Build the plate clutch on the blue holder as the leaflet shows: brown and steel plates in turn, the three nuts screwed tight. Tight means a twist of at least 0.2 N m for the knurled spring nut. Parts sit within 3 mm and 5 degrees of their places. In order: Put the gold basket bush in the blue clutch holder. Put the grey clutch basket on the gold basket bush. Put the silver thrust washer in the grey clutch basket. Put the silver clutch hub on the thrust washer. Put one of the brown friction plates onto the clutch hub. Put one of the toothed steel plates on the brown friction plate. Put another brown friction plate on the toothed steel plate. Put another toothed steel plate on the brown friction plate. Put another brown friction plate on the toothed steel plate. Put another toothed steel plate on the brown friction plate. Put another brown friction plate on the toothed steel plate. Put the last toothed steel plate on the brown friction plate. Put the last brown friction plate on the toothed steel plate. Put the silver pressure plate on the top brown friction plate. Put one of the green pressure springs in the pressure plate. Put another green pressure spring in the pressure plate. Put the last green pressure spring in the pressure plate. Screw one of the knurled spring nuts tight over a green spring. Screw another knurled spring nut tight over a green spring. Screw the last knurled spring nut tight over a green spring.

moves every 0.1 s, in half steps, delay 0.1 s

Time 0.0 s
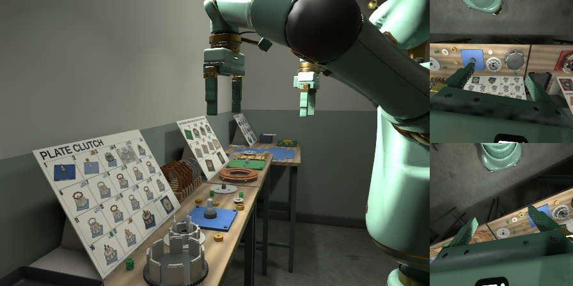C509 R574514485500600500454500411110e612467546 L506508411501600500454500411110e536476350

hold
R503492500 L503492500e506486499
R503478500e508474496 L504476498e514462498
R504460498e513456492 L504458498e518440499
R504452498e513450492 L503452500e517436501
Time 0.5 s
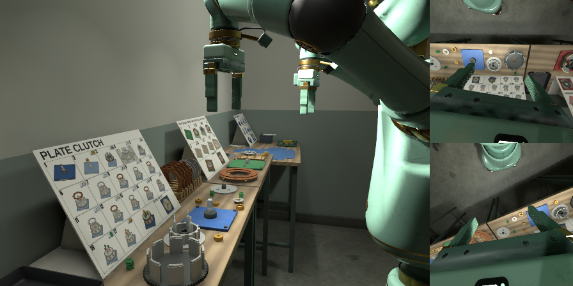C509 R574511485500600500454500411110e613465546 L506505411501600500453500411110e537472350

R501458498e510454493 L500458500e514442501
R497472500e508468496 L497474500e509458502
R496490502 Le506478502
hold
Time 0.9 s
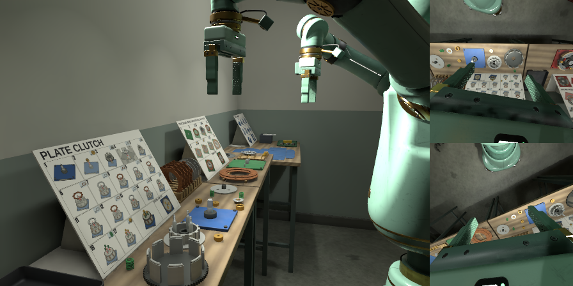C509 R574504485500600500454500411110e615456544 L506498411501600500454500411110e540460350

hold
hold
hold
hold
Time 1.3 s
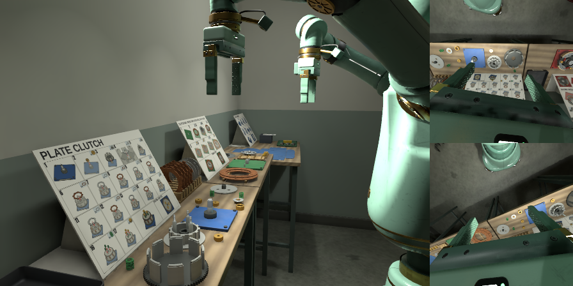C509 R574504485500600500454500411110e615456544 L506498411501600500454500411110e540460351

B503501503
B507502507
B511503511
L497502500 B515504514
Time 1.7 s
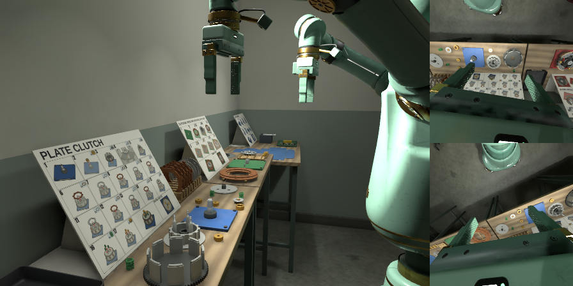C509 R572504485500600500455500411110e613456544 L505498410501600500455500411110e540460350

R500500500 B519505518
B522505521
B525506524
B527507525
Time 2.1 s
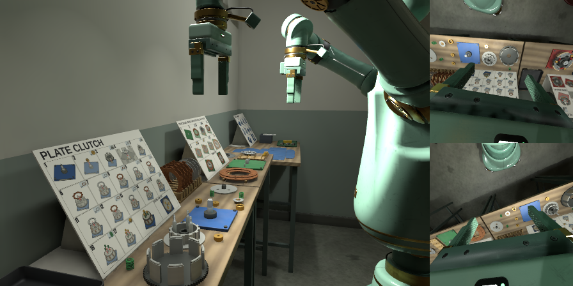C509 R561504483500600500460500408110e600456545 L497498405501600500460500409110e536460347

B527507526
B527507526
B526507525
B525507523
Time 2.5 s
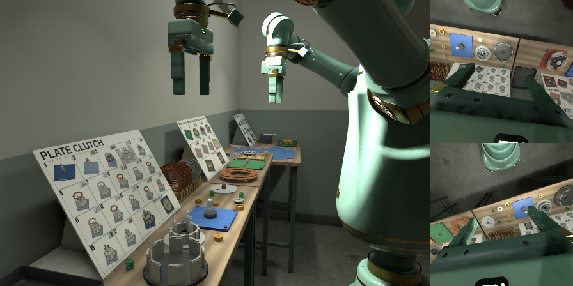C509 R545504479500600500467500406110e580456544 L488498396501600500467500406110e532460342

B523506521
B520505519
B516504516
B512503512
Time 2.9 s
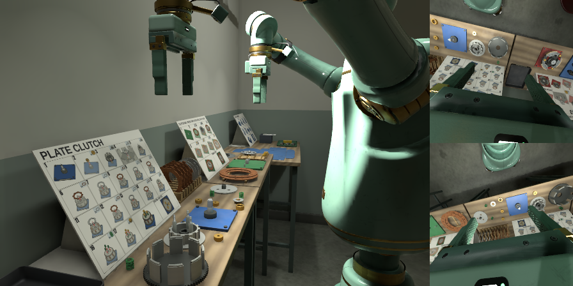C509 R533504475500600500473500404110e564456542 L481498389501600500472500404110e528460337

B508502507
hold
hold
hold
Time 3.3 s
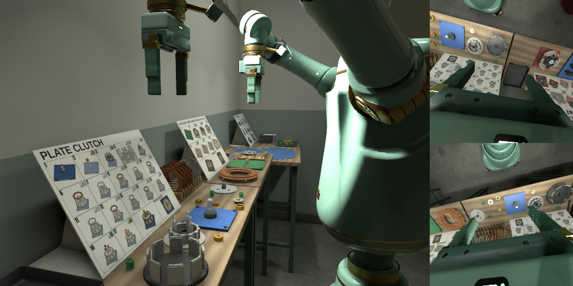C509 R530504474500600500474500403110e557456541 L479498387501600500474500403110e527460335

hold
hold
R500500500500500500460 L496530499500504500460
R502498501500500500460 L494562498500508500460
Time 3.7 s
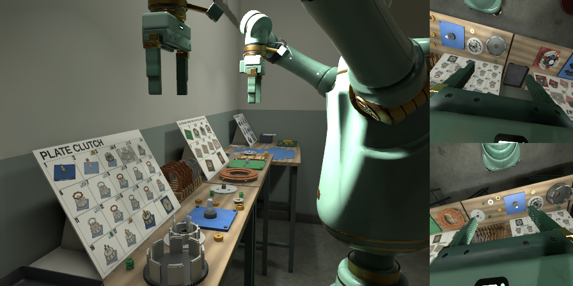C509 R530504474500600500474500403105e558456541 L480498387501600500474500404110e527460335

R501500498500500500460 L491592496500510500460
R501500498500500500478 L486606495500512500460
R500500500 L486614495500514500462
L488614496502514501500
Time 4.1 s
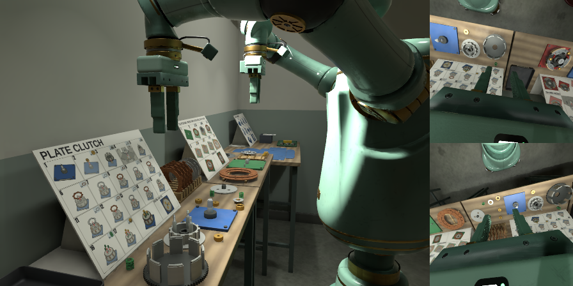C509 R530504474500600500474500403048e558456541 L477518386501600500466500406032e524469332

L488614496502514501500
L488614496500516503500
L488616496500518503500
L488614496502516501500
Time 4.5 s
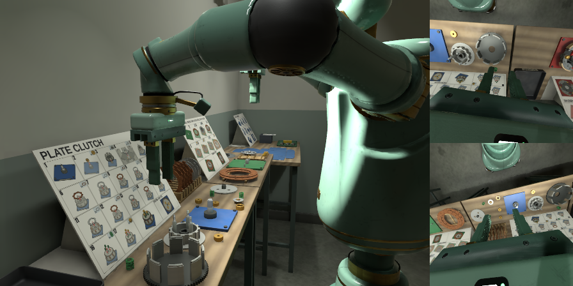C509 R530504474500600500474500403048e558456541 L475542385501600500456500410032e521481331

L486614495502516501500
L485612496500518503500
L488602496500520503500
L490586497500520500500e490532513
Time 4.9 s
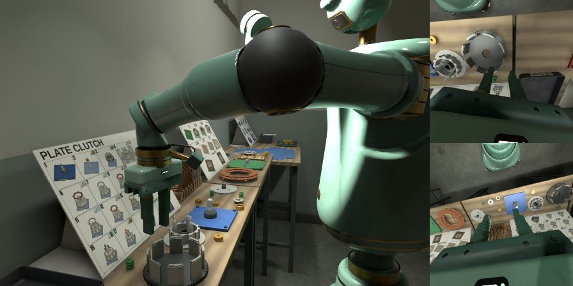C509 R530504474500600500474500403048e558456541 L472566384500600500445500416032e518492332

L494550498500514500500
hold
L502500501500500503500
hold
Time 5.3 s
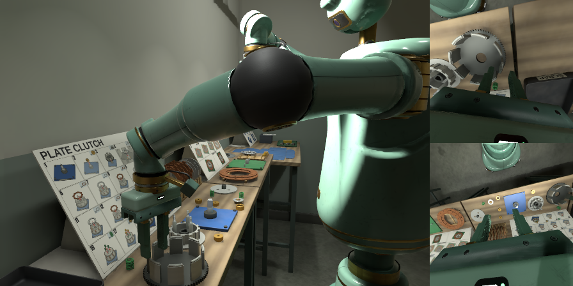C509 R530504474500600500474500403048e558456541 L471575384501600500439500421032e517497334

hold
hold
R502500497
R503502492497502498500 L500498500
R507504485491504496500e499506502
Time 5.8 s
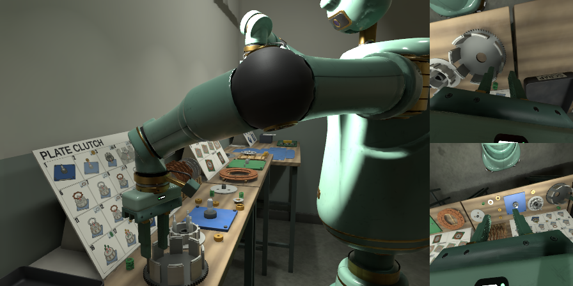C509 R530504473500600500474500403048e558456541 L471575384500600500439500421032e517497334

R508506476485506493500e501506506
R513508467480508490500e498508503
R516506459477510487500e493512502
R519506449472514484500e492516504
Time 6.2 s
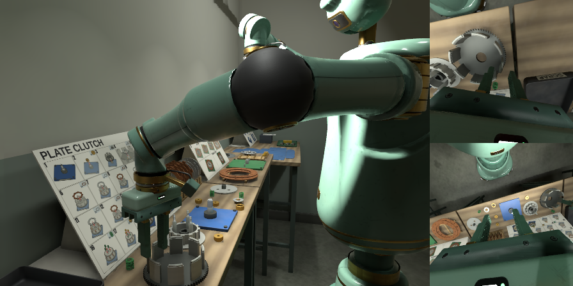C509 R532506468506599488469491405048e557457541 L471575384500600500439500421032e517497334

R520502440466520479500e494518508
R524496433461526473500e494520508
R524488425457530467500e494522511
R522478419453536462500e491526508
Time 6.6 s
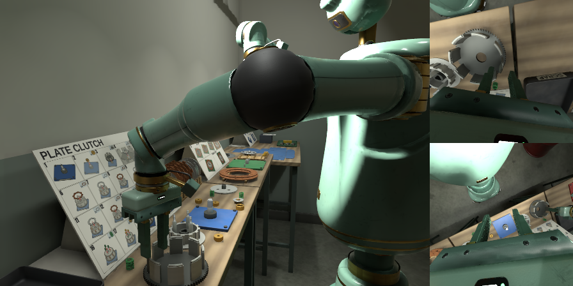C509 R537506455518591463452476415048e555460542 L471575384500600500439500421032e517497334

R516464417451542455500e492530511
R507452418450548447500e492532511
R492440421449554438500e492534511
R476432426450560430500e493532512
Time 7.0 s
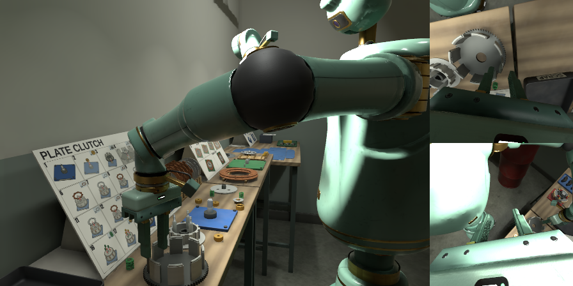C509 R539498438528565429421474444048e553465543 L471575384500600500439500421032e517497334

R454428438451564422500e493536512
R432430451453568414500e492542511
R409440468454572405500e493544512
R390456489456574399500e493542512
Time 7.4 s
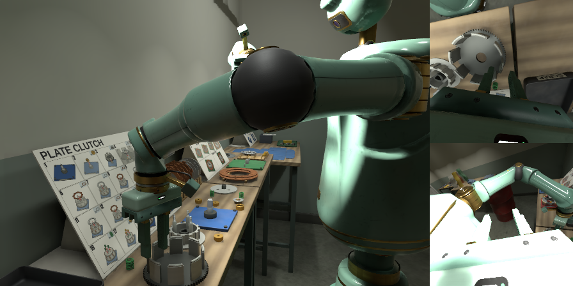C509 R528484426514524404402517490048e552472544 L471575384500600500439500421032e517497334

R374480510459574396500e496540512
R367512530461574393500
R368546545464576389500
R377578560469576389500
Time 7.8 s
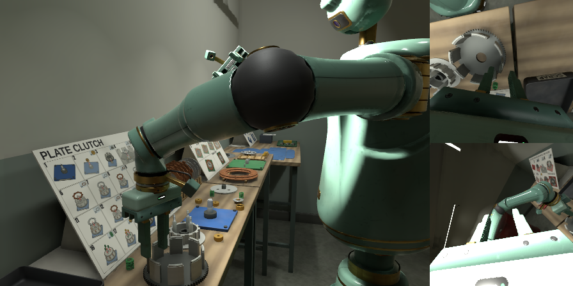C509 R503482428471503404445581519048e551479546 L471575384500600500439500421032e517497334

R396608571474574389500e498538506
R420634582477574392500e498548506
R449652587483574397500e500544507
R481658588489572402500e499534502
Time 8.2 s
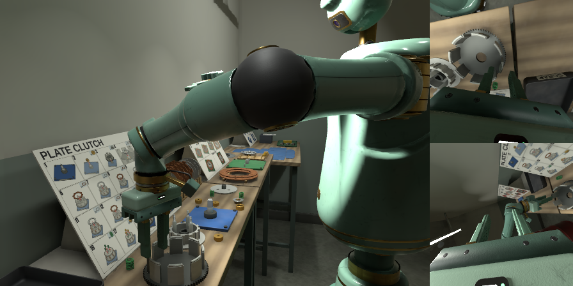C509 R483506443435526428528596510048e550487547 L471575384500600500439500421032e517497334

R510658586494568405500e500530503
R537652581499562412500e500528500
R556642578506558416500e500528500
R573624573513552424500e502526501
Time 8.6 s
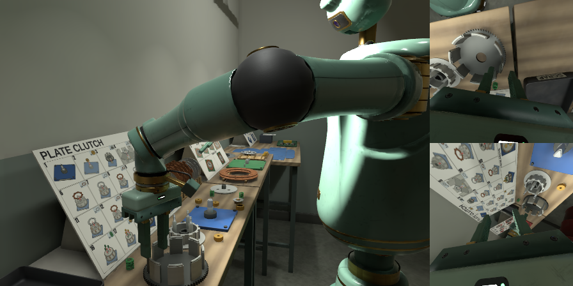C509 R486538460439567458579559481048e551494549 L471575384500600500439500421032e517497334

R583606566515546431500e502522501
R586588558516540439500e502518501
R586572553517534445500e500520497
R580556546518528453500e501518498
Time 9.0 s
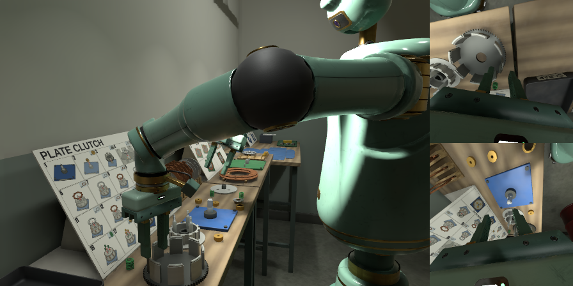C509 R502558473467592481588522458048e551500549 L471575384500600500439500421032e517497334

R573542540517524461500e501516498
R565530534515518467500e500512497
R552522527513514472500e500510500
R539516522511510478500e500508500
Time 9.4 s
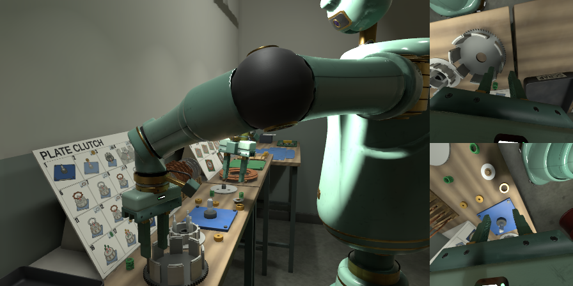C509 R516566481491599495584505446048e552503550 L471575384500600500439500421032e517497334

R528510516509506484500e498506496
R518504509504504491500
hold
hold
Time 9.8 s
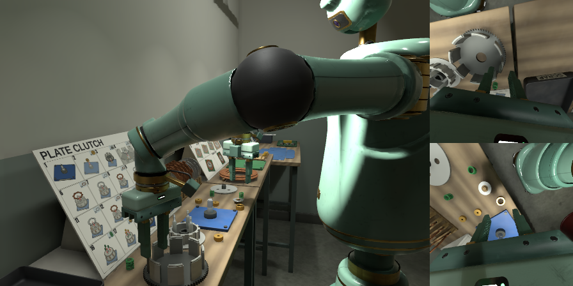C509 R521568484500600500582500442048e552505549 L471575384500600500439500421032e517497334

hold
R500516500
R503532500
R503542500501498498500
R500542500
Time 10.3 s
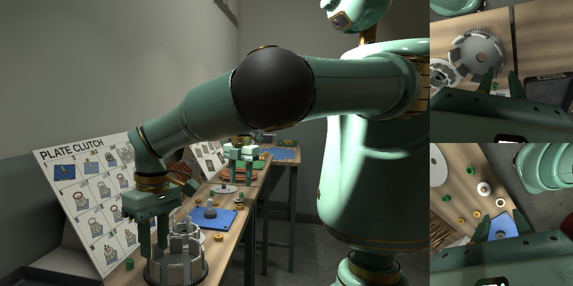C509 R521571484500600500582500442048e552507549 L471575384500600500439500421032e517497334

R500540500
R501534498
R500520500
hold
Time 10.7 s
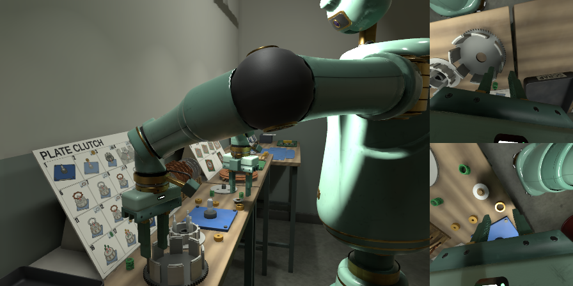C509 R521580484501600500582499443048e553512548 L471575384500600500439500421032e517497334

hold
hold
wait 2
R502518504
R504536508
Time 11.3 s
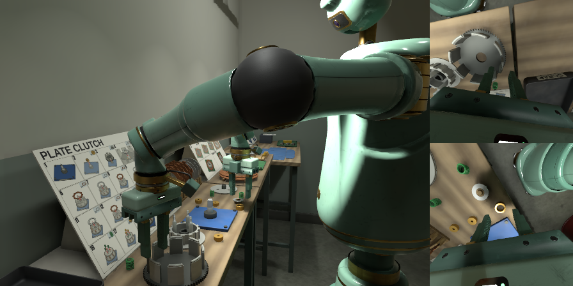C509 R521581484501600500582500443048e553513548 L471575384500600500439500421032e517497334

R505544506
R500538503
R500528500
R501518498
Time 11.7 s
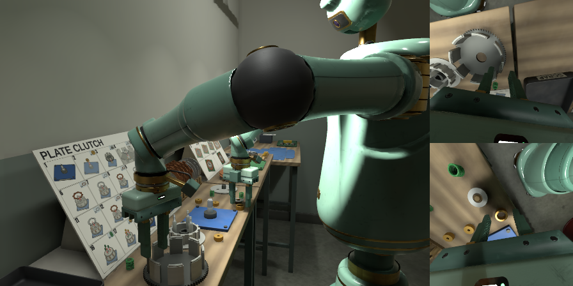C509 R522589485501600500582499443048e554518548 L471575384500600500439500421032e517497334

hold
hold
hold
R500500500502500501460
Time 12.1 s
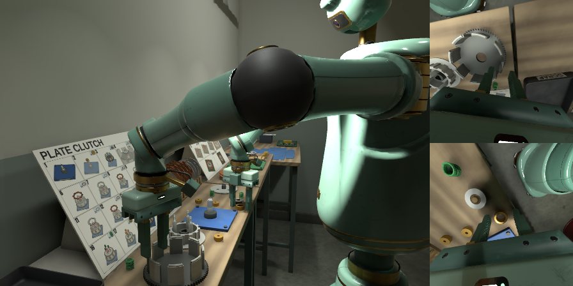C509 R522591485501600500582499443048e555519547 L471575384500600500439500421032e517497334

R500500500502500501460
R502498501500500500473
hold
hold
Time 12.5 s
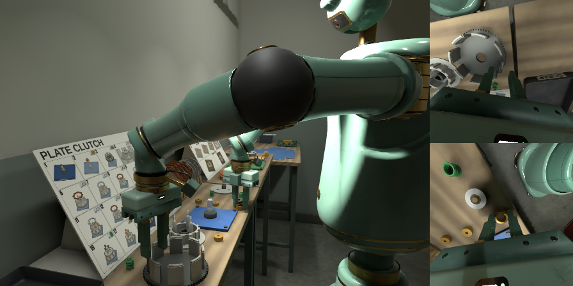C509 R522591485501600501582500443026e555519547 L471575384500600500439500421032e517497334

R500500500
hold
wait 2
R500472497500506500500
R495446494500512500500
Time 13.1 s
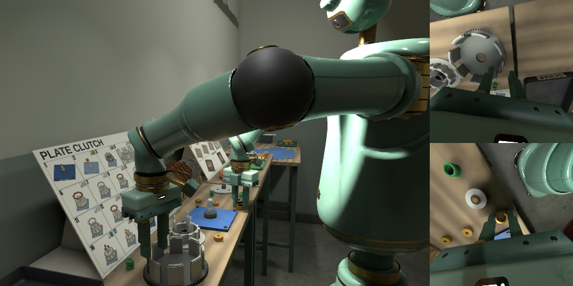C509 R522591485501600500582500443026e555519547 L471575384500600500439500421032e517497334

R481428483500526500500
R465424466500542500500
R449430451500554500500
R441442442500558500500
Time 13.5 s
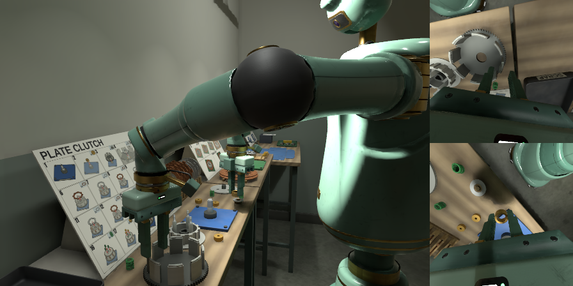C509 R516576480500600500567500426026e550511545 L471575384500600500439500421032e517497334

R433454439500562500500
R430466437499564502500
R436482442499566502500
R448498453499560502500
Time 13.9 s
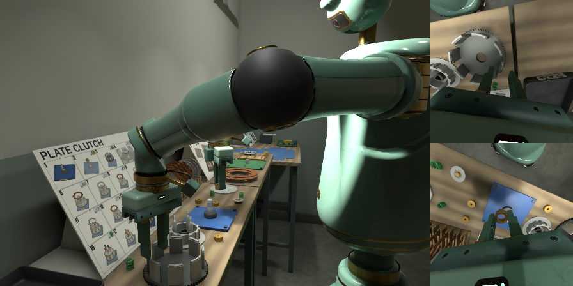C509 R503568468501600501527500404026e540502531 L471575384500600500439500421032e517497334

R471514473499538502500
R490524490
R502520501499502502500
hold
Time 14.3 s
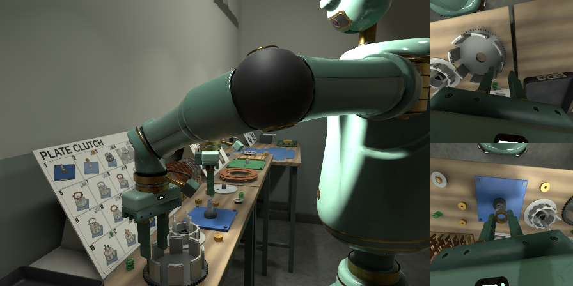C509 R497571463501600500505500400026e536502522 L471575384500600500439500421032e517497334

hold
hold
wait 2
R499510504
R500520507
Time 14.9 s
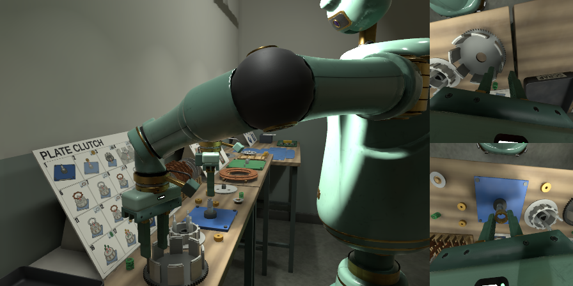C509 R497571463500600500505500400026e536503522 L471575384500600500439500421032e517497334

R500530507
R500534503
R500542500
R500546500
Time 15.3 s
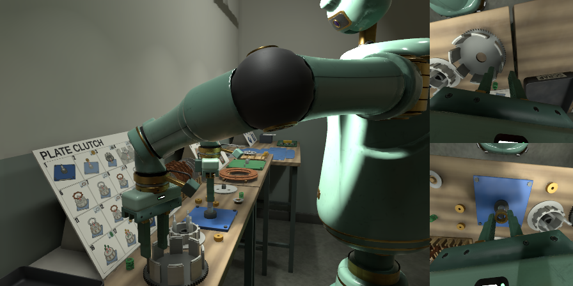C509 R497577464501600500505500400026e537506522 L471575384500600500439500421032e517497334

R500538500
R500524500
hold
R500502500
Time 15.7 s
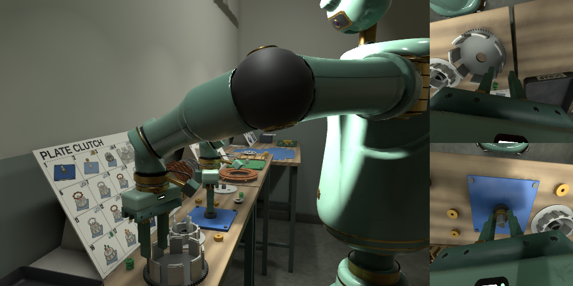C509 R497585464501600500505500400026e537511521 L471575384500600500439500421032e517497334

hold
hold
R500500500500500500511
hold
hold
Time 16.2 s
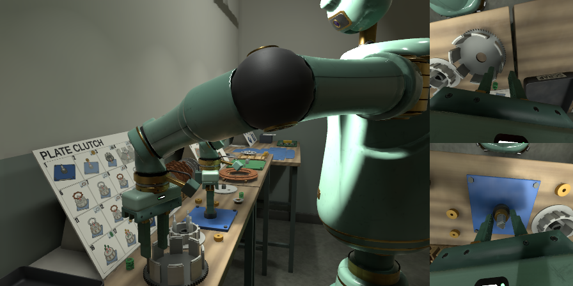C509 R497585464501600500505500400037e537511521 L471575384500600500439500421032e517497334

R503500500
hold
hold
hold
R502468501500498500500 L501520498
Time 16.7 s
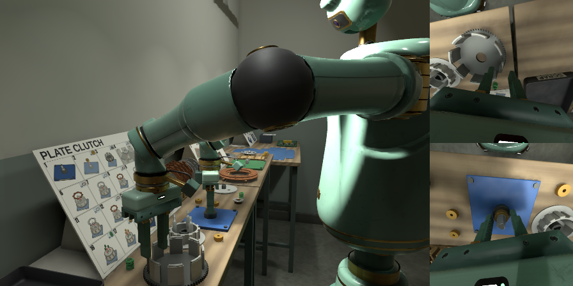C509 R497585464501600500505500400037e537511521 L471575384500600500439500421032e517497334

R506434509500496500521 L502540497
R519416532500490500500 L502546497
R533416555500484500500 L501540498
R546430578500482500500 L502530501
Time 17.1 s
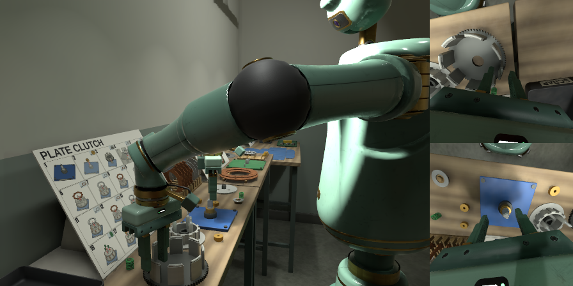C509 R499573468500600500510500400058e538505526 L471583383500600500439500421032e516500335

R555448592501480498500 L502522501500500500468
R559466600501480498500e563486598
R560478603501478498500
R561490604501478498500
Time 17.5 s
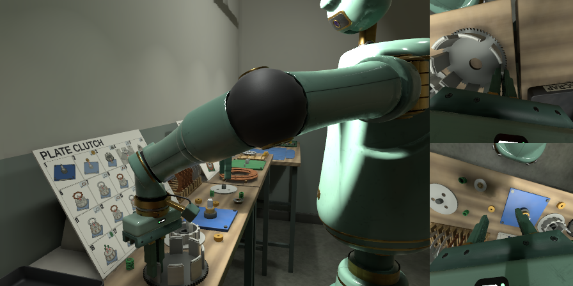C509 R510563487499600500524500403058e548498545 L471587383500600500439500421006e516502336

R561498602501478498500
R557510591501478498500
R546520575501478498500
R527516543
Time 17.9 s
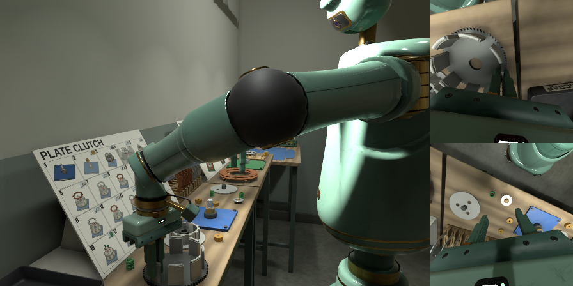C509 R522564506500600500539500408058e565499562 L471587383500600500439500421006e516502336

R511506516
hold
hold
R502498501
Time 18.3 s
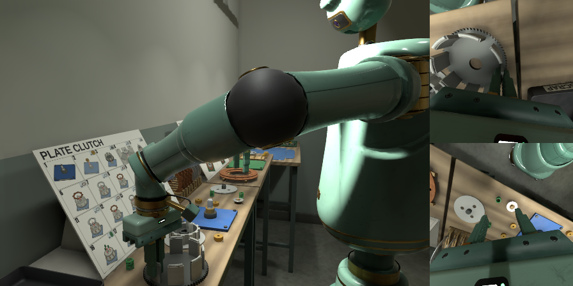C509 R524565510500600500542500409058e570500565 L471587383500600500439500421006e516502336

hold
hold
L501498498
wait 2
L502468501
L502436507
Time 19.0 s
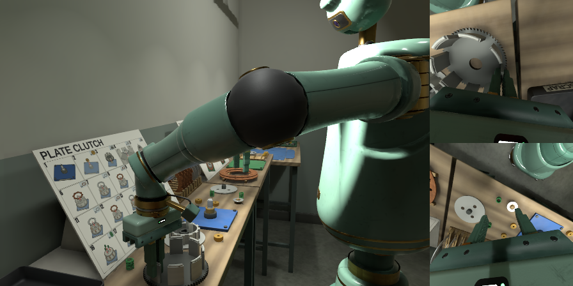C509 R524565510500600500542500409058e570500565 L471587383500600500439500421006e516502336

L507408528
L514394551504498498500e495452506
R502500501 L520402576e482450527
L524422591e473456542
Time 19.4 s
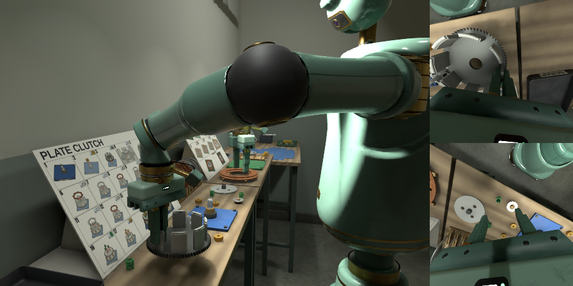C509 R524565510500600500542500409058e570500565 L472569390500600499439499421006e516495335

L528444602
L527454606
L531464611
L532474610
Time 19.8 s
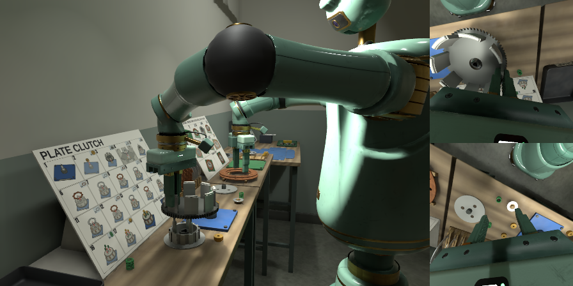C509 R524565510500600500542500409058e570500565 L477559410499600498440498420006e509488346

L532482613504500498500
L530490613
L531498614504500498500
L530506609
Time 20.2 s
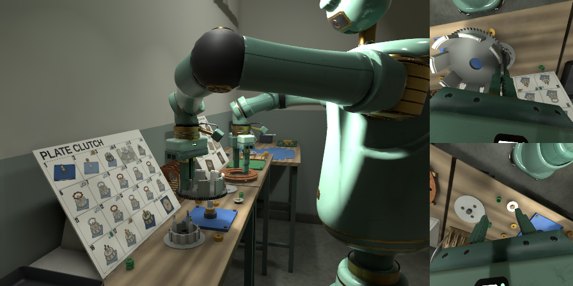C509 R524565510500600500542500409058e570500565 L483558434499600498440498420006e503485365

L527518593
L521528571504500498500
L513530540
L506524515
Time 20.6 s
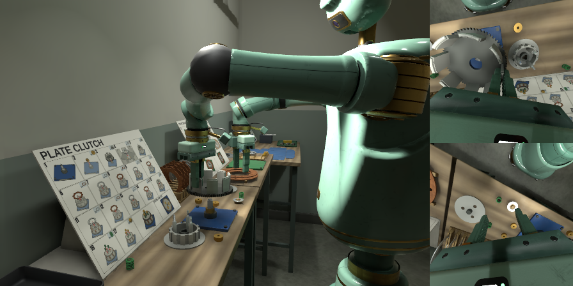C509 R524565510500600500542500409058e570500565 L488563451499600498440498420006e501488383

L502510501
L501500498
hold
L503494500504500498500
L503492500505500496500
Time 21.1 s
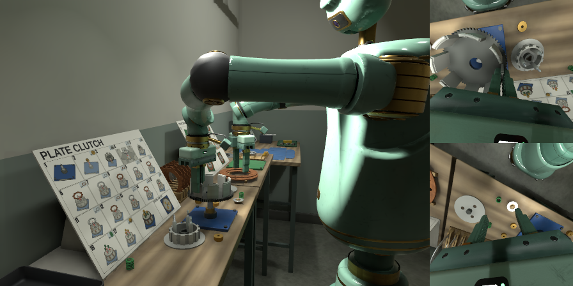C509 R524565510500600500542500409058e570500565 L488567452499600499440498420006e501490385

hold
hold
L502494501
L502496501504500498500
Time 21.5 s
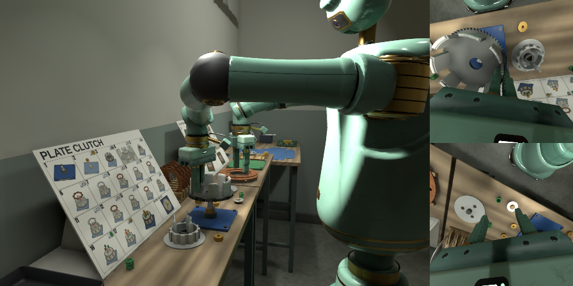C509 R524565510500600500542500409058e570500565 L488566452500600500440500420006e501491384

L502504497505498496500
L504512495
L502522497
L503530500
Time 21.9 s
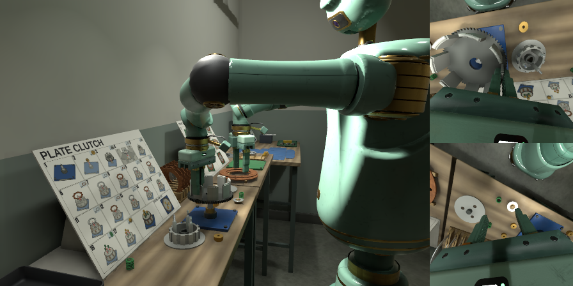C509 R524565510500600500542500409058e570500565 L488569452501600501441501419006e501492384

L503538500
L503540502
L503530500504500498500
L503518500
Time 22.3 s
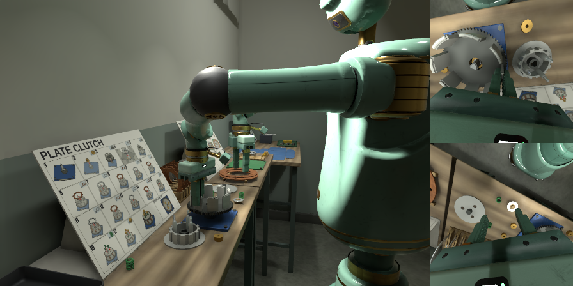C509 R524565510500600500542500409058e570500565 L488577452501600500441501419006e501498385

hold
hold
hold
hold
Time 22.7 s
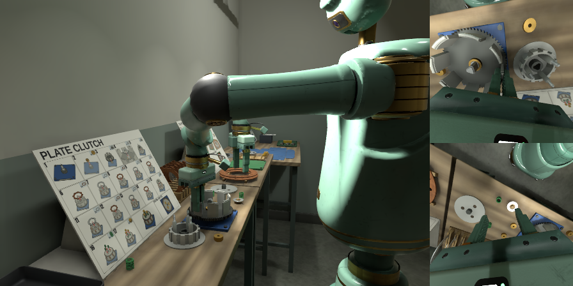C509 R524565510500600500542500409058e570500565 L488580451501600501441501419006e501500385

L502498501500500500514
hold
L503500500
hold
hold
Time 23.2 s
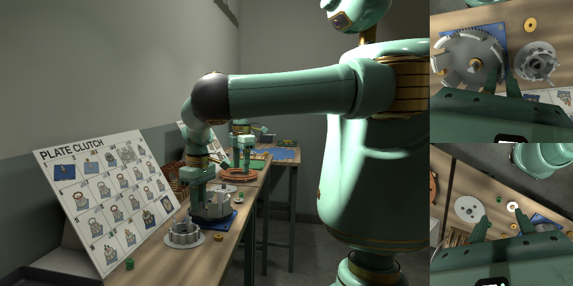C509 R524565510500600500542500409058e570500565 L488580452500600501441501419020e501500385

hold
hold
R495516476 L503468500
R490536454 L499440494500502500540
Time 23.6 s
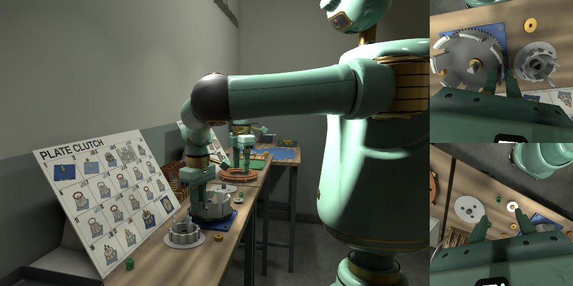C509 R524565510500600500542500409058e570500565 L488580452501600501441501419020e501500385

R487552448 L490426470500518500540
R488558456 L482432441500534500540
R492552474 L471452415500544500540
R498540489 L465472401497548500500
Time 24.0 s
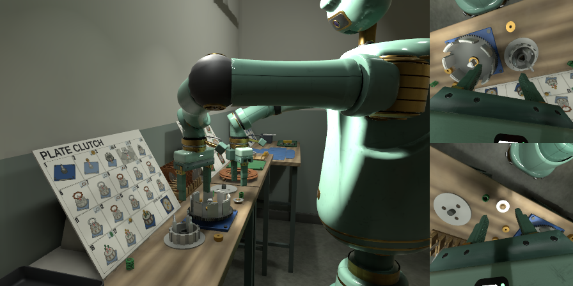C509 R521576500501600501542500409058e562506559 L485566444500600501429501430095e501493378

R501522498 L466490393497548500500
L466496393497548500500
L467500402499548502500
R500498500500498500500 L473502419499546502500
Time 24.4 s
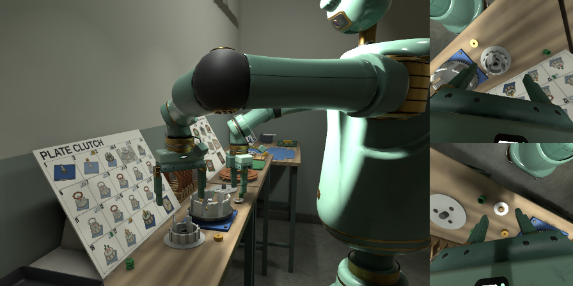C509 R521580500500600500542500409058e562509558 L478564422500600500409500458100e504493359

L486502452497528500500
L496502482498510499500
hold
hold
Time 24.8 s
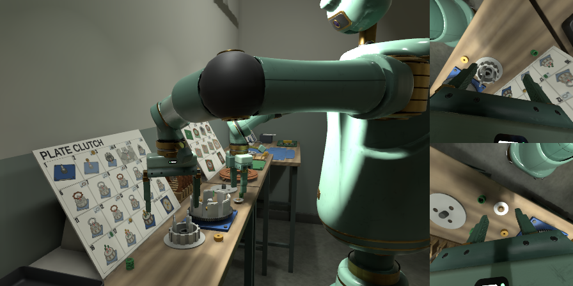C509 R521580500501600500543500410058e562509558 L475564414501600500403501474100e507495351

R500518500
R499536502
R500544503
R502540501
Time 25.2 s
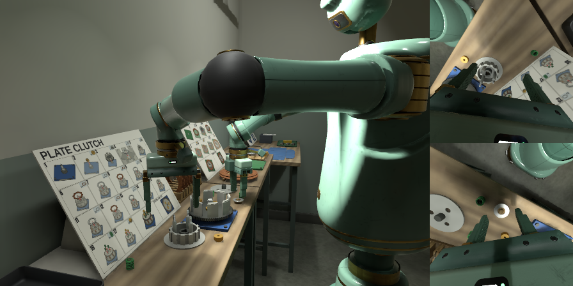C509 R521585500501600500543500410058e562512557 L475564414500600500403500474100e507495351

R503530500
R501520498
L500498500
hold
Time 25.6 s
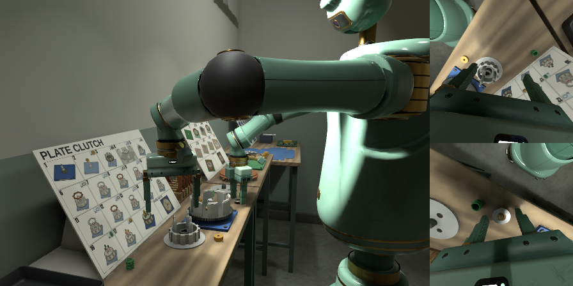C509 R521591500501600500543500410058e562516556 L475564414500600500403500474100e507495351

hold
R502500501500500500460
R502500501500500500460
R500500500500502500460
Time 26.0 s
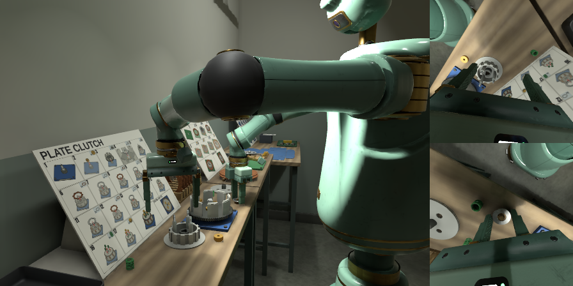C509 R521591500501600500543500410037e562516556 L475564414500600500403500474100e507495351

hold
R500498500500500500500
hold
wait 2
R501474498500502500500
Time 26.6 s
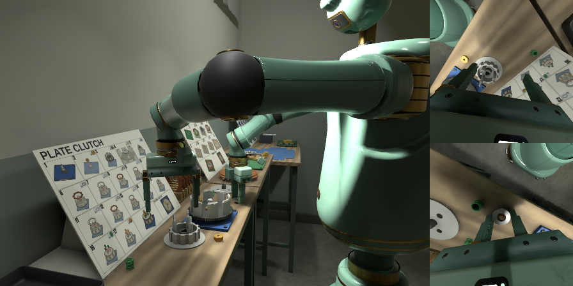C509 R521591500501600500542500409037e562516556 L475564414501600500403500474100e507495351

R498448493500504500500
R487428478500512500500
R474424458500520500500
R462430441500524500500
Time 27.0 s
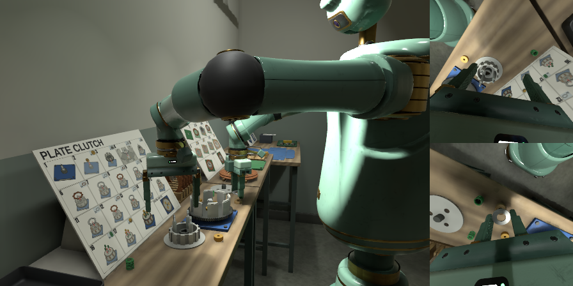C509 R520582498500600500539500408037e560511556 L475564414500600500403500474100e507495351

R454444428500526500500
R449456421500528500500
R449466418500528500500
R446474416499530502500
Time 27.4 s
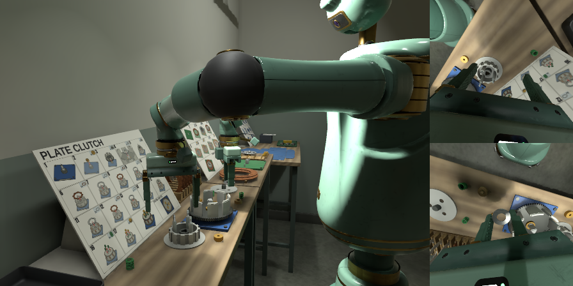C509 R511570485501600501521501402037e548503545 L475564414500600500403500474100e507495351

R446484416499530502500
R454496425499530502500
R462510441499528502500
R480522467499518502500
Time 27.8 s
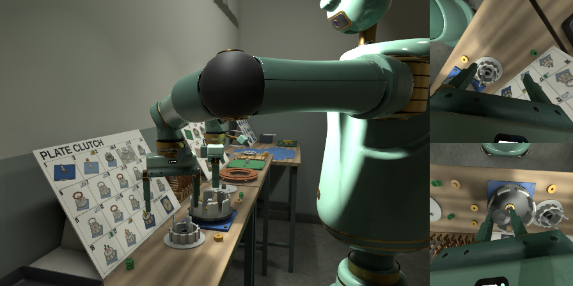C509 R500567468501600501499501400037e538499528 L475564414500600500403500474100e507495351

R493528490
hold
R502506501
R502500501
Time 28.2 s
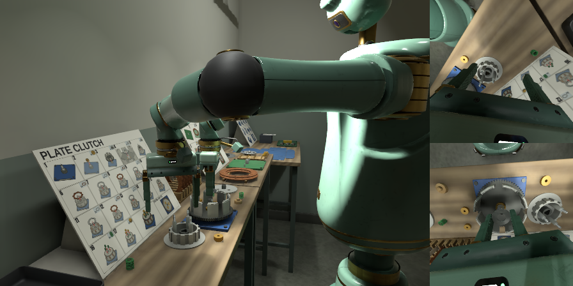C509 R497571463501600500491500400037e536502522 L475564414500600500403500474100e507495351

hold
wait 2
R502508501
R500518503
R500528503
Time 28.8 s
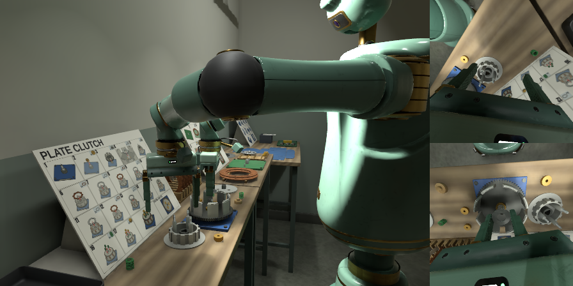C509 R497572464501600500492500400037e537503523 L475564414500600500403500474100e507495351

R499534502
R500540500
R501542498
R502536501
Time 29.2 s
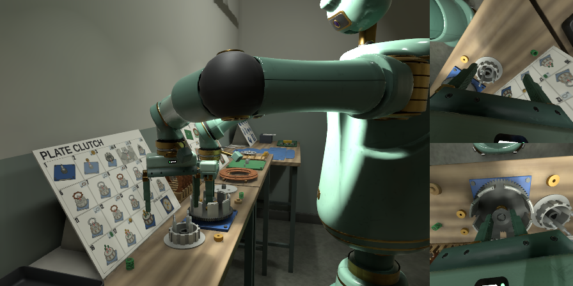C509 R497579464501600500492500400037e537507522 L475564414500600500403500474100e507495351

R502522501
R502508501
hold
hold
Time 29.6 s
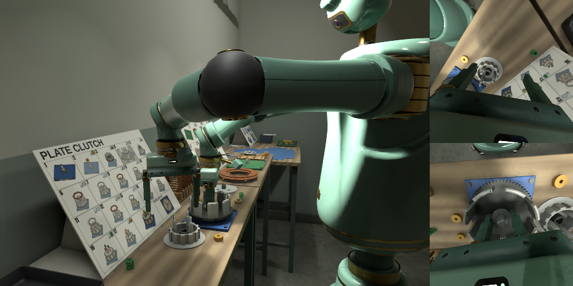C509 R497584464500600500491500400037e537510521 L475564414500600500403500474100e507495351

R502504501500500500510
hold
R501502498
hold
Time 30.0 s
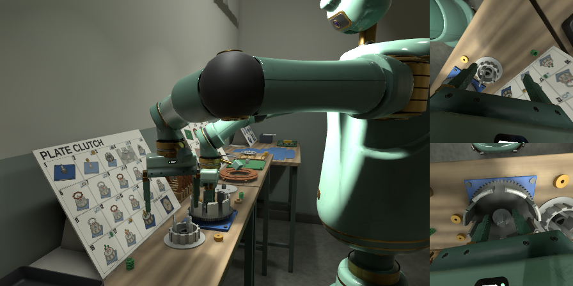C509 R497584464500600500491500400047e537511522 L475564414501600500403501474100e507495351

hold
hold
hold
R500468500 L507500518
R500438500500496500500 L513502540e487494533
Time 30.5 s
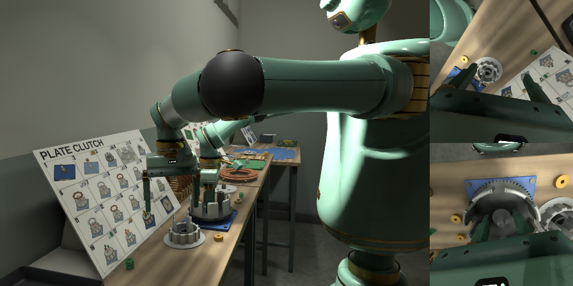C509 R497584464500600500491500400047e537511521 L475564414500600500403500474100e507495351

R498416506500478497500 L518504559
R495418514500454493469 L520508566
R485434523503428490500 L518518559
R475454536504410488500e496498492 L513524545
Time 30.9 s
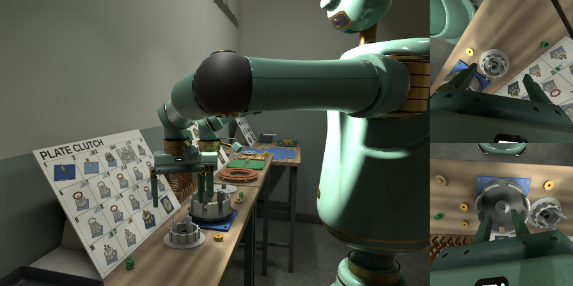C509 R497570465502600500507500400026e537502523 L478565424500600500403500474100e504495359

R468470546507402488500 L509530524
R466478552508402489500 L504530508
R462482554510402490500 L502520501
R460486555512402494500 L500506500
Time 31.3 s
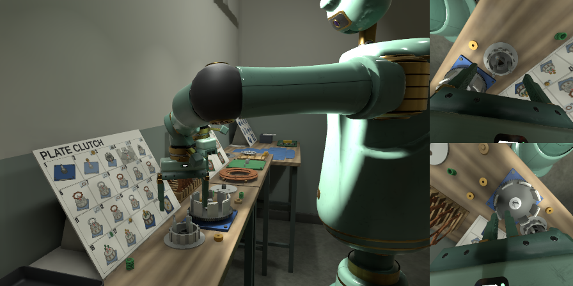C509 R490562474508599507568500427016e536502521 L480571430501600500403501474100e503498365

R458490559514400495500
R455492559514402498500
R455494556514404501500
R456496555515404504500
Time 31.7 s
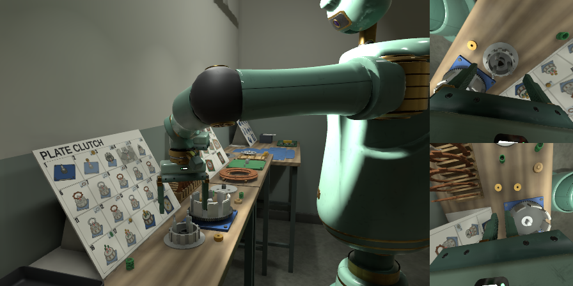C509 R481560485503598520599499488016e536505520 L480572431500600500403500474100e503499365

R456498552514404505500
R455498549512406507500
R456498545513408510500
R460498540512408511500
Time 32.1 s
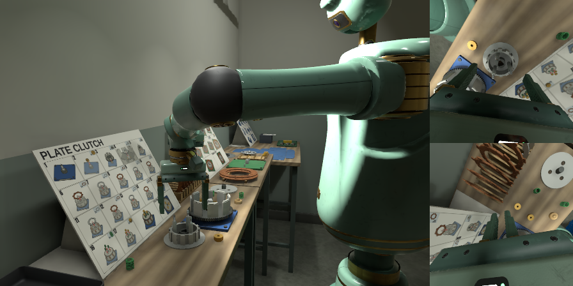C509 R472559496485596524584500554016e539510525 L480572430500600500403500474100e503499365

R466500532508408513500
R473500522506414512500
R483500512503444510500
hold
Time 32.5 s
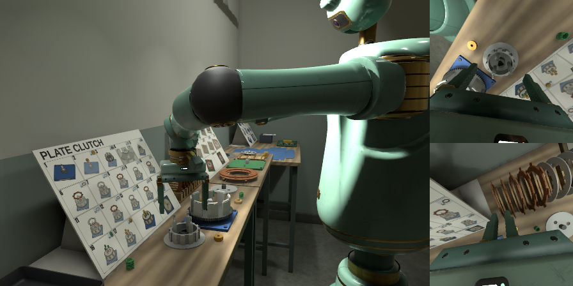C509 R465559502466593513535500594016e544514535 L480572431500600500403500474100e503499365

L501500498
R501498498
hold
hold
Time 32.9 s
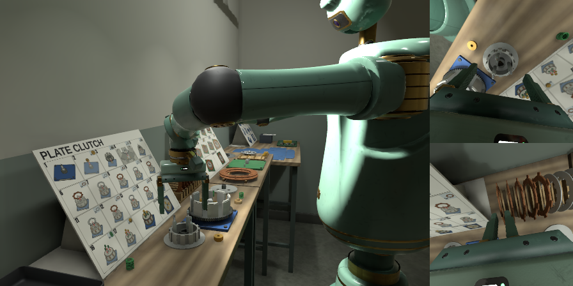C509 R464559503463592510525500597016e545515536 L480572430500600500403500474100e503499365

L502518501
L502538504
L502548504
L502548501
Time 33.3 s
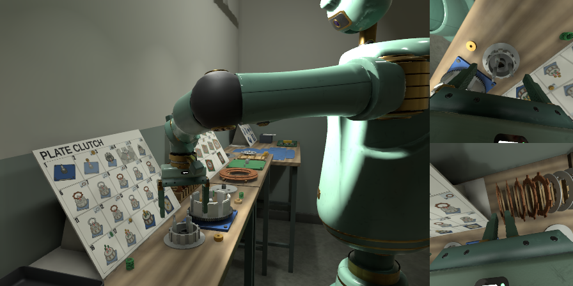C509 R464559503463592510526500597016e545515536 L480576431501600500403500474100e503501366

L503544500
L503540500
L500530500
L500520500
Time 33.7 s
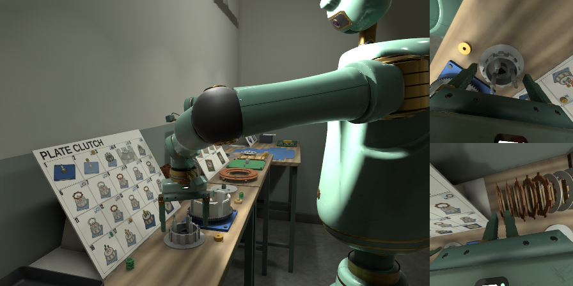C509 R464559503463592510526500597016e545515536 L480586431501600500403501474100e503507367

hold
L501502498
hold
L500500500500500500460
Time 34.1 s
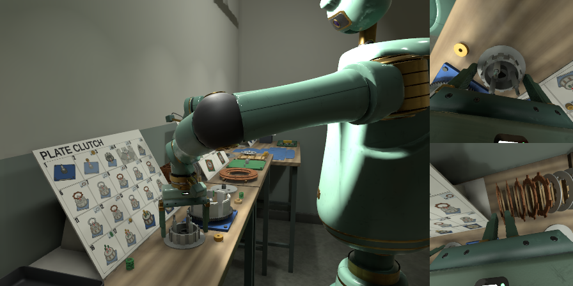C509 R464559503463592510526500597016e545515536 L480589431500600500403500474100e503509368

L500498500500500500460
L502498501500500500460
L502498501500500500490
L502498501500500500490
L500498500502500501490
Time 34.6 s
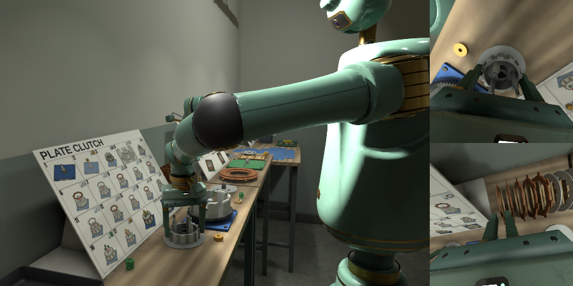C509 R464559503463592510526500597016e545515536 L480589431501600500403501474081e503509368

hold
hold
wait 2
L502472501
L502444501
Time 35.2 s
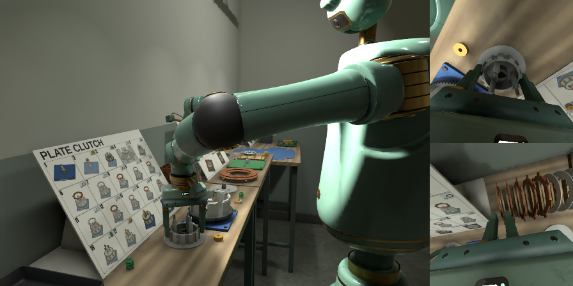C509 R464559503463592510526500597016e545515536 L480589431500600500404500474081e503509367

L505418506
L511404516
L519404532498502499500
L526412548
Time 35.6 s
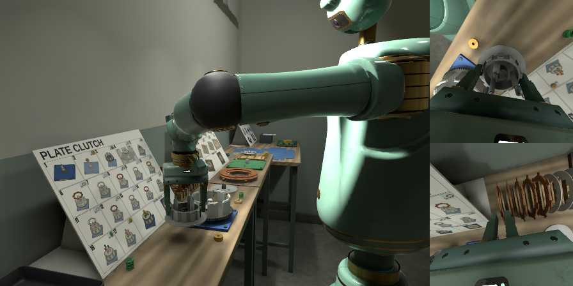C509 R464559503463592510526500597016e545515536 L481572433500600501403500474081e503500366

L536430565
L543448578
L547474586
L547494586500502500500
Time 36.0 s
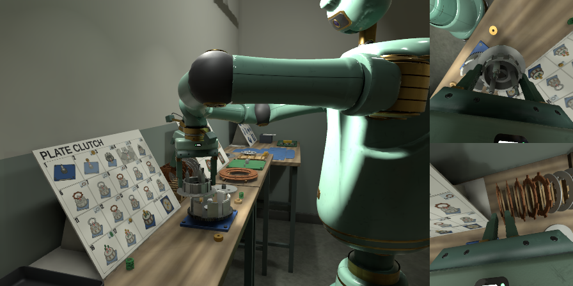C509 R464559503463592510526500597016e545515536 L489559447500600500403500475081e501491376

L540512576
L532524560
L519530532
L507528510
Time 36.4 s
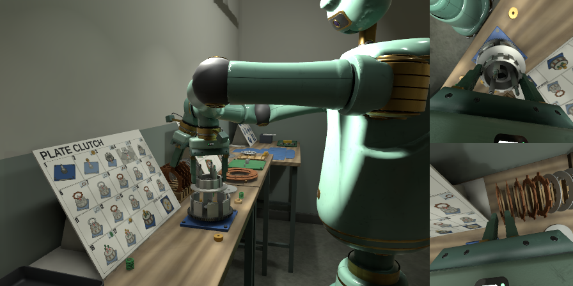C509 R464559503463592510526500597016e545515536 L496563462500600499403500476081e501492391

L501516498
L501504498
hold
hold
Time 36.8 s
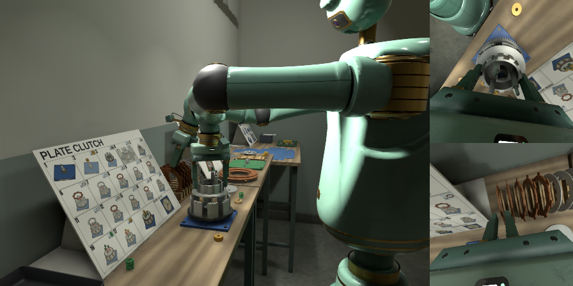C509 R464559503463592510526500597016e545515536 L496566462500600500403500476081e501495392

hold
hold
L502506501
L502516504
L502524504
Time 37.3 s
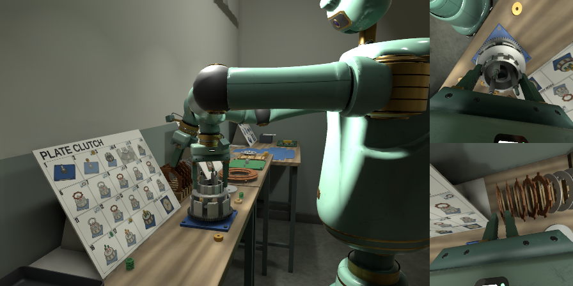C509 R464559503463592510526500597016e545515536 L496567463500600500403500476081e501495393

L502528501e501514506
L503536500e501518506
L502538501
L500530500
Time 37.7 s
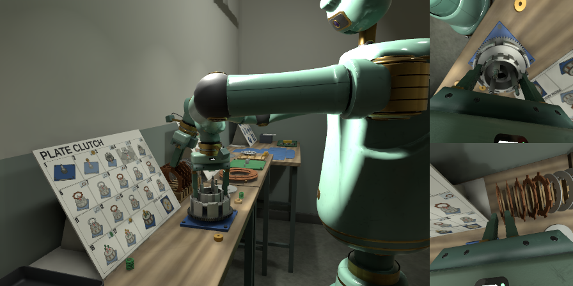C509 R464559503463592510526500597016e545515536 L496575463500600500403500475081e502499394

L500518500
L503506500
hold
hold
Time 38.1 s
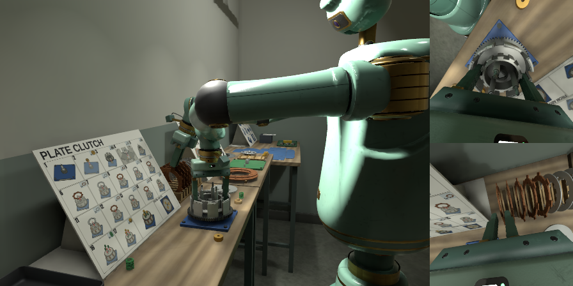C509 R464559503463592510526500597016e545515536 L496578463500600500403500476081e502502394

hold
L500498500500500500510
L500498500500500500506
hold
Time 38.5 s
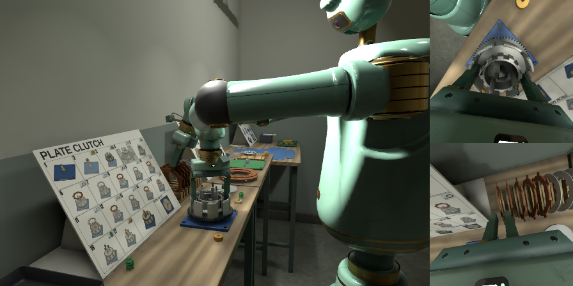C509 R464559503463592510526500597016e545515536 L496578463500600500403500476091e502502395

hold
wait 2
R500506500 L501468498
R497514500 L501434496500496500460
R494522501 L499408482500478500460
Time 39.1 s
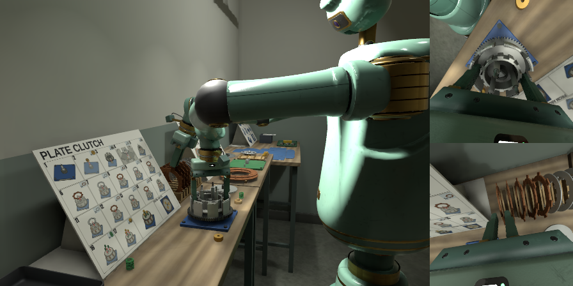C509 R464560503463592510526500597016e545516536 L496576463500600500403500475087e502501394

R492526501 L493404460500458500465
R494522501 L491412433500440500500
R497512500502498501484 L483436407500428500500
L480466391500418497500
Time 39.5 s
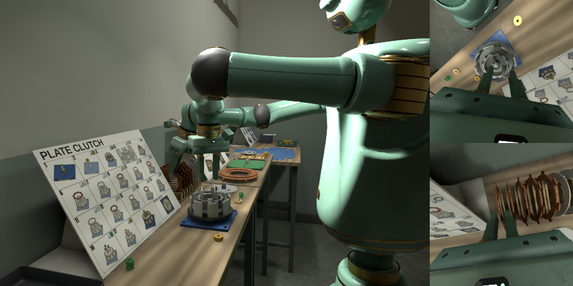C509 R462565503463592510526500597016e545518534 L495558455499600500413500451034e501487385

R498502499500500500500 L478490387500414497500
R500500500 L481512400500418497500
L485524418498426499500
L492520451498452499500
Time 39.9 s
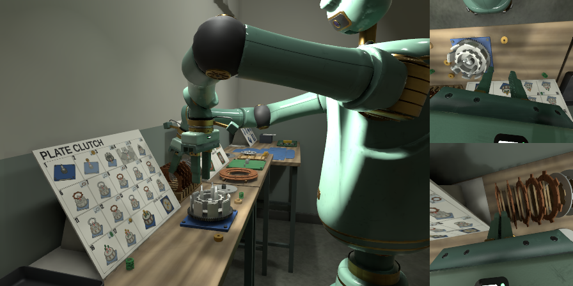C509 R462565503463592510525500597003e545518534 L490554434500600501454501411034e504480365

hold
hold
hold
R500470500
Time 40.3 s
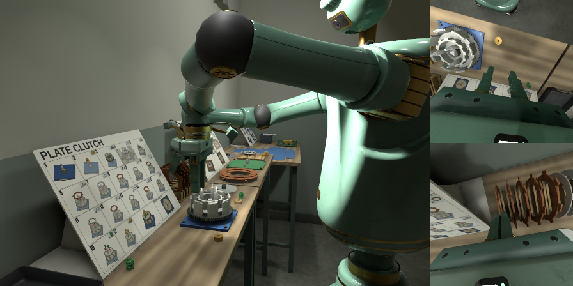C509 R462565503463592510525500597003e545518534 L489557428500600500474500403034e505480361

R501442498
R507428498
R519434495
R541446489
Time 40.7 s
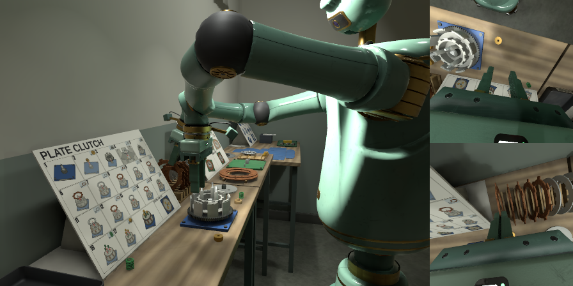C509 R462556503462592510525500597003e544514535 L489557428500600500474500403034e505480361

R563460483
R581474479497500500500
R589482475492502501500
R582488475482506504500
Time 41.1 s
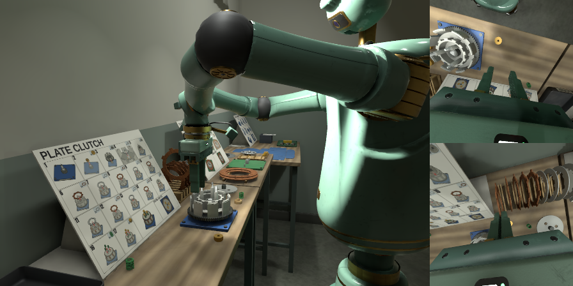C509 R473547500461592509525501597003e548510543 L489557428500600500474500403034e505480361

R567492478473508509500
R547498481461512515500
R535500484451514518500
R528502483446516522500
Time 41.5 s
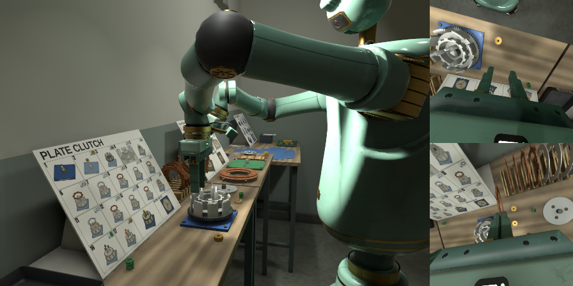C509 R487545495455589495530520593003e557514553 L489557428500600500474500403034e505480361

R525504481443516525500
R523508480443516525500
R523508480443516525500
R524510478443516525500
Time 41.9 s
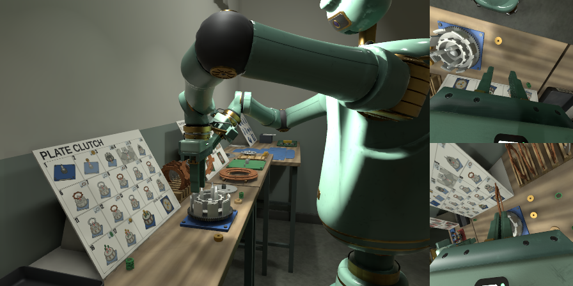C509 R493546492440573469534559573003e573525560 L489557428500600500474500403034e505480361

R524512475443516525500
R523512473446516524500
R523514470447516523500
R522516464454514520500
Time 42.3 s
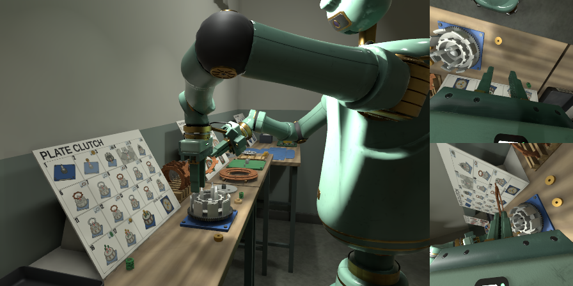C509 R497548487425546453528587540003e591538561 L489557428500600500474500403034e505480361

R523518460464512518500
R524520453479508511500
R524520448489504504500
R525520444
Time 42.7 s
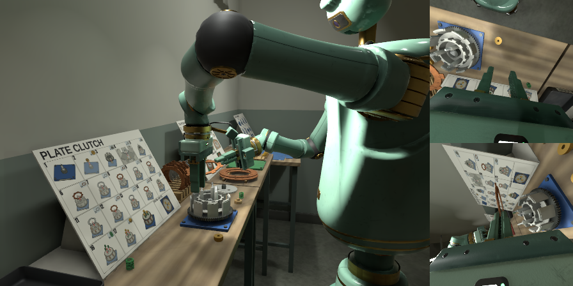C509 R502552479417524450520597514003e603553550 L489557428500600500474500403034e505480361

R524522448497500500500
R515526467e522526461
R507528488
R501518498 L500500500
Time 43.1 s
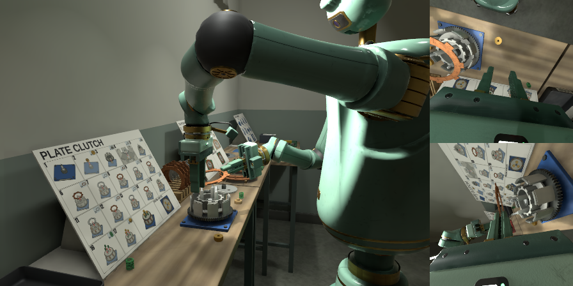C509 R506557469416523450519597511003e608561540 L489557428500600500474500403034e505480361

hold
R500500500
hold
hold
R500508500
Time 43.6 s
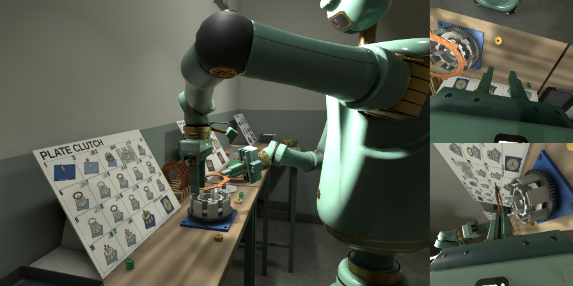C509 R506559469416523450519597512003e609561540 L489557428500600500474500403034e505480361

R501520498
R501532498
R501538498
R501536498
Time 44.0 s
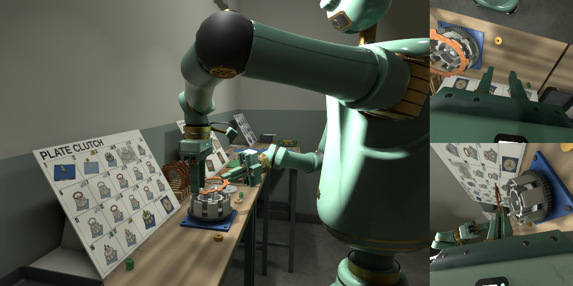C509 R506563469416522450519597511003e610562539 L489557428500600500474500403034e505480361

R502528501
R502518501
R500512500
hold
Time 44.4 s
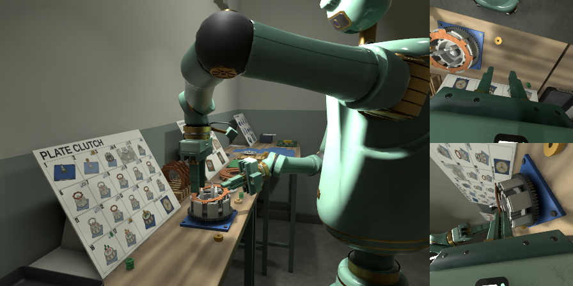C509 R506569469416522450519597511003e611562538 L489557428500600500474500403034e505480361

hold
hold
hold
R501500498502500501510
hold
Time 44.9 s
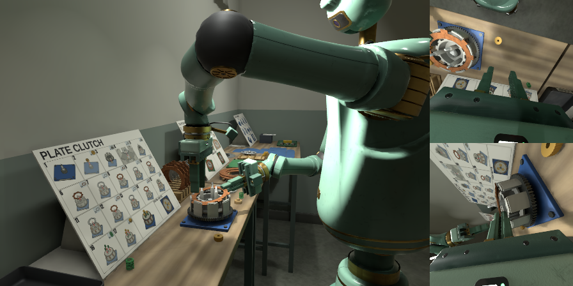C509 R506570469416523450519597511003e611562538 L489557428500600500474500403034e505480361

R503500500500500500500
R502498501
hold
R511496506
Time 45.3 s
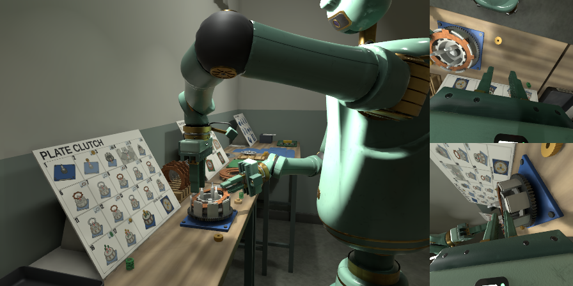C509 R506570469416523450519597512013e611562538 L489557428500600500474500403034e505480361

R520494510
R525492514
R523490513
R517484508
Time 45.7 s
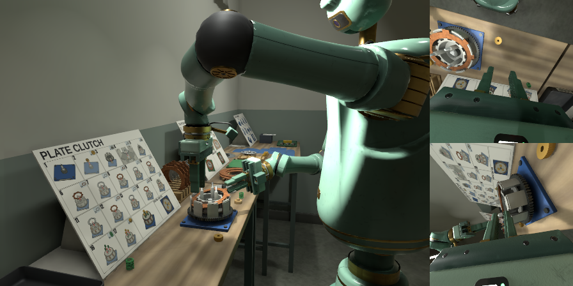C509 R510569471416523450519597512013e614561540 L489557428500600500474500403034e505480361

R508478503
R503482500
hold
hold
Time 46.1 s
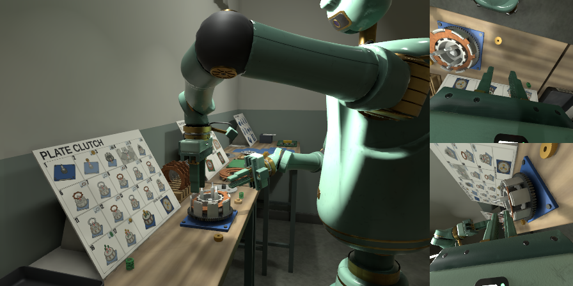C509 R511566472416523450519597512013e616560541 L489557428500600500474500403034e505480361

hold
R480506487
R463514477
R469516481
R489514494
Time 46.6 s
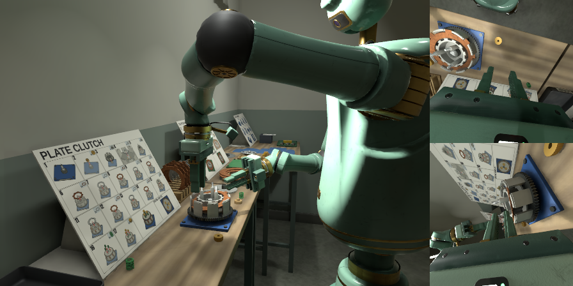C509 R508567470416522450519597512013e612562539 L489557428500600500474500403034e505480361

R502510501
R506508502
R506504502
R509502504
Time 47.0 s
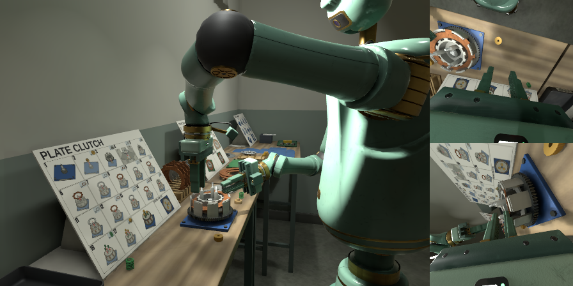C509 R506569469416522450519597512013e611562538 L489557428500600500474500403034e505480361

R514496508
R519490512
R520484510
R518482509
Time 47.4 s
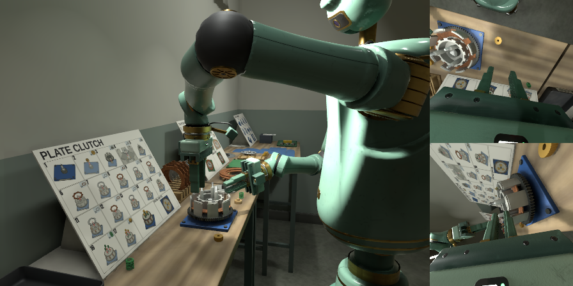C509 R509569470416523450519597512013e614561540 L489557428500600500474500403034e505480361

R511488506
hold
hold
hold
R486494525511498496503
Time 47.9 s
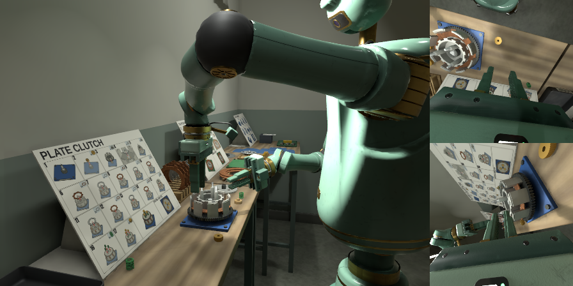C509 R511566472416523450519597512013e616560541 L489557428500600500474500403034e505480361

R470488550523494490500e445454566
R454480573534490485500e419420589
R449478584542486481500e411396593
R447474593547486481500e413384582
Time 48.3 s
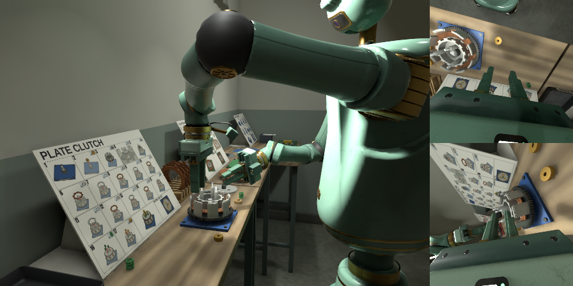C509 R506565480420534451524594526016e606552552 L489557428500600500474500403034e505480361

R447472596549486479500e422392559
R446472597551486476500e428404538
R448472598552484474500e430420520
R449472597554482476500
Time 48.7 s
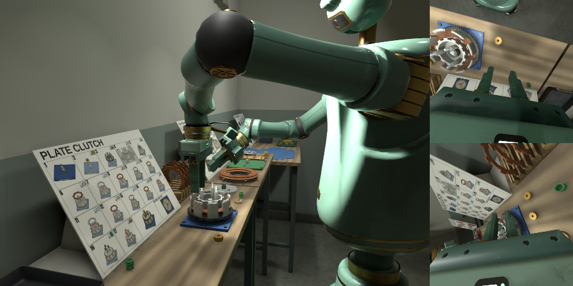C509 R494560500431561460532574559016e590530565 L489557428500600500474500403034e505480361

R447474596557482475500
R447478596558484474500
R449484594561484473500
R454498583559482475500
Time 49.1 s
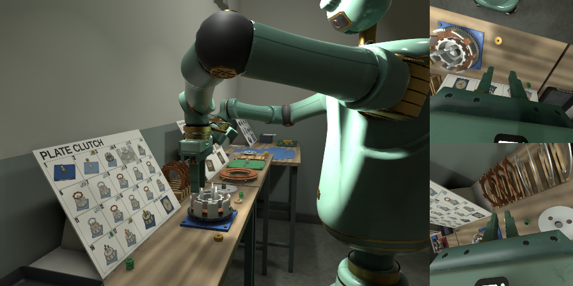C509 R483555520448584482533539586016e575517564 L489557428500600500474500403034e505480361

R459512567555484477500
R470528540535492484500
R478536516515498494500
R490528503
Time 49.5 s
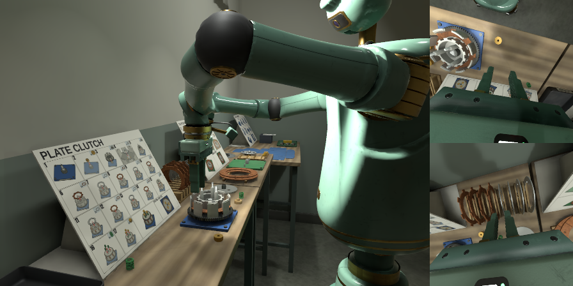C509 R474557535463592509525501597016e562512557 L489557428500600500474500403034e505480361

R498512499
hold
hold
hold
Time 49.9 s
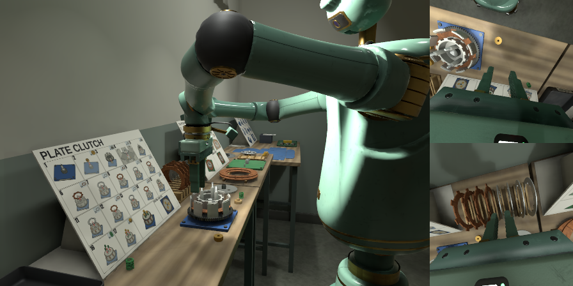C509 R473560535463592510525500597016e561514556 L489557428500600500474500403034e505480361

hold
R496508502
R493518502
R490526503
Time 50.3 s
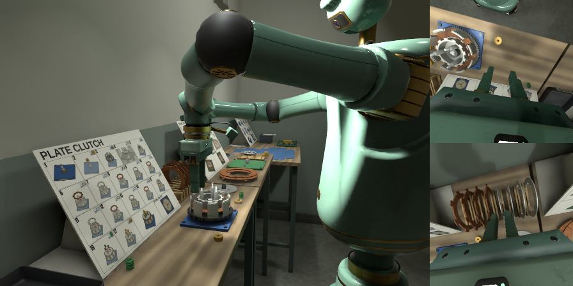C509 R472562535463592510525500597016e561514556 L489557428500600500474500403034e505480361

R490526503
R492522504
R494516501
hold
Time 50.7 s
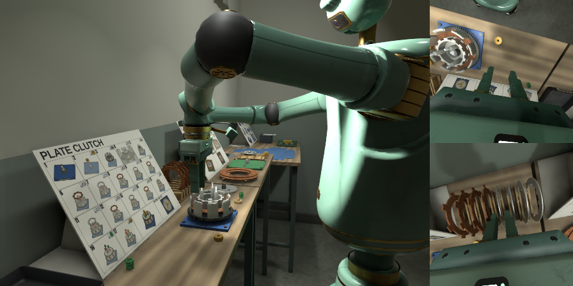C509 R470567536463592510526500597016e560516554 L489557428500600500474500403034e505480361

hold
hold
R502498501500500500484
hold
hold
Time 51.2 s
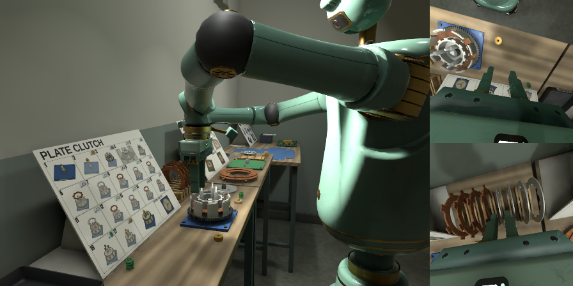C509 R470567536463592510525500597004e559517553 L489557428500600500474500403034e505480361

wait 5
R501498498
hold
hold
R501468498
R501438498
R508426496
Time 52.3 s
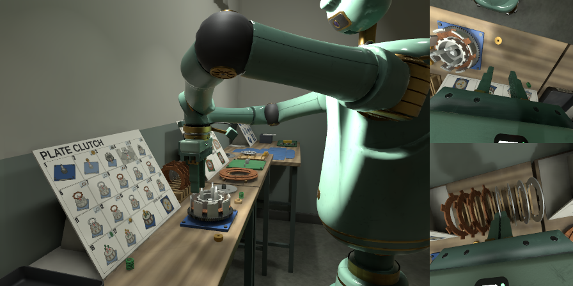C509 R470566536463592510526500597002e559516554 L489557428500600500474500403034e505480361

R519436495
R541448489
R565460484
R584472476496500502500
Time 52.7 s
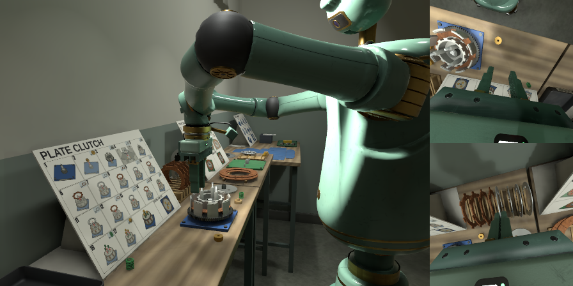C509 R474552534463592510525500597002e561510557 L489557428500600500474500403034e505480361

R590480468490502503500
R578490457481504505500
R562494449470508510500
R543498437458512516500
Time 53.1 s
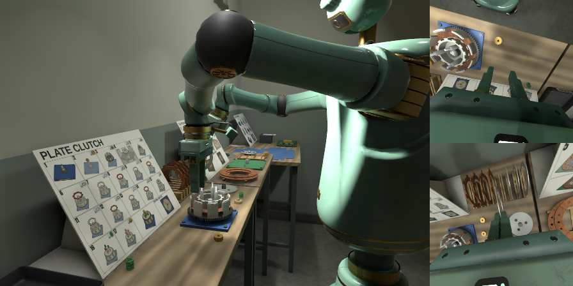C509 R491547528460591505527507596002e573509565 L489557428500600500474500403034e505480361

R529500432448514518500
R521504426443514522500
R520506425442514524500
R518508423442514524500
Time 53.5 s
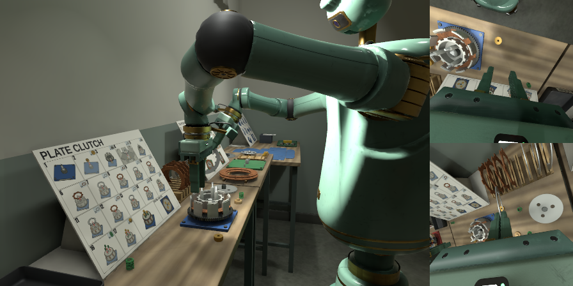C509 R498548515448583479532541585002e583513569 L489557428500600500474500403034e505480361

R517508422442514524500
R516510419442516524500
R519512416441516525500
R518514413442514524500
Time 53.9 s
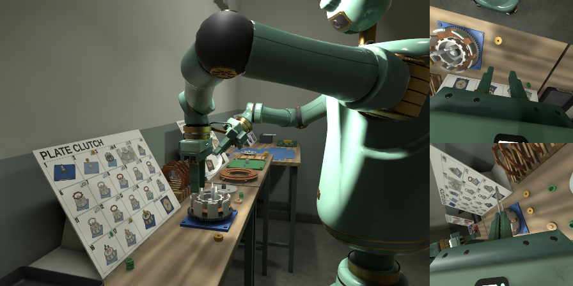C509 R501549499433560457531576557002e593523569 L489557428500600500474500403034e505480361

R518516413446512522500
R517516418455510519500
R514516425466508515500
R510518430481506508500
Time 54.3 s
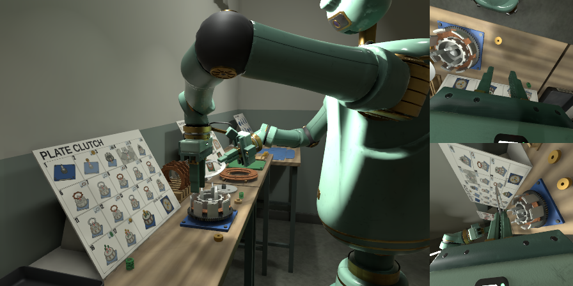C509 R504552482421531446522595522002e601543559 L489557428500600500474500403034e505480361

R507520438492504504500
R506524459
R504526485
R503520500
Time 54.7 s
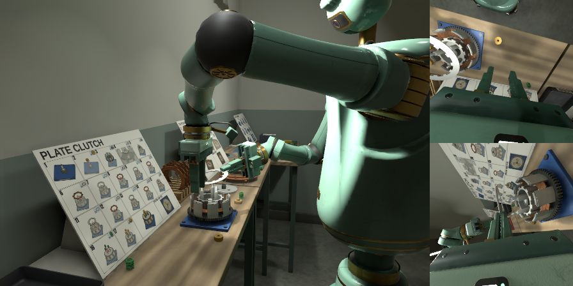C509 R506557469419522447518597513001e604557546 L489557428500600500474500403034e505480361

hold
hold
hold
hold
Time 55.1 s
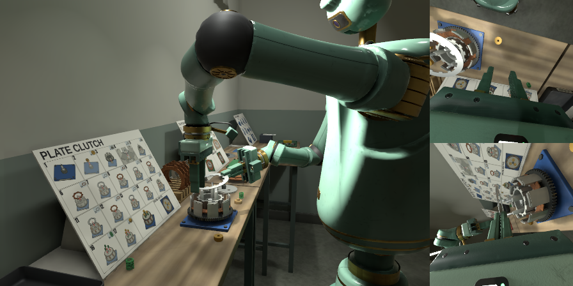C509 R506559469419523446519597513001e605557546 L489557428500600500474500403034e505480361

hold
R498508499
R495518496
R497532498
R498538499
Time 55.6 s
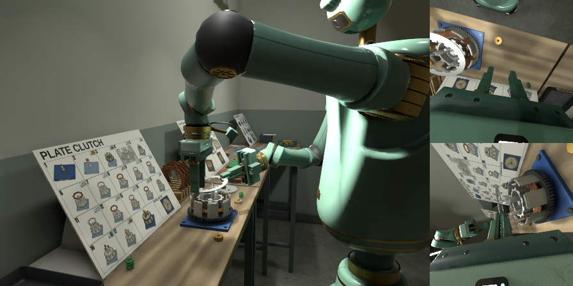C509 R505562469419523446518597513001e605558545 L489557428500600500474500403034e505480361

R502536501
R503526500
R501516498
R500510500
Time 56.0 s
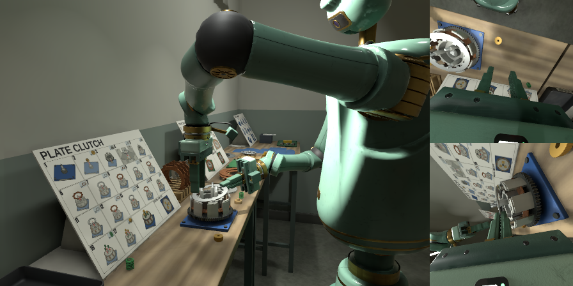C509 R505569469419522446518597513001e607559544 L489557428500600500474500403034e505480361

R500506500
hold
hold
hold
R502498501500500500512
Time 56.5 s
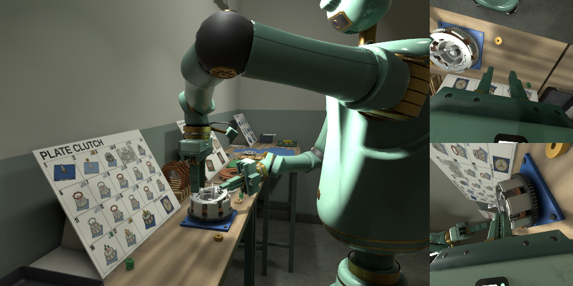C509 R505570469419523446519597513001e607559543 L489557428500600500474500403034e505480361

hold
hold
hold
R506498502
R514494508
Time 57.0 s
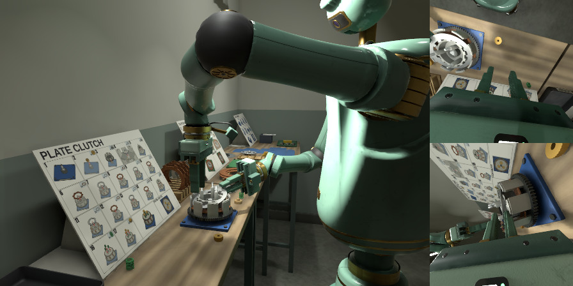C509 R505570469419523446519597513014e607559543 L489557428500600500474500403034e505480361

R523492513
R525492517
R520488513
R514480508
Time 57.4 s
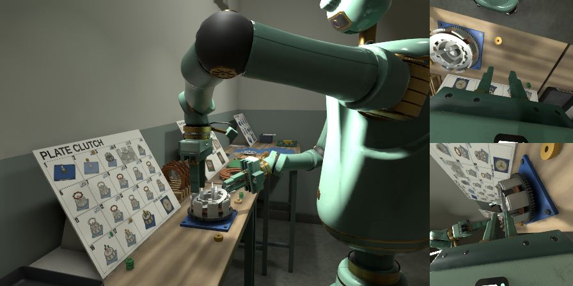C509 R509568471419523446519597513013e611557546 L489557428500600500474500403034e505480361

R508478503
hold
hold
hold
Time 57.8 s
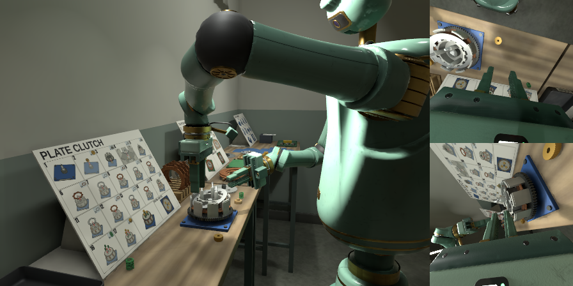C509 R511565473419523446519597513013e612556548 L489557428500600500474500403034e505480361

hold
R494494495
R487492490
R478494483
R473502482
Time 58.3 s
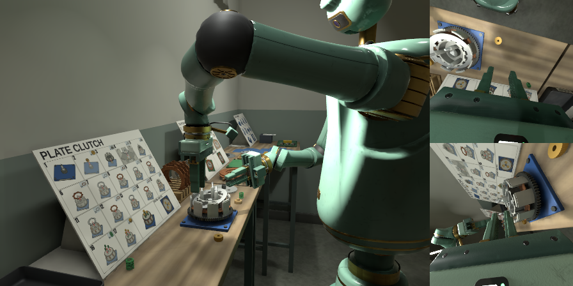C509 R509564471419523446519597513013e610556547 L489557428500600500474500403034e505480361

R482510487
R495520496
R503522500
R503520502
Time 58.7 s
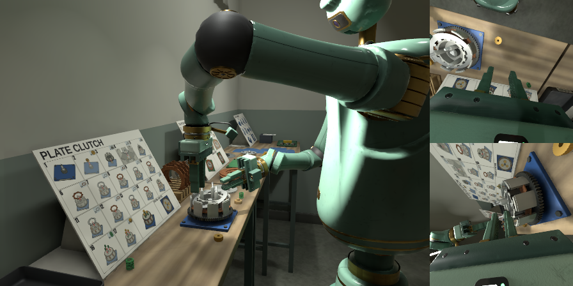C509 R506567469419523446518597513013e607558544 L489557428500600500474500403034e505480361

R505512504
R508504506
R514496508
R519490512
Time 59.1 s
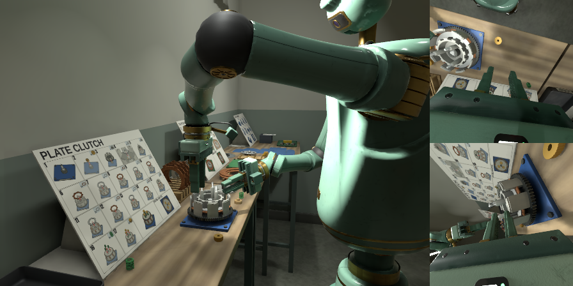C509 R507569470419523446519597513013e608558544 L489557428500600500474500403034e505480361

R519484512
R517482511
R511488506
hold
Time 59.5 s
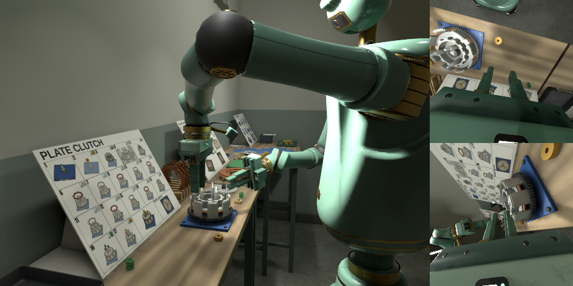C509 R511566472419523446519597513013e612556547 L489557428500600500474500403034e505480361

hold
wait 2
R478492516514496495503
R455482533530492487500e418444555
R433476552545488481500e386412567
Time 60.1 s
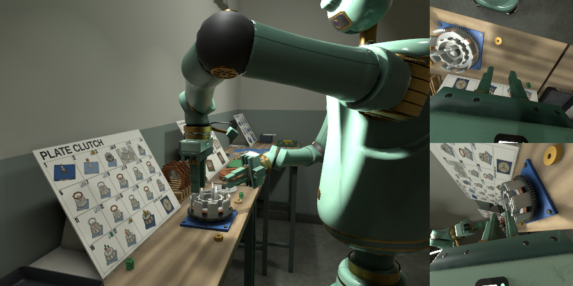C509 R508565474420528447520596519016e609554549 L490557428500600500474500403034e505480361

R425472559553486477500
R420470565559484475500
R421468568563484473500
R424466567565482474500
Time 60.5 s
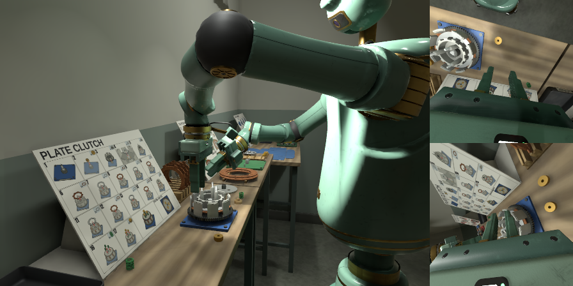C509 R492560487432559456530577556016e585535560 L489557428500600500474500403034e505480361

R427466563565482474500
R430470562563482473500
R434474560563484473500
R440486555565484474500
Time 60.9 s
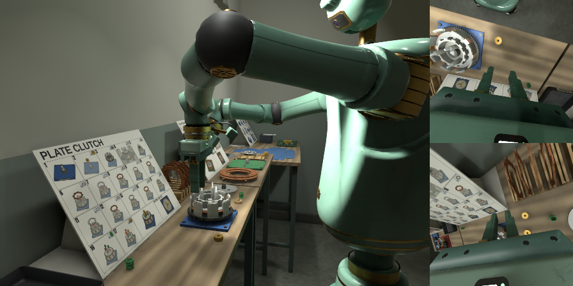C509 R477555500450584482531538587016e563516557 L489557428500600500474500403034e505480361

R450500545562484474500
R464520531542490484500
R476532515
R491528506
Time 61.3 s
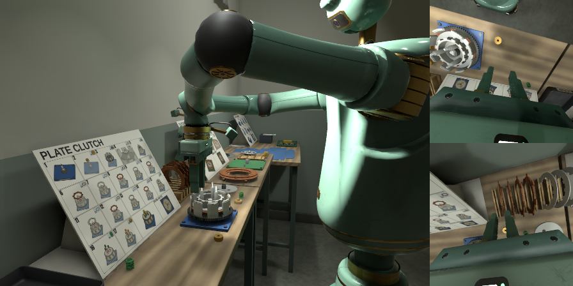C509 R467556508463592509525500597016e548507544 L489557428500600500474500403034e505480361

hold
hold
R501500496500500500500
R501500498
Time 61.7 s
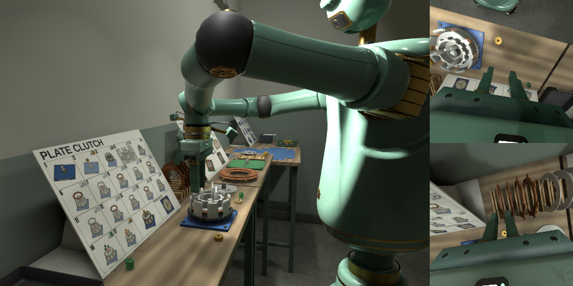C509 R466558509462592510525500597016e548509543 L489557428500600500474500403034e505480361

hold
R500500500
R497508500
R492520501
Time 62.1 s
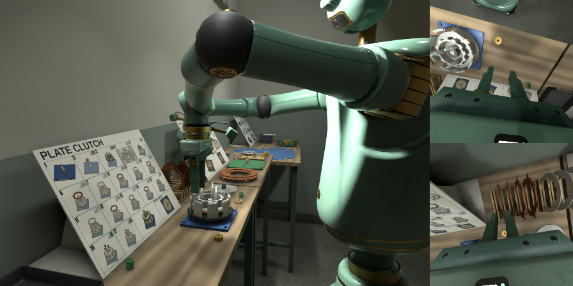C509 R466559509463592510525500597016e548509543 L489557428500600500474500403034e505480361

R489528504
R489528504
R492522504
R494514501
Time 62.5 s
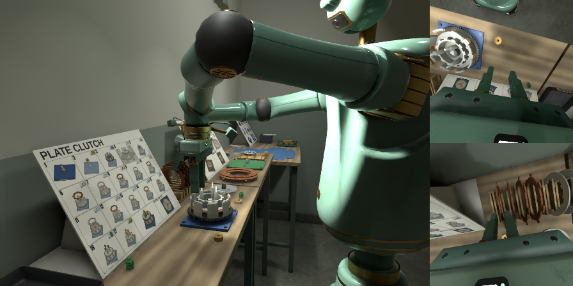C509 R464564509463592509525500597016e547511541 L489557428500600500474500403034e505480361

hold
hold
R502498501500500500484
hold
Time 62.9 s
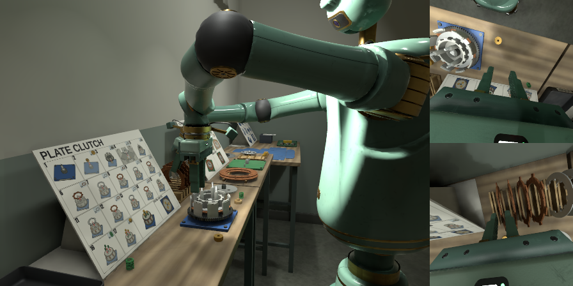C509 R463566509463592509525500597016e547512540 L489557428500600500474500403034e505480361

hold
hold
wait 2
R501470498
R502440497
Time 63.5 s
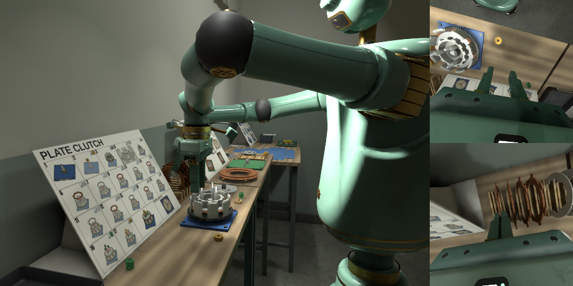C509 R463566510463592510525500597003e547512540 L489557428500600500474500403034e505480361

R508428496
R518434493
R540446490
R562458484
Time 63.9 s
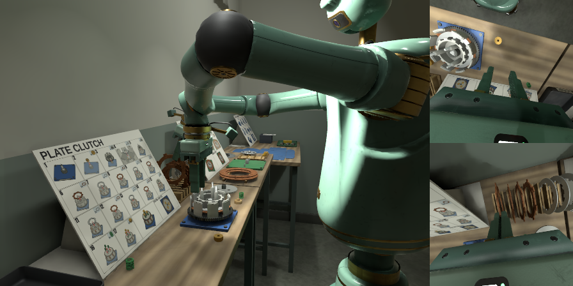C509 R465553509462592510525500597003e547506542 L489557428500600500474500403034e505480361

R583472477497502500500
R589482475493502502500
R581488473484504505500
R565492474473508509500
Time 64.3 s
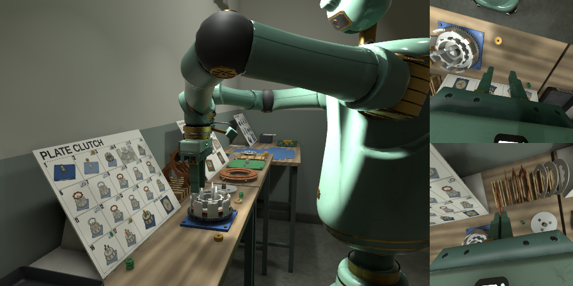C509 R480547505461592508526503597003e553503551 L489557428500600500474500403034e505480361

R548496474461512515500
R535500474450516520500
R528502473446516522500
R525504474443516525500
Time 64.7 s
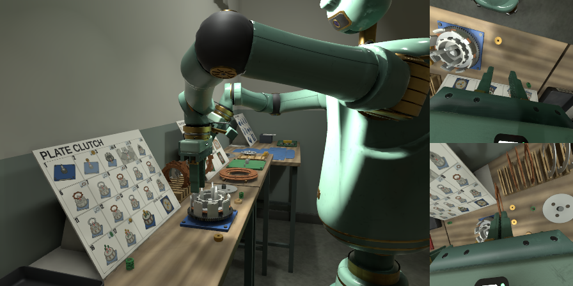C509 R490546499451587488532530590003e564508560 L489557428500600500474500403034e505480361

R523506473443518525500
R523508470443518525500
R523508467443516525500
R524510465445516526500
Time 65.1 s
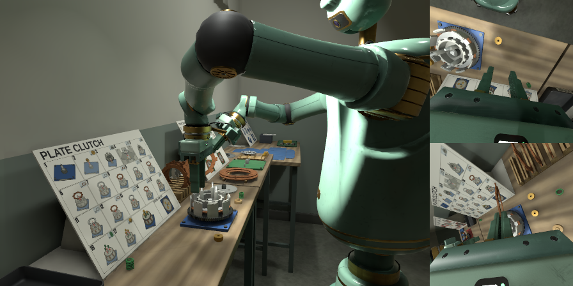C509 R495547494435568465534567566003e580519566 L489557428500600500474500403034e505480361

R525512464445518526500
R523512460446516524500
R521514456454514520500
R521518453465510516500
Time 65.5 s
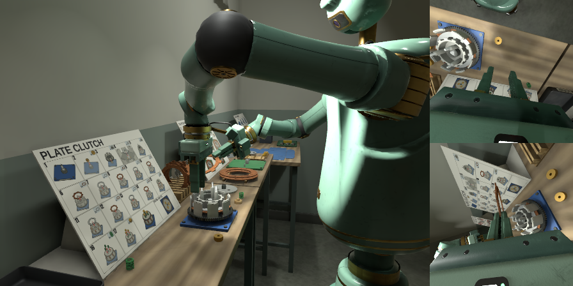C509 R500549486421538452526592531003e594534564 L489557428500600500474500403034e505480361

R520520450477508510500
R521520446488504506500
R521520443
R518522446
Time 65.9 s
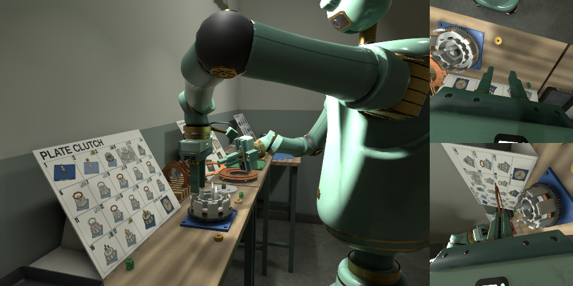C509 R504553476416523451520597512003e602550553 L489557428500600500474500403034e505480361

R512526464
R505528486
R501520498
hold
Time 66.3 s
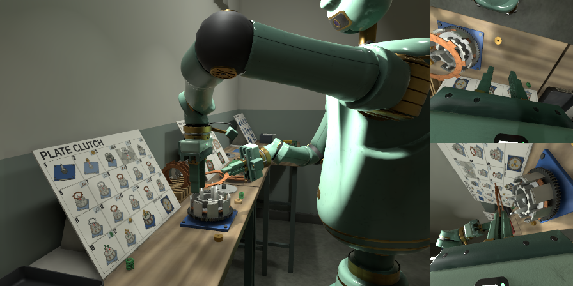C509 R506558469416523451519597512003e603556546 L489557428500600500474500403034e505480361

hold
hold
hold
R497508500
R497520500
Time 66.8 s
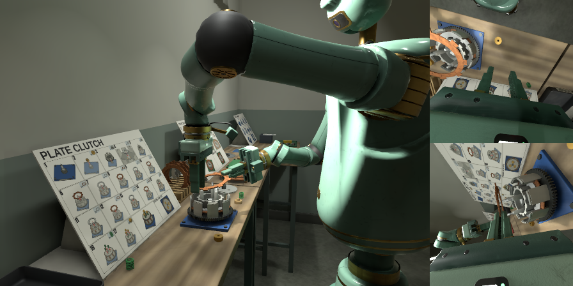C509 R506559469416523451519597512003e604556546 L489557428500600500474500403034e505480361

R498532499
R500538500
R500536500
R500528500
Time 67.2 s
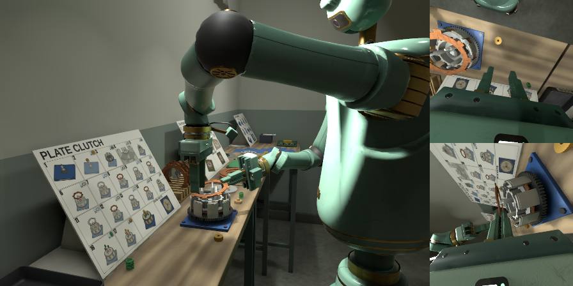C509 R506566469416523451519597512003e605558544 L489557428500600500474500403034e505480361

R503520500
R503512500500498500500
R500504500
hold
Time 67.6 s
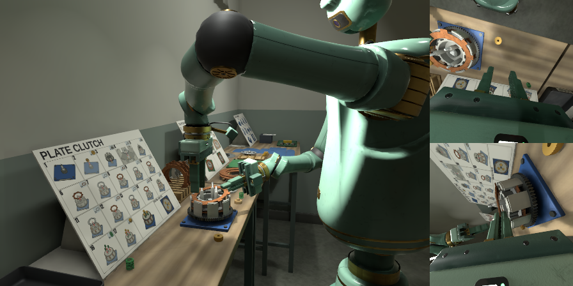C509 R506570469416523451519597512003e607559543 L489557428500600500474500403034e505480361

hold
hold
R502500501500500500510
hold
hold
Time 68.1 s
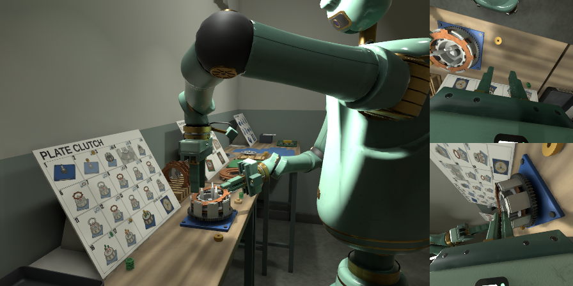C509 R506570469416523450519597512013e607559543 L489557428500600500474500403034e505480361

hold
R506496502
R515494507
R523492513
R525492514
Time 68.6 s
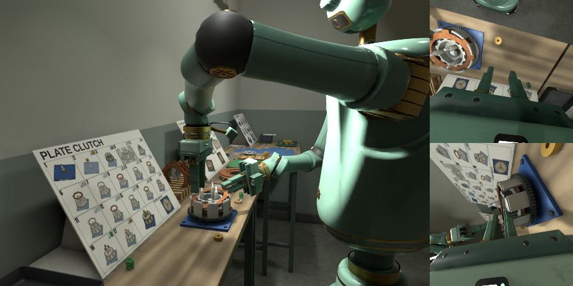C509 R507570469416523451520597512013e608558544 L489557428500600500474500403034e505480361

R522488511
R514478505
R506478502
hold
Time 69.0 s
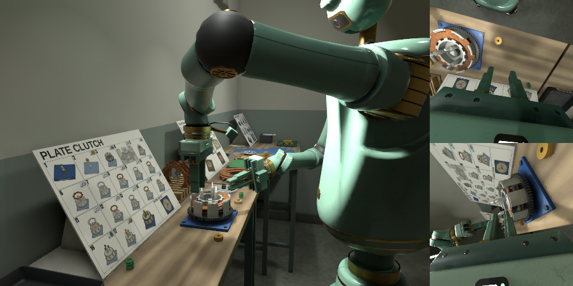C509 R511567472416523450519597512013e611556547 L489557428500600500474500403034e505480361

hold
hold
R486494525511498496503
R472488554522494491500
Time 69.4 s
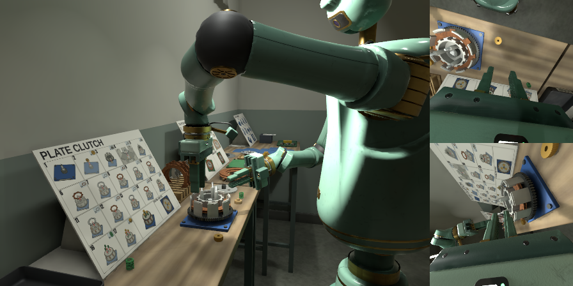C509 R511565472416523450519597512013e611555548 L489557428500600500474500403034e505480361

R458482581534488485500
R452478596542486481500e423372587
R448474604549486479500
R450474605550486478500
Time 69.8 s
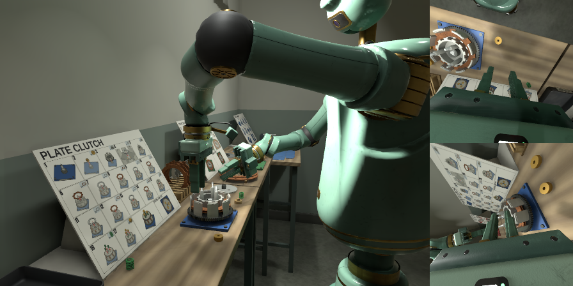C509 R503562486422541452526590534016e598537563 L489557428500600500474500403034e505480361

R449472607550486478500
R452472606551486476500
R453472605554484476500
R450476605557482475500
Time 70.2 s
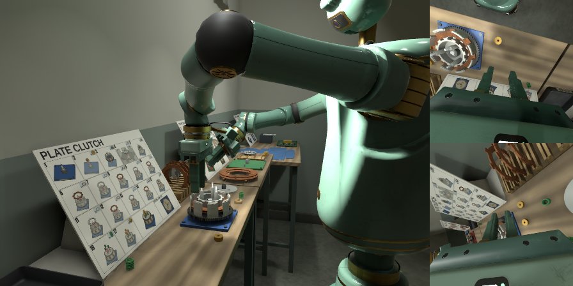C509 R493558509435567464533567566016e587514570 L489557428500600500474500403034e505480361

R449480607558482474500
R450486602561482473500
R454500590561482473500
R459518574557484475500
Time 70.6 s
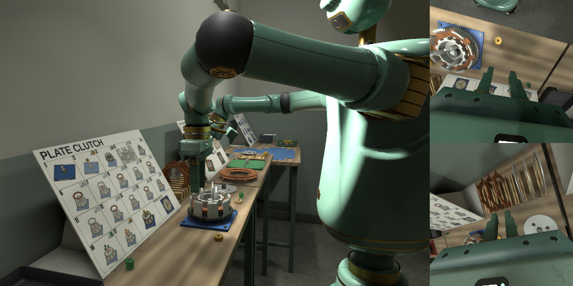C509 R482554531452587489531529591016e575505567 L489557428500600500474500403034e505480361

R467532543537490485500
R477538517
R490528503
hold
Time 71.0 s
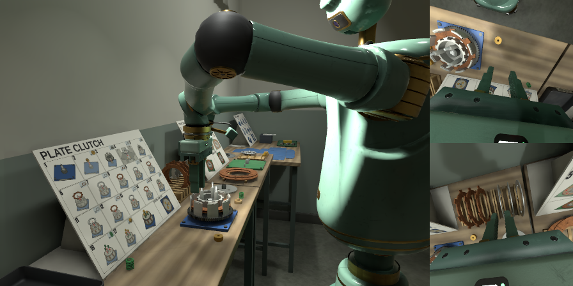C509 R475559541463592509525500597016e564504561 L489557428500600500474500403034e505480361

hold
R501500498
hold
hold
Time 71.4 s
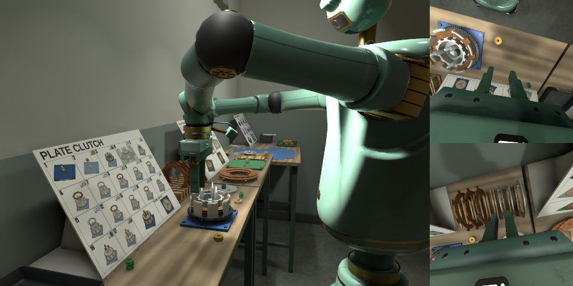C509 R475561541462592510525500597016e564505560 L489557428500600500474500403034e505480361

R497508500
R493518502
R489526504
R489526504
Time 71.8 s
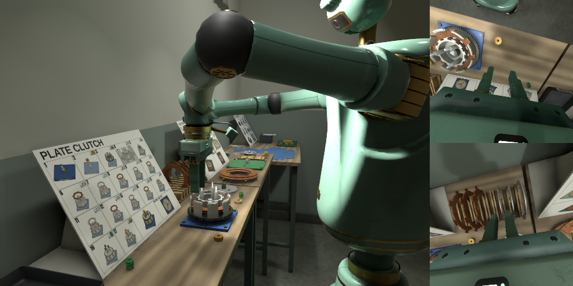C509 R474563542463592510525500597016e563506560 L489557428500600500474500403034e505480361

R493522502
R494514501
hold
R500502500
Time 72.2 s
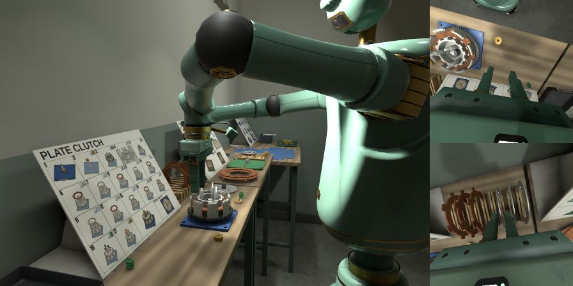C509 R472567542462592509525500597016e562508558 L489557428500600500474500403034e505480361

hold
R503500500500500500484
hold
hold
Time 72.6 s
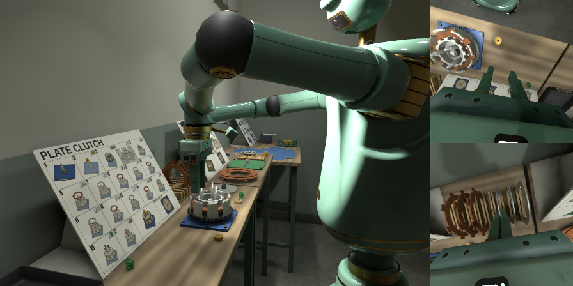C509 R472568542462592510525500597001e562509558 L489557428500600500474500403034e505480361

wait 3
R500470500
R501440498
R507424498
R519432495
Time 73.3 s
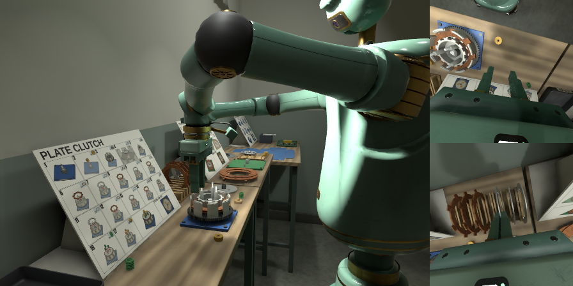C509 R472562542462592510525500597002e562506559 L489557428500600500474500403034e505480361

R541446489
R565460481
R582474472497502500500
R587480465492504501500
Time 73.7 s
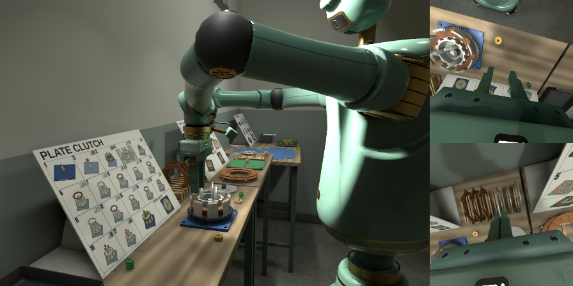C509 R480551540462592510525500597002e568501563 L489557428500600500474500403034e505480361

R578488454481506505500
R561492443470508510500e559500528
R542498431458510516500e550506520
R527500422449512521500
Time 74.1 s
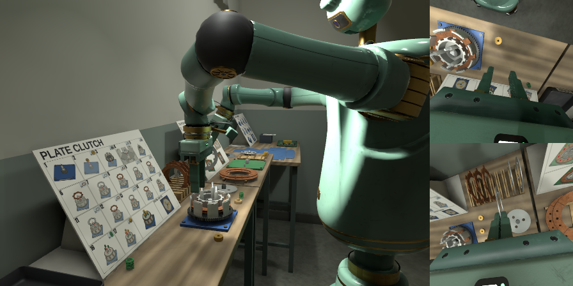C509 R495548531458591501529513595002e580500570 L489557428500600500474500403034e505480361

R519504416443514522500
R515502414440514522500
R515506414442514524500
R516508409441516525500
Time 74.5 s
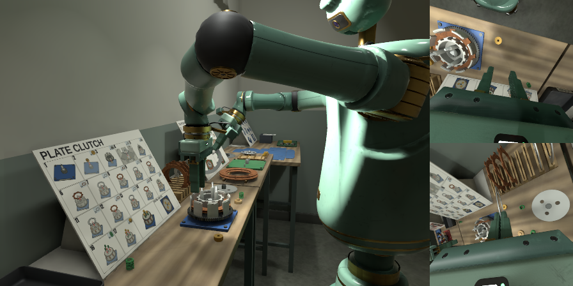C509 R500548515444579473533551580002e589504573 L489557428500600500474500403034e505480361

R516512409441516525500
R517512405441514525500
R517512402442512524500
R517514402446512522500
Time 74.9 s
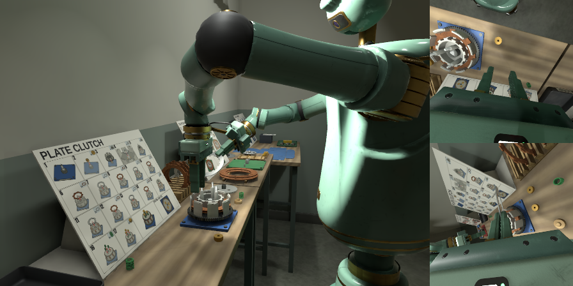C509 R503550497429552453529583548002e594516572 L489557428500600500474500403034e505480361

R515516408455510519500
R511516416466510515500
R508516426478506509500
R506518436
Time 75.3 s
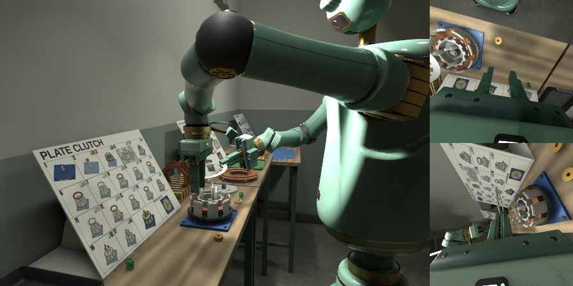C509 R505553478420526446520596517002e598541561 L489557428500600500474500403034e505480361

R505524461
R503528482
R502520497
hold
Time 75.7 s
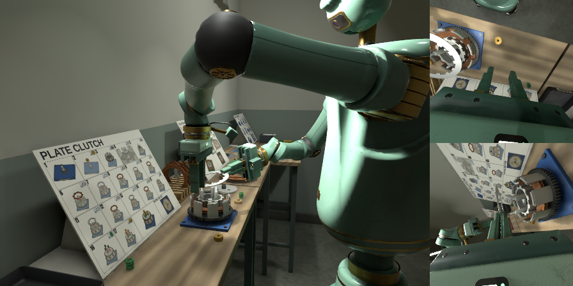C509 R506558469419523446519597513002e599550553 L489557428500600500474500403034e505480361

hold
hold
hold
R497508500499502502500
R496518499
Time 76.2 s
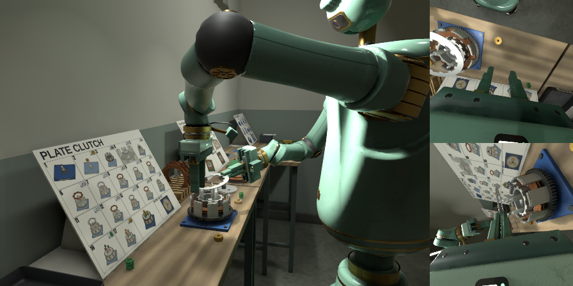C509 R506559469419523446519597513002e599551552 L489557428500600500474500403034e505480361

R497532498
R500538500
R502534501
R502526501
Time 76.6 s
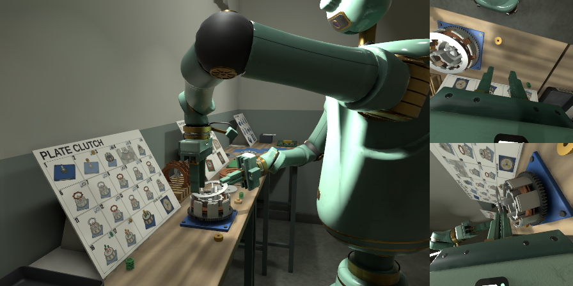C509 R505566469418522447518598512002e601553550 L489557428500600500474500403034e505480361

R500518500
R500512500
hold
hold
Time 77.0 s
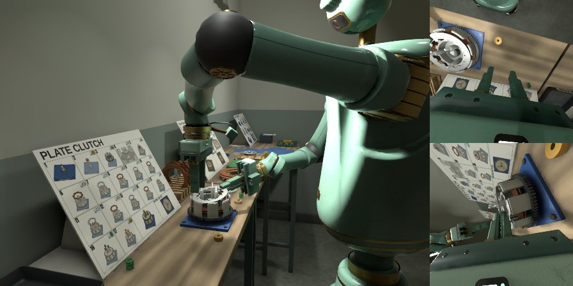C509 R505570469418522447518597512002e603555548 L489557428500600500474500403034e505480361

hold
R501498498500500500511
hold
hold
hold
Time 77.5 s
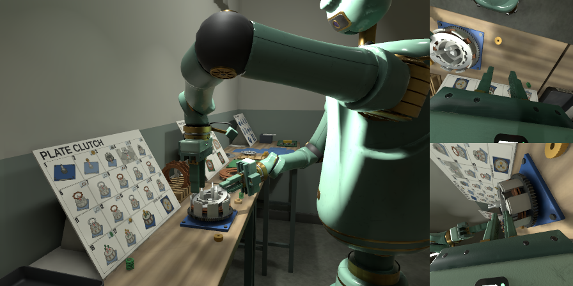C509 R505570469418522447519597512013e603555548 L489557428500600500474500403034e505480361

R506498505
R516496509
R523492513
R525492514
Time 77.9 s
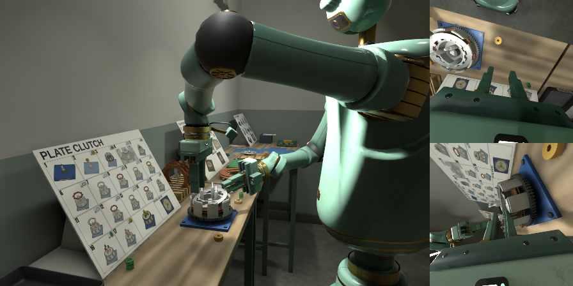C509 R507569470418522447519597512013e604554549 L489557428500600500474500403034e505480361

R520488513
R514480508
R508478503
hold
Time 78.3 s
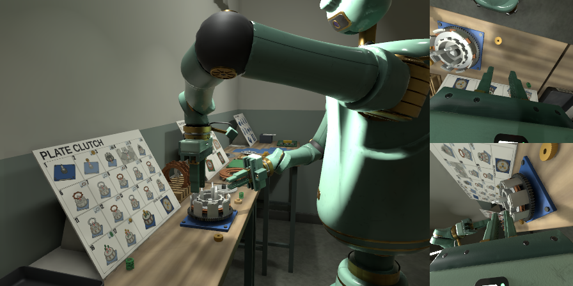C509 R511566473418522447519597512013e608552552 L489557428500600500474500403034e505480361

hold
hold
R478492519514496495503
R455484539530492487500e423428552
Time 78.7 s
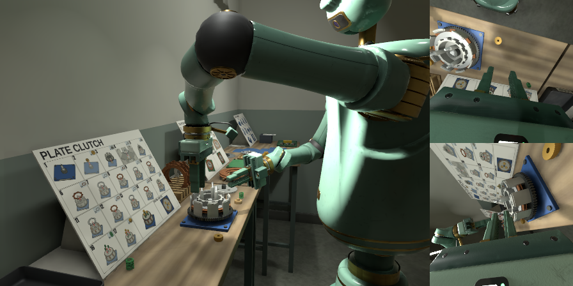C509 R511565473419523447519597513013e608552553 L489557428500600500474500403034e505480361

R436478562545490481500e402398559
R427474573555486477500e399390547
R422470579562484474500e397386533
R425468579563482473500
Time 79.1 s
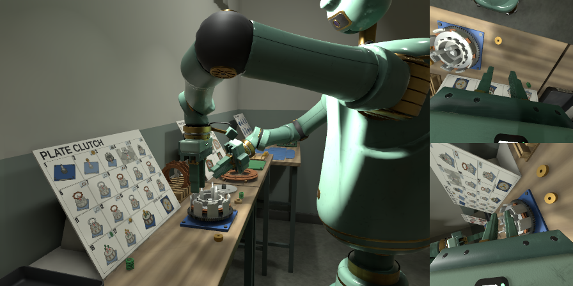C509 R497561486427550453528584546016e590534563 L489557428500600500474500403034e505480361

R427468580563482473500
R429468577565482471500
R433472575565482471500
R437478570565482471500
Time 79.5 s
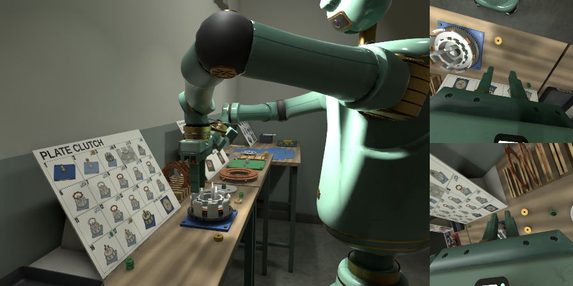C509 R481555502445580475532548582016e570513563 L489557428500600500474500403034e505480361

R443490562565484474500
R451504551561486476500
R465522533539490485500
R479532514
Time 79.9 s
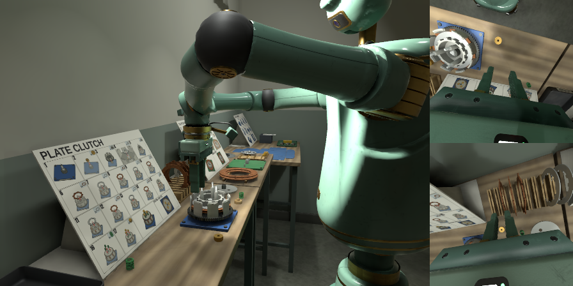C509 R470555514462592507526503597016e554502551 L489557428500600500474500403034e505480361

R492528504503500500500
hold
R500502497
hold
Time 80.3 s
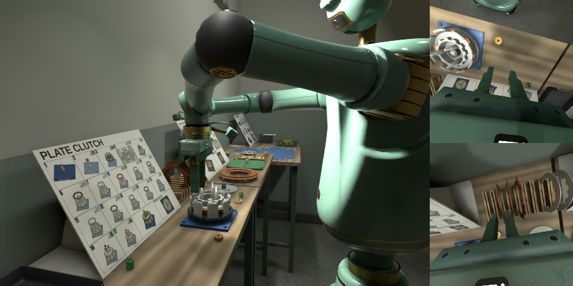C509 R468559516463592510525500597016e551504548 L489557428500600500474500403034e505480361

hold
hold
R497508500
R492518501
R489526502
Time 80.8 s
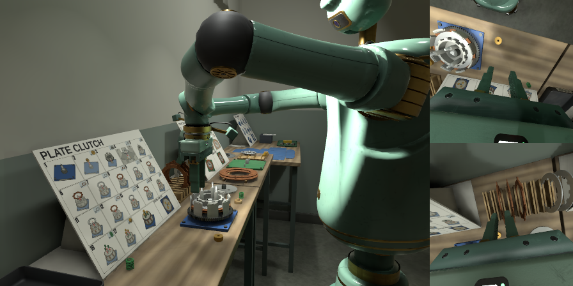C509 R467560515463592510525500597016e550504547 L489557428500600500474500403034e505480361

R489526502
R492522501
R496514502
hold
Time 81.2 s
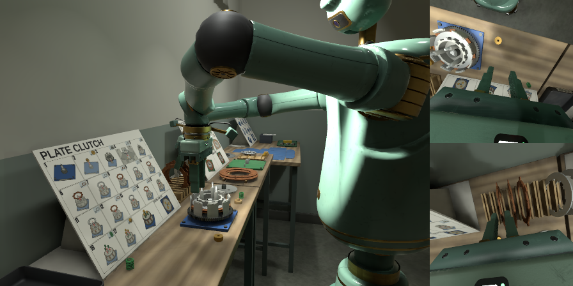C509 R465565516463592509525500597016e549507545 L489557428500600500474500403034e505480361

R500500500
hold
R500498500500500500484
hold
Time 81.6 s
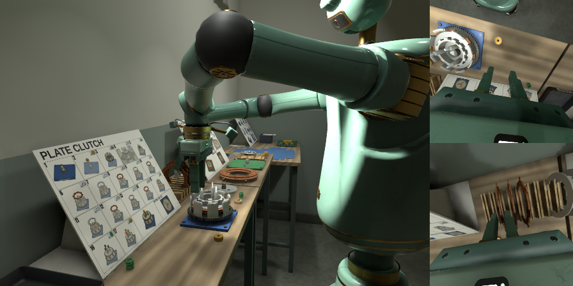C509 R465566516463592509525500597013e549508545 L489557428500600500474500403034e505480361

hold
hold
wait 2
R501470498
R502440497
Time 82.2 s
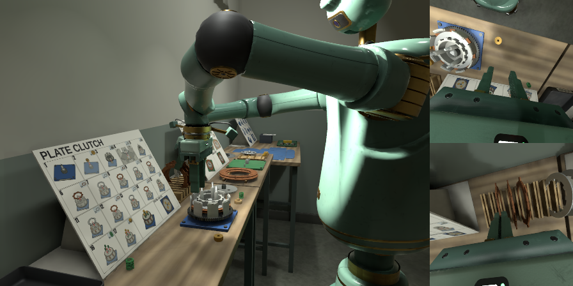C509 R465566516463592510525500597003e549508545 L489557428500600500474500403034e505480361

R508426496
R518434493500500500500
R540448490
R563460483
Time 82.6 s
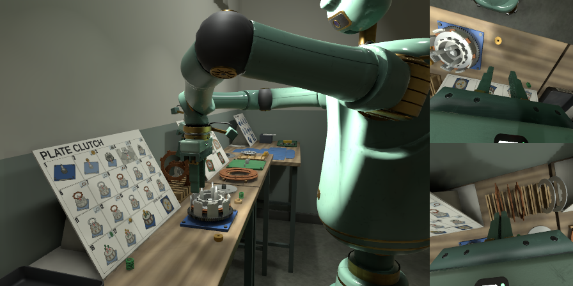C509 R467552515462592510525500597003e550502547 L489557428500600500474500403034e505480361

R583472477497502500500
R591482473492502501500
R580488471484504505500
R566492470473508509500
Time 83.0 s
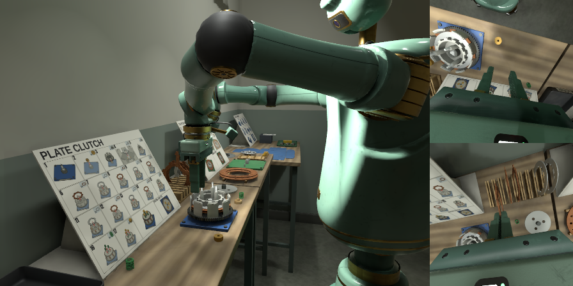C509 R484546510460592507526504596003e557498555 L489557428500600500474500403034e505480361

R547496468461512515500
R534500465450516520500
R527502465445516523500e568540536
R522504464443516525500e570542533
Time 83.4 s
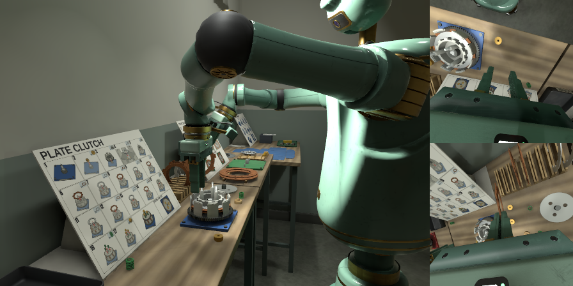C509 R493546504450585485533535588003e568502564 L489557428500600500474500403034e505480361

R523506463443516525500
R522508461443518525500
R521510459443518525500
R523512457442516526500
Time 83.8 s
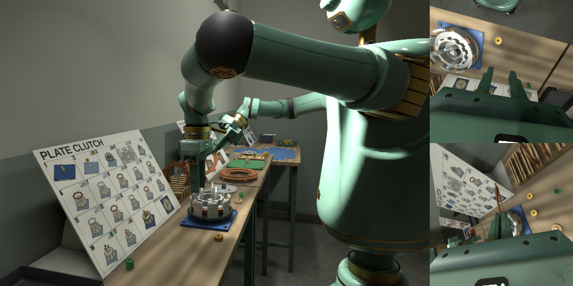C509 R497547496433564463533571562003e582511569 L489557428500600500474500403034e505480361

R522512454443516525500
R522514451446516524500
R521516446454514520500
R521518446465510516500
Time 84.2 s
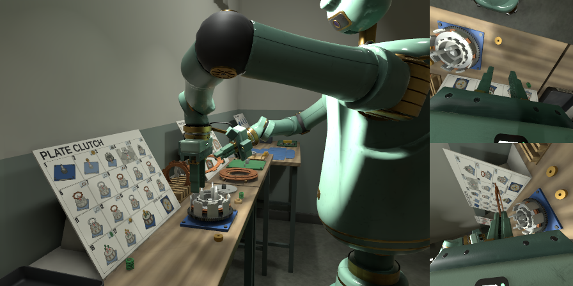C509 R501550486420535452525593527003e593527567 L489557428500600500474500403034e505480361

R520518445479508511500
R516520442488504506500
R515520441
R514522445
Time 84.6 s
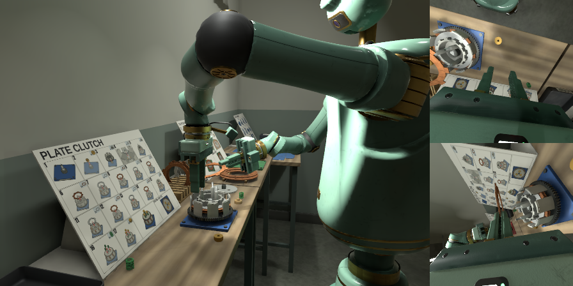C509 R505553475416523451520597512003e599545557 L489557428500600500474500403034e505480361

R509526464
R505528486
R504520498
R503508500
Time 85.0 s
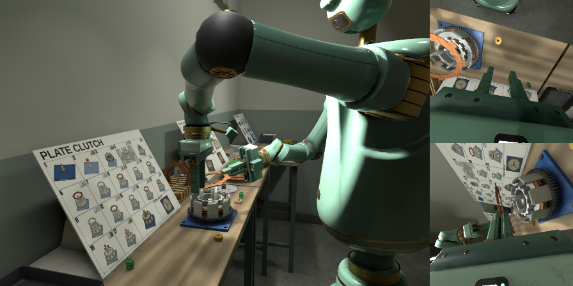C509 R506559469416523451520597512003e600552550 L489557428500600500474500403034e505480361

hold
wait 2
R497508500
R494520501
R496532499499498502500
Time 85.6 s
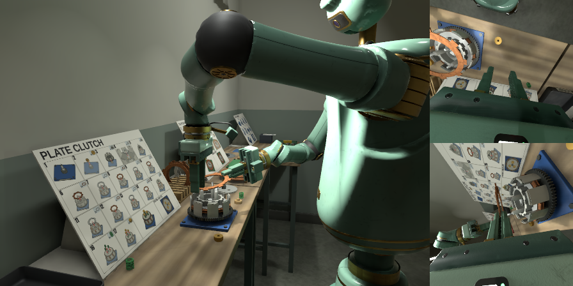C509 R506560469416523451520597512003e600553550 L489557428500600500474500403034e505480361

R500538500
R502536501500500500500
R502528501
R500518500
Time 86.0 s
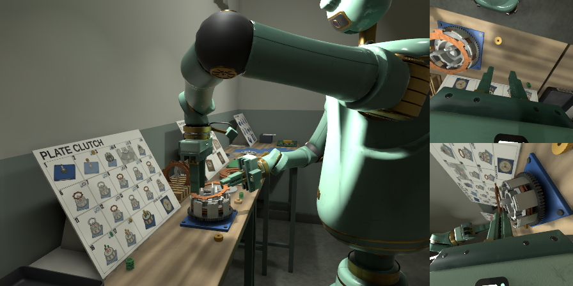C509 R506567469416522450519597512003e602555548 L489557428500600500474500403034e505480361

R500510500
R500504500
hold
hold
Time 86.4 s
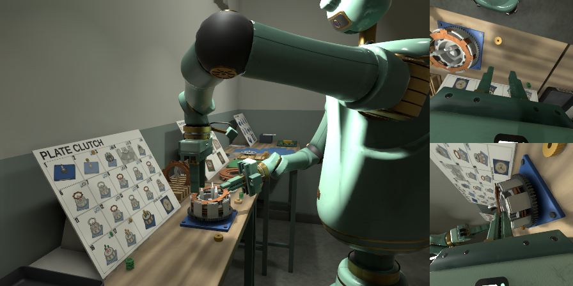C509 R505570469416523451519597512003e603556547 L489557428500600500474500403034e505480361

R500500500500500500510
hold
hold
hold
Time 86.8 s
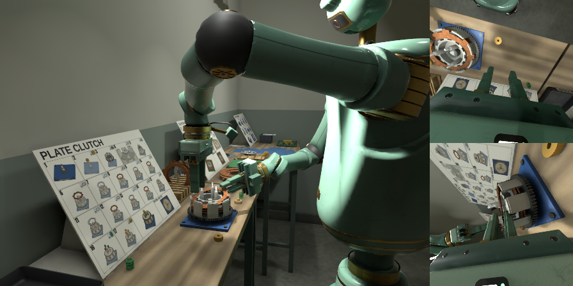C509 R505570469416523451519597512013e603556547 L489557428500600500474500403034e505480361

R503498500
R512496504
R520494510
R525492514
R523490513
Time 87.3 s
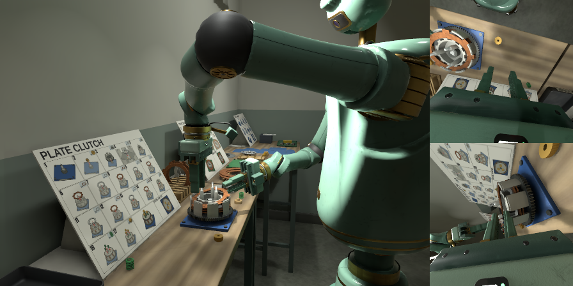C509 R508569470416523451519597512013e605555548 L489557428500600500474500403034e505480361

R520482507
R510476503
R504482501
R501492498
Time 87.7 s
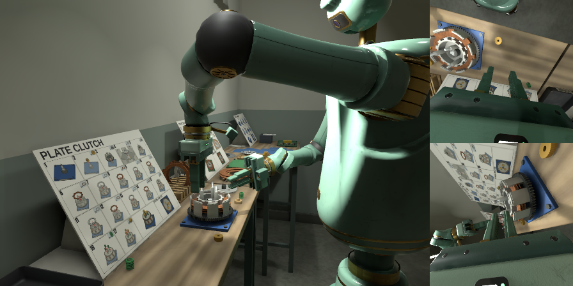C509 R511566472416523451519597512013e608553551 L489557428500600500474500403034e505480361

R501498498
hold
hold
R489494524508498496503
R476490552519494492500
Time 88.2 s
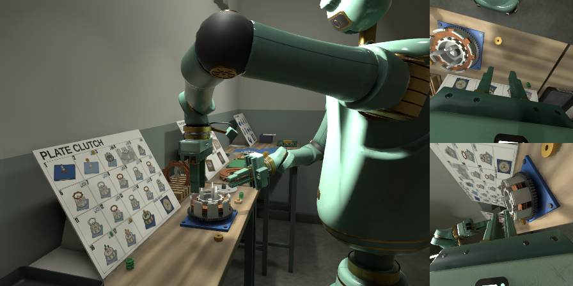C509 R511565472416523451519597512013e608553551 L489557428500600500474500403034e505480361

R465484576530490487500
R461482588537490485500
R459476597541488483500
R459476600542488481500
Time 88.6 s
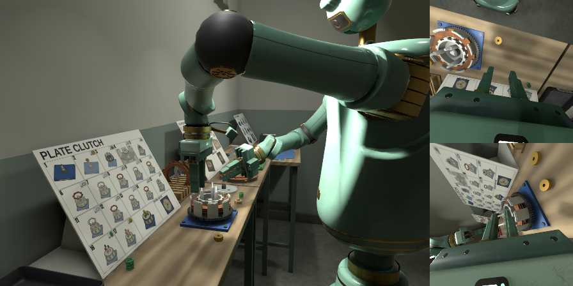C509 R505563485421538452525592531016e598535564 L489557428500600500474500403034e505480361

R459476600542488481500
R458474601543488480500e471408518
R458474601546486480500e470426507
R461476598547486478500
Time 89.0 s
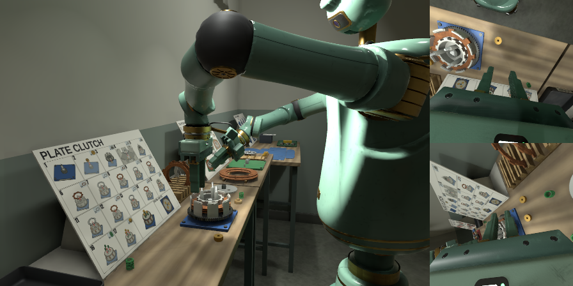C509 R496558506431561461532574559016e590511572 L489557428500600500474500403034e505480361

R461478598547486478500
R462478599550484478500
R460484603553484477500
R457490600555484477500
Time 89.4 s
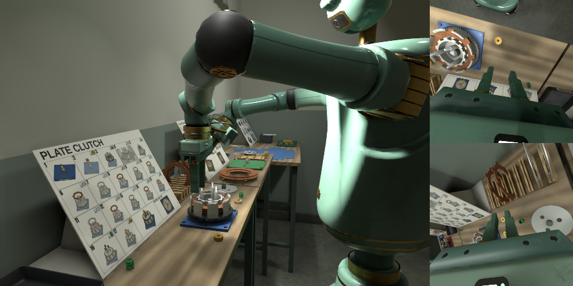C509 R488554527446581478533545583016e582501571 L489557428500600500474500403034e505480361

R460506585554484476500
R465520566550486478500
R473536539532492487500
R478540516
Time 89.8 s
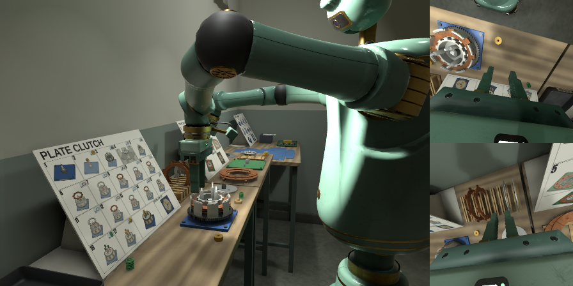C509 R479555545461592505526506596016e570496565 L489557428500600500474500403034e505480361

R490528503
hold
R501500498
hold
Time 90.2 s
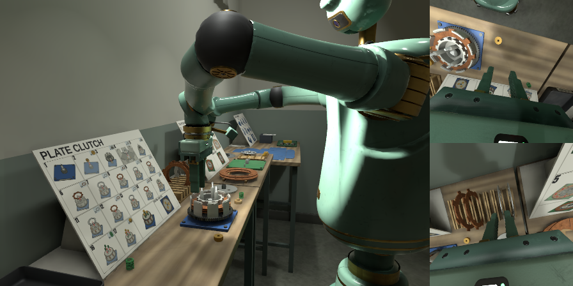C509 R476560548463592510525500597016e566499563 L489557428500600500474500403034e505480361

hold
R497512500
R495522504
R492528504
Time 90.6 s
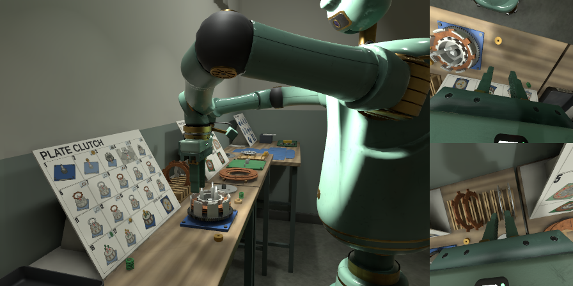C509 R476562548462592510525500597016e566499562 L489557428500600500474500403034e505480361

R490528503e489506492
R490522503e489504492
R493514502
hold
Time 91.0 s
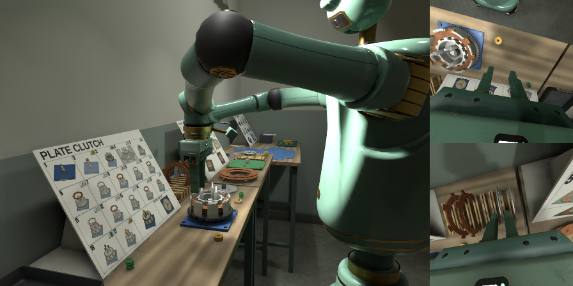C509 R474567549463592510525500597016e564501561 L489557428500600500474500403034e505480361

hold
R503500500
R503500500500500500484
hold
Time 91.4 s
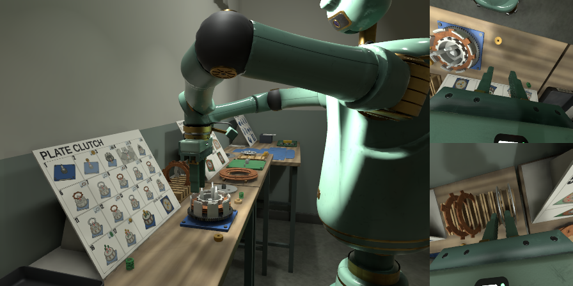C509 R474568549462592510525500597016e563502560 L489557428500600500474500403034e505480361

hold
hold
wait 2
R500468500
R501438498
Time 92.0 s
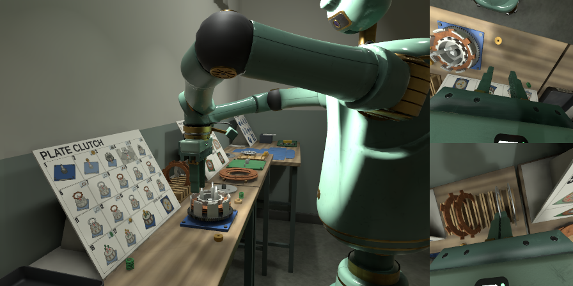C509 R474568549462592510525500597002e564502560 L489557428500600500474500403034e505480361

R508424496
R520434493
R544446488
R567460481
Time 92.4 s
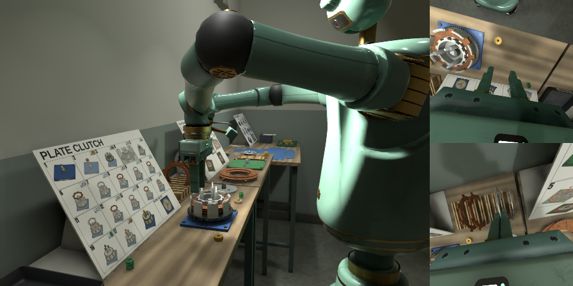C509 R476555548462592510525500597002e566496563 L489557428500600500474500403034e505480361

R585474471497502500500
R589482462490502503500
R577488448480504507500
R558492436467508510500e554500521
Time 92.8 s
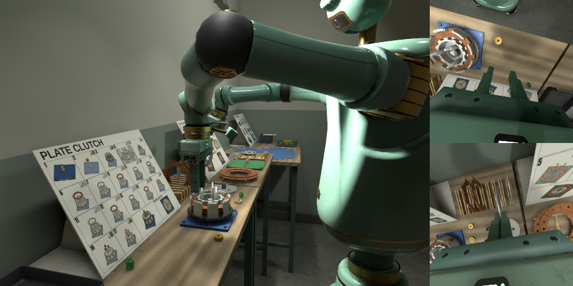C509 R491548543461592508526503596002e578493569 L489557428500600500474500403034e505480361

R537498422456512515500
R523500414448514518500
R515504408443514522500
R513504407442514524500
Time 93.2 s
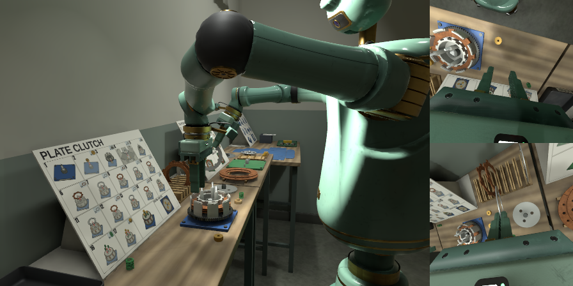C509 R500548528451586486532532589002e588495573 L489557428500600500474500403034e505480361

R514506402442514524500
R514508402443516525500
R513510400443514525500
R513512397442514524500
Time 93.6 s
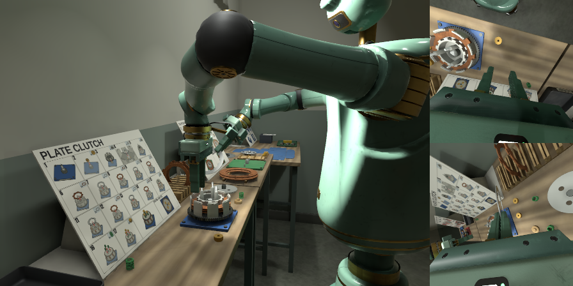C509 R502549508436566462532569565002e594503574 L489557428500600500474500403034e505480361

R516514394442512524500
R516514394446512522500
R512514401455510519500
R509514412466510515500
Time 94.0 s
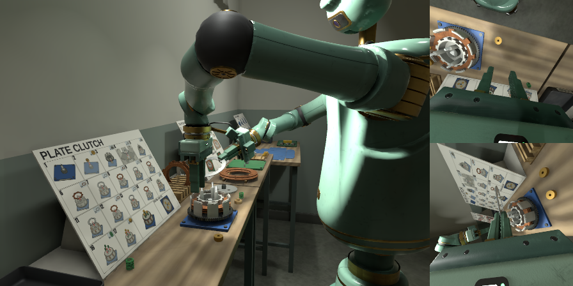C509 R505552487423537448524592530001e595523570 L489557428500600500474500403034e505480361

R507516422478506509500
R505518434
R503524460
R504528485
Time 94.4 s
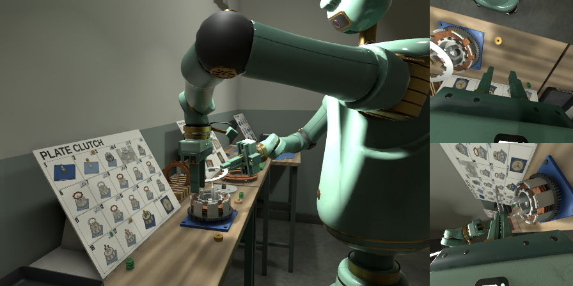C509 R506555471419523447519597513001e595544557 L489557428500600500474500403034e505480361

R501520498
hold
hold
hold
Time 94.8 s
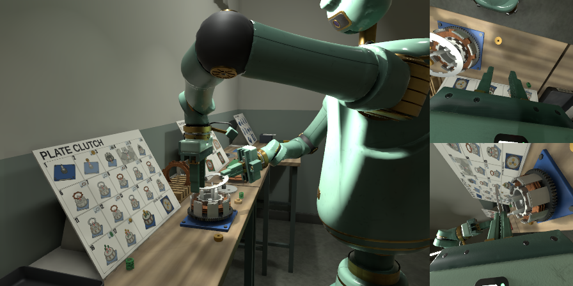C509 R506559469419523446519597513001e596547555 L489557428500600500474500403034e505480361

hold
R501508498499502502500
R498518496
R498532496
R498538499
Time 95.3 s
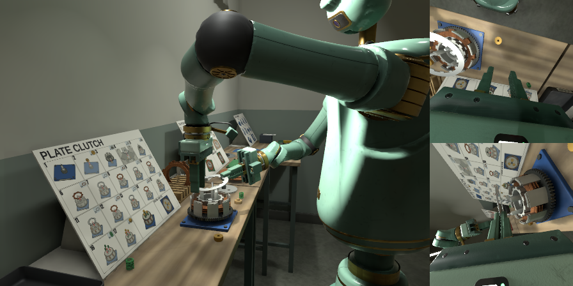C509 R506561469418522447519597512001e597549554 L489557428500600500474500403034e505480361

R502536501
R503526500
R503518500
R500510500
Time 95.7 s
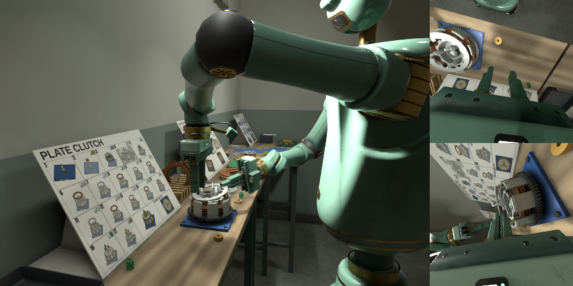C509 R506568469418522447518598512001e600552551 L489557428500600500474500403034e505480361

R500504500
hold
hold
R500500500500500500512
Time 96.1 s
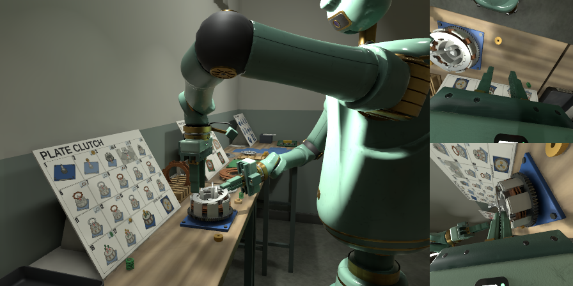C509 R505570469418522447518597512001e600552550 L489557428500600500474500403034e505480361

hold
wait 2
R503498500
R511496506
R519494512
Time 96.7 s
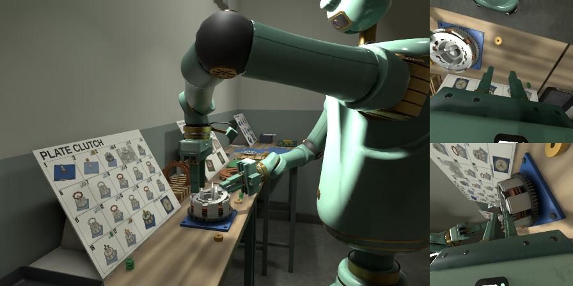C509 R505570469418522447519597512014e600552550 L489557428500600500474500403034e505480361

R523492515
R525490514
R519484512
R510476507
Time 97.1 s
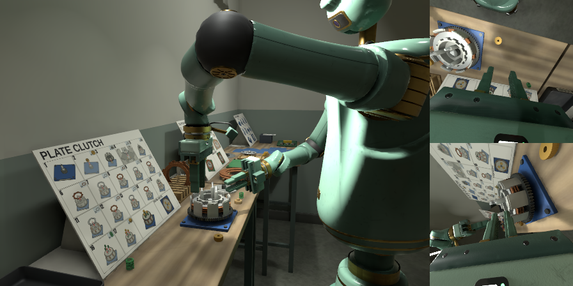C509 R510568472418522447519597513013e604550553 L489557428500600500474500403034e505480361

R503482502
hold
hold
R484494518511498496503
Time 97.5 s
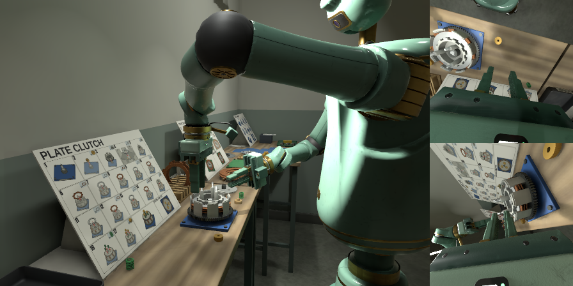C509 R511565472418522447519597512013e605549555 L489557428500600500474500403034e505480361

R467488537523494490500
R450482555534490485500
R445480566541488483500
R443476572547488481500
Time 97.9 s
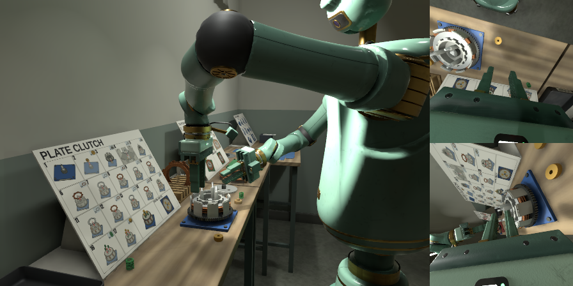C509 R505563479422534448523594527016e594537563 L489557428500600500474500403034e505480361

R440472575551486479500
R439472577555486477500
R438470578555486477500
R439472580557486475500e436404479
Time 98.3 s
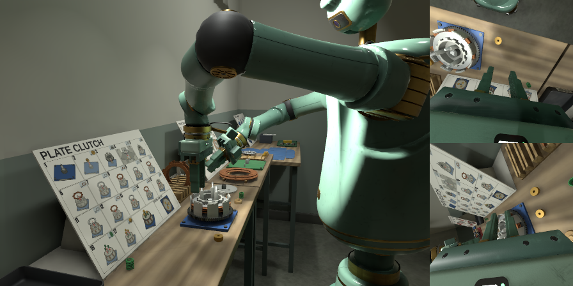C509 R493559494433561458531574560016e578509568 L489557428500600500474500403034e505480361

R442472576557484475500e437424467
R446478572557484475500
R448482568558484476500
R453494562558484476500
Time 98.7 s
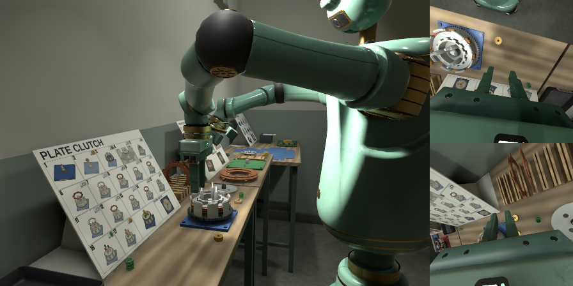C509 R480554510449584481532539586016e566493562 L489557428500600500474500403034e505480361

R458506551555486477500
R469522531537492485500
R479534511
R490528503503500500500
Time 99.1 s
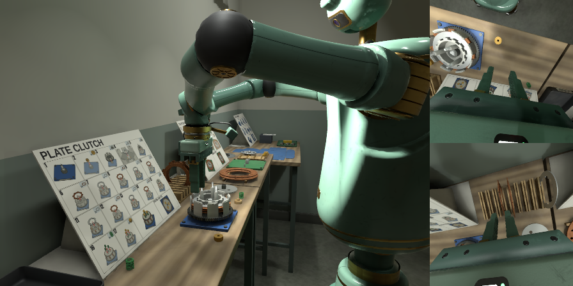C509 R471555521463592508526501597016e554488552 L489557428500600500474500403034e505480361

R496512499502500501500
hold
hold
hold
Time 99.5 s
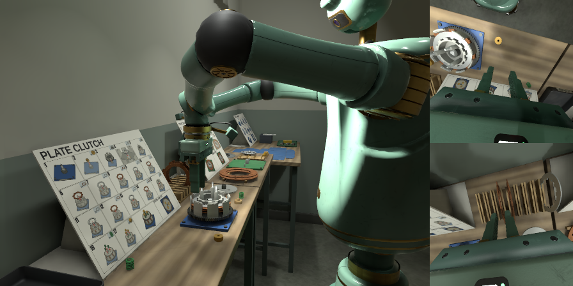C509 R470559522463592510525500597016e552490550 L489557428500600500474500403034e505480361

hold
R498510503
R494520505
R489526504
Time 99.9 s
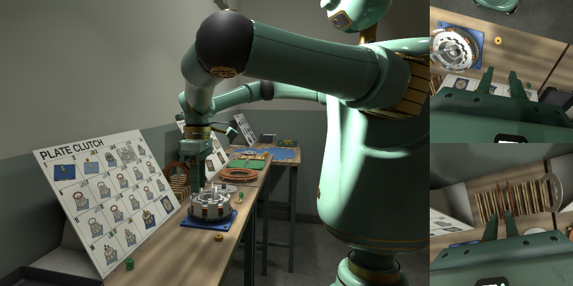C509 R469560522463592510526500597016e552491550 L489557428500600500474500403034e505480361

R488526503
R492522501
R496512502
R499504502
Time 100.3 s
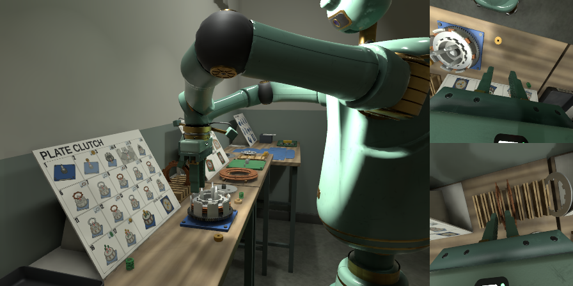C509 R467565523463592510526500597016e550494548 L489557428500600500474500403034e505480361

hold
hold
R501498498500500500484
hold
hold
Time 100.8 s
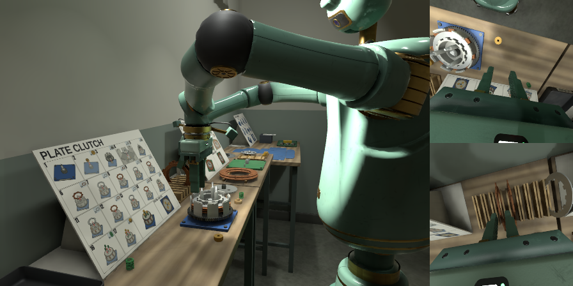C509 R467566523463592510525500597005e550495548 L489557428500600500474500403034e505480361

hold
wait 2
R500470500
R503442500
R510428497e510458510
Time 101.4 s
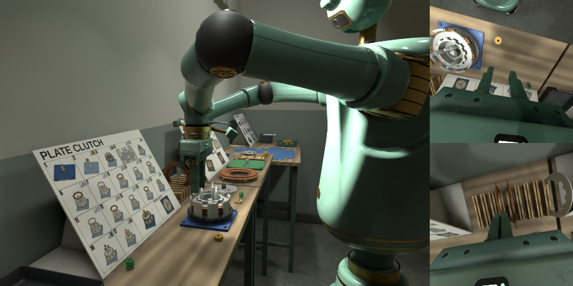C509 R467564523463592510525500597003e550494548 L489557428500600500474500403034e505480361

R519434495e513458512
R538446489e524460521
R563460483e535462529
R584472476497500500500
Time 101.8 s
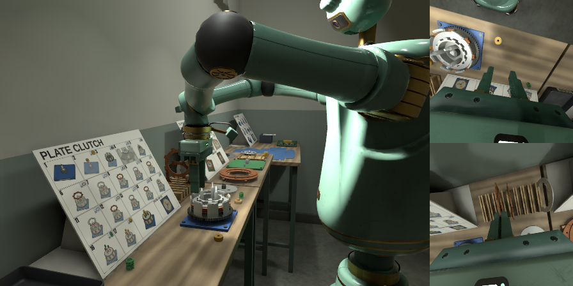C509 R471551522462592510525500597003e554486551 L489557428500600500474500403034e505480361

R590482471492502501500
R578488467482506507500
R562492464473508509500
R546496460461512515500
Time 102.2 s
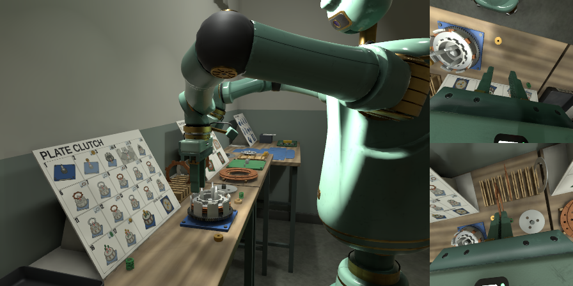C509 R488546516459591506527506596003e564481560 L489557428500600500474500403034e505480361

R533500457450514520500
R525502454445516523500
R522504454443516525500
R522506451443518525500
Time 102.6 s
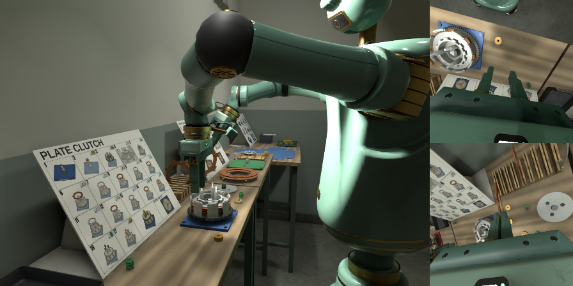C509 R495546508448583482533539586003e575488568 L489557428500600500474500403034e505480361

R520506450443516525500
R520508447442516526500
R521512446442516526500
R521514443443516525500
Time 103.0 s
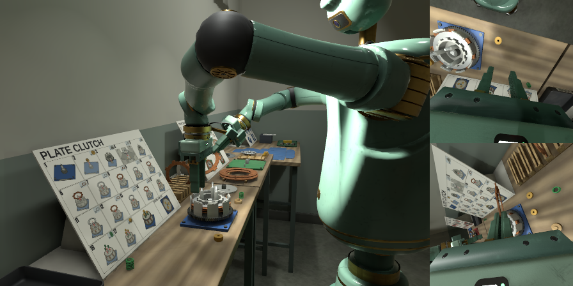C509 R499547497431561460532575558003e585501572 L489557428500600500474500403034e505480361

R520514440445516523500
R520514440454514520500
R518516441465510516500
R516518439477508510500
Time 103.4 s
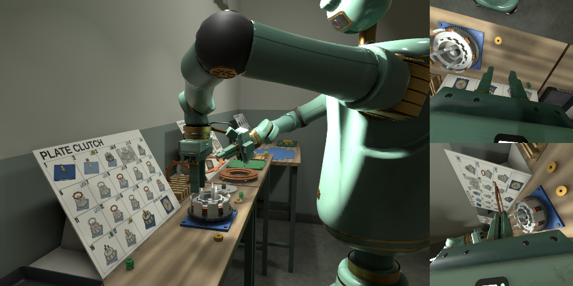C509 R503550486419532451524594523003e592524569 L489557428500600500474500403034e505480361

R513520440488504506500
R513520440495502504500
R511522443
R508526463
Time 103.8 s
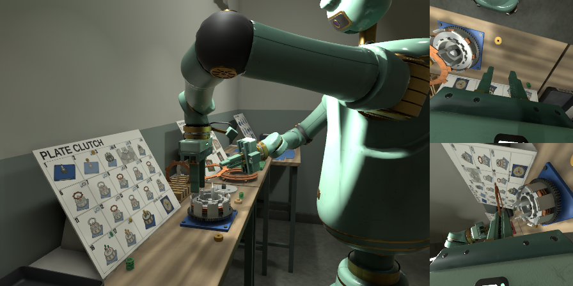C509 R505554473416523451519597512003e593540560 L489557428500600500474500403034e505480361

R504528485
R501520498
hold
hold
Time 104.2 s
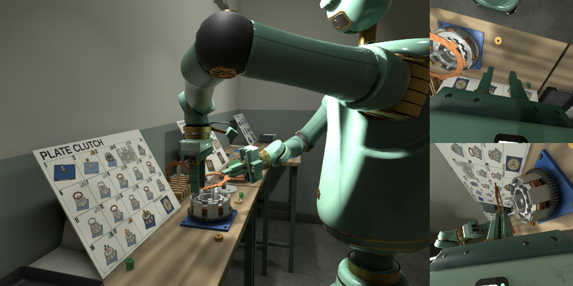C509 R506559469415522451519598511003e593545556 L489557428500600500474500403034e505480361

hold
hold
R499508502500498500500
R499520502
R500534500e504508495
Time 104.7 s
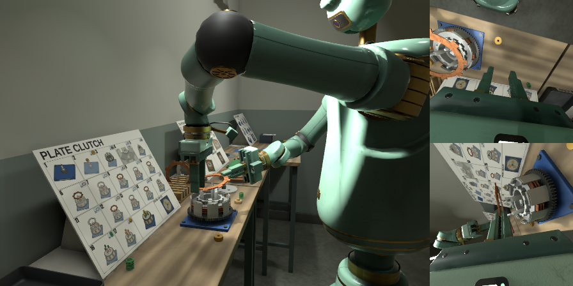C509 R506560469416522451519597512003e593545556 L489557428500600500474500403034e505480361

R500540500e507512490
R500534500e510514490
R500526500e510512490
R501518498e508510493
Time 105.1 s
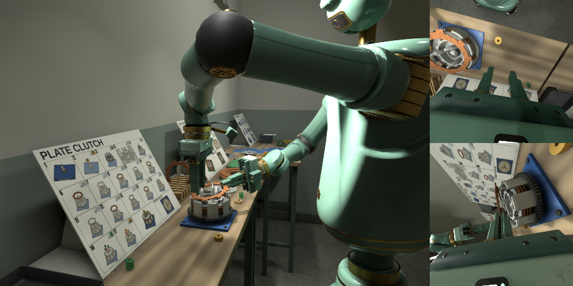C509 R506568469416522451519597512003e595547554 L489557428500600500474500403034e505480361

R501512498
hold
hold
hold
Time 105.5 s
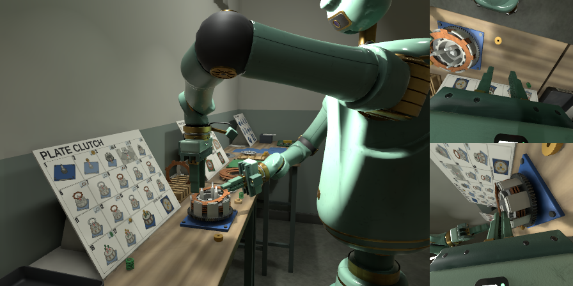C509 R506570469416522451519597512003e596549553 L489557428500600500474500403034e505480361

R502500501500500500510
hold
hold
hold
R505498504
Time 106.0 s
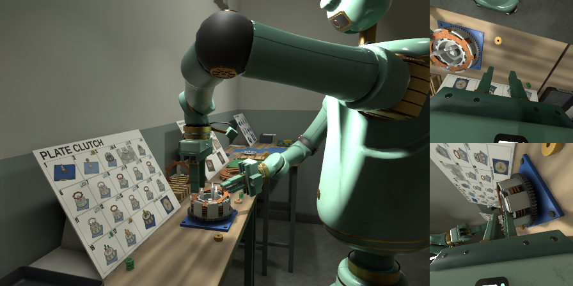C509 R506570469416522451519597511012e596549553 L489557428500600500474500403034e505480361

R514494508
R523492513
R528492513
R522488511
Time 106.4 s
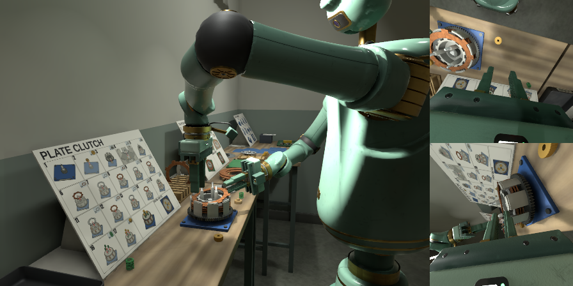C509 R509569471416522451519597512013e598548555 L489557428500600500474500403034e505480361

R512478504
R504478501
R503486500
hold
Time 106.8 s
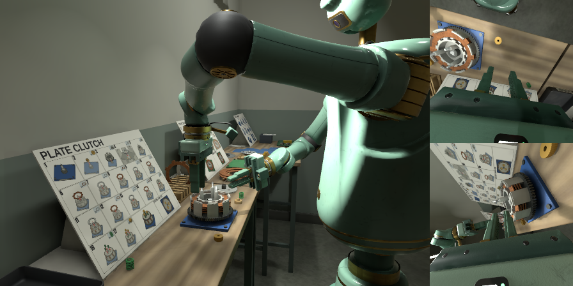C509 R511565472416522451519597512013e600545557 L489557428500600500474500403034e505480361

hold
hold
R489494527511498496503
R478490556519494492500
R467484583530490487500
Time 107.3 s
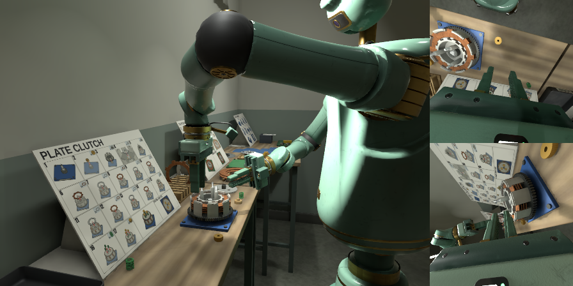C509 R511565474416525451520597514013e599543559 L489557428500600500474500403034e505480361

R462480597535488484500
R462476607541488483500
R462474609542488481500e479376534
R463474608542488481500e484388521
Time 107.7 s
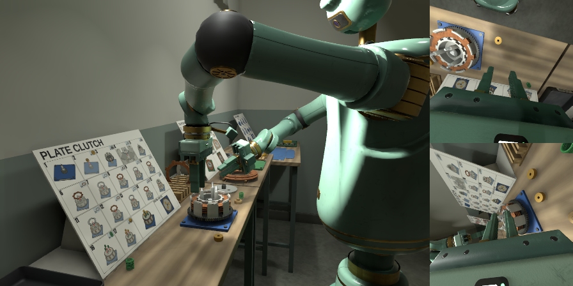C509 R503562492424544453527588538016e592518571 L489557428500600500474500403034e505480361

R463474605543486480500e477390510
R462476609546488480500e476402502
R462478609549486479500e470420493
R462478609549486479500
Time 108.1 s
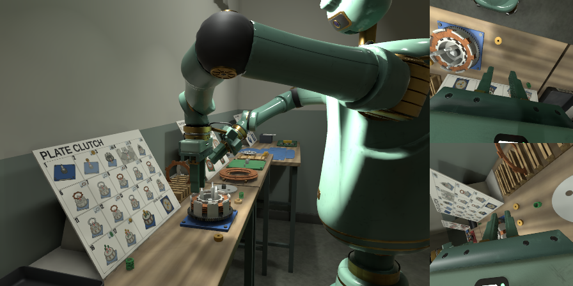C509 R495557515435566464533568565016e588497573 L489557428500600500474500403034e505480361

R462480609550484478500
R462488612554484476500
R459494610557484475500
R461510594557484475500
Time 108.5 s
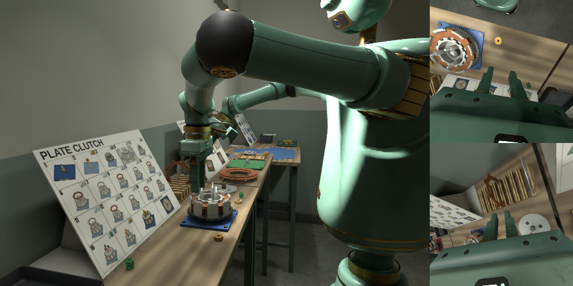C509 R487553538449584484532536588016e581487570 L489557428500600500474500403034e505480361

R464524573550486478500
R472538544534492485500
R480542520e461512478
R491530506
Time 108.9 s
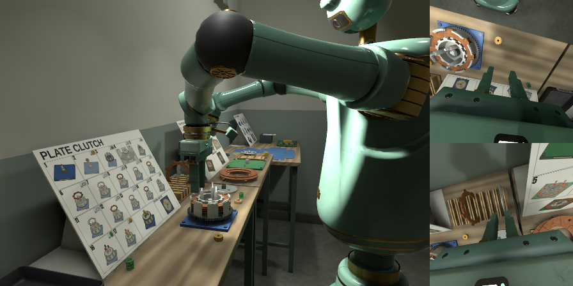C509 R480557554462592508525502597016e569485564 L489557428500600500474500403034e505480361

hold
hold
hold
hold
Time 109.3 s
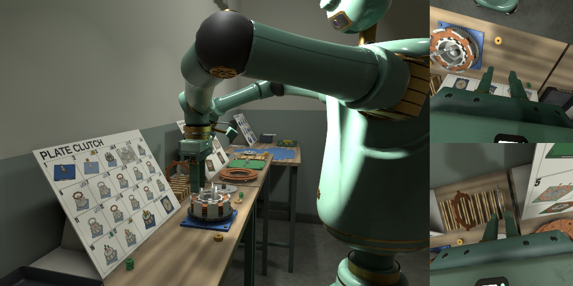C509 R479561555462592510525500597016e567486563 L489557428500600500474500403034e505480361

hold
R496510499
R492520501
R489526502
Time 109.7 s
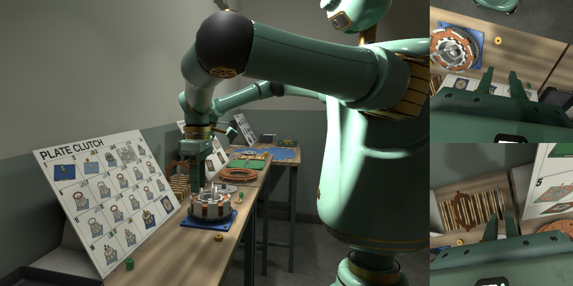C509 R478562554462592510525500597016e566487562 L489557428500600500474500403034e505480361

R489528504
R492522504
R494516501
hold
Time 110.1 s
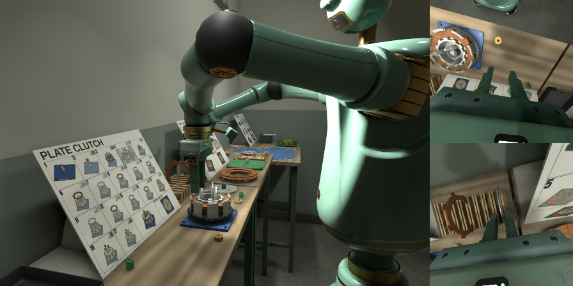C509 R476567555463592510525500597016e564490561 L489557428500600500474500403034e505480361

hold
hold
R502498501500500500484
hold
hold
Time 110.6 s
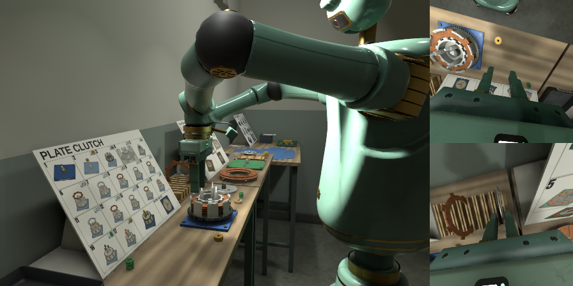C509 R475568555462592510525500597007e563491560 L489557428500600500474500403034e505480361

hold
hold
hold
R501470498
R501442498
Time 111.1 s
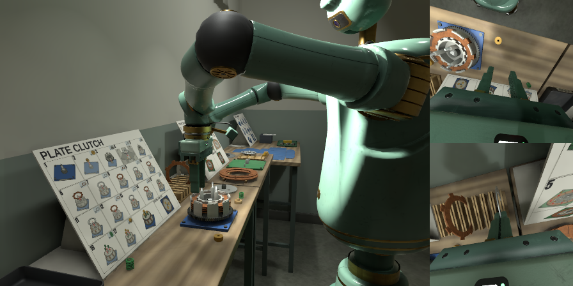C509 R475568555463592510526500597002e563491560 L489557428500600500474500403034e505480361

R508426496
R518432493e520464510
R538446489e537460518
R561462483
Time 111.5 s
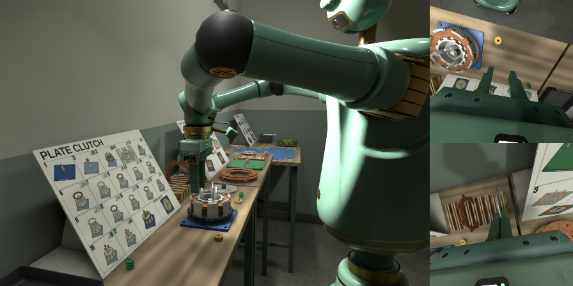C509 R477555555462592510525500597002e567485562 L489557428500600500474500403034e505480361

R581474473497502500500
R589480465493502502500
R578488454485504503500
R559492442474506508500
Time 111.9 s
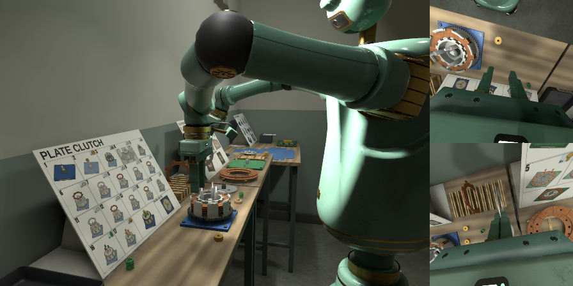C509 R492549550461592509526502596002e579480569 L489557428500600500474500403034e505480361

R537496428463508512500
R525498418457510517500
R515500411451512518500e532522511
R511502410450514520500e524522508
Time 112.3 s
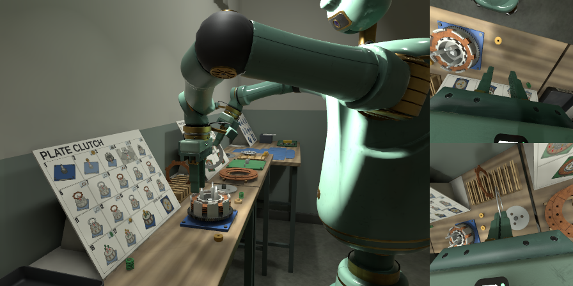C509 R501548536453588491530526592002e590483573 L489557428500600500474500403034e505480361

R509504406449514521500
R510508404449514521500
R510508404449512521500
R511508403449512521500
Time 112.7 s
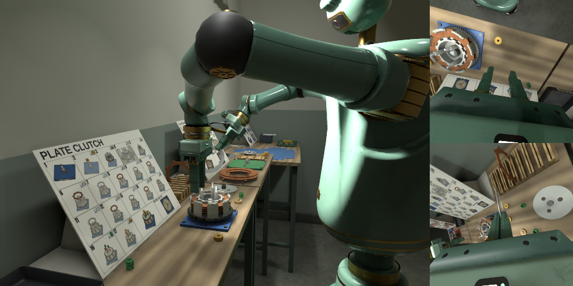C509 R502549517440573468533560573002e593489574 L489557428500600500474500403034e505480361

R513508404450512520500
R512510408453510519500
R512510408454510518500
R511510406454510518500
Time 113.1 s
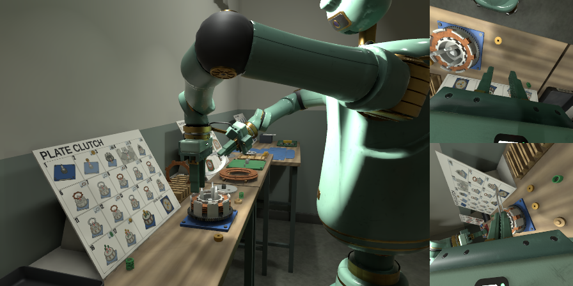C509 R504550498428550452528584545002e593504574 L489557428500600500474500403034e505480361

R507512408459510517500
R505514414468508516500
R504516422477506510500
R505518431
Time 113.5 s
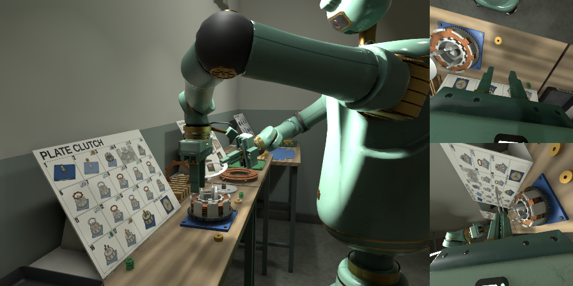C509 R506553480420527446520596518002e593529567 L489557428500600500474500403034e505480361

R503522450496502502500
R504528475
R502524494
hold
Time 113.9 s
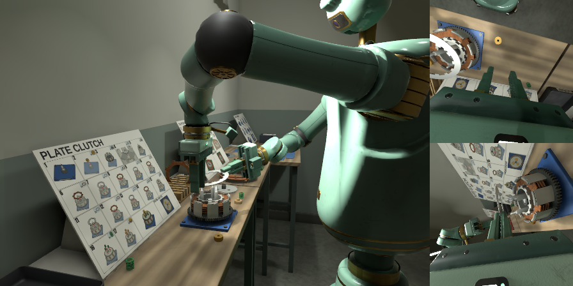C509 R506557469418522447518597513002e591541559 L489557428500600500474500403034e505480361

hold
hold
hold
R500500500
R498508499
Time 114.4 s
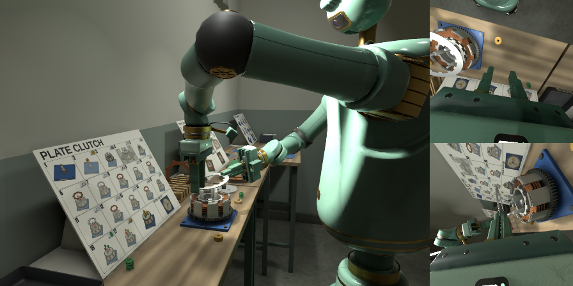C509 R506559469419523447519597513002e592542558 L489557428500600500474500403034e505480361

R497520498500502500500
R497532498e504514488
R498538499
R500536500
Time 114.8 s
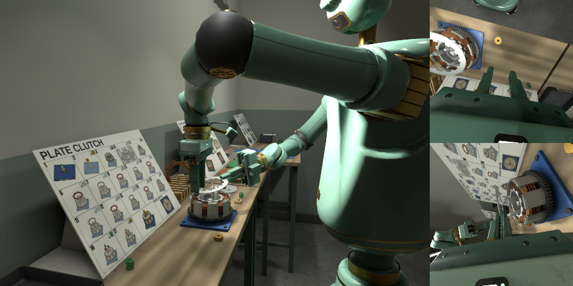C509 R505563469418523447519597513002e592544557 L489557428500600500474500403034e505480361

R502530501
R502518501
R501510498
R501504498
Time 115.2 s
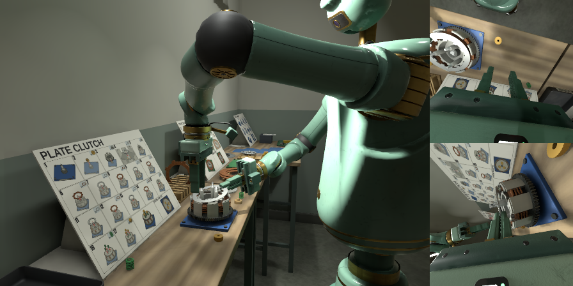C509 R505569469418523447519597513002e594546555 L489557428500600500474500403034e505480361

hold
hold
R500500500500500500511
hold
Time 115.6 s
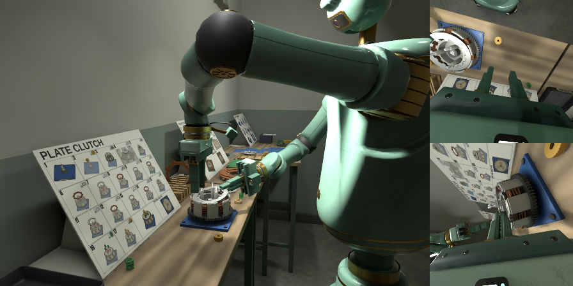C509 R505570469418523447519597513002e594547555 L489557428500600500474500403034e505480361

hold
hold
R504498501
R511496506
R519494512
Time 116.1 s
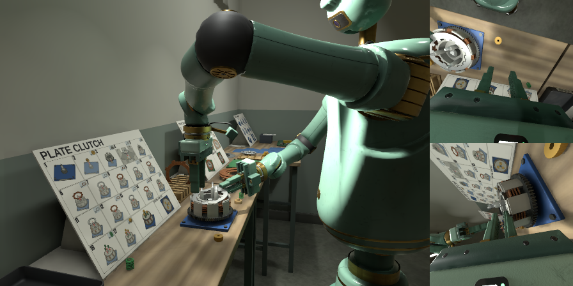C509 R505570469418523447519597513013e595547555 L489557428500600500474500403034e505480361

R523492515
R523490515
R518482509
R512474504
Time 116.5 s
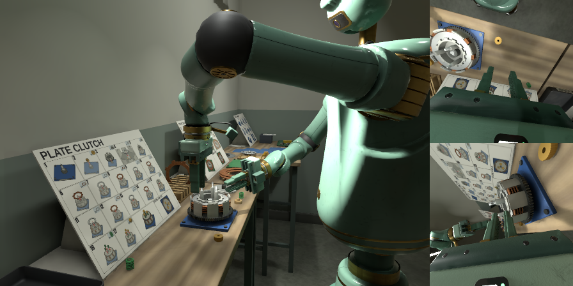C509 R510569472418523447519597513013e599545557 L489557428500600500474500403034e505480361

R506480502
hold
hold
hold
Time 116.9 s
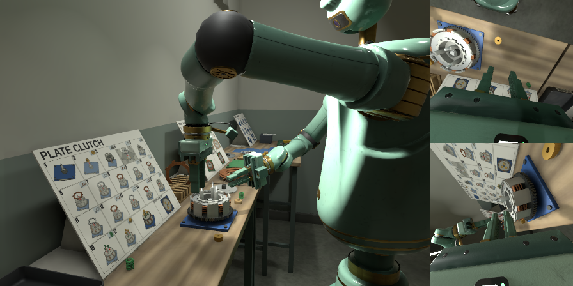C509 R511565473418523447519597513013e599543559 L489557428500600500474500403034e505480361

R485494519511496496503
R469488541522494491500
R452482564532492487500
R447480573541490483500e440384542
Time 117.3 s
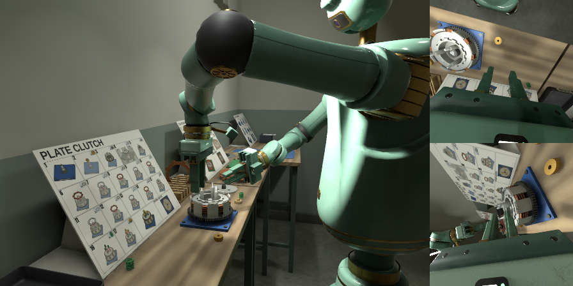C509 R507564478421531448522595523016e595536563 L489557428500600500474500403034e505480361

R445474582547488481500e446380532
R444474583551486479500e447380520
R443474585553486477500e444376508
R443472585554486476500e442380494
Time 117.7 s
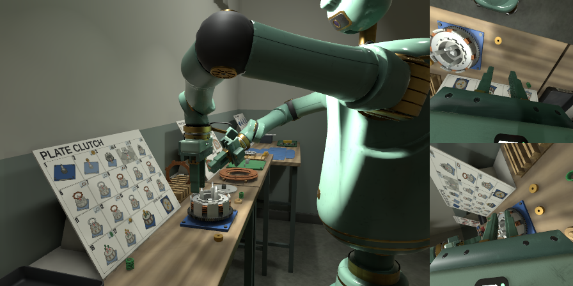C509 R495559495431558456530578555016e583513569 L489557428500600500474500403034e505480361

R443472588555486477500e445396480
R445474589558484476500e443414469
R447478586559484475500e437436460
R448484581561484473500e434450452
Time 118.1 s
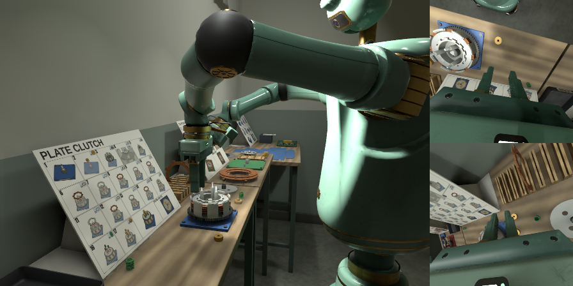C509 R483555513446581478532545583016e572491566 L489557428500600500474500403034e505480361

R451496571559484475500e431464445
R458508559555486477500e432478441
R469526537538492483500e448498453
R478536516518496493500
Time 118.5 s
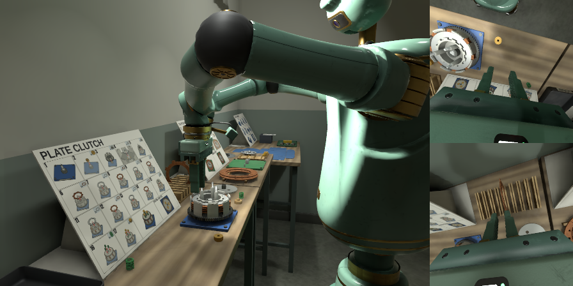C509 R474554527461592507526504596016e559484556 L489557428500600500474500403034e505480361

R490530503
hold
R501502498
hold
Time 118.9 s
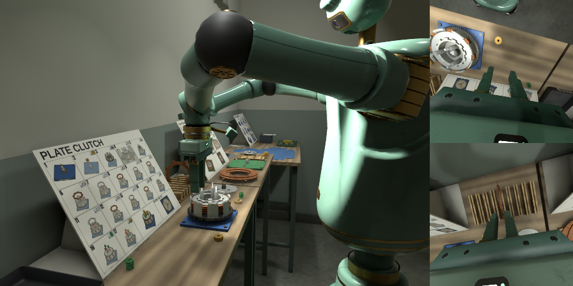C509 R472559528463592510525500597016e555486552 L489557428500600500474500403034e505480361

hold
hold
R498508503
R494518505
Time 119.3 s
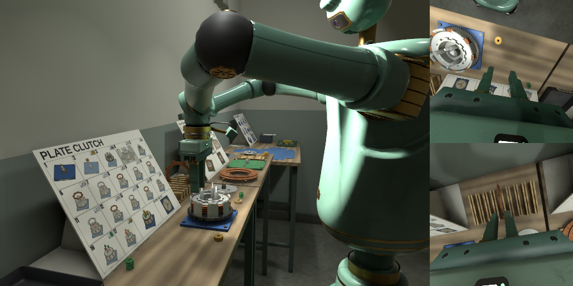C509 R471559528463592510525500597016e555486552 L489557428500600500474500403034e505480361

R491526506
R489526504
R492522501
R494512501
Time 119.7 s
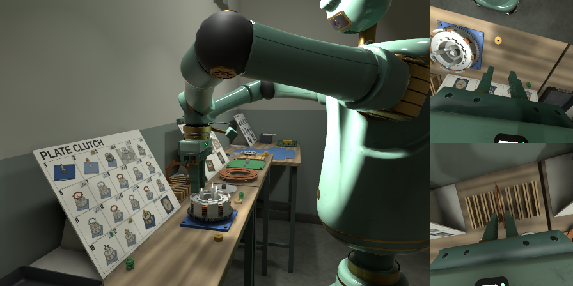C509 R469565529463592510525500597016e553489551 L489557428500600500474500403034e505480361

hold
R500500500
R502500501500500500484
hold
hold
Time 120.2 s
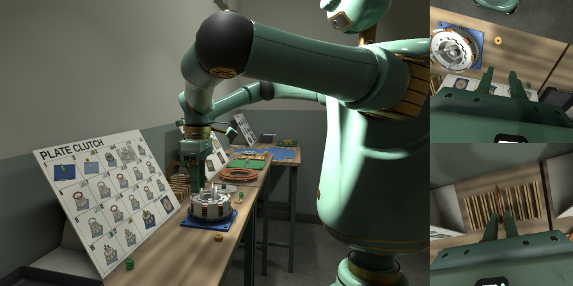C509 R469566529463592510525500597016e552491550 L489557428500600500474500403034e505480361

R501498498
hold
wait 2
R500468500
R503440500
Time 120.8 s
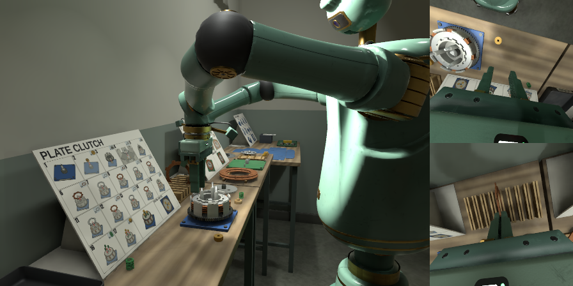C509 R469566529463592510525500597003e552491550 L489557428500600500474500403034e505480361

R510428497
R518434493
R538446489e530460520
R563460483e541458529
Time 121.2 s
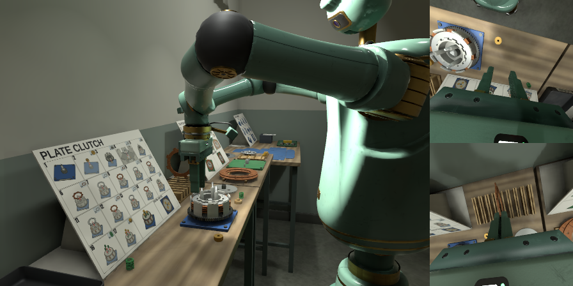C509 R471552529462592510525500597003e555484552 L489557428500600500474500403034e505480361

R584474476497502500500e550466533
R589482469492502501500
R579488462482504507500
R564492458472508511500
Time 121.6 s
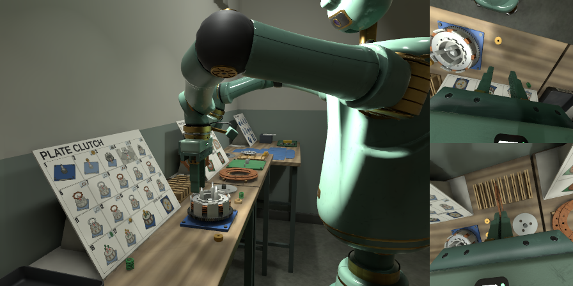C509 R488546524461592507526504596003e565477559 L489557428500600500474500403034e505480361

R544496453458512516500
R530500447450514520500
R522502444446516522500
R521504443443518525500
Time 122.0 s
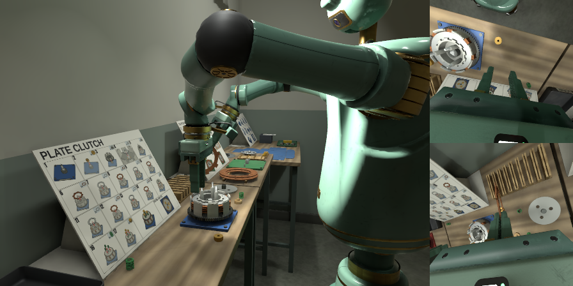C509 R496546514450585485532535588003e576482567 L489557428500600500474500403034e505480361

R519506442442518526500
R519508439443516525500
R520510437443516525500
R518510436443516525500
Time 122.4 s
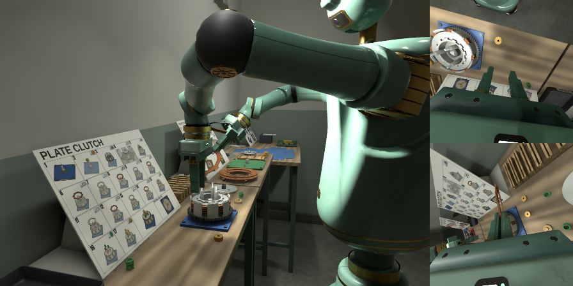C509 R500547502433564463533571563003e585494572 L489557428500600500474500403034e505480361

R520512435443516525500
R520512435447514523500
R517514435454512520500
R515516434464512518500
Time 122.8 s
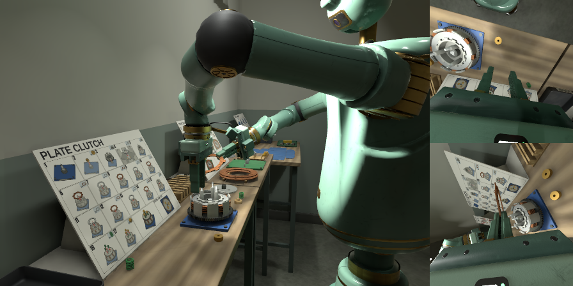C509 R503549488420536452525593528003e591514571 L489557428500600500474500403034e505480361

R512518434476508512500
R511520436485504506500e489572462
R510522437
R509522442
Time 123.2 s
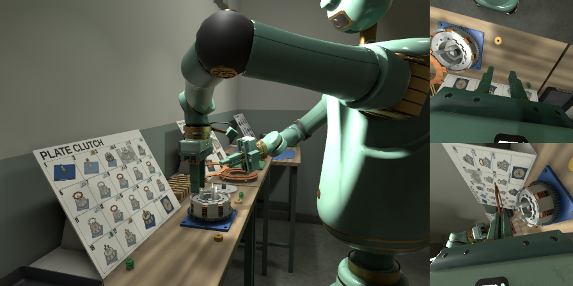C509 R505553475416523451519597512003e592534563 L489557428500600500474500403034e505480361

R506524462
R505528484
R502520497
R502508501
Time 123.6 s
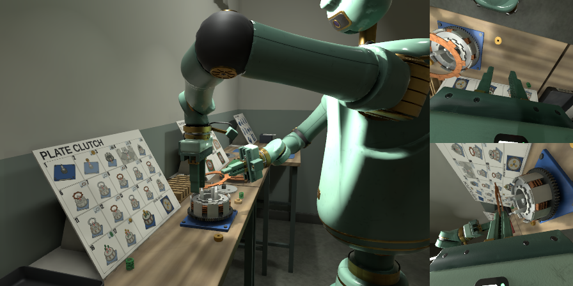C509 R506558469416523451519597511003e590541558 L489557428500600500474500403034e505480361

hold
R500500500
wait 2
R498508499
R497520498
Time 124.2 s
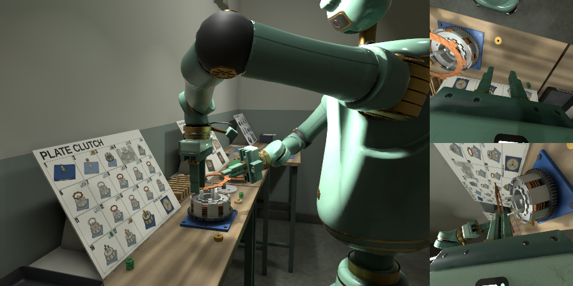C509 R506559469416523451520597512003e590542558 L489557428500600500474500403034e505480361

R497532498
R500540500
R500536500
R503528500
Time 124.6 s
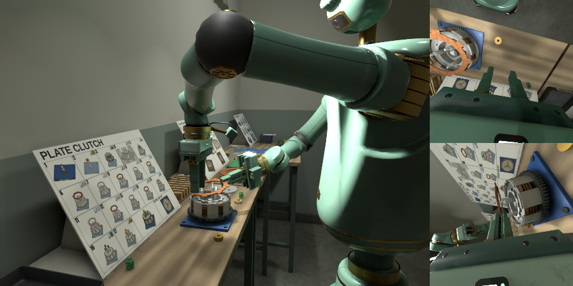C509 R506565468416523451519597512003e592545555 L489557428500600500474500403034e505480361

R501518498
R500512500
hold
R502502501
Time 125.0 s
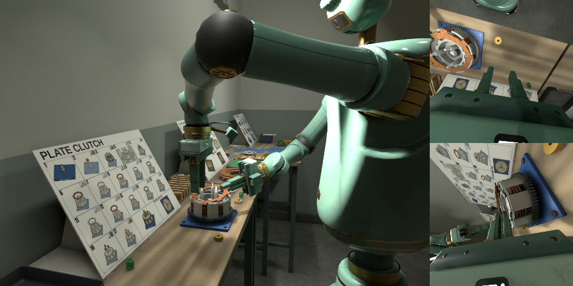C509 R506570468416522451519597511003e594547554 L489557428500600500474500403034e505480361

hold
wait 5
R502502501500500500510
hold
R500500500
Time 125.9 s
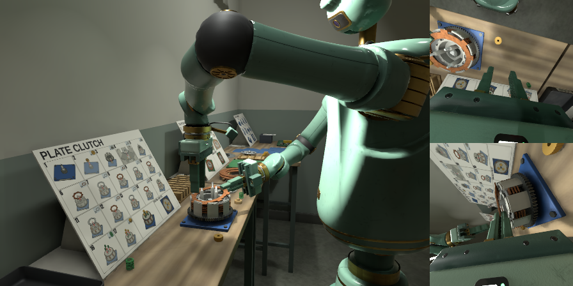C509 R506570469416522451519598511008e594548554 L489557428500600500474500403034e505480361

hold
R506498502
R516496509
R523494513
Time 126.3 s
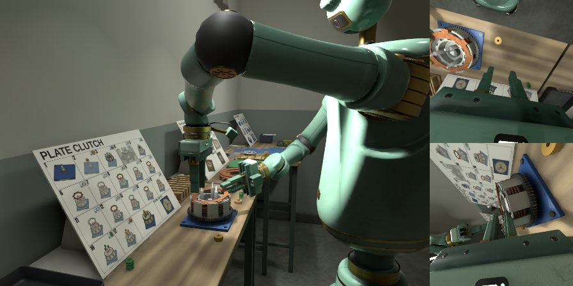C509 R506570469416522451519598511012e594548554 L489557428500600500474500403034e505480361

R528492513
R523486513
R514476508
R505478504
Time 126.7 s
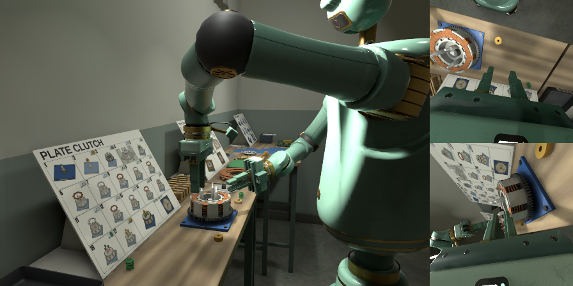C509 R511568472416522451519597511013e599546557 L489557428500600500474500403034e505480361

R503488500
hold
hold
hold
R496500532507508488523 L481512483
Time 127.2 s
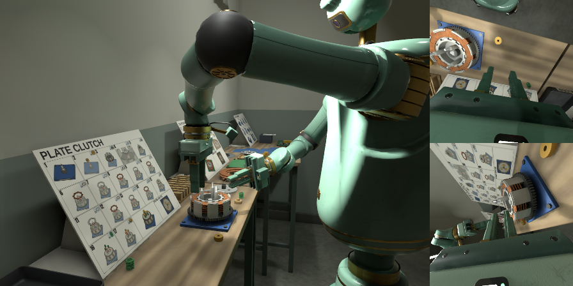C509 R511566472416522451519598511013e599544558 L489557428500600500474500403034e505480361

R492504567514516475500 L458524463
R487504596519522462500e476420547 L437538447
R486502608521528453500e473412545 L428544440
R488500614520530447500e474412538 L421548435
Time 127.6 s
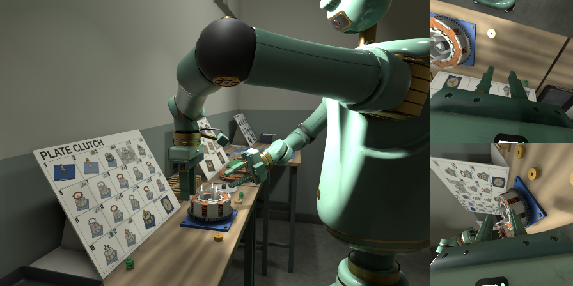C509 R510566483416539461535592516036e596535564 L482562421501600500474500403034e505484357

R492502612518530446500 L421546432
R496502610515532444500 L421546432
R498502609512532441500 L421546435
R498504604509532439500 L429542441
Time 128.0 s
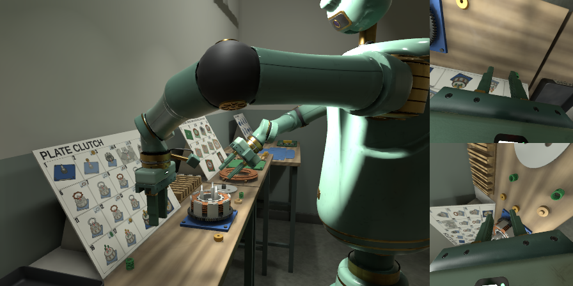C509 R508567507432571485570570516036e592519570 L466572408501600500474500403034e506492353

R501506598506532439500 L442534451
R504510591502532441500 L465520471
R504516584499532442500
R506530565496530442500
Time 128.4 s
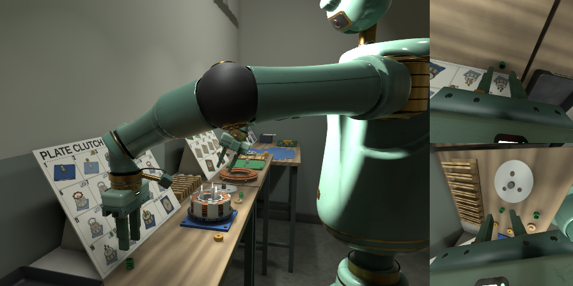C509 R508569527466594500594534499036e585510571 L454579397501600500474501403034e506499354

R506540548494526448500
R505544524497518468500
R503536510
R503522502
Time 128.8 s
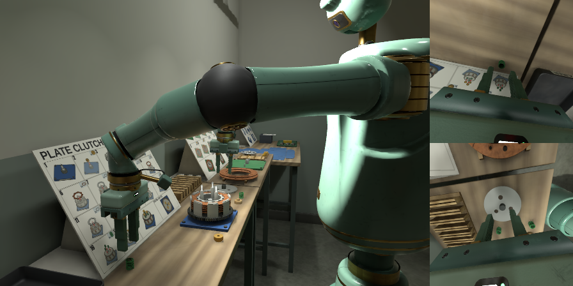C509 R509576538499600500598501482036e575510566 L453579397501600500474500403034e506499354

R502506501
hold
hold
hold
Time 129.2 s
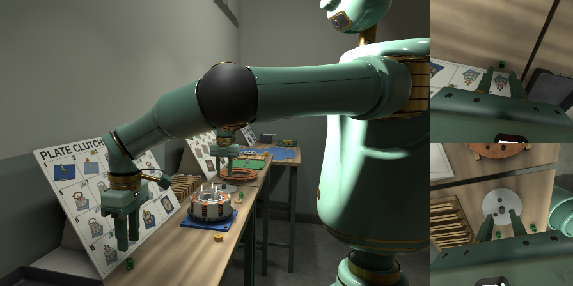C509 R509579538500600501598500481036e575511566 L454579397500600500474500403034e506499354

hold
R501518498500498500500
R501538498
R501548498
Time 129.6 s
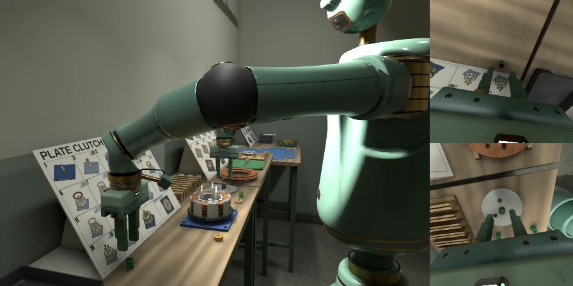C509 R509582538500600501598500482036e575512566 L454579397500600500474500403034e506499354

R500542500
R500530500
R501520498
hold
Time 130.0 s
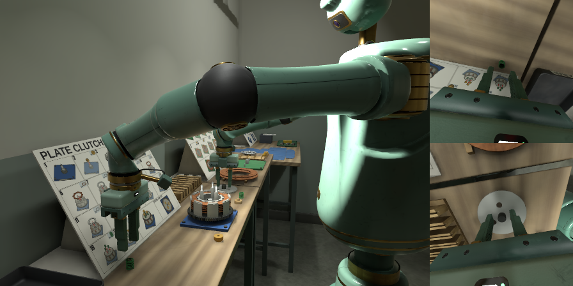C509 R509589538500600501598500482036e574516564 L454579397500600500474500403034e506499354

hold
hold
R500500500500500500464
hold
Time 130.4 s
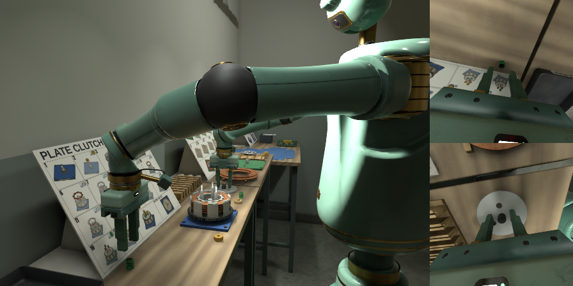C509 R509590537500600501598500482035e574517564 L454579397500600500474500403034e506499354

hold
hold
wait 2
R501472498
R500444493
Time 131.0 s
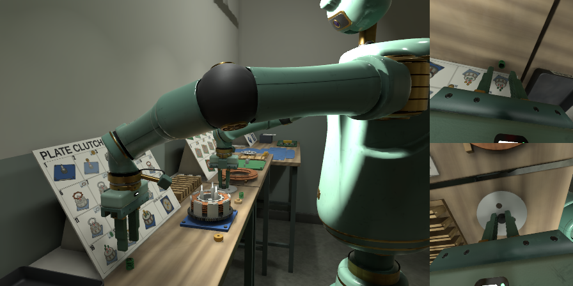C509 R509590537500600501598500482017e574517564 L454579397500600500474500403034e506499354

R497418478
R494412458500502500500e482454501
R490416440
R487424425498502499500
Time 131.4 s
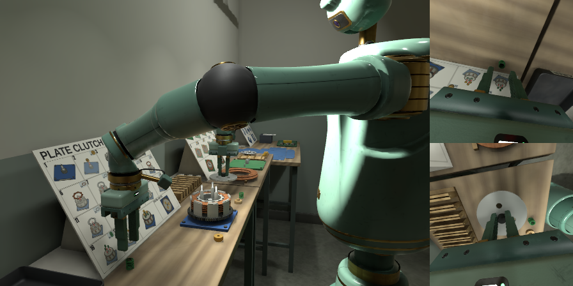C509 R508574532500600501598501481017e573510565 L454579397500600500474500403034e506499354

R487436412498502499500
R485444408500504500500
R485452403
R485458401500502500500
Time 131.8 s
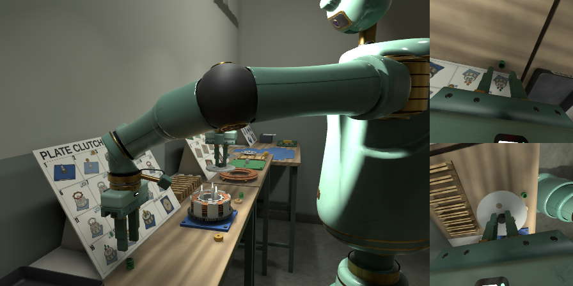C509 R505562514500600501598500479017e563503560 L454579397500600500474500403034e506499354

R483466399498502499500
R483470397498504499500
R485476398
R483480397499502502500
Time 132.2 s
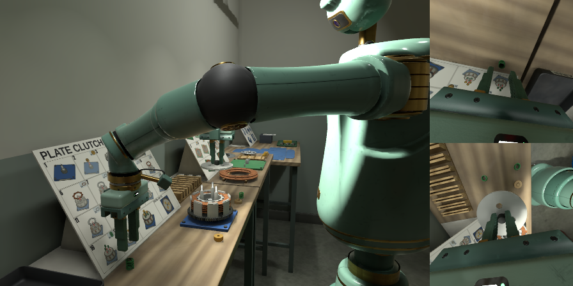C509 R502555493501600501597499477017e551498549 L454579397500600500474500403034e506499354

R484486395499502502500
R485492398499504502500
R487506412
R489520432499502502500
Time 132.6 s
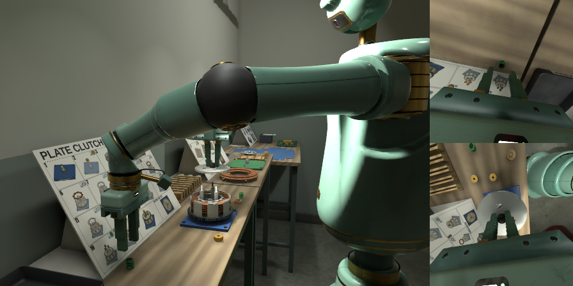C509 R498553471501600501597500475017e540495533 L454579397500600500474500403034e506499354

R495528461
R500528487
R502518501
hold
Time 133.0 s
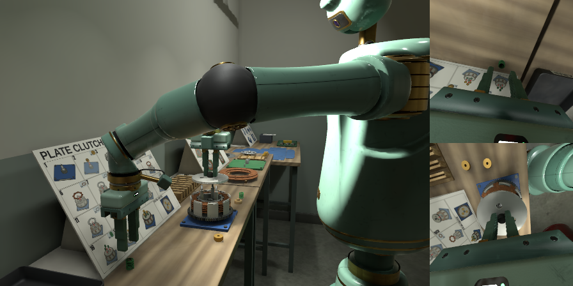C509 R497559464500600500597500474017e537498525 L454579397500600500474500403034e506499354

hold
hold
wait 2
R500508503
R499518504500502500500
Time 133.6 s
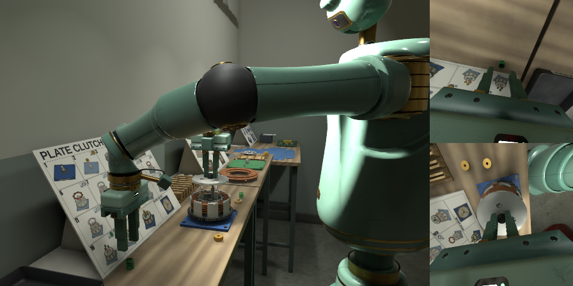C509 R497559465500600500597500474017e537499525 L454579397500600500474500403034e506499354

R500528503
R500534500
R501542498
R502544501
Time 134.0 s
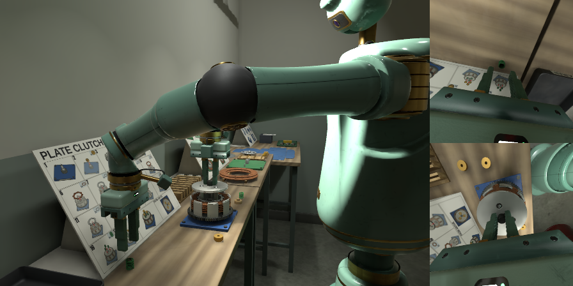C509 R497566465500600500596500474017e537502525 L454579397500600500474500403034e506499354

R502536501
R500522500
R500508500
hold
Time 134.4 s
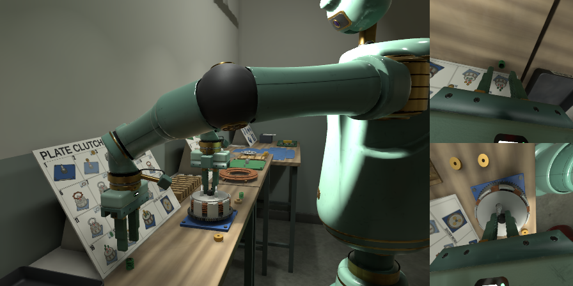C509 R497572465500600500596500474017e538507524 L454579397500600500474500403034e506499354

hold
R502500501500500500510
R502500501500500500507
hold
hold
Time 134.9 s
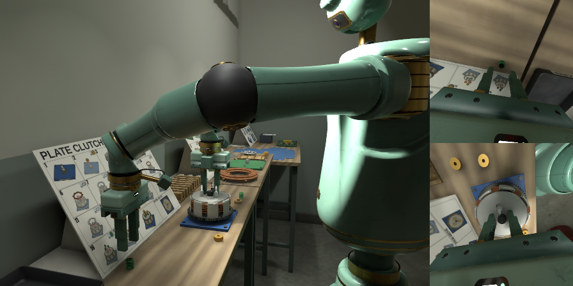C509 R497573465500600500596500474024e538508524 L454579397500600500474500403034e506499354

hold
hold
R500472500 L503518500
R503448502500502500510 L504536498
R515444524500514500500 L504542498
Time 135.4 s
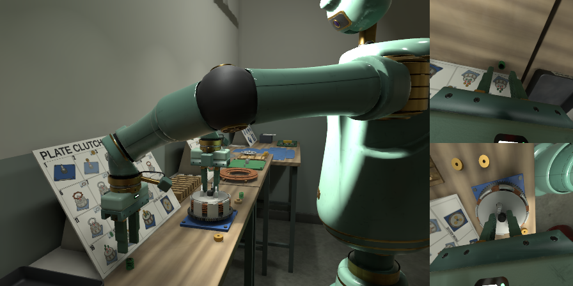C509 R497569465500600500596500474024e538506524 L454581397501600500474500403034e506499355

R529460547500526500500 L501538498
R542486570500532500500 L502528501
R550510583501534498500 L502518501499500502466
R553524588500532497500 L502508501
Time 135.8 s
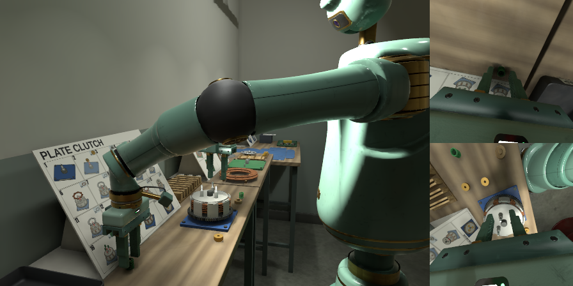C509 R503563476499600500590501457034e541499534 L454589397501600500474500403034e506504356

R553526588500532497500
R553530588500532500500
R552534587501530498500
R553536586501530498500
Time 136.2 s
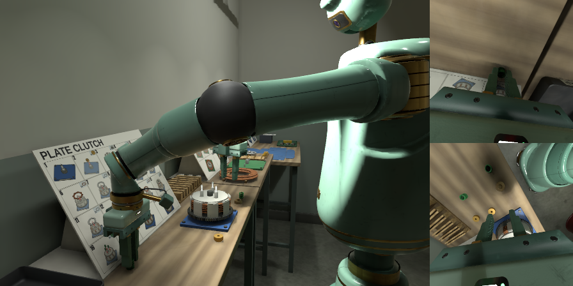C509 R514569494499600500578501437034e553501551 L454589397500600500474500403016e506505356

R550536583501532498500
R542538570500532500500
R533538555500530500500
R520524530500518500500
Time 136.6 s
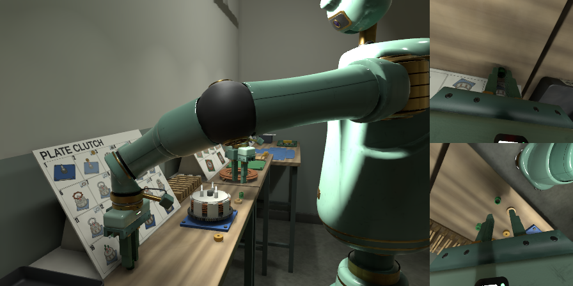C509 R523577510500600500562500421034e567504563 L454589397500600500474500403016e506505356

hold
R500500500
R500500500501500498500
hold
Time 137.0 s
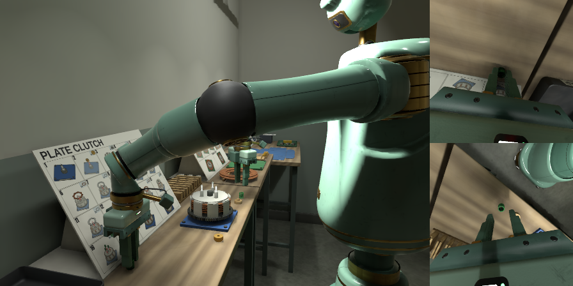C509 R525579512500600500558500418034e571505565 L454589397500600500474500403016e506505356

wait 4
R501498498
hold
R500498500
hold
hold
L502472501e499478494
L504444505e501460488
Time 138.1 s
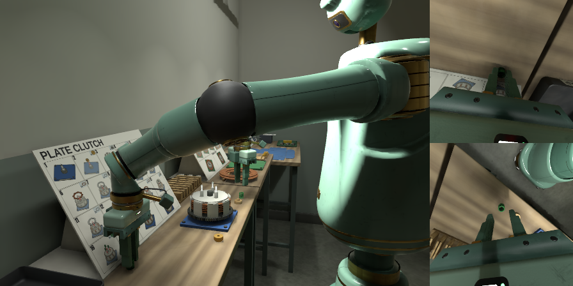C509 R525579513501600501558500418034e571505565 L454589397500600500474500403016e506505356

L511420518500498500500
L522414534501498498500
L531418551501498498500
L539428565
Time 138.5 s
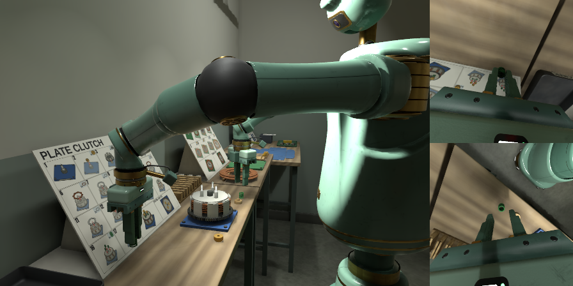C509 R525579513501600501558500418034e571505565 L456575401500600500475500403016e506496354

L545436577498498499500
L548444582500498500500
L550454586500498500500
L550460586501498498500
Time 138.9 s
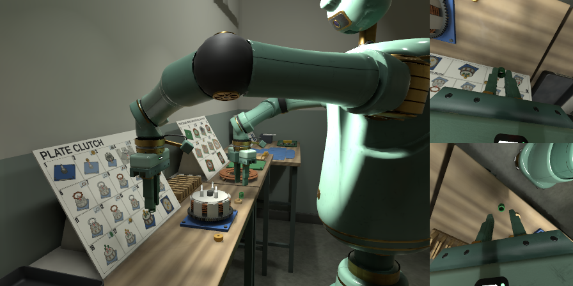C509 R525579513501600501558500418034e571505565 L465562416500600500476500403016e504487359

L552466587501498498500e491466561
L552472590501498498500
L554476591500498500500
L554480591500496500500
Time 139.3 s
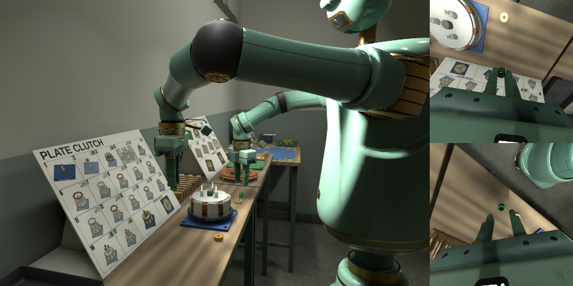C509 R525579513501600501558500418034e571505565 L475555434500600500478500402016e503480371

L552488590
L551494589
L546508578501498498500
L537520561503496500500
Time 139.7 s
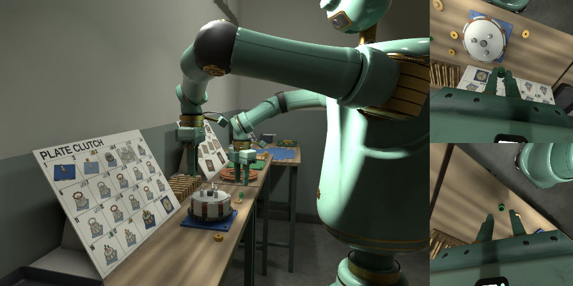C509 R525579513501600501558500418034e571505565 L485552453500600499480499402016e503477386

L520528533
L507528510
L502518501500500500500
hold
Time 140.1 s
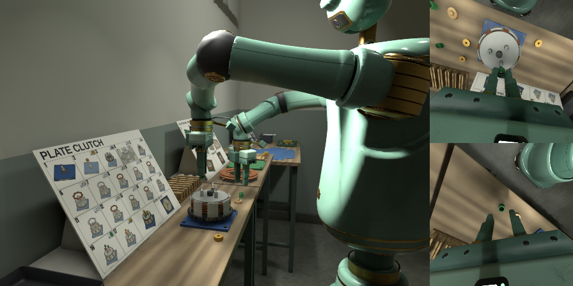C509 R525579513501600501558500418034e571505565 L490557462500600500482500402016e503480394

hold
hold
hold
L498508499
L498518499
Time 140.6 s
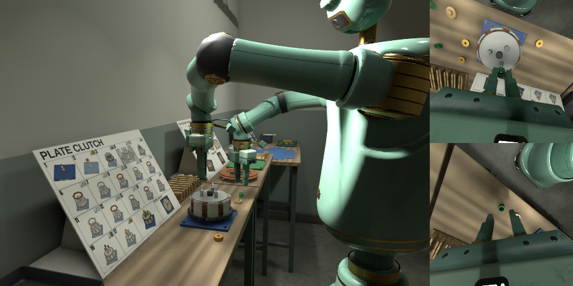C509 R525579513501600501558500418034e571505565 L490558462500600500481500402016e503481394

L500526500
L500530500
L501538498
L501542498
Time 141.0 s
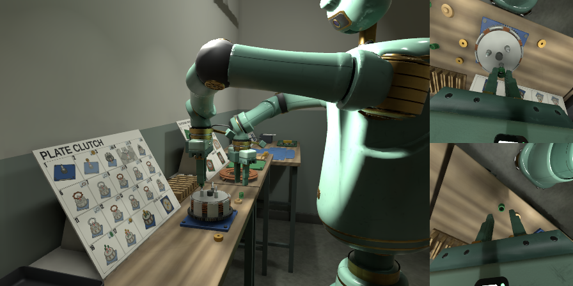C509 R525579513501600501558500418034e571505565 L490563462500600500481500402016e503484395

L501532498
L500520500
hold
hold
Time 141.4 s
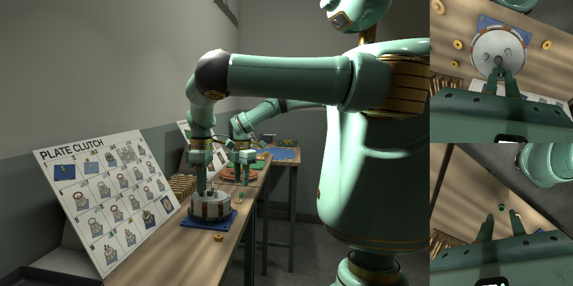C509 R525579513501600501558500418034e571505565 L490570462500600500481500402016e502488396

hold
L503502500500500500510
L503502500500500500508
hold
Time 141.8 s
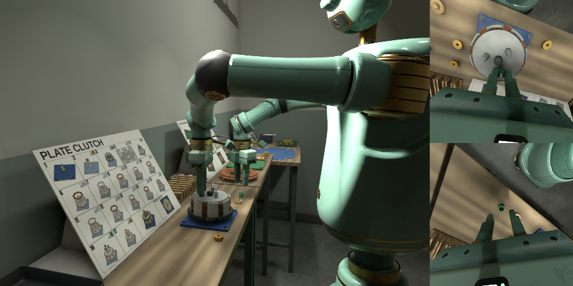C509 R525579513501600501558500418034e571505565 L490570462500600500482500402018e502488396

L500498500
hold
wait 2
R503518500 L500470500
R503536500 L500446493500498500516
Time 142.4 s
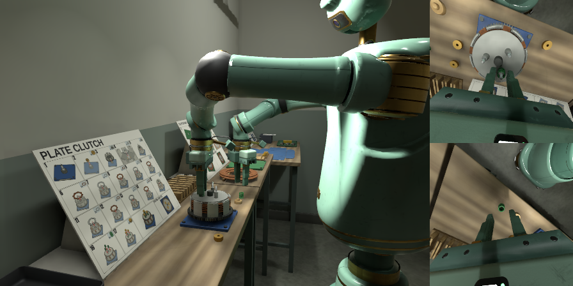C509 R525579513501600501558500418034e571505565 L490570462500600500481500402024e502489396

R503542500 L506446462500488500500
R501536498 L511464426500478500500
R501528498 L513484400500474500500
R501518498500500500466 L514498390501476498500
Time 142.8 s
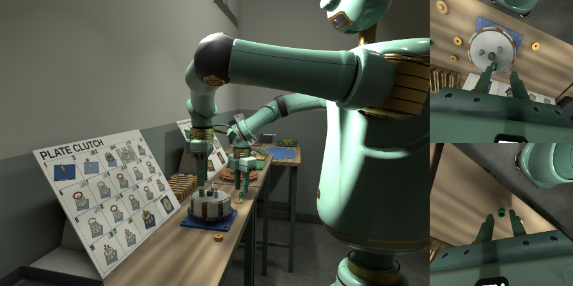C509 R525586513501600501558500418034e570509564 L491561454500600500489500401040e502481387

R500508500 L515508388500476497500
L515510388498476499500
L516514389498476499500
L515514391498476499500
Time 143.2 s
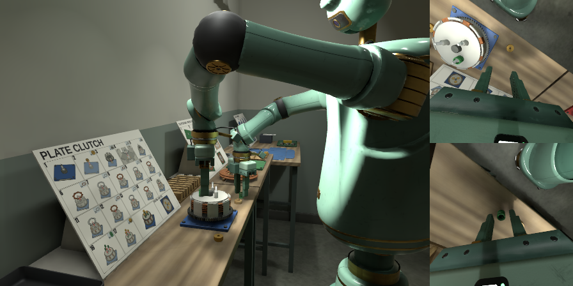C509 R525589512501600500558500418022e570511563 L494561432500600501507501400040e504478366

L514514402498476499500
R502500501 L511514420498478499500
L506508452498486499500
hold
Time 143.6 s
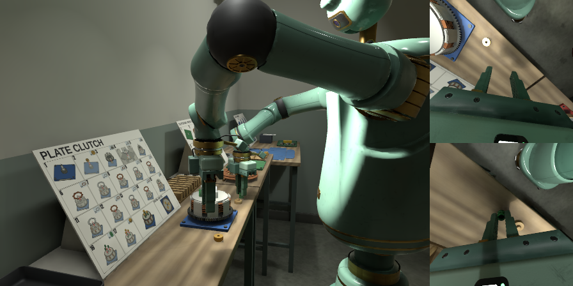C509 R525589512501600501558500418016e570511563 L496564412500600501523501403040e510479348

L502500497
hold
R501494498
R500468497500504500500 L500500500
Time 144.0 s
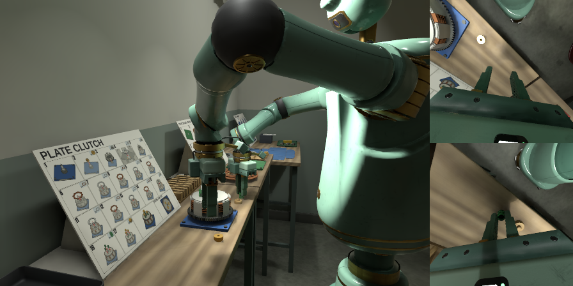C509 R525589513501600500558500418016e570511564 L497565410500600500525500403040e511479346

R496438492499510502500
R488416476500518500500
R481406455500528500500
R472412434501534498500
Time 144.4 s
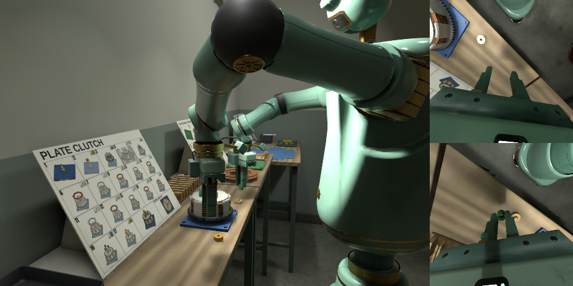C509 R524578511500600500552500414016e569505564 L497565410500600500525500403040e511479346

R468422420498538499500
R462434411498540499500
R459444406498540499500
R458454400500540500500
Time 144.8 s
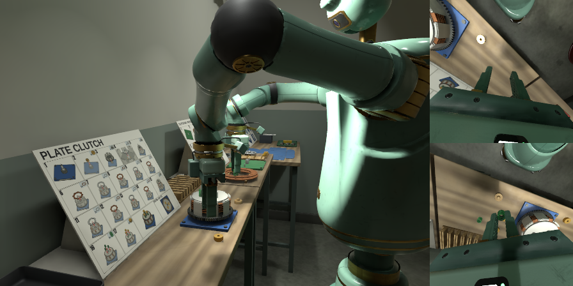C509 R517562495501600500527500404016e556494555 L497565410500600500525500403040e511479346

R457462397499542502500
R456470396499546502500
R456478399499546502500
R459494409499548502500
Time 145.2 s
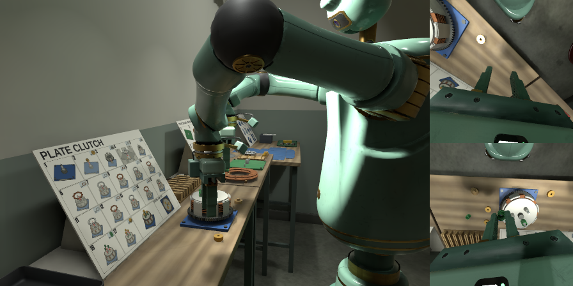C509 R508554474501600501497501400016e543485536 L497565410500600500525500403040e511479346

R468512426499544502500
R481524455499528502500
R494526485
R499518502499502502500
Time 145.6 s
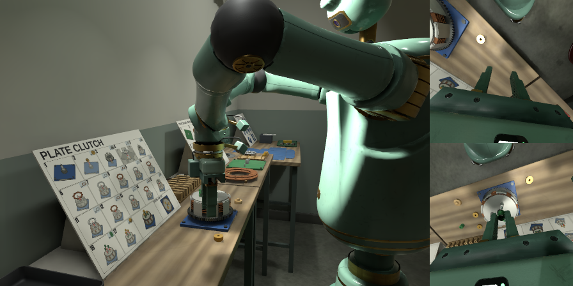C509 R502555459501600501468501405016e536484520 L497565410500600500525500403040e511479346

hold
hold
hold
R502500501
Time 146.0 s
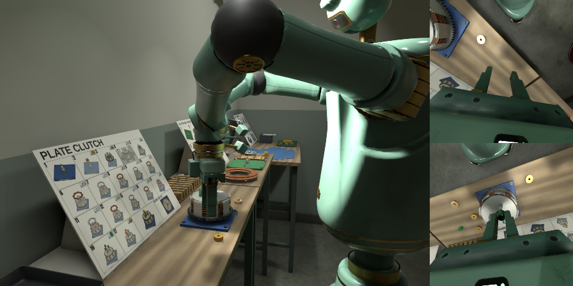C509 R501558459501600500467500406016e536486520 L497565410500600500525500403040e511479346

R502500501
hold
hold
R500508503
R501518506
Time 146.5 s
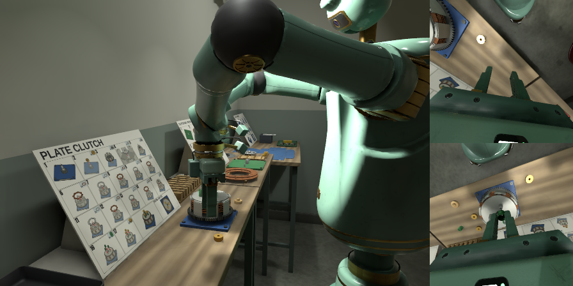C509 R502558459501600500467500406016e536486520 L497565410500600500525500403040e511479346

R499526504
R502532501
R501540498
R501544498e499538502
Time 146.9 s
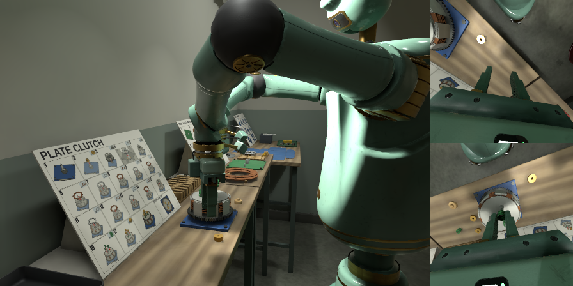C509 R501563460501600500467500405016e536489520 L497565410500600500525500403040e511479346

R502534501e499532502
R502520501e500516503
R500508500
hold
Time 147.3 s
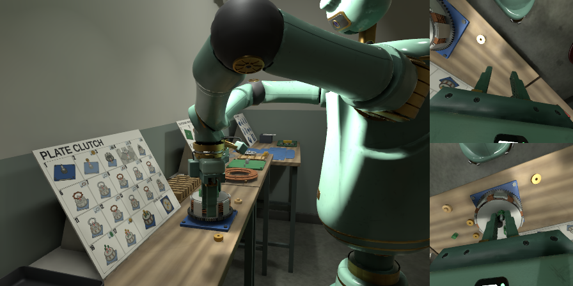C509 R501570459501600500467500406016e535495520 L497565410500600500525500403040e511479346

hold
L500500500500498500500
hold
hold
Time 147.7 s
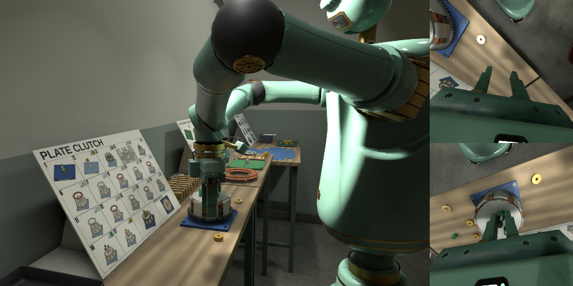C509 R501570459501600500467500406016e535495520 L497565410500600500526500403040e511479346

R502502501500500500510
R502502501500500500508
hold
hold
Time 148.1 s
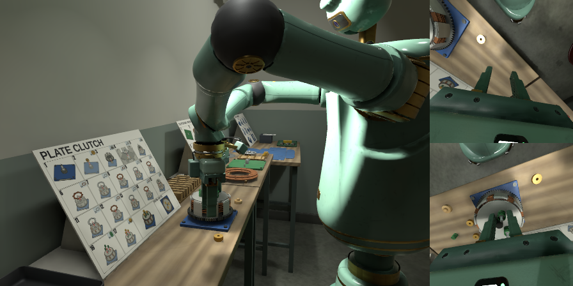C509 R501570460501600500467500406024e535495520 L497565410500600500526500403040e511479346

hold
hold
R500472500
R501448506500500500510
R498450539500498500500
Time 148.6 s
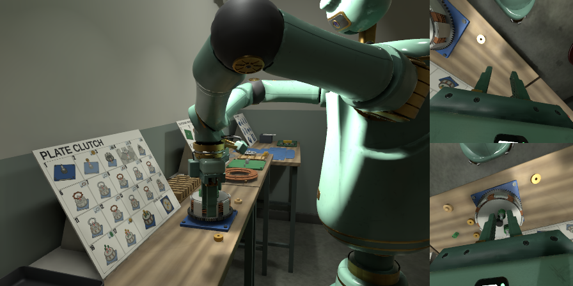C509 R501567460501600500467500405024e535494520 L497565410500600500526500403040e511479346

R496474575500496500500
R494490601
R494500606500496500500
R494504606
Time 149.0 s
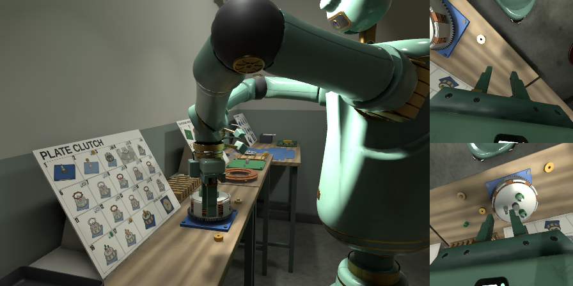C509 R500562475500600500469500405034e540490531 L497565410500600500526500403040e511479346

R496508605500496500500
R494512606
R493518608501498498500
R494526604501496498500
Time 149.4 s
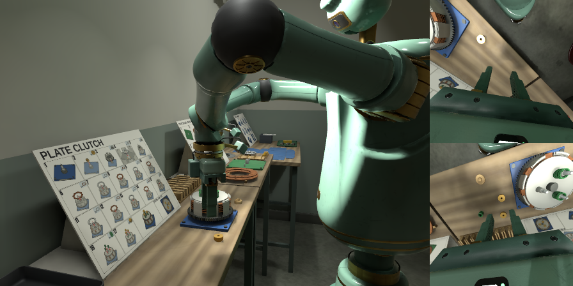C509 R499564497500600499472499404034e548492546 L497565410500600500526500403040e511479346

R495534596
R495546576502498501500
R497552550502498501500
R499550524
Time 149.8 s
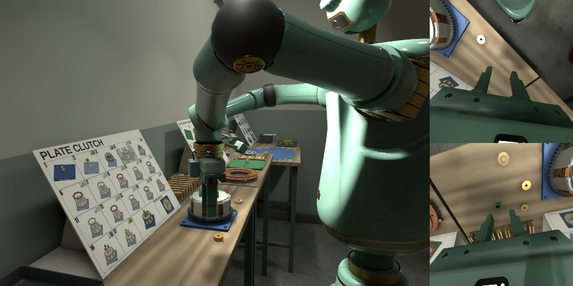C509 R497572515501600499474500404034e555497554 L497565410500600500526500403040e511479346

R500538507
R500520500
R501506498
hold
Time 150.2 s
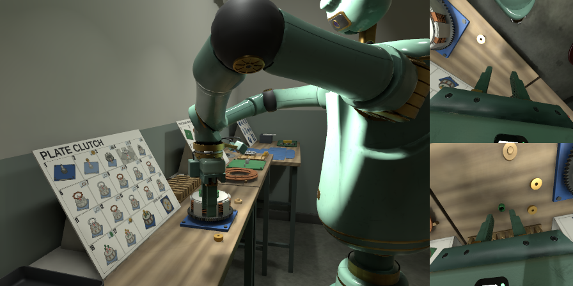C509 R497579517501600500474500403034e556502554 L497565410500600500526500403040e511479346

hold
hold
R501518498
R501536498
R502544497
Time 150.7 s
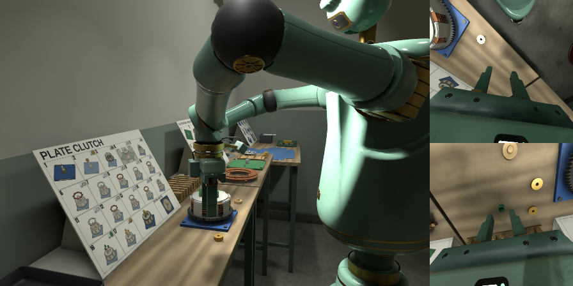C509 R497581517501600500474500403034e556503554 L497565410500600500526500403040e511479346

R501538498
R503528500
R502518501
R500510500
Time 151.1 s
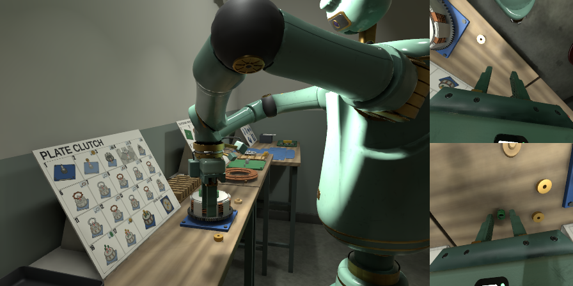C509 R497589517501600500474500403034e555508552 L497565410500600500526500403040e511479346

hold
hold
R502498501500500500466
R502498501
hold
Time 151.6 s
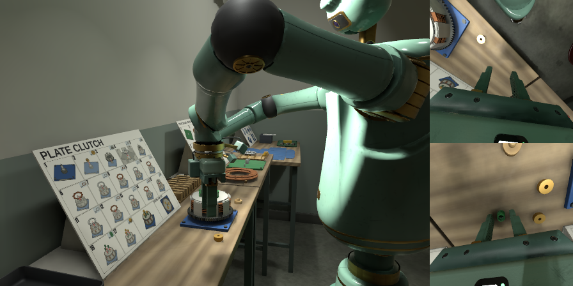C509 R497590517501600500474500403034e555509552 L497565410500600500526500403040e511479346

hold
hold
hold
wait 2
R501468496500494500500
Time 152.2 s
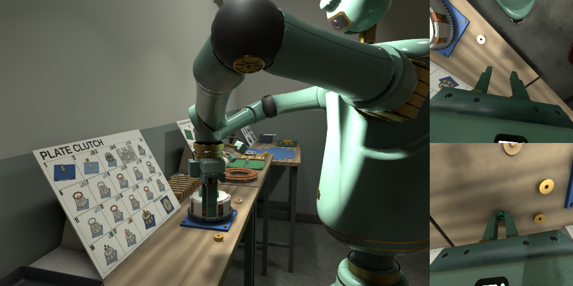C509 R497590517501600500474500403016e555509552 L497565410500600500526500403040e511479346

R502434491500488500500
R501410473500474500500
R504402452500462500500
R503408430501452498500
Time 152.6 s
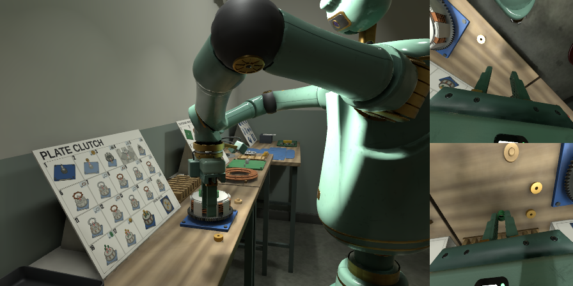C509 R497579515500600500483500401016e555503553 L497565410500600500526500403040e511479346

R503418414501446498500
R502430401501442498500
R503440397500440500500
R504454392500438500500
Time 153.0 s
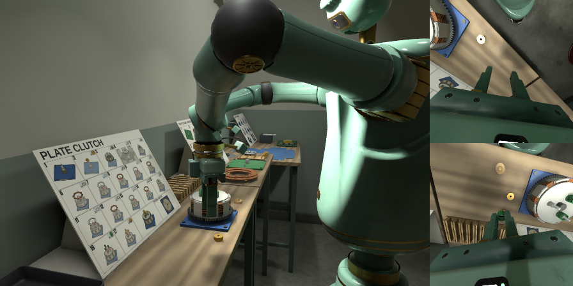C509 R498561498500600501521500402016e550494547 L497565410500600500526500403040e511479346

R504466390500434500500
R503482397498432499500
R503500417498436499500
R502516451500460500500
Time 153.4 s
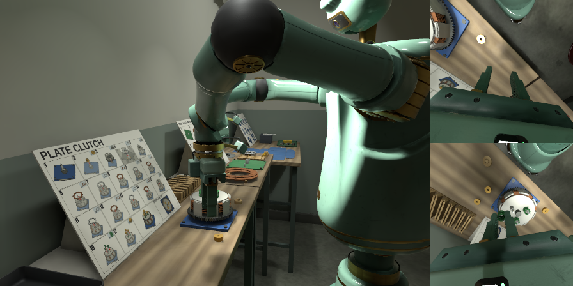C509 R498554476501600501563500422016e541492534 L497565410500600500526500403040e511479346

R502524481499484502500
R501518498
hold
hold
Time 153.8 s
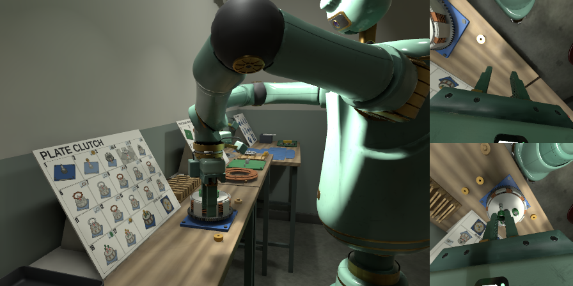C509 R499558470500600500576500435016e539496530 L497565410500600500526500403040e511479346

hold
hold
hold
R502508501
R500518500
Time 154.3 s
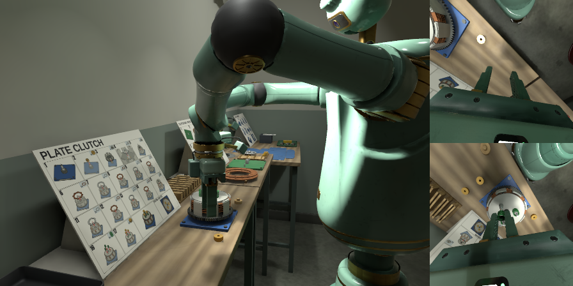C509 R499558470500600500576500435016e539496530 L497565410500600500526500403040e511479346

R500526500
R500530500
R502538501
R503544500
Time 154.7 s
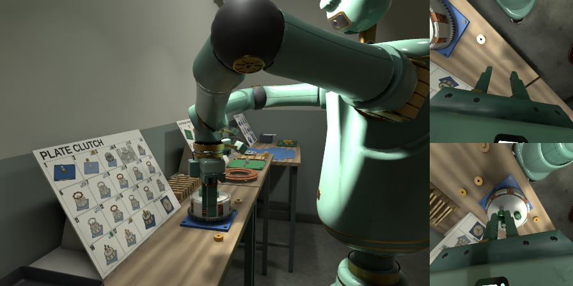C509 R499564470501600500576500435016e539499530 L497565410500600500526500403040e511479346

R502534501
R500520500
R500508500
hold
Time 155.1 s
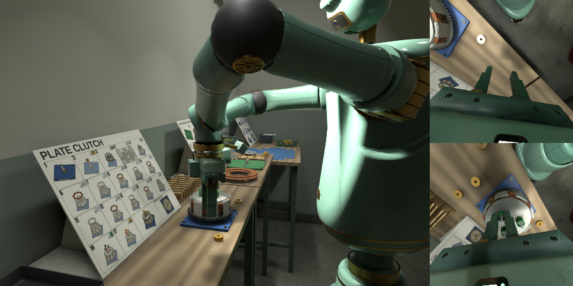C509 R499570470500600500576500435016e539504529 L497565410500600500526500403040e511479346

hold
R502500501500500500510
R502500501500500500508
hold
hold
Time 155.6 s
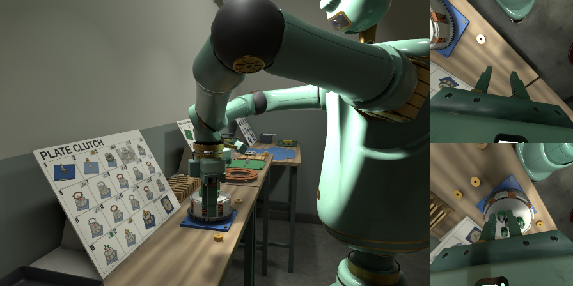C509 R499570470500600500576500435024e539504529 L497565410500600500526500403040e511479346

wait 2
R501472498 L507508523
R500446503500494500516 L515518549
R495446529500466500500 L522528574
R491464558500436500500 L524534584
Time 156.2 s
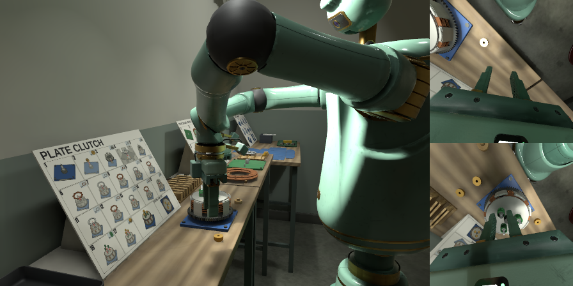C509 R499565470500600500577500436024e539501530 L498567414501600500526500404040e509480351

R485484582500420500500 L522544574
R485498596502416501500 L517550551
R483508602503418500500 L509546524
R484510603503418500500 L502538507
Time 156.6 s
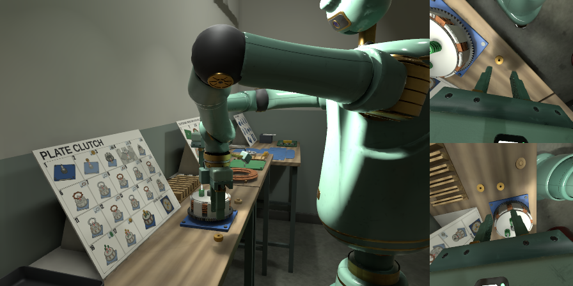C509 R496561486500600500598500482040e544503539 L502575429500600500526499403040e503484366

R483512602502418501500 L500520500
R484514601502416501500
R485512589500416500500
R488510572500424500500
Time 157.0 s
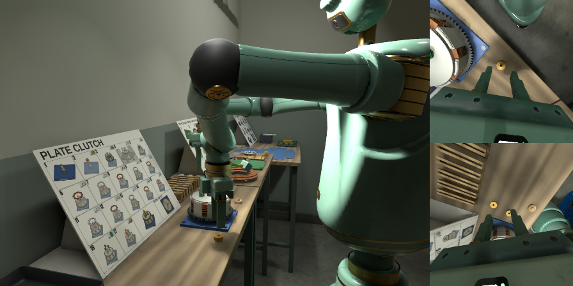C509 R492563507500600500591500541040e552509548 L502581430500600500526500403040e502488368

R493506540502452501500 L501500498
R499502514502480501500
hold
R501498498
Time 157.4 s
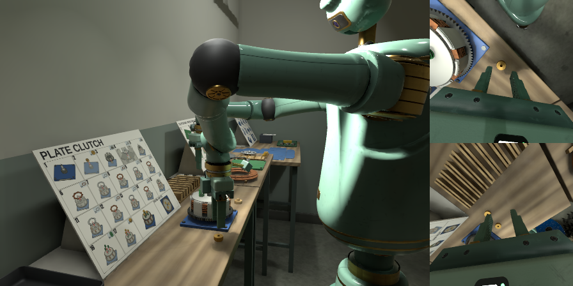C509 R490565517500600500571500571040e554512550 L502581430500600500526500403040e502488368

L500502500
L502518501
L503536502
L503542502
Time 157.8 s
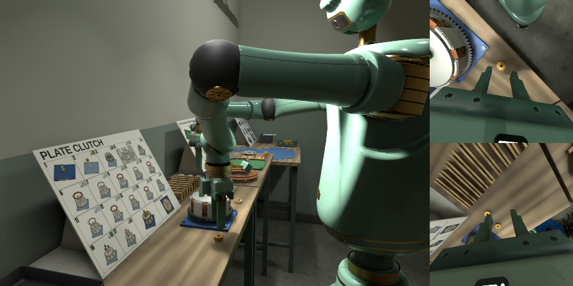C509 R490565517500600500571500571040e554512550 L502582430500600500526500403040e502489368

L502538501
L501530498
L501520498
hold
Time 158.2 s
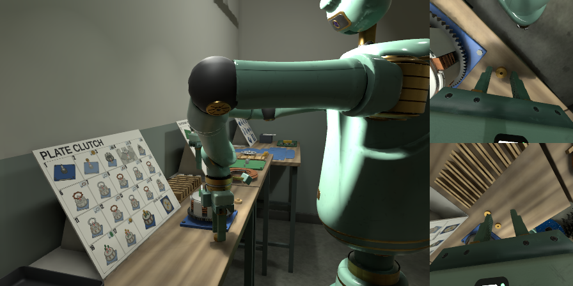C509 R490565517500600500571500571040e554512550 L503590430500600500526500403040e501495370

L500502500
hold
L500500500500500500460
hold
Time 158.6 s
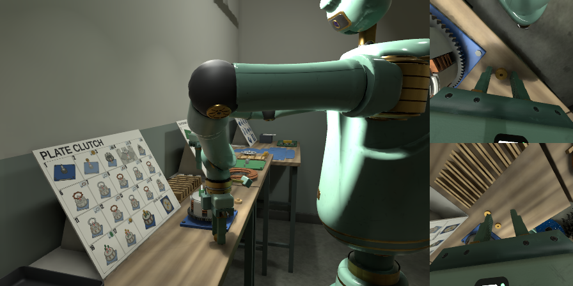C509 R490565517500600500571500571040e554512550 L502592430500600500526500403040e501496370

hold
hold
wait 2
L502470501
L501438506500498500500
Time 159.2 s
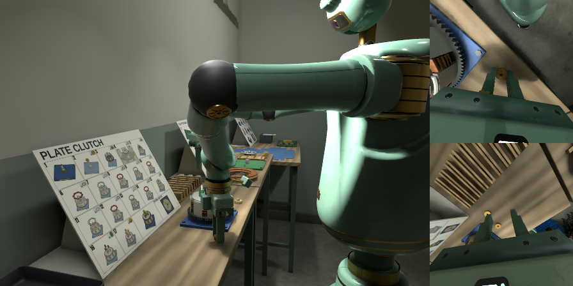C509 R490565517500600500571500571040e554512550 L502591430500600500526500403024e501496371

L499412517500494500500
L499404534500492500500
L496404552500490500500
L494412568500488500500
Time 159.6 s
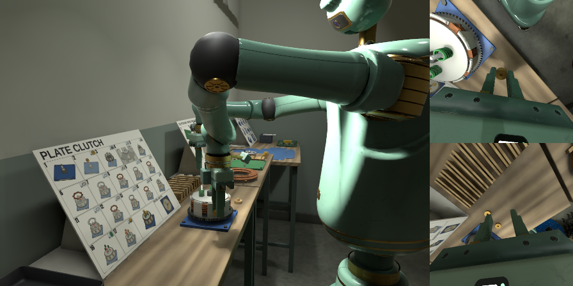C509 R490565517500600500571500571040e554512550 L502573435500600501530501405024e502485371

L492422580498486499500
L492432587498484499500
L490442596500482500500
L491456598502482501500
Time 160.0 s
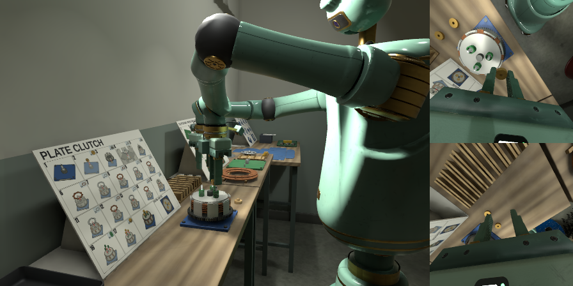C509 R490565517500600500571500571040e554512550 L500558452501600499540499409024e503475384

L493482588502484501500
L494508571502484501500
L495526539
L498528513
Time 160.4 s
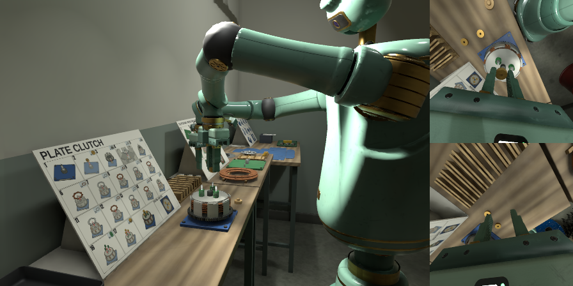C509 R490565517500600500571500571040e554512550 L498555469500600500551499414024e506474401

L500520500
hold
hold
hold
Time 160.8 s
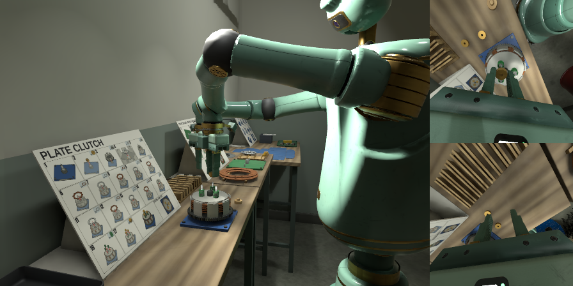C509 R490565517500600500571500571040e554512550 L498559470500600500551500414024e506477403

hold
L498508499
L497516500
L499520502
L500516500
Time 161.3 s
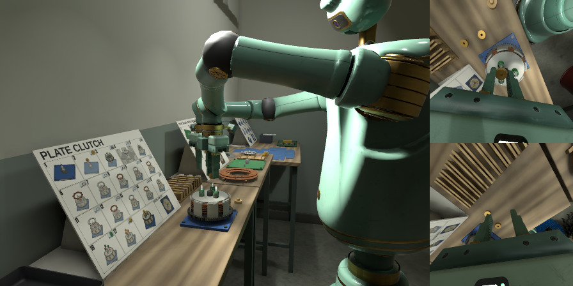C509 R490565517500600500571500571040e554512550 L498561470500600500551500414024e506478403

L503512500
L501508498
L500506500
L500504500
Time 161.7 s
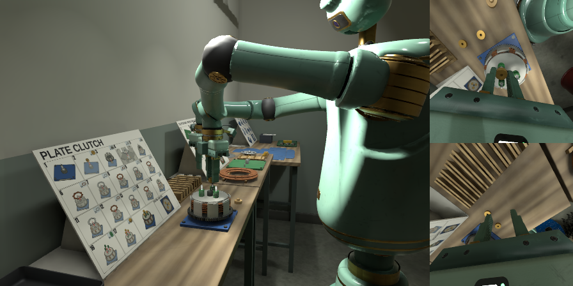C509 R490565517500600500571500571040e554512550 L498564470500600500551500414024e505480404

hold
L501500498
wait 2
L500502500
L500506500
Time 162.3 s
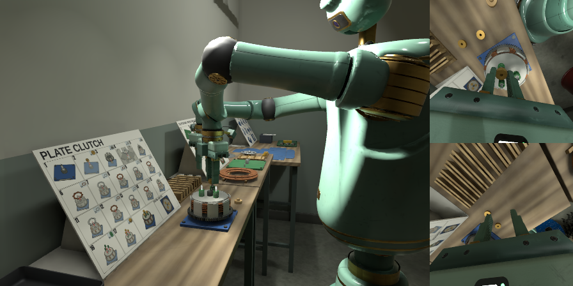C509 R490565517500600500571500571040e554512550 L498565470500600500551500414024e505481404

L500508500
L500506500500506500500
L500502500500546500500
L500500500500588500500
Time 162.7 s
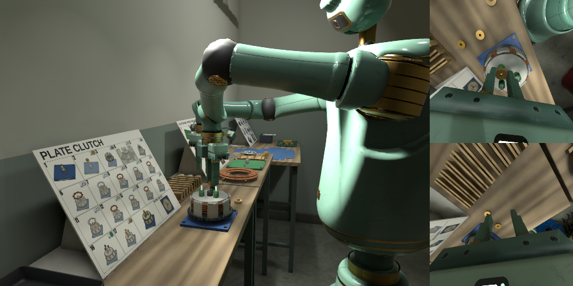C509 R490565517500600500571500571040e554512550 L498566470500600500550500413024e505482404

L500500500500610500500
L502500501502616501500
L502500501502614501500
L502500501499614502500
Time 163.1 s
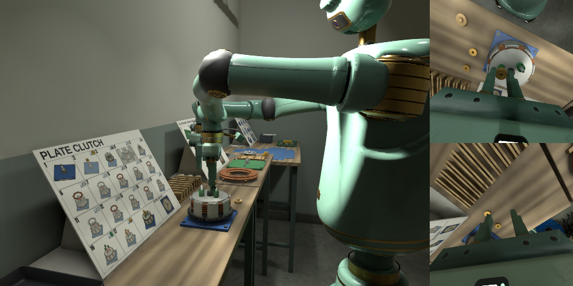C509 R490565517500600500571500571040e554512550 L498566470500600500481500402024e503488401

L502500501499616502500
L503500500500616500500
L503498500500614500500
L503498500500616500500
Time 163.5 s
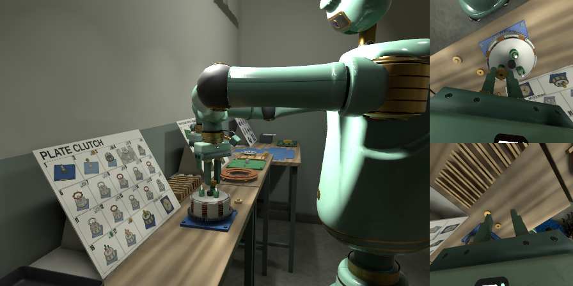C509 R490565517500600500571500571040e554512550 L498566470500600500415500448024e503495400

L503498500500616500500
L503498500500614500500
L503498500502614501500
L503498500502614501500
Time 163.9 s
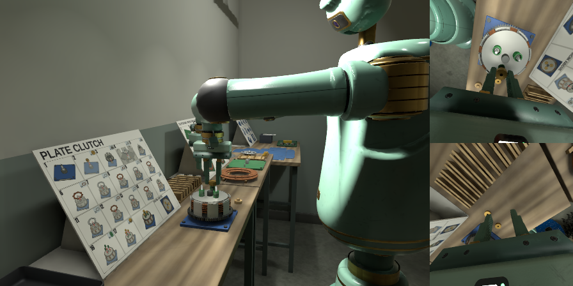C509 R490565517500600500571500571040e554512550 L498566470500600500404500528024e503501398

L503498500499616502500
L503498500499616502500
L501498498500614500500
L501498498500616500500
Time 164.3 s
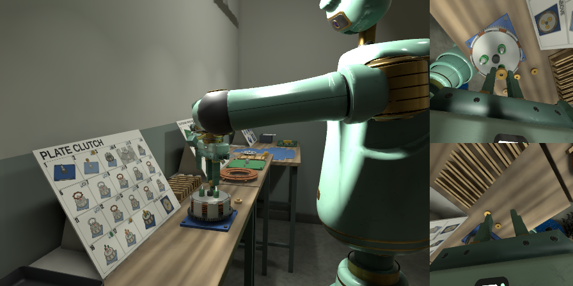C509 R490565517500600500571500571040e554512550 L498566470500600499456500590024e503507398

L501498498500616500500
L500498500499614502500
L500498500500614500500
L500498500502616501500
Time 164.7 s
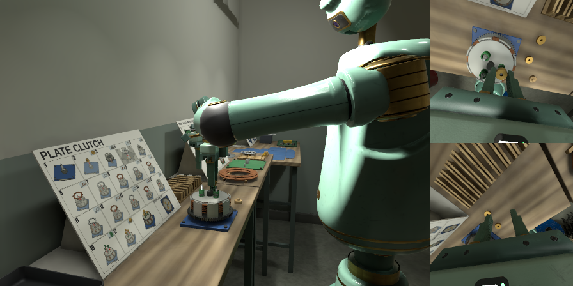C509 R490565517500600500571500571040e554512550 L498566469500600499536500593024e504513398

L501498498502616501500
L500498500500614503500
L500498500499614502500
L500498500499608502500
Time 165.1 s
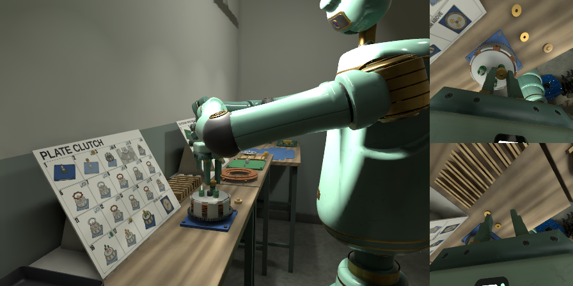C509 R490565517500600500571500571040e554512550 L498566469500600500593500536024e506518398

L500498500500570500500
L500498500502528501500
hold
hold
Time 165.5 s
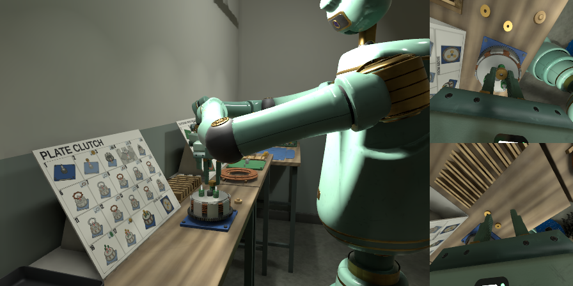C509 R490565517500600500571500571040e554512550 L498566470500600500599500486024e507521399

L500498500500500500510
hold
hold
hold
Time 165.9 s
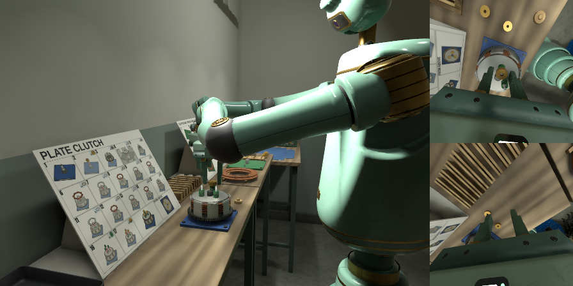C509 R490565517500600500571500571040e554512550 L498566470500600500599500485034e507521399

L501500498500492500500
L501500498500454500500
L503500500500412500500
L502498501500390500500
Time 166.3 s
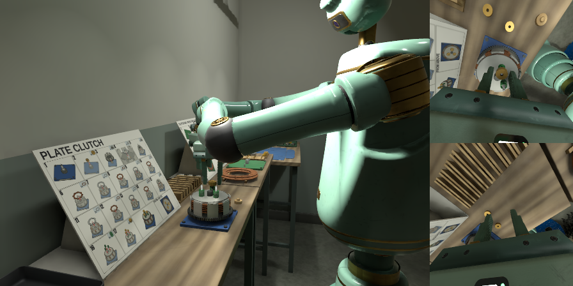C509 R490565517500600500571500571040e554512550 L498566469500600500600500498034e507520399

L502498501501384498500
L503498500501384498500
L501500498500386500500
L501498498500384500500
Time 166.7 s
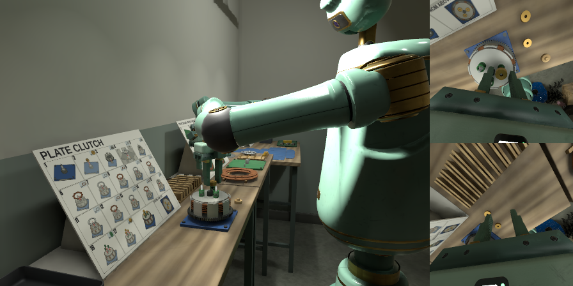C509 R490565517500600500571500571040e554512550 L498566470500600500570500571034e505515398

L501498498500384500500e496480499
L500498500501384498500
L500500500501384498500
L501500498501386498500
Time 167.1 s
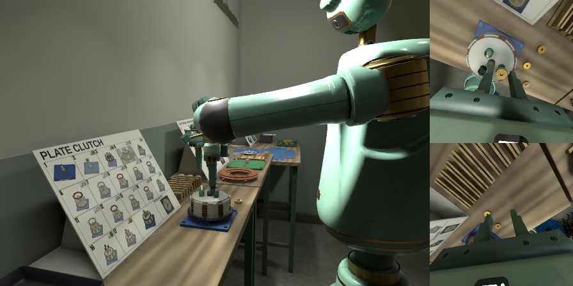C509 R490565517500600500571500571040e554512550 L498566470500600500495500600034e504510398

L501498498500386500500
L503498500498384499500
L502498501501386498500
L500498500501386498500
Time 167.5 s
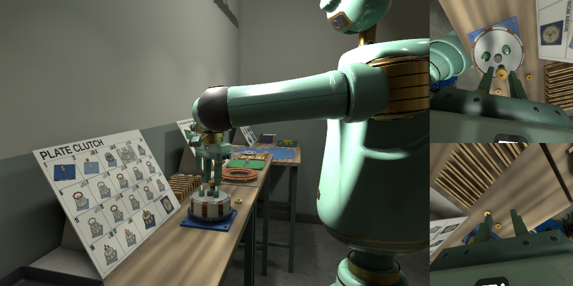C509 R490565517500600500571500571040e554512550 L498566469500600500423500563034e503504398

L501498498501384498500
L503498500501386498500
L502500501500386500500
L500500500498384499500
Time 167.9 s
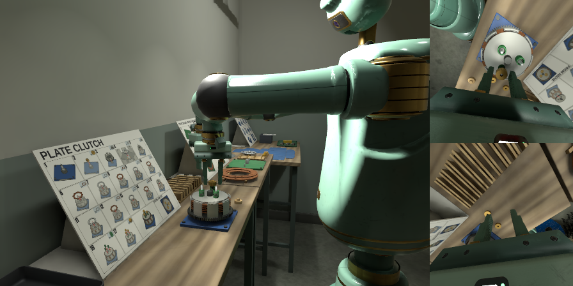C509 R490565517500600500571500571040e554512550 L498566470500600500401500486034e503498399

L500498500501384498500
L501498498501386498500
L501500498500386500500
L503500500500384500500
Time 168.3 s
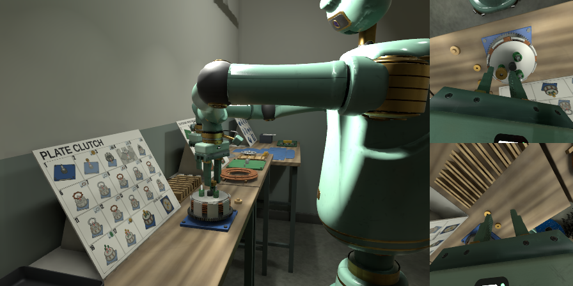C509 R490565517500600500571500571040e554512550 L498566470500600500443500418034e503492400

L502498501500384500500
L501498498501384498500
L500498497501384498500
L501500498500386500500
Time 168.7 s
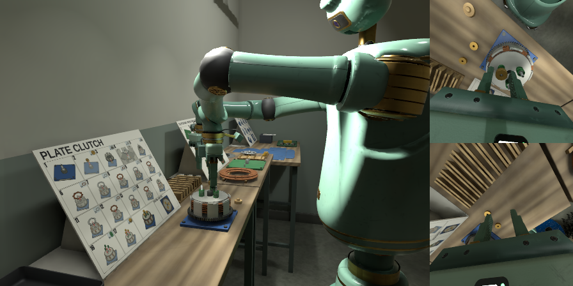C509 R490565517500600500571500571040e554512550 L498566470500600500523500403034e504485403

L502498501500394500500
L500498500500432500500
hold
L501500498500496500500
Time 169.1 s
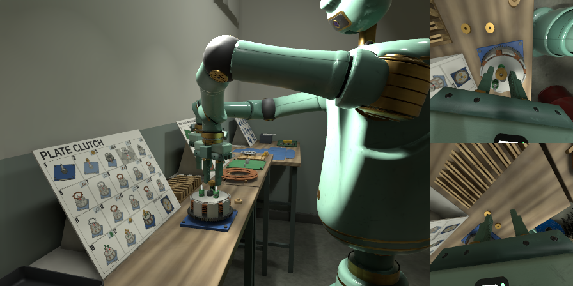C509 R490565517500600500571500571040e554511550 L498566470500600500581500441034e506479405

L503498500500500500467
hold
hold
hold
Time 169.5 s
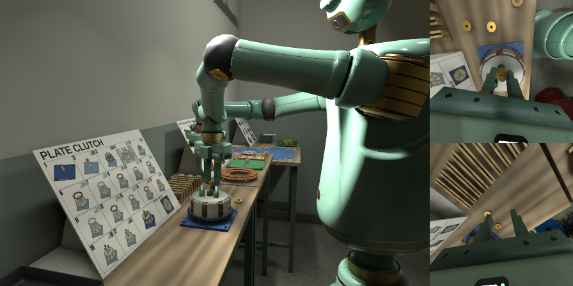C509 R490565517500600500571500571040e554512550 L498566470500600500582500442023e506479406

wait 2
L501500498500546500500
L501500498500592500500e491524488
L501500498500614500500
L500500500500616500500
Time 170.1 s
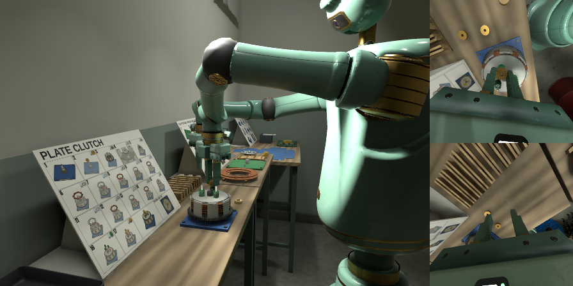C509 R490565517500600500571500571040e554512550 L498566470500600500560500420023e505481404

L502500501500614500500
L503498500500614500500
L501498498500616500500
L501498498500614500500
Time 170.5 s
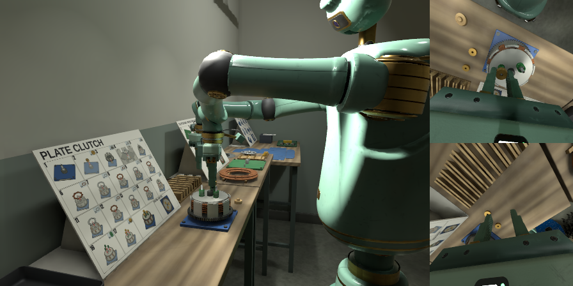C509 R490565517500600500571500571040e554512550 L498566470500600500481500402023e503489401

L501498498500616500500
L503498500500616500500
L502498501500614500500
L502498501500614500500
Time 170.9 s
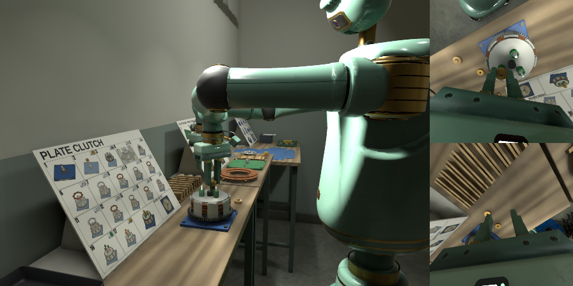C509 R490565517500600500571500571040e554512550 L498566470500600500414500448022e503496399

L501498498500616500500
L501498498500614500500
L500498500499614502500
L500498500499616502500
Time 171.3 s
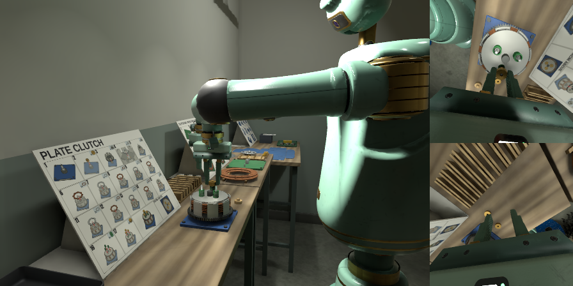C509 R490565517500600500571500571040e554512550 L498566470501600500404501527022e503502398

L500498500502616501500
L500498500502616501500
L501498498500616503500
L502498501499614502500
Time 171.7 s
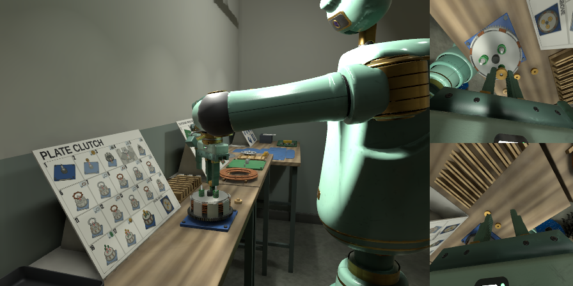C509 R490565517500600500571500571040e554512550 L498566470500600500456500590022e503508398

L500498500500614500500
L500498500500616500500
L500498500502614501500
L502498501500614503500
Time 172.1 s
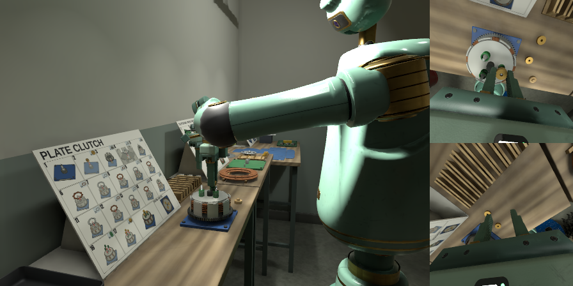C509 R490565517500600500571500571040e554512550 L498567470500600500536500593022e505513398

L502498501500616503500
L500498500500616500500
L500498500500616500500
L500498500500608500500
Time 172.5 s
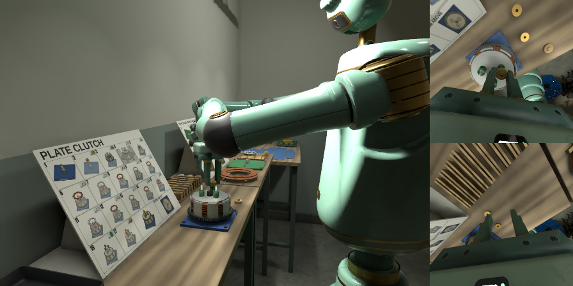C509 R490565517500600500571500571040e554512550 L498567470500600500593500537022e506518398

L500496500502568501500
L500496500502528501500
hold
hold
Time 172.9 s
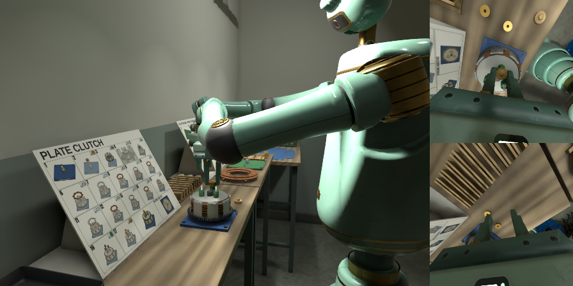C509 R490565517500600500571500571040e554512550 L498567469500600500599500486022e507521399

L502498501499500502511
hold
hold
hold
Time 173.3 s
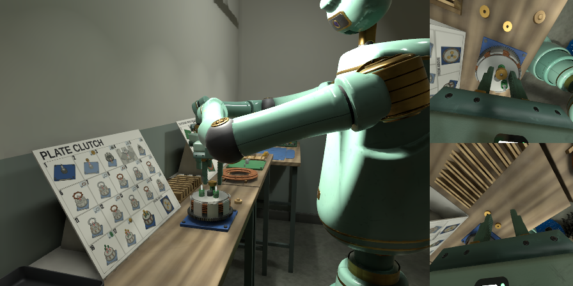C509 R490565517500600500571500571040e554511550 L498566470500600500599500485033e507521399

L501498498500492500500
L501498498500454500500
L500498500500412500500
L500500500501388498500
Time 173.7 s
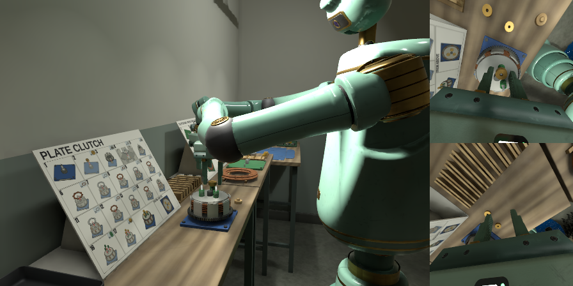C509 R490565517500600500571500571040e554512550 L498566470500600500600500498033e507520399

L501500498501384498500
L501500498500384500500e495480496
L503498500500386500500
L503498500500384500500
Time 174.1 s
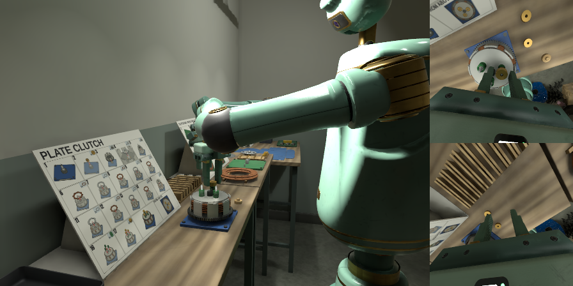C509 R490565517500600500571500571040e554511550 L498567470500600500570500571033e505515398

L500498500500384500500
L500500500501384498500
L501500498501386498500
L501498498500386500500
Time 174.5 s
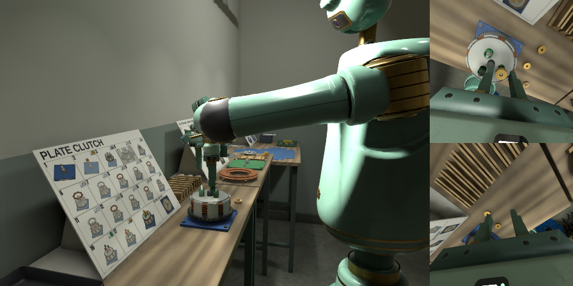C509 R490565517500600500571500571040e554511550 L498567470500600500495500600033e504510398

L503498500500384500500
L502498501501384498500
L500498500501386498500
L501498498501386498500
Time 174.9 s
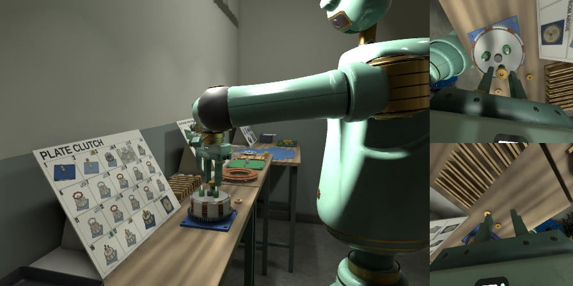C509 R490565517500600500571500571040e554511550 L498567470500600500423500564033e503504398

L503498500500386500500
L500498500500384500500
L500500500501384498500
L503500500501384498500
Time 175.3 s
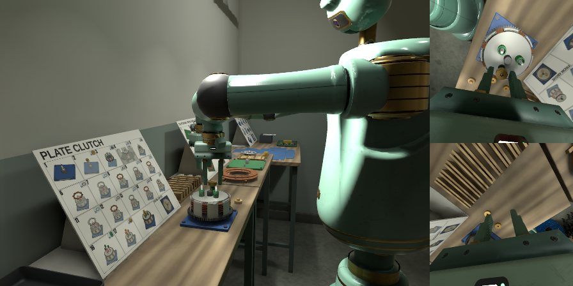C509 R490565517500600500571500571040e554511550 L498566470499600500401499486033e503498399

L503498500501386498500
L503498500501386498500
L501500498501386498500
L501500498498384499500
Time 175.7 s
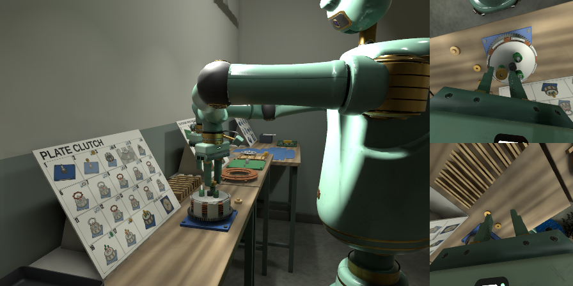C509 R490565517500600500571500571040e554511550 L498566470500600500443500418033e503492400

L500498500498384499500
L500498500500386500500
L501498498502386501500
L501498498501386498500
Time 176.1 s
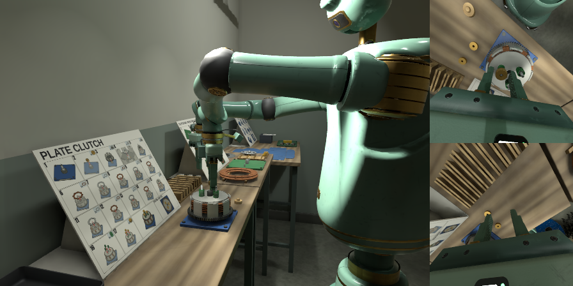C509 R490565517500600500571500571040e554511550 L498567470500600500523500403033e504485403

L500498500501392498500
L500498500500430500500
hold
L501500498
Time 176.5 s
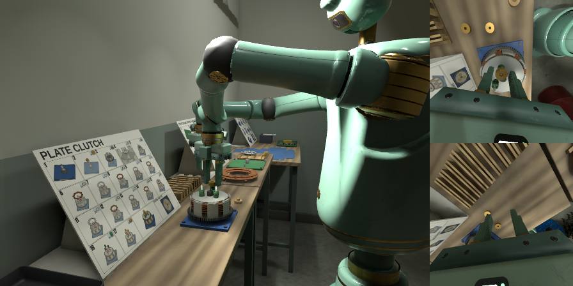C509 R490565517500600500571500571040e554511550 L498566470500600500581500441033e506480405

L501500498500502500467
hold
hold
hold
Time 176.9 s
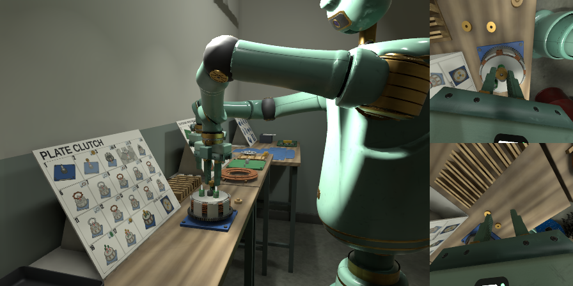C509 R490565517500600500571500571040e554511550 L498566470500600500581500442024e506479405

hold
hold
L500498500500546500500
L500498500500592500500
L503498500502614501500
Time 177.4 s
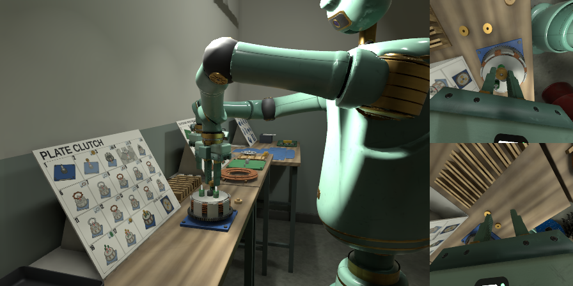C509 R490565517500600500571500571040e554511550 L498567470500600499567500426024e506481405

L503498500502614501500
L502498501500614500500
L502498501500614500500
L502498501500616500500
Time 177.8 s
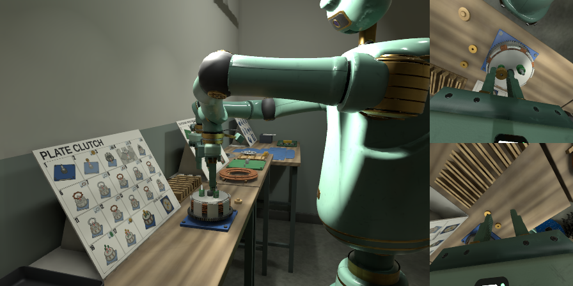C509 R490565517500600500571500571040e554511550 L498567470500600500491500400024e504488402

L503498500500616500500
L503498500500616500500
L501498498500616500500
L501498498500614500500
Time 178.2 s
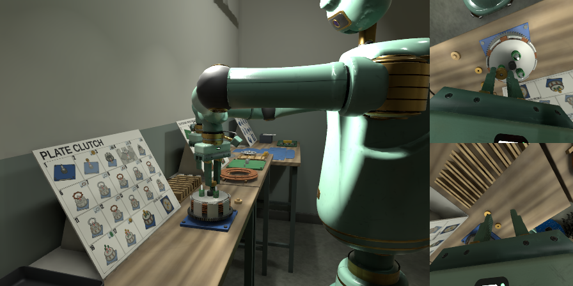C509 R490565517500600500571500571040e554511550 L498567470500600500420500439024e503495400

L501498498500614500500
L503498500499616502500
L500498500499616502500
L500498500499616502500
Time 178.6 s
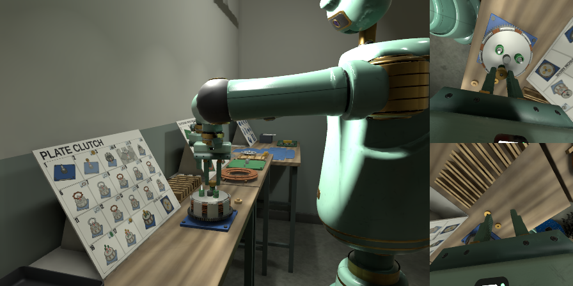C509 R490565517500600500571500571040e554511550 L498567470500600500402500518024e503501398

L500498500500616500500
L501498498500616500500
L501498498502614501500
L500498500500614503500
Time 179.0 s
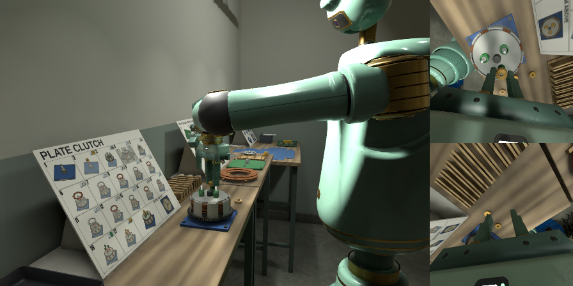C509 R490565517500600500571500571040e554511550 L498567470501600500447501585024e503507398

L500498500499614502500
L500498500499616502500
L500496500500616500500
L500496500502616501500
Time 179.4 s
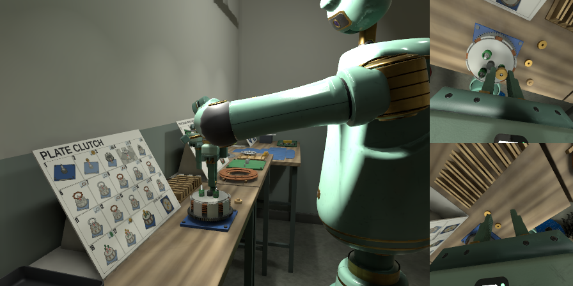C509 R490565517500600500571500571040e554511550 L498567470500600499526500596024e504512398

L500496500502614501500
L502496501500614503500
L502498501499616502500
L502496501499616502500
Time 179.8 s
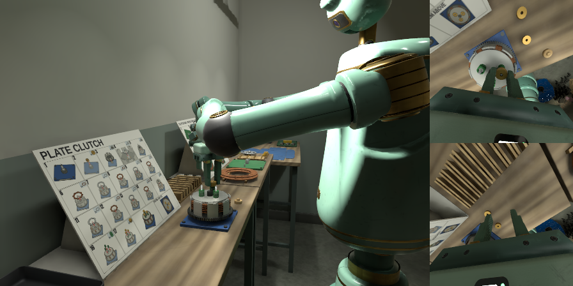C509 R490565517500600500571500571040e554511550 L498567469500600500589500546024e506517398

L500496500500608500500
L500496500502568501500
L500496500502526501500
hold
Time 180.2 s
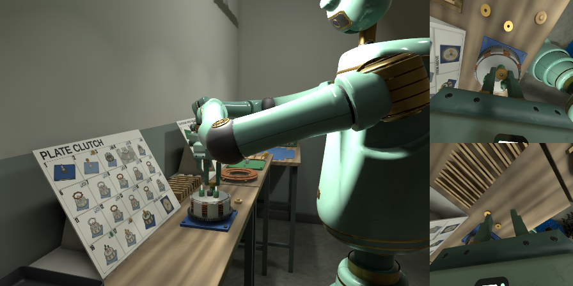C509 R490565517500600500571500571040e554511550 L498567469500600500599500486024e507521399

hold
L502496501500500500510
L502496501500500500509
hold
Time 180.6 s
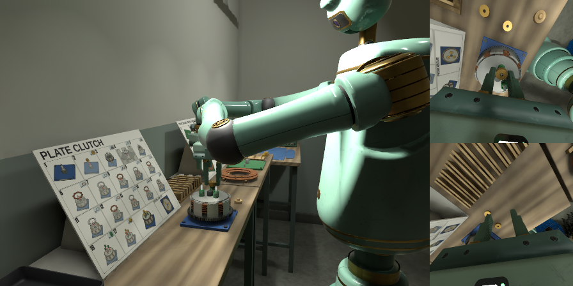C509 R490565517500600500571500571040e554511550 L498567470500600500599500485034e508522399

hold
L501500498500492500500
L501500498500452500500
L501500498500410500500
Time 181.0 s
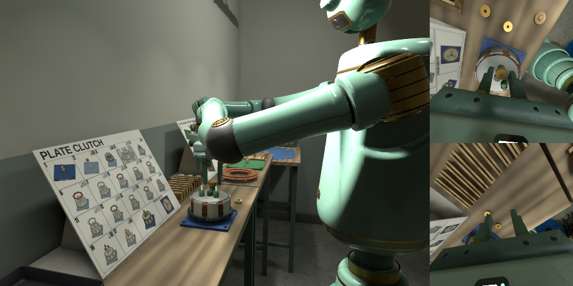C509 R490565517500600500571500571040e554511550 L498567470500600500600500490033e507521399

L500500500500390500500
L500500500500386500500
L500498500500384500500
L503498500501384498500
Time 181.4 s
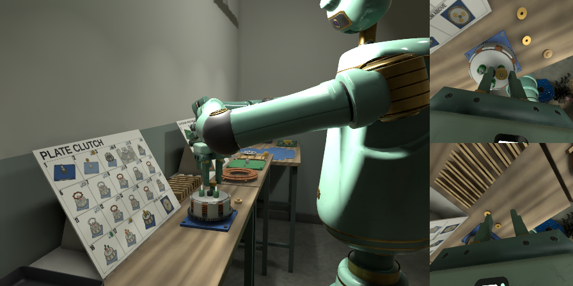C509 R490565517500600500571500571040e554511550 L498567470500600500577501564033e506516398

L503498500501386498500
L501498498500386500500e496480499
L501498498500386500500
L501500498501384498500
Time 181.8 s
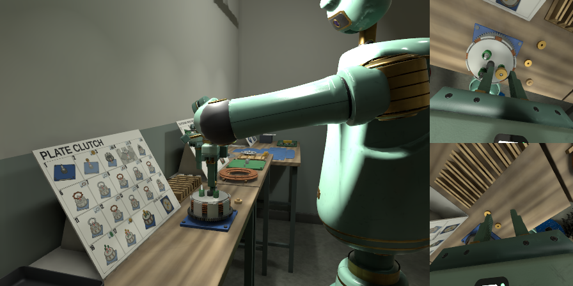C509 R490565517500600500571500571040e554511550 L498567470500600500506500600033e504511398

L500500500501384498500
L500498500500384497500
L502498501498386499500
L501498498500386500500
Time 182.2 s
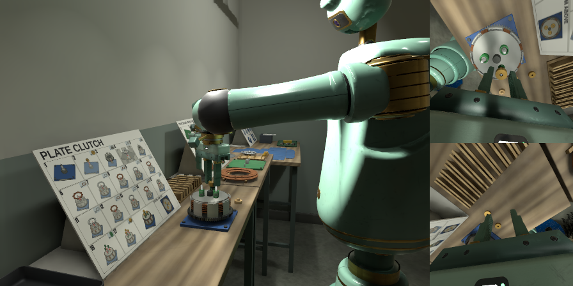C509 R490565517500600500571500571040e554511550 L498567470500600500430500571033e503506398

L501498498500384500500
L501498498501384498500
L502500501501384498500
L503500500501386498500
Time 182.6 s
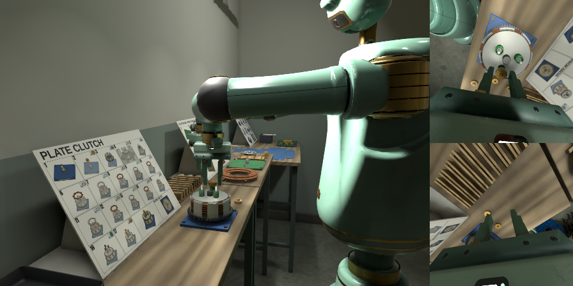C509 R490565517500600500571500571040e554511550 L498567470500600500400500496033e503500399

L501498498500386500500
L501498498500386500500
L502498501501386498500
L502498501501384498500
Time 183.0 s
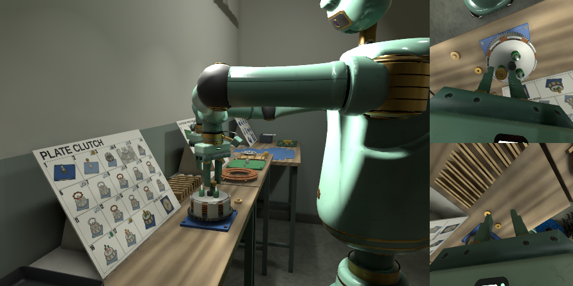C509 R490565517500600500571500571040e554511550 L498567470500600500435500424033e503494400

L500498500500384500500
L501500498500384500500
L501500498501384498500
L501498498501386498500
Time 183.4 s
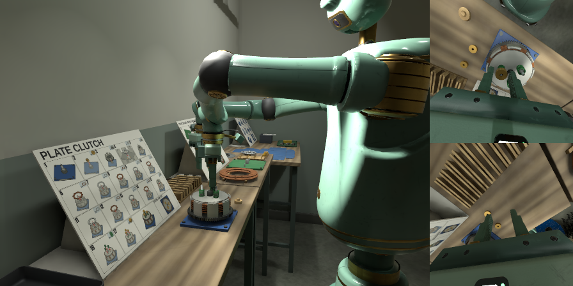C509 R490565517500600500571500571040e554511550 L498567470500600500513500401033e504488402

L500498500500386500500
L501498498500392500500
L501498498500432500500
L501498498500474500500
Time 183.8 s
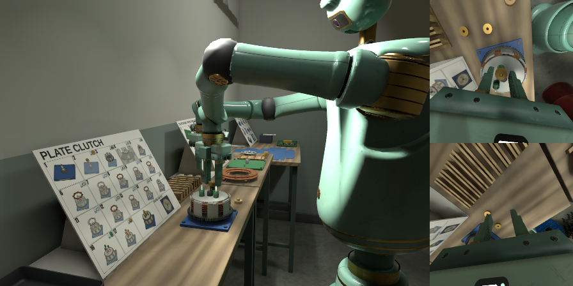C509 R490565517500600500571500571040e554511550 L498567470500600500579500438033e505481405

hold
L500500500500500500467
hold
hold
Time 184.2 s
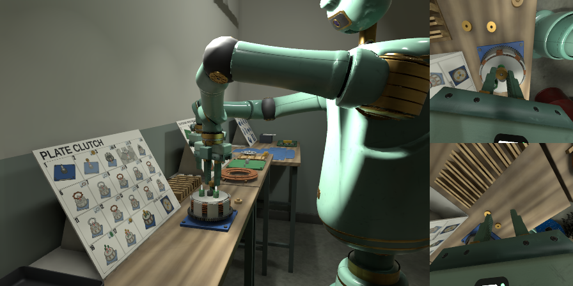C509 R490565517500600500571500571040e554511550 L498567470500600500582500442023e506480405

hold
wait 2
L503500500500546500500
L503500500500592500500
L503500500500614500500e491530486
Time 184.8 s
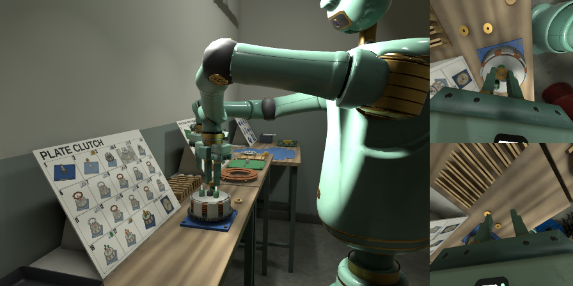C509 R490565517500600500571500571040e554511550 L498567470500600500568500426023e505481405

L503498500500616500500
L503498500500616500500
L503498500500616500500
L500498500500616500500
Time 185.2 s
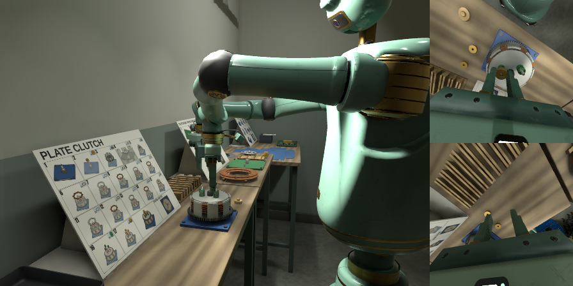C509 R490565517500600500571500571040e554511550 L498567470500600500491500400023e504488402

L500500500500616500500
L500498500500614500500
L501498498500614500500
L501498498500614500500
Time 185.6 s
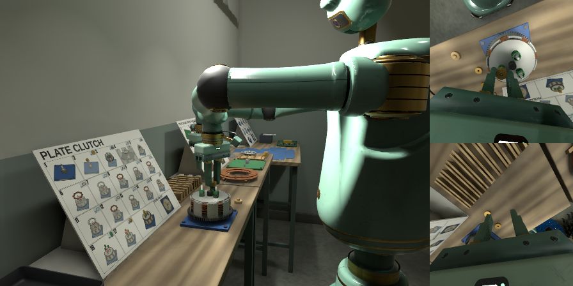C509 R490565517500600500571500571040e554511550 L498567470500600500421500439023e503495400

L503498500499616502500
L502498501499614502500
L500498500500614500500
L500498500500616500500
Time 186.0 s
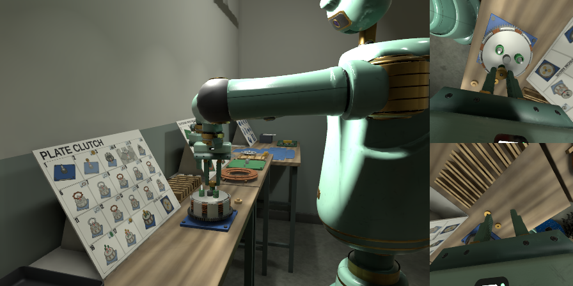C509 R490565517500600500571500571040e554511550 L498567470500600500402500517023e503501399

L501498498500616503500
L501498498500616503500
L500498500500614500500
L500498500500614500500
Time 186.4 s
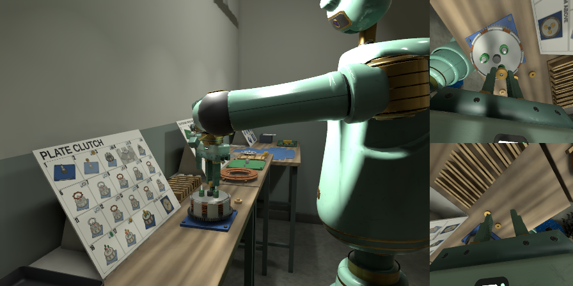C509 R490565517500600500571500571040e554511550 L498567470500600500447500585023e503507398

L500498500499616502500
L500498500500616503500
L500498500502616501500
L500498500500614500500
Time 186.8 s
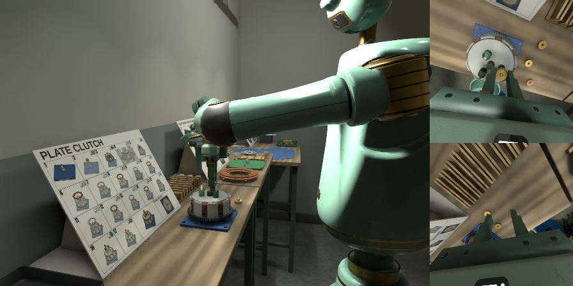C509 R490565517500600500571500571040e554511550 L498567470500600500526500597023e504512398

L500498500500616500500
L500498500500616503500
L500498500500616503500
L500498500500616503500
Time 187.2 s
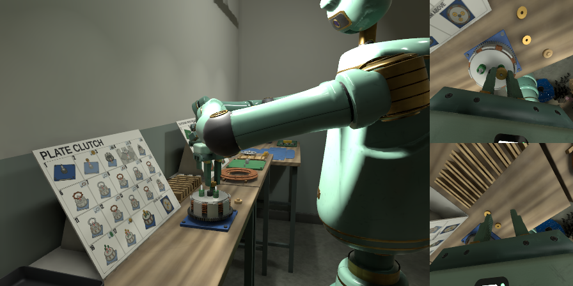C509 R490565517500600500571500571040e554511550 L498567469500600500589500546023e506517398

L500498500500608500500
L500498500500570500500
hold
hold
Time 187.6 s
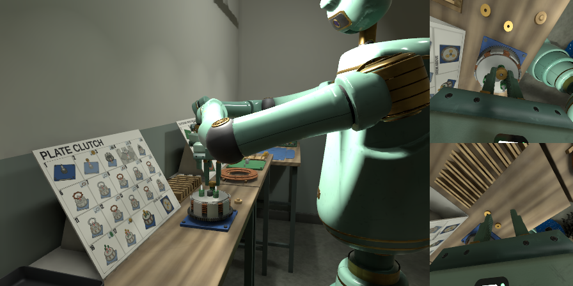C509 R490565517500600500571500571040e554511550 L498567469500600500599500486023e507521399

hold
L500498500502502501511
hold
L502498501500500500500
hold
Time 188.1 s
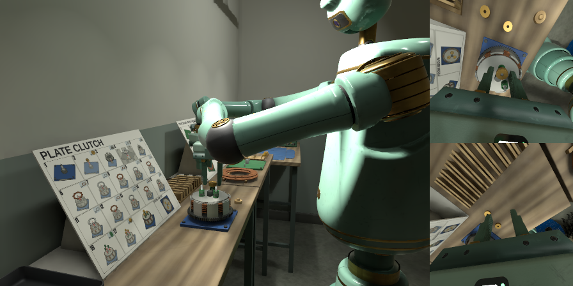C509 R490565517500600500571500571040e554511550 L498567470500600501599500485034e507521399

L503500500500474500500
L501500498500430500500
L501498498500398500500e492484497
L501498498500386500500
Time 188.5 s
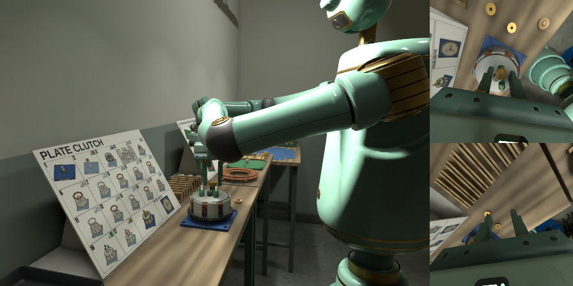C509 R490565517500600500571500571040e554511550 L498567470500600500600500507034e507520399

L502500501500386500500
L500498500501386498500
L501498498501384498500
L501498498501384498500
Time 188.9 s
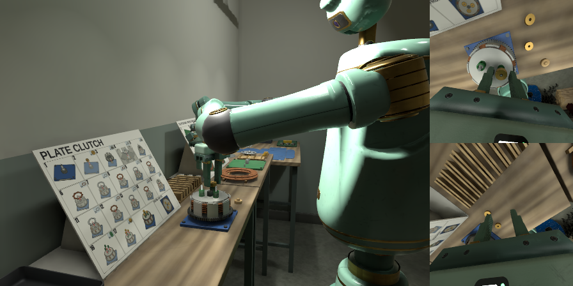C509 R490565517500600500571500571040e554511550 L498567470500600500563500578034e505515398

L501498498500384500500
L500498500500384500500
L501500498500384497500
L503500500501384498500
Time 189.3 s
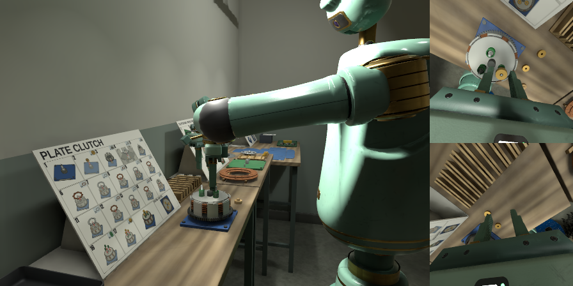C509 R490565517500600500571500571040e554511550 L498567470499600500485500599034e504510398

L501498498500386500500
L500498500500386500500
L500498500501384498500
L503500500501384498500
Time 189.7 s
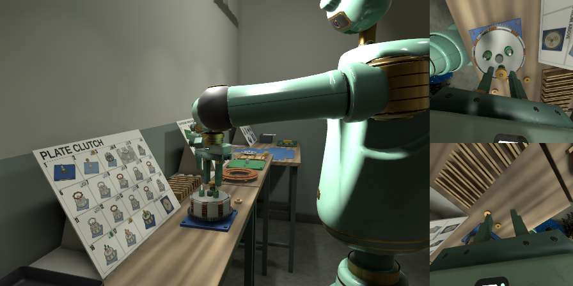C509 R490565517500600500571500571040e554511550 L498567470500600500417500555034e503504398

L501500498500386497500
L500498500500386497500
L500498500500384500500
L503498500500386500500
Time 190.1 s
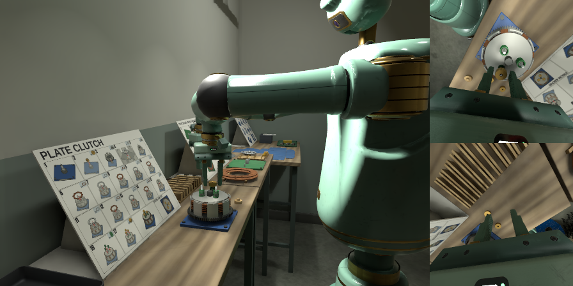C509 R490565517500600500571500571040e554511550 L498567470501600500403501476034e503498399

L503498500500386500500
L501498498501386498500
L500498500501384498500
L501500498501386498500
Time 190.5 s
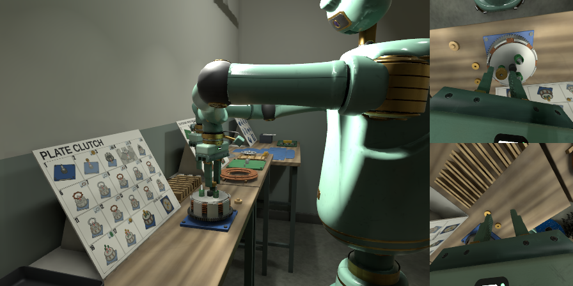C509 R490565517500600500571500571040e554511550 L498567470500600500452500412034e503492400

L500500500500386500500
L503498500500386500500
L500498500500386500500
L501498498501384498500
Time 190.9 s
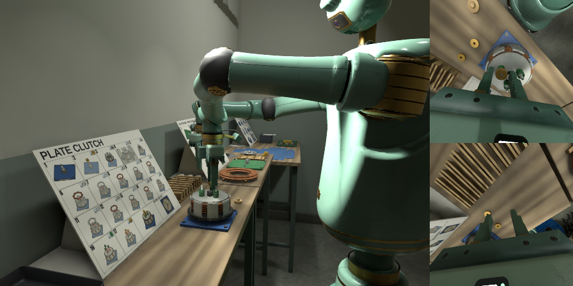C509 R490565517500600500571500571040e554511550 L498567470500600500532500405034e504485403

L501498498500410500500
L501498498500454500500
hold
hold
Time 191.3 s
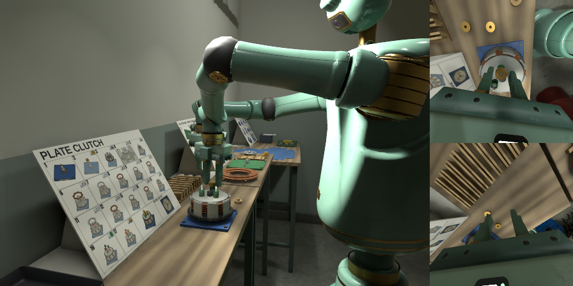C509 R490565517500600500571500571040e554511550 L498567470500600500581500442034e506480405

L500500500500502500467
hold
hold
hold
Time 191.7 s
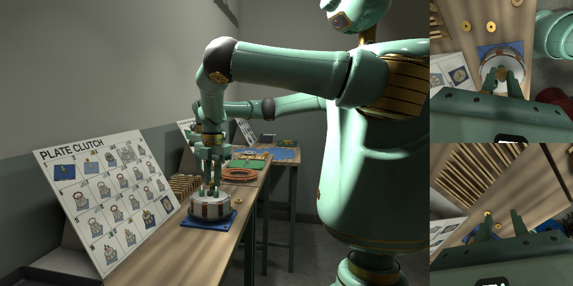C509 R490565517500600500571500571040e554511550 L498567470500600500581500442024e506480405

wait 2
L502498501500546500500
L502498501500592500500
L500498500500614500500
L500498500502614501500
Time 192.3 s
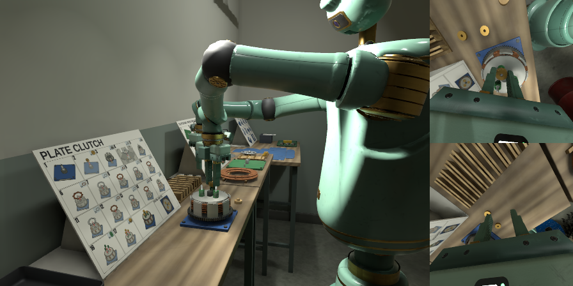C509 R490565517500600500571500571040e554511550 L498567470500600500560500420023e505483404

L500498500502614501500
L500498500502616501500
L500498500502616501500
L500498500500616500500
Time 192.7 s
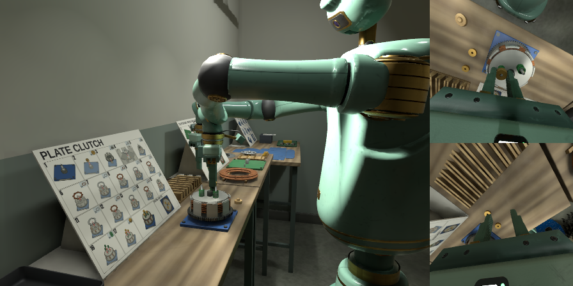C509 R490565517500600500571500571040e554511550 L498567470500600500482500402022e503490401

L499498502500616500500
L499498502502616501500
L499498502502616501500
L499498502502618501500
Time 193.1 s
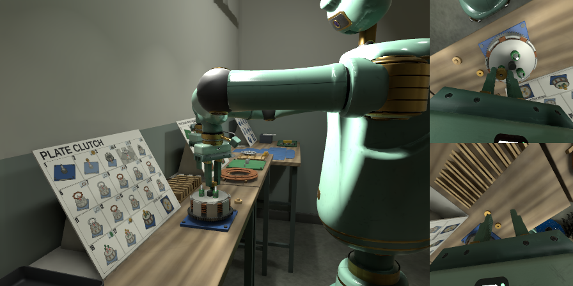C509 R490565517500600500571500571040e554511550 L498567469501600500415500447022e503497399

L499498502500618503500
L499498502500618503500
L499498502500616503500
L499498502502616501500
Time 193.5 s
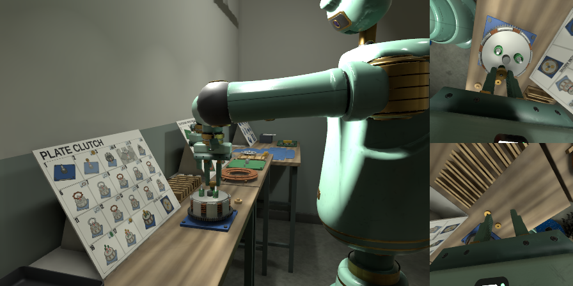C509 R490565517500600500571500571040e554511550 L498567469501600499404501527022e503503398

L497498500502616501500
L496498499500618503500
L497498500500620503500
L499498502500618503500
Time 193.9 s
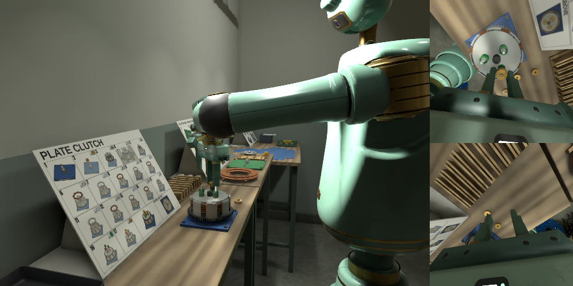C509 R490565517500600500571500571040e554511550 L498567469501600500455500589023e504509398

L500500503502618501500
L502500501502618501500
L503500500499616502500
L503500500499614502500
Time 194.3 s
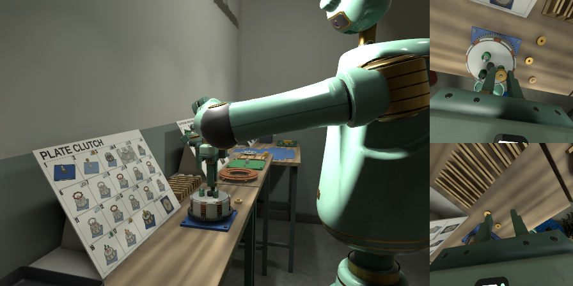C509 R490565517500600500571500571040e554511550 L498567470500600500536500593023e505514398

L501500498500618500500
L501500498500618500500
L500500497502618501500
L498500499500608503500
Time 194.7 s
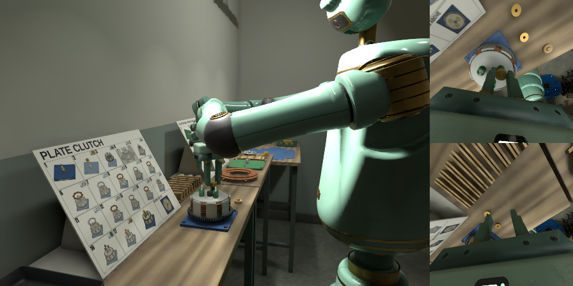C509 R490565517500600500571500571040e554511550 L498567470500600500593500537023e506519399

L497500498499572502500
L497500498499530502500
hold
hold
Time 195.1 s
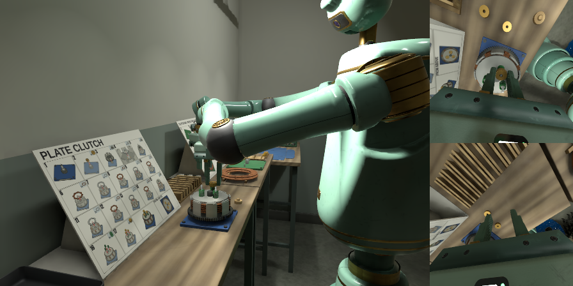C509 R490565517500600500571500571040e554511550 L498567470500600500599500486024e507522399

L497500498500522500500
L497500498500540500500
L497500498499532502500
hold
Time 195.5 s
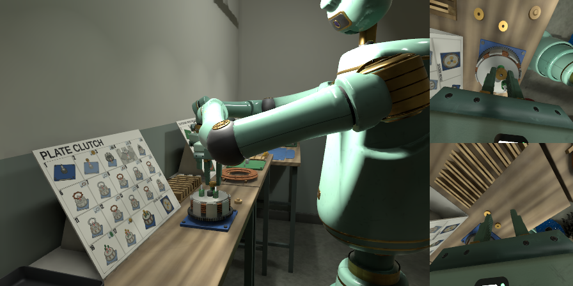C509 R490565517500600500571500571040e554511550 L498567470501600500596499471023e508523399

hold
L497500500502522501500
L497500500502542501500
L496500499500534503500
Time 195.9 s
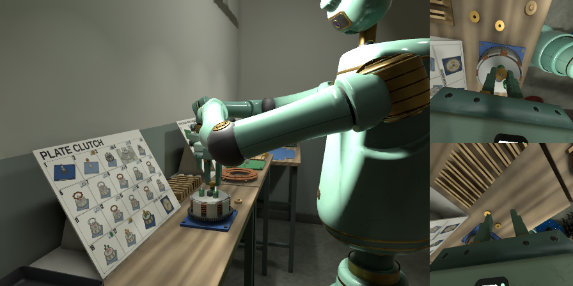C509 R490565517500600500571500571040e554511550 L498567470501600500592499462023e508523399

hold
L496500499
hold
L496500499499502502510
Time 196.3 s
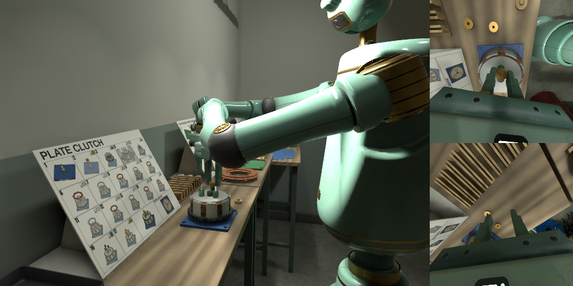C509 R490565517500600500571500571040e554511550 L498567470500600500586500449023e508524399

hold
L500500500500502500500
hold
hold
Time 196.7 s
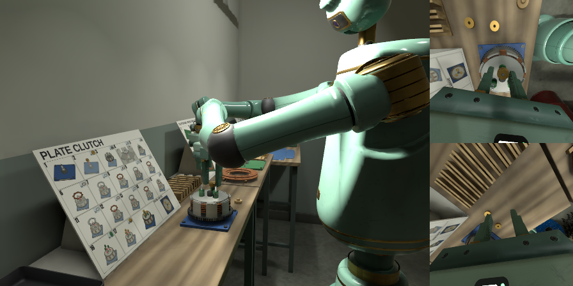C509 R490565517500600500571500571040e554512550 L497567470500600500586500448033e508524399

hold
hold
R496510479 L501474498500488500500
R490520457 L501452496500472500503
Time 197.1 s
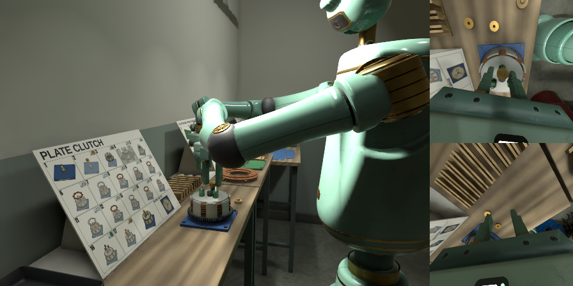C509 R490565517500600500571500571040e554511550 L498567469500600500586500449033e508524399

R486530436 L497452488500442500500
R483536429 L495468476500414500500
R486544439 L494478468501398498500e484464465
R493548460 L493482462501396498500e486468459
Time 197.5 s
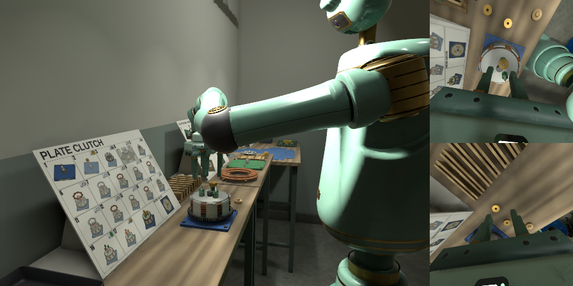C509 R487572504500600500571500571040e549515543 L497558466499600500600501494036e505515396

R497544480 L491486458500396500500
R500536493 L491490456500396500500
R501520498 L491494453501396498500
L489494452500396497500
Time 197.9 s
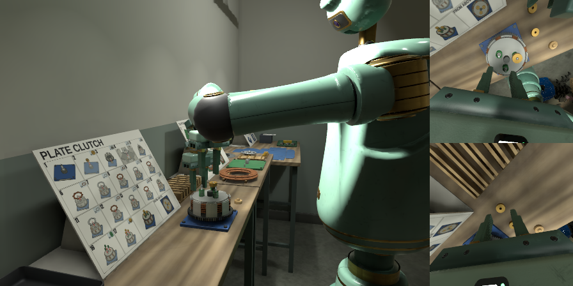C509 R486580500500600500571500571040e548520538 L495556458499600500577500563036e502508387

L490494450498394499500
L490496450498396499500
R500498500 L490498450501396498500
L489500449501396498500
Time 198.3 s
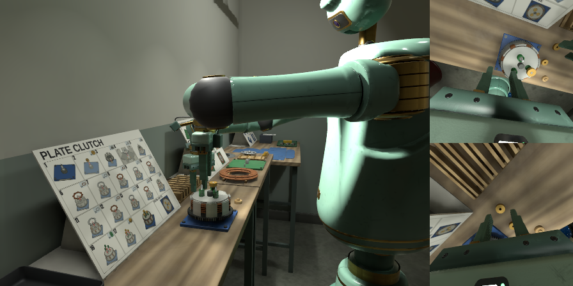C509 R486581500500600500571500571040e548520538 L493555447500600500513500599036e501501377

L489500449500396500500
L490500450498398499500
L490500450498396499500
L490500450501396498500
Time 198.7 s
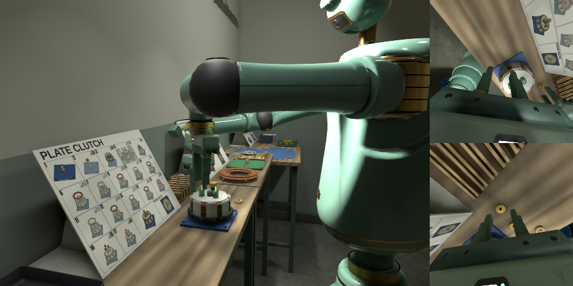C509 R486581500500600500571500571040e548520538 L491555437500600500441500581036e502495367

L489500449500396500500
L490502450500396500500
L491502453500396497500
L491502453501396498500
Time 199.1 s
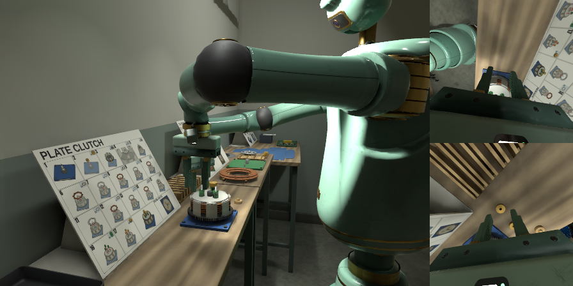C509 R486581500500600500571500571040e548520538 L488556426499600500402499519036e504490358

L489502452500396500500
L490504454500396500500
L491502458501396498500
L493502462500396497500
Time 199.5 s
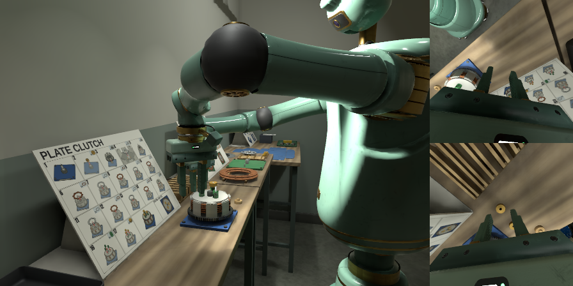C509 R486581500500600500571500571040e548520538 L486557417500600500415500447036e508487350

L495502471498396499500
L495502476500402500500
L498500486500438500500
L501500496500476500500
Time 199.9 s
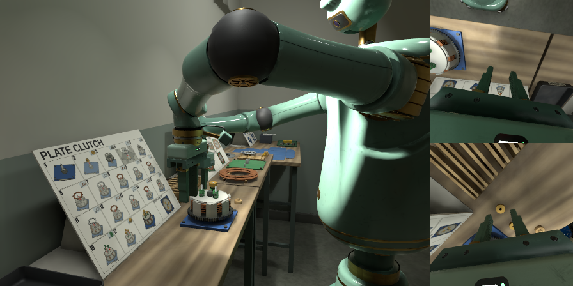C509 R486581500500600500571500571040e548520538 L485557411500600500470500405036e510483346

L502500501
hold
R500502500
R498518499
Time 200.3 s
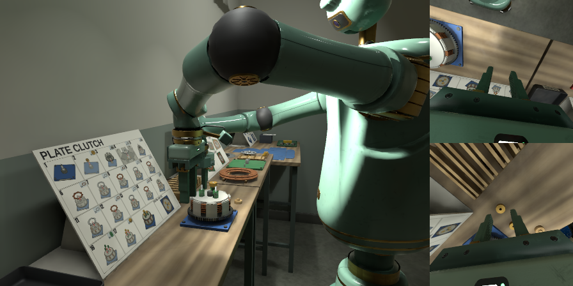C509 R486581500500600500571500571040e548520538 L485557411500600500474500403036e510483346

R498536499
R498542499
R501540498
R501530498
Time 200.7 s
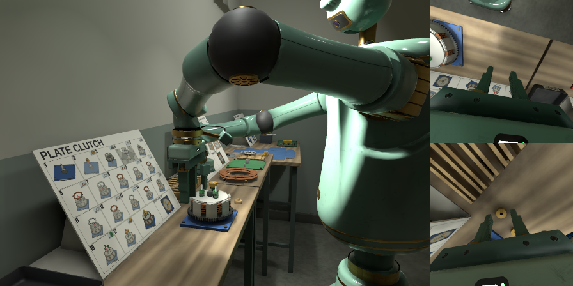C509 R485588500500600500571500571040e548524536 L485557411500600500474500403036e510483346

R503520500
R500508500
hold
hold
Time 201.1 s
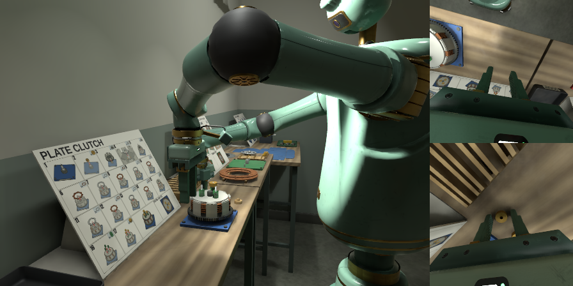C509 R486592499500600500571500571040e548526534 L485557411500600500474500403036e510483346

R502498501500500500460
hold
hold
hold
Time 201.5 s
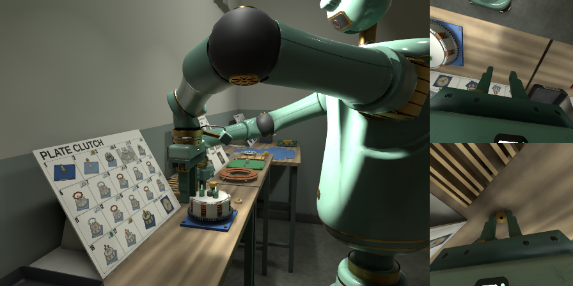C509 R486592500500600500571500571023e548526534 L485557411500600500474500403036e510483346

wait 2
R501472498502492501500
R502442494500480500500
R503414480500456500500
R507406465500432500500
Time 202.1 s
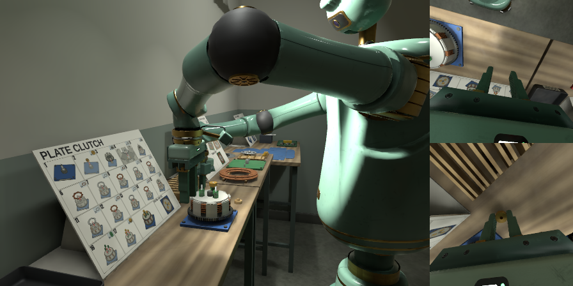C509 R486584499499600500563500577023e548523536 L485557411500600500474500403036e510483346

R508408450500414500500
R509420439501406498500
R510434430501404498500
R512444428501402498500
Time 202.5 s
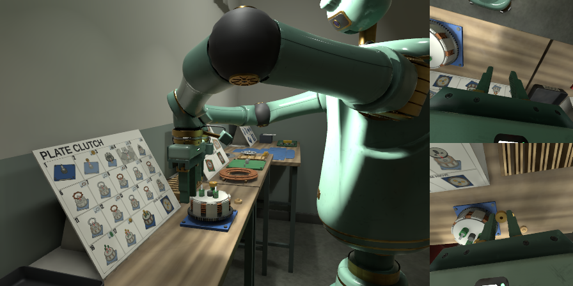C509 R487566488499600500507500600023e545516535 L485557411500600500474500403036e510483346

R512454428498402499500
R510462430498404499500
R512470431500404500500
R511478436500404500500
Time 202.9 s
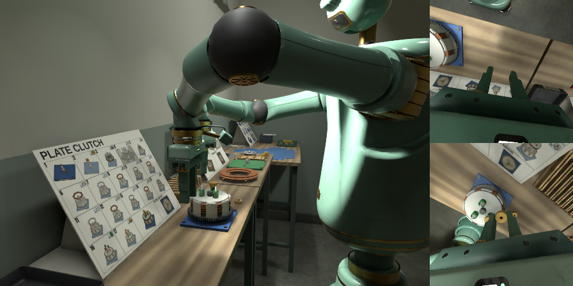C509 R489557474500600500440500580023e540513527 L485557411500600500474500403036e510483346

R510488444500404500500
R508500456500408500500
R505516474500442500500
R503524490500478500500
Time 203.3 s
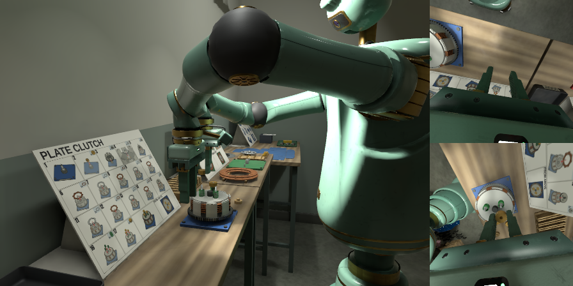C509 R491556463500600500404500527023e538515518 L485557411500600500474500403036e510483346

R500516500
R502506501499500502500
hold
hold
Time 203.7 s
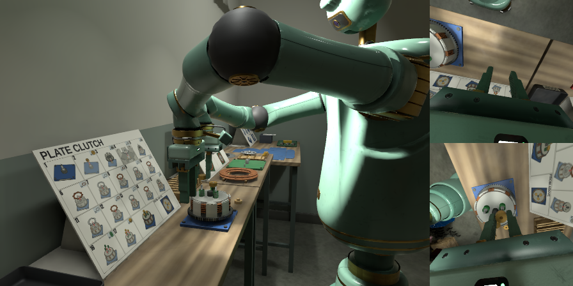C509 R491559462500600499403500523023e538519516 L485557411500600500474500403036e510483346

hold
R497508500
R496518502
R497520500
R499518502
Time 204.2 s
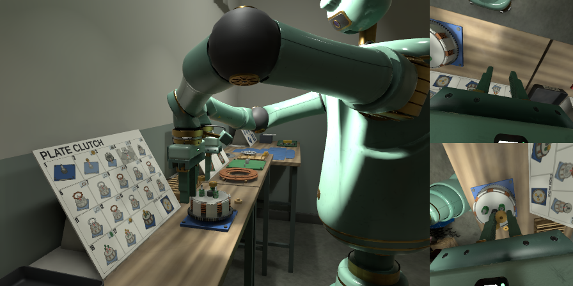C509 R491561463500600499403500523023e538520516 L485557411500600500474500403036e510483346

R500512500
R502510501
R501508498
R500506500
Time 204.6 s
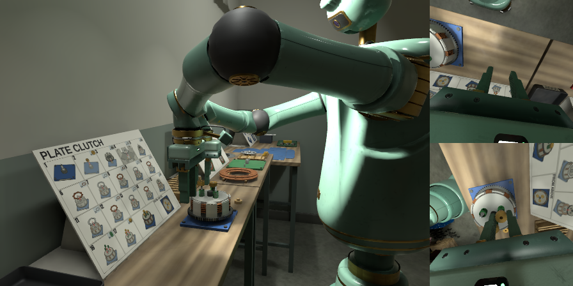C509 R490564463500600499403500523023e539522515 L485557411500600500474500403036e510483346

R500502500
hold
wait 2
R502502501
R502506501
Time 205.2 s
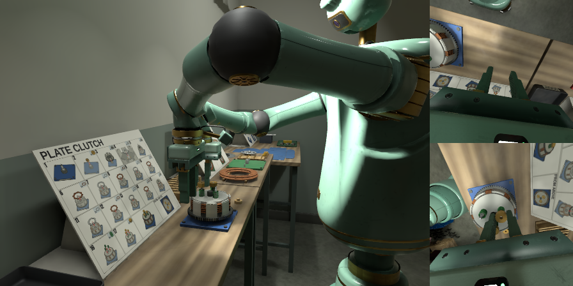C509 R490565463500600499403500523023e539523515 L485557411500600500474500403036e510483346

R502506501
R500504500500506500500
R500502500500546500500e498500499
R500502500500588500500
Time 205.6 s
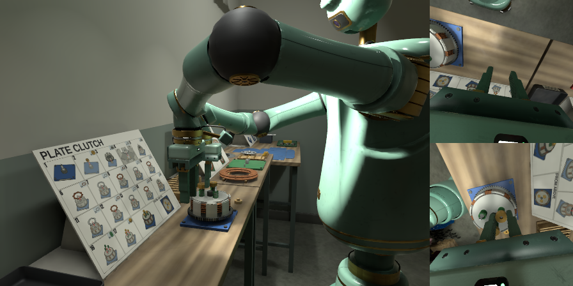C509 R490566463500600499404500528023e540523515 L485557411500600500474500403036e510483346

R500502500500610500500
R500502500500616500500
R500502500500618500500
R500502500500616500500
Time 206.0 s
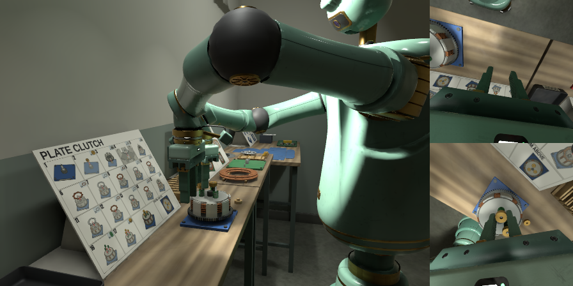C509 R491566463499600500451500587023e539520516 L485557411500600500474500403036e510483346

R500502500500616500500
R500502500500616500500
R500502500500618500500
R500502500500616500500
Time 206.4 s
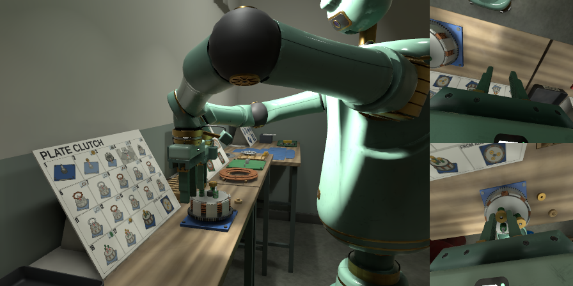C509 R491566462500600500531500595023e537515518 L485557411500600500474500403036e510483346

R498502499499616502500
R498502499499616502500
R498502499500616500500
R497502500500616500500
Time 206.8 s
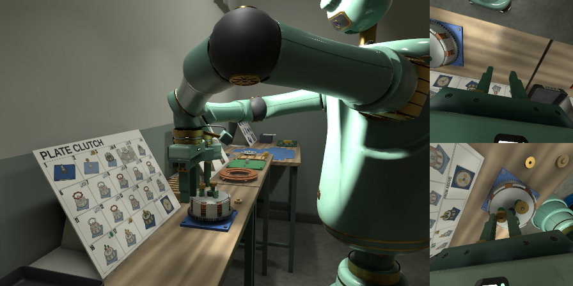C509 R491566462500600501591500541023e536510518 L485557411500600500474500403036e510483346

R497502500499616502500
R497502500499616502500
R497502500499616502500
R497502500500616500500
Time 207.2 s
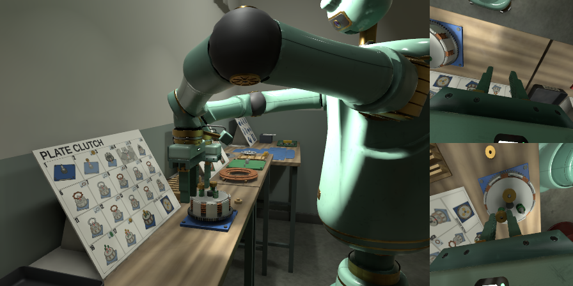C509 R490566462500600501592500460023e536505518 L485557411500600500474500403036e510483346

R499502502500616500500
R499500502500616500500
R499500502500616500500
R499500502500618500500
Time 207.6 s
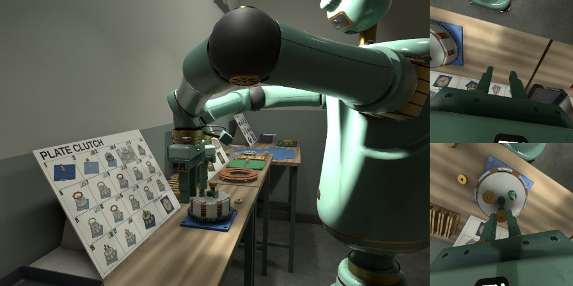C509 R490566462501600500533500406022e535500518 L485557411500600500474500403036e510483346

R499500502499616502500
R500500500499616502500
R500500500499616502500
R500500500499608502500
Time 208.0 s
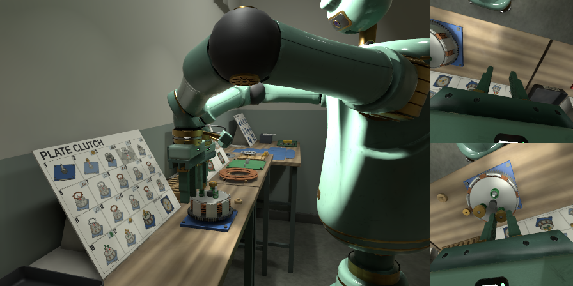C509 R490566463501600500452500412022e535494517 L485557411500600500474500403036e510483346

R500500500500570500500
R498500499500528500500
hold
hold
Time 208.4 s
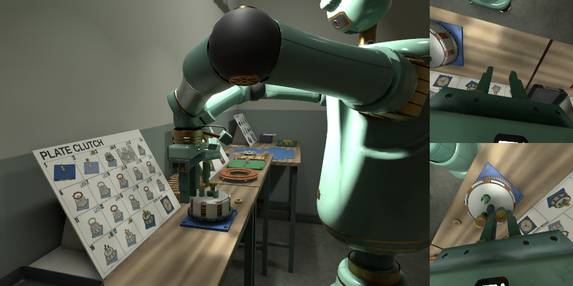C509 R490566463501600500420501439022e534491516 L485557411500600500474500403036e510483346

R500500500499498502511
hold
hold
hold
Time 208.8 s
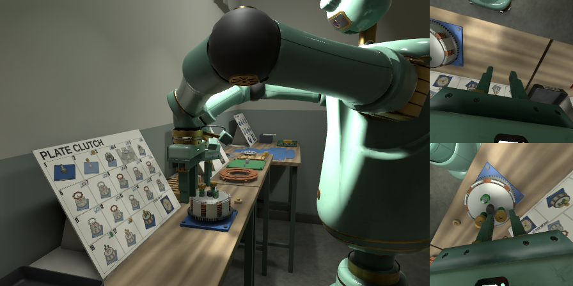C509 R490567463500600500421500439033e535491517 L485557411500600500474500403036e510483346

R501500498500492500500
R501500498500456500500
R501500498500416500500
R500498500500394500500
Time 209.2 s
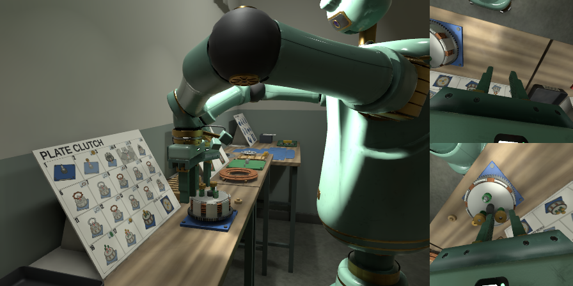C509 R490567462500600500435500424033e535492517 L485557411500600500474500403036e510483346

R502500501500392500500
R502500501502392501500
R502500501502390501500
R501500498502390501500
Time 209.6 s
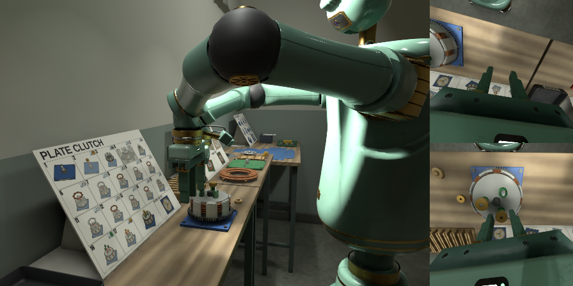C509 R490567463500600500508500400033e535498518 L485557411500600500474500403036e510483346

R500500500500390500500
R500498500500390500500
R502500501502390501500
R503500500502390501500
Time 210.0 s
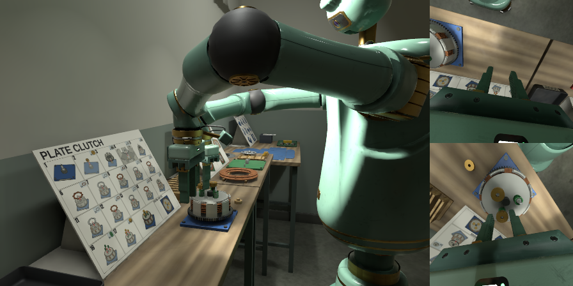C509 R490566463500600500576500436033e535503519 L485557411500600500474500403036e510483346

R501500498502390501500
R500500500500390500500
R500500500500390500500
R502500501502390501500
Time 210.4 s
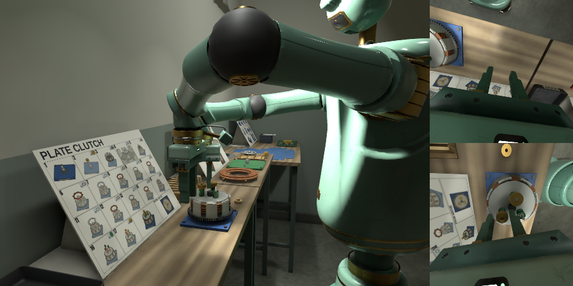C509 R490567463500600500600500510033e536508519 L485557411500600500474500403036e510483346

R503498500502390501500
R501498498502390501500
R501500498500390500500
R500500500500390500500
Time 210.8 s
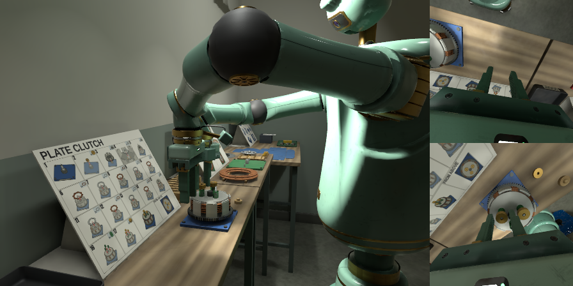C509 R490567463500600500563500577033e537513518 L485557411500600500474500403036e510483346

R502500501500390500500
R502500501502390501500
R501500498500390500500
R501498498500390500500
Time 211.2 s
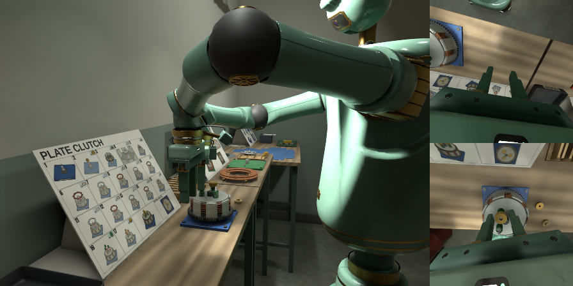C509 R490567463500600500489500599033e538517517 L485557411500600500474500403036e510483346

R502500501500390500500
R502500501499390502500
R501500498500390500500
R501498498502390501500
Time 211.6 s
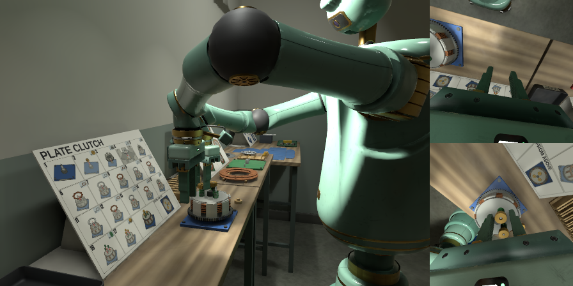C509 R490567463500600499422500562033e539521516 L485557411500600500474500403036e510483346

R501500498500396500500
R502500501500434500500
R502500501500474500500
hold
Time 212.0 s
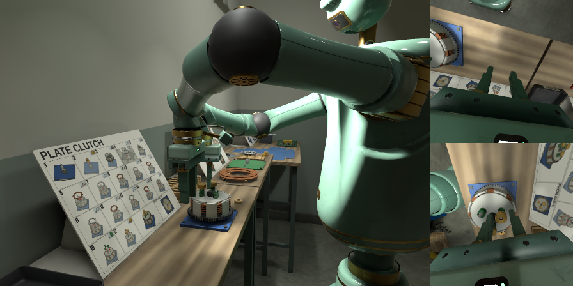C509 R490567462500600500400500508033e540524514 L485557411500600500474500403036e510483346

R500498500500500500467
hold
hold
hold
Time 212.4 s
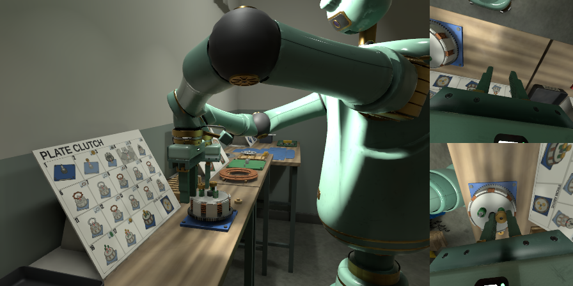C509 R490567462500600500400500507022e540524514 L485557411500600500474500403036e510483346

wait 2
R500498500500548500500e500498500
R500498500500594500500
R500498500500614500500
R500498500500614500500
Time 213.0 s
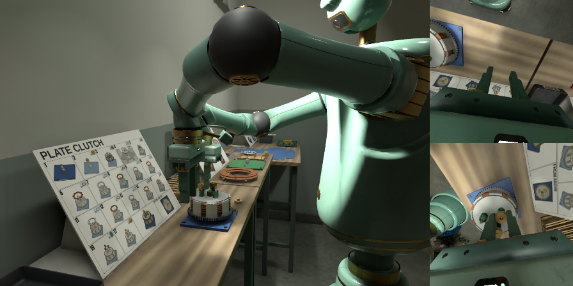C509 R490567463500600500412500547022e540524515 L485557411500600500474500403036e510483346

R500498500500616500500
R500498500500616500500
R500498500499616502500
R500498500499616502500
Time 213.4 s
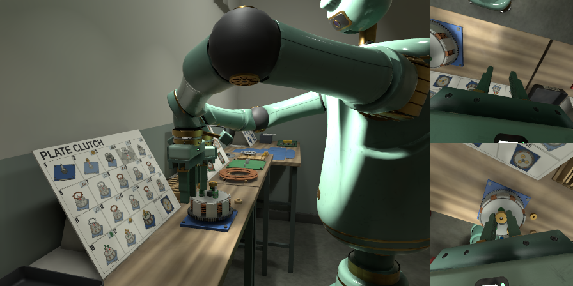C509 R490567462500600500475500597022e538519516 L485557411500600500474500403036e510483346

R499498502500616500500
R499498502500614500500
R499498502500616500500
R499498502500616500500
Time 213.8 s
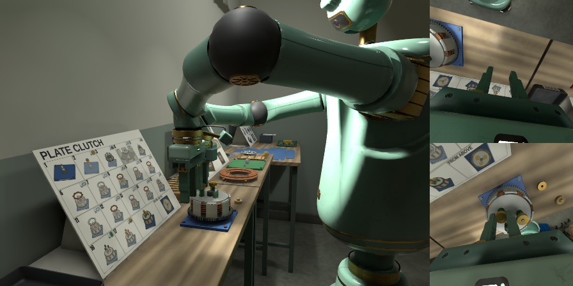C509 R491567462500600500555500584022e537514518 L485557411500600500474500403036e510483346

R499498502500616500500
R499498502499614502500
R499498502499614502500
R499498502500616500500
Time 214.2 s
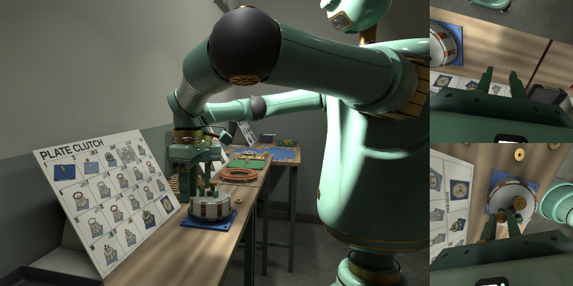C509 R491567462500600500599500516022e536509518 L485557411500600500474500403036e510483346

R499498502500616500500
R499498502500616500500
R499498502500616500500
R500498500500616500500
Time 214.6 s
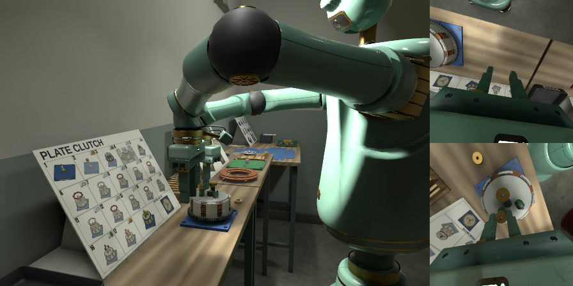C509 R491567462501600500578499438022e536504518 L485557411500600500474500403036e510483346

R500498500502616501500
R500498500500616503500
R500498500499616502500
R499498502499616502500
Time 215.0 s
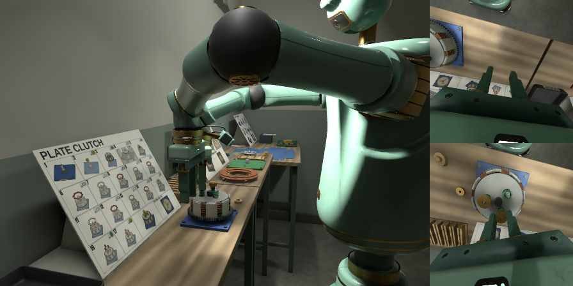C509 R491567463501600500507500400022e535499518 L485557411500600500474500403036e510483346

R498498499500616500500
R498498499500614500500
R498498499499614502500
R498498499499608502500
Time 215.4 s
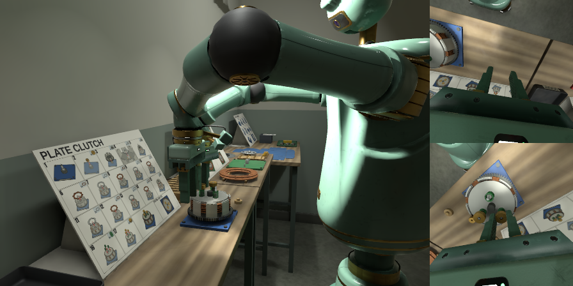C509 R491567463501600500431501427022e535493517 L485557411500600500474500403036e510483346

R498498499499570502500
R498498499499528502500
hold
hold
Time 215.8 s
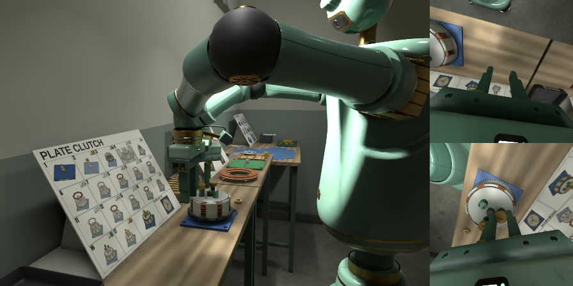C509 R491567463501600500408501462022e534489516 L485557411500600500474500403036e510483346

R498498499499498502511
hold
hold
R500498500
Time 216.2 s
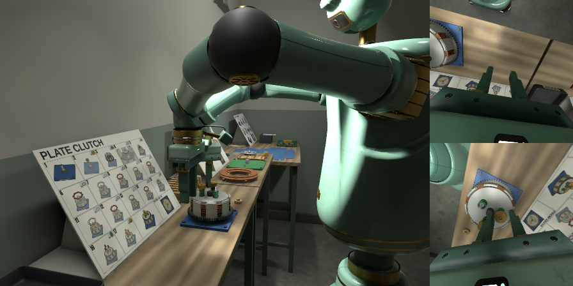C509 R490567462500600500408500462033e534489516 L485557411500600500474500403036e510483346

R502498501500492500500
R502498501500454500500
R501500498500412500500
R501500498500390500500
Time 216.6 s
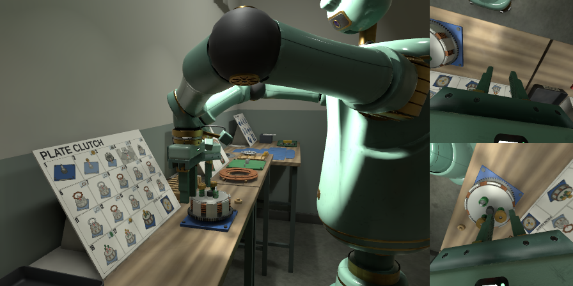C509 R490567463500600499418500443033e535490516 L485557411500600500474500403036e510483346

R503500500502384501500
R502500501502384501500
R502500501500384500500
R500500500500386500500
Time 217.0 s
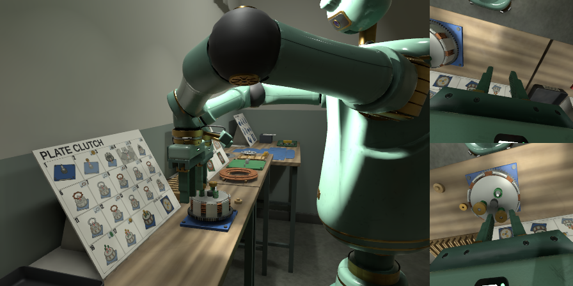C509 R490567463500600500487500401033e535496518 L485557411500600500474500403036e510483346

R500500500502386501500
R503500500502386501500
R503500500502384501500
R500500500500384500500
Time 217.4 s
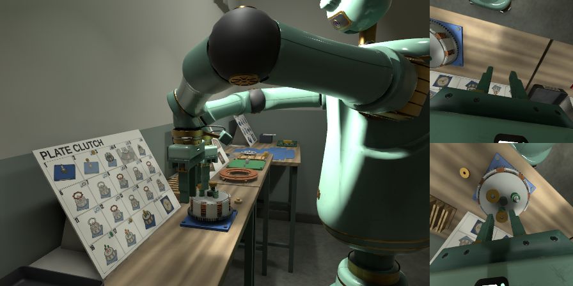C509 R490567463500600500564500423033e535502519 L485557411500600500474500403036e510483346

R500500500500386500500
R500500500502386501500
R503500500502384501500
R503498500502384501500
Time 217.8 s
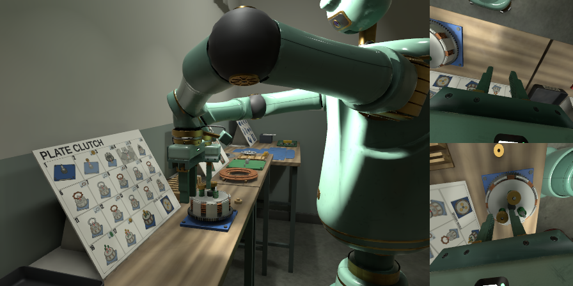C509 R490567463500600500600500496033e536508519 L485557411500600500474500403036e510483346

R501498498500386500500
R500500500500386500500
R500500500502384501500
R502500501502384501500
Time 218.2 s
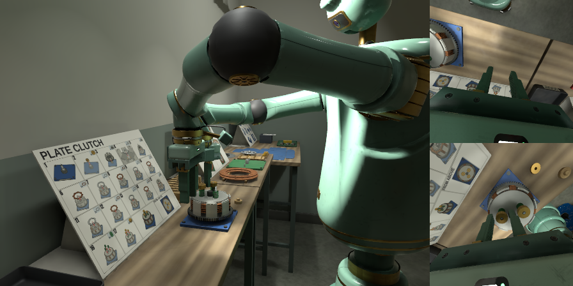C509 R490567463500600500571500570033e537513518 L485557411500600500474500403036e510483346

R501500498500384500500
R501500498500386500500
R502500501500386500500
R502498501500384500500
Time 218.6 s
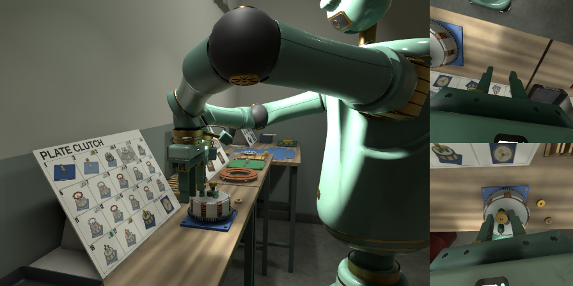C509 R490567462500600500496500600033e538517517 L485557411500600500474500403036e510483346

R501500498500384500500
R501500498499386502500
R502500501499386502500
R502498501502384501500
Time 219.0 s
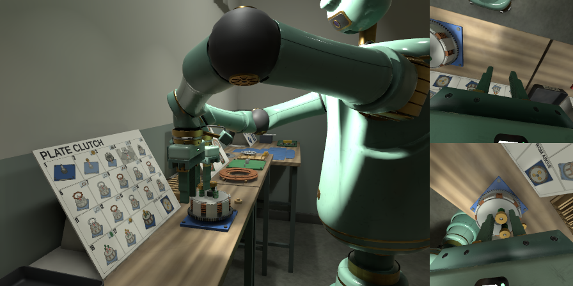C509 R490567462500600499423500564033e539521516 L485557411500600500474500403036e510483346

R501500498502392501500e505522486
R501500498500432500500
R502500501500474500500
R500498500500496500500
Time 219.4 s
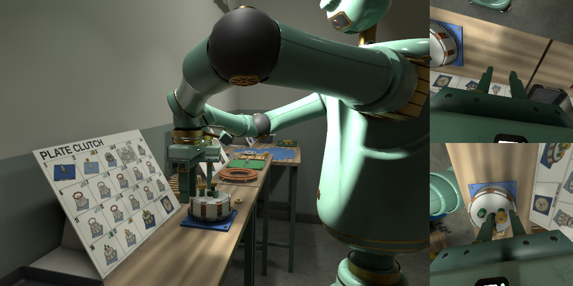C509 R490567462500600499400500508033e540525514 L485557411500600500474500403036e510483346

R500498500500500500467
hold
hold
hold
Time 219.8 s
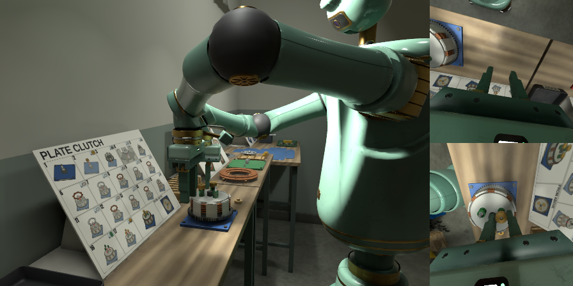C509 R490567462500600499400500507024e540525514 L485557411500600500474500403036e510483346

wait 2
R500500500500546500500
R500500500500592500500
R500500500500614500500
R500500500500614500500
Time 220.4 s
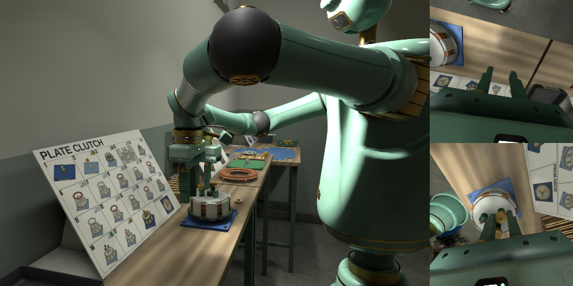C509 R490567462500600499412500547024e540524515 L485557411500600500474500403036e510483346

R500500500500616500500
R500500500500616500500
R500500500500616500500
R500500500500616500500
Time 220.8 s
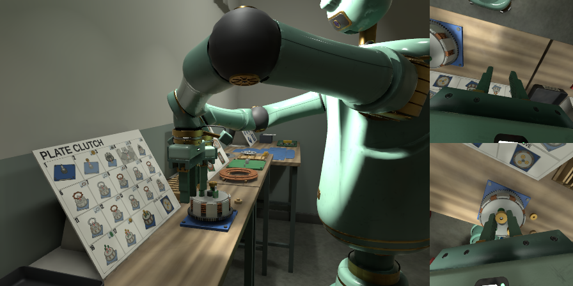C509 R490567462500600500475500597024e538519517 L485557411500600500474500403036e510483346

R500498500500616500500
R500498500499614502500
R500498500499614502500
R500498500499616502500e498486503
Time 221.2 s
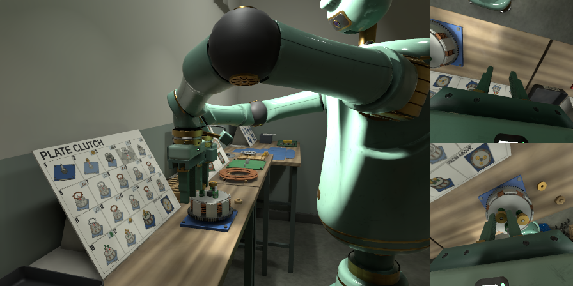C509 R490567463500600501555500583024e537514518 L485557411500600500474500403036e510483346

R500498500498616499500
R500498500497614500500
R500498500499616502500
R499498502500614500500
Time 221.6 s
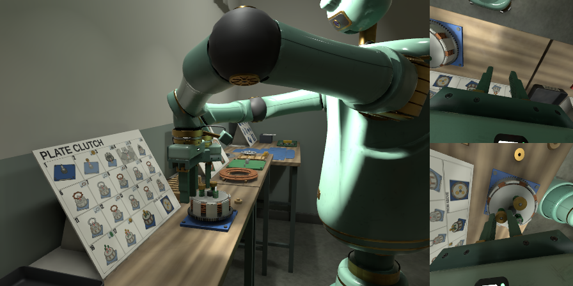C509 R491567463500600500599500516024e537510518 L485557411500600500474500403036e510483346

R499498502500614500500
R499498502500614500500
R500498500500616500500
R498498499500616500500
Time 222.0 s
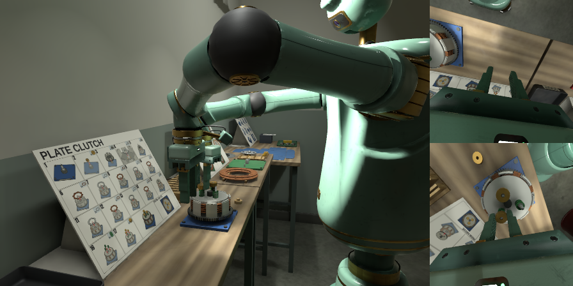C509 R491567463501600500578499438024e536505519 L485557411500600500474500403036e510483346

R498498499500614500500
R500498500500616500500
R500498500499616502500
R498498499500616500500
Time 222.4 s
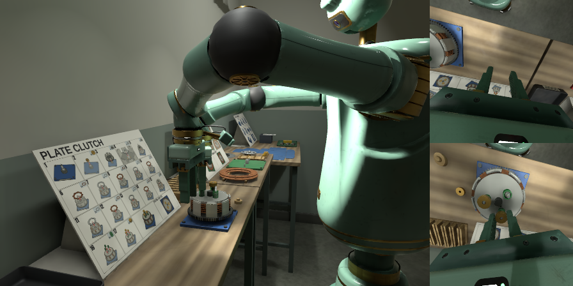C509 R491567463501600500507500400024e535500518 L485557411500600500474500403036e510483346

R498498499500614500500
R498498499499616502500
R498498499499616502500
R498498499499608502500
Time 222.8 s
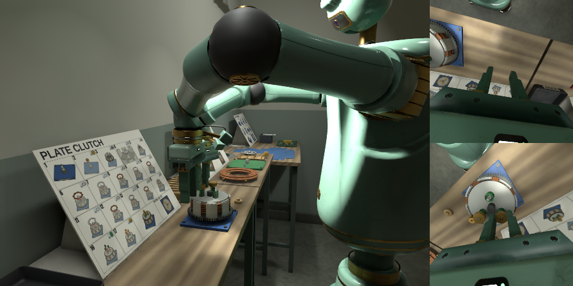C509 R491567463501600500431500428024e535494517 L485557411500600500474500403036e510483346

R498498499499568502500
R498498499499526502500
hold
hold
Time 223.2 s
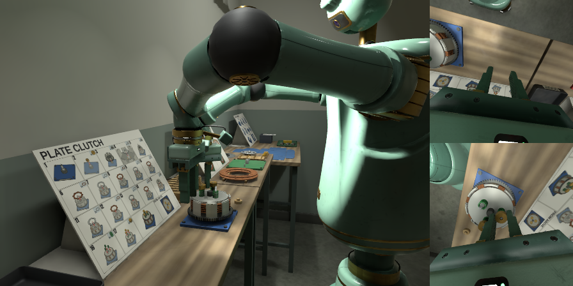C509 R491567463501600500408501462024e534491516 L485557411500600500474500403036e510483346

R498498499499500502510
R498498499499500502509
hold
R500498500500498500500
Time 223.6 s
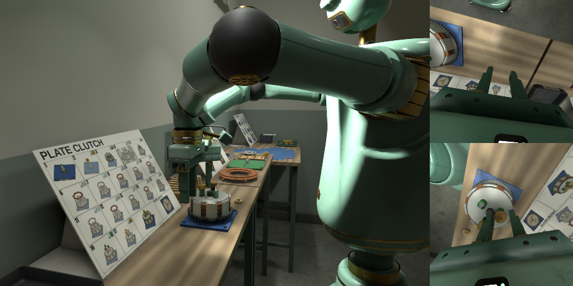C509 R490567463500600500407500462033e534491516 L485557411500600500474500403036e510483346

R503498500500490500500
R503500500500454500500
R502500501500412500500
R500500500500388500500
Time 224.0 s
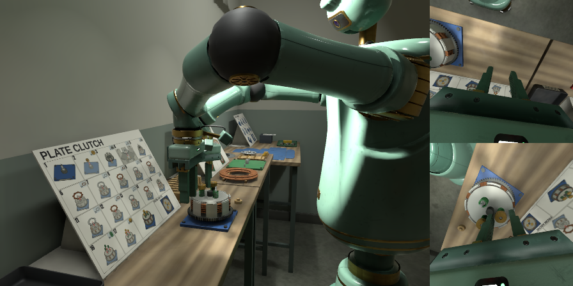C509 R490567463501600500418500443033e535492517 L485557411500600500474500403036e510483346

R500500500502384501500
R503500500502384501500
R502498501500386500500
R502500501500386500500
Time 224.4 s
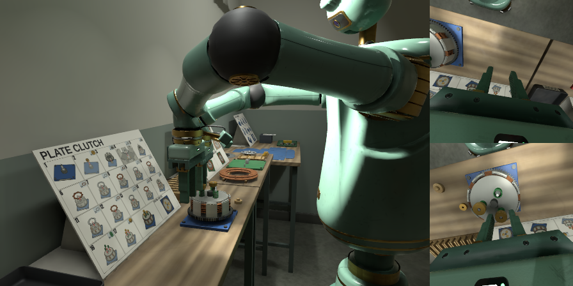C509 R490567462501600500487500401033e535498518 L485557411500600500474500403036e510483346

R500500500500386500500
R501500498502384501500
R501500498502384501500
R503500500500386500500
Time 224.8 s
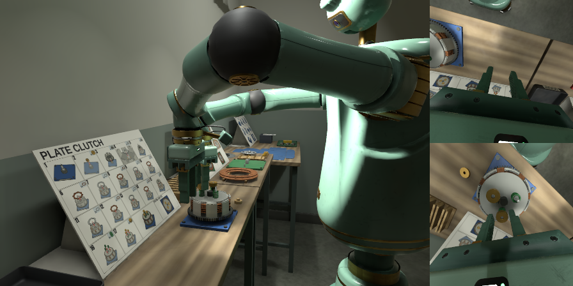C509 R490567463500600500565500424033e535503519 L485557411500600500474500403036e510483346

R500498500500386500500
R500500500502384501500
R501500498502384501500
R503500500502386501500
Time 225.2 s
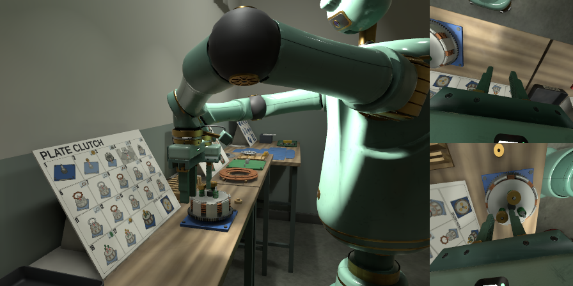C509 R490567463500600501600500496033e536509518 L485557411500600500474500403036e510483346

R502500501500386500500
R500498500500384500500
R500500500500384500500
R501500498500384500500
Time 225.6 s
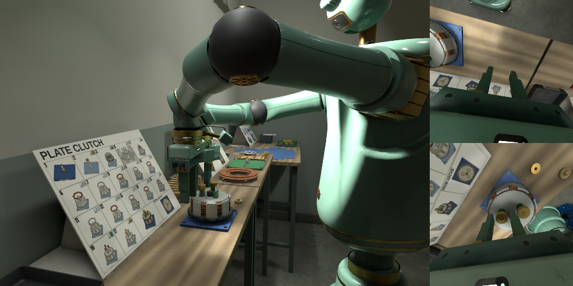C509 R490567463500600500571500571033e537513518 L485557411500600500474500403036e510483346

R502500501502384501500
R502498501500384503500
R502500501500386500500
R501500498500386500500
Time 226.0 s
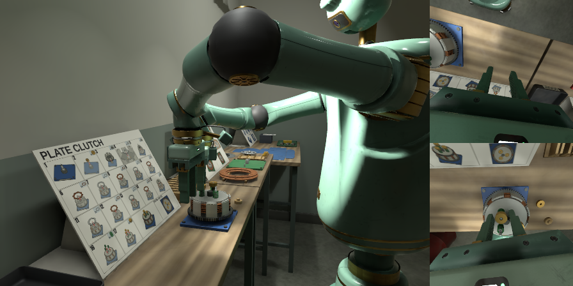C509 R490567463499600500495500600033e538518517 L485557411500600500474500403036e510483346

R501500498500386500500
R500500500500384500500
R502498501500384500500
R503498500500384500500
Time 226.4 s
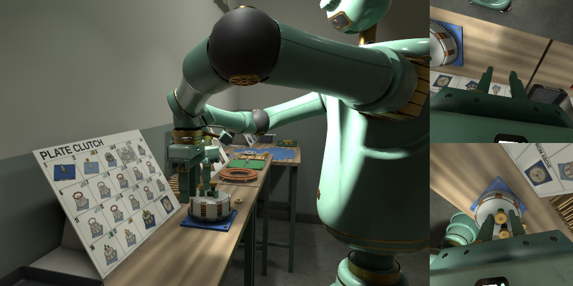C509 R490567463500600500423500564033e539522515 L485557411500600500474500403036e510483346

R501500498500392500500
R500500500500432500500
R500500500500474500500
hold
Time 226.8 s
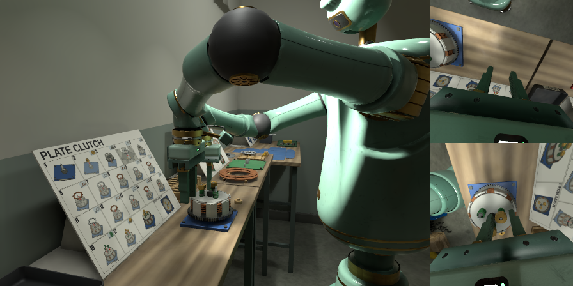C509 R490567462500600499400501508033e540525514 L485557411500600500474500403036e510483346

R503500500500500500467
hold
hold
hold
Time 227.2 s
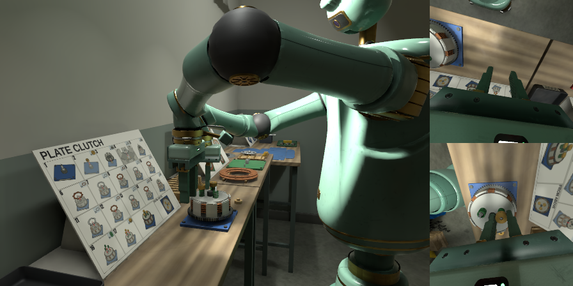C509 R490567462500600499400500508023e540525514 L485557411500600500474500403036e510483346

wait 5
R500500503
hold
hold
R502500501502546501500
R502500501502592501500
R500500503500614500500
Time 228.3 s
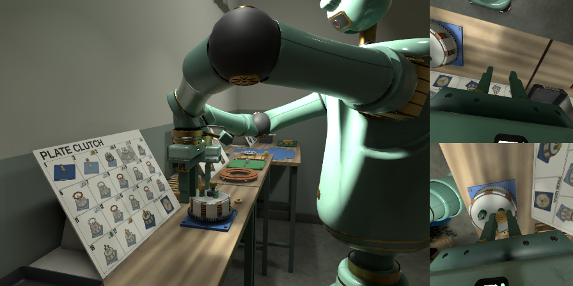C509 R490567462500600500404500529023e540524514 L485557411500600500474500403036e510483346

R500500500500614500500
R500500500500616500500e497486508
R499500502500616500500
R499500502500616500500
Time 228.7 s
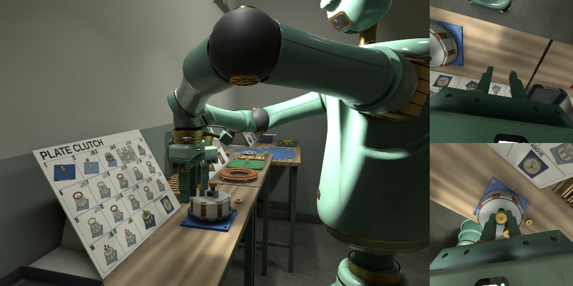C509 R491567462500600500456500590022e539521516 L485557411500600500474500403036e510483346

R499500502499614502500
R499500502500616500500
R499498502500616500500
R499498502500616500500
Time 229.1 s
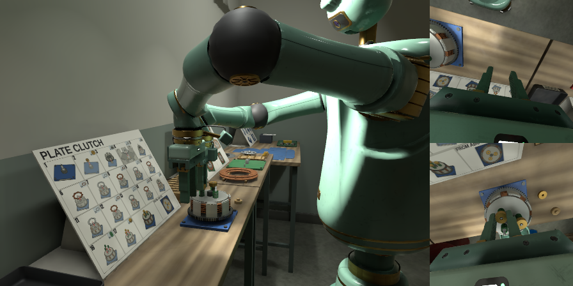C509 R491567462500600500537500593022e538516517 L485557411500600500474500403036e510483346

R499498502500614500500
R499498502500614500500
R499498502500616500500
R499498502500616500500
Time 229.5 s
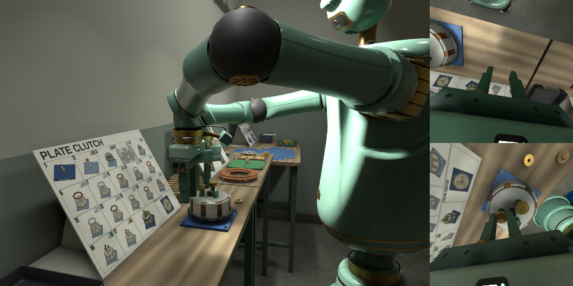C509 R491567462500600500593500536022e537511518 L485557411500600500474500403036e510483346

R499498502500616500500
R499498502500614500500
R499498502500616500500
R499498502500616500500
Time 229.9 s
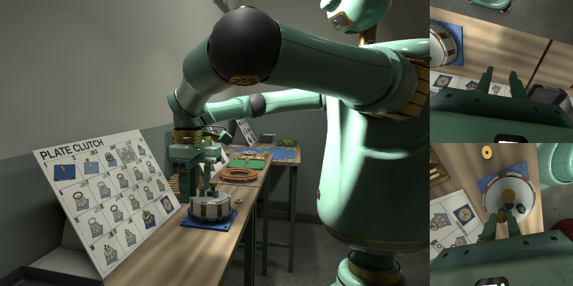C509 R491567462501600500590500455022e536506519 L485557411500600500474500403036e510483346

R499498502500616500500
R499498502500616500500
R500498500500614500500
R500498500500614500500
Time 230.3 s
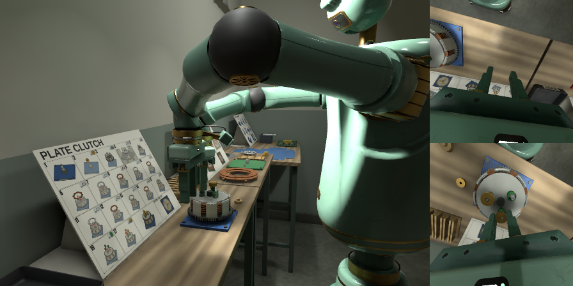C509 R491567463501600500527500404022e535501518 L485557411500600500474500403036e510483346

R500498500500616500500
R500498500499616502500
R500498500499616502500
R500498500499614502500
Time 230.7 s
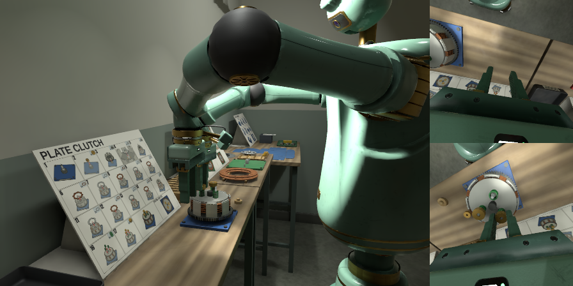C509 R491568463501600500447500415022e535495518 L485557411500600500474500403036e510483346

R500498500499608502500
R500498500500570500500
hold
hold
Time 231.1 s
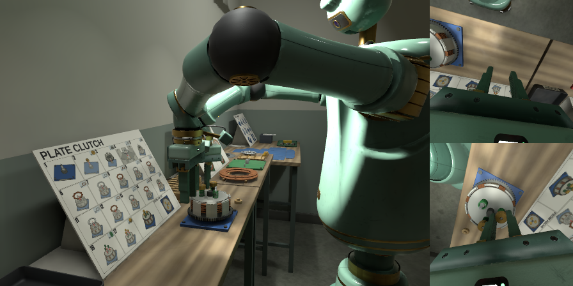C509 R491568463501600500408501461022e534491516 L485557411500600500474500403036e510483346

R500498500499500502500
hold
hold
R500498500500500500511
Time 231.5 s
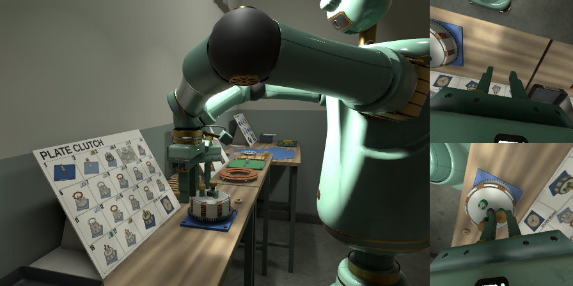C509 R491568463500600500408500462022e534490516 L485557411500600500474500403036e510483346

hold
R500498500
R500498500
R500498500500492500500
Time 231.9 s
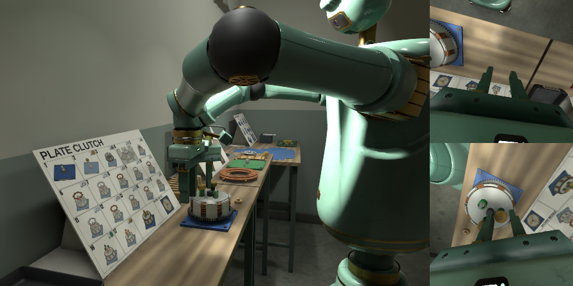C509 R490567463501600500408500462033e534490516 L485557411500600500474500403036e510483346

R500500500500454500500
R503500500500412500500
R503500500502388501500
R502500501502384501500
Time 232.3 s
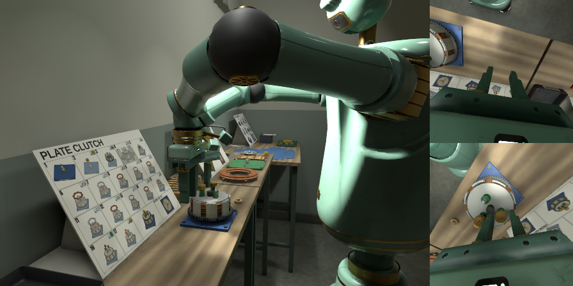C509 R490567463501600500431500427033e535493517 L485557411500600500474500403036e510483346

R502500501500386500500
R502500501500386500500
R500500500500384500500
R500500500502384501500
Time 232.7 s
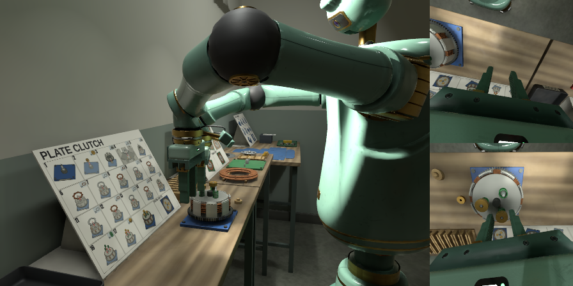C509 R490567463501600500507500400033e535499519 L485557411500600500474500403036e510483346

R501500498502386501500
R503500500502384501500
R502500501500384500500
R502500501500384500500
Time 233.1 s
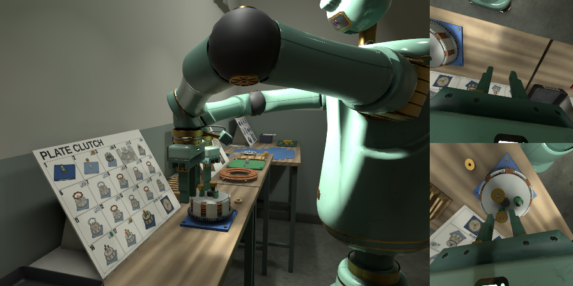C509 R490567463500600500578500438033e536505519 L485557411500600500474500403036e510483346

R500500500500384500500
R501498498502386501500
R501498498502386501500
R503500500502384501500
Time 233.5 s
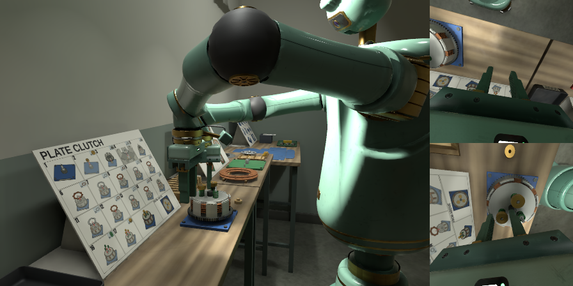C509 R490567463500600500599500516033e536510519 L485557411500600500474500403036e510483346

R500500500500386500500
R500500500500386500500
R500500500500384500500
R503500500502384501500
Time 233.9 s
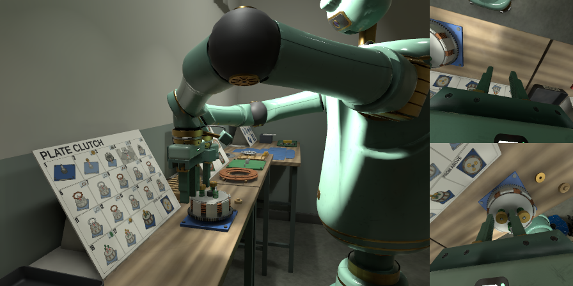C509 R490567463500600500555500584033e537514518 L485557411500600500474500403036e510483346

R502498501500384503500
R503500500500386500500
R502500501500386500500
R501500498500386500500
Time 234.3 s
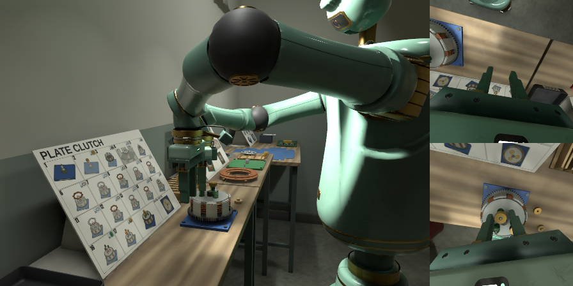C509 R491567463500600500475500597033e538519517 L485557411500600500474500403036e510483346

R500498500500386500500
R500500500500384500500
R500500500500384500500
R503500500500394500500
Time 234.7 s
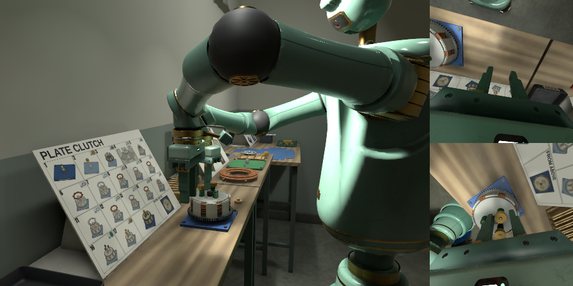C509 R490567463500600499412500547033e539523515 L485557411500600500474500403036e510483346

R503498500500430500500
hold
hold
R500500500500500500467
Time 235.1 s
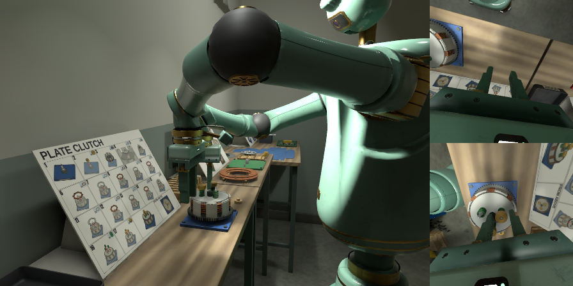C509 R491567463501600500400501507033e540525514 L485557411500600500474500403036e510483346

hold
hold
hold
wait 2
R500498500499548502500e502500501
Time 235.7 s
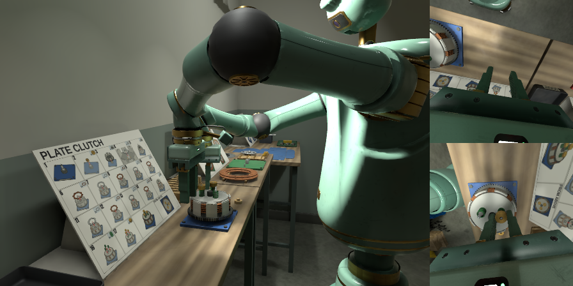C509 R490567463501600500400501507024e540525514 L485557411500600500474500403036e510483346

R500498500500594500500
R500498500500614500500
R500498500502614501500
R500498500502614501500
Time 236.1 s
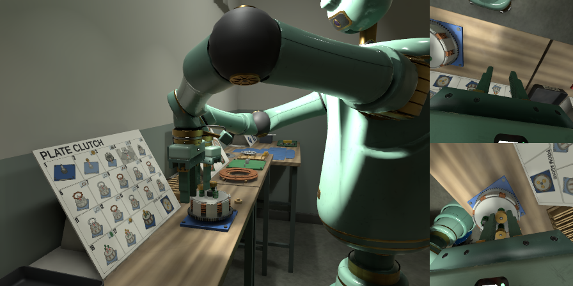C509 R491567463500600499424501565024e540523515 L485557411500600500474500403036e510483346

R499498502500616500500
R499498502500616500500
R499498502500616500500
R499498502502618501500
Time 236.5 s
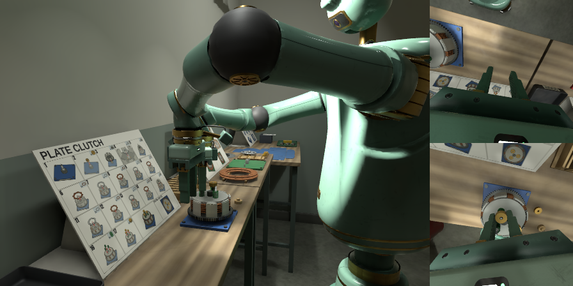C509 R491568462500600500495500600024e538519517 L485557411500600500474500403036e510483346

R499498502502616501500
R500498503500616500500
R502498501500616500500
R500498500500616500500
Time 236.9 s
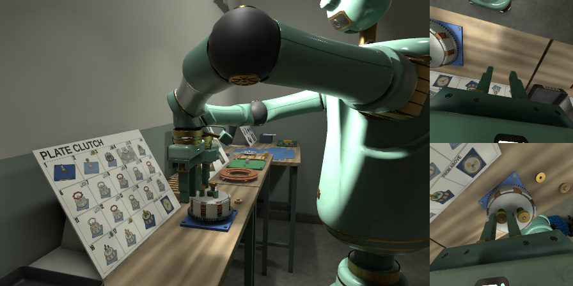C509 R490568463500600500571500571022e537514518 L485557411500600500474500403036e510483346

R500498500500616500500
R500498500500618500500
R500498500500618500500
R500498500500618500500
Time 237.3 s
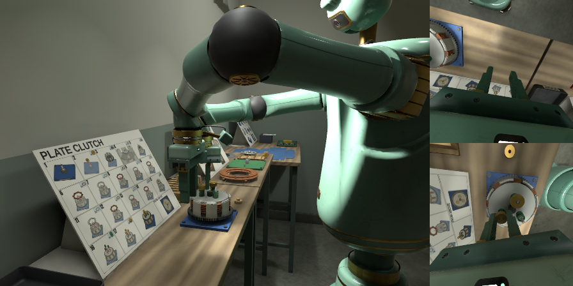C509 R491568463500600501600500495022e536509518 L485557411500600500474500403036e510483346

R500498500499616502500
R500498500499616502500
R500498500500618500500
R499498502500618500500
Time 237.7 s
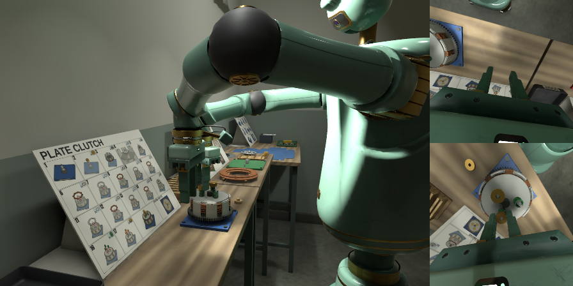C509 R491568463500600500565500424022e536504519 L485557411500600500474500403036e510483346

R499498502500618500500
R497498500500616500500
R497498500499618502500
R499498502499618502500
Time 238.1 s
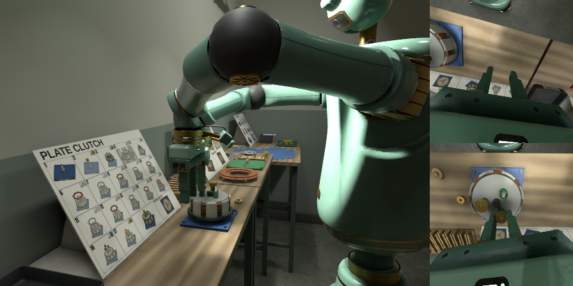C509 R491568463501600500488500401023e535499518 L485557411500600500474500403036e510483346

R502498501500618500500
R503498500498618499500
R501498498500610500500
R501498498500572500500
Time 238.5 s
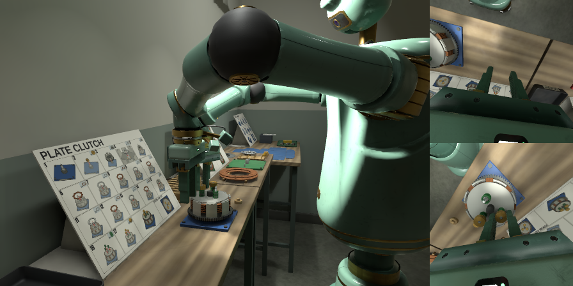C509 R490568463500600499419500442024e535493517 L485557411500600500474500403036e510483346

R500498497500530500500
hold
R500498500499502502500
hold
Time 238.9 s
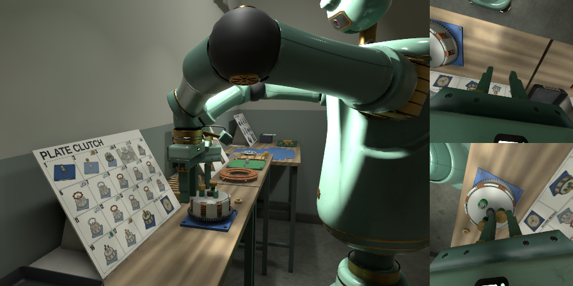C509 R491568463501600500408501461024e534491516 L485557411500600500474500403036e510483346

hold
R498498499500524500500
R498498499500542500500
R500498497499534502500
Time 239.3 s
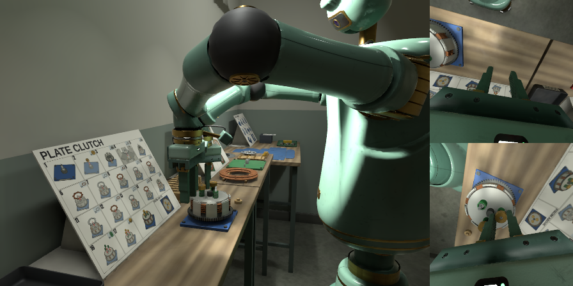C509 R491568463501600500404501471024e534491516 L485557411500600500474500403036e510483346

hold
hold
hold
R498498499500522500500
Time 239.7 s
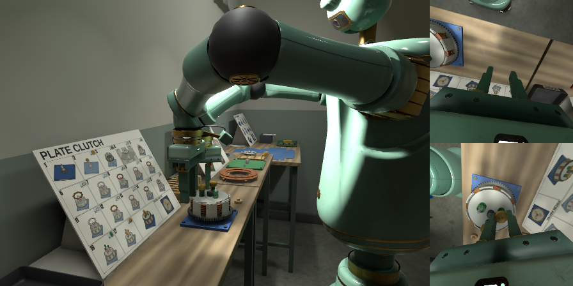C509 R491568463500600500402500480023e534489516 L485557411500600500474500403036e510483346

R498498499500542500500
R498498499499534502500
hold
hold
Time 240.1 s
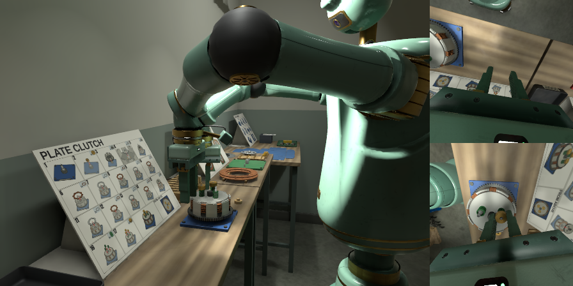C509 R491568463500600500400500500022e534488515 L485557411500600500474500403036e510483346

R498498499500502500511
hold
hold
hold
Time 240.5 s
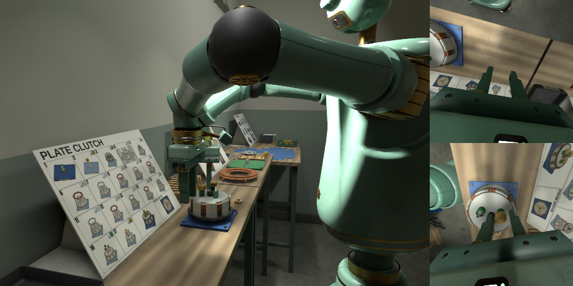C509 R490568463501600500400501500033e534488515 L485557411500600500474500403036e510483346

hold
R502478501499490502500
R502462504499474502507
R506468515502446501500
R510486523503418500500
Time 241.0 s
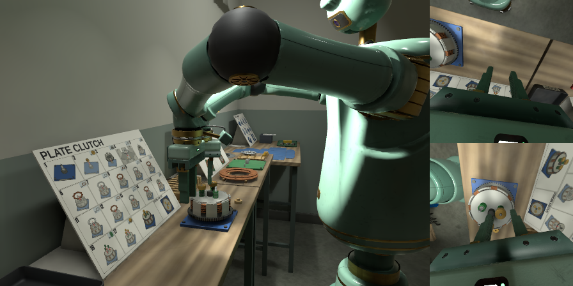C509 R490563463500600499401500488040e535486516 L485557411500600500474500403036e510483346

R513496532501404498500
R514496538500400500500
R514498541500400500500
R516498542500400500500
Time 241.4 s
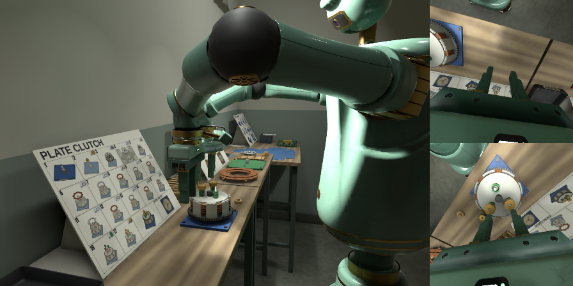C509 R493562470500600499431500427040e537489524 L485557411500600500474500403036e510483346

R516502542501402498500
R516504542503400500500
R516506542502400501500
R517510543500400500500
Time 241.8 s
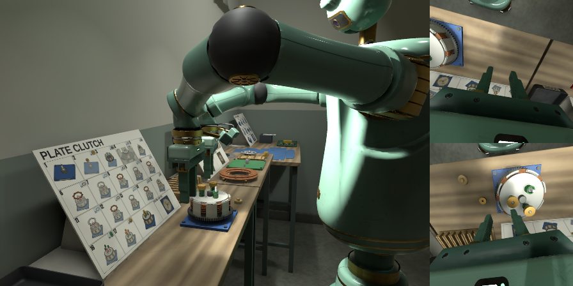C509 R496562479500600500496500400040e541495533 L485557411500600500474500403036e510483346

R515516544500400500500
R514520541501400498500
R514528538503400500500
R513538535502402501500
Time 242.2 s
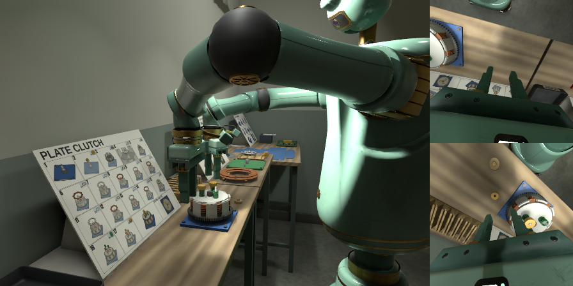C509 R499566488501600500563500422040e545502541 L485557411500600500474500403036e510483346

R511552528500410500500
R508560519500422500500
R504554508502454501500
R503540502502484501500
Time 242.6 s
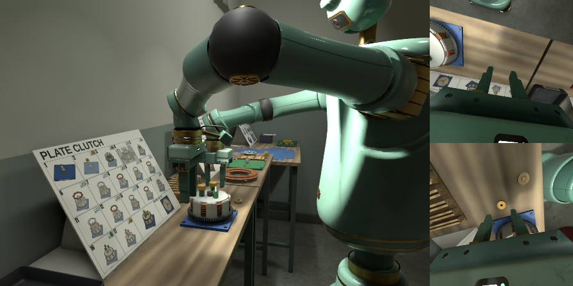C509 R501577493501600500596499471040e550512545 L485557411500600500474500403036e510483346

R502522501
R500506500500500500500
hold
hold
hold
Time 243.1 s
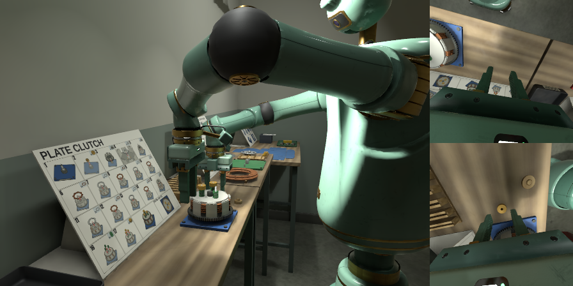C509 R500581493500600501597500474040e551515544 L485557411500600500474500403036e510483346

hold
R503518500
R503536500
R503546500
R502540501
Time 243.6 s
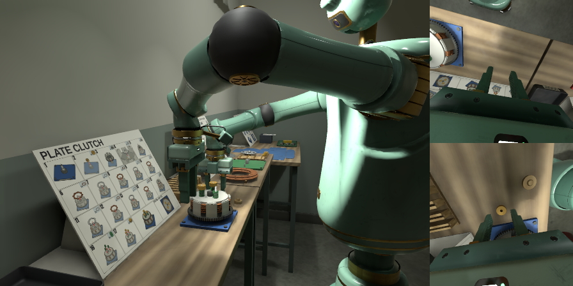C509 R501584493501600501597500474040e551517543 L485557411500600500474500403036e510483346

R503530500
R501518498
R500508500
hold
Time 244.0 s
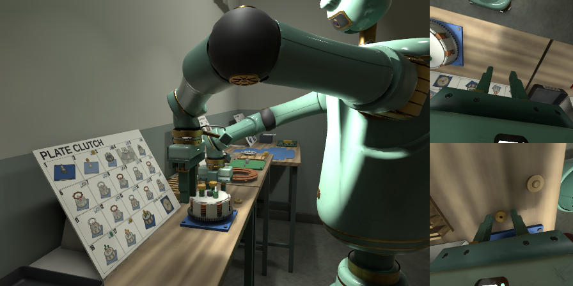C509 R501591493501600501597500474040e551521542 L485557411500600500474500403036e510483346

hold
R501498498500500500460
hold
hold
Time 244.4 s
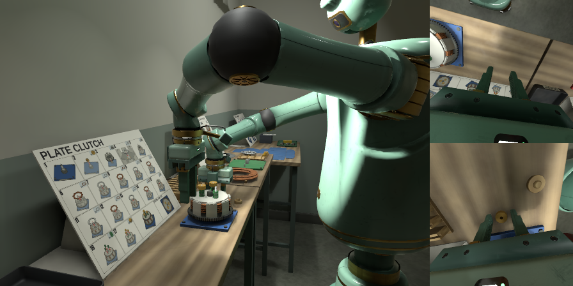C509 R501592493500600501597500474026e552521542 L485557411500600500474500403036e510483346

R502500501
hold
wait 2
R500468497500486500500
R500436493500466500500
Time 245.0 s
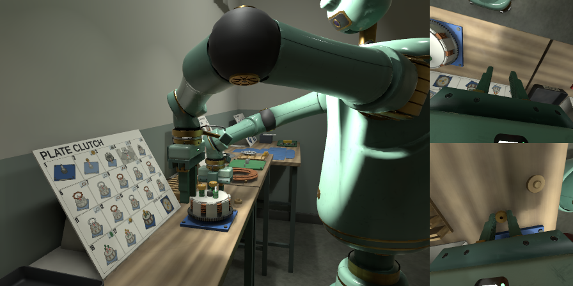C509 R501592493500600501597500474024e552522542 L485557411500600500474500403036e510483346

R501412483500436500500
R501408473500410500500
R501414463500398500500
R501426458500394500500
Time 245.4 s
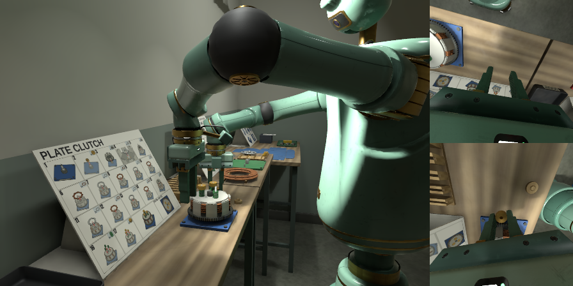C509 R501576490500600500599500516024e549514543 L485557411500600500474500403036e510483346

R501438456501394498500e479488474
R501444453500394500500
R502452451500396500500
R501456453500396500500
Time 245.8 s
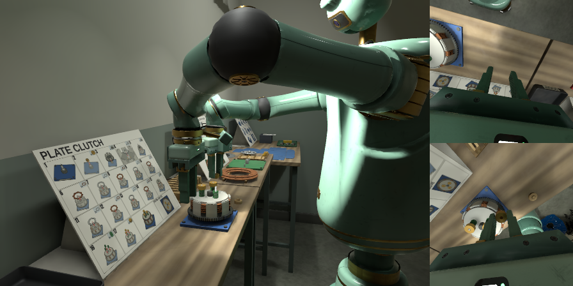C509 R501562481500600500560500580024e545511538 L485557411500600500474500403036e510483346

R501462453500396500500
R501468453500394500500
R502474454500394500500
R502480454500394500500e485522456
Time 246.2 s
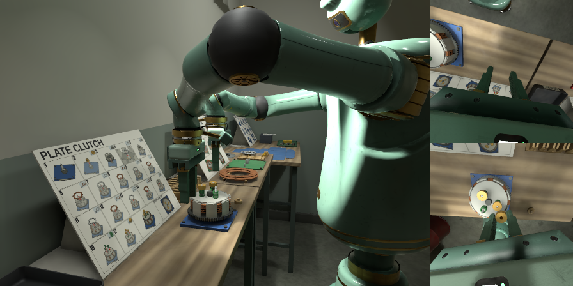C509 R501554471500600500488500599024e541510531 L485557411500600500474500403036e510483346

R501488456500396500500
R500498460500396500500
R501514468499396502500
R504530475499404502500
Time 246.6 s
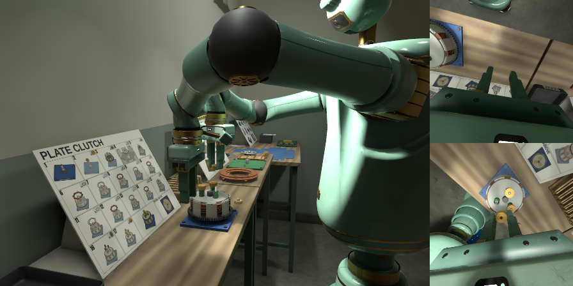C509 R501552462500600500423500564024e538514521 L485557411500600500474500403036e510483346

R502536487500440500500
R501532496e512538484
R500518500
R500506500500500503500
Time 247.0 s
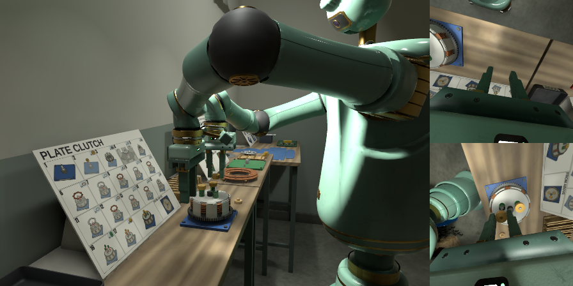C509 R501558459501600499403501523024e540524516 L485557411500600500474500403036e510483346

hold
hold
hold
R502508501
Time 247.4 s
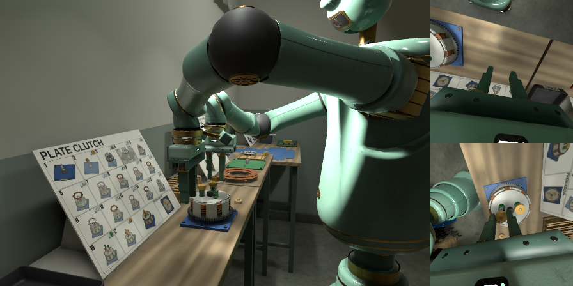C509 R501559459500600500403500523024e541525516 L485557411500600500474500403036e510483346

R503516502
R502520501
R500516500
R500512500
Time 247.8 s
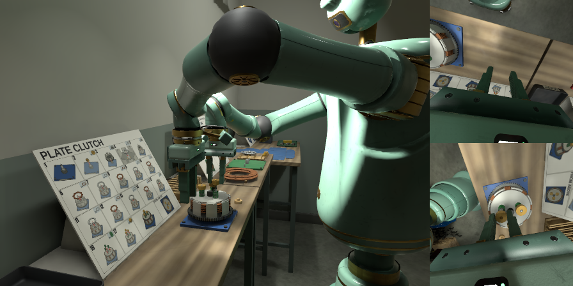C509 R501562459500600500403500523024e542527516 L485557411500600500474500403036e510483346

R502510501
R502506501
R502504501
R501502498
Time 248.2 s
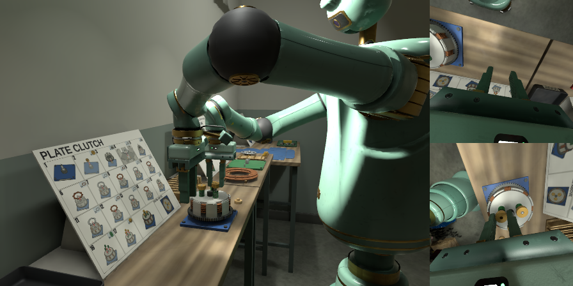C509 R501564459500600500403500523024e542529515 L485557411500600500474500403036e510483346

hold
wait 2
R502502501
R502506501
R500506500
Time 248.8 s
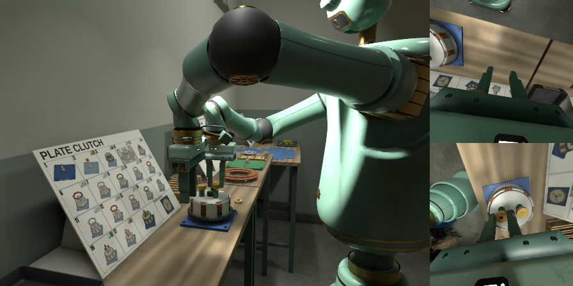C509 R501565459500600500403500523024e543530515 L485557411500600500474500403036e510483346

R500504500500508500500
R500502500500546500500
R500502500500588500500
R500502500500612500500e493478512
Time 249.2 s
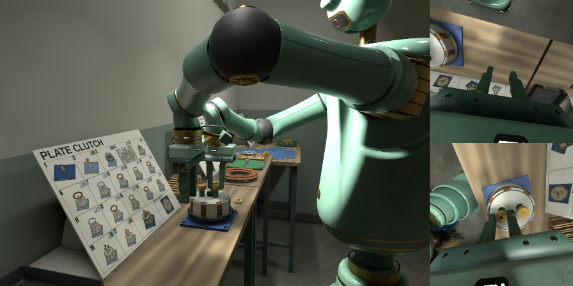C509 R501566459500600500406500535024e543529516 L485557411500600500474500403036e510483346

R501500498500616500500
R501500498500616500500
R500500497500616500500
R498500499499614502500e493478510
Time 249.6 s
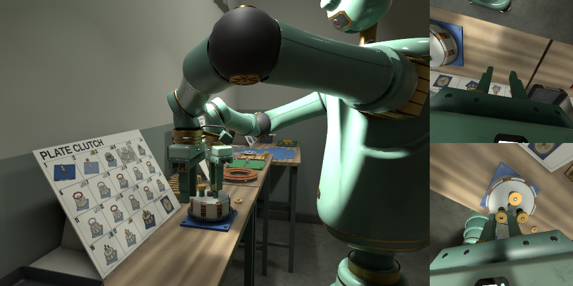C509 R501566459500600500461500592024e541524518 L485557411500600500474500403036e510483346

R498500499499616502500
R498500499499614502500
R498500499500616500500
R498500499500614500500
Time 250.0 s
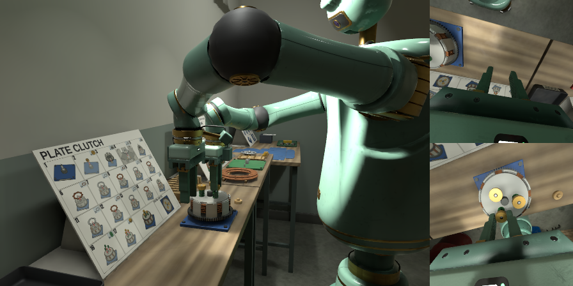C509 R501566459500600501542500591024e539518520 L485557411500600500474500403036e510483346

R497500498499616502500e495478504
R497500498499616502500
R496500499499616502500
R496500499499616502500
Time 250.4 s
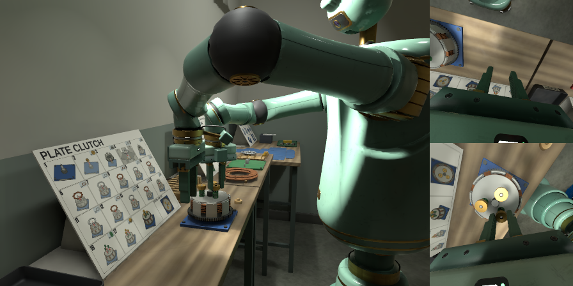C509 R501566459500600501595500531024e538512521 L485557411500600500474500403036e510483346

R496500499499614502500
R497500500499616502500
R497500500499616502500
R497500500499616502500
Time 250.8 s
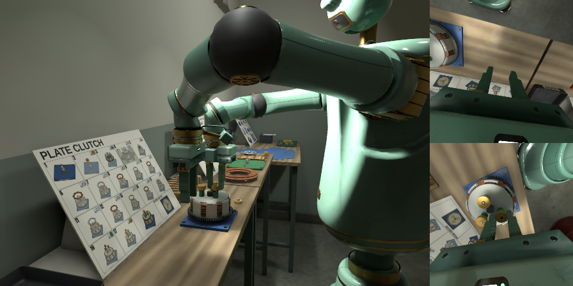C509 R501566459501600501587500451024e537506521 L485557411500600500474500403036e510483346

R497500500499616502500e497478500
R497500500500616500500
R497500500500614500500
R497500500499614502500
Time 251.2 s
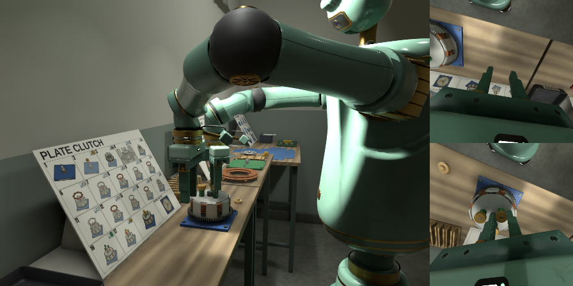C509 R501566459501600500522500402024e536500521 L485557411500600500474500403036e510483346

R497500500499614502500
R497500500499616502500
R497500500500608500500
R497500500499570502500
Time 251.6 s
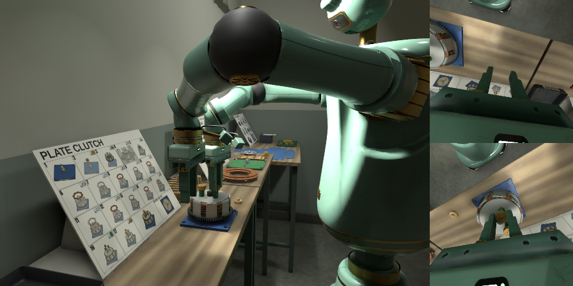C509 R501566459501600500443500418024e535494520 L485557411500600500474500403036e510483346

hold
hold
hold
R497500500500500500510
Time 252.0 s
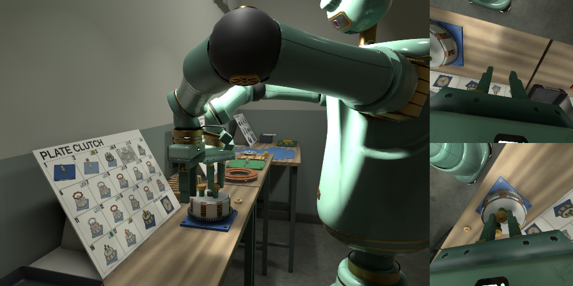C509 R501566459501600500421500439024e535491520 L485557411500600500474500403036e510483346

hold
hold
hold
R503498500499474502500
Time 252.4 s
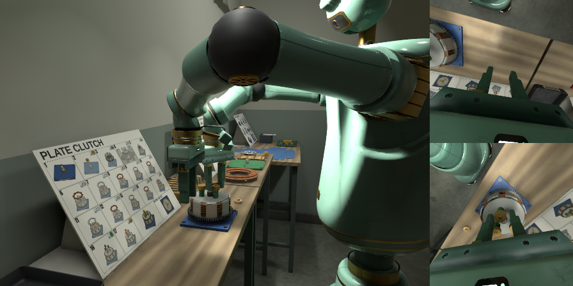C509 R501566459501600500420501439034e535491520 L485557411500600500474500403036e510483346

R501498498499430502500
R501500498502398501500
R501500498502386501500
R503500500500386500500
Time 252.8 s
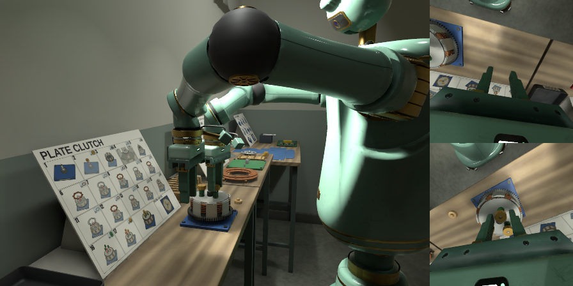C509 R501566459500600500461500408034e535494521 L485557411500600500474500403036e510483346

R502500501500384500500
R502500501502384501500
R500500500502384501500e503536500
R501500498502386501500
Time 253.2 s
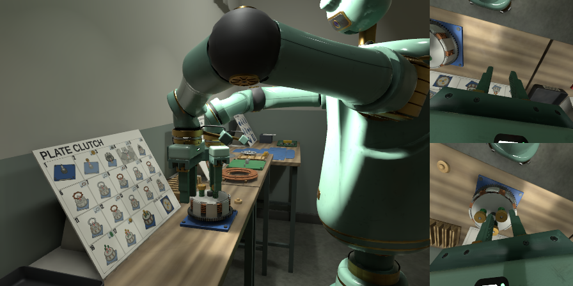C509 R501566459500600500542500409034e536501522 L485557411500600500474500403036e510483346

R502500501500386500500
R502500501500384500500
R502500501502386501500
R501500498502386501500
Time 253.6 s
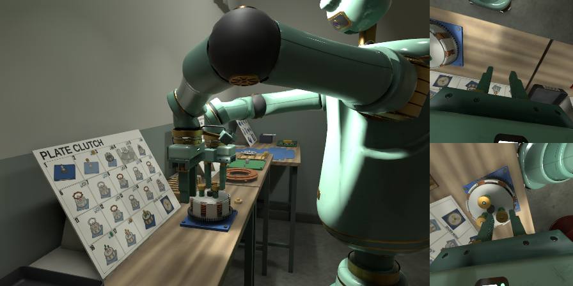C509 R501566459500600500595500470034e537508522 L485557411500600500474500403036e510483346

R501498498502386501500e505532494
R500500500500384500500
R500500500500386500500
R500500500502384501500
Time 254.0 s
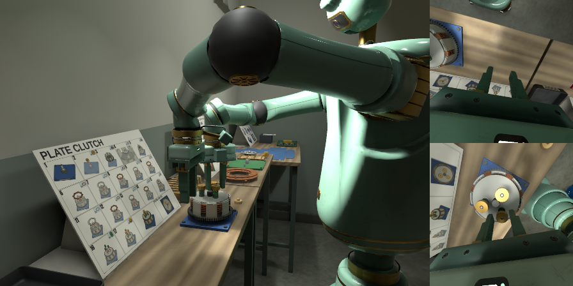C509 R501566459500600500587500550034e538514521 L485557411500600500474500403036e510483346

R503500500502384501500
R503500500500384500500
R501498498500386500500e509532492
R500500500500386500500
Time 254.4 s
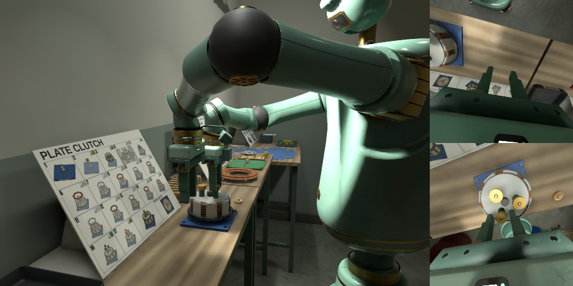C509 R501566459500600500522500598034e539519520 L485557411500600500474500403036e510483346

R500500500500386500500
R502500501499386502500
R503500500499384502500e511530488
R503500500502384501500
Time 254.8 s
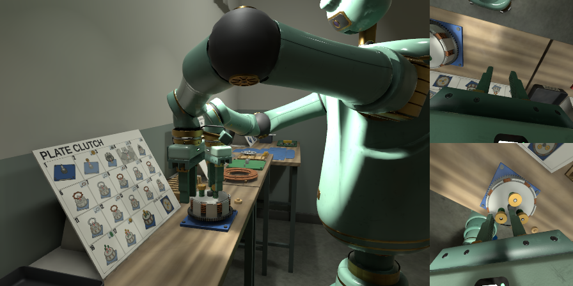C509 R501566459500600499443500582034e541525518 L485557411500600500474500403036e510483346

R501500498502386501500
R501500498500386500500e509528482
R500500500500384500500
R502500501500410500500
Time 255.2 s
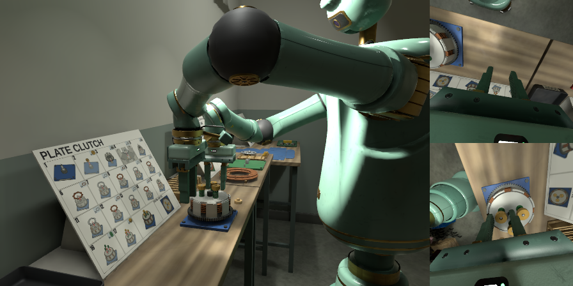C509 R501566459500600499401500513034e543531515 L485558411500600500474500403036e510483346

R502498501500454500500
hold
hold
R500500500502502501466
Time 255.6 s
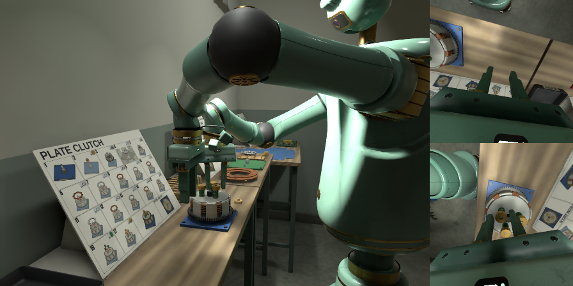C509 R501566459500600499402500482034e544533513 L485557411500600500474500403036e510483346

hold
R500500500500500500500
hold
hold
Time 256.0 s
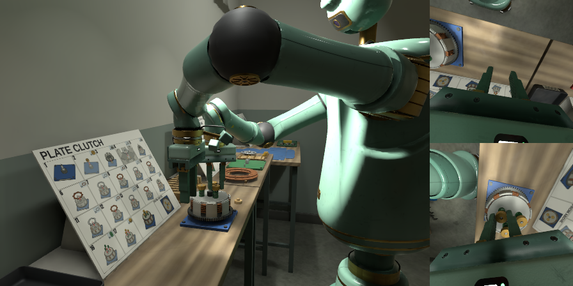C509 R501566459500600499402500482023e544533513 L485557411500600500474500403036e510483346

hold
R500500500500546500500
R500500500500592500500e493484512
R500500500500616500500
R500500500500616500500
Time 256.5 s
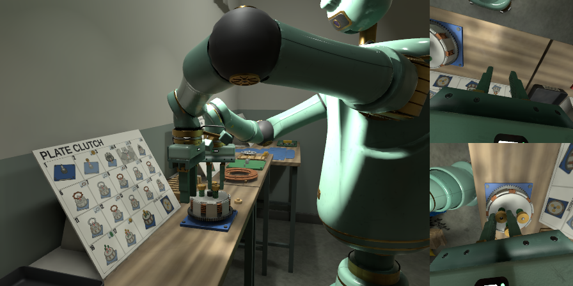C509 R501566459500600499401500513023e543531515 L485557411500600500474500403036e510483346

R500500500500616500500
R500500500500616500500e492476511
R500500500500616500500
R500500500500616500500
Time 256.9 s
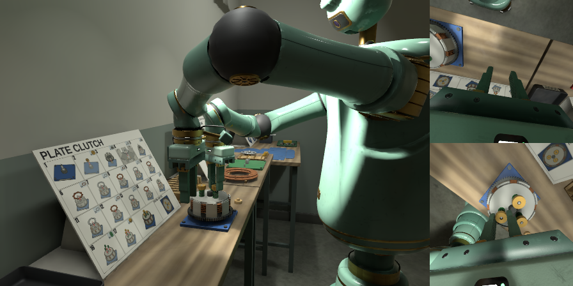C509 R501566459500600500443500582023e541526518 L485557411500600500474500403036e510483346

R500498500500616500500
R500498500500616500500e492474507
R500498500500614500500
R498498499500614500500
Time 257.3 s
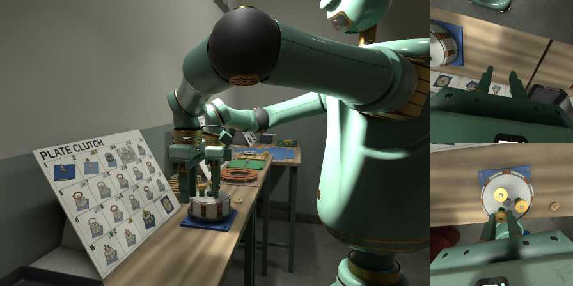C509 R501566459500600500523500597023e540520520 L485557411500600500474500403036e510483346

R498498499500614500500
R498498499500616500500
R500498500500616500500e495476504
R500498500500616500500
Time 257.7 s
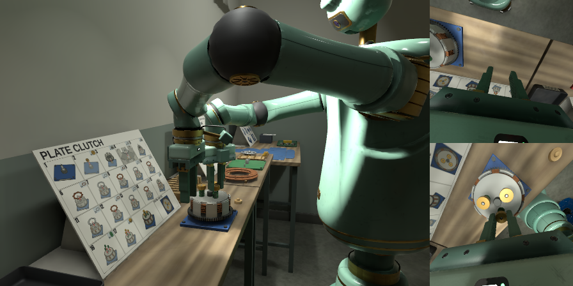C509 R501566459500600500587500549023e538514521 L485557411500600500474500403036e510483346

R498498499500614500500
R498498499500616500500
R498498499500614500500
R498498499500616500500
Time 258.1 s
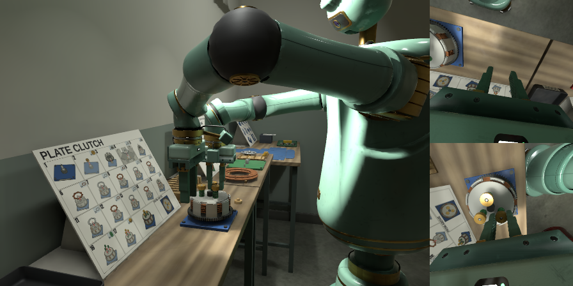C509 R501567459500600501595500469023e537508521 L485557411500600500474500403036e510483346

R498498499500616500500
R498498499499616502500
R498498499499614502500
R500498500500614500500e498476499
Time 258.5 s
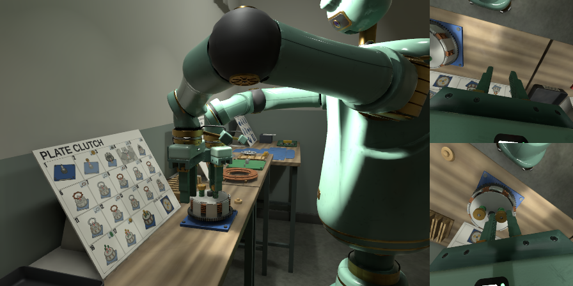C509 R501567459501600500541500409023e536501521 L485557411500600500474500403036e510483346

R500498500500616500500
R498498499500616500500
R498498499499614502500
R498498499499608502500
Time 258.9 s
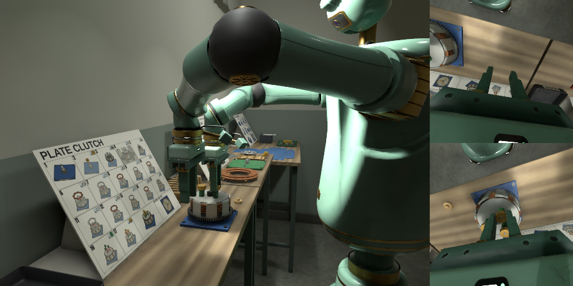C509 R501567459501600500460501408022e535496520 L485557411500600500474500403036e510483346

R498498499499570502500
hold
R500498497499504502500
hold
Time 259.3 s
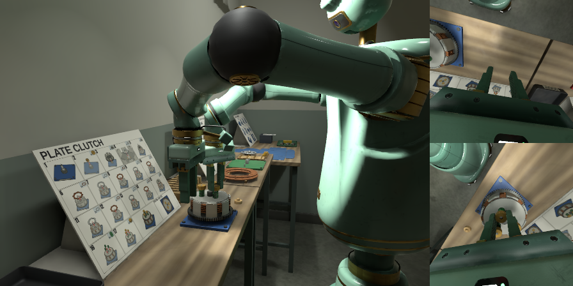C509 R501567459501600500420501440022e535492520 L485557411500600500474500403036e510483346

hold
R498498499499498502511
hold
R500498497
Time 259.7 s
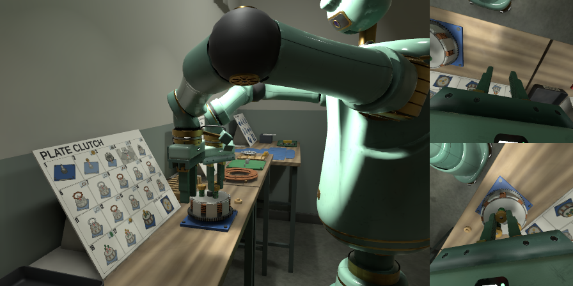C509 R501567459500600500420500440027e535491520 L485557411500600500474500403036e510483346

R501498498
R501498498500492500500
R502498501500454500500
R502500501500412500500
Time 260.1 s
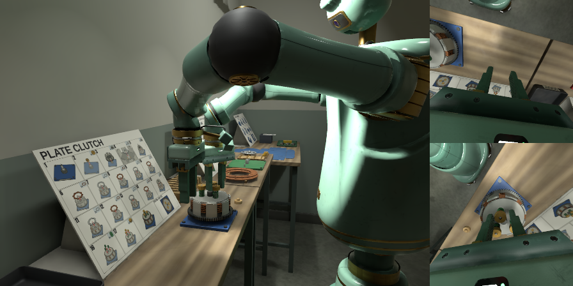C509 R501566459500600500421500438033e535492520 L485557411500600500474500403036e510483346

R502500501500390500500
R500500500502386501500
R501500498502384501500
R503500500502384501500
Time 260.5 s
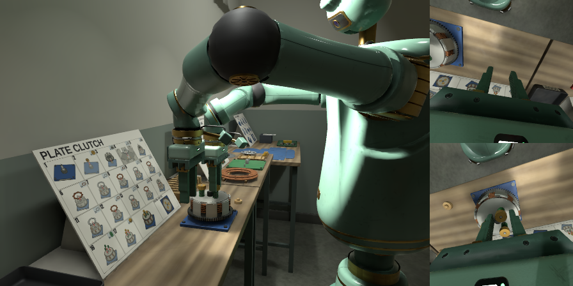C509 R501566459500600500480500402033e536497521 L485557411500600500474500403036e510483346

R502500501500384500500
R502500501500384500500e504536501
R500500500502386501500
R500500500502386501500
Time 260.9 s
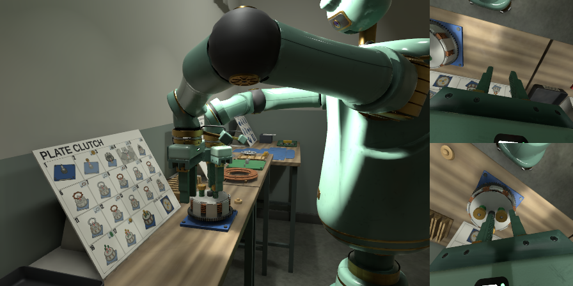C509 R501566459501600500560499420033e536504522 L485557411500600500474500403036e510483346

R501500498502386501500
R500500500502384501500
R502500501502384501500
R502500501500386500500e505534496
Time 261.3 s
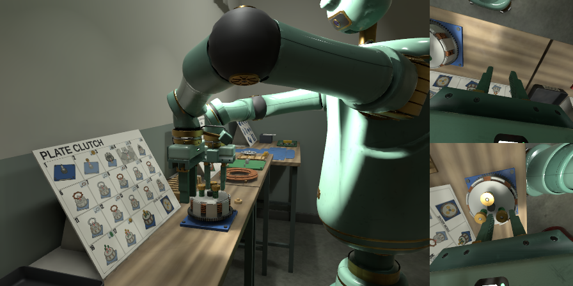C509 R501566459500600500599500490033e537510521 L485557411500600500474500403036e510483346

R503498500500386500500
R501500498502384501500
R501500498502384501500
R500500500500384500500
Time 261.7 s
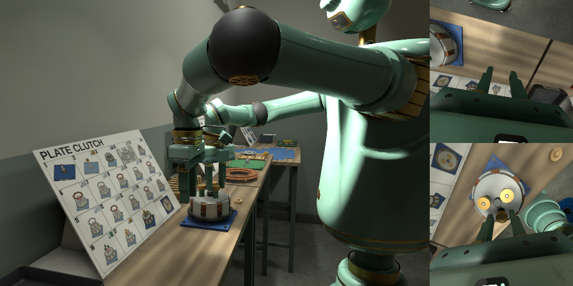C509 R501566459500600500575500566033e538516521 L485557411500600500474500403036e510483346

R502500501500386500500e509532492
R502500501502384501500
R501500498502386501500
R501498498500386500500
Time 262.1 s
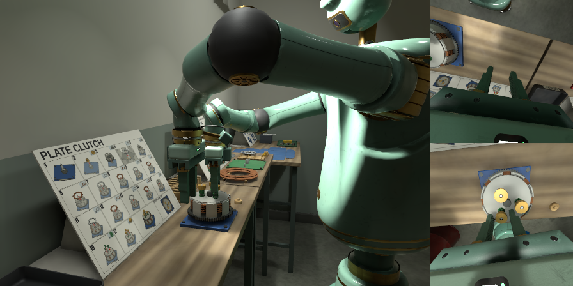C509 R501567459500600500501500600033e540522519 L485557411500600500474500403036e510483346

R500500500500386500500e508530489
R502500501500384500500
R503500500500384500500
R501498498500384500500e511528483
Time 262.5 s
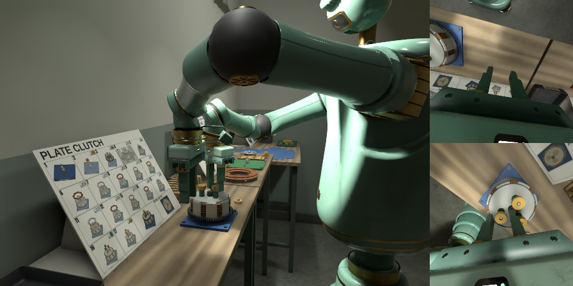C509 R501567459500600500427500569033e542527517 L485558411500600500474500403036e510483346

R501500498500384500500
R502500501500392500500
R502500501500432500500
R502500501500472500500
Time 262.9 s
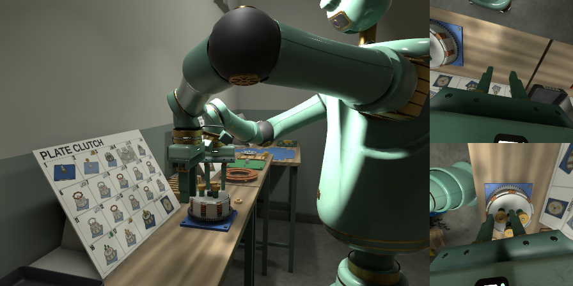C509 R501566459500600499400500494033e544532514 L485557411500600500474500403036e510483346

hold
R500498500502502501467
hold
R501498498500500500500
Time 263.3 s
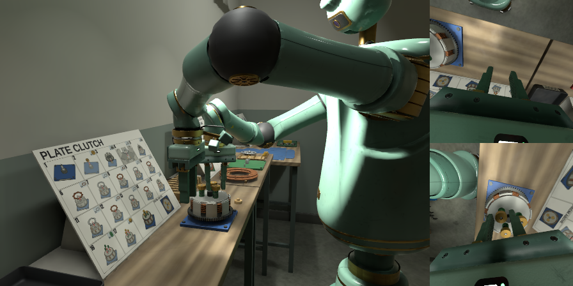C509 R501566459500600500402500482028e544533513 L485557411500600500474500403036e510483346

R500500500
hold
hold
R500500500500546500500
R500500500500592500500e493484512
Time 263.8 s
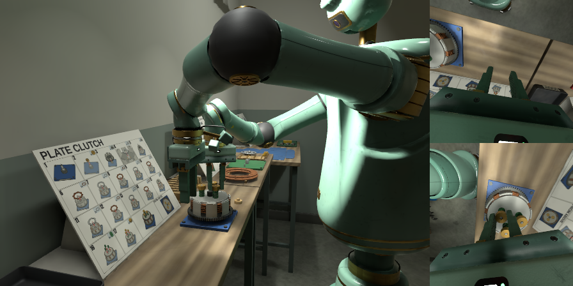C509 R501566459500600500402500482024e544533513 L485557411500600500474500403036e510483346

R500500500500614500500
R500500500500616500500
R498498499500616500500
R498498499500618500500e493476510
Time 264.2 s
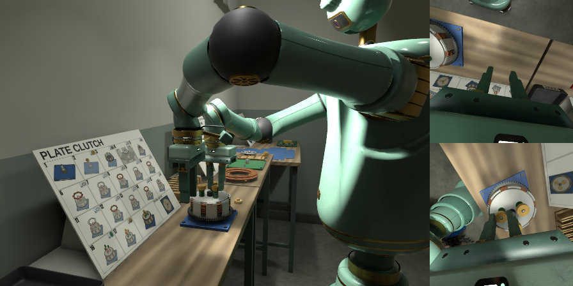C509 R501567459500600500414500552024e542528516 L485557411500600500474500403036e510483346

R498498499500616500500
R498498499500616500500
R498498499500616500500
R498498499500618500500
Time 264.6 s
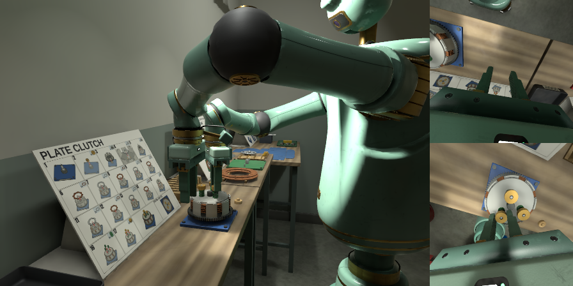C509 R501567459500600500481500598024e540523519 L485557411500600500474500403036e510483346

R497498500500616500500e494476508
R497498500500616500500
R497498500499616502500
R497498500499616502500
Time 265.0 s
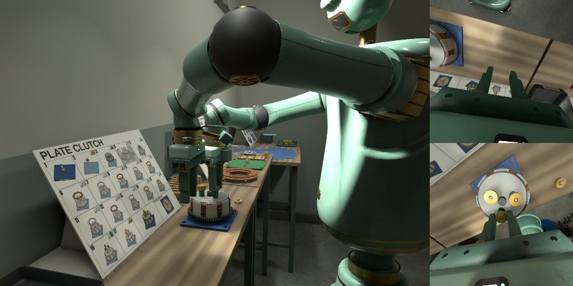C509 R501567459500600500559500580024e539517520 L485557411500600500474500403036e510483346

R497498500500616500500
R497498500500616500500
R498498499500616500500
R498498499500616500500e496474502
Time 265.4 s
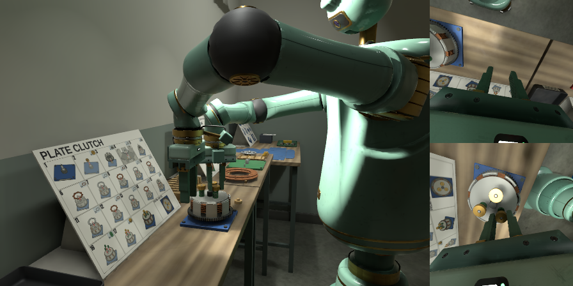C509 R501567459500600500599500511024e537511521 L485557411500600500474500403036e510483346

R498498499500616500500
R498498499500616500500
R498498499500616500500
R498498499500616500500
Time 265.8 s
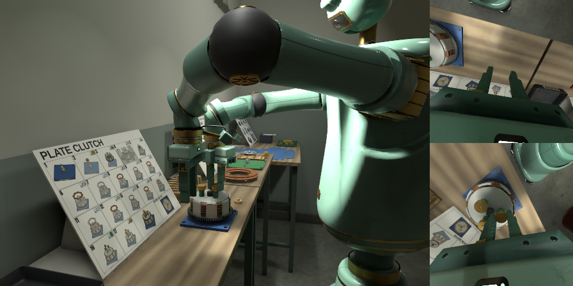C509 R501567459501600500575500433024e537505521 L485557411500600500474500403036e510483346

R498498499500616500500
R498498499500616500500
R498498499499616502500e498474499
R498498499499616502500
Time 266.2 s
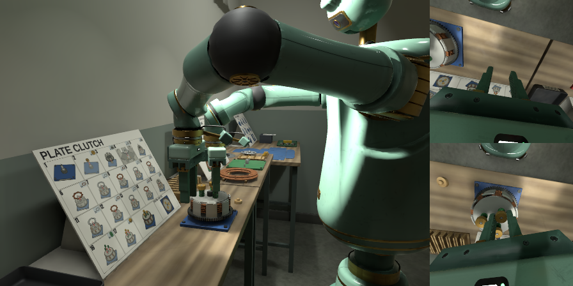C509 R501567459501600500501500400024e536499521 L485557411500600500474500403036e510483346

R498498499499616502500
R498498499499608502500
R498498499499570502500
hold
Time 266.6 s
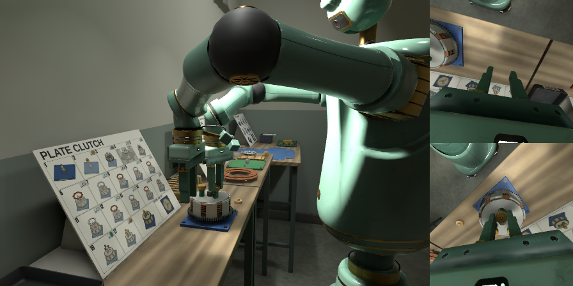C509 R501567459501600500428501430024e535493520 L485557411500600500474500403036e510483346

R498498499499504502500
hold
R498498499499500502510
hold
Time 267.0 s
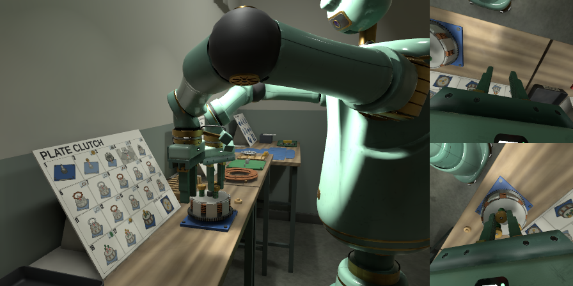C509 R501567459501600500420501440024e535492520 L485557411500600500474500403036e510483346

hold
hold
R501498498500492500500
R500498500500454500500
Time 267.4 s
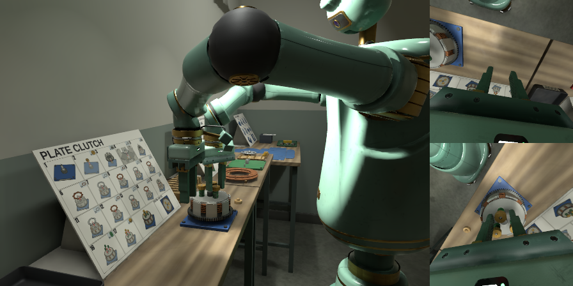C509 R501567459500600500420500439034e535492520 L485557411500600500474500403036e510483346

R500500500500412500500
R502500501500390500500
R502500501500384500500
R503500500502384501500
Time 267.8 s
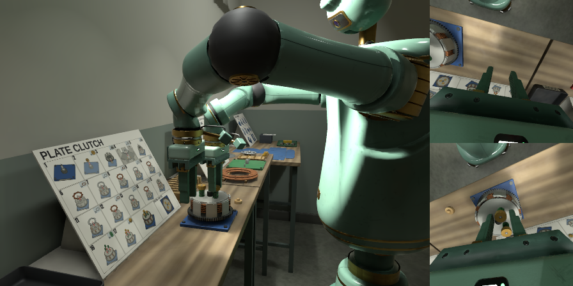C509 R501567459501600500470500405034e536496521 L485557411500600500474500403036e510483346

R501500498502384501500
R501500498500386500500
R500500500500384500500
R502500501502384501500e504536501
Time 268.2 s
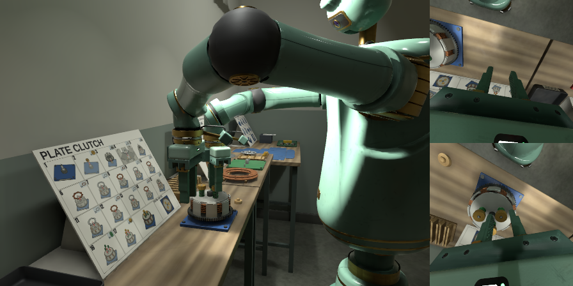C509 R501567459501600500551499414034e536502521 L485557411500600500474500403036e510483346

R502498501502386501500
R502500501502386501500
R500500500500386500500
R501500498500386500500
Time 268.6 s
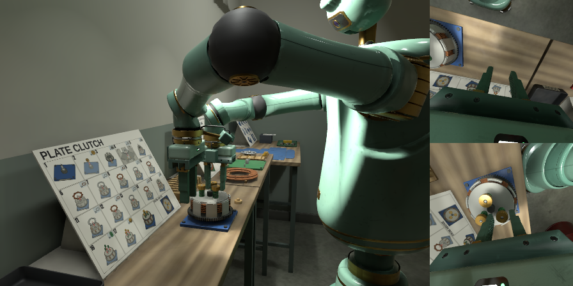C509 R501567459500600500598500479034e537509522 L485557411500600500474500403036e510483346

R501500498502384501500
R502500501502384501500
R502500501500386500500e508532493
R500498500500386500500
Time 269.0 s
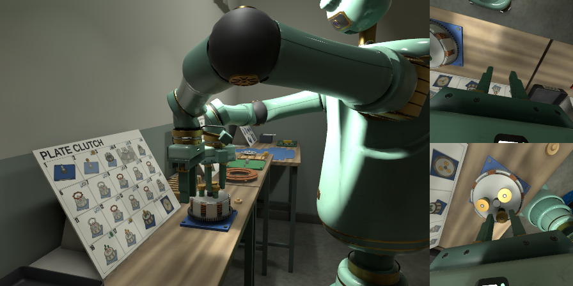C509 R501567459500600500581500558034e538514521 L485557411500600500474500403036e510483346

R501500498502384501500
R501500498502384501500
R503500500500386500500e508532493
R502498501500386500500
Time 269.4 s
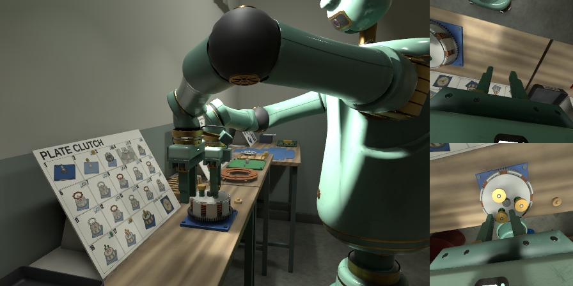C509 R501567459500600500511500599034e540520519 L485557411500600500474500403036e510483346

R502500501500386500500
R500500500500386500500
R501500498500386500500e511530486
R501500498500384500500
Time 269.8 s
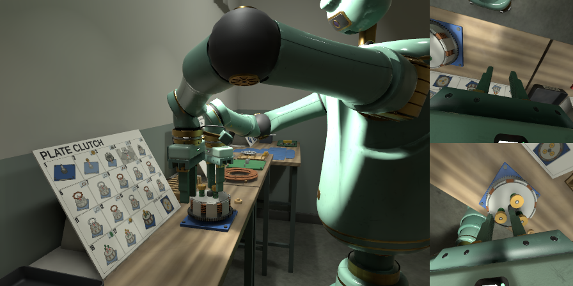C509 R501567459500600500435500576034e541526518 L485557411500600500474500403036e510483346

R503500500500384500500
R502500501500386500500
R501498498500392500500e511526483
R501500498500432500500
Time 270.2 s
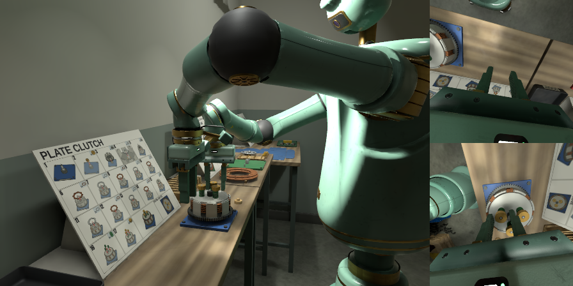C509 R501567459500600500400500504034e543531515 L485557411500600500474500403036e510483346

R501500498500472500500
hold
R502498501500500500466
hold
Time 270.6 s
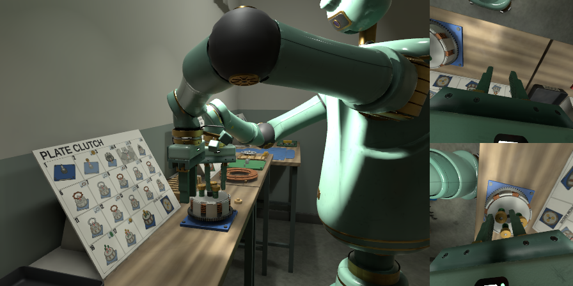C509 R501567459500600500402500482033e544533513 L485557411500600500474500403036e510483346

hold
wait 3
R500500500500548500500
R499500502500594500500
R499500502500614500500
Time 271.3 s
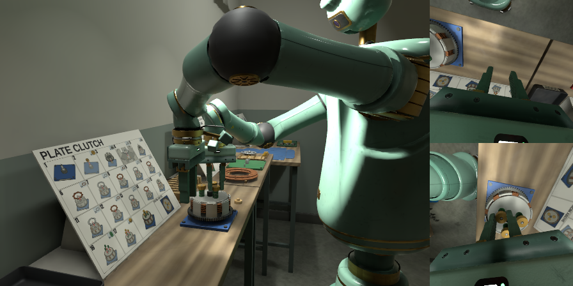C509 R501567459500600499400500494023e544533514 L485557411500600500474500403036e510483346

R499500502502614501500e492478514
R500498500502614501500
R500498500500616500500
R500498500500616500500
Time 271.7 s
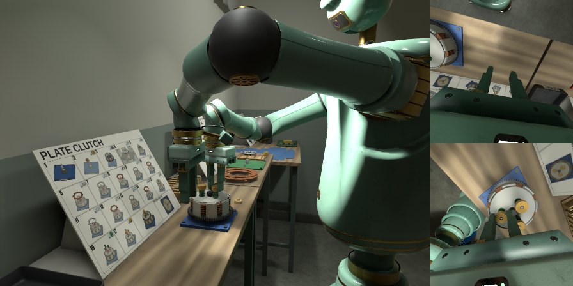C509 R501567459500600500427500568023e542527517 L485557411500600500474500403036e510483346

R500498500500616500500e493474510
R500498500500616500500
R500498500500616500500
R500498500500614500500
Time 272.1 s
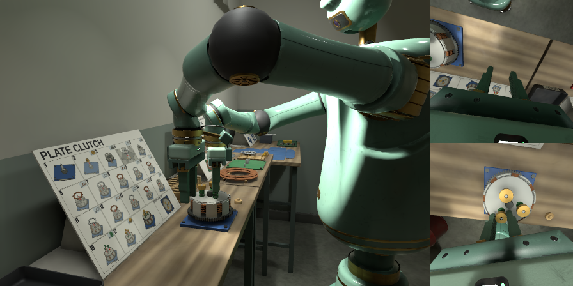C509 R501567459500600500502500600023e540522519 L485557411500600500474500403036e510483346

R500498500500614500500
R500498500500616500500e493476502
R500498500500616500500
R498498499500616500500
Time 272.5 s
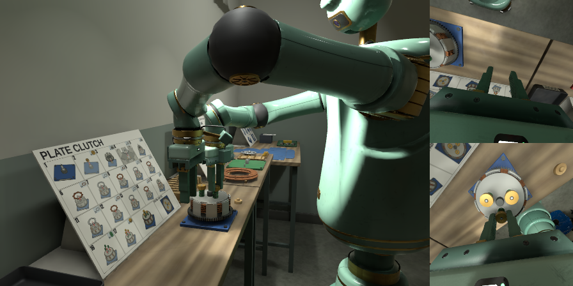C509 R501567459500600500575500566023e539516521 L485557411500600500474500403036e510483346

R498498499500614500500
R498498499500616500500
R498498499500616500500
R498498499500616500500
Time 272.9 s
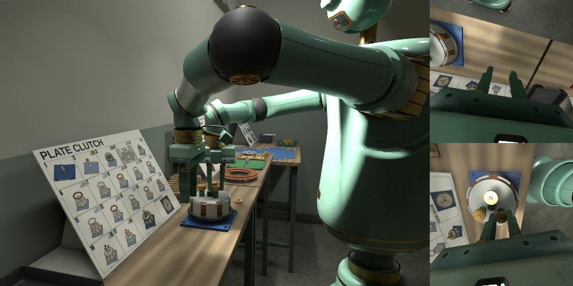C509 R501567459500600501599500489023e537510521 L485557411500600500474500403036e510483346

R498498499500616500500
R498498499499616502500e496476499
R498498499499614502500
R498498499500614500500
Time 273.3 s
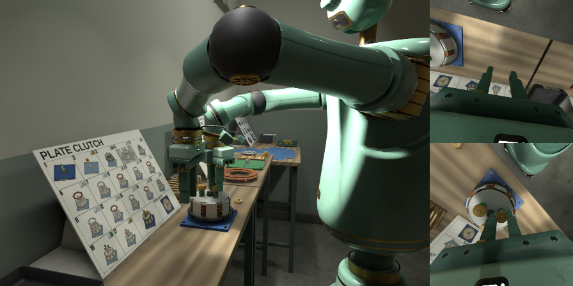C509 R501567459501600501559500419022e536504521 L485557411500600500474500403036e510483346

R498498499500614500500
R498498499499616502500
R498498499499616502500
R498498499499616502500
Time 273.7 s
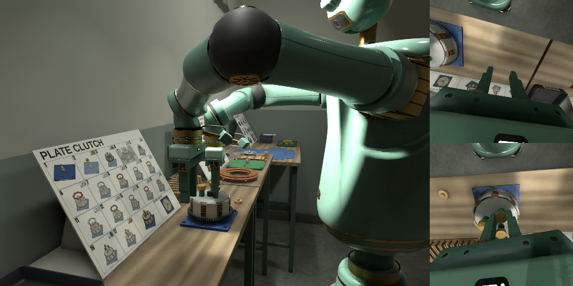C509 R501567459501600500480500402022e536498521 L485557411500600500474500403036e510483346

R498498499499608502500
R498496499499570502500
hold
hold
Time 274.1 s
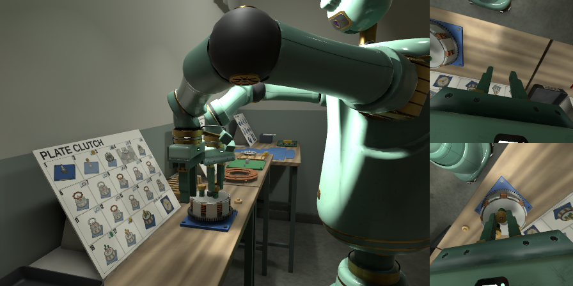C509 R501567459501600500421500438022e535492520 L485557411500600500474500403036e510483346

hold
R498496499499500502511
hold
R498498499
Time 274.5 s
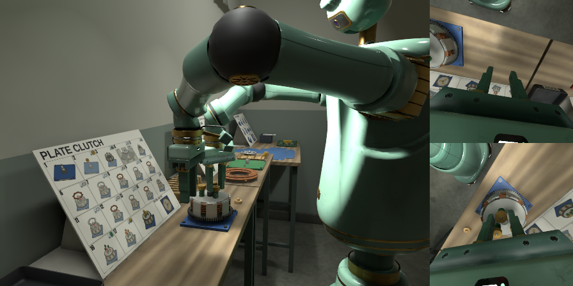C509 R501567459500600500420500440033e535492520 L485557411500600500474500403036e510483346

R501500498500498500500
R501500498500474500500
R501500498500430500500
R502500501502398501500
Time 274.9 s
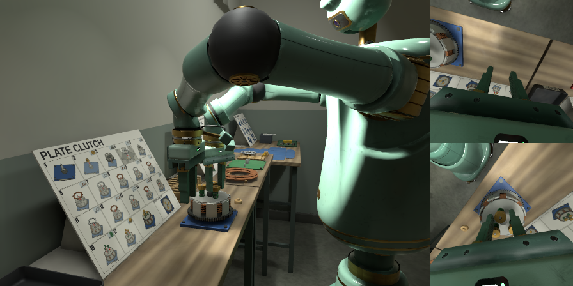C509 R501567459500600499428500430033e535492520 L485557411500600500474500403036e510483346

R502500501502386501500
R502500501500386500500e502538504
R500500500500386500500
R502500501502386501500
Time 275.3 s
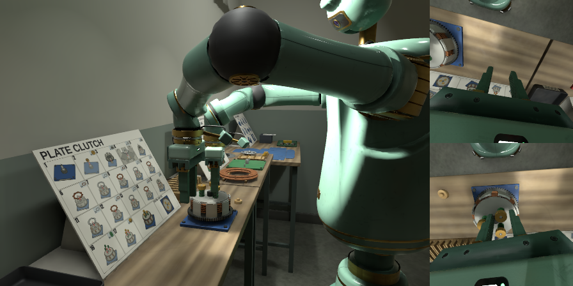C509 R501567459501600500501500400033e536499521 L485557411500600500474500403036e510483346

R502498501502384501500
R501498498502384501500
R501500498500384500500
R502500501500386500500
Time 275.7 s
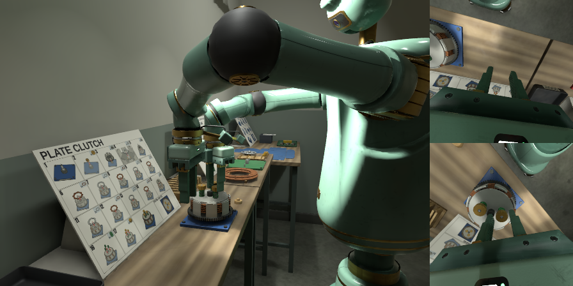C509 R501567459500600500575500434033e537505522 L485557411500600500474500403036e510483346

R502500501502386501500e504534498
R500500500502384501500
R501500498502384501500
R500498500500384500500
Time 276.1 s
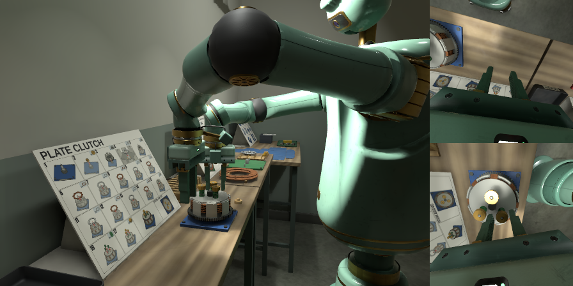C509 R501567459500600500599500510033e537511521 L485557411500600500474500403036e510483346

R503500500500384500500
R502500501502384501500
R501500498502386501500e509532492
R501500498500384500500
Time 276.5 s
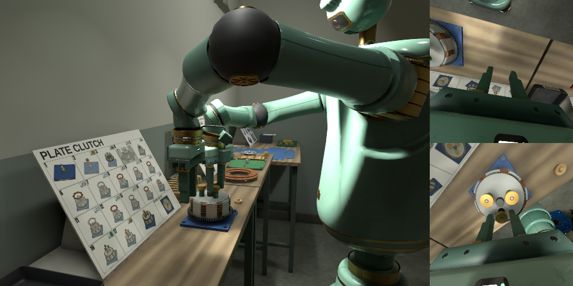C509 R501567459500600500559500580033e539516521 L485557411500600500474500403036e510483346

R501500498500384500500
R502500501500384500500
R500500500500384500500
R500500500500386500500e508530489
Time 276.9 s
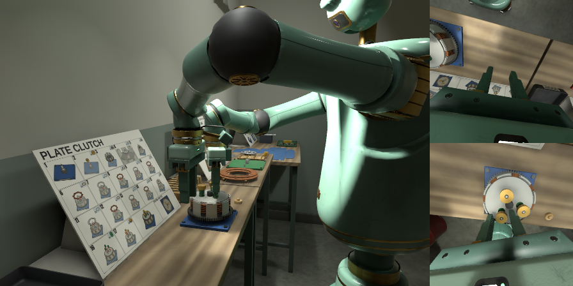C509 R501567459500600500481500598033e540522519 L485557411500600500474500403036e510483346

R503498500499386502500
R503500500499384502500
R500500500502384501500
R500500500502386501500e510528480
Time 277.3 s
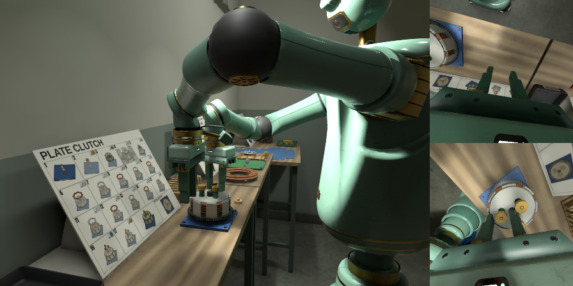C509 R501567459500600499415500552033e542528517 L485557411500600500474500403036e510483346

R503500500500384500500
R503500500500408500500
R500498500500454500500
hold
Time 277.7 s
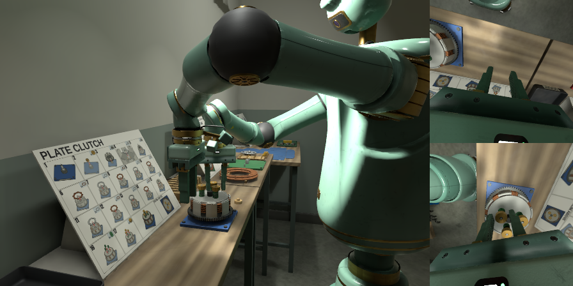C509 R501567459500600499401500484033e544533513 L485557411500600500474500403036e510483346

hold
R503500500500502500467
hold
hold
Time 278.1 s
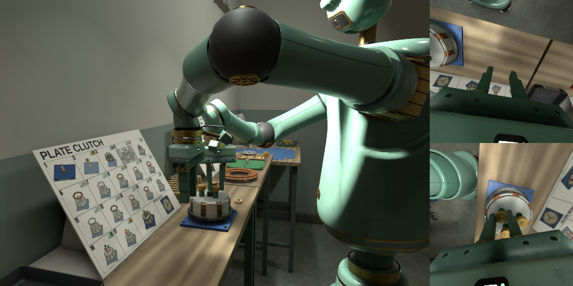C509 R501567459500600499402500482024e544533513 L485557411500600500474500403036e510483346

hold
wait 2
R500500500500546500500
R500500500500592500500e493482512
R500500500500614500500
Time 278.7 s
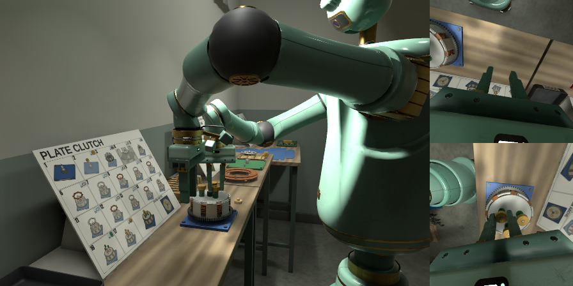C509 R501567459500600499400500504024e544532514 L485557411500600500474500403036e510483346

R500500500500614500500
R500500500500614500500
R500500500500614500500e492476511
R500500500500616500500
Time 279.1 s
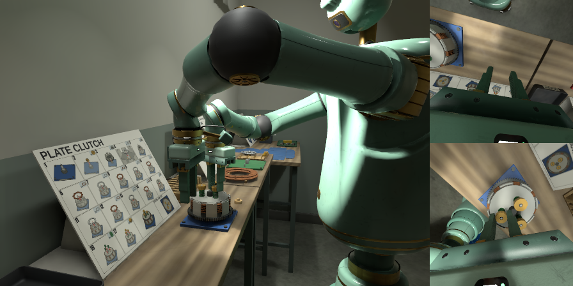C509 R501567459499600499435500576024e542527517 L485557411500600500474500403036e510483346

R500500500500616500500
R500500500500616500500
R500500500498614499500e492476507
R500500500498616499500
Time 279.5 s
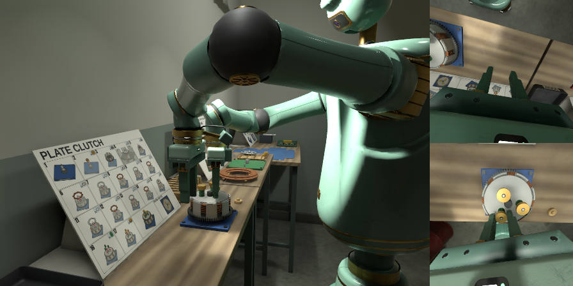C509 R501567459499600500512500599024e540521519 L485557411500600500474500403036e510483346

R500500500500616500500
R498498499500616500500
R498498499500616500500e495478504
R498498499500616500500
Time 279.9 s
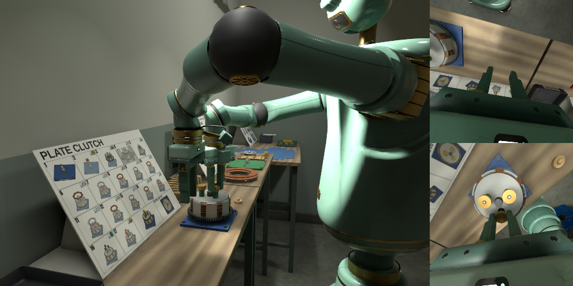C509 R501567459500600501581500558024e538515521 L485557411500600500474500403036e510483346

R498498499500616500500
R498498499499616502500
R498498499499616502500
R498498499499616502500
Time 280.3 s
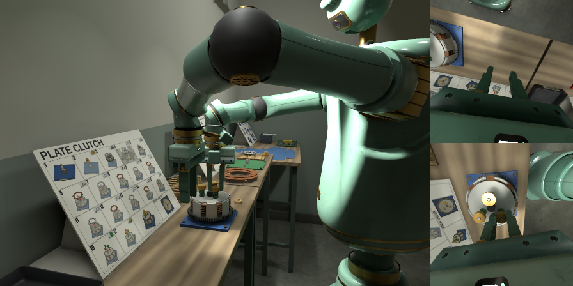C509 R501567459500600501598500479022e537510521 L485557411500600500474500403036e510483346

R498498499500616500500
R497498498500618500500
R497498498499618502500
R497498498499618502500e498478499
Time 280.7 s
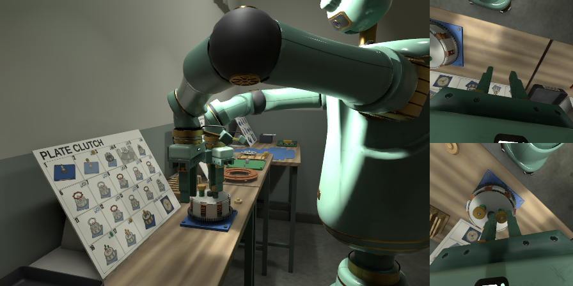C509 R501567459501600501551500414022e536504521 L485557411500600500474500403036e510483346

R498498499499618502500
R497498500499618502500
R498498499500620500500
R501498498498618499500
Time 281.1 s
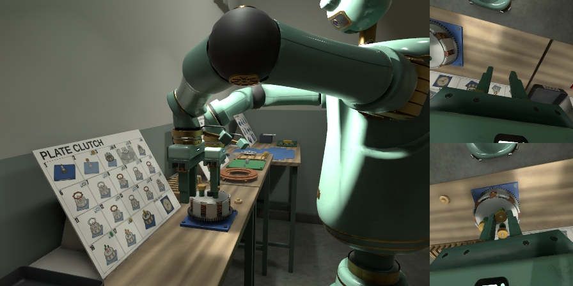C509 R501567459500600500472500404025e536498521 L485557411500600500474500403036e510483346

R501498498497610500500
R500498497499570502500
R500498497500530500500
hold
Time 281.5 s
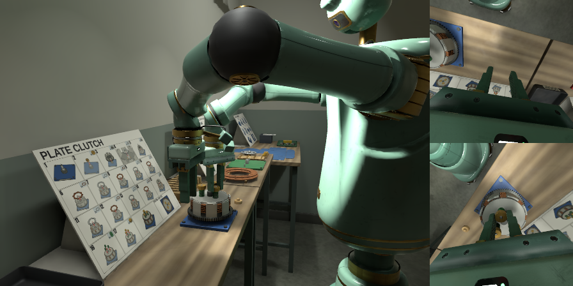C509 R501567459500600500421500439024e535493520 L485557411500600500474500403036e510483346

hold
R500496497500522500500
R500496497500540500500
R500498497499534502500
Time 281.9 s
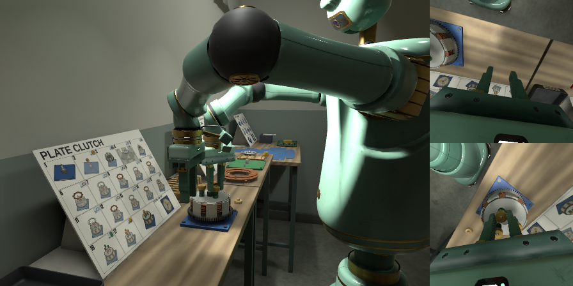C509 R501567459501600500415501447024e535492519 L485557411500600500474500403036e510483346

hold
hold
hold
R500498497500522500500
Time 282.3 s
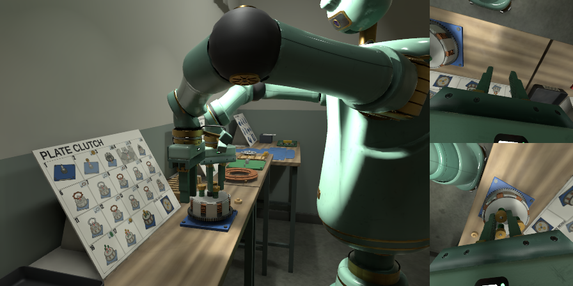C509 R501567459500600500410500457024e535491519 L485557411500600500474500403036e510483346

R498498496500540500500
R498498496499532502500
hold
hold
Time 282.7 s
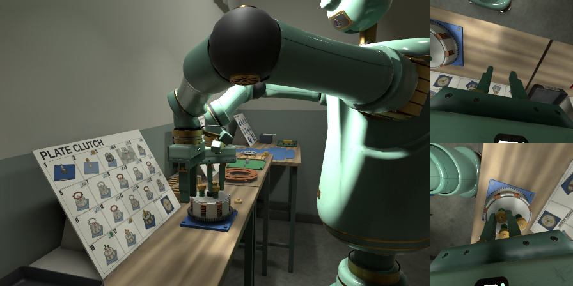C509 R501567459501600500403500476022e535489518 L485557411500600500474500403036e510483346

hold
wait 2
R500496500500490500500
R499496502500484500500
R500498500499486502500
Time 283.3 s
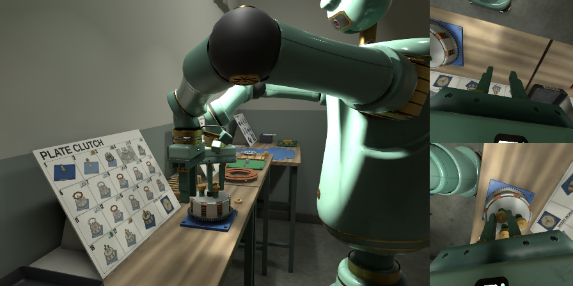C509 R501567459501600500404501473022e535489519 L485557411500600500474500403036e510483346

hold
hold
hold
R498498499500498503511
hold
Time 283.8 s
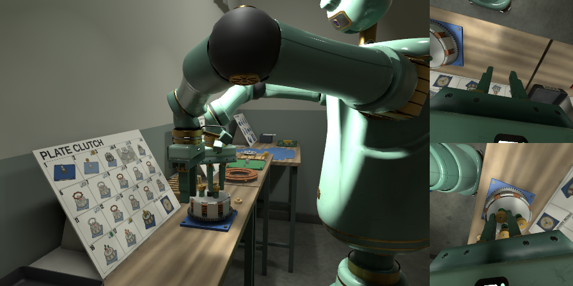C509 R501567459501600499405501470022e535489519 L485557411500600500474500403036e510483346

hold
hold
R502498501500498500500
hold
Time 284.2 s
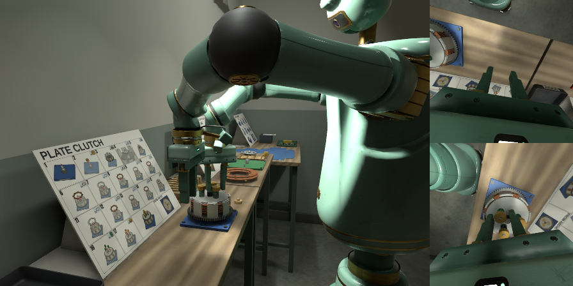C509 R501567459500600500405500469033e535489519 L485557411500600500474500403036e510483346

hold
hold
R502472501500496500500
R504444508500488500527
R511434538500466500500
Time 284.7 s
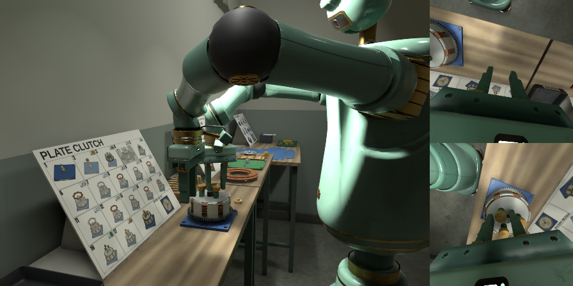C509 R501565459500600500405500468033e536488519 L485558411500600500474500403036e510483346

R521446571500446500500
R526462595500436500500
R528476605501434498500
R530488606501434498500e552520590
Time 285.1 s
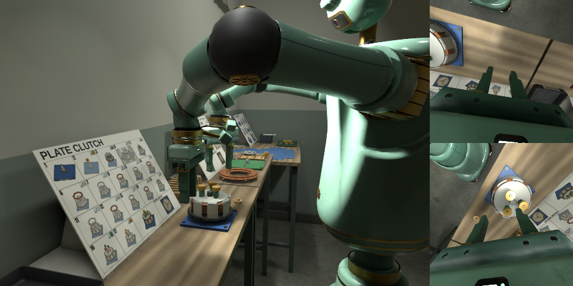C509 R504554472499600499421499439060e541483533 L485557411500600500474500403036e510483346

R531494604501434498500e557530586
R527500596501434498500e556526572
R522502580501438498500e549524558
R513502545501462498500
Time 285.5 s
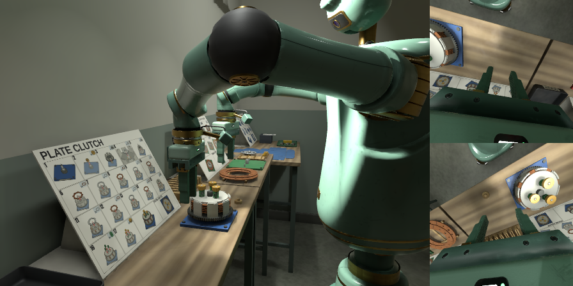C509 R510552493500600499458499409060e553488551 L485557411500600500474500403036e510483346

R507502518503484500500
hold
hold
R495500476500504500473
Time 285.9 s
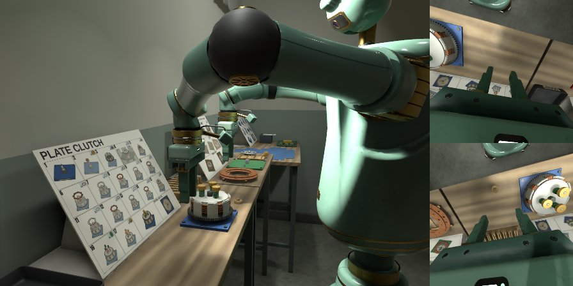C509 R512552499500600500475500403060e557490555 L485557411500600500474500403036e510483346

R489500452500506500500
R484500425500508500500
R483498414500510500500
R482498408500512500500
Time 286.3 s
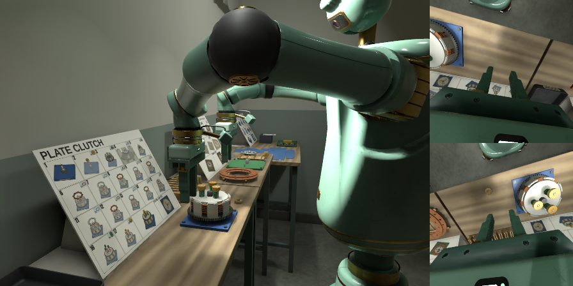C509 R510553490500600500471500404033e551489549 L485557411500600500474500403036e510483346

R480500407500514500500
R480506404499514502500
R482512408499514502500
R484526428497512500500
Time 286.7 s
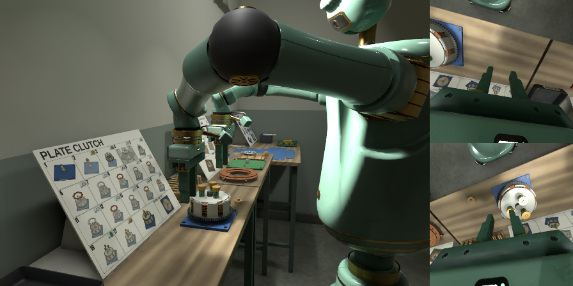C509 R505553471501600501462501407033e541487533 L485557411500600500474500403036e510483346

R489536452497510500500
R495536476499506502500
R499528492
hold
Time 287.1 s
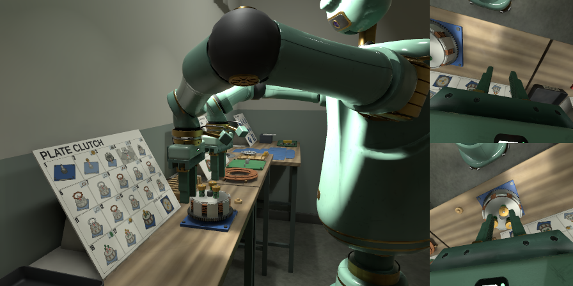C509 R503559459501600500456500410033e536490522 L485557411500600500474500403036e510483346

R502504501
hold
hold
hold
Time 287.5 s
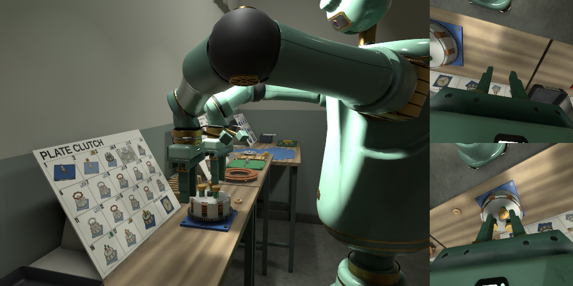C509 R503561459500600500456500410033e536492522 L485557411500600500474500403036e510483346

R494514501
R490528500
R493530500
R497522500
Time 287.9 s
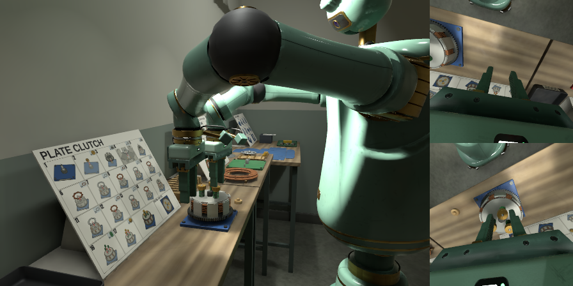C509 R502564459500600500456500410033e536494522 L485557411500600500474500403036e510483346

hold
hold
R501498498
R501500498500500500467
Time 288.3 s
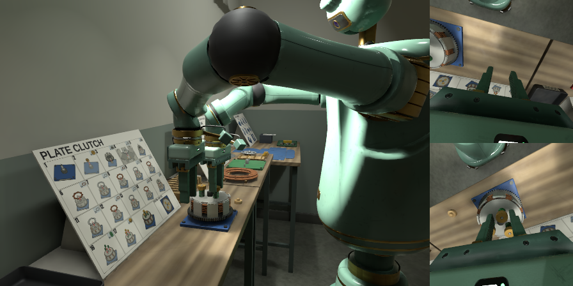C509 R502567459500600500456500410033e536496521 L485557411500600500474500403036e510483346

hold
hold
hold
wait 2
R500500500500522500500
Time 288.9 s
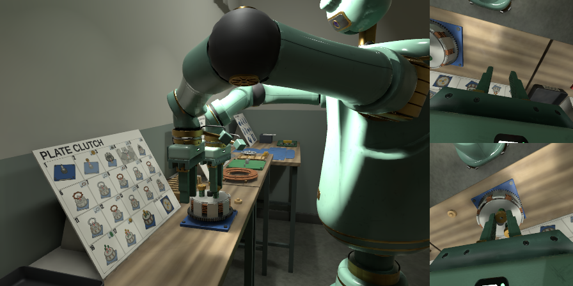C509 R502567459500600500456500410022e536496521 L485557411500600500474500403036e510483346

R500500500500542500500
R502500501500534500500
hold
hold
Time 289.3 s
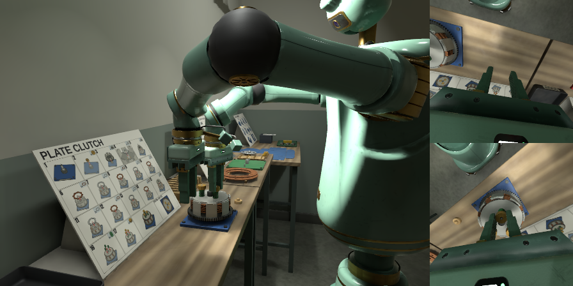C509 R501567459500600500440500420022e535494521 L485558411500600500474500403036e510483346

R502498504500500500500
R502498504500496500500
R502500504500490500500
R504500505500486500500e502510504
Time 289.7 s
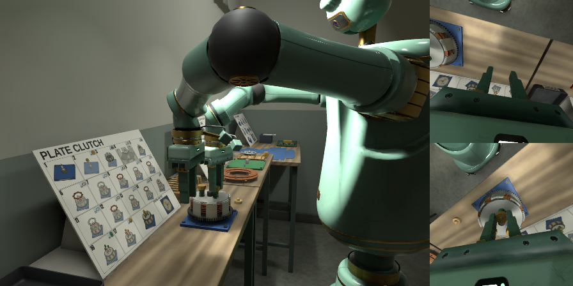C509 R501567459500600499442499419022e536494521 L485557411500600500474500403036e510483346

hold
hold
hold
hold
R500500503501498498511
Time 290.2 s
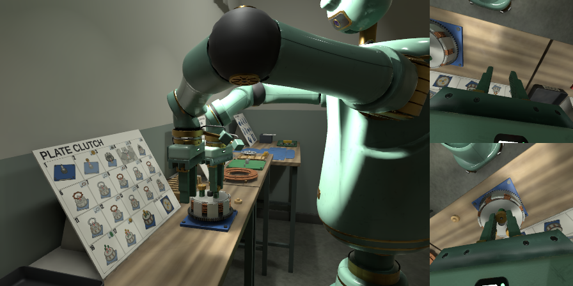C509 R502567459500600499446499416022e536496522 L485557411500600500474500403036e510483346

hold
hold
hold
hold
hold
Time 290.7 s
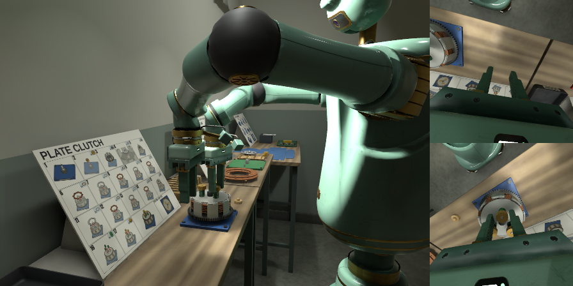C509 R502567460501600500447500415033e536496522 L485557411500600500474500403036e510483346

R502470501
R504444508502498501527
R512436537500490500500
R521446569500482500500
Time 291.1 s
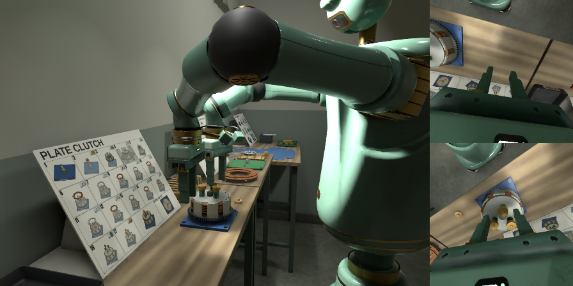C509 R502560461500600500448500415060e536492522 L485557411500600500474500403036e510483346

R524460594500480500500
R527474603500480500500
R528486605501480498500
R530494603501480498500e558512582
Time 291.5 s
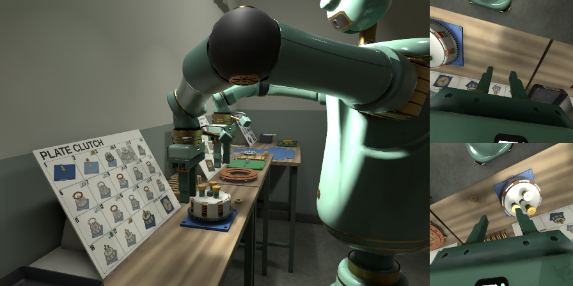C509 R507553480500600499460499408060e544487539 L485557411500600500474500403036e510483346

R526498595501480498500
R522502580501480498500
R514502548
hold
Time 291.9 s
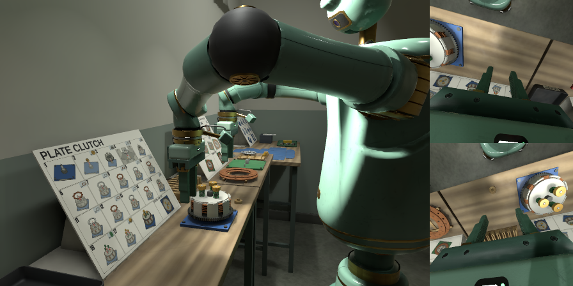C509 R512552498500600500474500404060e555489553 L485557411500600500474500403036e510483346

hold
R500498500500500500500
hold
hold
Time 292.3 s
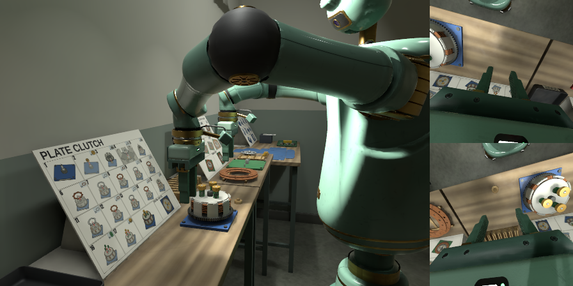C509 R512552499500600500474500403060e557489555 L485557411500600500474500403036e510483346

hold
hold
hold
hold
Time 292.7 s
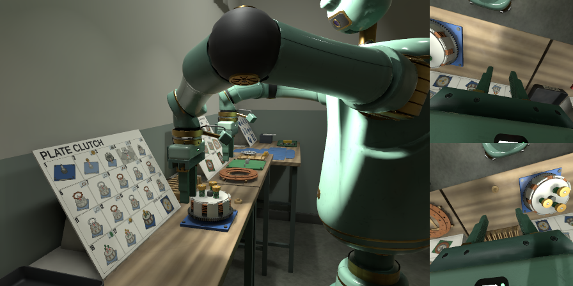C509 R512552499500600500474500403060e557489555 L485557411500600500474500403036e510483346

hold
hold
hold
hold
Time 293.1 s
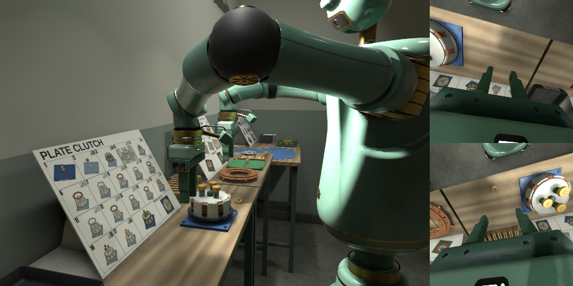C509 R512552499500600500474500403060e557489555 L485557411500600500474500403036e510483346

done
